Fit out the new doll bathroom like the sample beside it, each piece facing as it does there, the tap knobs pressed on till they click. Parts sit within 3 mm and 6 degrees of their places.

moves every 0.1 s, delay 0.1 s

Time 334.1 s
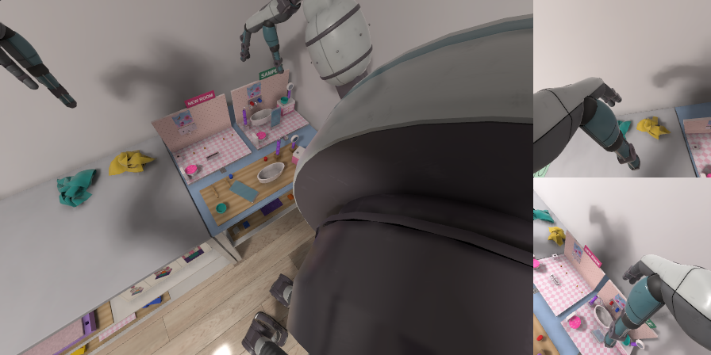C560 R494586417500600500417500555119t521486652i530630654m506630655e582610357 L375567354500600501583500444119t522514652i530370654m506370654e369549232 E444559

hold
Li499500500m500502500
Li497500500m500524498
Li495500500m500553482
Li494500499m502565454
Li495500499m503546449
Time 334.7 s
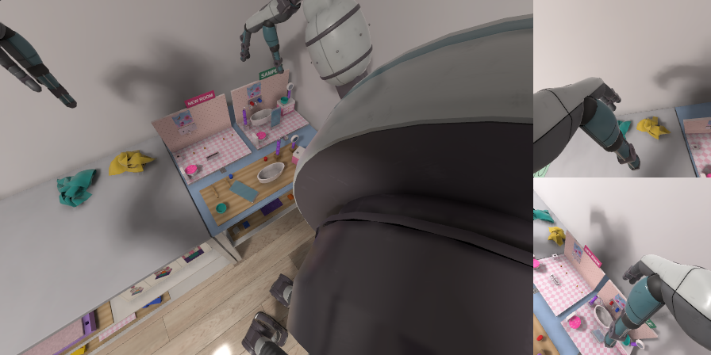C560 R494586417500600500417500555119t521486652i530630654m506630655e582610357 L375567354500600501583500444109t522514652i527370653m506399650e369549232 E444559

Lm502520465
hold
Lm500502492
Lm500500494
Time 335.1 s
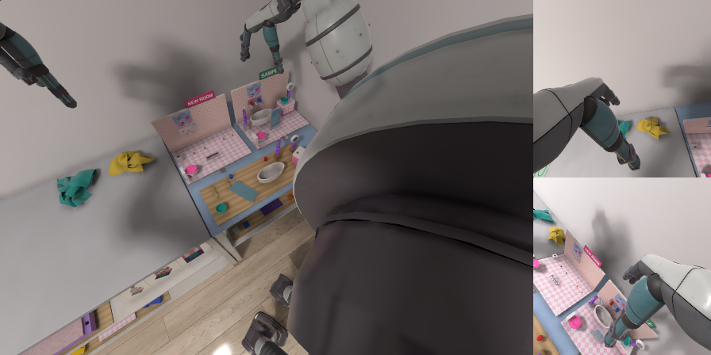C560 R494586417500600500417500555119t521486652i530630654m506630655e582610357 L375567354500600501583500444083t522514652i522375654m508445599e369549232 E444559

hold
hold
hold
hold
R483508487503495504500 Lt500497501i499503500
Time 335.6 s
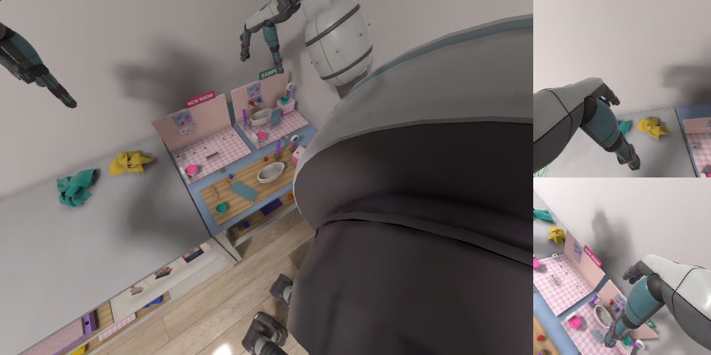C560 R494586417500600500417500555119t521486652i530630654m506630655e582610357 L375567354500600501583500444083t522514652i522376654m508445593e369549232 E444559

R466516474506490509500 Lt500494501i499507500
R457521465506489511500 Lt500491501i500508499
R460519463505491511500 Lt500490501i500507499
R464519459502493510500e485533469 Lt500490500i500507499
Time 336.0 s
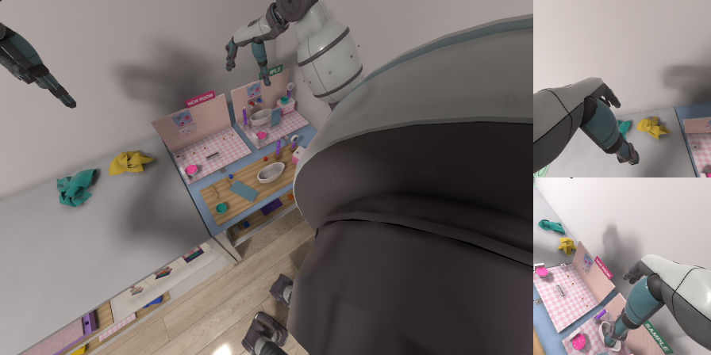C560 R481592407488599506412486545119t521486652i530630654m506630655e579618351 L375567354500600501583500444070t522506653i522385655m508445593e369549232 E444559

R467518457499495510500e484532467 Lt500490500i500509500
R469516455496496510500e484530467 Lt500489500i500510500
R471514453495497510500e486528465 Lt500489500i500510500
R472513451495497510500e486528463 Lt500489500i500511500
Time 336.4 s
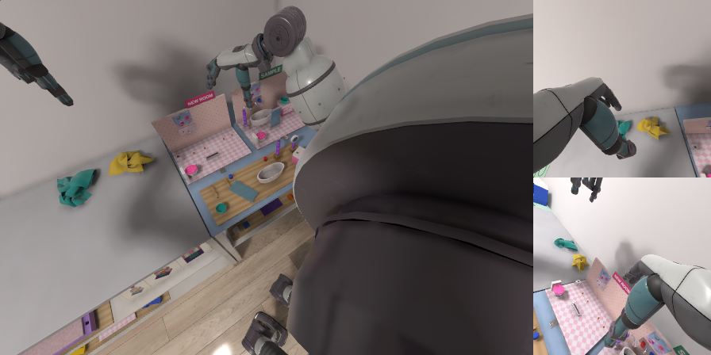C560 R467599390474597504411475539119t521486652i530630654m506630655e573631338 L375567354500600501583500444051t522493653i521396655m508445593e369548232 E444559

R473510451495497511500e486526462 Lt499490500i500511500
R473509451493498511500e485525459 Lt500490500i501511500
R474510451492498511500e484524456 Lt500491500i501511500
R473513452490499511500e483523451 Lt500490500i500506500
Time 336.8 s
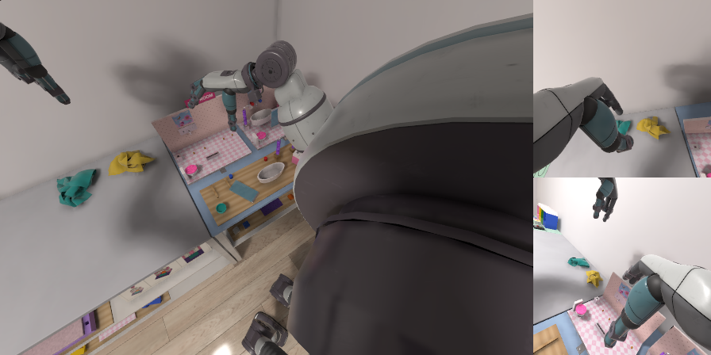C560 R455602369460592495415465539119t521486652i530630654m506630655e567641323 L375567354500600501583500444032t521480654i522410655m508445593e369549232 E444559

R473516454489500510500e484522447 Lt500490500i500504500
R472518457489500510500e485518445 Lt500501500i500501500
R472521458491499509500e492514448 Lt500495499i501509499m500500498
R475523460496497507500e512505465 Lt500499500i500501500m501500500
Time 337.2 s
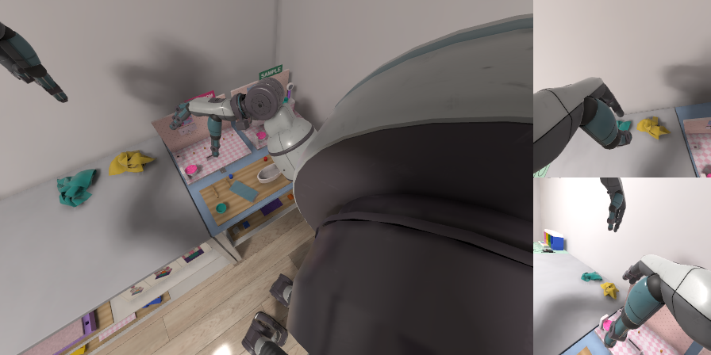C560 R443609350448583482420459544119t521486652i530630654m506630655e561650302 L375567354500600501583500444022t521473654i523415655m508445593e369549232 E444559

R478523463502495506500e520500476 Lt500495500i500501500m500500501
R483523466508493504500 Lt500497500i500501500m500500501
R486525466513492503500 Lt501489498i502511498m500500497
R487525465516491502500 Lt500498500i500499500m500500501
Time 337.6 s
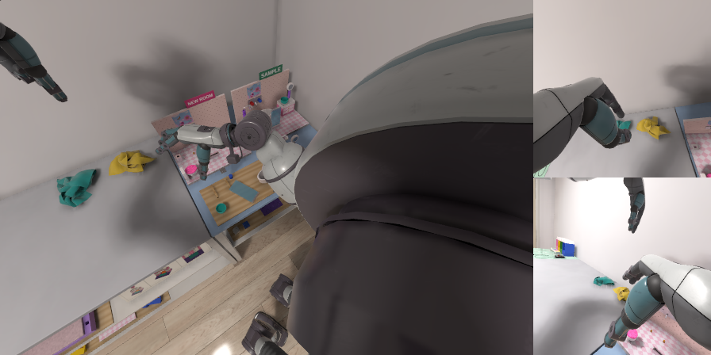C560 R434618335444581482420452536119t521486652i530630654m506630655e566651290 L375567354500600501583500444015t522467653i523419654m509446593e369549232 E444559

R489526463517491502500 Li499496501m500500501
R492524464515491502500e519496482
R494521468513492502500
R495515476510494501500
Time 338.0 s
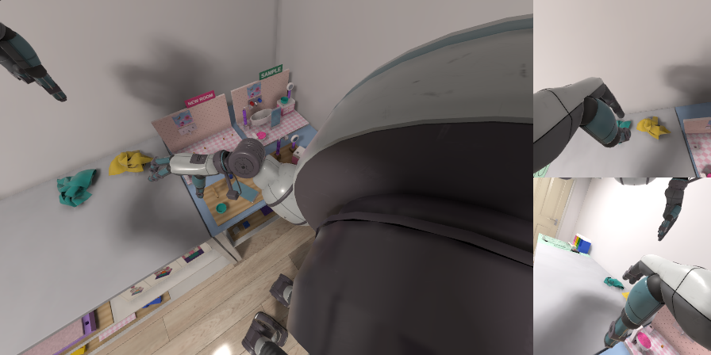C559 R430628321443582494418444514119t521486652i530630654m506630655e574650282 L375567354500600501583500444014t522466653i523418655m509446593e369549232 E444559

R497510483506496501500
R499505491
R500502497501499500500
hold
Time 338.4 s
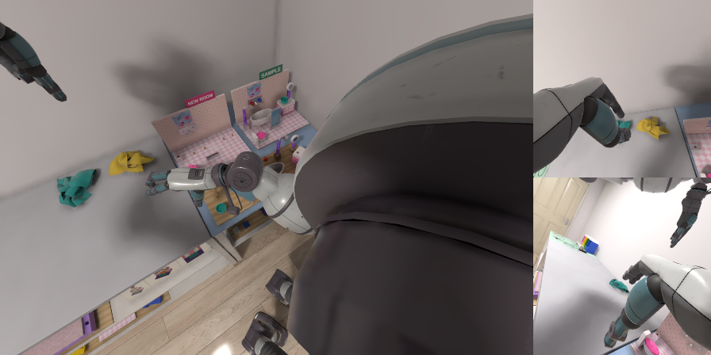C560 R429632315442581498419442506119t521486652i530630654m506630655e578649279 L375567354500600501583500444014t522466653i523418655m509446593e369549232 E444559

R500500500500500500500
R500500500 B500500499
B497497493
B492493480
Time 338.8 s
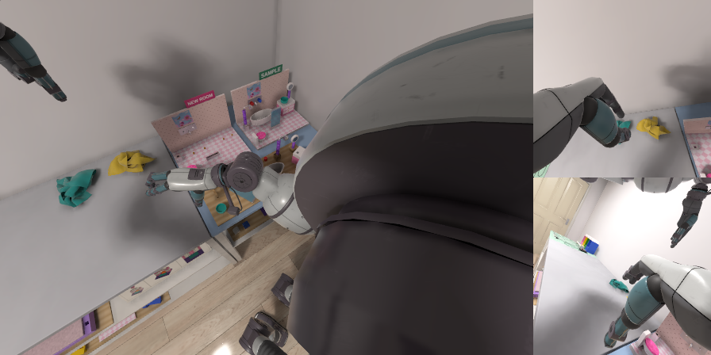C559 R429631315442582498418442505119t521486652i530630654m506630655e578649279 L375567354500600501583500444014t522466653i523418655m509446593e369549232 E444559

B486488465
B480484450
B475480439
B471477430
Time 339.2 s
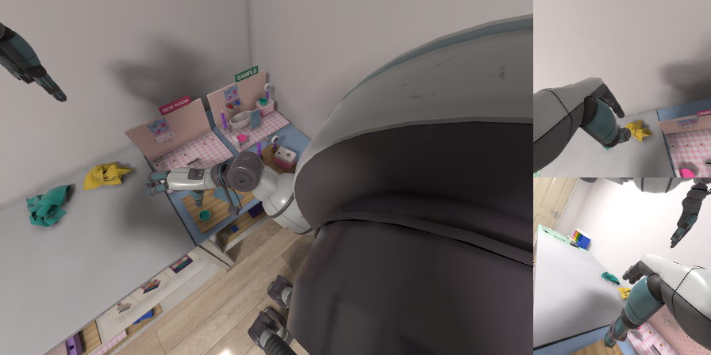C560 R429632315442582498418443506119t521486652i530630654m506630655e575649280 L375567354501600501583500444014t522466653i523418655m509446593e368549228 E444559

B468475425
B467475422
B467475422
B469476425
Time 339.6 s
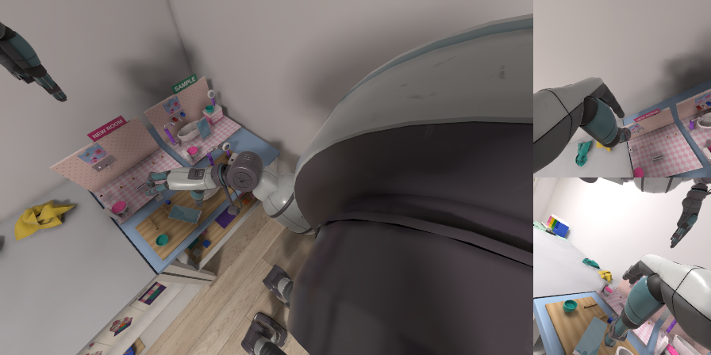C560 R429631315442582498419442506119t521486652i530630654m506630655e574649280 L375567354500600500583500444014t522466653i523418655m509446593e367548227 E444559

B472478431
B476481441
B481485452
B487489466
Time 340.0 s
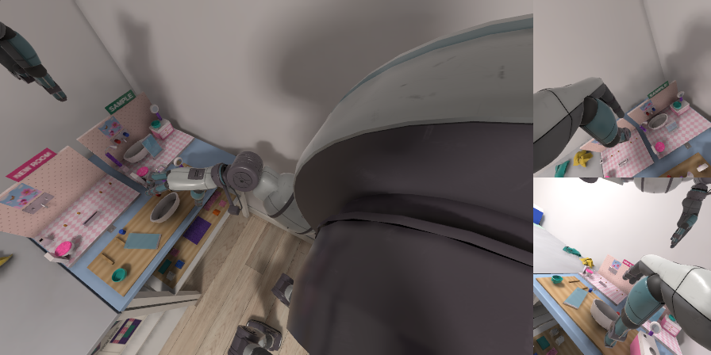C560 R429631315442581498419442506119t521486652i530630654m506630655e575649279 L375567354500600500583500444014t522466653i523418655m509446593e367548229 E444559

B493494481
hold
hold
hold
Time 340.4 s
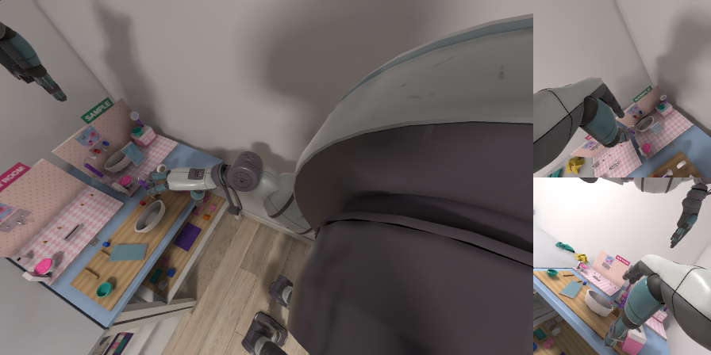C560 R429631315442581498419442506119t521486652i530630654m506630655e577649279 L375567354500600500583500444014t522466653i523418655m509446593e369548232 E444559

hold
hold
hold
hold
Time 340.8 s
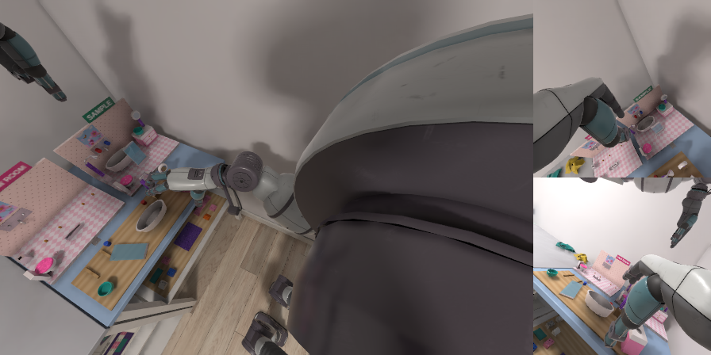C560 R429631315442582498419442506119t521486652i530630654m506630655e577649279 L375567354500600501583500444014t522466653i523418655m509446593e369549232 E444559

hold
hold
hold
E502500
E516497
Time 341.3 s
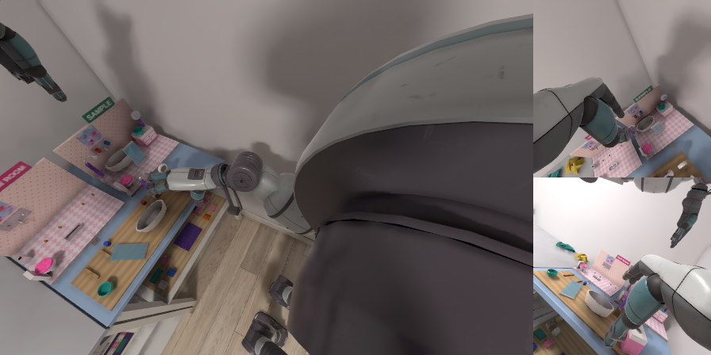C560 R429631315442582498418442506119t521486652i530630654m506630655e578649279 L375567354500600501583500444014t522466653i523418655m509446593e369549232 E444559

E543492
E578486
E612480
E637475
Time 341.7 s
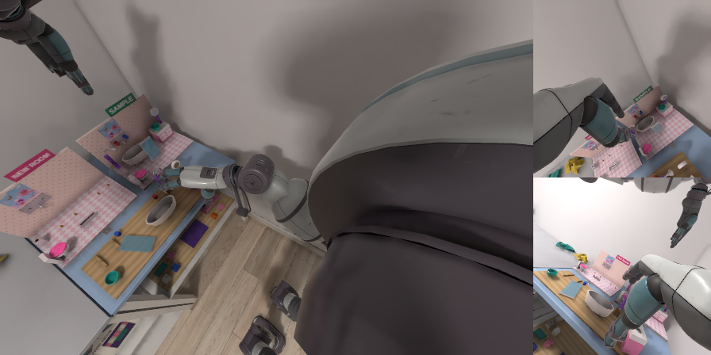C558 R440632323442582506420442516119t521486652i530630654m506630655e582649268 L391567369500600501575500434014t522466653i523418655m509446593e370549248 E451558

E650473
E649473
E634476
E607481
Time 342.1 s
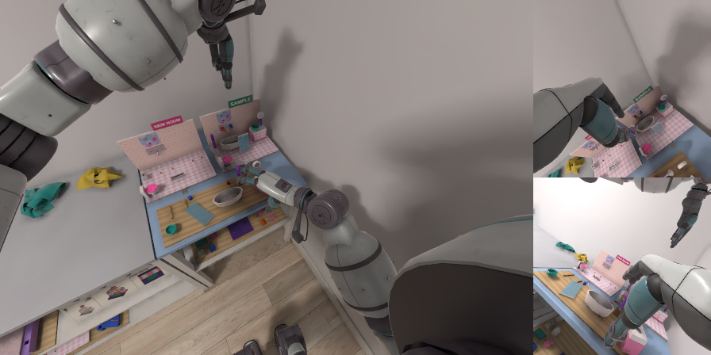C552 R497633339455582536442442557119t521486652i530630654m506630655e586651215 L481569405501600500526500403014t522466653i523418655m509446593e397550316 E485552

E571487
hold
hold
hold
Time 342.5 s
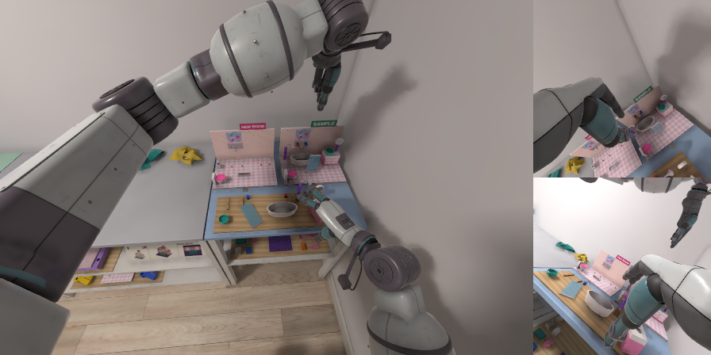C548 R536634332471582550467442575119t521486652i530630654m506630655e573652184 L545570398501600500489500401014t522466653i523418655m509446593e434551346 E506548

hold
hold
hold
R501505496499500499500 L496504499
R503511492498501499500 L492510498
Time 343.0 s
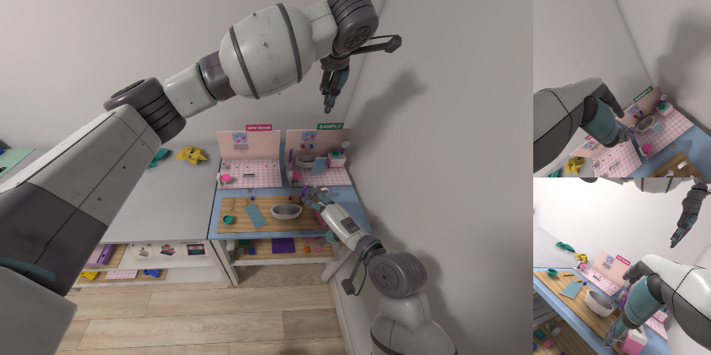C548 R537634331472582551468442575119t521486652i530630654m506630655e572652182 L548570397501600500487500401014t522466653i523418655m509446593e436551347 E507548

R505520485496501498500 L487519496
R507526479494502496500 L483526495500501499500
R511533473492503494500e496489468 L479536495499502497500
R514538469491503493500e495487465 L476544495498503495500
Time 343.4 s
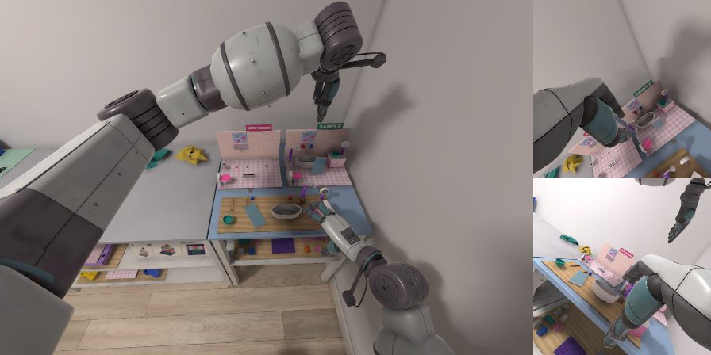C548 R540643324477586546468449580119t521486652i530630654m506630655e572650175 L542579396501600500486500401014t522466653i523418655m509446593e430556346 E507548

R516540466490503492500e496485464 L475548494496505492500
R518539464490503492500e497483465 L476550494495507490500
R519536463490503491500e498482466 L477550495494509487500
R520535462490502490500e498482468 L477551495494510486500
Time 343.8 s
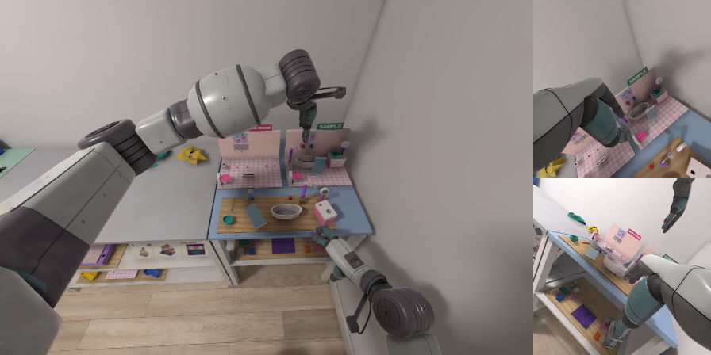C548 R547660310488593535467463587119t521486652i530630654m506630655e571643160 L533598393513599494478497402014t522466653i523418655m509446593e414571340 E507548

R521533461490502490500e498482470 L477551495494510485500
R521531460489502490500e497482472 L478552495494510485500e459533468
R521529459489502490500e497481473 L479552495494510484500e464530468
R522527459488501490500e497481475 L480552495494510484500e469527468
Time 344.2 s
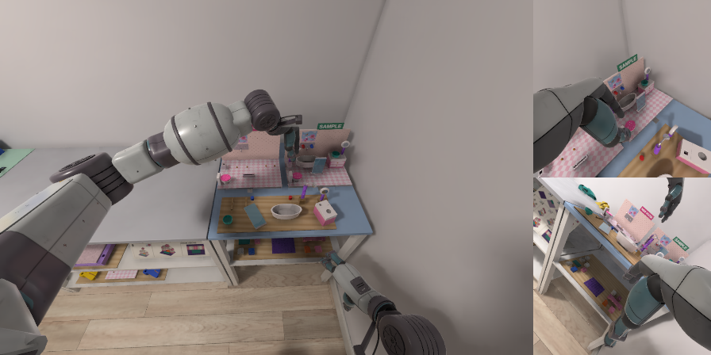C548 R556673293501598521465481592119t521486652i530630654m506630655e570635147 L525618391530594483464495407014t522466653i523418655m509446593e397585328 E507548

R522526457488501490500e498481476 L481554494493510485500
R521523458488501490500e498482478 L482553494493509485500
R519520461489501491500e498483480 L484554494494509485500
R517516467490501492500e498486485 L487553493494509485500
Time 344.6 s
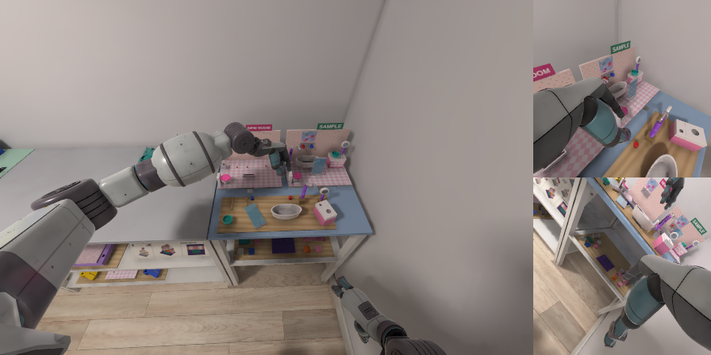C548 R566684275515599505465500594119t521486652i530630654m506630655e570627137 L518639388545584470450496413014t522466653i523418655m509446593e386596316 E507548

R512511475492500494500e498490489 L491547493495508487500
R508507484495500496500 L494540493495507489500
R504504492 L497528495497505492500
L499519496498503495500
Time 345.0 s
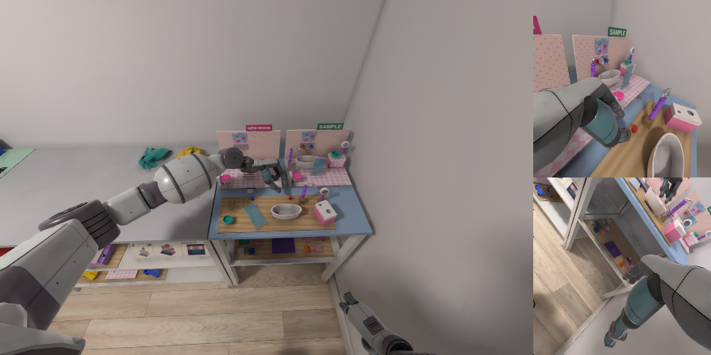C548 R571688266522597496466511593119t521486652i530630654m506630655e569623132 L515657385555573459440499420014t522466653i523418655m509446593e387607308 E507548

L501508498499502497500
L500504499
L500500500500500500500
L500500500
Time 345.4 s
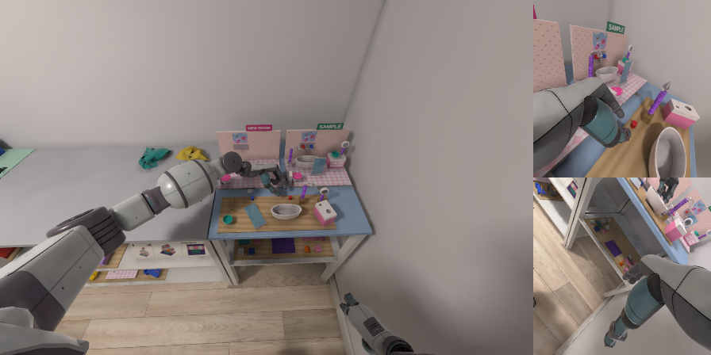C548 R571688265522597496466511593119t521486652i530630654m506630655e569623132 L515660384557570456439501421014t522466653i523418655m509446593e389611306 E507548

hold
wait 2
L503500499
L506501498
L510503496
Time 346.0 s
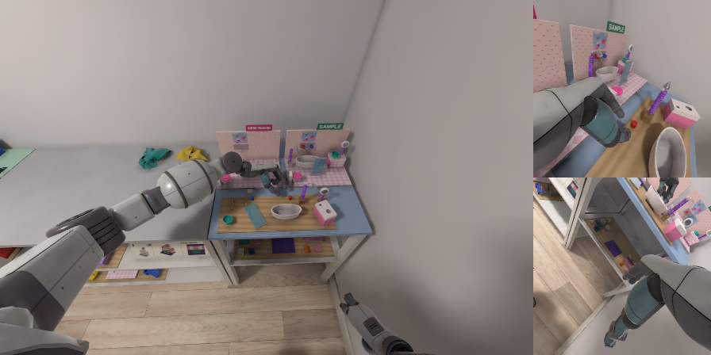C548 R571688265522597496466511593119t521486652i530630654m506630655e569623132 L515660384556570457439500421014t522466653i523418655m509446593e389611306 E507548

L513504495
L515506493
L515508493
L512509493
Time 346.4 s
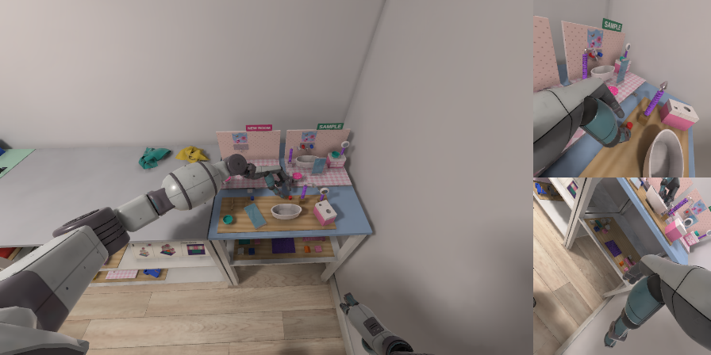C548 R571688265522597496466511593119t521486652i530630654m506630655e569623132 L520662382556570457439500421014t522466653i523418655m509446593e391612307 E507548

L509508494t500498500i500502500
L506506496501500500500t500494500i501506500
L504504497
Lt500495500i501506500
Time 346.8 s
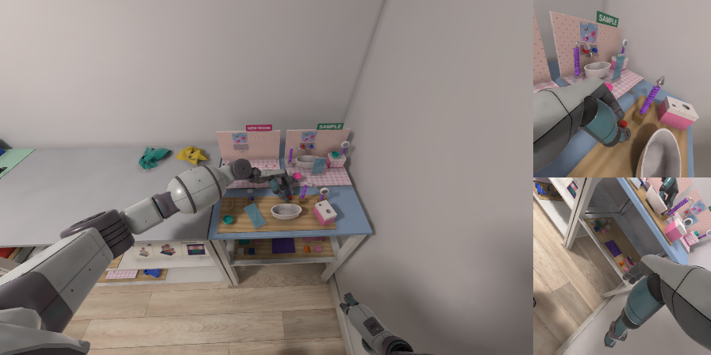C548 R571688265522597496466511593119t521486652i530630654m506630655e569623132 L524665380556570457439501421011t522464653i523420655m509446593e394614306 E507548

Lt500496500i501505500
L500500500t500496500i501505500
Lt499495500i500506500
Lt500496499i500504499m500500499
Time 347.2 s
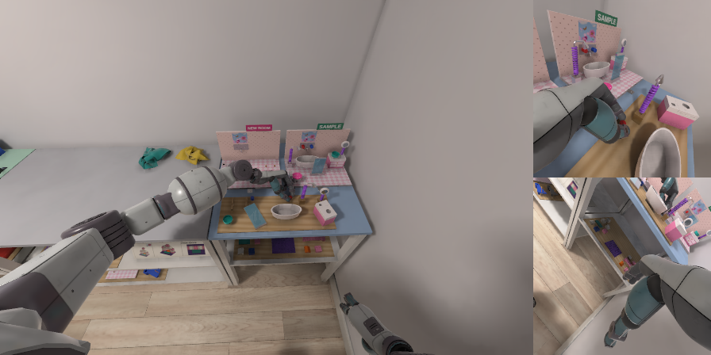C548 R571688265522597496466511593119t521486652i530630654m506630655e569623132 L525666379556571457439501421003t522459654i524426655m509446593e394615306 E507548

Lt500493497i501508497m500500496
Lt501488496i502512495
Lm500500496
Lt501487496i502512496m500500496
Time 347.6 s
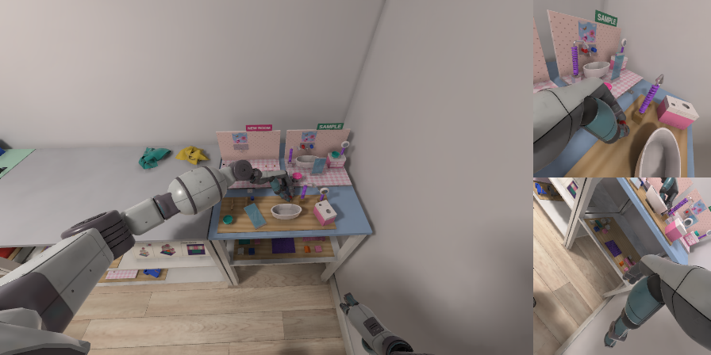C548 R571688265522597496466511593119t521486652i530630654m506630655e569623132 L525666379556571457439501421001t521458653i524428655m509445590e394615306 E507548

Lm500500496
Lt502486496m500500496
hold
Lm500500496
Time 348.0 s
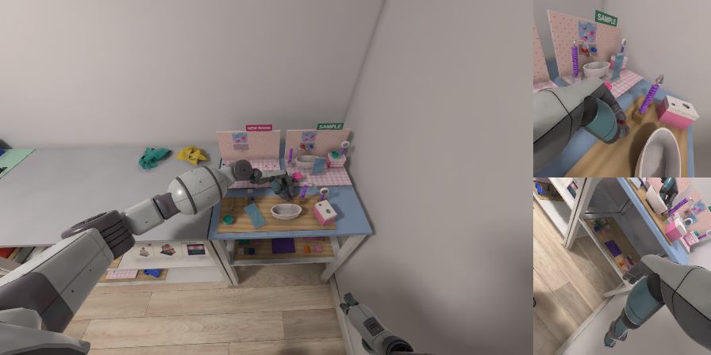C548 R571688265522597496466511593119t521486652i530630654m506630655e569623132 L525666379556571457439501421000t521457653i524428655m509445585e394615306 E507548

L500497501
L499494501501500501500m500500496
L495488502504501502500
L491485504507502502500
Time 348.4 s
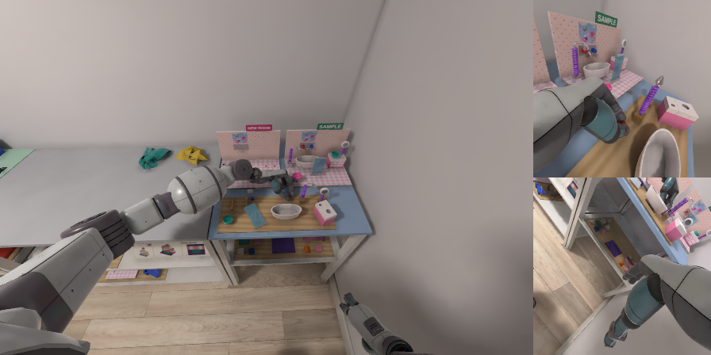C548 R571688265522597496466511593119t521486652i530630654m506630655e569623132 L524665379556571457439501421000t521457653i524428655m509445581e393614306 E507548

L485482507511503503500
L480481510514504504500
L475482513517505505500e479483502
L473486514518505506500
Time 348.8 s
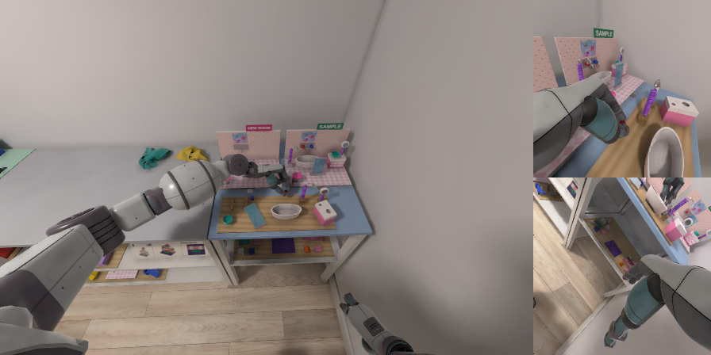C548 R571688265522597496466511593119t521486652i530630654m506630655e569623132 L519658382551579466436510424000t521457653i524428655m509445579e388610307 E507548

L472489514518505506500
L471489515518506506500
L470491516518506506500
L471492516518505505500
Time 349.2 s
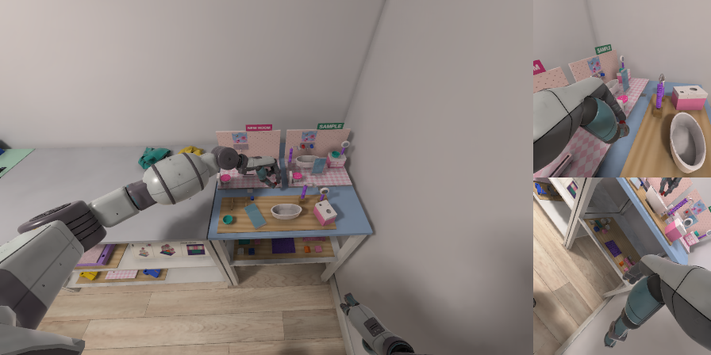C548 R571688265522597496466511593119t521486652i530630654m506630655e569622131 L507653389542589485429522433000t521457653i524428655m509445579e380603305 E507548

L471493516518505505500
L471494516518505506500
L471494518519505506500e484489493
L472494518519505506500
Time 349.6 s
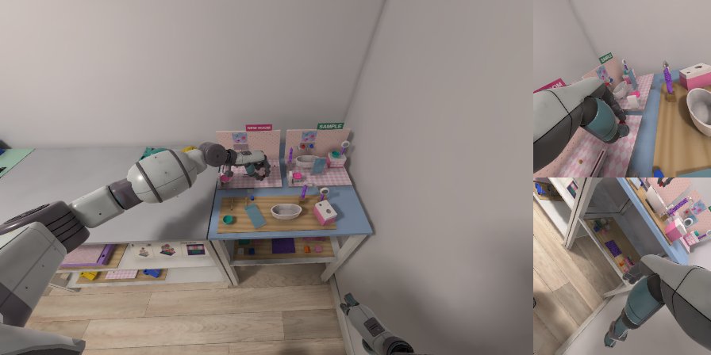C548 R571688265522597496466511593119t521486652i530630654m506630655e569622131 L495650396535594506422532446000t521457653i524428655m509445579e373600302 E507548

L472495518518505506500
L472497518518505506500
L472497520518505506500
L473497521518505506500
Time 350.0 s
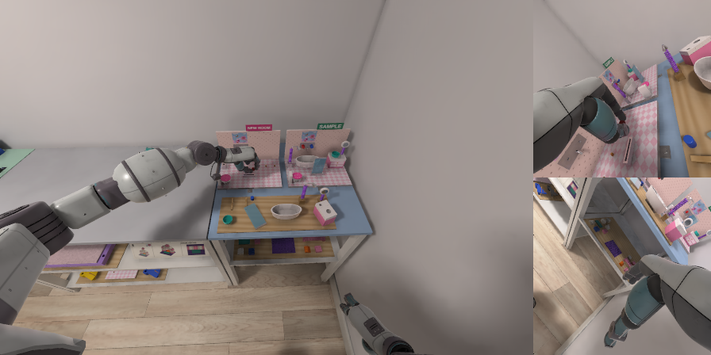C548 R571688265522597496466511593119t521486652i530630654m506630655e569622131 L483648405528592529416538461000t521457653i524428655m509445579e367597299 E507548

L473498521518505506500
L475498522519505505500
L476498524519505505500
L479499526518505506500
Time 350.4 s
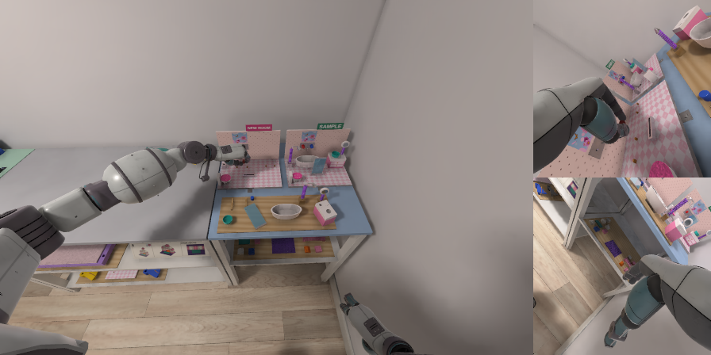C548 R571688265522597496466511593119t521486652i530630654m506630655e569622131 L472646414524583550411539477000t521457653i524428655m509445579e365597296 E507548

L483501526517504506500
L487501526515504505500
L491501522512503504500
L494500518509502503500
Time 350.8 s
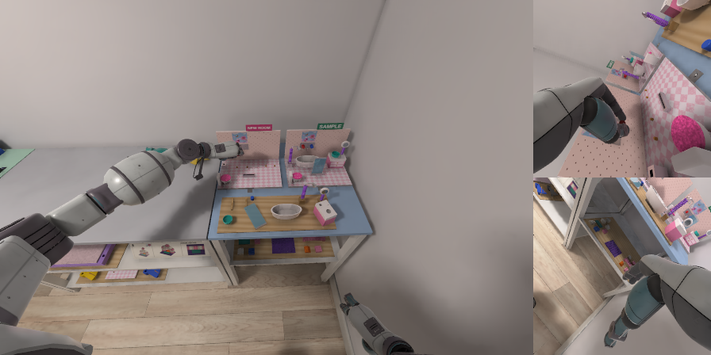C548 R571688265522597496466511593119t521486652i530630654m506630655e569622131 L464646426522571567407536492000t521457653i524428655m509445579e368603295 E507548

L497500512
L499500507
L500499503
hold
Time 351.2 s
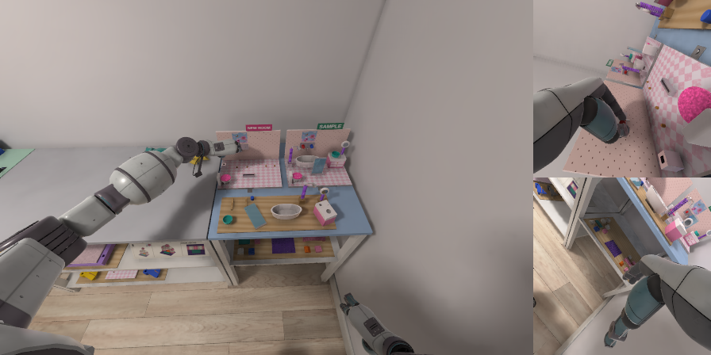C548 R571688265522597496466511593119t521486652i530630654m506630655e569622131 L463645431522566572406534496000t521457653i524428655m509445579e372606296 E507548

hold
L500500500501500500500
hold
hold
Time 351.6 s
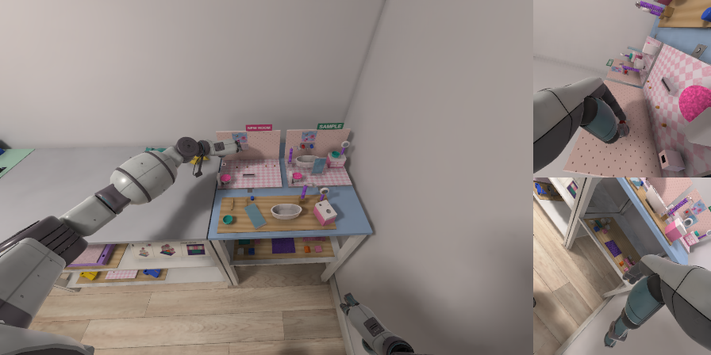C548 R571688265522597496466511593119t521486652i530630654m506630655e569622131 L462646432521566572406534497000t521457653i524428655m509445579e372606296 E507548

hold
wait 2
L500501502e501498503
L501502504499500499500e503499504
L500501505
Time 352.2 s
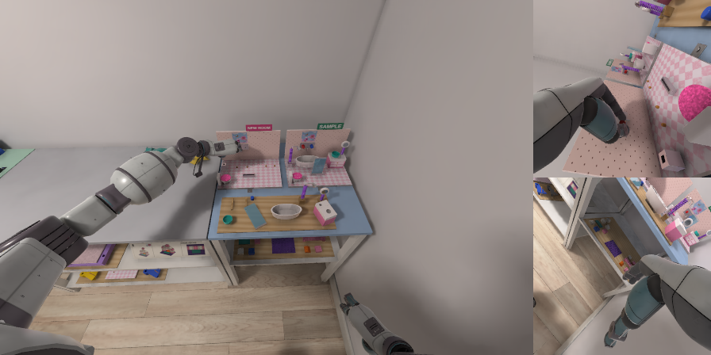C548 R571688265522597496466511593119t521486652i530630654m506630655e569622131 L463646432522566572406534497000t521457653i524428655m509445579e372606296 E507548

L500501504t503487496m500499499
L500499504
L500500503
L500501502
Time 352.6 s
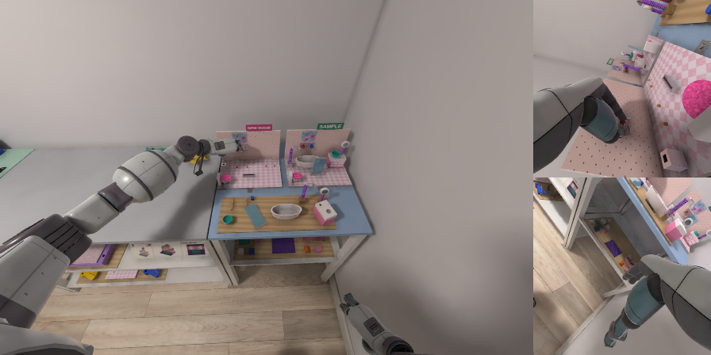C548 R571688265522597496466511593119t521486652i530630654m506630655e569622131 L463646434522566572406535496001t522457653i524428655m509444578e374606297 E507548

hold
L500500501
hold
Lt502484495i502515495m500500501
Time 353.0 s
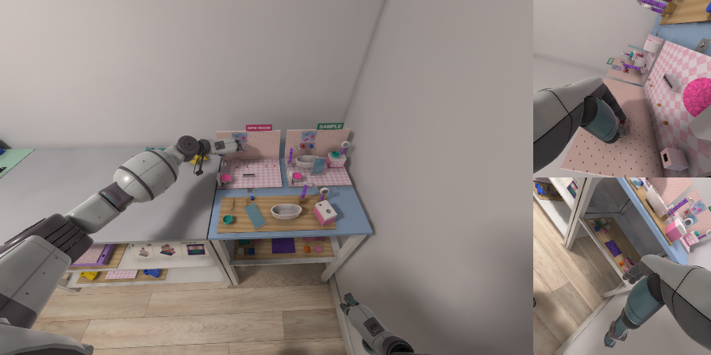C548 R571688265522597496466511593119t521486652i530630654m506630655e569622131 L463646434522566572406535496001t522457653i524428655m509444578e374607298 E507548

L500500502t503478492i504521492
L500500503t503477492i504522492
L500500505t503477492
R500500500 L500501506i503522491
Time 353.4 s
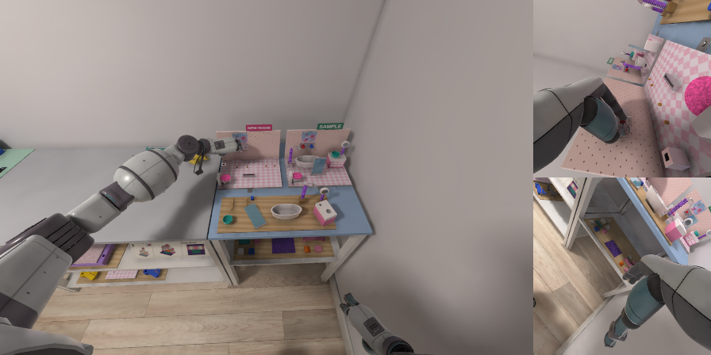C548 R571688265522597496466511593119t521486652i530630654m506630655e569622132 L463646435522566572406535496000t523457653i525429655m509444579e375607298 E507548

L500501507
L500501508
hold
hold
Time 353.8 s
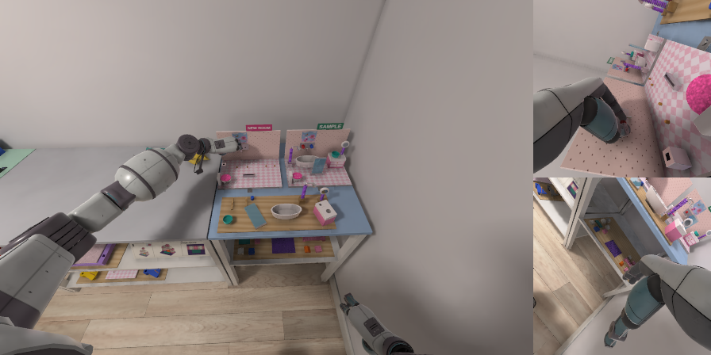C548 R571688265522597496466511593119t521486652i530630654m506630655e569622132 L463646436522567571406535496000t524457653i525430655m509444579e375607299 E507548

L500501502
L500501498
hold
L501501499
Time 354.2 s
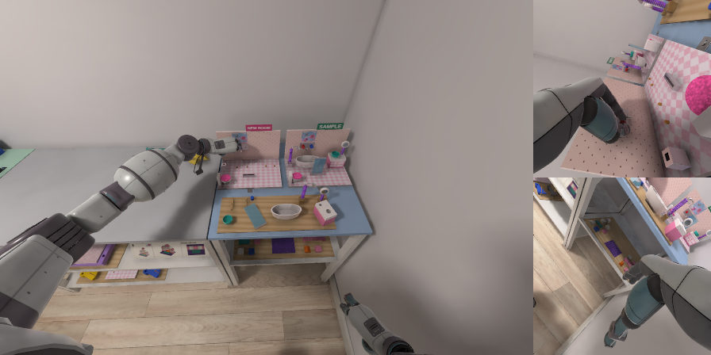C548 R571688265522597496466511593119t521486652i530630654m506630655e569622131 L462646435522566572406535496000t523457653i525429655m509444579e375607298 E507548

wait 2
Lt501482494i502516494
Lt501494498i501505498
Lt501500500i501500500
Lt501501500i501500500
Li500499500
Lt500500499
Lt500502500i499497500
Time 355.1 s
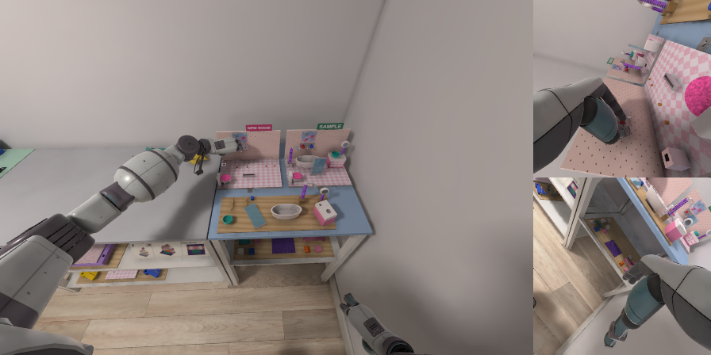C548 R571688265522597496466511593119t521486652i530630654m506630655e569622131 L463646435522566572406535496004t522460653i525427655m509444579e375607298 E507548

Lt500506500i499493500m500501503
Li499493500m500502505
Lt499503500m500501509
Lt499500500
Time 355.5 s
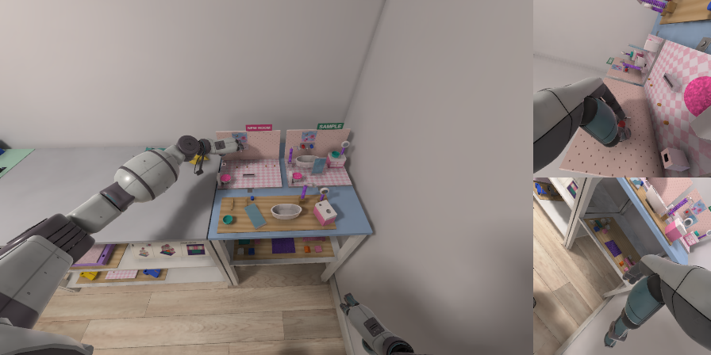C548 R571688265522597496466511593119t521486652i530630654m506630655e569622131 L463646435522566572406535496012t522465653i524420655m509446583e375607298 E507548

Lm500499505
Lm500500503
L500500498m500500503
L500500496m500500503
L500499491499500499500
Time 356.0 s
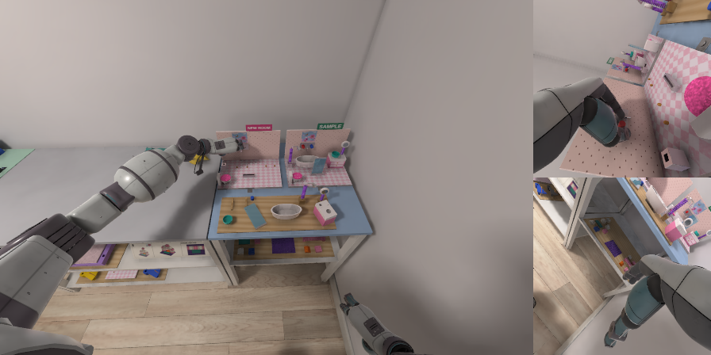C548 R571688265522597496466511593119t521486652i530630654m506630655e569622131 L463646435522566572406535496012t522465653i524419655m509446591e375607298 E507548

L500499487497499498500t500502500i499498500
L500498483494497497500
L501498480491495495500t500501500e481483495
L502498480488494494500e481480497
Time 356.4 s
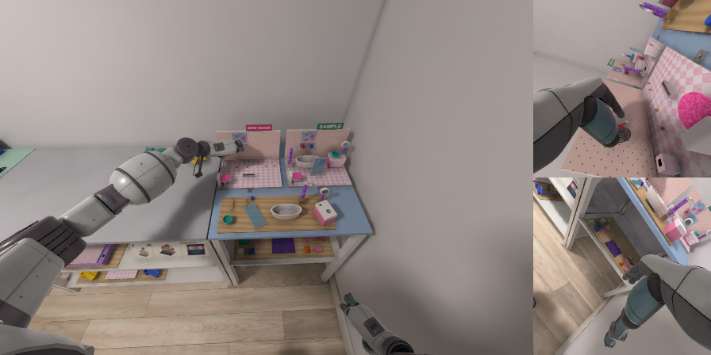C548 R571688265522597496466511593119t521486652i530630654m506630655e569622131 L463646430522569569407537493014t521466653i523418655m509446593e371605295 E507548

L502499480486493492500e483481498
L502501481484493492500
L501501481484493492500
L502502481484493491500
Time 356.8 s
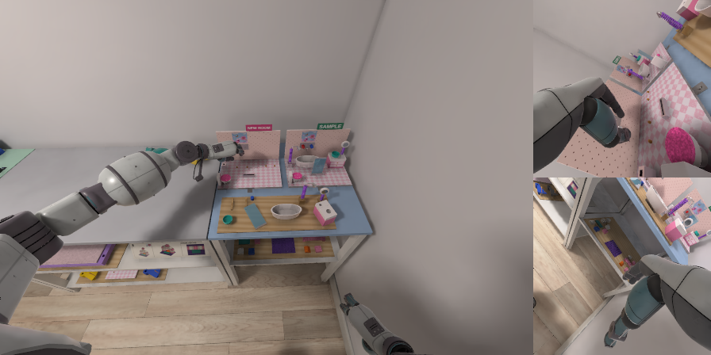C548 R571688265522597496466511593119t521486652i530630654m506630655e569622131 L464646421523578557413543477015t521466653i523418655m509446593e363597294 E507548

L502503481484492491500
L502503481484492491500
L502503482484492492500
L502505481484493492500
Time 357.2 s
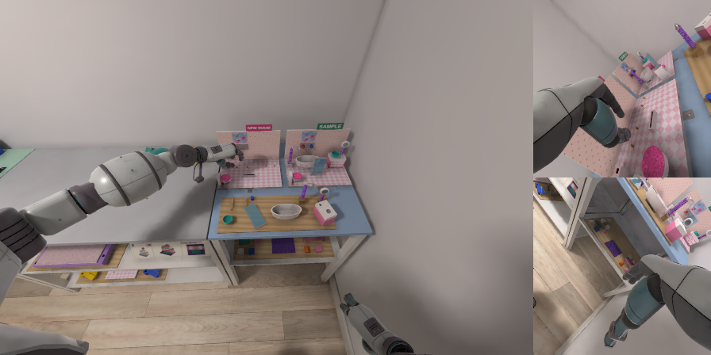C548 R571688265522597496466511593119t521486652i530630654m506630655e569622131 L465647413528586542422546458015t521466653i523418655m509446593e359592293 E507548

L502504482484492492500
L501505482484492491500
L502505482485492491500
L502506482485493491500e494496495
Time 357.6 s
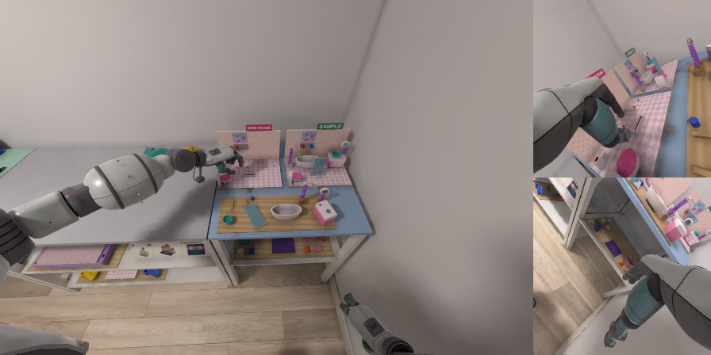C548 R571688265522597496466511593119t521486652i530630654m506630655e569622131 L466649404535590525433543440015t521466653i523418655m509446593e357591291 E507548

L502506482484493492500e495496495
L501506483484492492500e495498495
L502507481484492492500e496500493
L503508481484492492500e496501493
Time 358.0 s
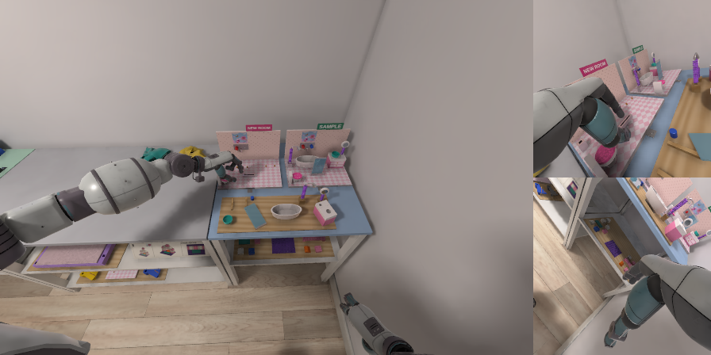C548 R571688265522597496466511593119t521486652i530630654m506630655e569622131 L467652396544589509445535424015t521466653i523418655m509446593e354590289 E507548

L503506483485492491500e497501494
L503510482484493491500
L503509482484493492500
L503509483485492492500
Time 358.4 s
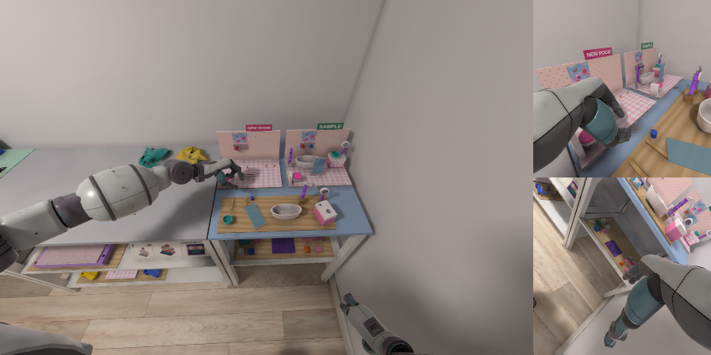C548 R571688265522597496466511593119t521486652i530630654m506630655e569622131 L468655388554584495457523412015t521466653i523418655m509446593e353590286 E507548

L504511484485492492500
L504511486486493493500
L505508489489495494500
L504507492492496496500
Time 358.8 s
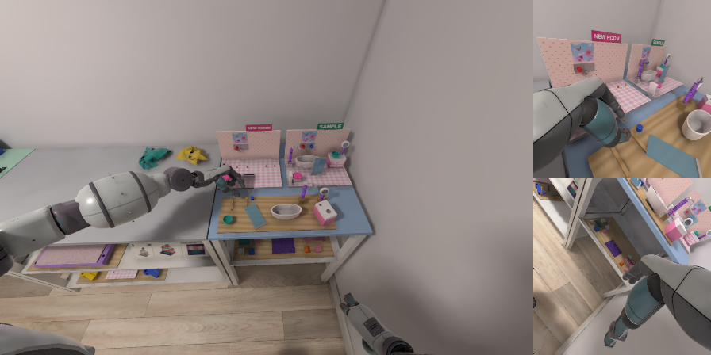C548 R571688265522597496466511593119t521486652i530630654m506630655e569622131 L470658381564575485469507405015t521466653i523418655m509446593e352592283 E507548

L503505495494497497500
L501502498
hold
hold
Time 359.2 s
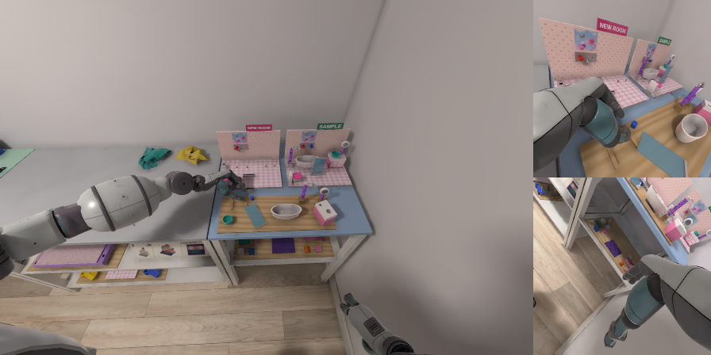C548 R571688265522597496466511593119t521486652i530630654m506630655e569622131 L472660379569570481473500404015t521466653i523418655m509446593e352593283 E507548

hold
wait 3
L503500500
L506501500
L511503500
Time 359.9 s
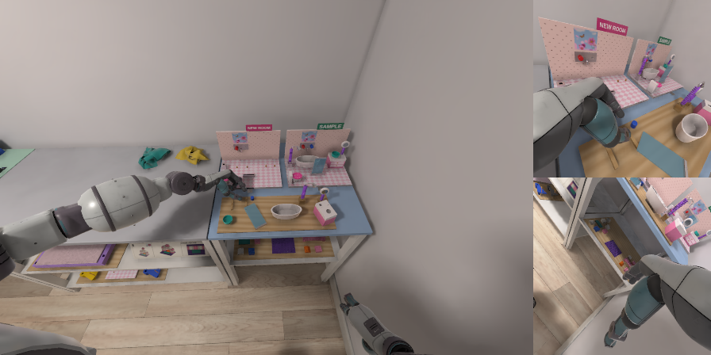C548 R571688265522597496466511593119t521486652i530630654m506630655e569622131 L472660379569570481473500404015t521466653i523418655m509446593e353593283 E507548

L514504500
L517506500500501499500
L517508499
L514509498
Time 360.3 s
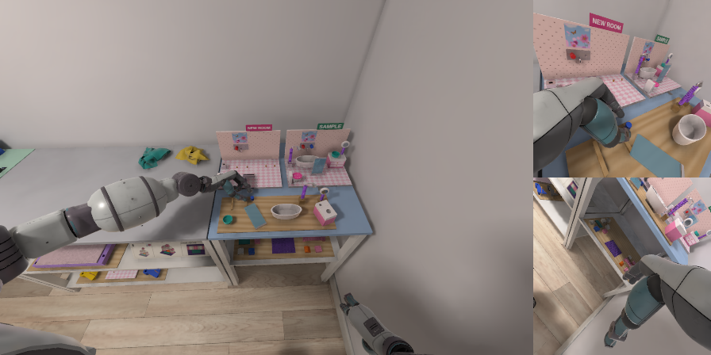C548 R571688265522597496466511593119t521486652i530630654m506630655e569622131 L478662379569570480472500404015t521466653i523418655m509446593e355595285 E507548

L511507498t500498500i500502500e505503505
L507506499t500495500i501505500
L504504499t500495500
L502503499t500495500i501505500
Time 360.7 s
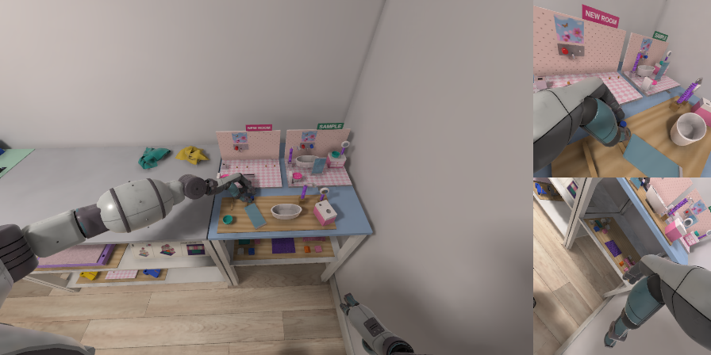C548 R571688265522597496466511593119t521486652i530630654m506630655e569622131 L482665378569570480472500404010t522463653i523421655m509446593e358598287 E507548

Lt500496500i500505500
Lt500496500i500505500
Lt500496500i501505500
Lt500499500i500501500
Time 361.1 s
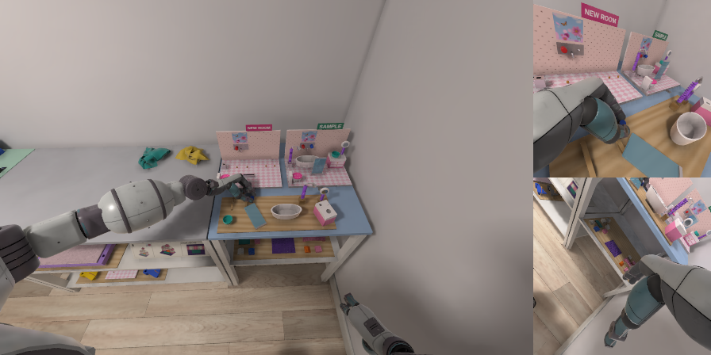C548 R571688265522597496466511593119t521486652i530630654m506630655e569622131 L483665378569570480472500404003t522459653i524426655m509446593e358598287 E507548

Lt500495498i501505498m500500499
Lt501490496i502510496m500501496
Lt501487496i502512496
Lm500500496
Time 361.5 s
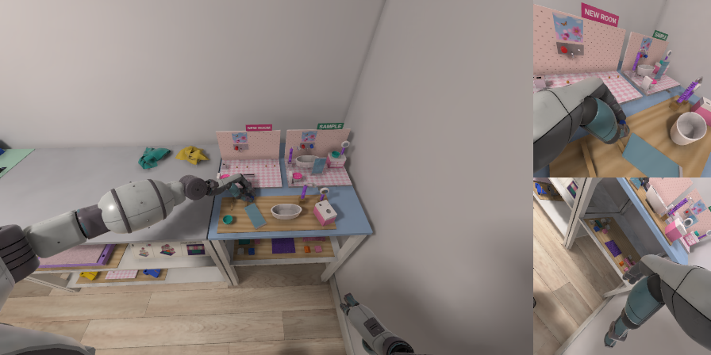C548 R571688265522597496466511593119t521486652i530630654m506630655e569622131 L482665378569570480472500404000t522457653i525428654m509446590e358598287 E507548

Lt501489497m500500496
Lm500500496
Lm500500496
L500499500
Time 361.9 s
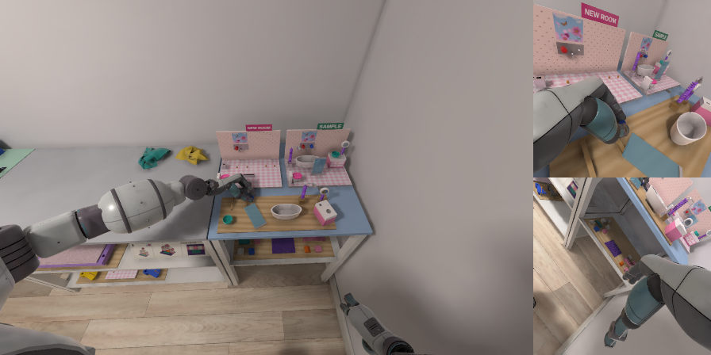C548 R571688265522597496466511593119t521486652i530630654m506630655e569622131 L482665378569570480472500404000t521457653i524427655m509446585e358598287 E507548

L500497500t502489497m500500496
L500494501501501501500
L500491502502502503500
L500488505504504505500m500499498
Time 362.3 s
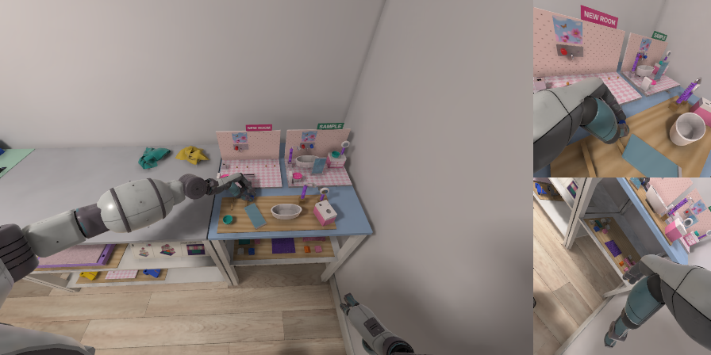C548 R571688265522597496466511593119t521486652i530630654m506630655e569622131 L482664378568571480471501404000t521457653i524427655m509446581e358598287 E507548

L500487508506507508500
L500486511508510510500
L500488513509512511500
L500489515509512512500
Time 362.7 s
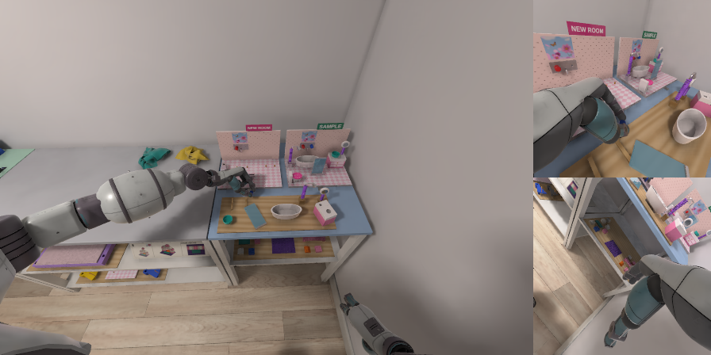C548 R571688265522597496466511593119t521486652i530630654m506630655e569622131 L482659381557580481461506408000t521457653i524427655m509445579e359594290 E507548

L500490515509512513500
L500491515509512513500
L499492515510512513500
L499493516510512512500
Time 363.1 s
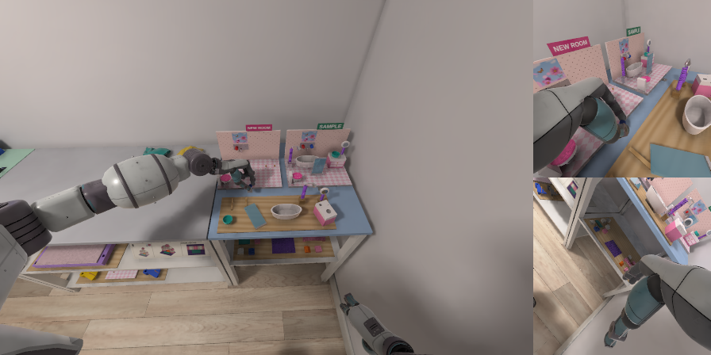C548 R571688265522597496466511593119t521486652i530630654m506630655e569622131 L481656388539591484445509417000t521457653i524427655m509445579e362591297 E507548

L500493516510512512500
L500494516509512513500
L500493516509512513500
L499493516510512513500
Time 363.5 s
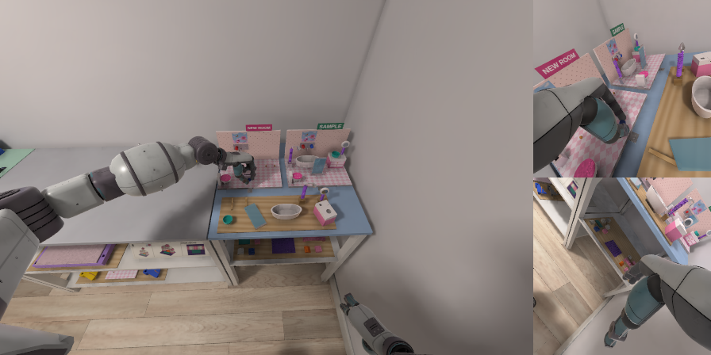C548 R571688265522597496466511593119t521486652i530630654m506630655e569622131 L480654394520598492430509429000t521457653i524427655m509445579e366588304 E507548

L500494515510512513500e510489516
L499495515510512513500e510488516
L500495515509512512500
L500496515509512512500
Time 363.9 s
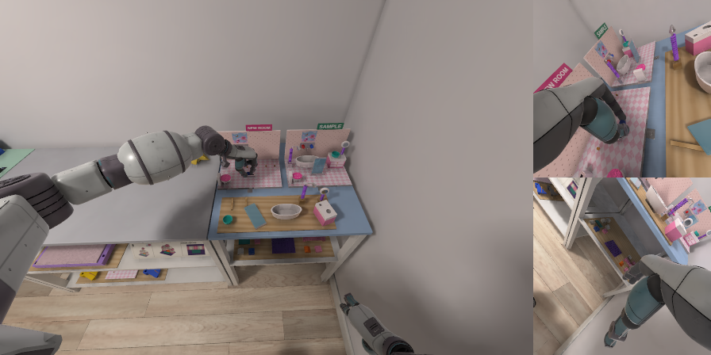C548 R571688265522597496466511593119t521486652i530630654m506630655e569622131 L479651401502600504418504443000t521457653i524427655m509445579e370584311 E507548

L499496515510512513500
L499496515510512513500
L499496515510512513500t503489497m500499499
L499496515509512513500
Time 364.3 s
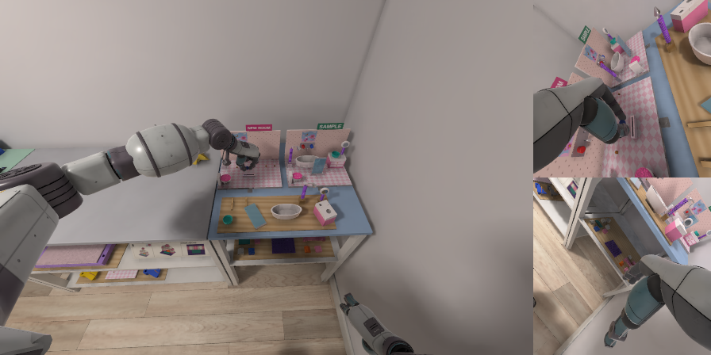C548 R571688265522597496466511593119t521486652i530630654m506630655e569622131 L478650408487597518409496458000t521457653i524427655m509445579e375581316 E507548

L499496515509512513500
L499497515510513512500
L499498515510512512500
L498498515510512513500
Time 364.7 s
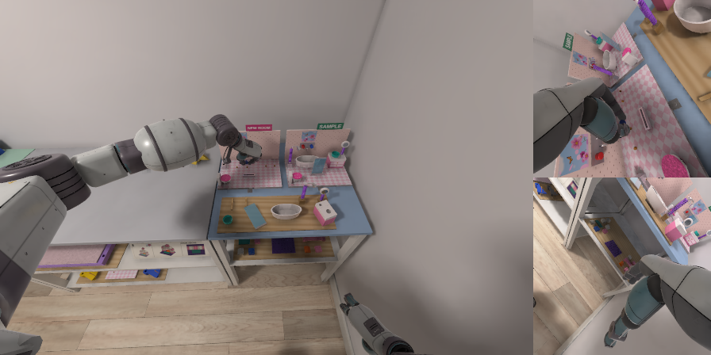C548 R571688265522597496466511593119t521486652i530630654m506630655e569622131 L477648415475590535405484473001t522457653i524427655m509444578e379579320 E507548

L499498515510512513500
L498498515510512512500
L498499514510512512500e507492508
L498498515510512512500
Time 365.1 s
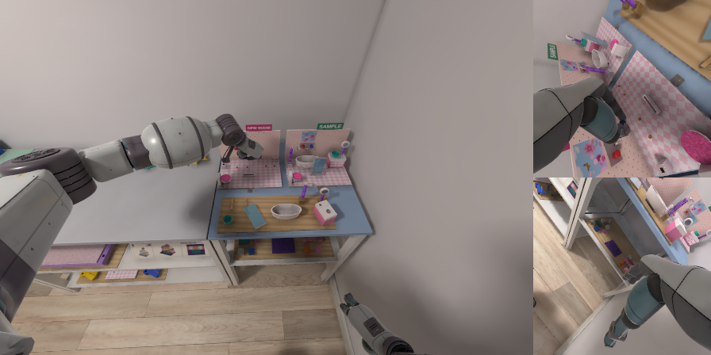C548 R571688265522597496466511593119t521486652i530630654m506630655e569622131 L476647422467579552406470486001t522457653i524427655m509444578e382577323 E507548

L499499515509511512500
L499500515507509510500
L499500513506507508500
L498500511504505505500
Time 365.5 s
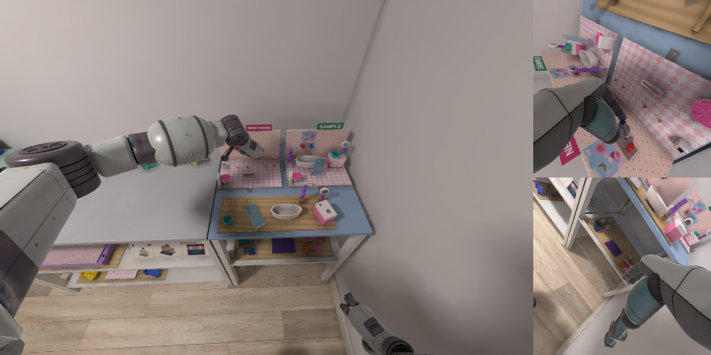C548 R571688265522597496466511593119t521486652i530630654m506630655e569622131 L475646429464566566410457495001t522457653i524427655m509444578e385574326 E507548

L499500508502503503500
L499499506
hold
hold
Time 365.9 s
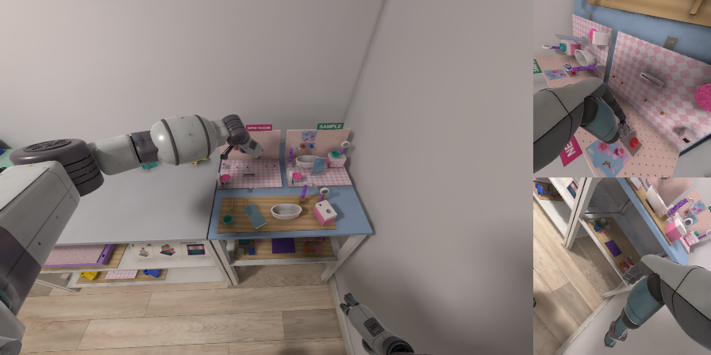C548 R571688265522597496466511593119t521486652i530630654m506630655e569622131 L475646432464563569412453497001t522457653i524427655m509444578e387574327 E507548

hold
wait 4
L500501501
L499501502
L499501503
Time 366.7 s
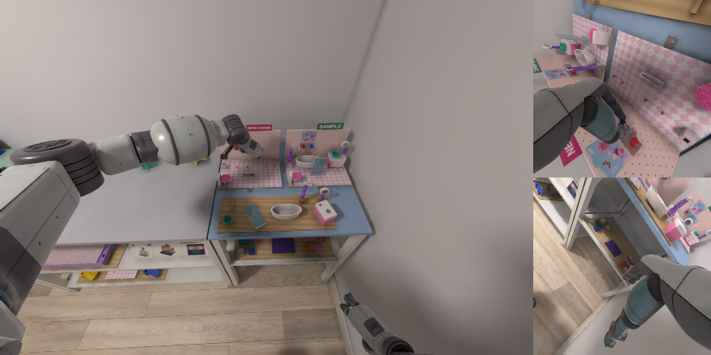C548 R571688265522597496466511593119t521486652i530630654m506630655e569622131 L475646432464563569412453497001t522457653i524427655m509444578e387574327 E507548

L499500504
L500500504
L500500503
L500500503
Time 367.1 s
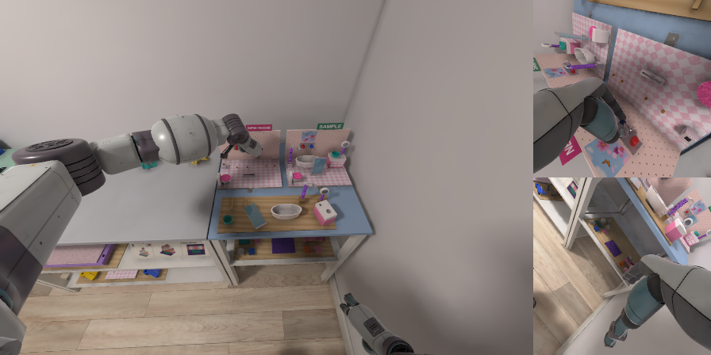C548 R571688265522597496466511593119t521486652i530630654m506630655e569622131 L475646434464563569412453497001t522457653i524427655m509444578e387574328 E507548

L500500503
L500500503
hold
hold
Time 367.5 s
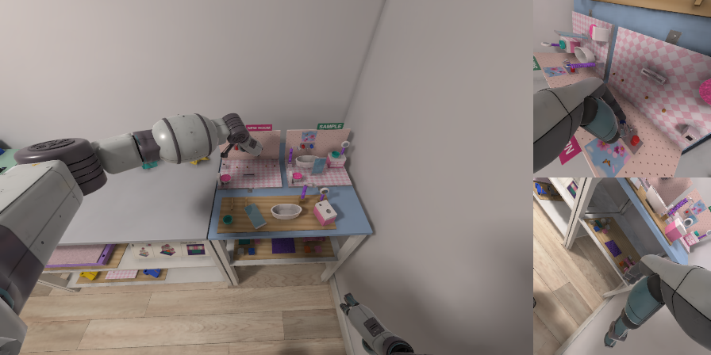C548 R571688265522597496466511593119t521486652i530630654m506630655e569622131 L475646435464563569412454497001t523457653i524428655m509444578e388574328 E507548

hold
L500500502t502483494i503517494m500500501
L500500503t502479492i503521492
L500500505t502478492i503521492
L500500505
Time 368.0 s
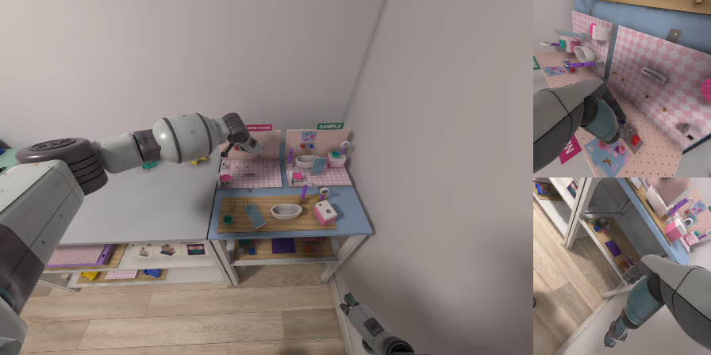C548 R571688265522597496466511593119t521486652i530630654m506630655e569622131 L475647435464563569412453497000t523457653i524428654m509444579e389574328 E507548

L500500507501500500500m500500499
L500500507
L499500507
hold
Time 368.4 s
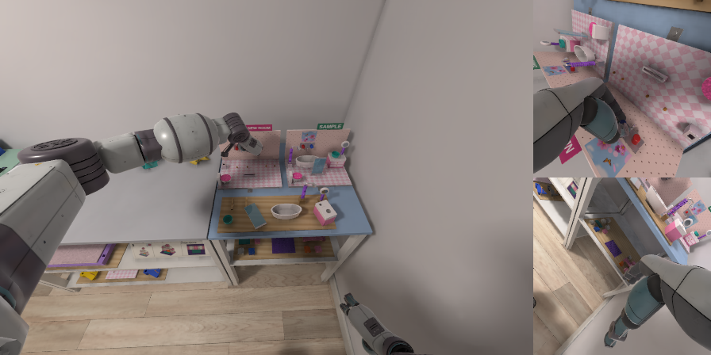C548 R571688265522597496466511593119t521486652i530630654m506630655e569622132 L475646436464563569412453497000t524457653i524428654m509444578e389574329 E507548

hold
L499500502
L500500498
hold
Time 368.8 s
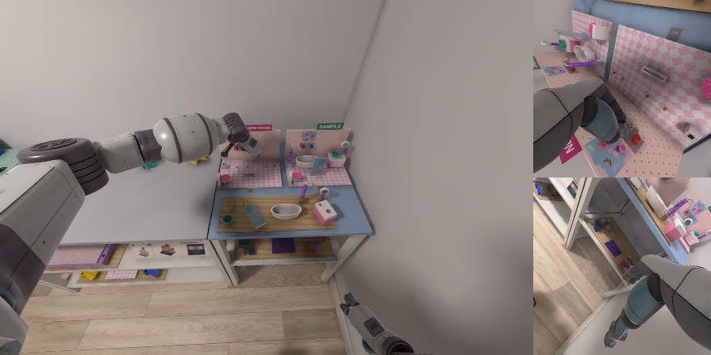C548 R571688265522597496466511593119t521486652i530630654m506630655e569622132 L475646436464563569412453497000t524457653i524428654m509444578e389574329 E507548

L500500499
hold
hold
Lt501483495i503516494
Lt500494498i501505498
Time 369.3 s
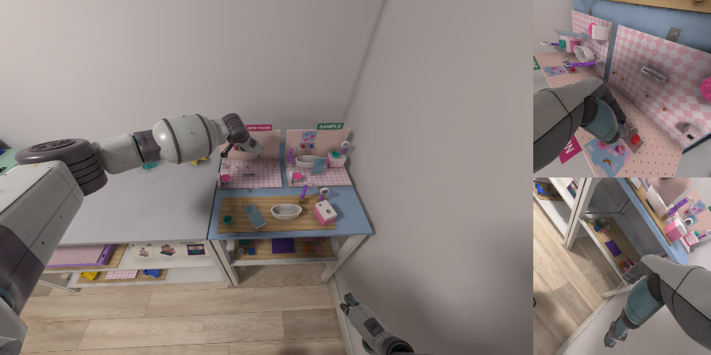C548 R571688265522597496466511593119t521486652i530630654m506630655e569622131 L474646435464563569412454497002t523458653i524428654m509444578e388574328 E507548

Lt500501500i500499500
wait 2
Lt500500499i500499500
Lt500502500i499497500
Lt500505500i499494500m500502503
Lt499505500m500501505
Lt499503500m500501510
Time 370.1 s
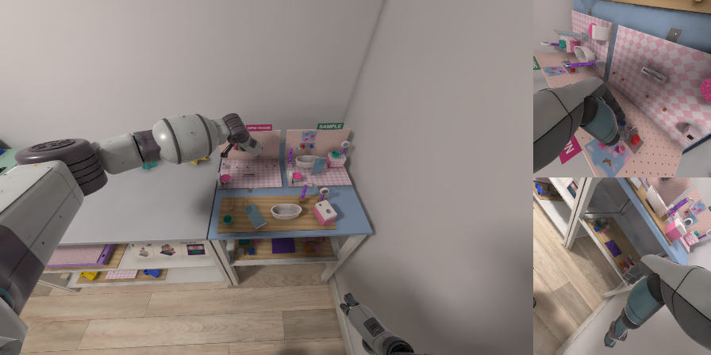C548 R571688265522597496466511593119t521486652i530630654m506630655e569622131 L475646435464563569412453497008t522462653i523422655m509445580e388574328 E507548

hold
hold
Lm499500503
L500500499m499500503
L500500496
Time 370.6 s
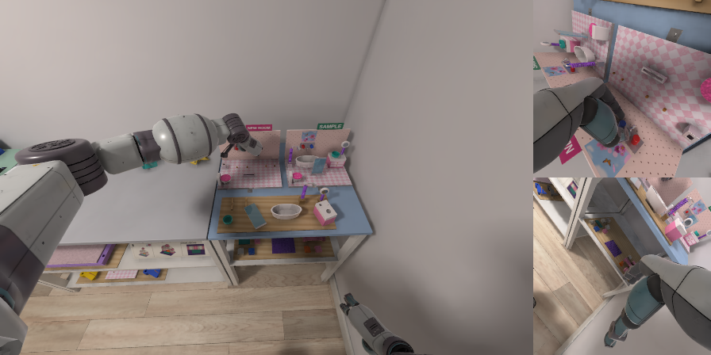C548 R571688265522597496466511593119t521486652i530630654m506630655e569622131 L475646435464563569412453497011t522464653i523420655m509446589e388574328 E507548

L501499492500499499500m500500502
L502498488500498498500m500500502
L502497485500497498500
L502498485500497498500
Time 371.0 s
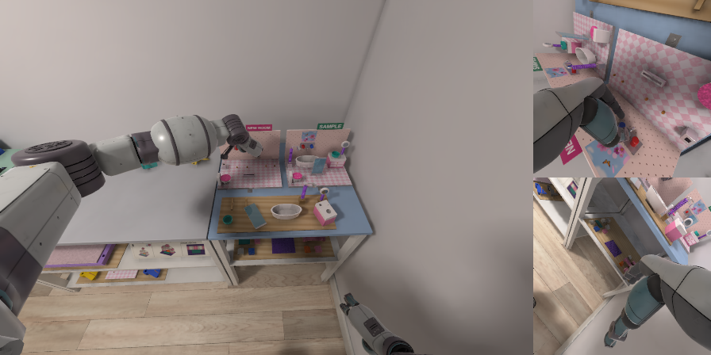C548 R571688265522597496466511593119t521486652i530630654m506630655e569622131 L475646432464563569411455495011t522464653i523420655m508446592e387574327 E507548

L501497488500497498500
L501497492500497498500e495498498
L501497496
hold
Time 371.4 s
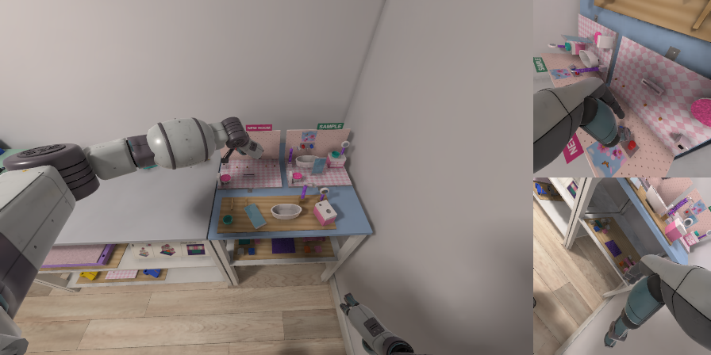C548 R571688265522597496466511593119t521486652i530630654m506630655e569622131 L475645427463564567410457492011t522464653i523420655m508446593e384575325 E507548

hold
L500501500
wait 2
Lt500501501i500497501m500500501
Lt499512503i500485503m499498514
Lt500526503i504471503m499488538
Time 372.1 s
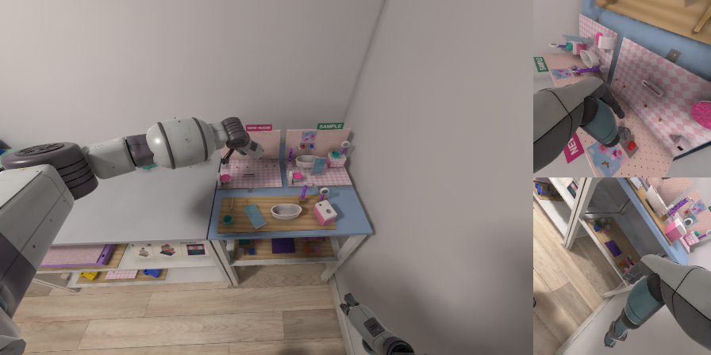C548 R571688265522597496466511593119t521486652i530630654m506630655e569622131 L476645427463564567410457491012t522465653i523419655m508446593e384574325 E507548

Lt500539500i508467501m498453555
Lt501536496i505473497m501429543
Lt500524496i507479496m502440520
Lm502468502
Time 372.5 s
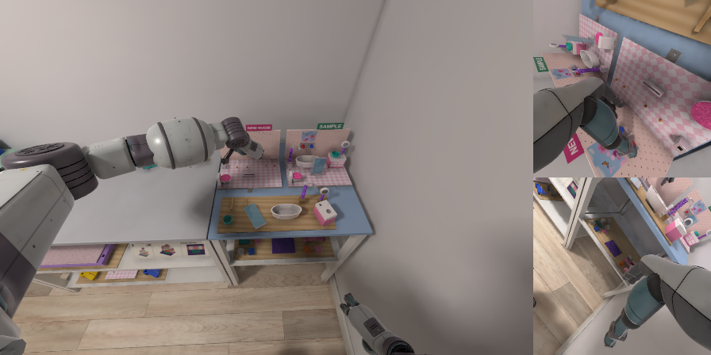C548 R571688265522597496466511593119t521486652i530630654m506630655e569622131 L475645427463564567410457491090t521503655i529383657m507402652e384574325 E507548

Lm501490499
hold
hold
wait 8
L502497497500498498500t500491502i500505501m500504500
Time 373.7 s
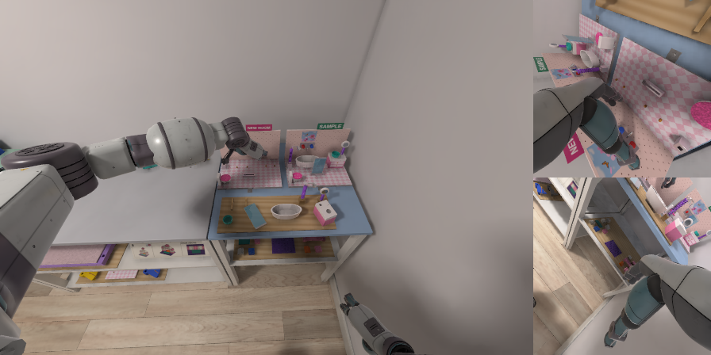C548 R571688265522597496466511593119t521486652i530630654m506630655e569622131 L476645427463564567410457491119t521514652i534371654m509370654e384574325 E507548

L503494494500496496500t500488502i500509501m500507500
L506491489500493494500t500486501i500511500m500510500
L509490484500491492500t500488500i500510500m500510500
L512490477500488490500t500490500i500510500m500510501
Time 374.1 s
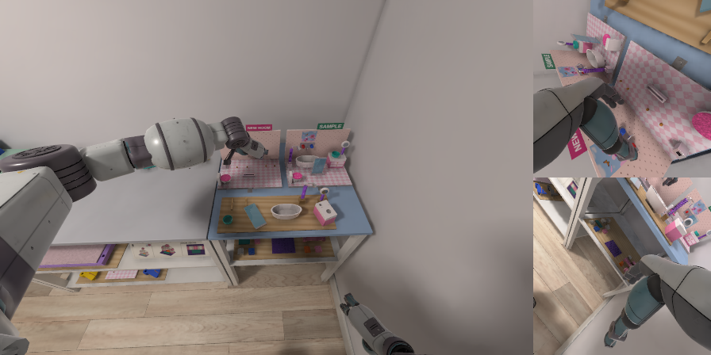C548 R571688265522597496466511593119t521486652i530630654m506630655e569622131 L477642423463567564408463485099t521500654i534382655m509379654e383575324 E507548

L514491473500486488500t500491500i500510500m500511500
L515493470500485488500t500490500i500510500m500511500
L516495470500484488500t500489500i500510500m500511500
L517497469500484488500t500490500i500510500m500511500
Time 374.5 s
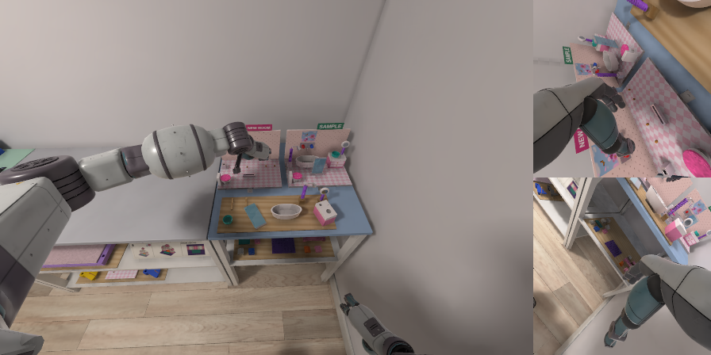C548 R571688265522597496466511593119t521486652i530630654m506630655e569622131 L483639412462573557408478467073t521487653i534395655m509393654e380580321 E507548

L517498469500485488500t500491500i500511500m500511500e501517491
L516498469500485488500t500492500i500511500m500511500e501517491
L516498470500485488500t500492500i500511500m500510500e503520491
L516501469500484488500t500491500i500511500m500510500e505524490
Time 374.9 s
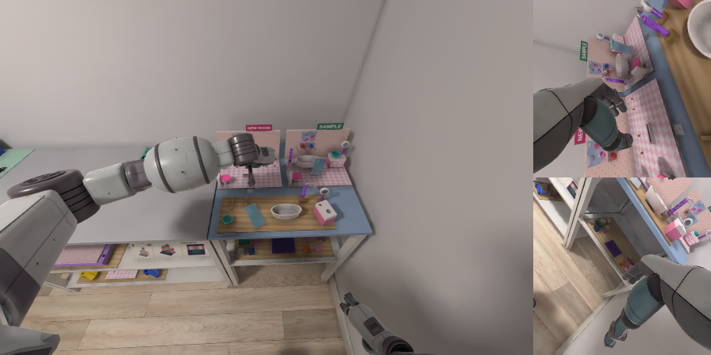C548 R571688265522597496466511593119t521486652i530630654m506630655e569622131 L490638399464580548415494447048t521476654i534409655m509407655e381588317 E507548

L516501469500484488500t500490500i500506500m500511500e507524490
L516501469500485488500t500496500i500506500m500505500e508523490
L516502469500485488500t500496500m500504500e509525490
L515502469501485488500t500498499i500502499m500501499e511526489
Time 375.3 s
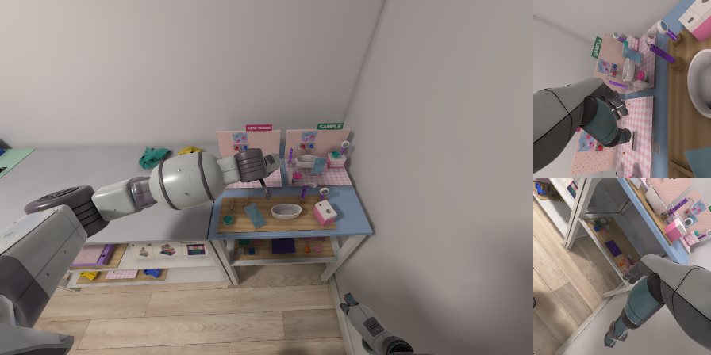C548 R571688265522597496466511593119t521486652i530630654m506630655e569622131 L496639386470586540429508430029t521467654i534418655m509418655e383597313 E507548

L516503469500484488500t501493498i499503499m500504499e513527489
L516503469500484488500t500499500i499500500m501500500e515527488
L516504469500485488500t500497500i500502500m500501500e516528487
L516504469500485488500t500494499i500503499m500502499e517528486
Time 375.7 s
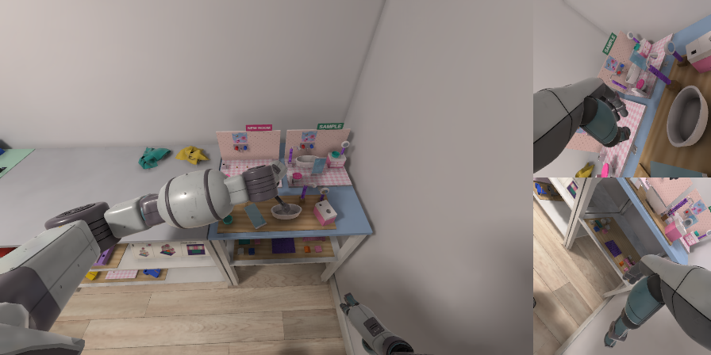C548 R571688265522597496466511593119t521486652i530630654m506630655e569622131 L503640373478591534449519416023t522463653i533421654m509420654e388608308 E507548

L515505469500485488500t500501500i501499500m500500501e519529485
L515505469501484488500m500499501e521529484
L515508469500484489500i500497501
L516509470500485489500
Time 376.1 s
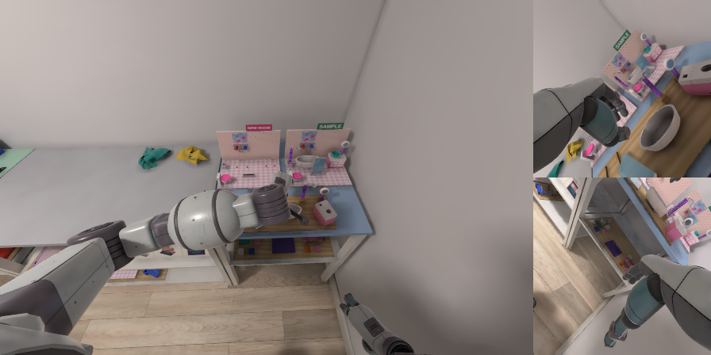C548 R571688265522597496466511593119t521486652i530630654m506630655e569622131 L509642360487594530472526408023t522463653i534420654m509420655e395619302 E507548

L515511472500485489500
L513512475500487489500
L510512480500489491500
L507511487501491494500e511512487
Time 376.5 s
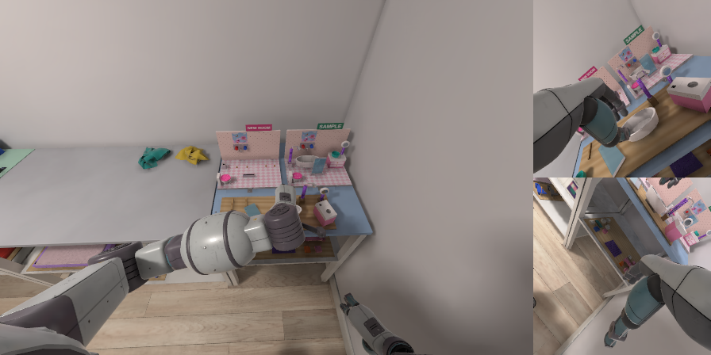C548 R571688265522597496466511593119t521486652i530630654m506630655e569622131 L515646349497596528495528404024t522464653i533419655m509420655e404631293 E507548

L505509493500494496500e507507492
L502504498500497498500
hold
L500500500
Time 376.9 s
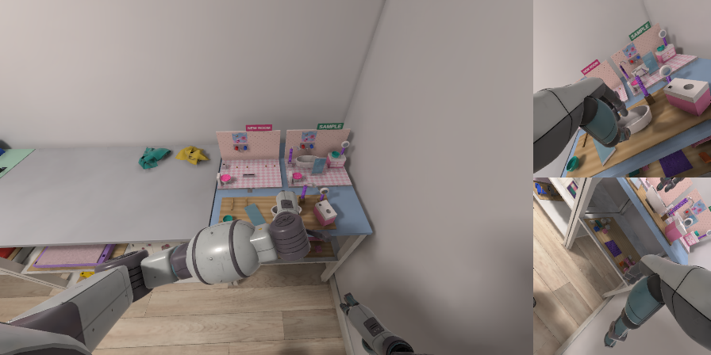C548 R571688265522597496466511593119t521486652i530630654m506630655e569622131 L517650347500596528504528404024t522464653i533419655m509420655e407635288 E507548

hold
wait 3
L501502501
L502505502
L503509503500501500500
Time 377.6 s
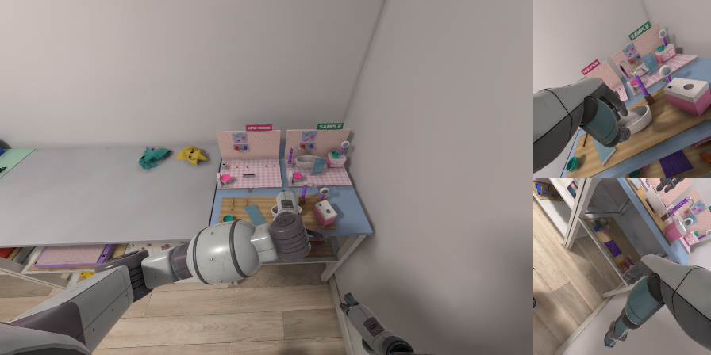C548 R571688265522597496466511593119t521486652i530630654m506630655e569622131 L517650347500596528504528404024t522464653i533419655m509420655e407635289 E507548

L504512504
L504514505
L504515505
L503514504
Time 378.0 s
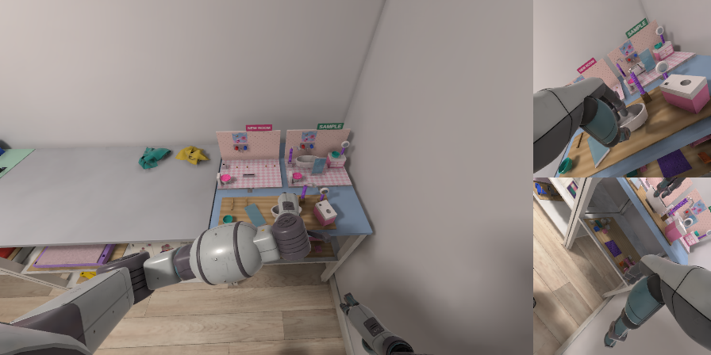C548 R571688265522597496466511593119t521486652i530630654m506630655e569622131 L519655349500596528503528404024t522464653i533419655m509420655e408636288 E507548

L501512503t500499501i500502500m500502500e498500500
L500509503t500496501i500505500m500506500
L500506502t500495500i500505500
Lt500494500i500505500m500506500
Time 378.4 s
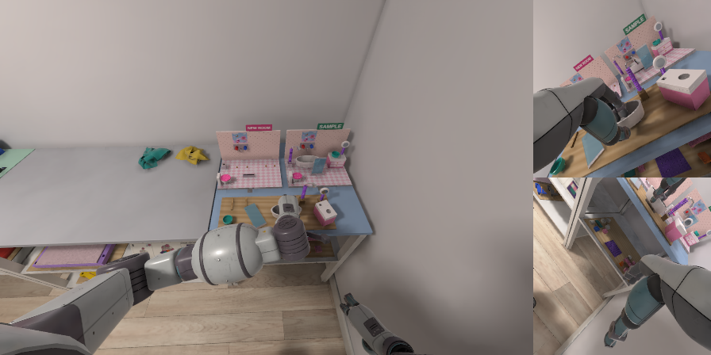C548 R571688265522597496466511593119t521486652i530630654m506630655e569622131 L519659350500596528503528404019t522462654i533423655m509423655e408636287 E507548

Lt500494500i500505500m500506500
Lt500495500i500505500m500506500
Lt500494500i500506500m500506500
Lt500494500i500506500m500506500
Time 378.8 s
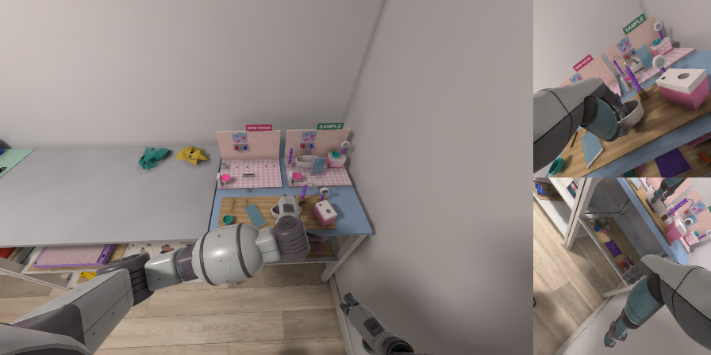C548 R571688265522597496466511593119t521486652i530630654m506630655e569622131 L519660350500596528503528404005t522455654i534429655m509431655e408637287 E507548

Lt500494500i500506500
Lt500495498i500502499m500502498
Lt501487495i499505497m499505496
Lt502480492i498508496m499509495
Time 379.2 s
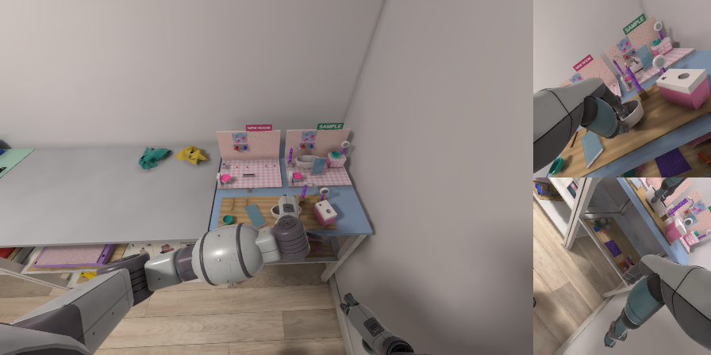C548 R571688265522597496466511593119t521486652i530630654m506630655e569622131 L519660350500596528503528404000t522453654i534432655m509433655e408637287 E507548

Lt502479492i498509496m499510495
Li498510496m499511495
hold
hold
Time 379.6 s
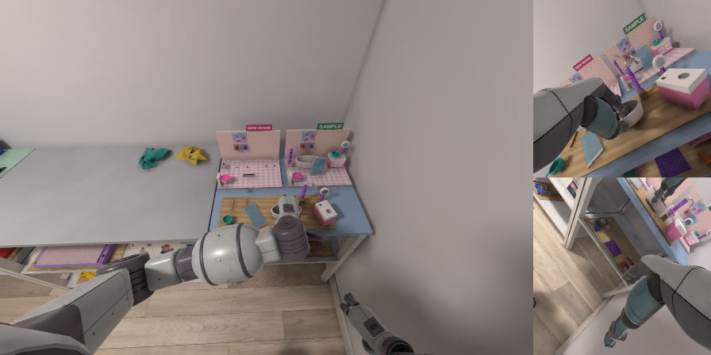C548 R571688265522597496466511593119t521486652i530630654m506630655e569622131 L519660350500596528503528404000t522451653i534433654m509434655e408637287 E507548

L499497501
L498493503
L494487509
L489484515
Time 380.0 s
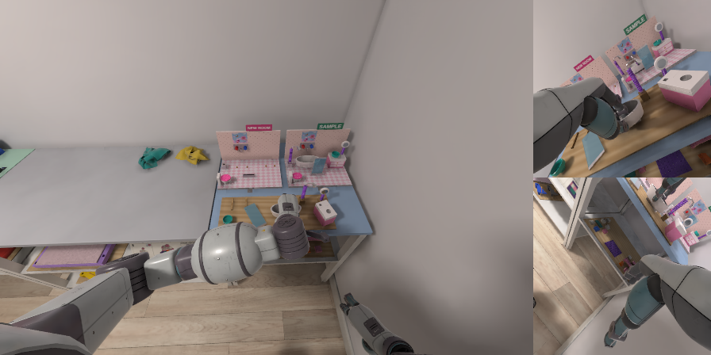C548 R571688265522597496466511593119t521486652i530630654m506630655e569622131 L519658351500596528503528404000t522451653i534433654m509434655e407636287 E507548

L481481525e484486512
L475481534e479482514
L470484541e476480513
L467488544e475480510
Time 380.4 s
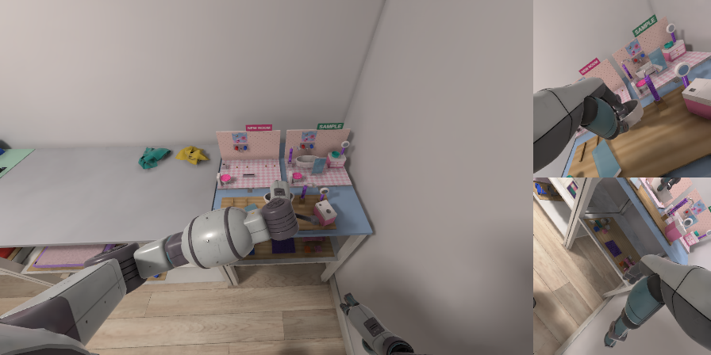C548 R571688265522597496466511593119t521486652i530630654m506630655e569622131 L511651362500596528503528404000t522451653i534433654m509434655e402631292 E507548

L466491546e474480508
L466493547e476480508
L466496546e478481507
L465496546e480481506
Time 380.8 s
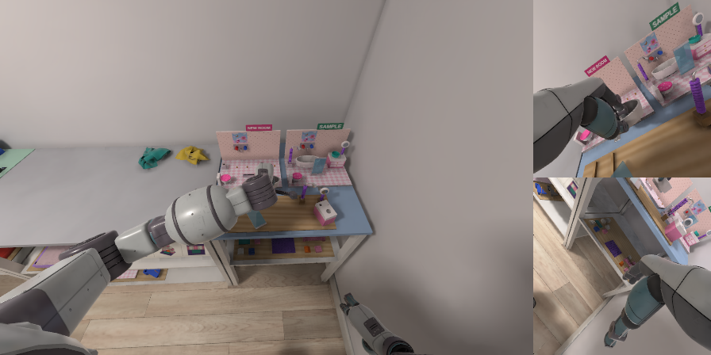C548 R571688265522597496466511593119t521486652i530630654m506630655e569622131 L497647381500596528503528404000t522451653i534433654m509434655e393623296 E507548

L465497546e482482505
L465499547e485483506
L466503547e487486506
L467505545e490487505
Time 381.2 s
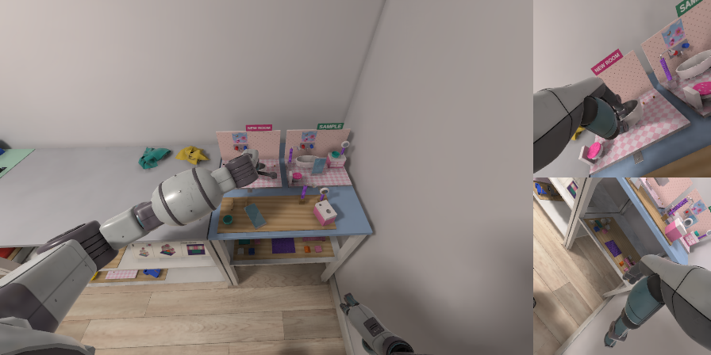C548 R571688265522597496466511593119t521486652i530630654m506630655e569622131 L483647400500596528503528404000t522451653i534433654m509434655e385616298 E507548

L470509541501499500500e493490504
L474512535
L481516525
L487514517
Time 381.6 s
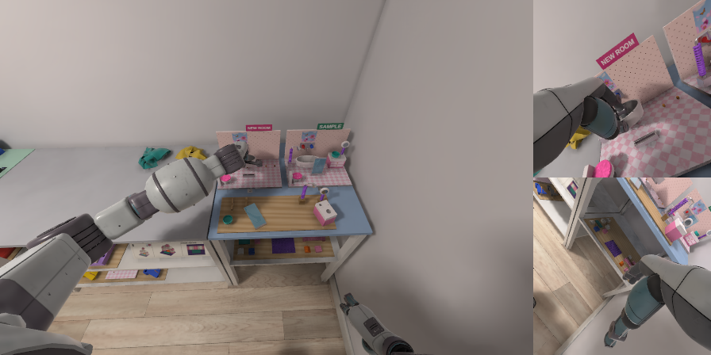C548 R571688265522597496466511593119t521486652i530630654m506630655e569622131 L471651416500596528504528404000t522451653i534433654m509434655e383611301 E507548

L494510509
L499507503
hold
hold
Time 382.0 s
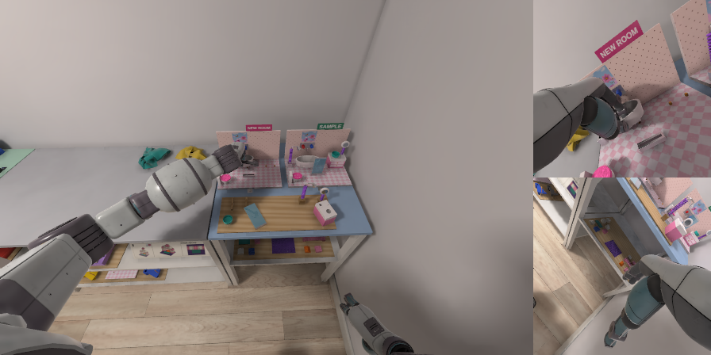C548 R571688265522597496466511593119t521486652i530630654m506630655e569622131 L469655419500596529504529404000t522451653i534433654m509434655e383612301 E507548

L500500500
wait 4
L500501500500501500500
L499502500500502501500
L499504500
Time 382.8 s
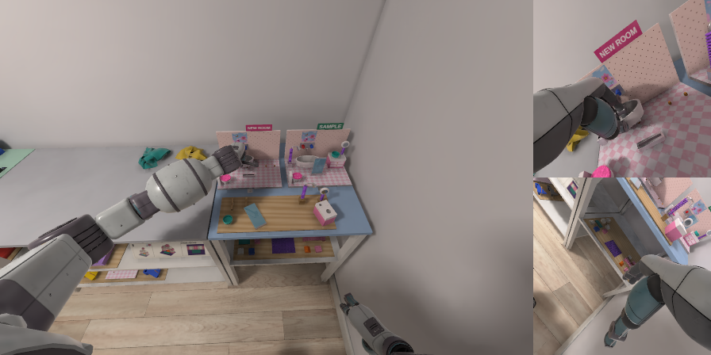C548 R571688265522597496466511593119t521486652i530630654m506630655e569622131 L469655419500596529503529404000t522451653i534433654m509434655e383612301 E507548

L500503500
L500504499
L500503500
L500504500
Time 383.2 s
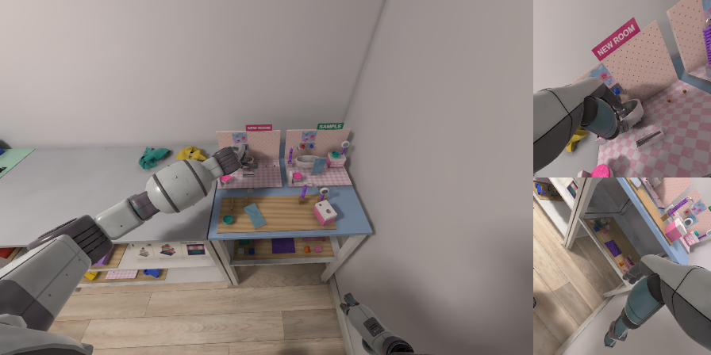C548 R571688265522597496466511593119t521486652i530630654m506630655e569622131 L469656419499596529502529404000t522451653i534433654m509434655e383612300 E507548

L500503500
L500504500
L500504500
L500504500
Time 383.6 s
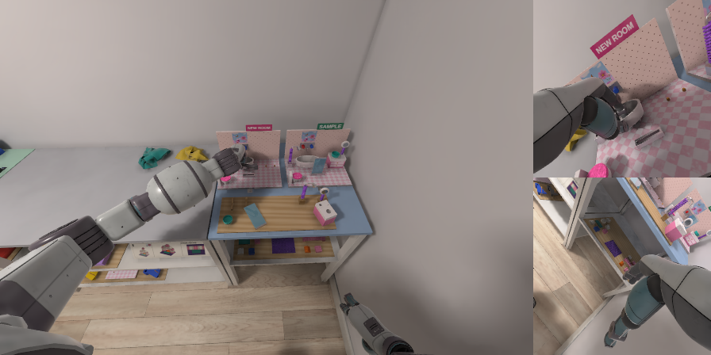C548 R571688265522597496466511593119t521486652i530630654m506630655e569622131 L469658419499596529502529404000t522451653i534433654m509434655e383613300 E507548

hold
hold
Lt501489496i498505498m500505497
L500501500t500501500i500501500m500501500
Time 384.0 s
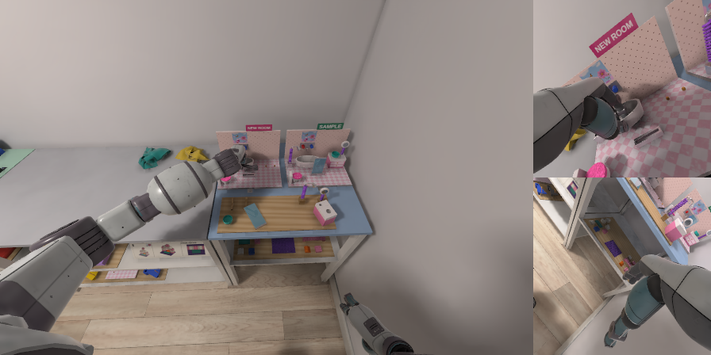C548 R571688265522597496466511593119t521486652i530630654m506630655e569622131 L469658419499596529502529404000t522451653i534433654m509434655e383613300 E507548

Li500499500m500499500
hold
Lt500500499i500499500m500499500
Lt500501500i500498500m500499500
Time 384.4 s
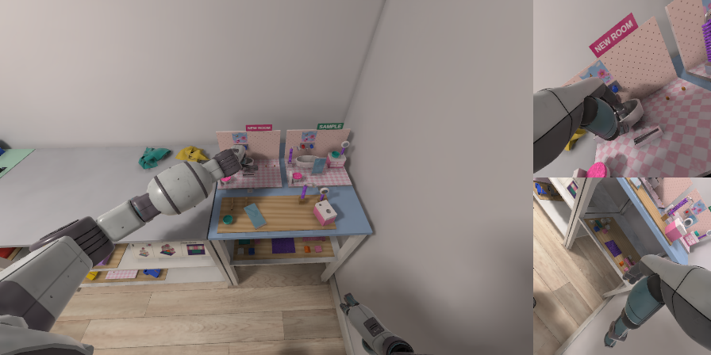C548 R571688265522597496466511593119t521486652i530630654m506630655e569622131 L469659419499596529502529404001t522453653i534432654m509432655e383613300 E507548

Lt500505500i500494500m500494500
Lt500509500i500491500m500490500
Lt500507500
hold
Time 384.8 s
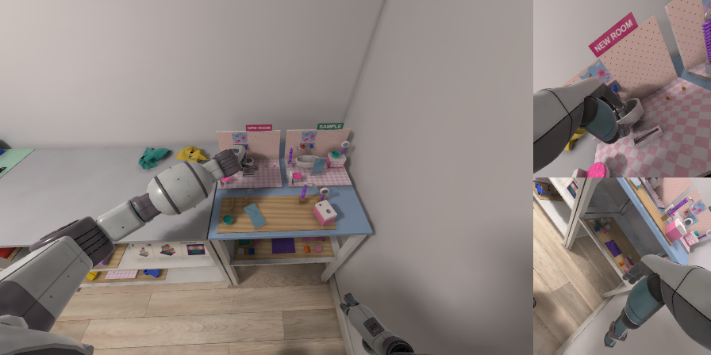C548 R571688265522597496466511593119t521486652i530630654m506630655e569622131 L469659419499596529502529404015t522460653i534424654m509425655e383613300 E507548

hold
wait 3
L500499500
L500497500
L500493500
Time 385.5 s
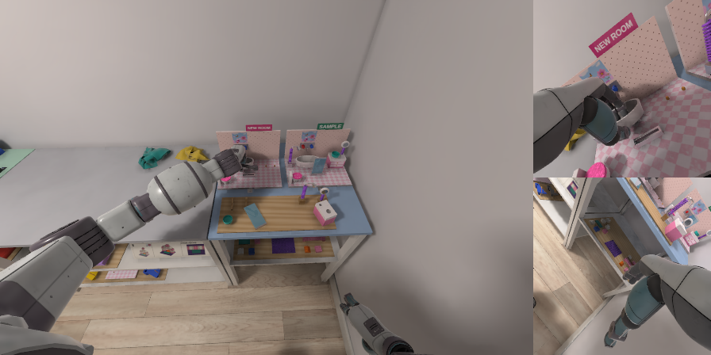C548 R571688265522597496466511593119t521486652i530630654m506630655e569622131 L469658419499596529502529404020t522462653i534422654m509422655e383613300 E507548

L501488499
L504482497500499500500e498493505
L509476493
L517472488499498500500t500503500i500497500m500497499
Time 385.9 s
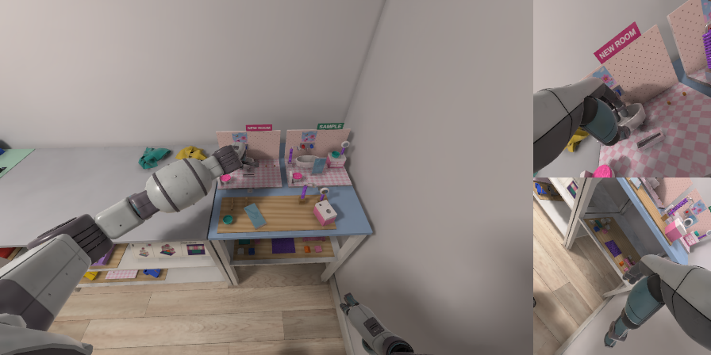C548 R571688265522597496466511593119t521486652i530630654m506630655e569622131 L470653418499596529503529404020t522462653i534422654m509422655e383612301 E507548

L525472482499497500500
L532474477499496499500m500498500
L537478473498496499500e521507510
L541480471498496499500e526508512
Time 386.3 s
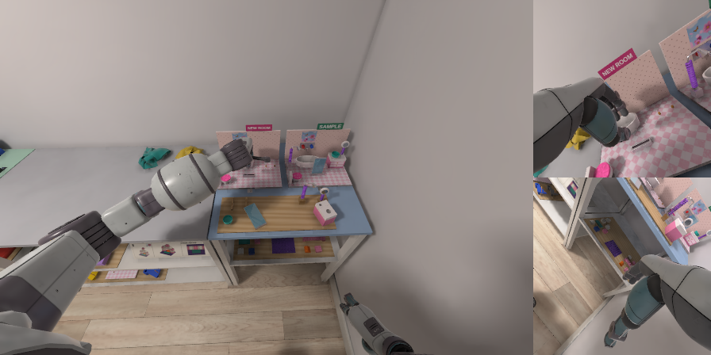C548 R571688265522597496466511593119t521486652i530630654m506630655e569622131 L480642411499596528507528404025t522465653i534419654m509419654e386612303 E507548

L543482470498495499500e530509512
L543484469498495499500e534510511
L544485469498495500500e537510511
L544488469498496500500e539511510
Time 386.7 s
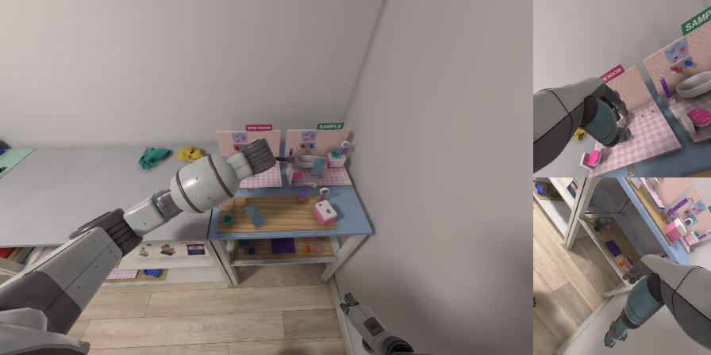C548 R571688265522597496466511593119t521486652i530630654m506630655e569623131 L497635398499597526514525404026t522465653i534419654m509419655e398616307 E507548

L544488469499496499500e541511509
L544489469498495499500e542510508
L544490468498495499500e545509508
L544493469498496499500e546508506
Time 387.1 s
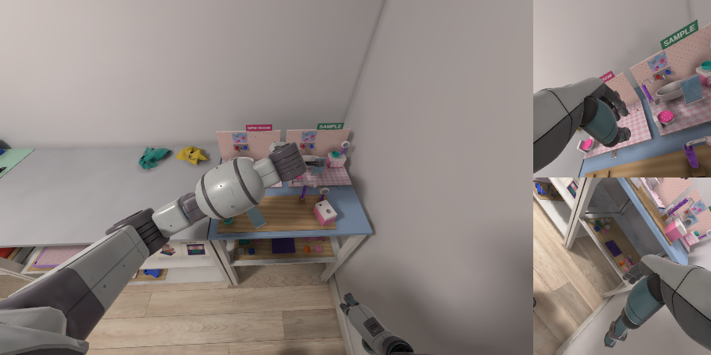C548 R571688265522597496466511593119t521486652i530630654m506630655e569623131 L514630385499597524520523405026t522465653i534419654m509419655e414620311 E507548

L544497470498496500500e546509504
L540498474499496500500e544507502
L535502477499496500500e538506499
L526504483499497499500e528505498
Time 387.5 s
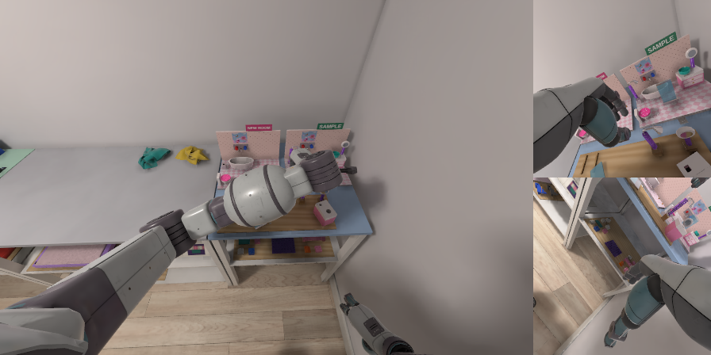C548 R571688265522597496466511593119t521486652i530630654m506630655e569622131 L531629374499598522526521406026t522465653i534419654m509419655e432623312 E507548

L518505489499498499500
L510505494
hold
L501500499
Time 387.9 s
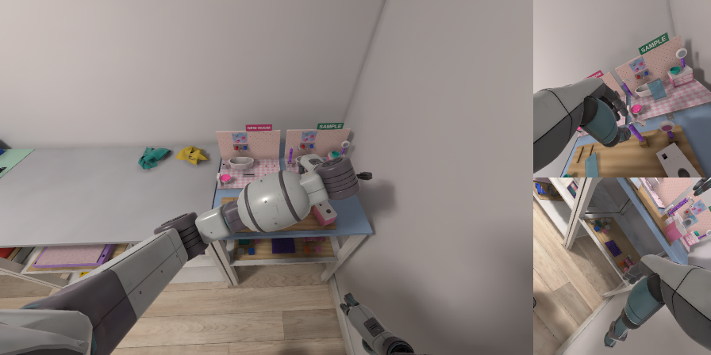C548 R571688265522597496466511593119t521486652i530630654m506630655e569622131 L538630369499598521529520406026t522465653i534419654m509419655e440625311 E507548

hold
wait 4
L500503501
L500506502
L500509503500499501500
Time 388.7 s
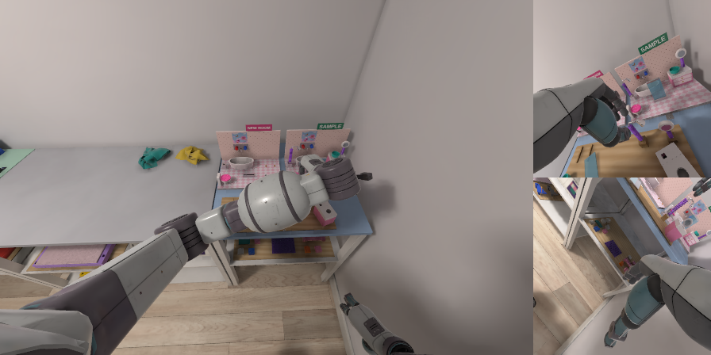C548 R571688265522597496466511593119t521486652i530630654m506630655e569622131 L538631369499598521529520406026t522465653i534419654m509419655e441625311 E507548

L500512503
L500515504
L500518504
L499517504e496502497
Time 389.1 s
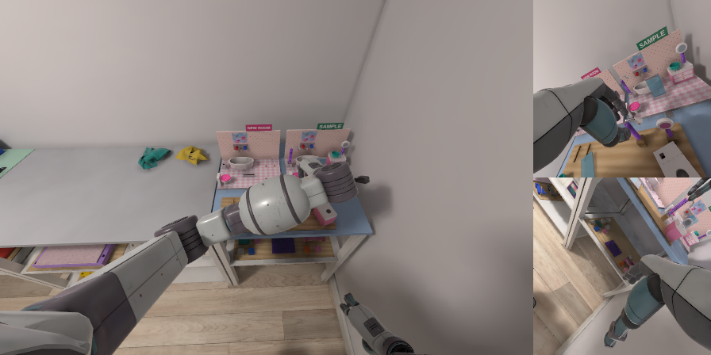C548 R571688265522597496466511593119t521486652i530630654m506630655e569622131 L538636371498598521529520407026t522465653i534419654m509419655e440627310 E507548

L500517504
L499514504
L500513502t500498500i500502500m500502500
L500509501t500494500i500505500m500505500
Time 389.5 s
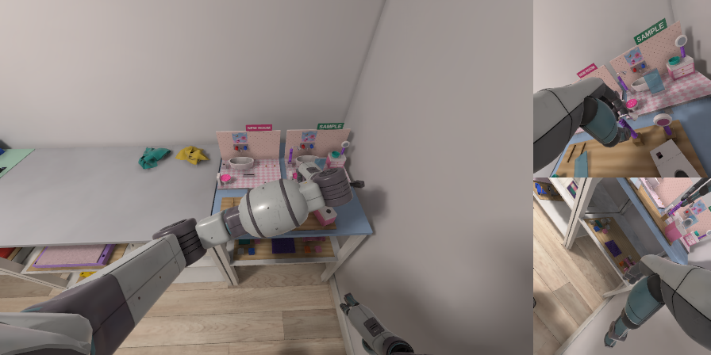C548 R571688265522597496466511593119t521486652i530630654m506630655e569622131 L538643372498598521529520407025t522465653i534419654m509419655e439628308 E507548

L500506501m500505500
Lt500495500i499505500m500505500
Lt500496500i499505500m500505500
Lt500496500i500505500m500505500
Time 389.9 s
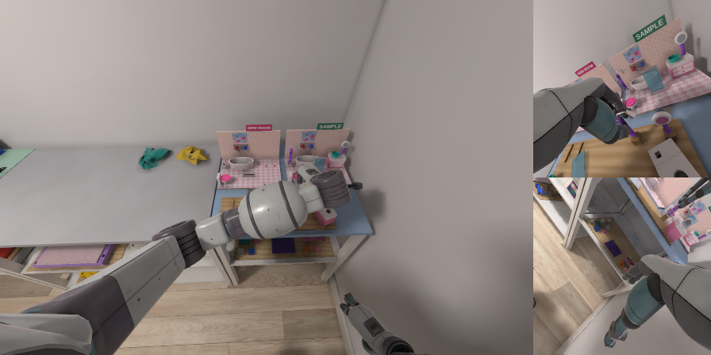C548 R571688265522597496466511593119t521486652i530630654m506630655e569622131 L538645373498598521529520407013t522459653i534425655m509425655e439629307 E507548

Lt500496500i500505500m500506500
Lt499500500i500505500m500506500
Li500506500m500501500
L500501500t500495498i500501499m500502498
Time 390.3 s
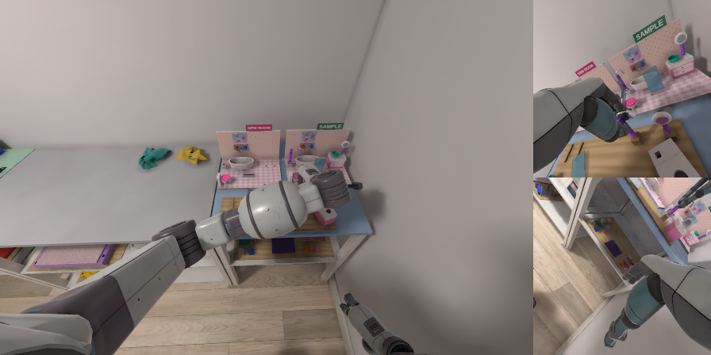C548 R571688265522597496466511593119t521486652i530630654m506630655e569622131 L538645373498598521529520407006t522458654i534431655m509431655e439629308 E507548

Lt501488497i499502499m499503498
Lt502484495i499503498m499506497
Li498506498m499507497
Lt501489497i499506498m500506498
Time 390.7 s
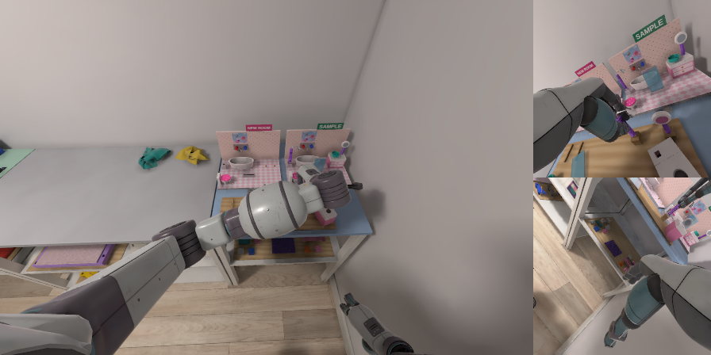C548 R571688265522597496466511593119t521486652i530630654m506630655e569622131 L538645373498598521529520407003t522454653i534431655m509431654e439629307 E507548

Lt500491497i499504498m500504498
Lm500504498
hold
L500499500
L500497500
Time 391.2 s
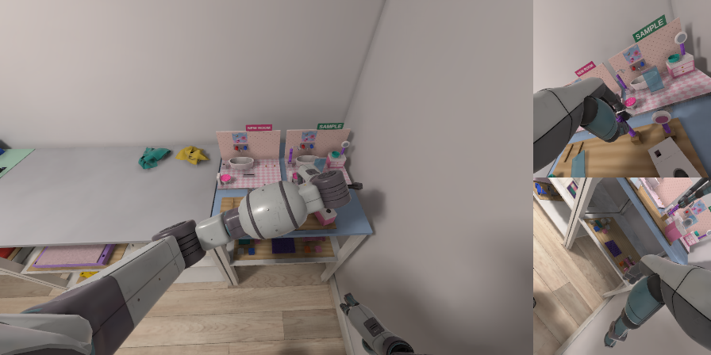C548 R571688265522597496466511593119t521486652i530630654m506630655e569622131 L538645373498598521529520407003t522454653i534430654m509432654e439629307 E507548

L500494500
L500489500
L500484500
L496479502e499491509
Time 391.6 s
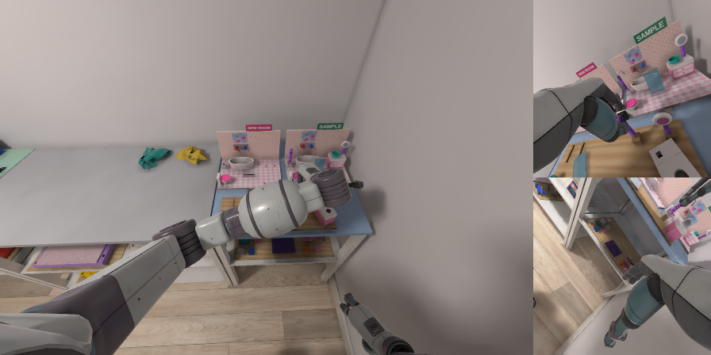C548 R571688265522597496466511593119t521486652i530630654m506630655e569622131 L538643373498598521529520407003t522454653i534430654m509432654e439628308 E507548

L490476505
L480474512i499505499m500505498
L471477516
L461481521e469489507
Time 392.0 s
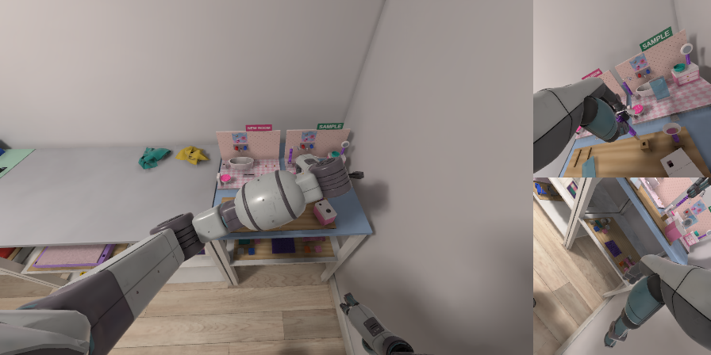C548 R571688265522597496466511593119t521486652i530630654m506630655e569622131 L534633375498598521529520407003t522454653i534430654m509432654e437625311 E507548

L455484525501500500500i499505498e462489505
L450488528e458489501
L450492528e458490498
L449494528e457490496
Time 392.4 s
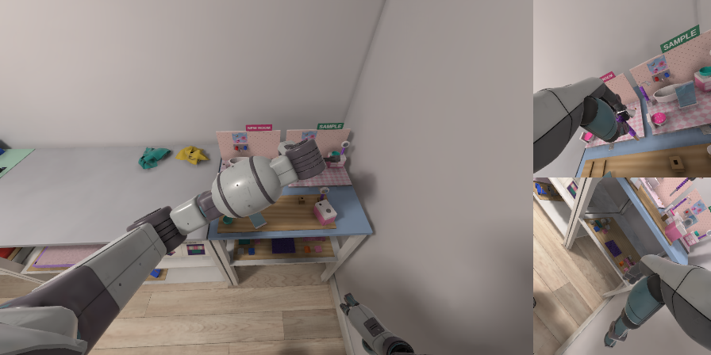C548 R571688265522597496466511593119t521486652i530630654m506630655e569622131 L517627384498598521529521407003t522454653i534431654m509432654e423621313 E507548

L449496528501500500500t501489496e458490494
L449497528t501489497e459489493
L449498528501500499500e461489492
L448500528501499499500t500491498e463489490
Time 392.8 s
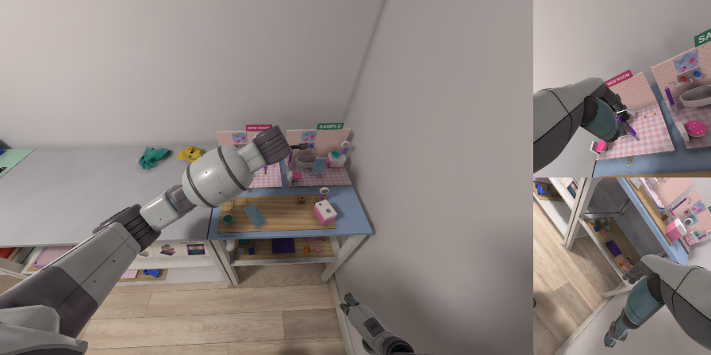C548 R571688265522597496466511593119t521486652i530630654m506630655e569622131 L496625396498597522529522407003t522454653i534431654m509432654e406616311 E507548

L448500528e465488490
L449501528501500500500e466488490
L449504528t500490497e468489489
L449507528501500500500e471489488
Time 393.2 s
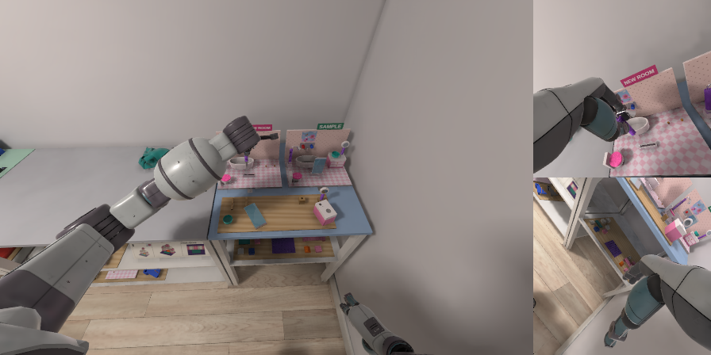C548 R571688265522597496466511593119t521486652i530630654m506630655e569622131 L475625408499597523530522407003t522454653i534431654m509432654e391611307 E507548

L451508527t500489496e474489488
L456514524t501487496i498506498m499506497e478493488
L462516521501500499500e482496489
L472517515t501487496
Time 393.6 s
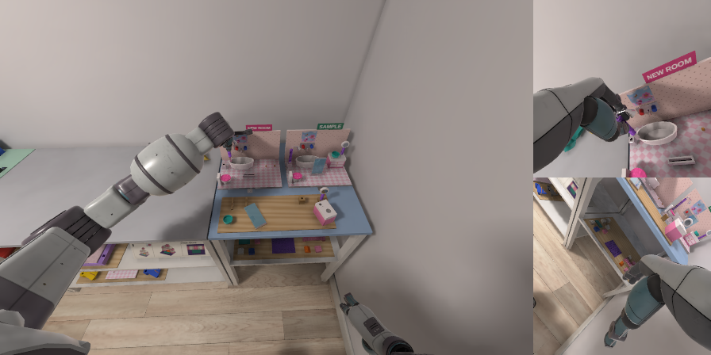C548 R571688265522597496466511593119t521486652i530630654m506630655e569622131 L455628419499597523530523407002t522454653i534431654m509432654e381607303 E507548

L481515510
L491512505501500500500
L496507502t500492497i499505498m500504498
hold
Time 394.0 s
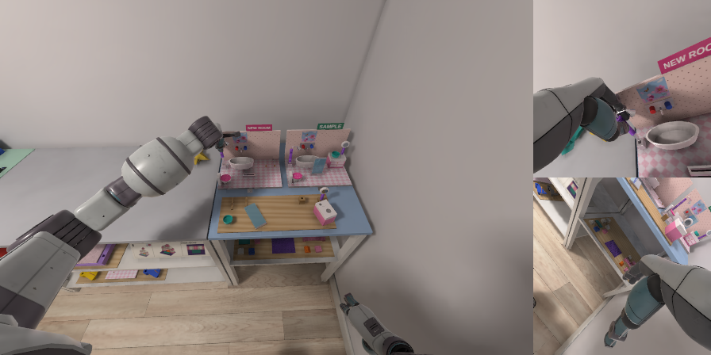C548 R571688265522597496466511593119t521486652i530630654m506630655e569622131 L447634424500597524530523407002t522453653i533430655m508432654e378607300 E507548

hold
Lt500491497
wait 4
L501501500499500501500
L501503501497500501500
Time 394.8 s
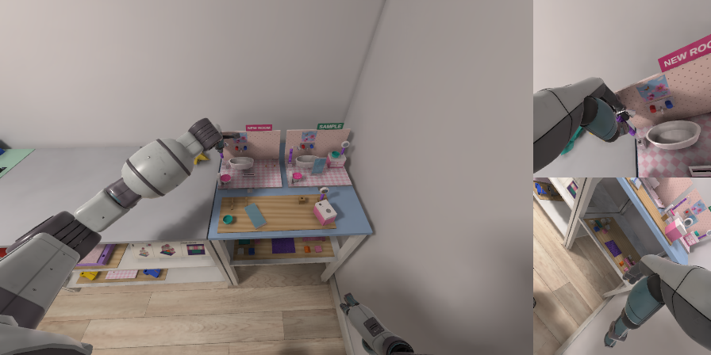C548 R571688265522597496466511593119t521486652i530630654m506630655e569622131 L446635424500597525530524407003t522454653i533431654m509432654e377607300 E507548

L501504501496500501500
L501504501
L500504500
L500504500
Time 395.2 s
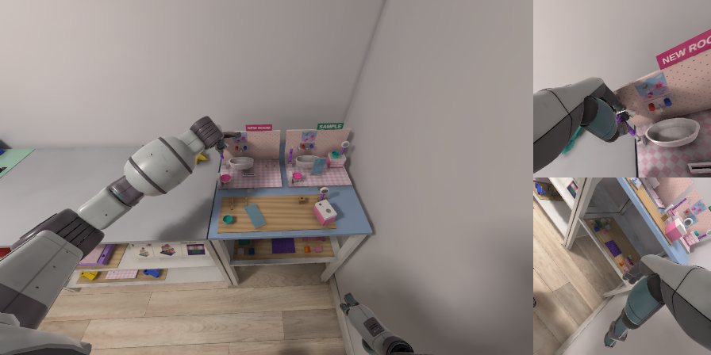C548 R571688265522597496466511593119t521486652i530630654m506630655e569622131 L447636424498598521529520407003t522454653i533431654m509432654e379607301 E507548

L500503500
L500504500
L500500500t500490497
hold
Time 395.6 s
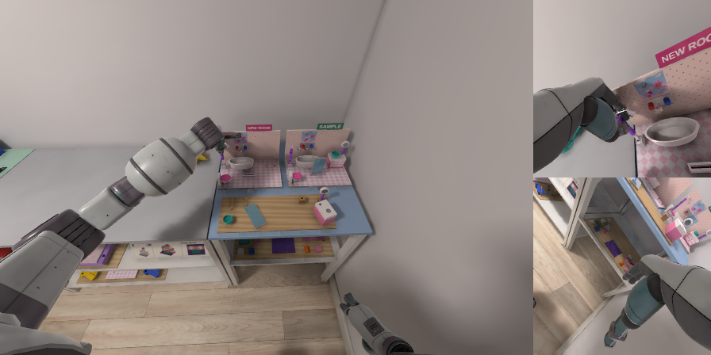C548 R571688265522597496466511593119t521486652i530630654m506630655e569622132 L447637424498598521529521407002t522454653i533431654m509432654e379608301 E507548

hold
hold
hold
hold
L500498500
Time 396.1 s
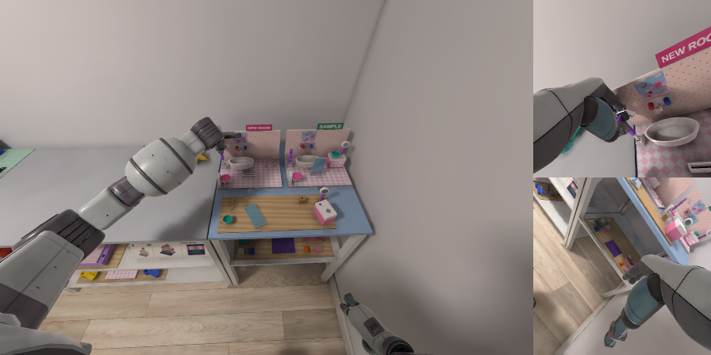C548 R571688265522597496466511593119t521486652i530630654m506630655e569622131 L447637424498598521529520407003t522454653i533431654m509432654e379608301 E507548

L499497500
L499495500499500500500
L499496500
L500497500
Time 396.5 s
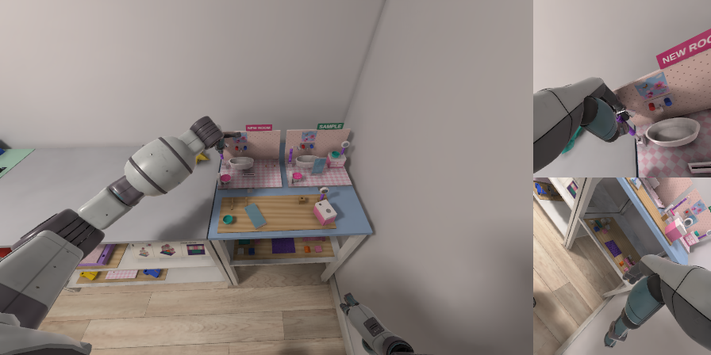C548 R571688265522597496466511593119t521486652i530630654m506630655e569622131 L446636424498598520529520406003t522454653i533431654m509432654e379607301 E507548

hold
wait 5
L500501500
L500503500500500499500
L500504500
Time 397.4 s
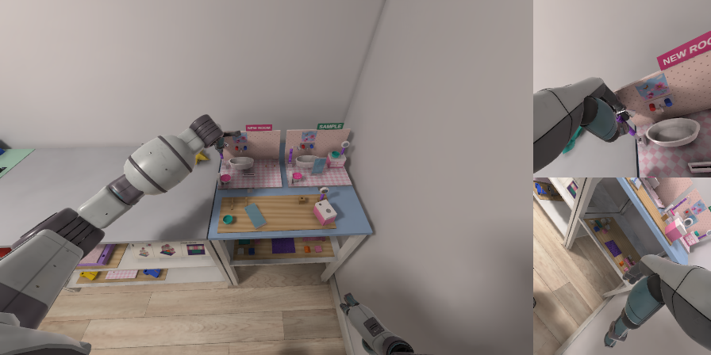C548 R571688265522597496466511593119t521486652i530630654m506630655e569622131 L446635424498598520529520406003t522454653i533431654m509432654e379607302 E507548

L500504500
L500504500
L500504500
L500504500
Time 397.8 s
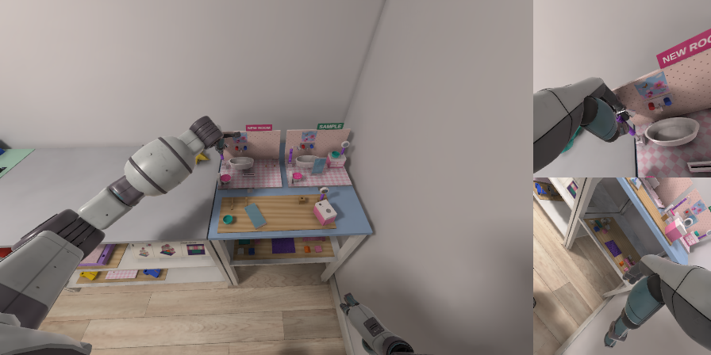C548 R571688265522597496466511593119t521486652i530630654m506630655e569622131 L447637424499598520530519406003t522454653i533431654m509432654e379608301 E507548

L500505500
L500506500
L500506500
L500505500
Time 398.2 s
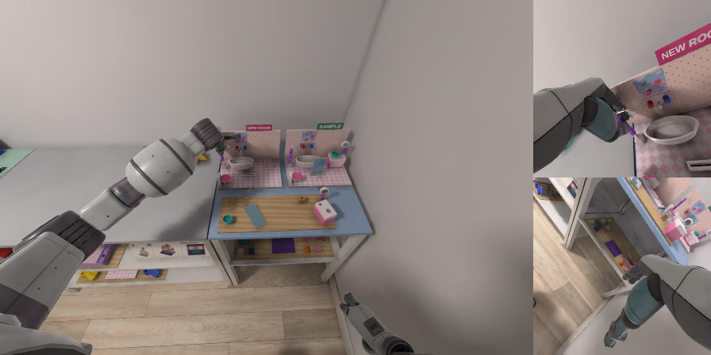C548 R571688265522597496466511593119t521486652i530630654m506630655e569622131 L446639424499598520530519406003t522454653i533431654m509432654e379608301 E507548

L500505500
L500505500
L500505500
L500506500
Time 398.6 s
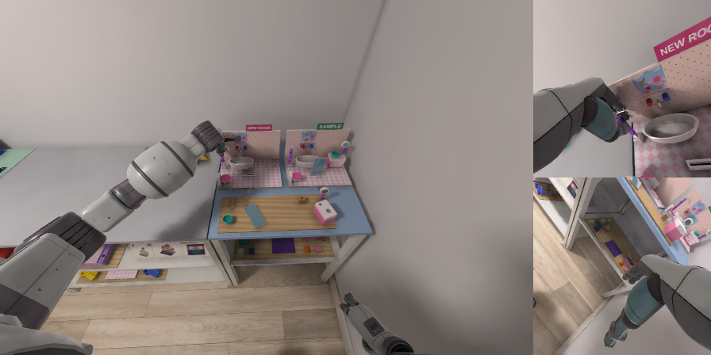C548 R571688265522597496466511593119t521486652i530630654m506630655e569622131 L446641424499598520530519406003t522454653i533431654m509432654e380609300 E507548

L500506500
L500505500
hold
hold
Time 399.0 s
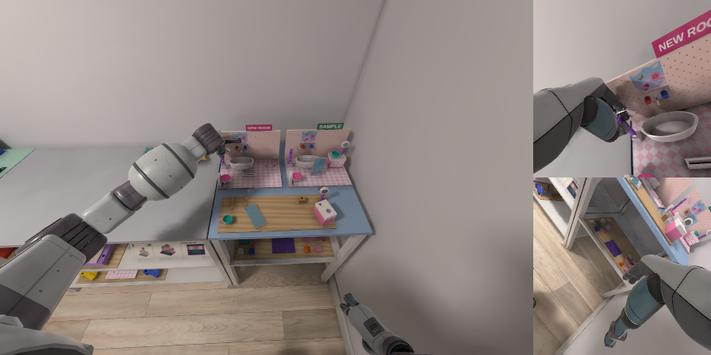C548 R571688265522597496466511593119t521486652i530630654m506630655e569622131 L447644424499598520529519406003t522454653i533431654m509432654e380610300 E507548

Lt500493498i500503499m500502499
Lt500498500i500501500m500501500
Lt500501500i499500500m500499500
Li499499500
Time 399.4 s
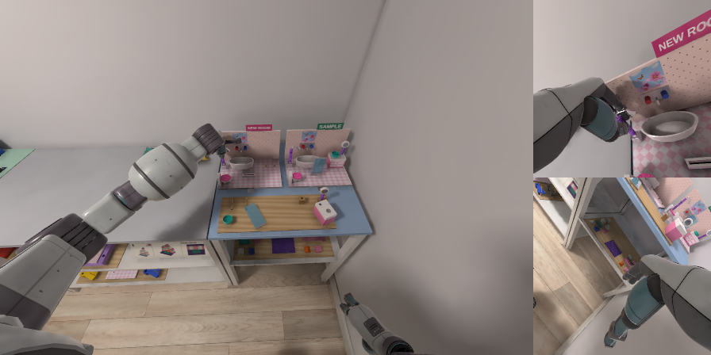C548 R571688265522597496466511593119t521486652i530630654m506630655e569622131 L447644424499598520530519406004t522455653i534430655m509431654e380610300 E507548

Lt500501500
Lt500501500i500499500m500499500
Lt500503500i500497500m500497500
Lt500507500i500492500m500490500
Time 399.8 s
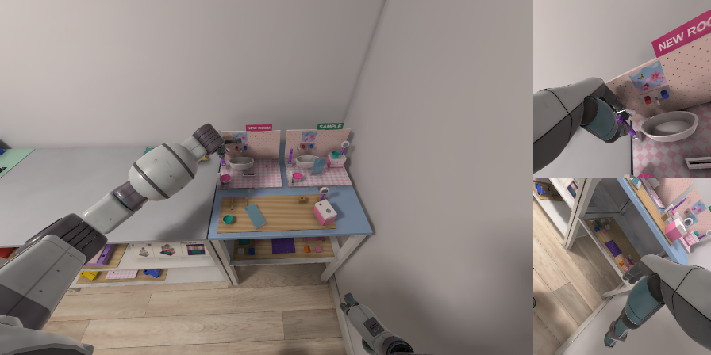C548 R571688265522597496466511593119t521486652i530630654m506630655e569622131 L447644424499598520530519406007t522456653i533428655m508430654e380610300 E507548

Li500492499m500489500
Li500493499m501491500
Li500499500m501498500
Lm500502500
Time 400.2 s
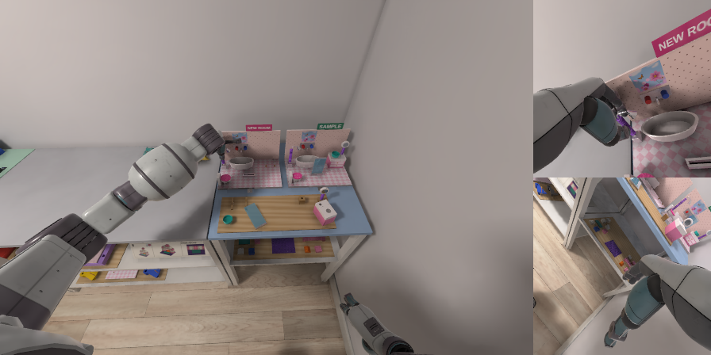C548 R571688265522597496466511593119t521486652i530630654m506630655e569622131 L447644424499598520530519406023t522462653i533419654m509419654e380610300 E507548

hold
hold
hold
L500498500
L499495500
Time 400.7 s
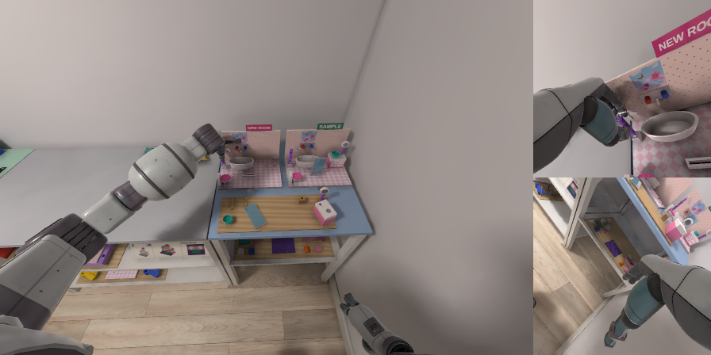C548 R571688265522597496466511593119t521486652i530630654m506630655e569622131 L447644424499598520530519406021t522463653i533421654m509421654e380610300 E507548

L499489500
L500484500
L504477498499500500500e499491507
L508472496t500503500i500498500m500497500e500490509
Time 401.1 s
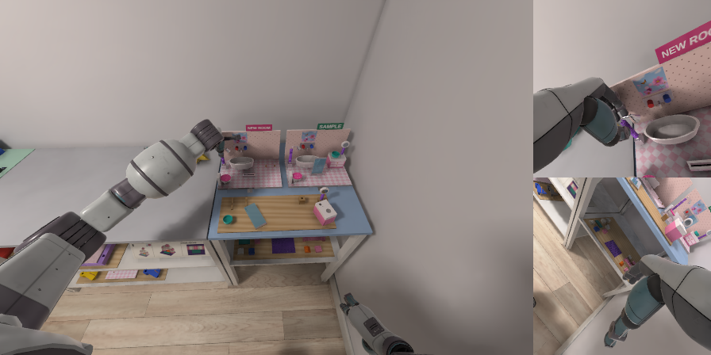C548 R571688265522597496466511593119t521486652i530630654m506630655e569622131 L446639424499598520530519406021t522463653i533421654m509421654e380609300 E507548

L516470491499499501500t500506500i500494500m500494500e504492511
L525475485t500509500i500491500m500491500
L536480479498499502500t500511500i500489500m500490500
L543486474498499502500t500511500i500489500m500489500
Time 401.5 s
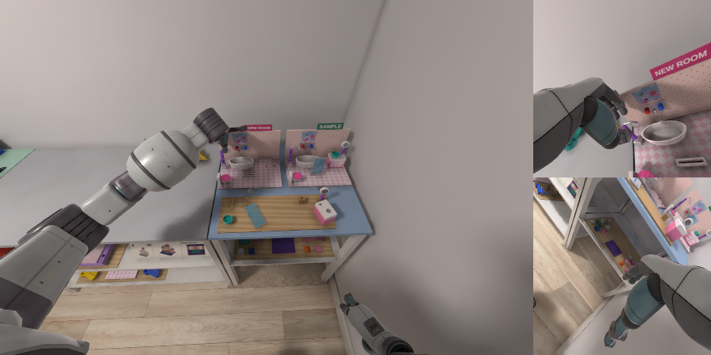C548 R571688265522597496466511593119t521486652i530630654m506630655e569622131 L454628419498598519530519407036t522470653i533414654m509414654e381606304 E507548

L549492472498499502500t500511500i500489500m500489500e527508514
L550496471498499502500t500511500i500490500m500489500e529508514
L550499470498499503500t500512500i500490500m500489500e533509513
L551501470497499503500t500512500i500489500m500489500e536510512
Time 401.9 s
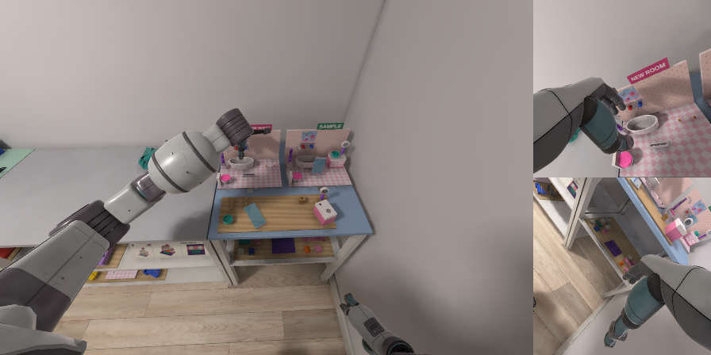C548 R571688265522597496466511593119t521486652i530630654m506630655e569622131 L473624407495599517531517407064t521484653i533400654m509399654e391609309 E507548

L550502470t500510500i500491500m500491500e538510512
L550503470498499502500e539510511
L550505470498499503500e540510509
L550504471498499503500e543508509
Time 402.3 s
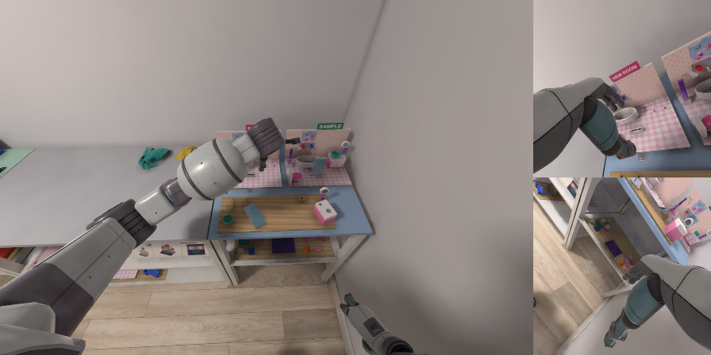C548 R571688265522597496466512593119t521486652i530630654m506630655e569622131 L493626395492599514532516407086t521495653i533390654m509389654e405614313 E507548

L550506470497499502500e543509507
L547508471497499502500e542509505
L537506478
L527503485e539524485
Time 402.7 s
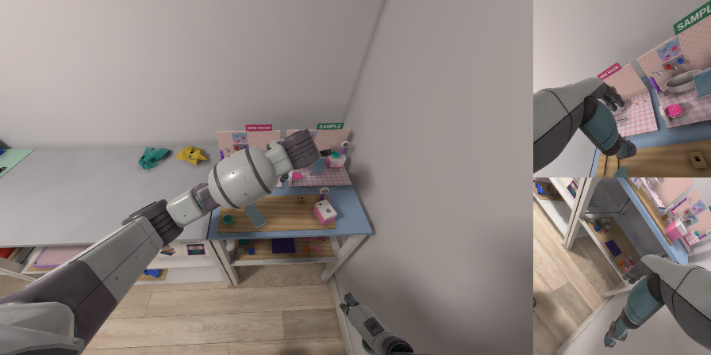C548 R571688265522597496466511593119t521486652i530630654m506630655e569622131 L512628383489599511533514407086t521495653i533389654m509389654e422617316 E507548

L519503489499500501500e550543464
L517506487e555546456
L518505488499499501500e547533464
L526506484500499502500e550525466
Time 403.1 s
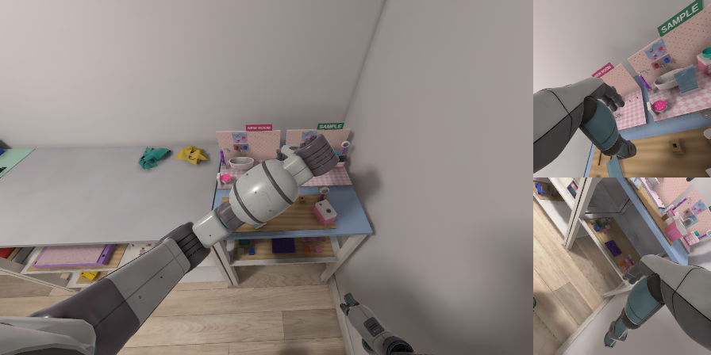C548 R571688265522597496466511593119t521486652i530630654m506630655e569622131 L520629378488599509533513406086t521495653i533389654m509389654e441630306 E507548

L537509477499499503500e559521463
L546512471499499503500e562517461
L549513470499499503500e557511464
L548517470499499503500e548507469
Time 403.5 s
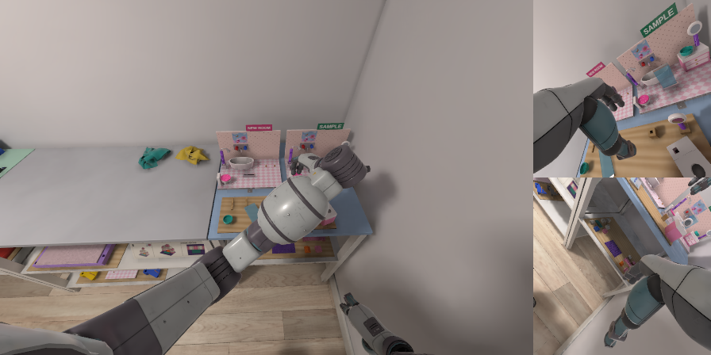C548 R571688265522597496466512593119t521486652i530630654m506630655e569622131 L535633368485599507535512407086t521495653i533389654m509389654e463639291 E507548

L545519472499499502500e540503474
L539521475499499502500
L532521479
L523518485499500501500
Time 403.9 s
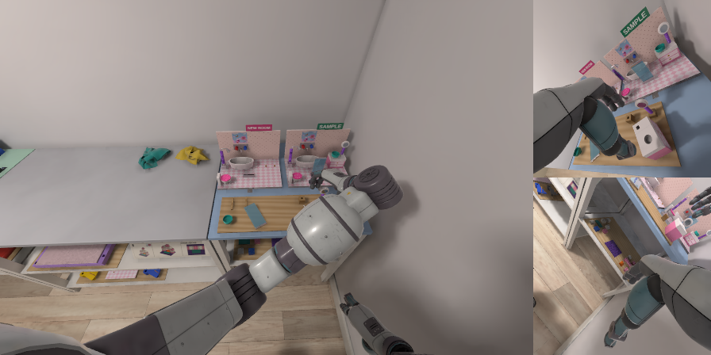C548 R571688265522597496466511593119t521486652i530630654m506630655e569622131 L553641357482598505536511407086t521495653i533389654m509389654e480641280 E507548

L514514490e506499496
L507508495499500500500e502499501
L502505498e500500501
hold
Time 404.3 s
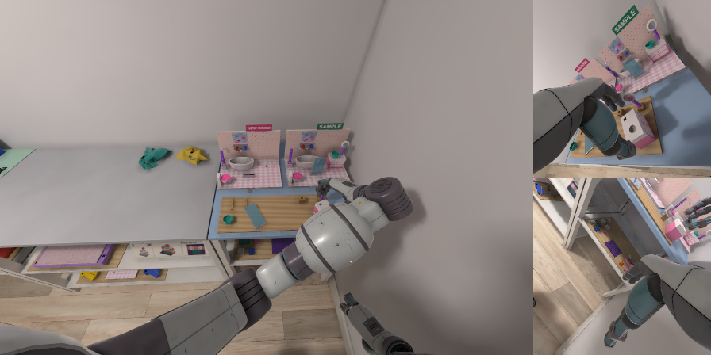C548 R571688265522597496466511593119t521486652i530630654m506630655e569622131 L558646354481598504536511407086t521495653i533389654m509389654e484641278 E507548

hold
hold
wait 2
L500502501e498499503
L500506501e495499505
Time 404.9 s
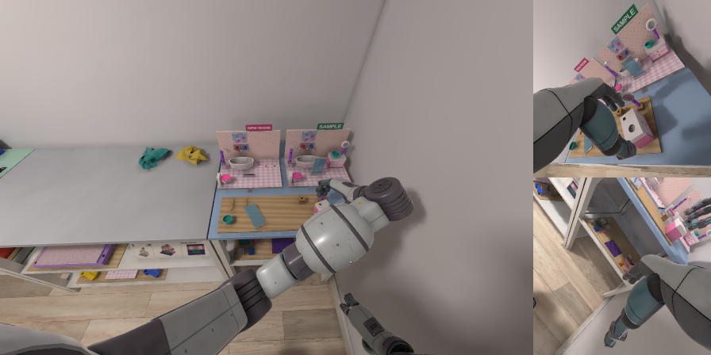C548 R571688265522597496466511593119t521486652i530630654m506630655e569622131 L558646354481598504536510407086t521495653i533389654m509389654e484641277 E507548

L499510502e493500506
L498514502500499500500e492500506
L498516503e489499509
L498518502e486498512
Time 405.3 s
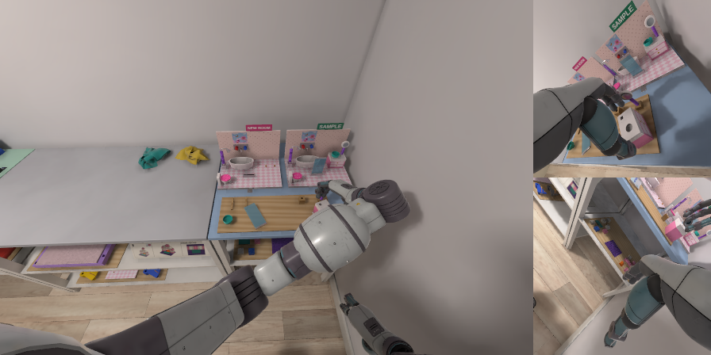C548 R571688265522597496466511593119t521486652i530630654m506630655e569622131 L558650354481598504536510407086t521495653i533389654m509389654e481641280 E507548

L498516502e487499511
L497514501t500497500i500502500m500502500e489499509
L498508501t500494500i500506500m500505500e492498508
L499505500t500494500e493498508
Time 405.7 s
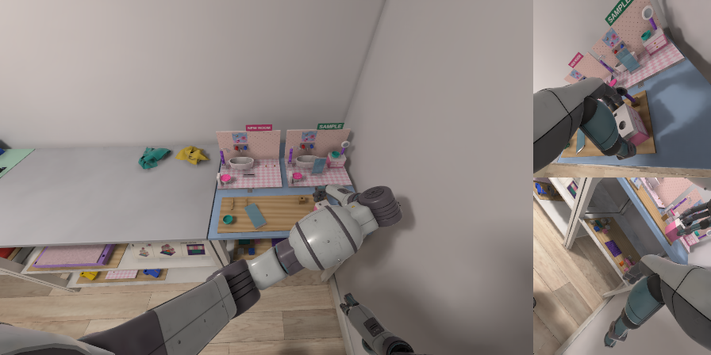C548 R571688265522597496466511593119t521486652i530630654m506630655e569622131 L557656355481598504536511407086t521495653i533390654m509389654e476640284 E507548

L499503500t500495500i500505500m500505500
Lt500495500i500505500m500505500
Lt500496500i500505500m500505500
Lt500501500i501500500m500500501
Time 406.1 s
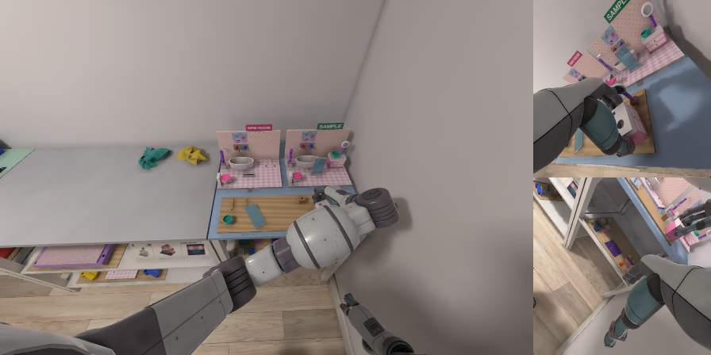C548 R571688265522597496466511593119t521486652i530630654m506630655e569622131 L557658355481598504536511407073t522489653i533396654m509395654e474640286 E507548

Lt500494500i500502500m500501500
Lt500487499i500505500m500505499
Lt501482499i499508500m500508499
Li499508500
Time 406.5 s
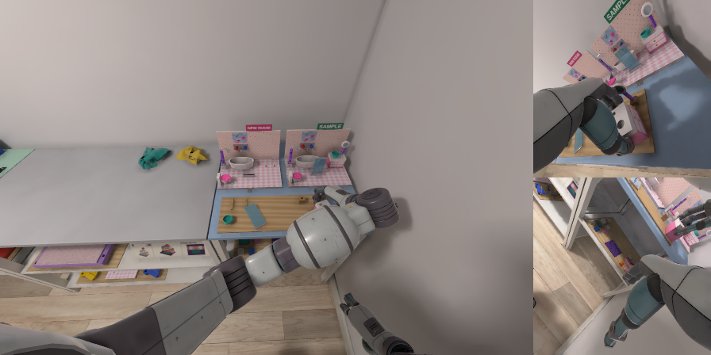C548 R571688265522597496466511593119t521486652i530630654m506630655e569622131 L557658355481598504536510407070t521487653i534397655m509396654e474640286 E507548

Lt501482499i499510500m500509499
hold
Li499510499
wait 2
L500497500
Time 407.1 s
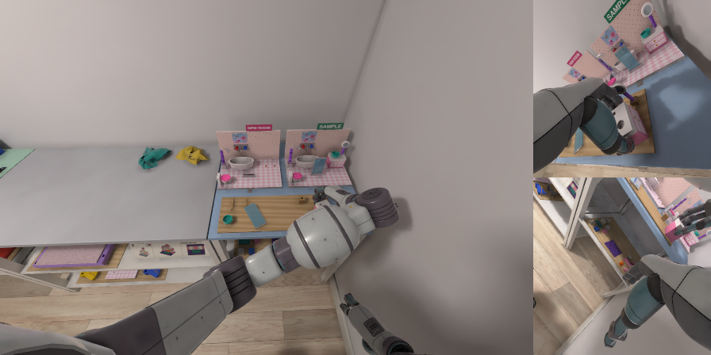C548 R571688265522597496466511593119t521486652i530630654m506630655e569622131 L557658355481598503536510407069t521487653i533398655m509397654e474640286 E507548

L500492500500502500500
L500483501500505500500
L499476501500508500500
L498466503500511500500e488491518
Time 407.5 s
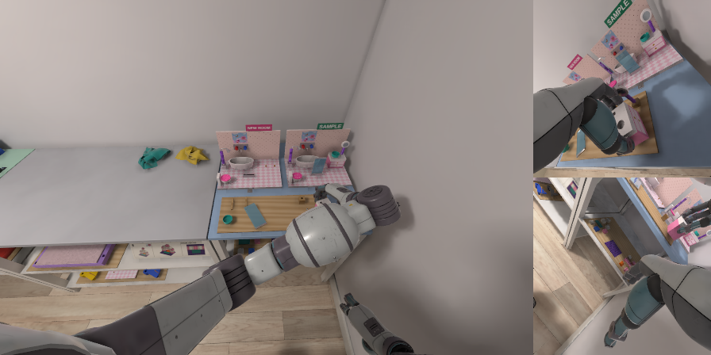C548 R571688265522597496466511593119t521486652i530630654m506630655e569622131 L557653355481598504532510406069t521487653i533398655m509397654e474639287 E507548

L496460505500515500500e481486529
L494456508500518500500e472478541
L491457510499520500500e470478539
L488457515499520500500e472480532
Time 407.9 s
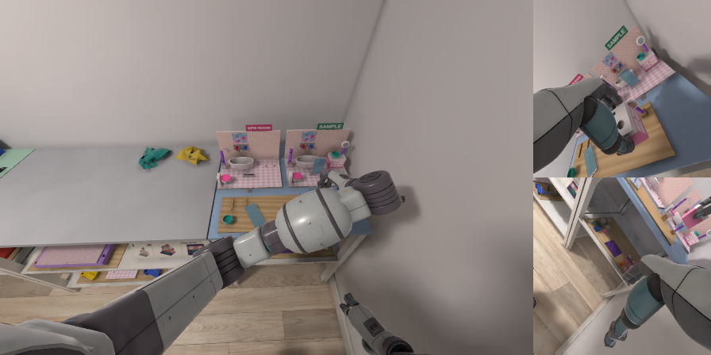C548 R571688265522597496466511593119t521486652i530630654m506630655e569622131 L555637357482598509511511401069t521487653i533398655m509397654e467634298 E507548

L486461519499520500500e473485525
L483466524499520499500e470486522
L479471528499519499500e466486519
L475477532500519499500e461486517
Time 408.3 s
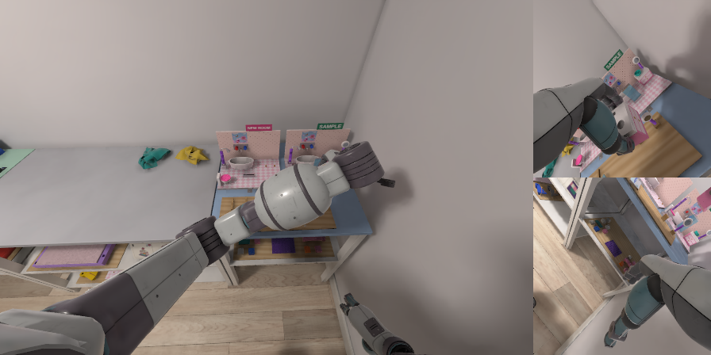C548 R571688265522597496466511593119t521486652i530630654m506630655e569622131 L549622366485598513482510402069t521487653i533398655m509397654e455627309 E507548

L474483534500520499500e454482519
L472490536500520500500e451481516
L472494538500520499500e453483511
L472502538499520499500
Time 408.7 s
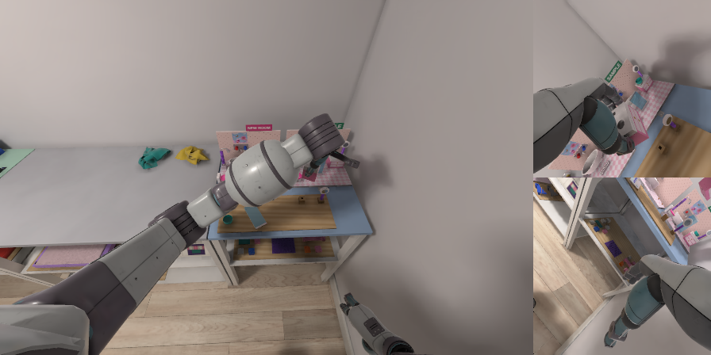C548 R571688265522597496466511593119t521486652i530630654m506630655e569622131 L539616379489598517456511411069t521487653i533398655m509397654e438620317 E507548

L471507538499520499500
L471509538500519499500
L472512538500519499500
L473516537500520499500
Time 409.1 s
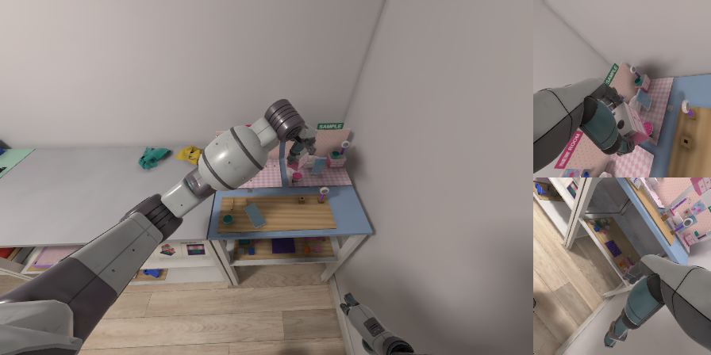C548 R571688265522597496466511593119t521486652i530630654m506630655e569622131 L528618394494598519433510427069t521487653i533398655m509397654e422615318 E507548

L473518536500520499500
L473521535500520499500
L474523535500520499500
L475526534499520499500
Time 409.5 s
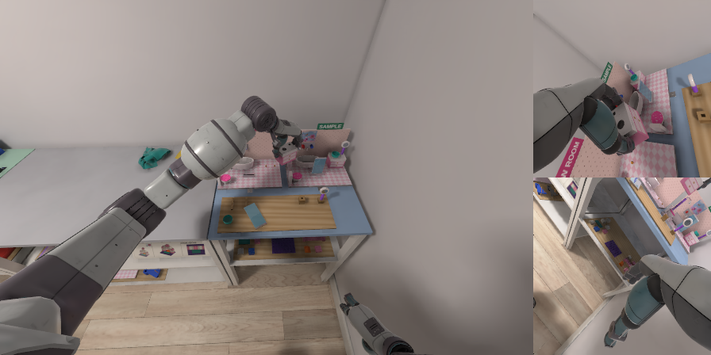C548 R571688265522597496466511593119t521486652i530630654m506630655e569622131 L518625409500598520415511449069t521487653i533398655m509397654e411610319 E507548

L476528532499519499500
L478531529500519499500
L480532527500519500500
L484533522500518500500
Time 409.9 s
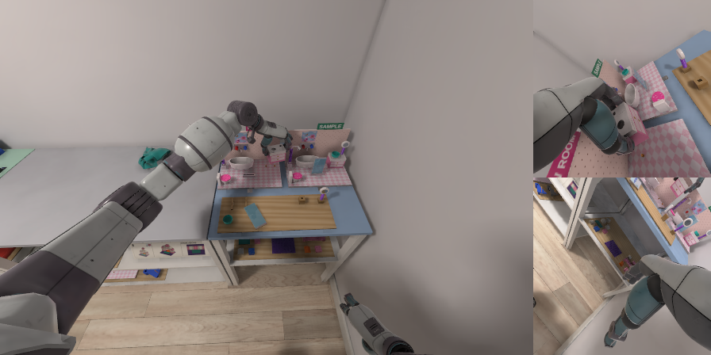C548 R571688265522597496466511593119t521486652i530630654m506630655e569622131 L509637421506598519404511474069t521487653i533398655m509397654e410606321 E507548

L488532517500516500500
L491529511501512500500
L494521508501509500500
L497513503
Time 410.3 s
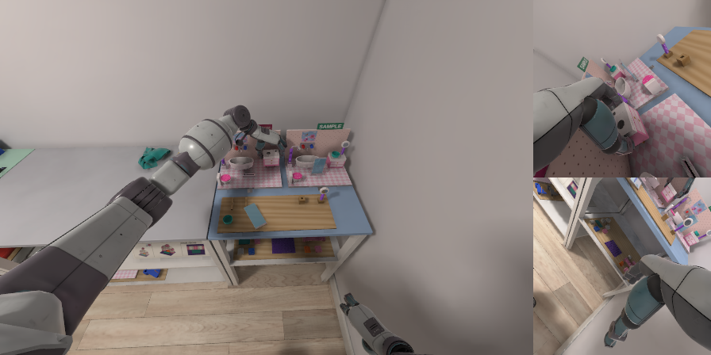C548 R571688265522597496466511593119t521486652i530630654m506630655e569622131 L505649428511598517401512494069t521487653i533398655m509397654e416604324 E507548

L499507501500502501500
hold
hold
L500500500t502482499
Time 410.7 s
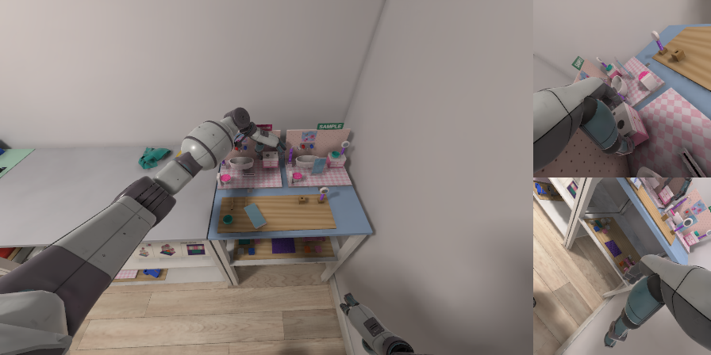C548 R571688265522597496466511593119t521486652i530630654m506630655e569622131 L504652429511598517401511498069t521487653i533398655m509397654e418604325 E507548

hold
hold
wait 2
L500501499
L501503499501500500500
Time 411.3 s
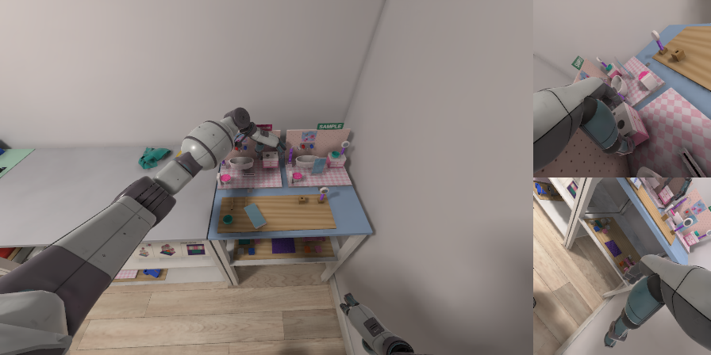C548 R571688265522597496466511593119t521486652i530630654m506630655e569622131 L504652429510598517401511497069t522487654i533398655m509398654e418604325 E507548

L501504499
L501504500
L500503501
L500504500
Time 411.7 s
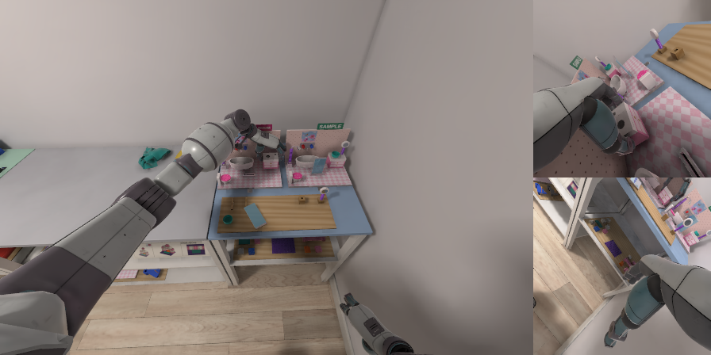C548 R571688265522597496466511593119t521486652i530630654m506630655e569622131 L505654428510598518401511498069t522487654i533398655m509398654e418605325 E507548

L500504500
L500505500
L500504500
hold
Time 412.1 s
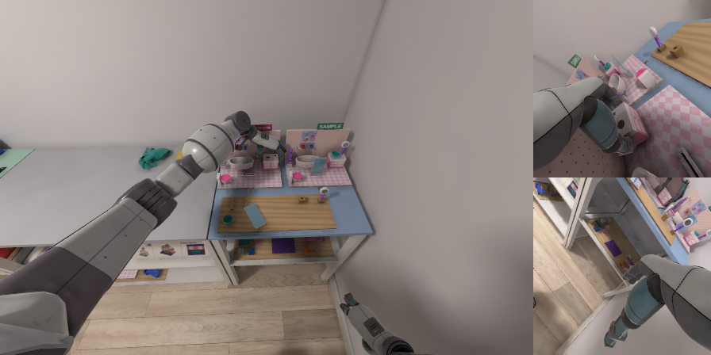C548 R571688265522597496466511593119t521486652i530630654m506630655e569622131 L505656428510598518401511498069t522487653i533398655m509398654e419606324 E507548

L500500500
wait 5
Lt501486499i500507500m500506499
Lt500495500i500502500m500502500
Lt500501500i500499500m500499500
hold
Lt500501500i500499500m500499500
Lm500499500
Lt500503500i500497500m500497500
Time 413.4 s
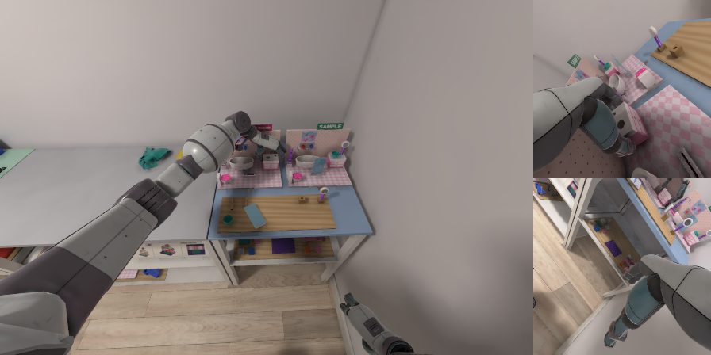C548 R571688265522597496466511593119t521486652i530630654m506630655e569622131 L505656428510598518401511498074t522490653i534396655m509395655e419606324 E507548

Lt500506500i500494500m500494500
Lt500505500
Lt500502500
hold
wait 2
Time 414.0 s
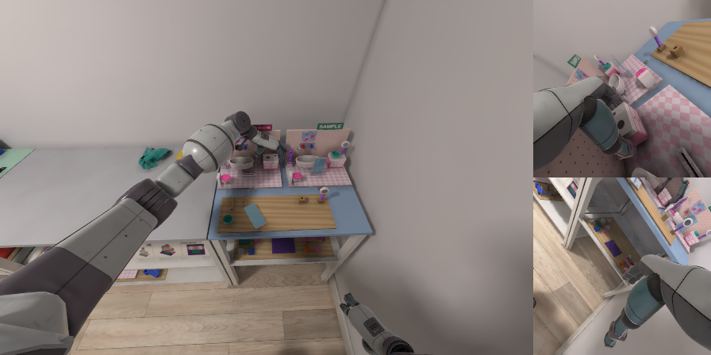C548 R571688265522597496466511593119t521486652i530630654m506630655e569622131 L505656428510598518401511498084t522494654i534390655m509390655e419606324 E507548

L500498500
L499495500
L499489500
L499484498
L496479492499499500500
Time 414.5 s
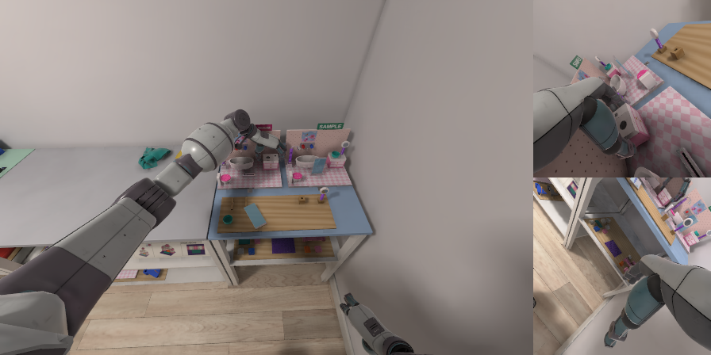C548 R571688265522597496466511593119t521486652i530630654m506630655e569622131 L504653428510598518401511498084t522494654i534390655m509390655e418605324 E507548

L491478484498497500500t500499500i500502500m500502500
L485479475498496500500t500496500i500505500m500505500
L480483467497496500500t500492500i500508500m500508500
L476489459497495501500t500490500i500510500m500510500
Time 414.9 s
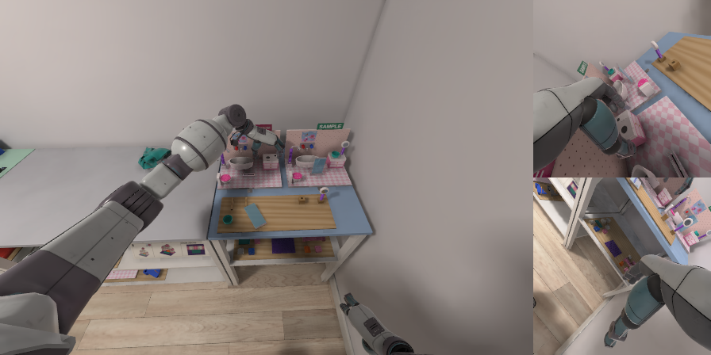C548 R571688265522597496466511593119t521486652i530630654m506630655e569622131 L500644421509598517401511493078t522492654i534394655m509393655e410605322 E507548

L474494455496494501500t500490500i500511500m500511500
L473499452496494501500t500490500i500506500m500510500
L472501452496495501500t500492500i500505500m500505500e456503468
L472503452496495501500t500498500i500504500m500503500e457500468
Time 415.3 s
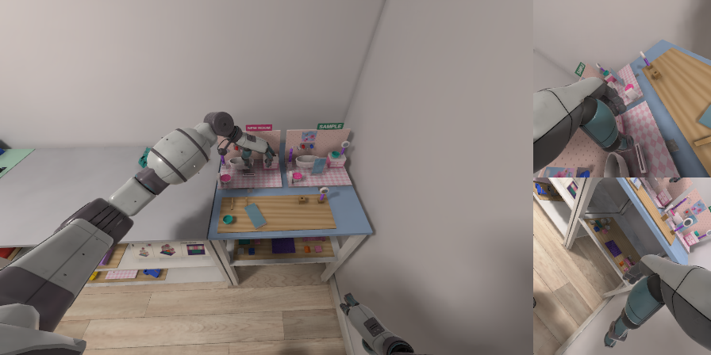C548 R571688265522597496466511593119t521486652i530630654m506630655e569622131 L489642402506599514402508485054t522479654i534405655m509406655e393609310 E507548

L472504453495494501500t499498500
L473506452495494501500t500498499m500503499
L473506452496494501500t500499500m500501500
L472508453496494501500t500499500
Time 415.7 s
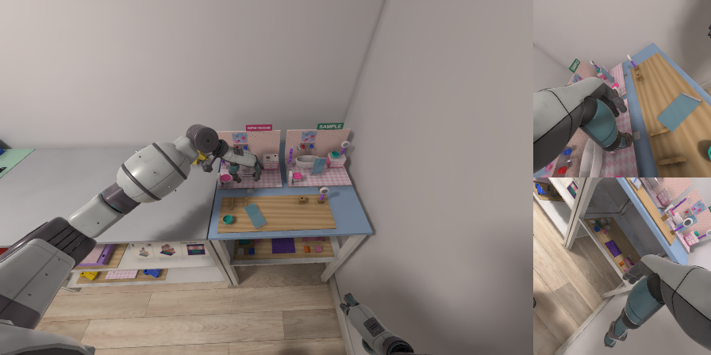C548 R571688265522597496466511593119t521486652i530630654m506630655e569622131 L478643383504600509403506476047t522476653i534408655m509409654e375609297 E507548

L472510453495494501500
L473512455496495501500
L474514457496495501500
L478516462496495501500
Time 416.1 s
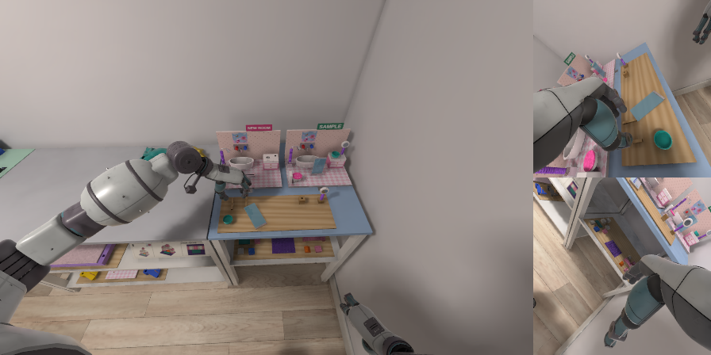C548 R571688265522597496466511593119t521486652i530630654m506630655e569622131 L467648364502600505405503468047t522476653i534408655m509408655e360606281 E507548

L482515469497495501500
L488514478498497500500
L492511487498498500500
L496506494
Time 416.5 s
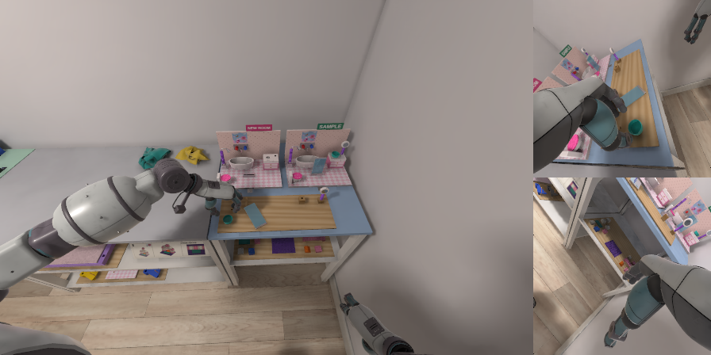C548 R571688265522597496466511593119t521486652i530630654m506630655e569622131 L460654352501600501407501463047t522476653i534408655m509408655e351601269 E507548

hold
hold
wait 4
L501502499
L502505498
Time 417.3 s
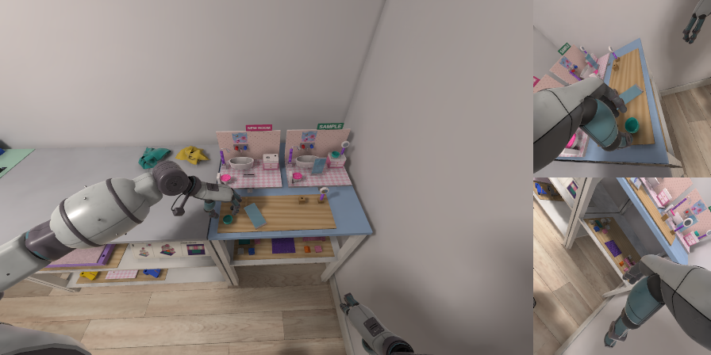C548 R571688265522597496466511593119t521486652i530630654m506630655e569622131 L459654351501600500408501462047t522476653i534408655m509408655e350601268 E507548

L503508497
L503510497
L503512497
L502514497
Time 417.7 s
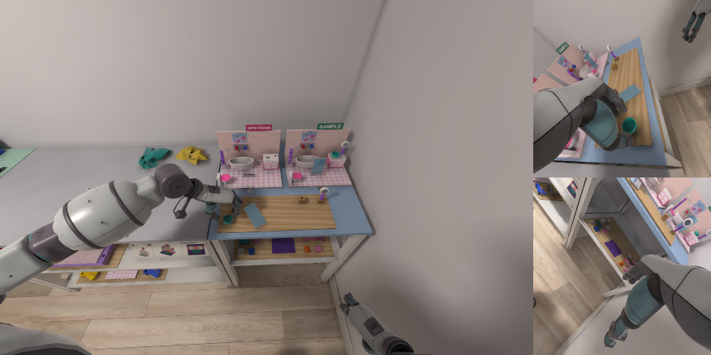C548 R571688265522597496466511593119t521486652i530630654m506630655e569622131 L460657350501600500408501462047t522476653i534408655m509408655e351602268 E507548

L501513498
L501511499t500498500i500502500m500502500
L500507500t500495500i500505500m500505500
L500505500t500495500i500505500m500505500
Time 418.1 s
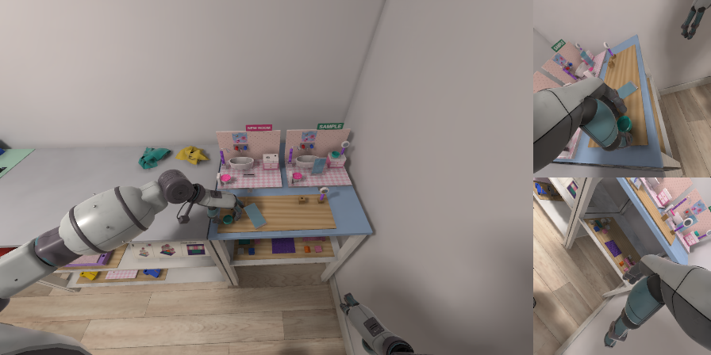C548 R571688265522597496466511593119t521486652i530630654m506630655e569622131 L461662349501600500408501462046t522476653i534409655m509409655e352604267 E507548

Lt500495500i500505500m500505500
Lt500496500i500505500m500505500
Lt500496500i500505500m500505500
Lt500495500i500505500m500505500
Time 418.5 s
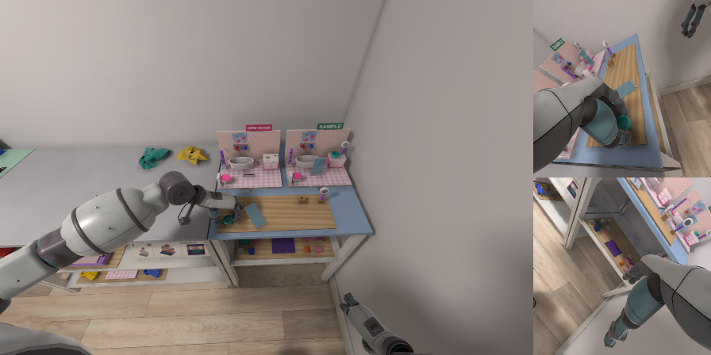C548 R571688265522597496466511593119t521486652i530630654m506630655e569622131 L461664349501600500408501462034t522470653i534416655m509416655e352604266 E507548

Lt499500500i500505500m500500499
Lt500497499i500501500m500502499
Lt500492498i499502499m500504499
Lt501489498i499502499m500505499
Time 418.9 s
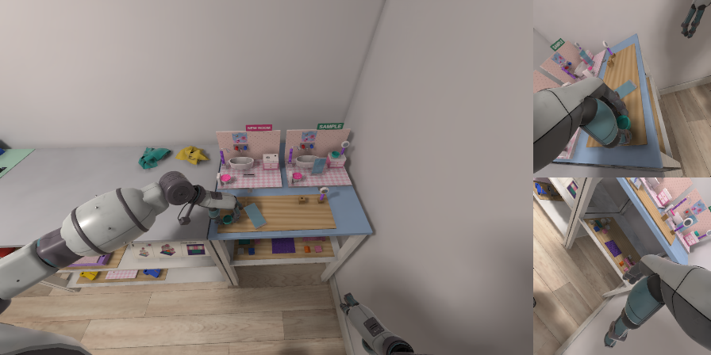C548 R571688265522597496466511593119t521486652i530630654m506630655e569622131 L461664349501600500408501462031t521470654i534420655m509417654e352604266 E507548

Lt501491498i499504499
Lt501491498m500505498
hold
Lt501491498i500505499
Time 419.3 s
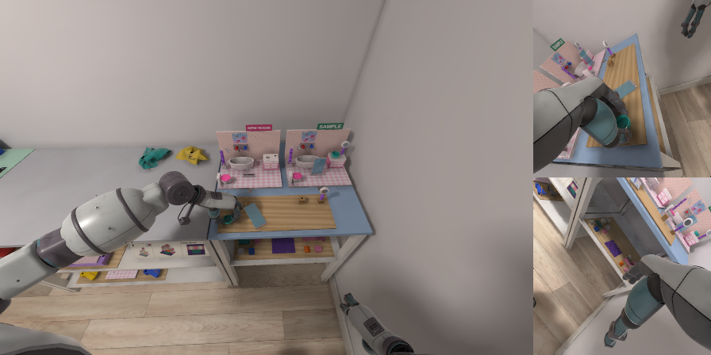C548 R571688265522597496466511593119t521486652i530630654m506630655e569622131 L461664349501600500408501462029t522468653i533419655m509418655e352604266 E507548

hold
Lt501490498m500505498
hold
L500497500
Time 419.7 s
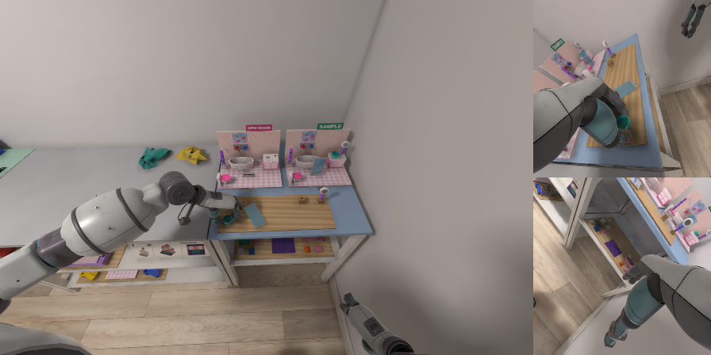C548 R571688265522597496466511593119t521486652i530630654m506630655e569622131 L461664349501600500408501462029t522468653i534419655m509418654e352604266 E507548

L501494502t501489498m499506499
L504488507500501500500
L508483514
L512478523500502500500m500506498
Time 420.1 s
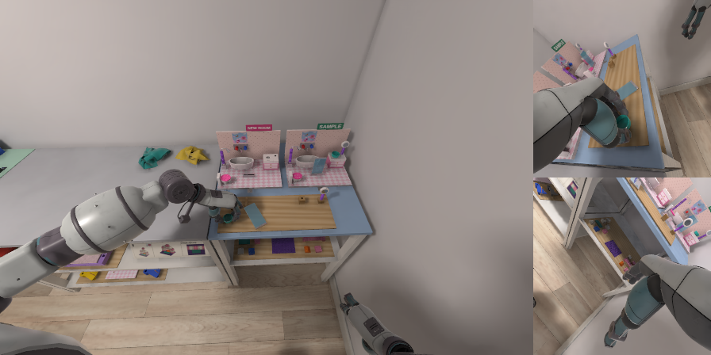C548 R571688265522597496466511593119t521486652i530630654m506630655e569622131 L462661350501600500407501462029t522467653i534419655m509418655e352604268 E507548

L516477531500502500500
L520478538500503500500
L523480543500503500500
L524482546500503500500t501488497i499506498
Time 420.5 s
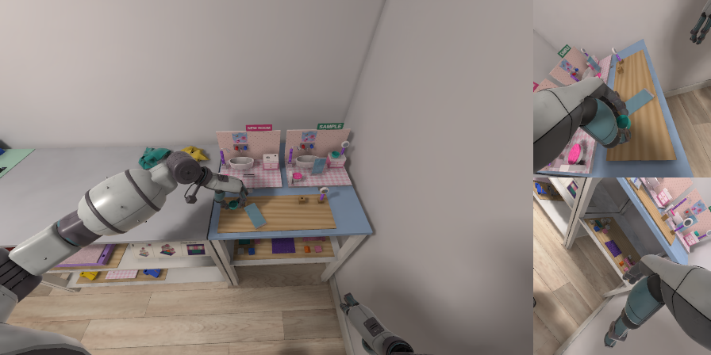C548 R571688265522597496466511593119t521486652i530630654m506630655e569622131 L468652362501600500406501465029t522467653i534419655m509418655e360607279 E507548

L524484547500503500500
L524486547
L524487546501502501500
L525488547501503500500
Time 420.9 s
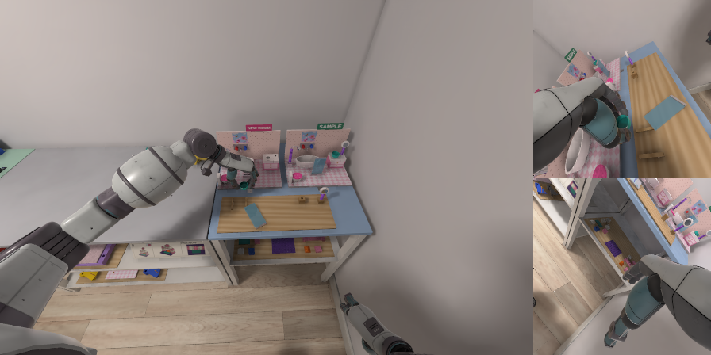C548 R571688265522597496466512593119t521486652i530630654m506630655e569622131 L477646381501600499405501469028t522467653i534420654m509418655e375609295 E507548

L525489548501503500500
L525492548501503500500
L525493548501503500500
L524495548501503500500
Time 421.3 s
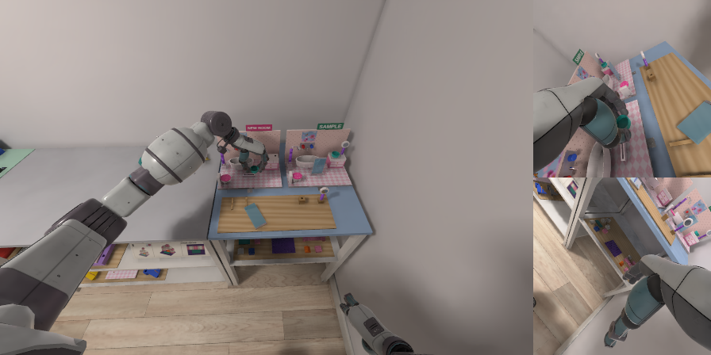C548 R571688265522597496466512593119t521486652i530630654m506630655e569622131 L488641400501600499404501473028t522467653i534420654m509418655e392607311 E507548

L524498546501502501500
L522503541501502501500
L518507535501502500500
L512510526
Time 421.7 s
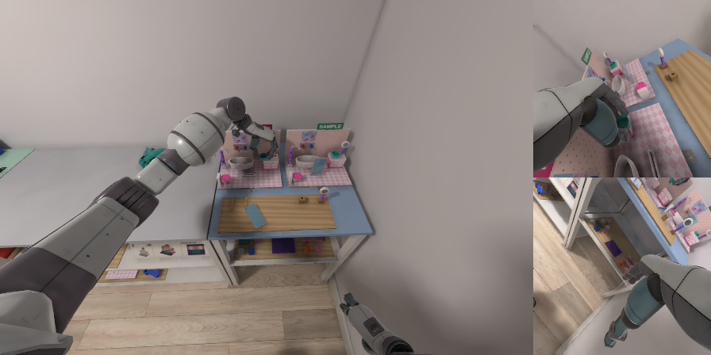C548 R571688265522597496466512593119t521486652i530630654m506630655e569622131 L497640419501600499403500477028t522467653i534420654m509418655e410602324 E507548

L508511517
L503509508
L501506503501500500500
hold
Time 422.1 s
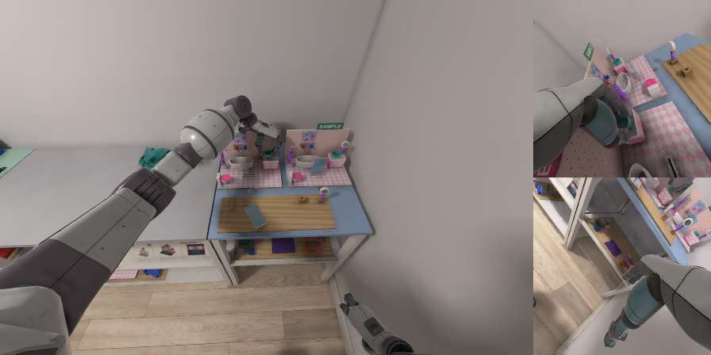C548 R571688265522597496466511593119t521486652i530630654m506630655e569622131 L501644426501600499402501478028t522467653i534420654m509418655e419599328 E507548

hold
hold
hold
Lt502488498
hold
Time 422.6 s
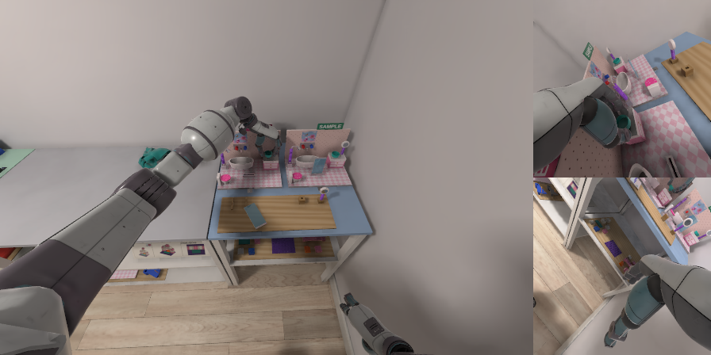C548 R571688265522597496466511593119t521486652i530630654m506630655e569622131 L502645427501600500402501478028t522467653i534420654m509418655e419600328 E507548

hold
L499501500
L499503501
L499504501t501492498i499504499m500505498
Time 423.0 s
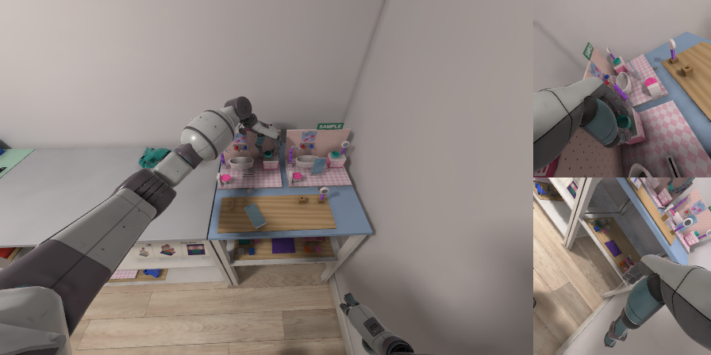C548 R571688265522597496466511593119t521486652i530630654m506630655e569622131 L501645427501600500402501478028t522467653i534419654m509418655e419600328 E507548

L500504501
L500503500
L500503500t501491498
L500503500
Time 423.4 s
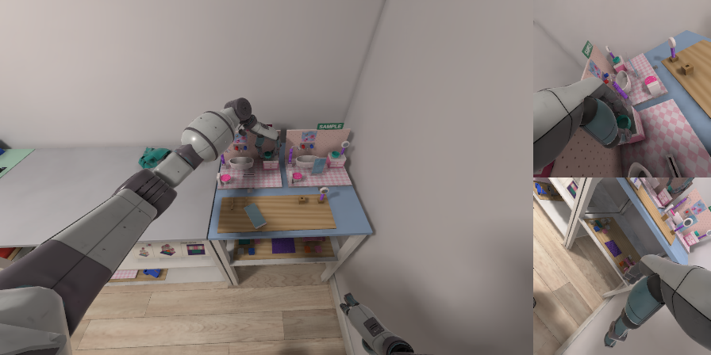C548 R571688265522597496466511593119t521486652i530630654m506630655e569622131 L501646427501600500402501478029t522468653i534419654m509419655e420600328 E507548

L500503500
L500504500
L500505500t501490498
L500504500
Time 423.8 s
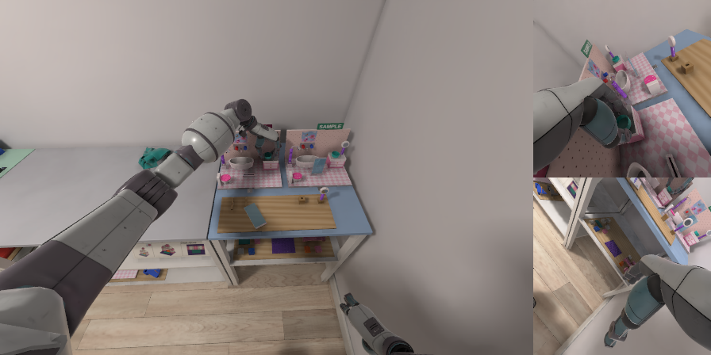C548 R571688265522597496466511593119t521486652i530630654m506630655e569622131 L501648427501600500402501478029t522468653i534419654m509419655e420601328 E507548

Li499505499
L500500500t501489498
Lm500505498
hold
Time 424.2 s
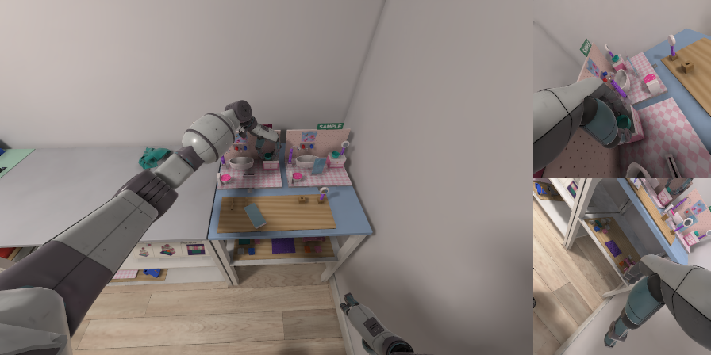C548 R571688265522597496466511593119t521486652i530630654m506630655e569622131 L501649427501600500402501478029t522468653i534419654m509419654e420601328 E507548

hold
hold
hold
Lt501492498i499504499m500504499
Lt500498500i500501500m500501500
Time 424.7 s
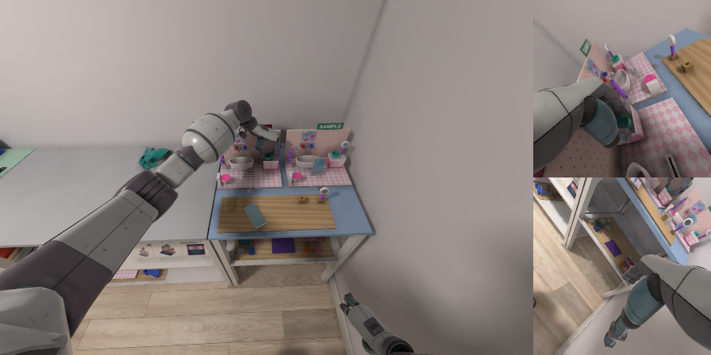C548 R571688265522597496466511593119t521486652i530630654m506630655e569622131 L501649427501600500402501478029t522468653i534419655m509419654e420601328 E507548

Lt500501500i500499500m500499500
hold
Li500499500m500499500
Lt500501500i500499500m500499500
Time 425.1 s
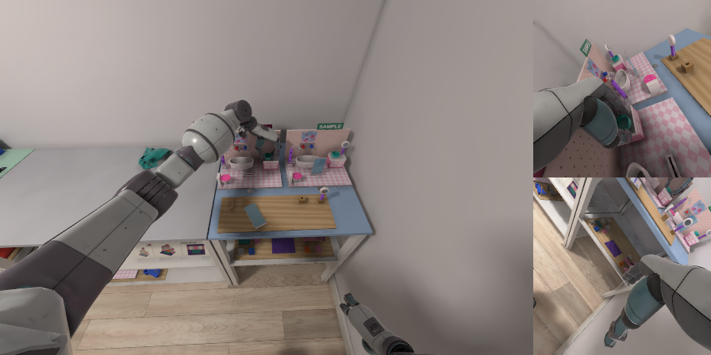C548 R571688265522597496466511593119t521486652i530630654m506630655e569622131 L501648427501600500402501478032t522470654i534418655m509417655e420601328 E507548

Lt500503500i500496500m500496500
Lt500505500i500492500m500493500
Lt500503500
Lt500501500m500498500
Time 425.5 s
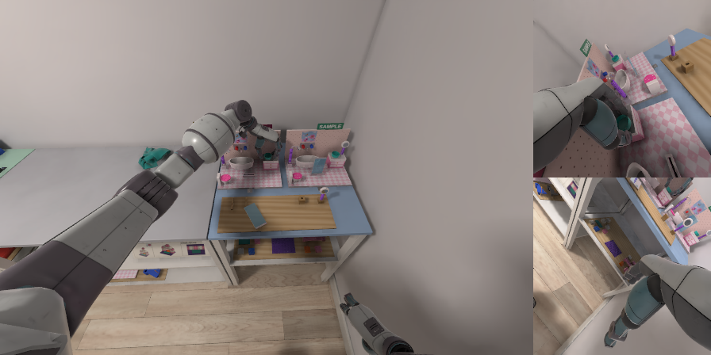C548 R571688265522597496466511593119t521486652i530630654m506630655e569622131 L501648427501600500402501478041t522473654i534413655m509412655e420601328 E507548

Li500499500
Li500501500
L499500500
L499499500
L500496500
L501492499
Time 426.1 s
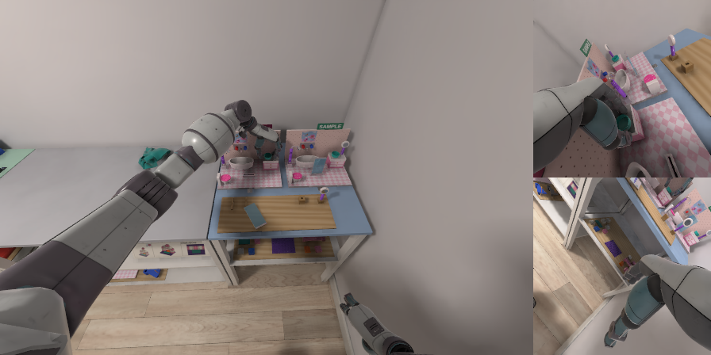C548 R571688265522597496466511593119t521486652i530630654m506630655e569622131 L501648427501600500402501478042t522474654i534411655m509411654e420601328 E507548

L502488498
L502487498
L502487498501501500500
L502489498
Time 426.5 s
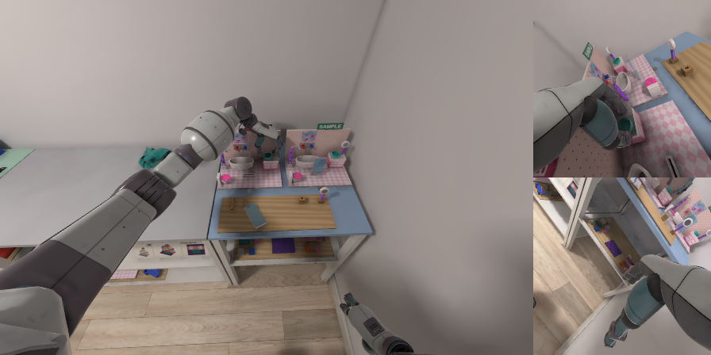C548 R571688265522597496466511593119t521486652i530630654m506630655e569622131 L502644426501600500402501478042t522474654i534411655m509411654e419600328 E507548

L503491498
L502495499
hold
hold
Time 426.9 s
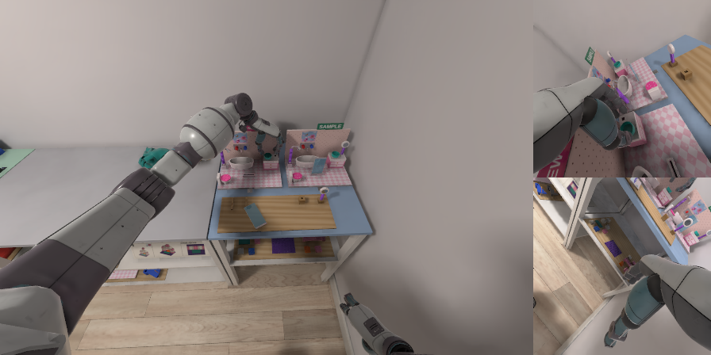C548 R571688265522597496466511593119t521486652i530630654m506630655e569622131 L502641426501600501402501479042t522474654i534411655m509411654e418599329 E507548

Li500499500
Lt499505501i499493502m499506497
Lt499517502i495482503m498521482
Lt500527501i492470500m499533458
Lt501529498i493472497m500523454
Lt501523496i493479495m501510462
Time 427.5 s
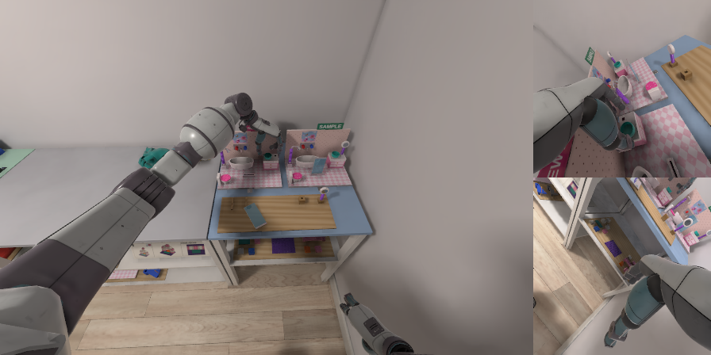C548 R571688265522597496466511593119t521486652i530630654m506630655e569622131 L502641426501600501402501479056t521490656i529392657m507435633e418599329 E507548

Lt500514497m501503483
Lm501502492
Lm500500496
hold
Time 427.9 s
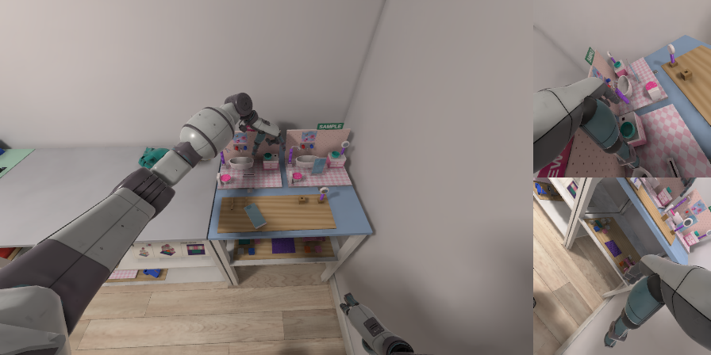C548 R571688265522597496466511593119t521486652i530630654m506630655e569622131 L503641426501600501402501479084t522513652i522371653m508446596e418599329 E507548

hold
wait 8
L501494498501500500500t500494501i499509502
L503487496t500491501i499513502
L508478491503501501500t500489501i500514502
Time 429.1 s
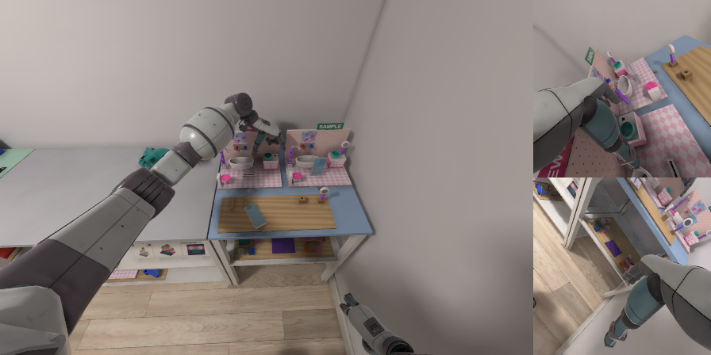C548 R571688265522597496466511593119t521486652i530630654m506630655e569622131 L503640425501600501402501479083t522512652i522373653m508445593e418599328 E507548

L513474486504502501500t500489500i500511500
L521472478505502501500t500489500i500510500
L527473472505502500500t500489500i500510500
L533479465505502500500t500489500i500511500
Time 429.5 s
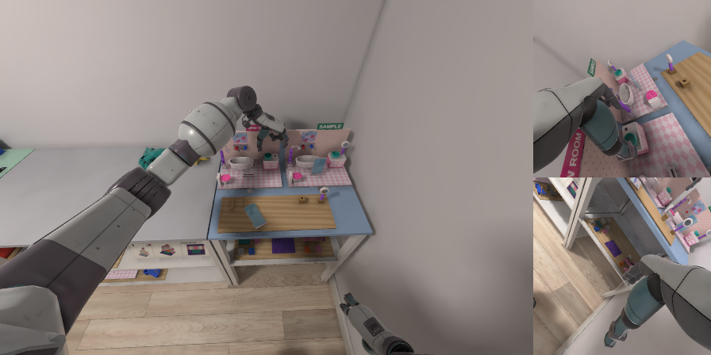C548 R571688265522597496466511593119t521486652i530630654m506630655e569622131 L508630420500600507402501481059t522497653i522390654m508445593e416599328 E507548

L537486462505503501500t500489500i500511500
L539494459505503501500t500489500i500511500
L540498459506503500500t500489500i500505500
L540503460506502500500t500501500i500501500e507512494
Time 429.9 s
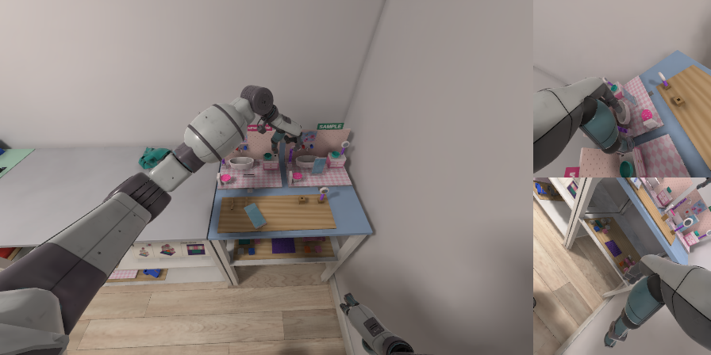C548 R571688265522597496466511593119t521486652i530630654m506630655e569622131 L522624405499599515401501485039t522484653i522404655m508446593e416602326 E507548

L540506460505502500500t500498500i500505500m500500499
L539509460505503501500t500501500i500502500m501500500
L539512460506503501500t500496500
L539515462506503500500i500502500
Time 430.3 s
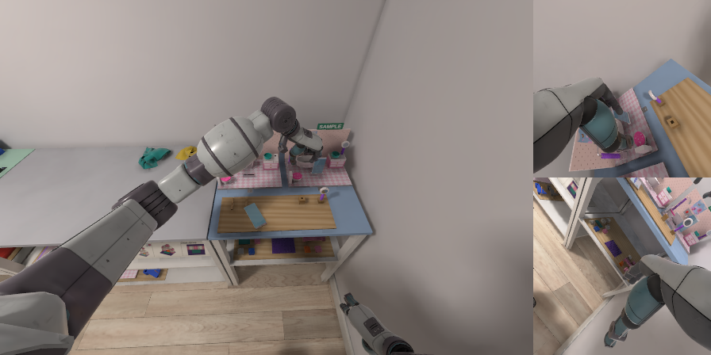C548 R571688265522597496466511593119t521486652i530630654m506630655e569622131 L538626389499597523401502488033t522480653i522408655m508446592e420607324 E507548

L537518464505502500500t500493499i501507499m500500497
L533519469505502500500t500498500i500499500m499500500
L527519475504502500500
L519516484503502500500i499496500
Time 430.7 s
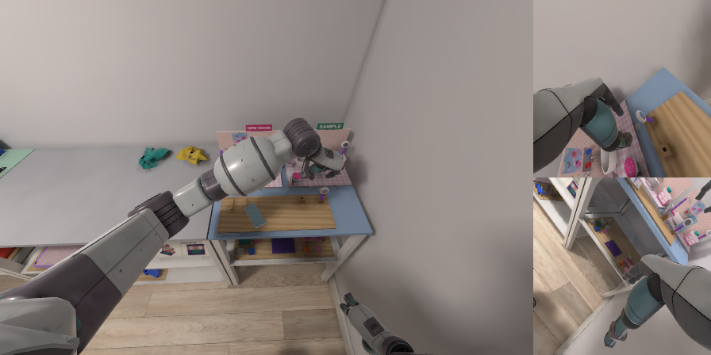C548 R571688265522597496466511593119t521486652i530630654m506630655e569622131 L553632375499595530400502491026t522475653i522412654m509446591e427614320 E507548

L511511491502501500500m500500501
L505507496
hold
hold
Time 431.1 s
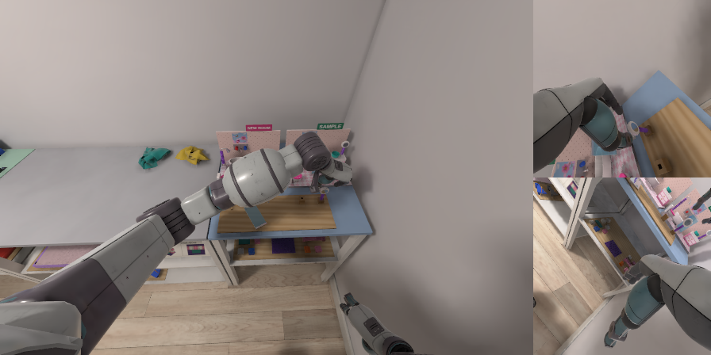C548 R571688265522597496466511593119t521486652i530630654m506630655e569622131 L559637370499594533400502492029t522476653i522408654m508446593e431617318 E507548

hold
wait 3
L500503500
L500506501
L500511502
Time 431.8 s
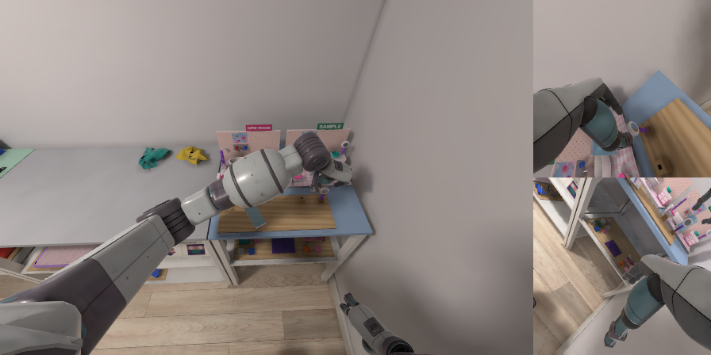C548 R571688265522597496466511593119t521486652i530630654m506630655e569622131 L559638371499594533400502492029t522476653i522408654m508446593e431617318 E507548

L500514504
L501517505500501501500
L500518505
L500517505
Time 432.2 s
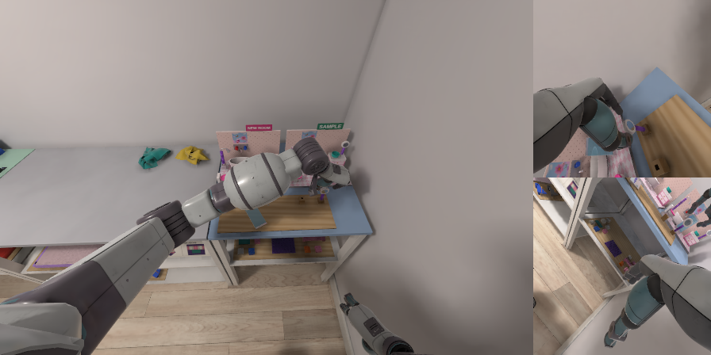C548 R571688265522597496466511593119t521486652i530630654m506630655e569622131 L559643372499594533400501493029t522476653i522408654m508446593e431619317 E507548

L500515504t500498500i500501500
L500509503t500495500i501504500
L500505501t500495500
L500503501t499495500i500504500
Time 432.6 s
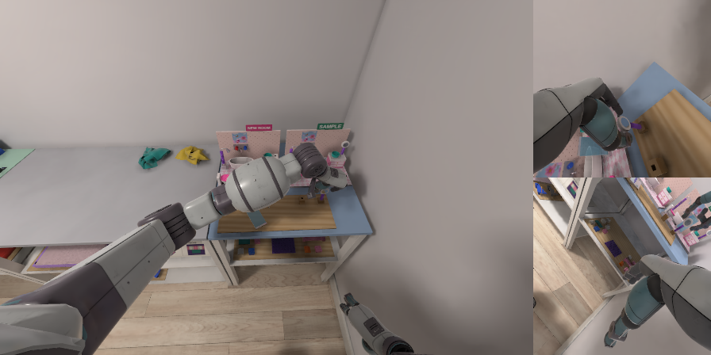C548 R571688265522597496466511593119t521486652i530630654m506630655e569622131 L559649374498594533400501493027t522474653i522409654m508446593e431620315 E507548

Lt500496500i500504500
Lt500496500
Lt500496500i500504500
Lt500498500i500502500
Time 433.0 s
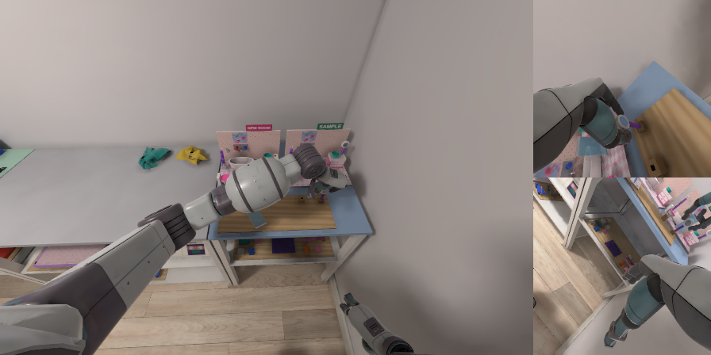C548 R571688265522597496466511593119t521486652i530630654m506630655e569622131 L559650374499594533400501493019t521469653i522413655m508446593e431620315 E507548

Lt501494499i501506499m500500497
Lt501490498i501510498m500501496
Lt501489497i501510498m500500496
Lt501488497i502512498m500500496
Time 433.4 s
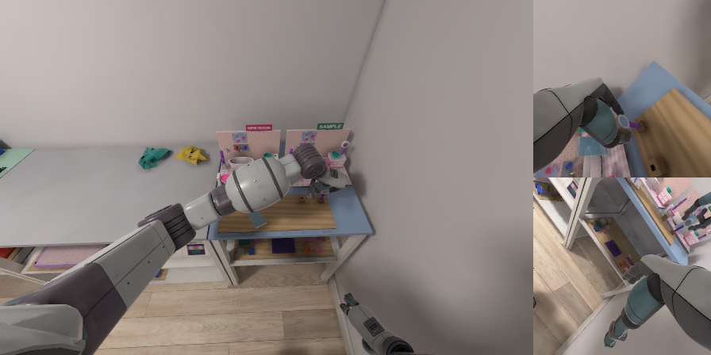C548 R571688265522597496466511593119t521486652i530630654m506630655e569622131 L559650374499594533400501493017t521468653i523414654m508446590e431620315 E507548

Li502512498m500500496
Lm500500496
Lm500500496
L500499500
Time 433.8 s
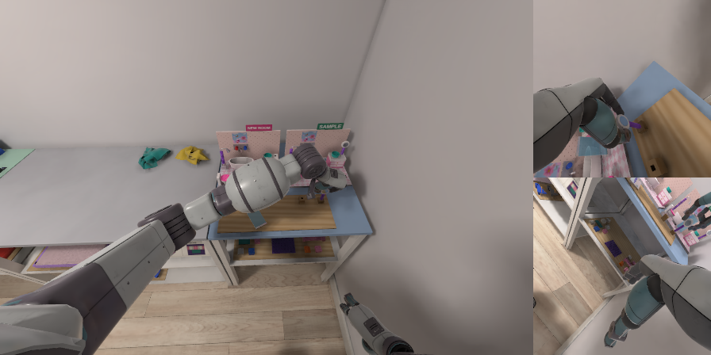C548 R571688265522597496466511593119t521486652i530630654m506630655e569622131 L559650374499594533400501493017t522467653i523414655m508446585e431620315 E507548

L500497500m500500496
L499494500
L498488501
L497483504m500499498
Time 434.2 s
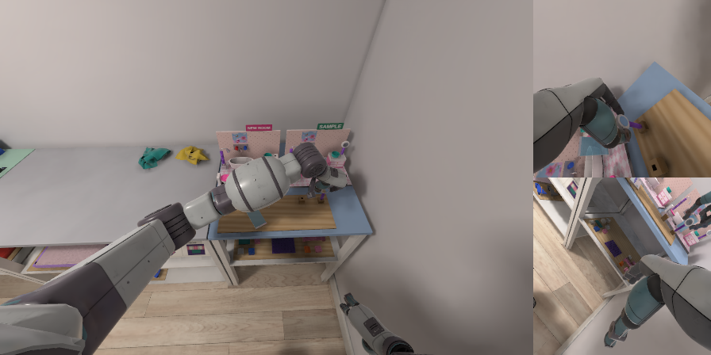C548 R571688265522597496466511593119t521486652i530630654m506630655e569622131 L559648374499594533400501493017t522467653i523414655m509446580e431620316 E507548

L492478510
L485476516500499500500
L477474525
L472476532
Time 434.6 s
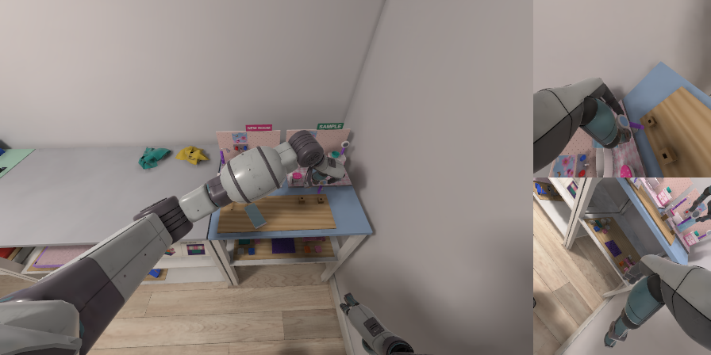C548 R571688265522597496466511593119t521486652i530630654m506630655e569622131 L554639379499594534400501492017t522467653i523415655m509445579e429616319 E507548

L467480538500499499500
L465483541
L463486542
L463486543501499500500
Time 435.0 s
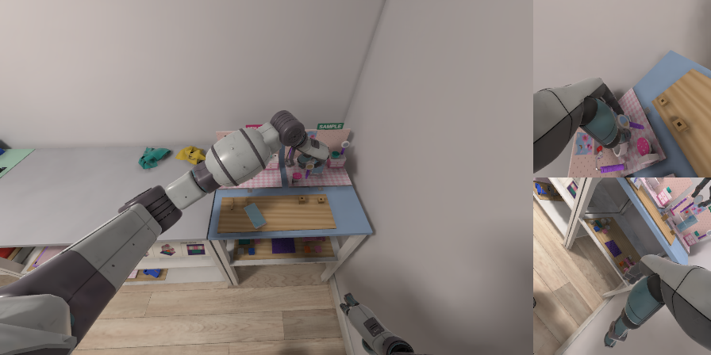C548 R571688265522597496466511593119t521486652i530630654m506630655e569622131 L541631394499594534400502492017t521467653i523415655m509445579e422610322 E507548

L463489543
L463491543500499499500
L462493543500499499500
L462496542
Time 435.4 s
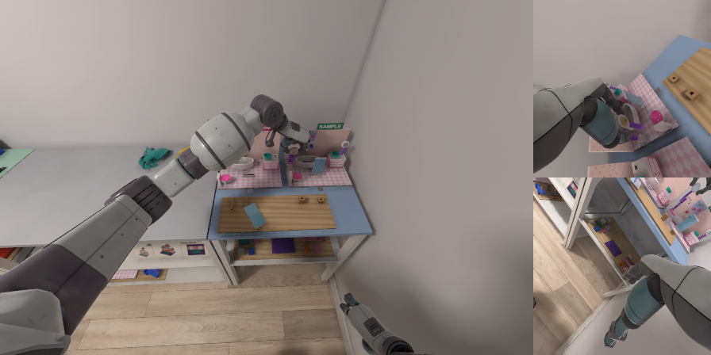C548 R571688265522597496466511593119t521486652i530630654m506630655e569622131 L526626412500594534401503491017t521467653i523415655m509445579e416603325 E507548

L467501538501499499500
L471505533
L478510525501499500500
L485508518
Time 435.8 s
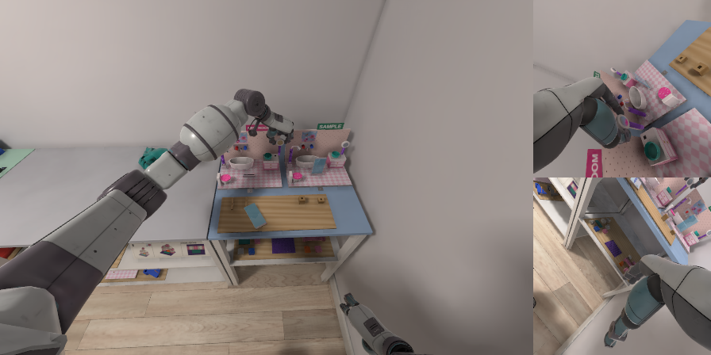C548 R571688265522597496466511593119t521486652i530630654m506630655e569622131 L513627426501594534401504490017t521467653i523415655m509445579e413599327 E507548

L493508508
L497506503
hold
L500501500
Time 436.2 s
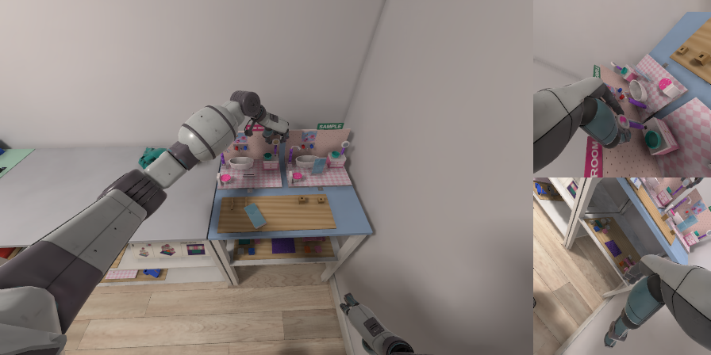C548 R571688265522597496466511593119t521486652i530630654m506630655e569622131 L510630430500594535401504489017t521467653i523415655m509445579e413599327 E507548

hold
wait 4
L500501500499500499500
L500503500
L500505500499500498500
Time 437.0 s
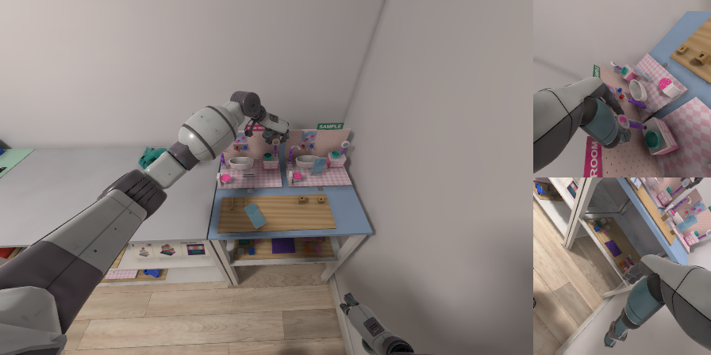C548 R571688265522597496466511593119t521486652i530630654m506630655e569622131 L510630430500594535401505489017t521467653i523415655m509445579e413599327 E507548

L500505500499500499500
L500504500
L500503500
L500505500
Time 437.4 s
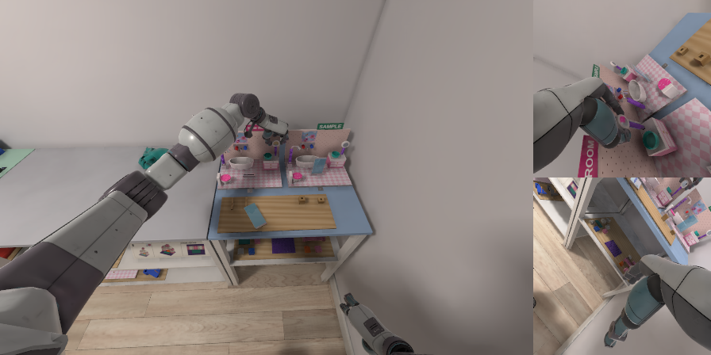C548 R571688265522597496466511593119t521486652i530630654m506630655e569622131 L510632430502594533401506489017t521467653i523415655m509445579e414600326 E507548

L500506500
L500505500
L500505500
L500506500
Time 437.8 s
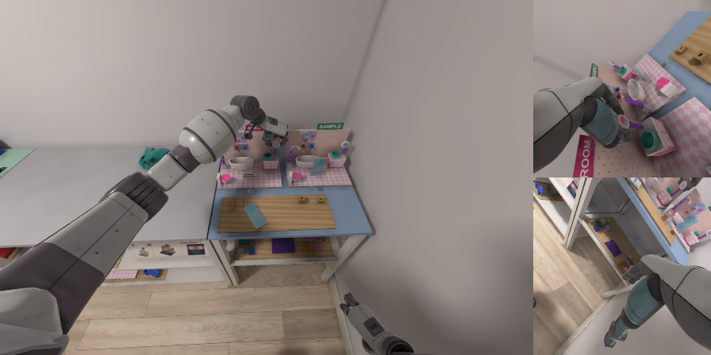C548 R571688265522597496466511593119t521486652i530630654m506630655e569622131 L510634430502594533401506489017t521467653i523415655m509445579e414601326 E507548

L500506500
L500504500
hold
hold
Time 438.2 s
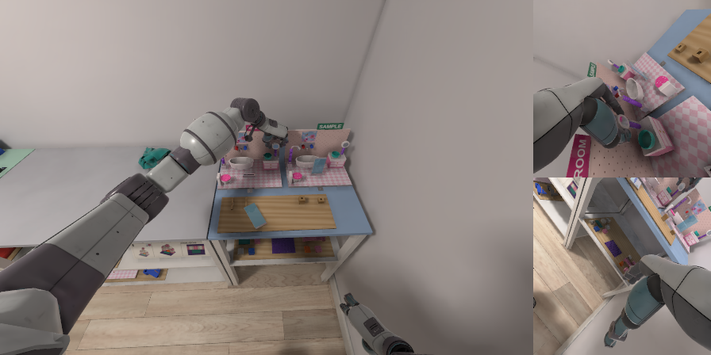C548 R571688265522597496466511593119t521486652i530630654m506630655e569622131 L510636430502594533401506489017t521467653i523415655m509445579e414602326 E507548

hold
Lt501494499i500506499
Lt500499500i500501500
Lt500501500i500499500
hold
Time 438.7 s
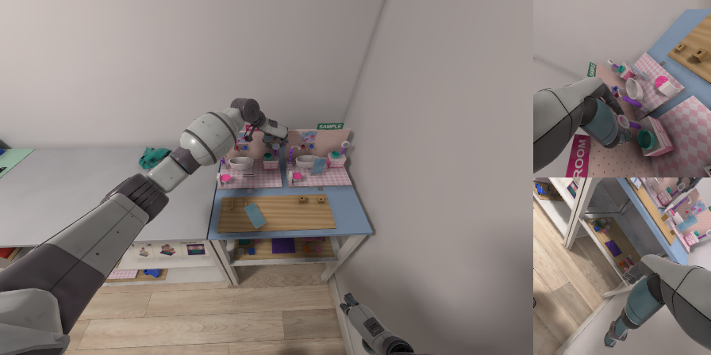C548 R571688265522597496466511593119t521486652i530630654m506630655e569622131 L510636430502594533401506489018t521468653i522414655m509445579e414602326 E507548

Lt500501500i500499500
Lt500501500
Lt500505500i499496500m500500501
Lt500505500m500501507
Lm500502509
Lm500501509
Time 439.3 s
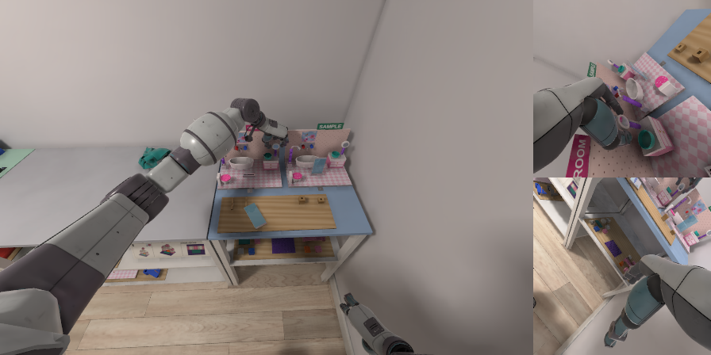C548 R571688265522597496466511593119t521486652i530630654m506630655e569622131 L510636430502594533401506489025t521473653i522409655m509445581e414602326 E507548

Lm500499507
Li500501500m500500503
Lm500499503
hold
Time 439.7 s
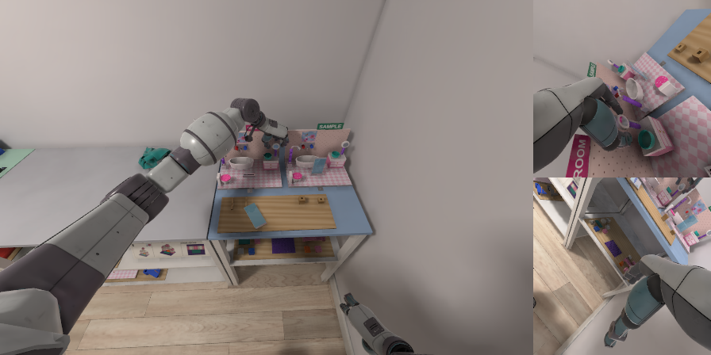C548 R571688265522597496466511593119t521486652i530630654m506630655e569622131 L510636430502594533401506489027t521474653i522408655m509446591e414602326 E507548

hold
L500498499
L500495498e496496501
L500490496
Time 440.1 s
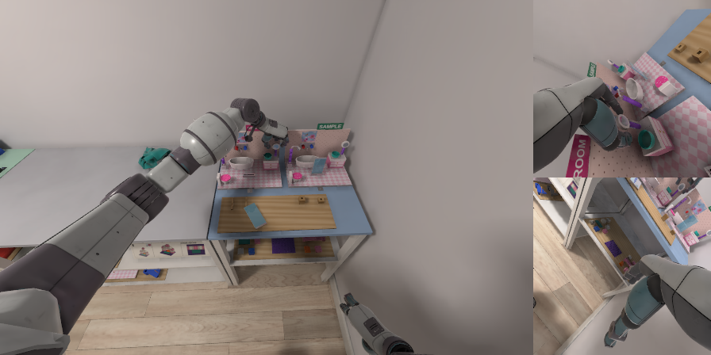C548 R571688265522597496466511593119t521486652i530630654m506630655e569622131 L510636430502594533401506489027t521474653i522409655m509446593e414602326 E507548

L499486495500502500500
L499484492499504500500
L499483492499505500500
L499486492499505500500
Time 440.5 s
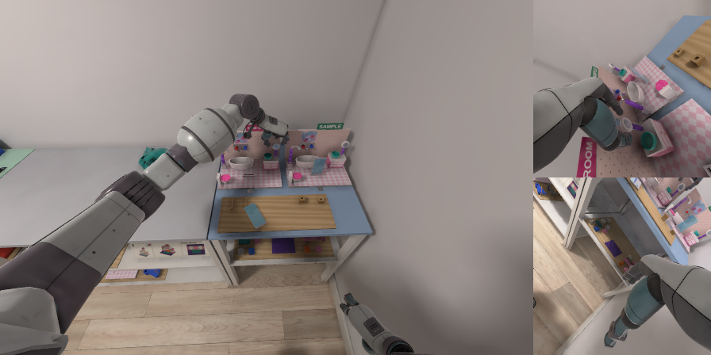C548 R571688265522597496466511593119t521486652i530630654m506630655e569622131 L510631428503594533401506492027t521474653i522409655m509446593e412600326 E507548

L499490493499505500500
L499493494499505500500
L499496497499504500500
hold
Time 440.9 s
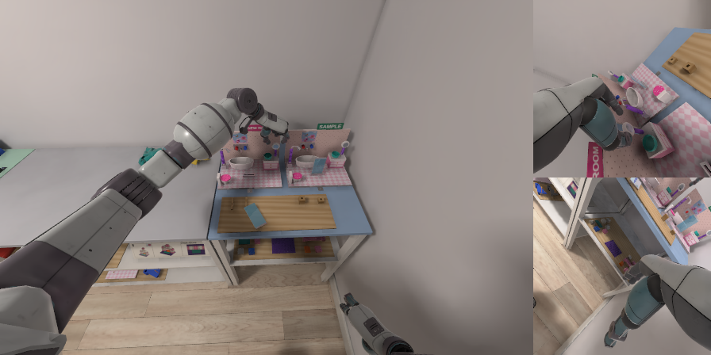C548 R571688265522597496466511593119t521486652i530630654m506630655e569622131 L510627425505594532400506499027t521474653i522409655m509446593e410598327 E507548

hold
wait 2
Lt500501500i500498500
Lt500510501i499489501
Lt500522502i499477501
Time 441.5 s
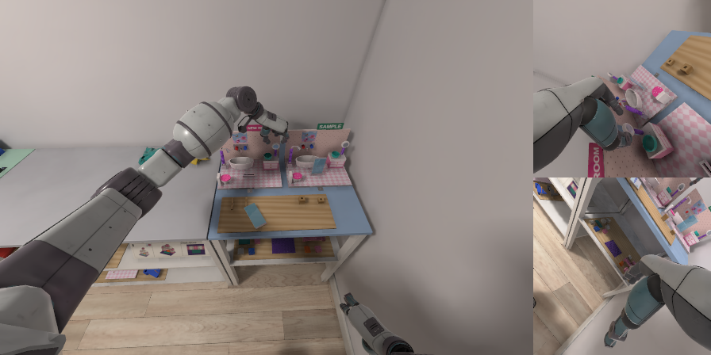C548 R571688265522597496466511593119t521486652i530630654m506630655e569622131 L509626424505595532400505500027t521475653i522409655m509446593e410598327 E507548

Lt500532499i500468498
Lt501525498
Lt501518497i501486497
Lt500509498
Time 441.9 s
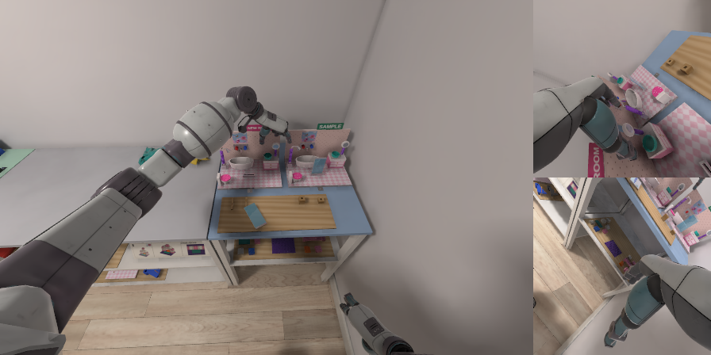C548 R571688265522597496466511593119t521486652i530630654m506630655e569622131 L509626424505595532400505500074t521505654i521376654m509445593e410598327 E507548

Li500497499
hold
hold
hold
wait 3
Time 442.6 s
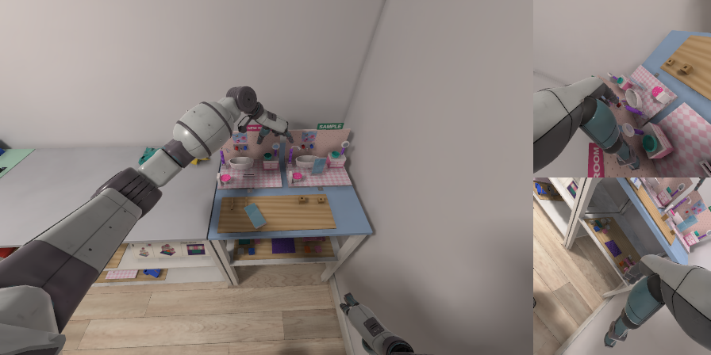C548 R571688265522597496466511593119t521486652i530630654m506630655e569622131 L509626424505595532400505500086t521514652i522370653m509445593e410598327 E507548

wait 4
L500499498500502500500t500493502i500509502
L499498495500505500500t500489502i500512502
L497497492499509500500t500487501i500513501
L496498488499512500500t500488500i500511500
L495499484498515501500t500490500i500510500
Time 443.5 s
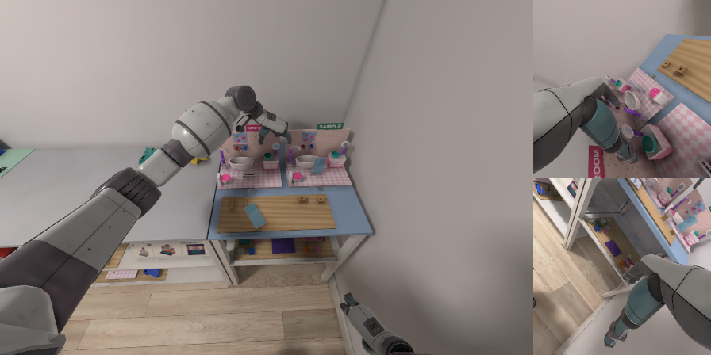C548 R571688265522597496466511593119t521486652i530630654m506630655e569622131 L509626423507595531400505507069t522503654i522383655m509445593e410598327 E507548

L494501481497518501500t500491500i500510499
L494502480497519501500t500491499i500511493
L494505480497520501500t500490493i501510487
L494507479497520502500t501490487i502509484
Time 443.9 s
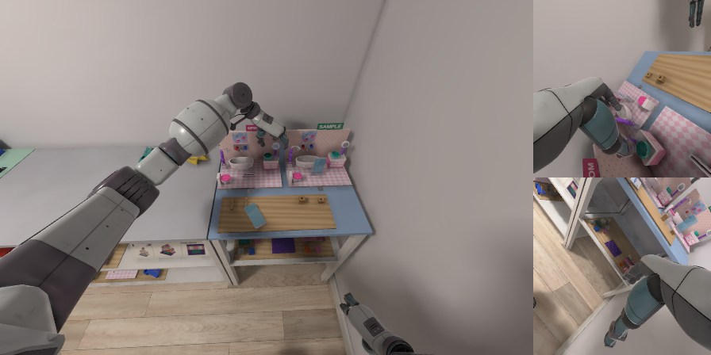C548 R571688265522597496466511593119t521486652i530630654m506630655e569622131 L507626415513595527405505530049t522491653i522398652m509445593e409597327 E507548

L495507479497520502500t502490483i501503492
L495508479497519502500t501495489i501502494
L495509479497519502500t501495494i501503497
L495509480498519502500t500499497i500501498
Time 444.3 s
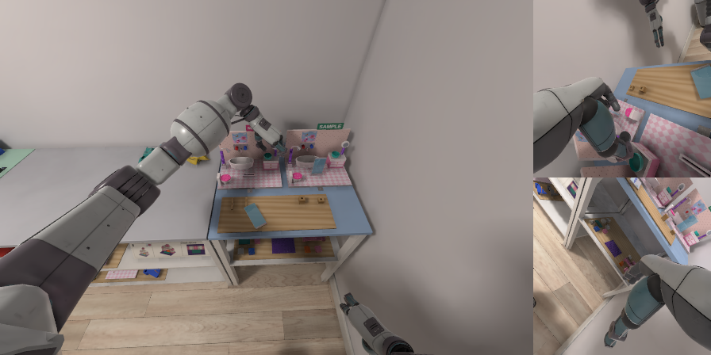C548 R571688265522597496466511593119t521486652i530630654m506630655e569622131 L505628406518596520417504555032t524478637i524406638m509445593e410596328 E507548

L495509480498520502500t501500498e504495504
L495509480498520503500i500499500
L495510480498520503500
L496510480498519503500
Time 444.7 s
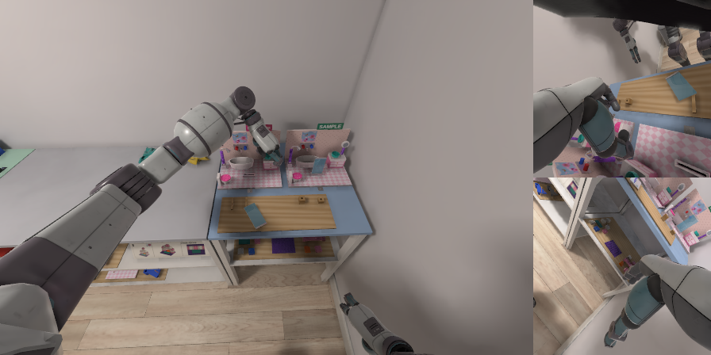C548 R571688265522597496466511593119t521486652i530630654m506630655e569623132 L503632398520597513434503575030t524476634i524407636m509445593e411595329 E507548

L496510480498519503500
L496510480499520503500
L496511480499520503500e502492505
L496510480499519504500e498486508
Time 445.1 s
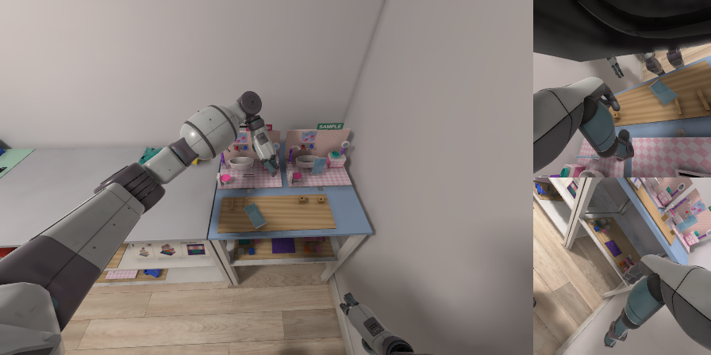C548 R571688265522597496466511593119t521486652i530630654m506630655e569622131 L501636389519598506457502590030t525477634i524407636m509445593e413595329 E507548

L495509481499519504500e497483509
L496511480499520503500e498484508
L495511481499519503500e499483507
L495510480499519503500e499483507
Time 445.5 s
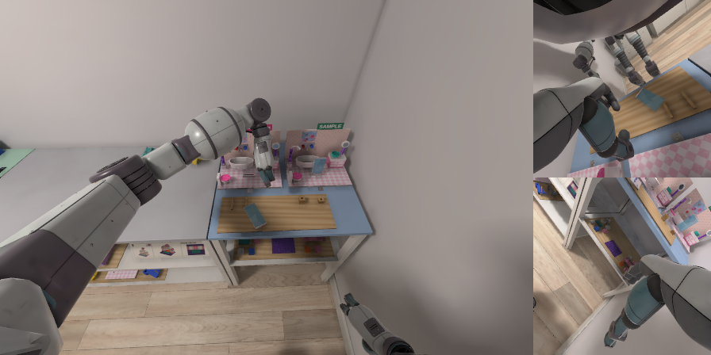C548 R571688265522597496466511593119t521486652i530630654m506630655e569622131 L499640381516599501484501599030t525477634i524407636m509445593e412589332 E507548

L496511480500519503500e499484507
L497512480500520502500e500484507
L497511481500519502500e501483507
L496510481501519503500e502482507
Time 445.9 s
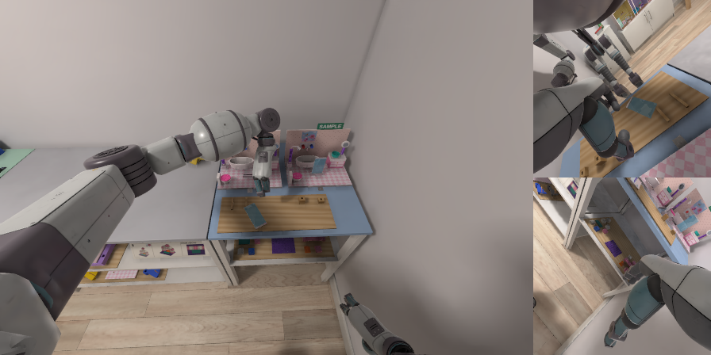C548 R571688265522597496466511593119t521486652i530630654m506630655e569622131 L497645372512599498511501599030t525477634i524407636m509445593e411583335 E507548

L496512480501519503500e503482507
L496511481501519502500e504482507
L496512481501519502500e505482508
L497512481501520502500e506482508
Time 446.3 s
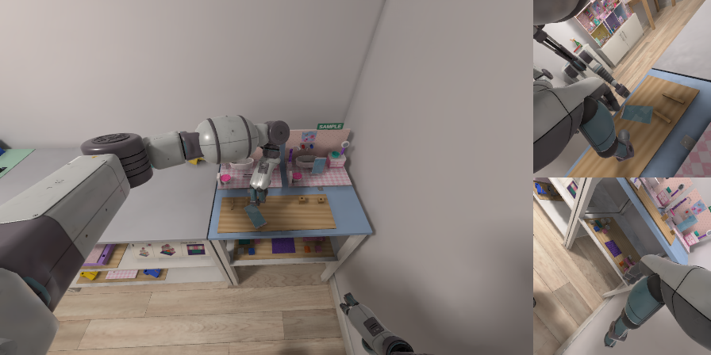C548 R571688265522597496466511593119t521486652i530630654m506630655e569623132 L496650365508600497537500593030t525477634i524407636m509445593e412576338 E507548

L497513481501520502500e507481508
L497512481501519502500e508482507
L496514481501519502500e507489505
L496515482502519502500e506497503
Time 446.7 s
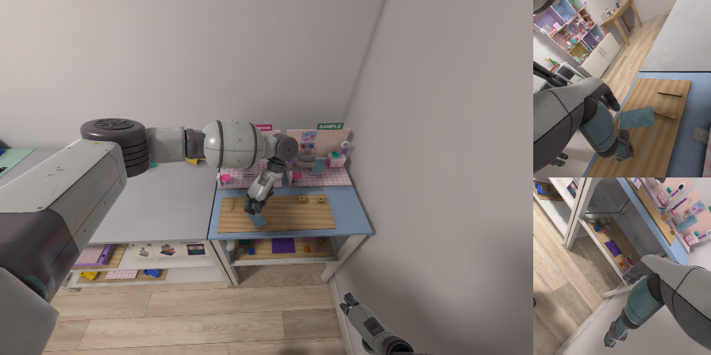C548 R571688265522597496466511593119t521486652i530630654m506630655e569622131 L494655357504600497562499579030t525477634i524407636m509445593e414568341 E507548

L497515484502519502500e506500502
L498514487502517502500e509494504
L498513490501514501500e511487505
L498510493501510501500e508489504
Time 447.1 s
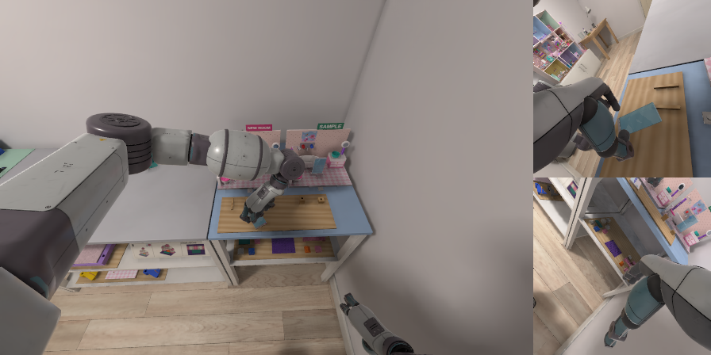C548 R571688265522597496466511593119t521486652i530630654m506630655e569622131 L493661350502600499580499560030t525477634i524407636m509445593e417566342 E507548

L499506496501507500500
hold
hold
hold
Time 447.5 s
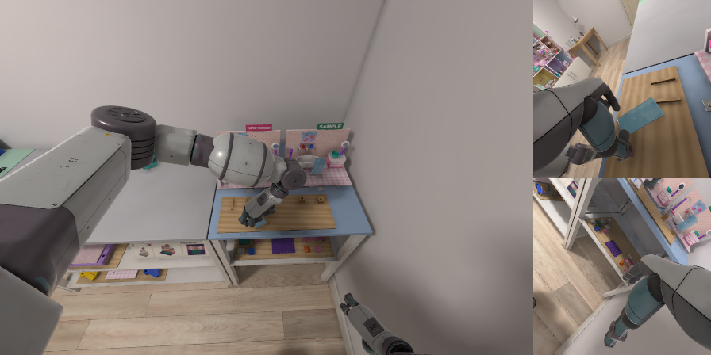C548 R571688265522597496466511593119t521486652i530630654m506630655e569622131 L492665348501600500586499551030t525477634i524407636m509445593e419564343 E507548

hold
hold
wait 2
L499503501
L499507502500500501500
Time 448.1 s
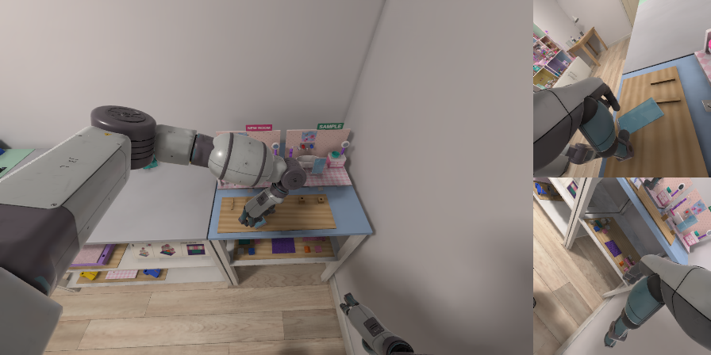C548 R571688265522597496466511593119t521486652i530630654m506630655e569622131 L492665348501600501586499551030t525477634i524407636m509445593e419564343 E507548

L499511503500501501500
L499512503
L498511502
L499509501t499498500i500502500
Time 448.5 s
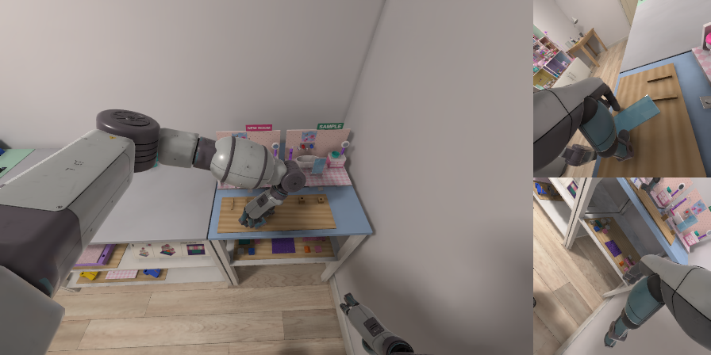C548 R571688265522597496466511593119t521486652i530630654m506630655e569622131 L492669349500600500587500550030t525477634i524407636m509445593e420566342 E507548

L499506501t500495500i501505500
L500504501
L500502500t500501500i500501499
Lt500499500i500502499m500500499
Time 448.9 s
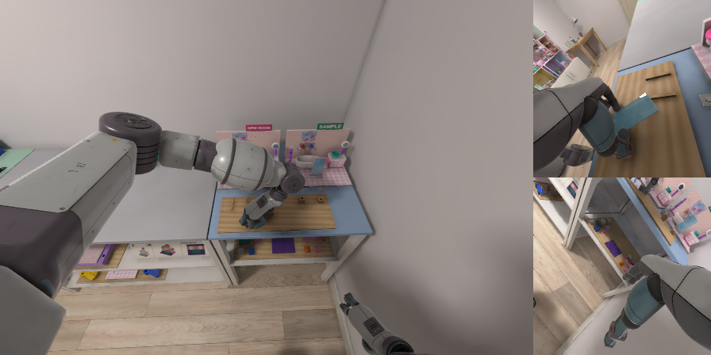C548 R571688265522597496466511593119t521486652i530630654m506630655e569622132 L491671350500600501587500550027t524474634i525410636m509445593e421567342 E507548

Li500504499m500501496
hold
Lt500496499i500504499m500500496
Lm500500496
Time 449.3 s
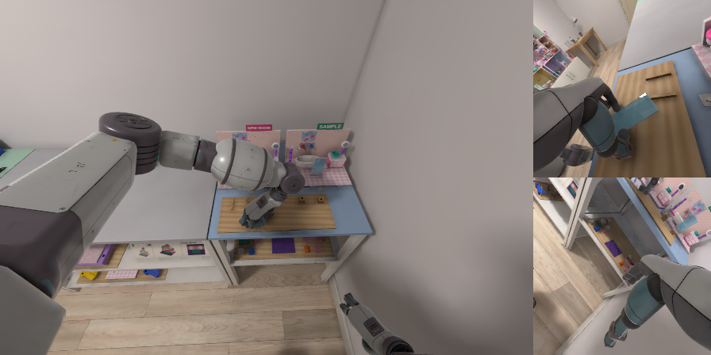C548 R571688265522597496466511593119t521486652i530630654m506630655e569622131 L491671350500600501587499550026t524475634i525410635m509446589e421568342 E507548

Lm500500496
hold
Lm500499497
L499498501
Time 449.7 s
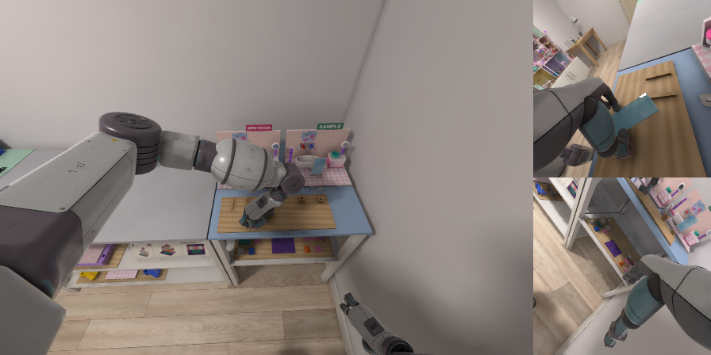C548 R571688265522597496466511593119t521486652i530630654m506630655e569622131 L491671350500600501586499550026t524474633i525410635m509446585e421568342 E507548

L499493502
L498485504
L497478506
L495472509t501496499i501505499m500500499e493480503
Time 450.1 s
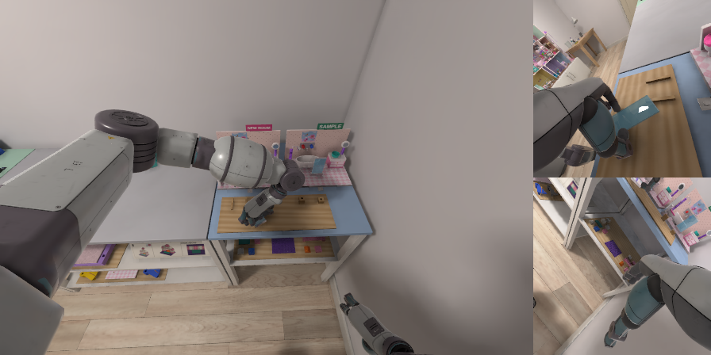C548 R571688265522597496466511593119t521486652i530630654m506630655e569622131 L491667350500600501586499550026t524474633i525410635m509445583e419566342 E507548

L494470510
L494472511m500500498
L494476510
L496482507e498485502
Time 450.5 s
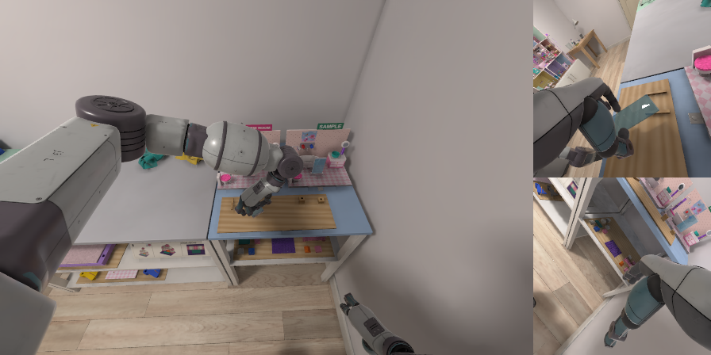C548 R571688265522597496466511593119t521486652i530630654m506630655e569622131 L488655355500600501586499550026t525474633i525411635m509445581e416558343 E507548

L498489504e502484502
L500495501e503489502
Lt499496499m500499499
hold
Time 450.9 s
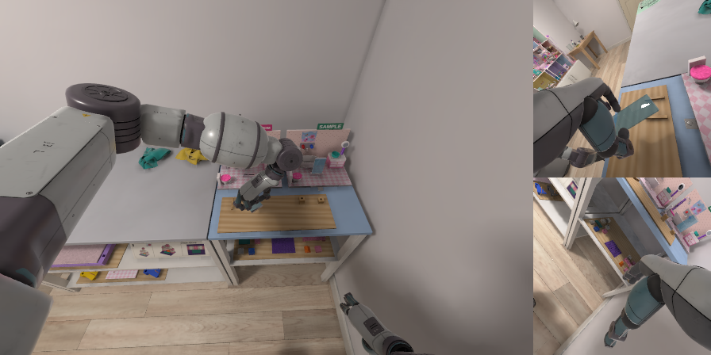C548 R571688265522597496466511593119t521486652i530630654m506630655e569622132 L488651356500600501587499550026t525474633i525411635m509445581e415553344 E507548

hold
hold
L500500500
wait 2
L500498501499499500500m500501501
L499497502498496499500m500501503
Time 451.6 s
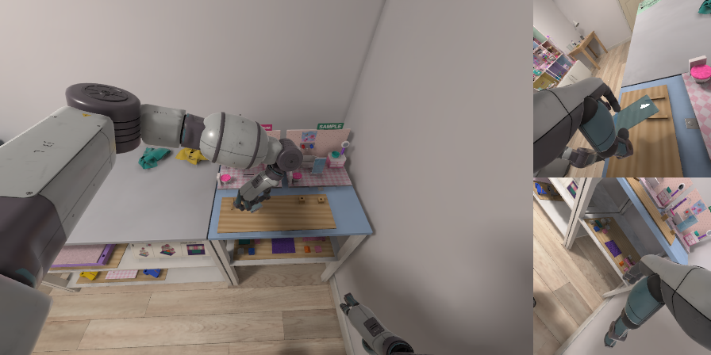C548 R571688265522597496466511593119t521486652i530630654m506630655e569622131 L488651356500600501587499550026t524474633i525410635m509444580e415553344 E507548

L499495504497493497500m500501504
L498494506496490496500
L497493510495487495500m500500502
L496493511494484493500
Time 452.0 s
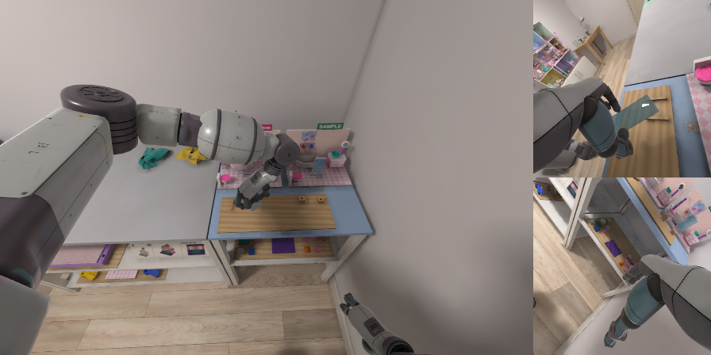C548 R571688265522597496466511593119t521486652i530630654m506630655e569622131 L488649357504600497582499557025t524474633i525410635m509445584e413553343 E507548

L496493512494483492500
L496493513494483492500
L497494513494483492500e484503494
L496495513495483492500
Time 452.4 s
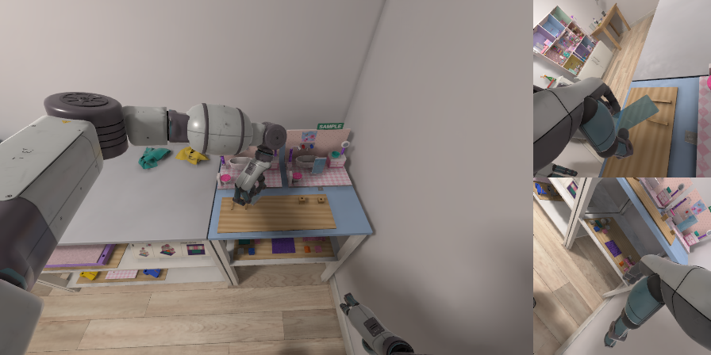C548 R571688265522597496466511593119t521486652i530630654m506630655e569622131 L487646362515598491566497575026t524474633i525410635m509445585e406556341 E507548

L496495513496483491500
L496496513497483491500
L496496513497483491500
L495496512497483491500e479505489
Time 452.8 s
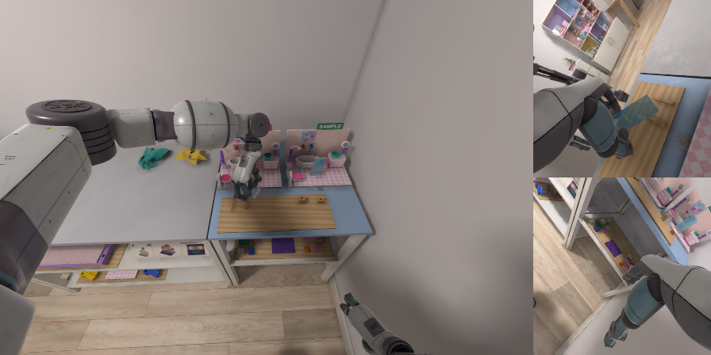C548 R571688265522597496466511593119t521486652i530630654m506630655e569622131 L486644367529595490546496589026t524474633i525410635m509445585e399558337 E507548

L496496512498483490500e477504488
L496496512499483490500e476505487
L496497511499483490500e476508486
L496497511500483490500e476507485
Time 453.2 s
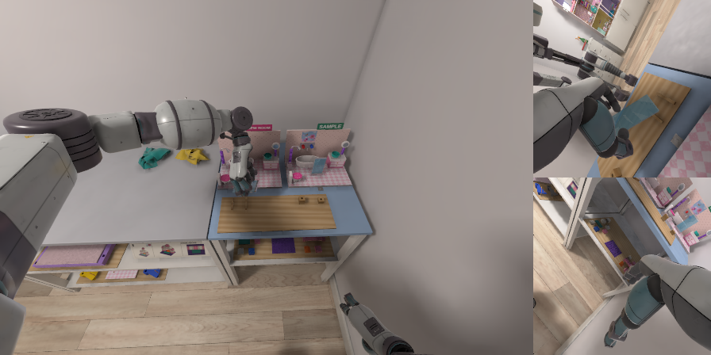C548 R571688265522597496466511593119t521486652i530630654m506630655e569622131 L485642372542590495523495597026t524474633i525410635m509445585e390560333 E507548

L496496512501483490500e476506484
L497498511501483490500e476507483
L497498511501483490500e476508482
L497498511502482490500e476508481
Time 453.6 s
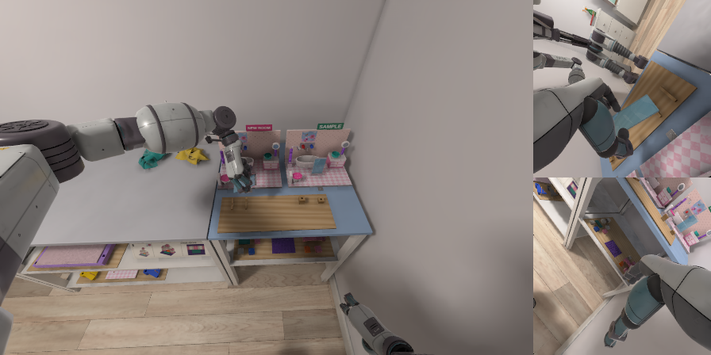C548 R571688265522597496466511593119t521486652i530630654m506630655e569622131 L484641378554584507498493600026t524473633i525410635m509445585e381563327 E507548

L497497510503483490500e475507480
L497497510504483490500e476506480
L497498510504483491500
L498497511505483491500
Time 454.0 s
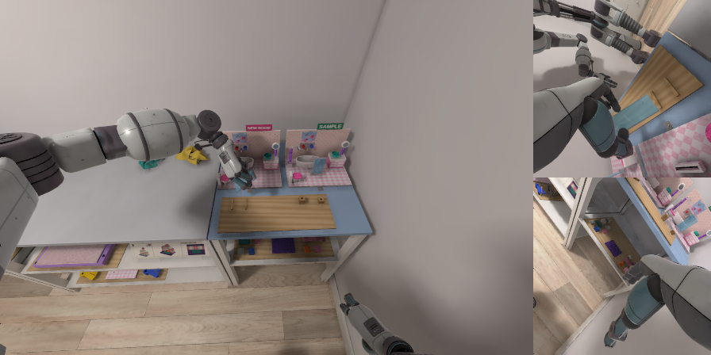C548 R571688265522597496466511593119t521486652i530630654m506630655e569622131 L483639383561576524473492596026t524473633i525410635m509445585e372565320 E507548

L498499510505483491500
L498499510505483491500
L498498510506483492500
L499499510507483492500e483504482
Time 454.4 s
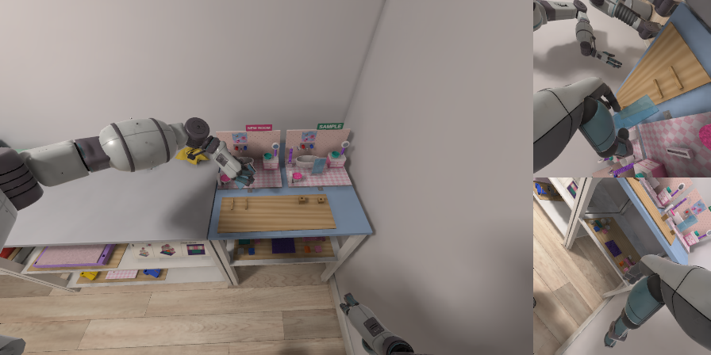C548 R571688265522597496466511593119t521486652i530630654m506630655e569622131 L482638389561567543449491586026t524473633i525410635m509445585e364569312 E507548

L500499510508483493500
L500499510508483493500
L500498510508483493500
L500500509508483494500
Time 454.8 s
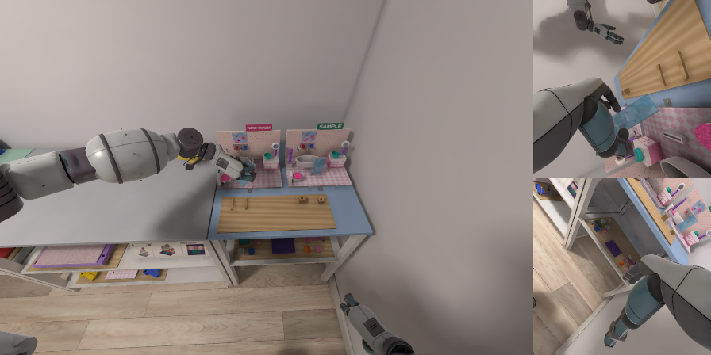C548 R571688265522597496466511593119t521486652i530630654m506630655e569622131 L482637394554556563429490570026t524473633i525410635m509445585e358570305 E507548

L501500510509483495500
L501500510509483495500e496498496
L501500511509483495500
L502500511510483496500
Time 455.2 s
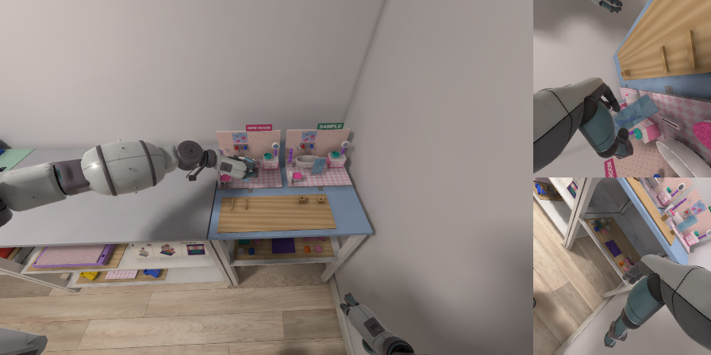C548 R571688265522597496466511593119t521486652i530630654m506630655e569622131 L481636399541545580414489550026t524473633i525410635m509445585e355571301 E507548

L504500510510484497500e510468522
L503499510509485498500e514467526
L501502511509484498500e517477524
L500506510509483499500e519491522
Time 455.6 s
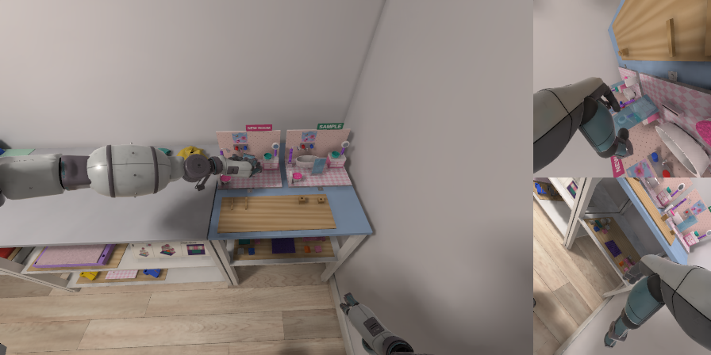C548 R571688265522597496466511593119t521486652i530630654m506630655e569622131 L481635405523532592404489527026t524473633i525410635m509445585e358561308 E507548

L501505510509484500500e519500519
L502509508508486500500e519509516
L502508506507489500500
L502508504505492500500
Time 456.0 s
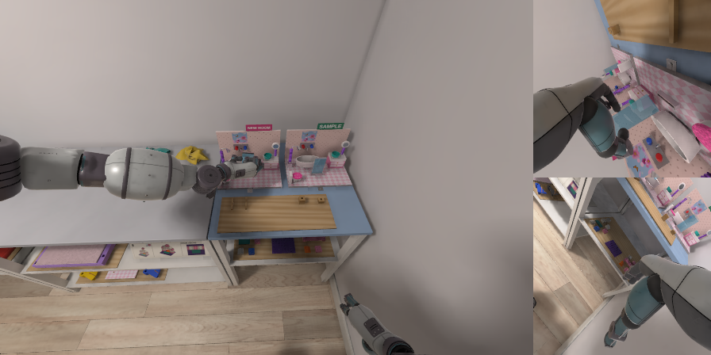C548 R571688265522597496466511593119t521486652i530630654m506630655e569622131 L479637409502521598401489504026t524473633i525410635m509445585e365560316 E507548

L502508501
L502505500501498500500
L500502500
L500502500
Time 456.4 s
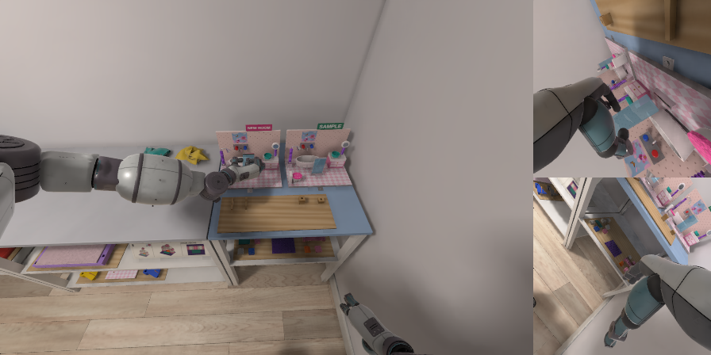C548 R571688265522597496466511593119t521486652i530630654m506630655e569622131 L480640410494516599401489496026t524473633i525410635m509445585e369563318 E507548

hold
Lt501496499m500500501
hold
hold
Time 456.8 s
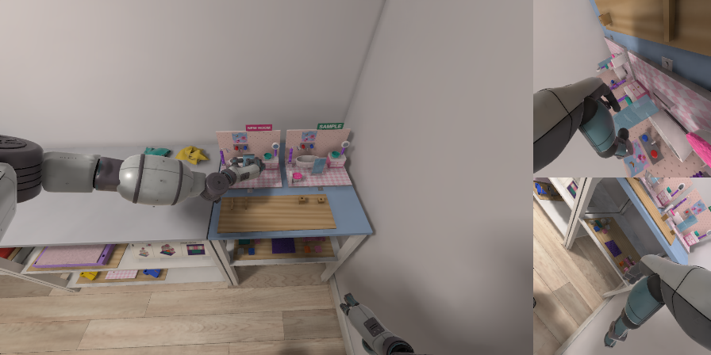C548 R571688265522597496466511593119t521486652i530630654m506630655e569622131 L480641411494516599401489496026t525473633i525410635m509445585e369564318 E507548

hold
L500500500502501501500
L500500500505502501500
L500502499508504501500
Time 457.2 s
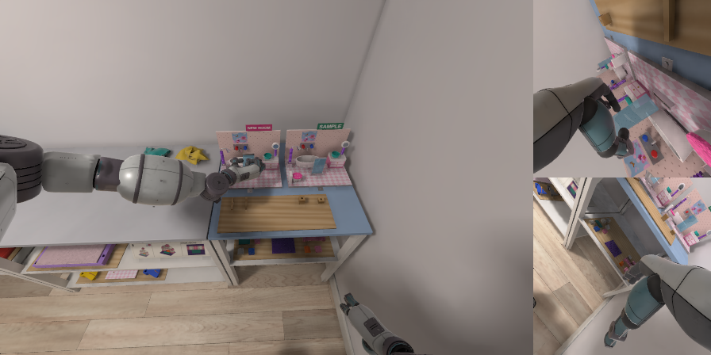C548 R571688265522597496466511593119t521486652i530630654m506630655e569622131 L480640411494515599401489496025t525473633i525411635m509445585e369564318 E507548

L499502499510505502500
L499501499509505502500
L500501500507504501500
hold
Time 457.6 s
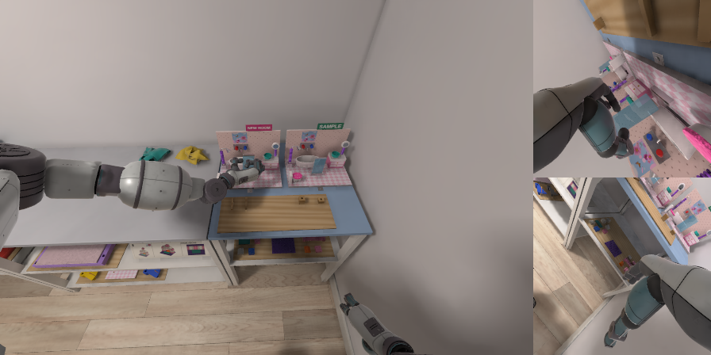C548 R571688265522597496466511593119t521486652i530630654m506630655e569622131 L480641410500503600401486500025t525473633i525411635m509445585e368568316 E507548

hold
hold
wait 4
L500501500501500501500
L499503500502501501500
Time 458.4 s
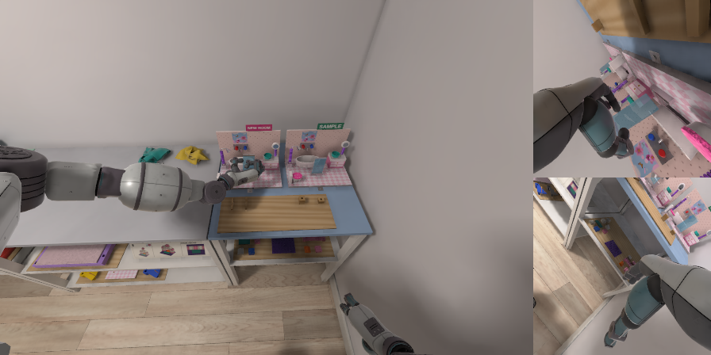C548 R571688265522597496466511593119t521486652i530630654m506630655e569622131 L480641410502500600401486502025t525473633i525411635m509445585e368569316 E507548

L499506500503502500500
L498507501502502500500
L499506501502502500500
L500505500
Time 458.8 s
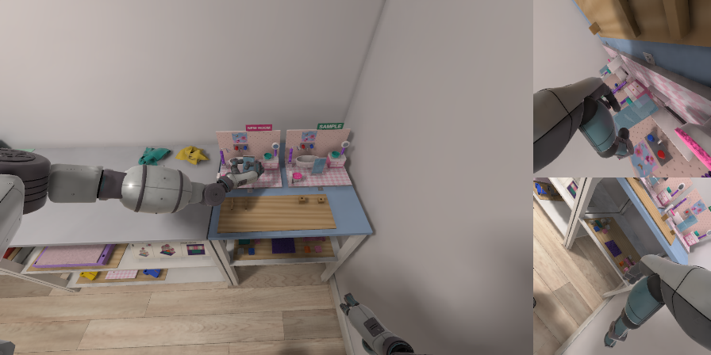C548 R571688265522597496466511593119t521486652i530630654m506630655e569622131 L480643410504497600401486503025t525473633i525411635m509445585e369570315 E507548

L501506499
L500505500
L500504500
L501503500500500499500
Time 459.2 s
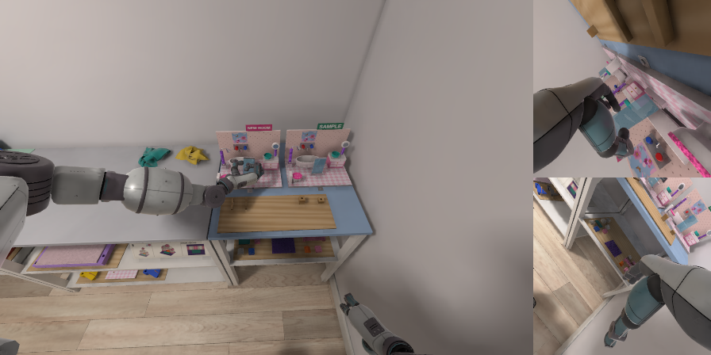C548 R571688265522597496466511593119t521486652i530630654m506630655e569622131 L480645411505496600401486504025t525473633i525411635m509445585e369572316 E507548

L501502500500500497500
L498502500500500495500
L496503500500500495500
L496505499500500496500
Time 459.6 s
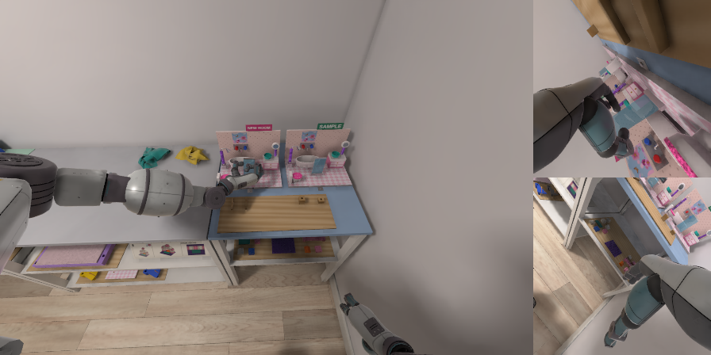C548 R571688265522597496466511593119t521486652i530630654m506630655e569622131 L480646411505496600401489504025t525473633i525411635m509445585e370574315 E507548

L497505499500500497500
L498505499501500497500t499496499i501506498
L498503500
L499503499500500499500t499495499i501508498m500500499
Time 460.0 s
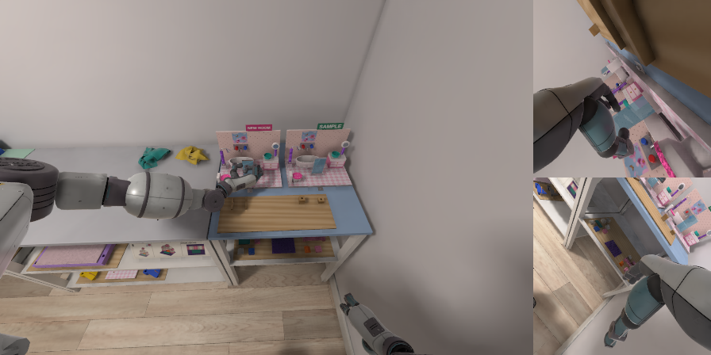C548 R571688265522597496466511593119t521486652i530630654m506630655e569622131 L478647410504496600400495504025t525473633i525411635m509445585e370576314 E507548

hold
Lt499493498i501509497m500500498
hold
Lt500496499i501504498
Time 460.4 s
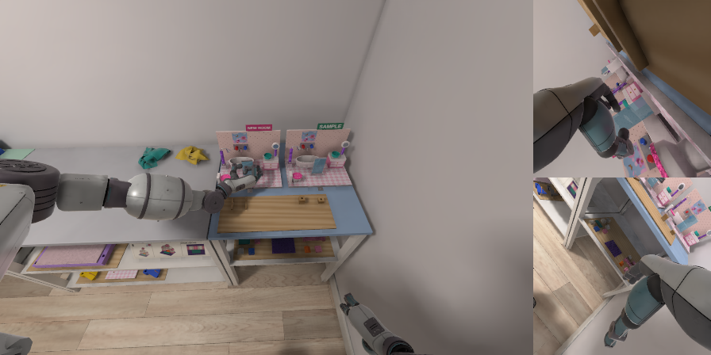C548 R571688265522597496466511593119t521486652i530630654m506630655e569622131 L478648410504496600400496504025t525474634i525411636m509445584e370576314 E507548

Lt501500500i501500500m500500501
Lt500501500i500499500
hold
Lt500502500i500499500
Lt500502500i500498500
Lt500502500i500497500
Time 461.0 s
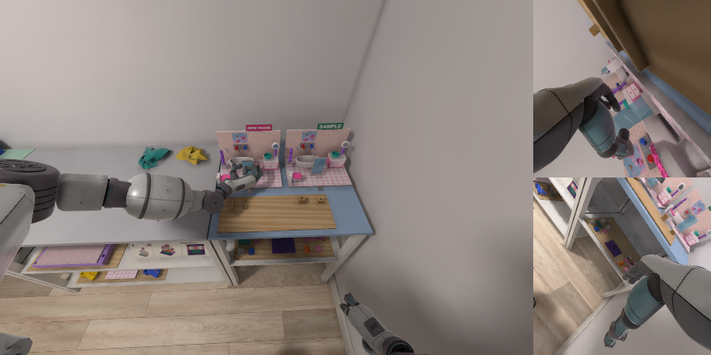C548 R571688265522597496466511593119t521486652i530630654m506630655e569622131 L478648410504496600400495504027t525475634i525410636m509445585e370576314 E507548

Li499498500m500500504
Lt499500500m500501506
Lm500500506
Lm500500504
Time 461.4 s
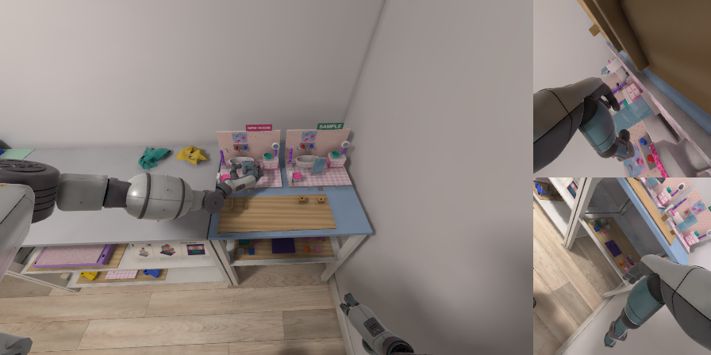C548 R571688265522597496466511593119t521486652i530630654m506630655e569622131 L478648410504496600400496504030t525477634i524407636m509446588e370576314 E507548

hold
L500500498
L500500496m500500501
L500499494497500500500
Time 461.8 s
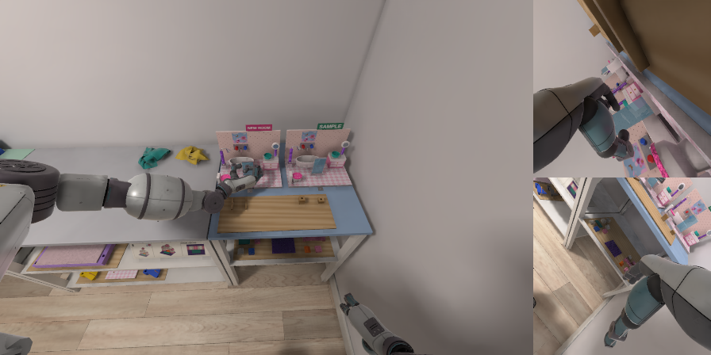C548 R571688265522597496466511593119t521486652i530630654m506630655e569622131 L478648410504496600400495504030t524476634i524407636m509446592e370576314 E507548

L500498493494499500500
L499496494491499500500t499504506i499496506
L500496496487499499500t498506509i498494509e493483500
L500494500483499499500t496505508
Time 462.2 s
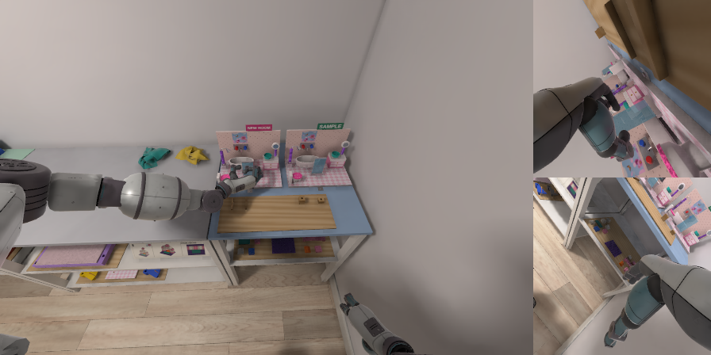C548 R571688265522597496466511593119t521486652i530630654m506630655e569622131 L478648407503505600400496504033t524479637i523404640m509446593e367574313 E507548

L501493502481499500500t498502504
L500494502480499500500
L501492502479499499500t501500500
L501492503479499499500
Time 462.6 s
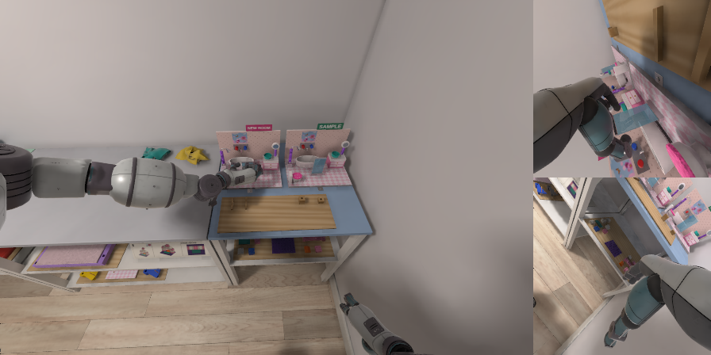C548 R571688265522597496466511593119t521486652i530630654m506630655e569622131 L478647407502531595400498503038t521482643i522401645m509446593e365565314 E507548

L501492504479499500500
L501494504479499500500
L501494504479498499500e520447522
L501494504479498499500e528441524
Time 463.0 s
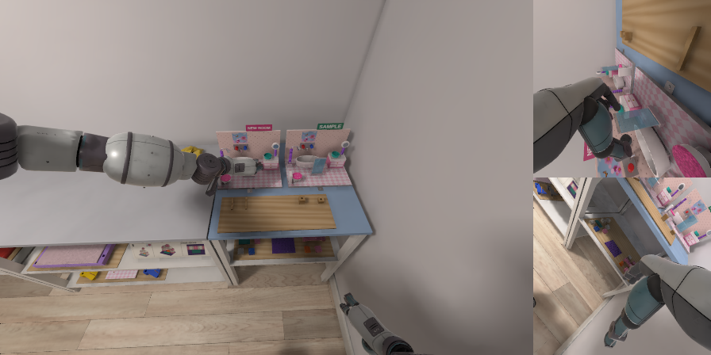C548 R571688265522597496466511593119t521486652i530630654m506630655e569622131 L478645408502556583400499503038t522482643i522401645m509446593e368550320 E507548

L500493505479498500500e534438524
L499493506479498500500e536443521
L499496505479498501500
L499494507479499501500
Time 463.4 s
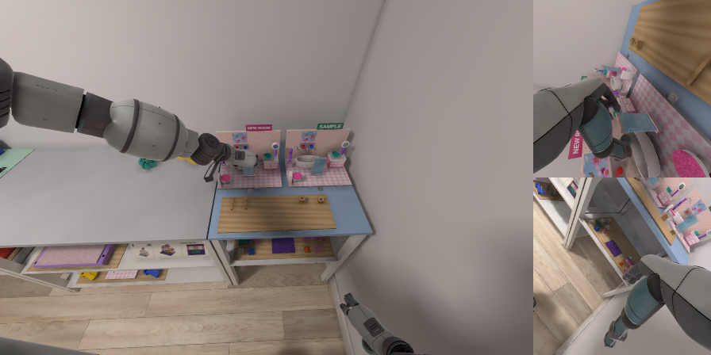C548 R571688265522597496466512593119t521486652i530630654m506630655e569622131 L478644408501577563400501501038t522482643i522401645m509446593e379528328 E507548

L500493507479499500500
L500495506479498500500e522486509
L500496505479498500500e516498508
L501495506480499500500e512506507
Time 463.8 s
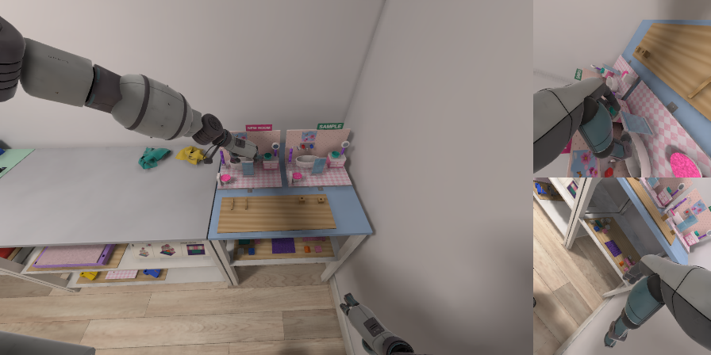C548 R571688265522597496466511593119t521486652i530630654m506630655e569623131 L479642410500592539400501499038t522482643i522401645m509446593e389518333 E507548

L500498505479499500500e509515507
L500496506481498500500e508518507
L499498505483498500500e506520506
L500498503487499500500e505518505
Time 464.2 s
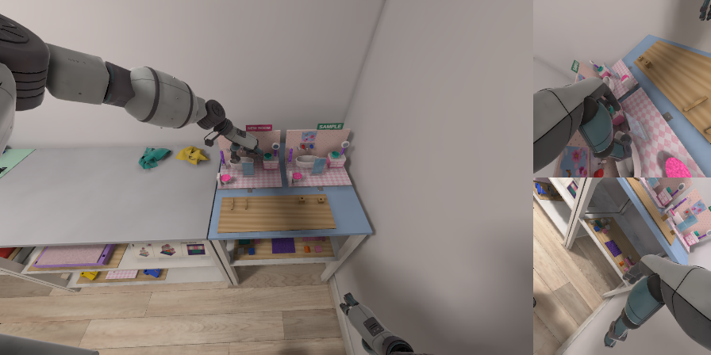C548 R571688265522597496466511593119t521486652i530630654m506630655e569622131 L479641410500599512400500497038t522482643i522401645m509446593e393522335 E507548

L500498502491500500500
L500498502495500500500
hold
hold
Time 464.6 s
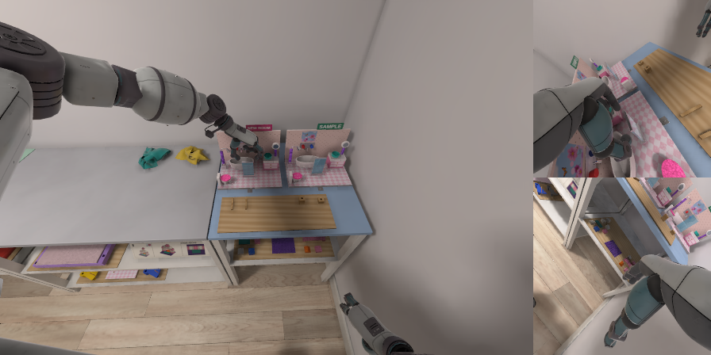C548 R571688265522597496466511593119t521486652i530630654m506630655e569622131 L479640411500600500400500496038t522482643i522401645m509446593e395527337 E507548

hold
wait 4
L500507495499500499500e493511498
L500514491t501498497i501502497e490518497
L500518492t500498500i500502500m500500499e491520497
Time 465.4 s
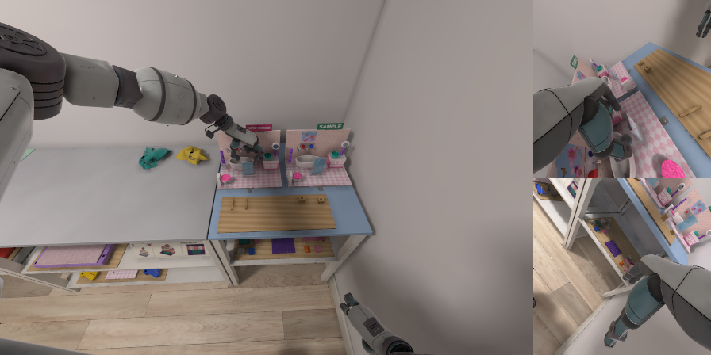C548 R571688265522597496466511593119t521486652i530630654m506630655e569622131 L479641410500600500400500496038t522482643i522401645m509446593e395529337 E507548

L500513498t500498500i500502500m500500497e495515498
L500509500t500499500i500501500m500500501e498510499
Li500502499m500500499
L501499500m500500498
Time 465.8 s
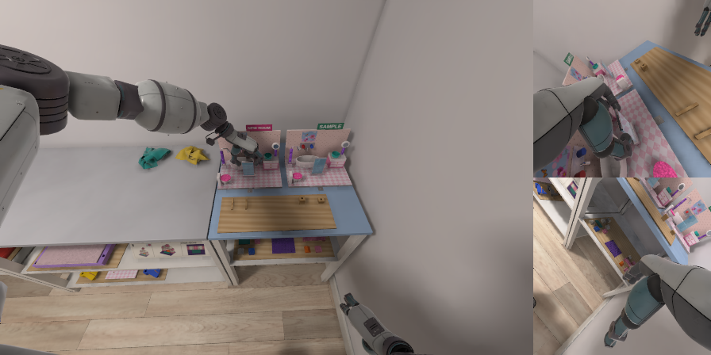C548 R571688265522597496466511593119t521486652i530630654m506630655e569622131 L479647408501600499400501496035t522480642i523404644m509446591e393535336 E507548

Lt501500498i500499498m500500501
Lt502497492i502502492
Li501503492
Lt501497495i501504496
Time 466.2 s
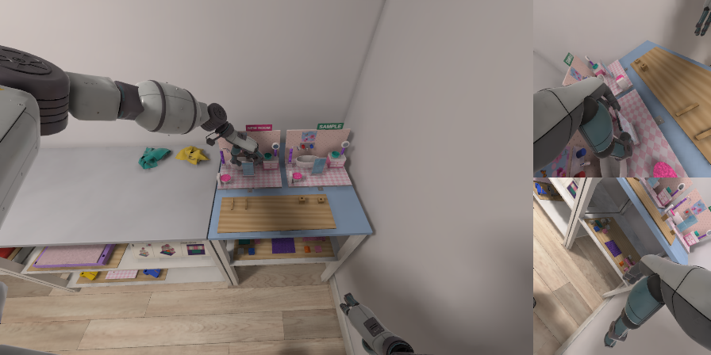C548 R571688265522597496466511593119t521486652i530630654m506630655e569622131 L479647408501600499400501496032t523478638i524405640m509446592e392535336 E507548

Lt500497498i501505499
Lt499501503i500501500
Lt500501502m500500498
Lt500500502m500500496
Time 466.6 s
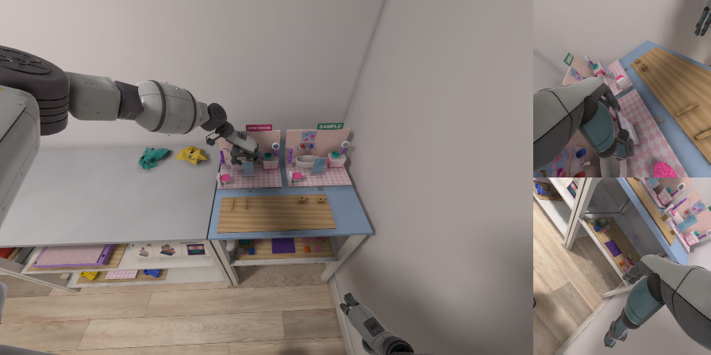C548 R571688265522597496466511593119t521486652i530630654m506630655e569622131 L479647408501600499400501496029t524476634i525409636m509446593e392535336 E507548

Lt500497498i500502499
Lm500500497
hold
L500500502
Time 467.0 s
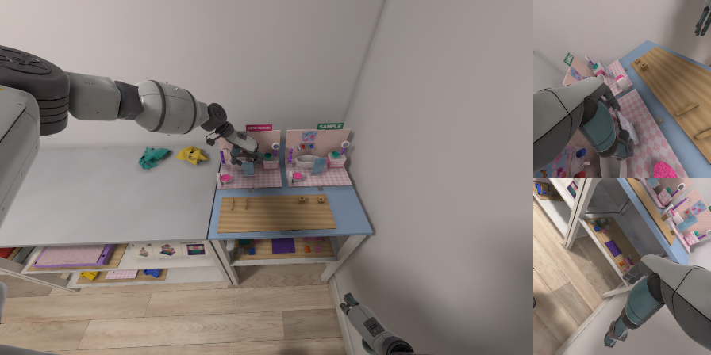C548 R571688265522597496466511593119t521486652i530630654m506630655e569622131 L479647408501600499400501496029t524476635i525409635m509446589e392535336 E507548

L500500504m500500499e499505499
L500500505e498509499
L499500505e498509499
L499499505e498508499
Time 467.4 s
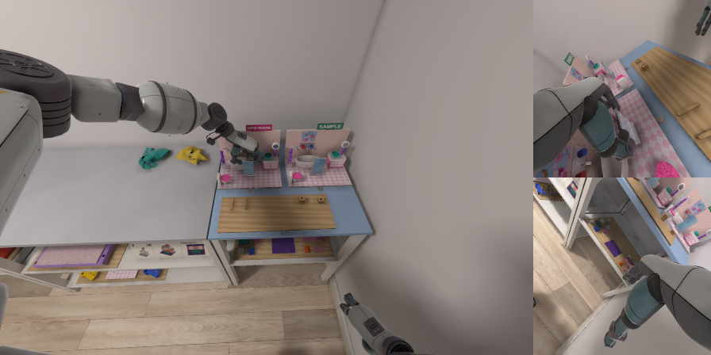C548 R571688265522597496466511593119t521486652i530630654m506630655e569622131 L479647409501600499400501496028t524476634i525409635m509446587e392537336 E507548

L499500505e498508499
Le498508499
L500501501t501499500i500501500
L500500500t501500500
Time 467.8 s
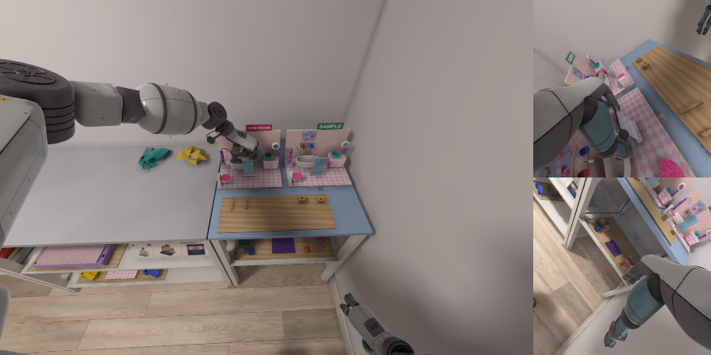C548 R571688265522597496466511593119t521486652i530630654m506630655e569622131 L479647411501600499400501496028t524476634i525409635m509446587e392541336 E507548

Lt500500501i500499500
Lt499501502
Li500499501
Lt498501502i499499502
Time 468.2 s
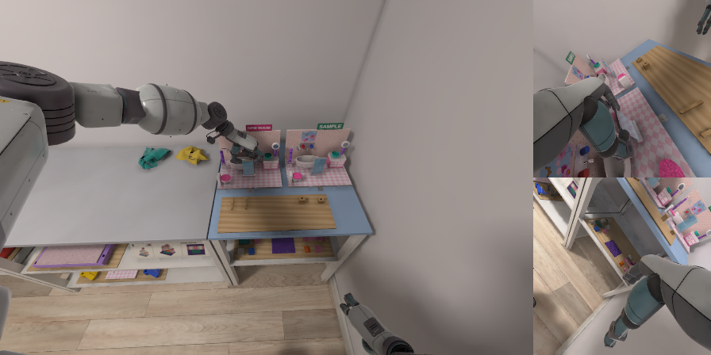C548 R571688265522597496466511593119t521486652i530630654m506630655e569622131 L479647411501600500400501496031t523477636i524407636m509446587e392541336 E507548

Lt498503506i499497505
Lt496504507i498495508m500500502
Lt498502504m500500503
Lt499501501m500500504
Lt500501500i500500501m500500503
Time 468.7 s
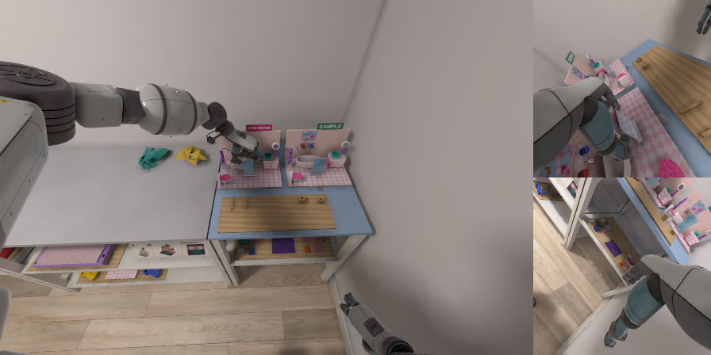C548 R571688265522597496466511593119t521486652i530630654m506630655e569622131 L479647411501600499400501496037t520481643i522402644m509446590e392541336 E507548

Lt501502501m500500502
Lt502501500
Lt502501500m500500501
hold
L500497500e497503498
L500494500e495504497
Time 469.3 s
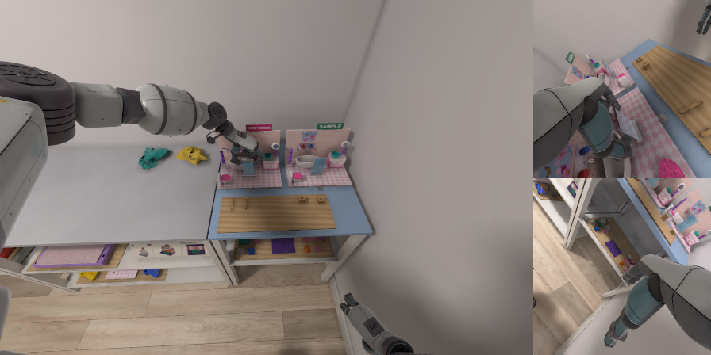C548 R571688265522597496466511593119t521486652i530630654m506630655e569622131 L479647411501600500400501496038t522482643i522402645m509446593e392541336 E507548

L500491500e494502497
L500489499e494499497
L501487499
L501486499
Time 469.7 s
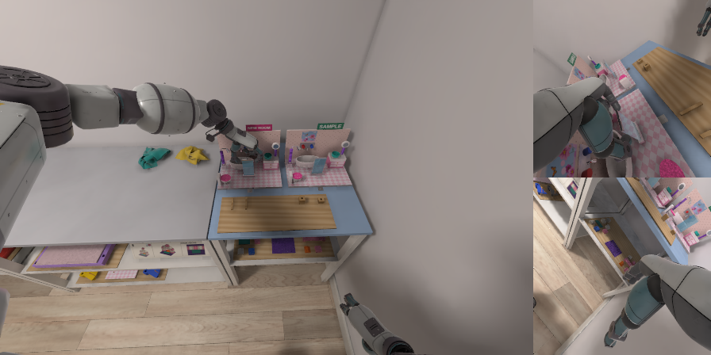C548 R571688265522597496466511593119t521486652i530630654m506630655e569622131 L479644411501600499400501496038t522482643i522402645m509446593e389542335 E507548

L500492499
hold
hold
hold
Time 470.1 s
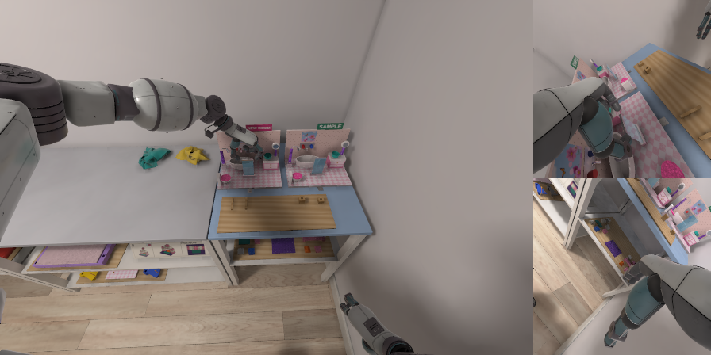C548 R571688265522597496466511593119t521486652i530630654m506630655e569622131 L479640411501600500400501496038t522482643i522402645m509446593e388540334 E507548

hold
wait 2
L499496498501498500500t499503505i499497505
L498492497502495499500t499505509i499498509
L494486493503491498500t495505508i499494508
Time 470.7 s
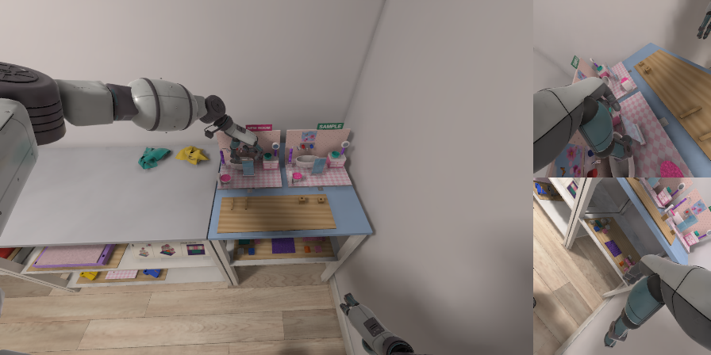C548 R571688265522597496466511593119t521486652i530630654m506630655e569622131 L478639410501600500400501495042t522485646i522399648m509446593e388540334 E507548

L490483488504489498500t499502504
L485481482506485497500t501501502
L483481477507483496500t502501501e461474471
L480484473507482496500t503502501e461476468
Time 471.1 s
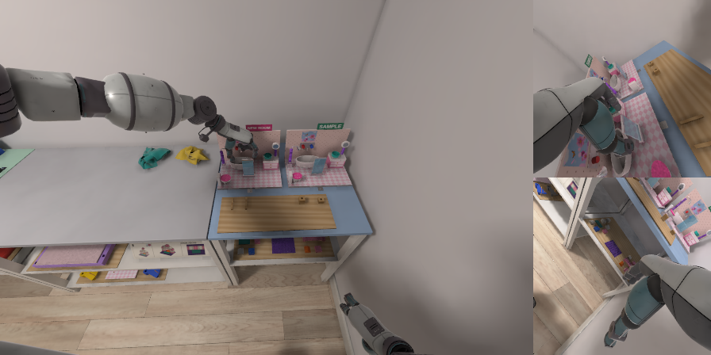C548 R571688265522597496466511593119t521486652i530630654m506630655e569622131 L474633405504600508403505477048t521488653i521395654m509446593e378532327 E507548

L480487473507483497500t500501500e469474471
L484491479506487497500e480472478
L489495484504491498500t499500500e491476487
L491498488502492498500e496478491
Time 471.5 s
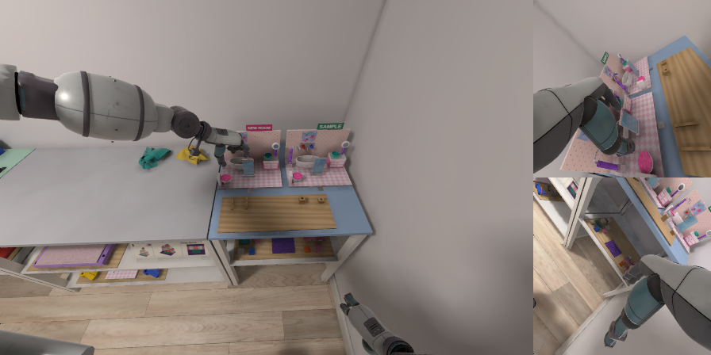C548 R571688265522597496466511593119t521486652i530630654m506630655e569622132 L467628396506598518410513458049t521489653i521395654m509446593e365521316 E507548

L493497488502493498500
L492498487502493499500e480511483
L488499483503491499500e466537472
L484496480504488498500e458550461
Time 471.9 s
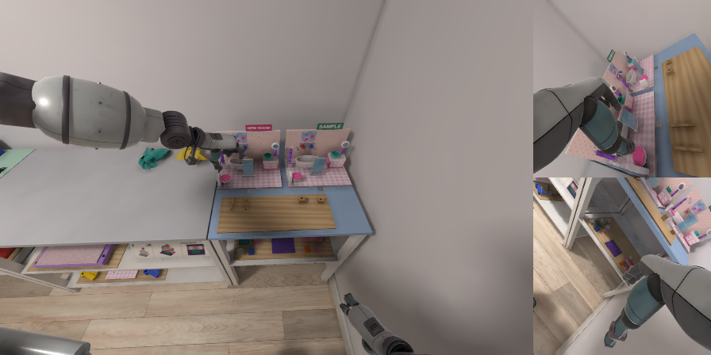C548 R570688265522597496466511593119t521486652i530630654m506630655e568622131 L463627391506598521415516449049t521489653i521395654m509446593e360518311 E507548

L481494477506486497500e459550455
L478495474507484496500e464543453
L478493472508483496500
L478494471508482496500
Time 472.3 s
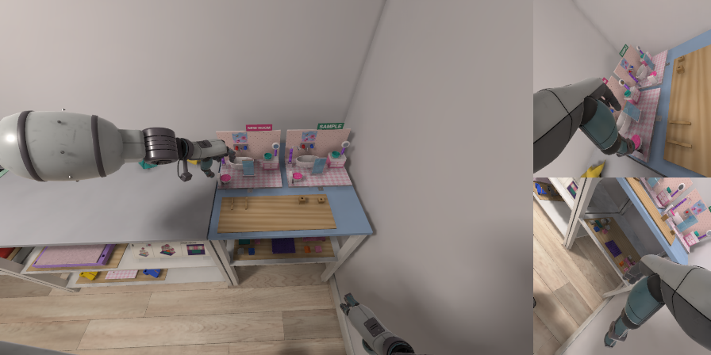C548 R571688265522597496466511593119t521486652i530630654m506630655e569622131 L456624381505595530428524435049t521489653i521395654m509446593e345536294 E507548

L479493472507482497500
L482493476506484497500
L486493480506487498500
L491494487504491498500
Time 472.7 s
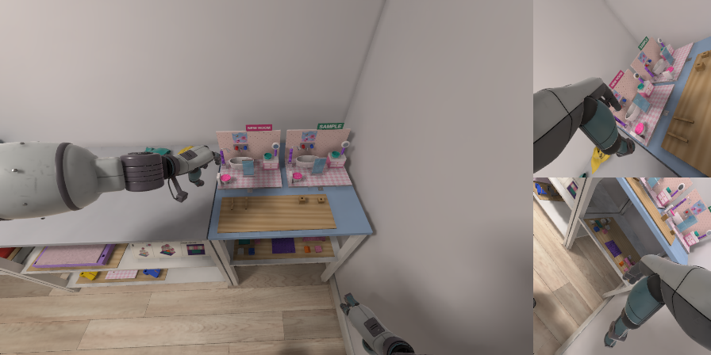C548 R571688265522597496466511593119t521486652i530630654m506630655e569622131 L447621371501592539447534422049t521489653i521395654m509446593e336544278 E507548

L495495492503494499500
L498497497
L499500499
hold
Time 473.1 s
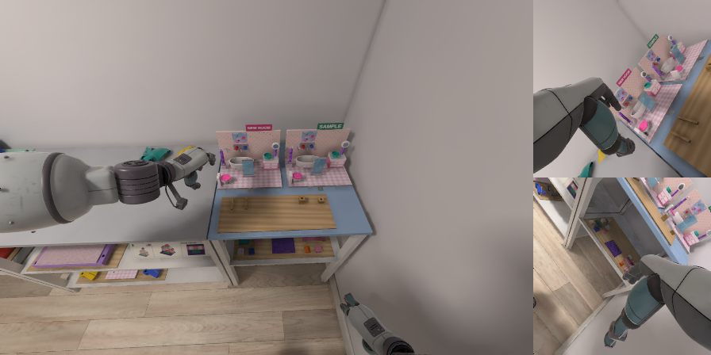C548 R571688265522597496466511593119t521486652i530630654m506630655e569622131 L445619368499590543453538420049t521489653i521395654m509446593e334545274 E507548

hold
hold
hold
hold
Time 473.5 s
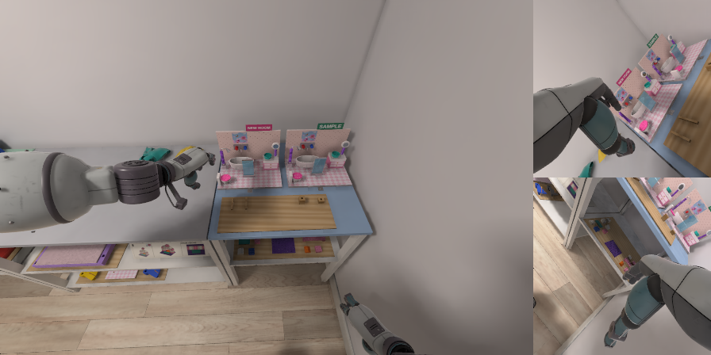C548 R571688265522597496466511593119t521486652i530630654m506630655e569622131 L445619368499590543453537420049t521489653i521395654m509446593e334545274 E507548

hold
hold
hold
hold
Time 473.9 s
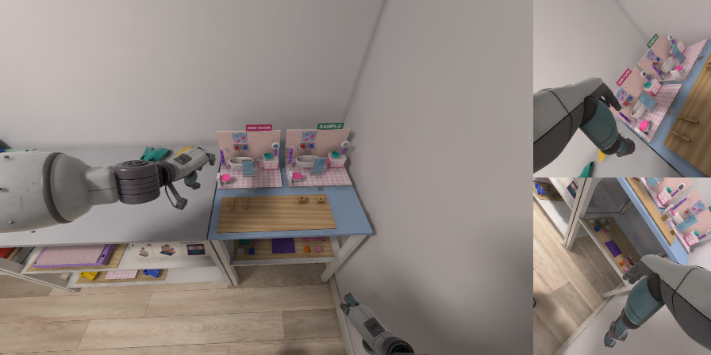C548 R571688265522597496466511593119t521486652i530630654m506630655e569622131 L445619368499590543453537420049t521489653i521395654m509446593e334545274 E507548

done
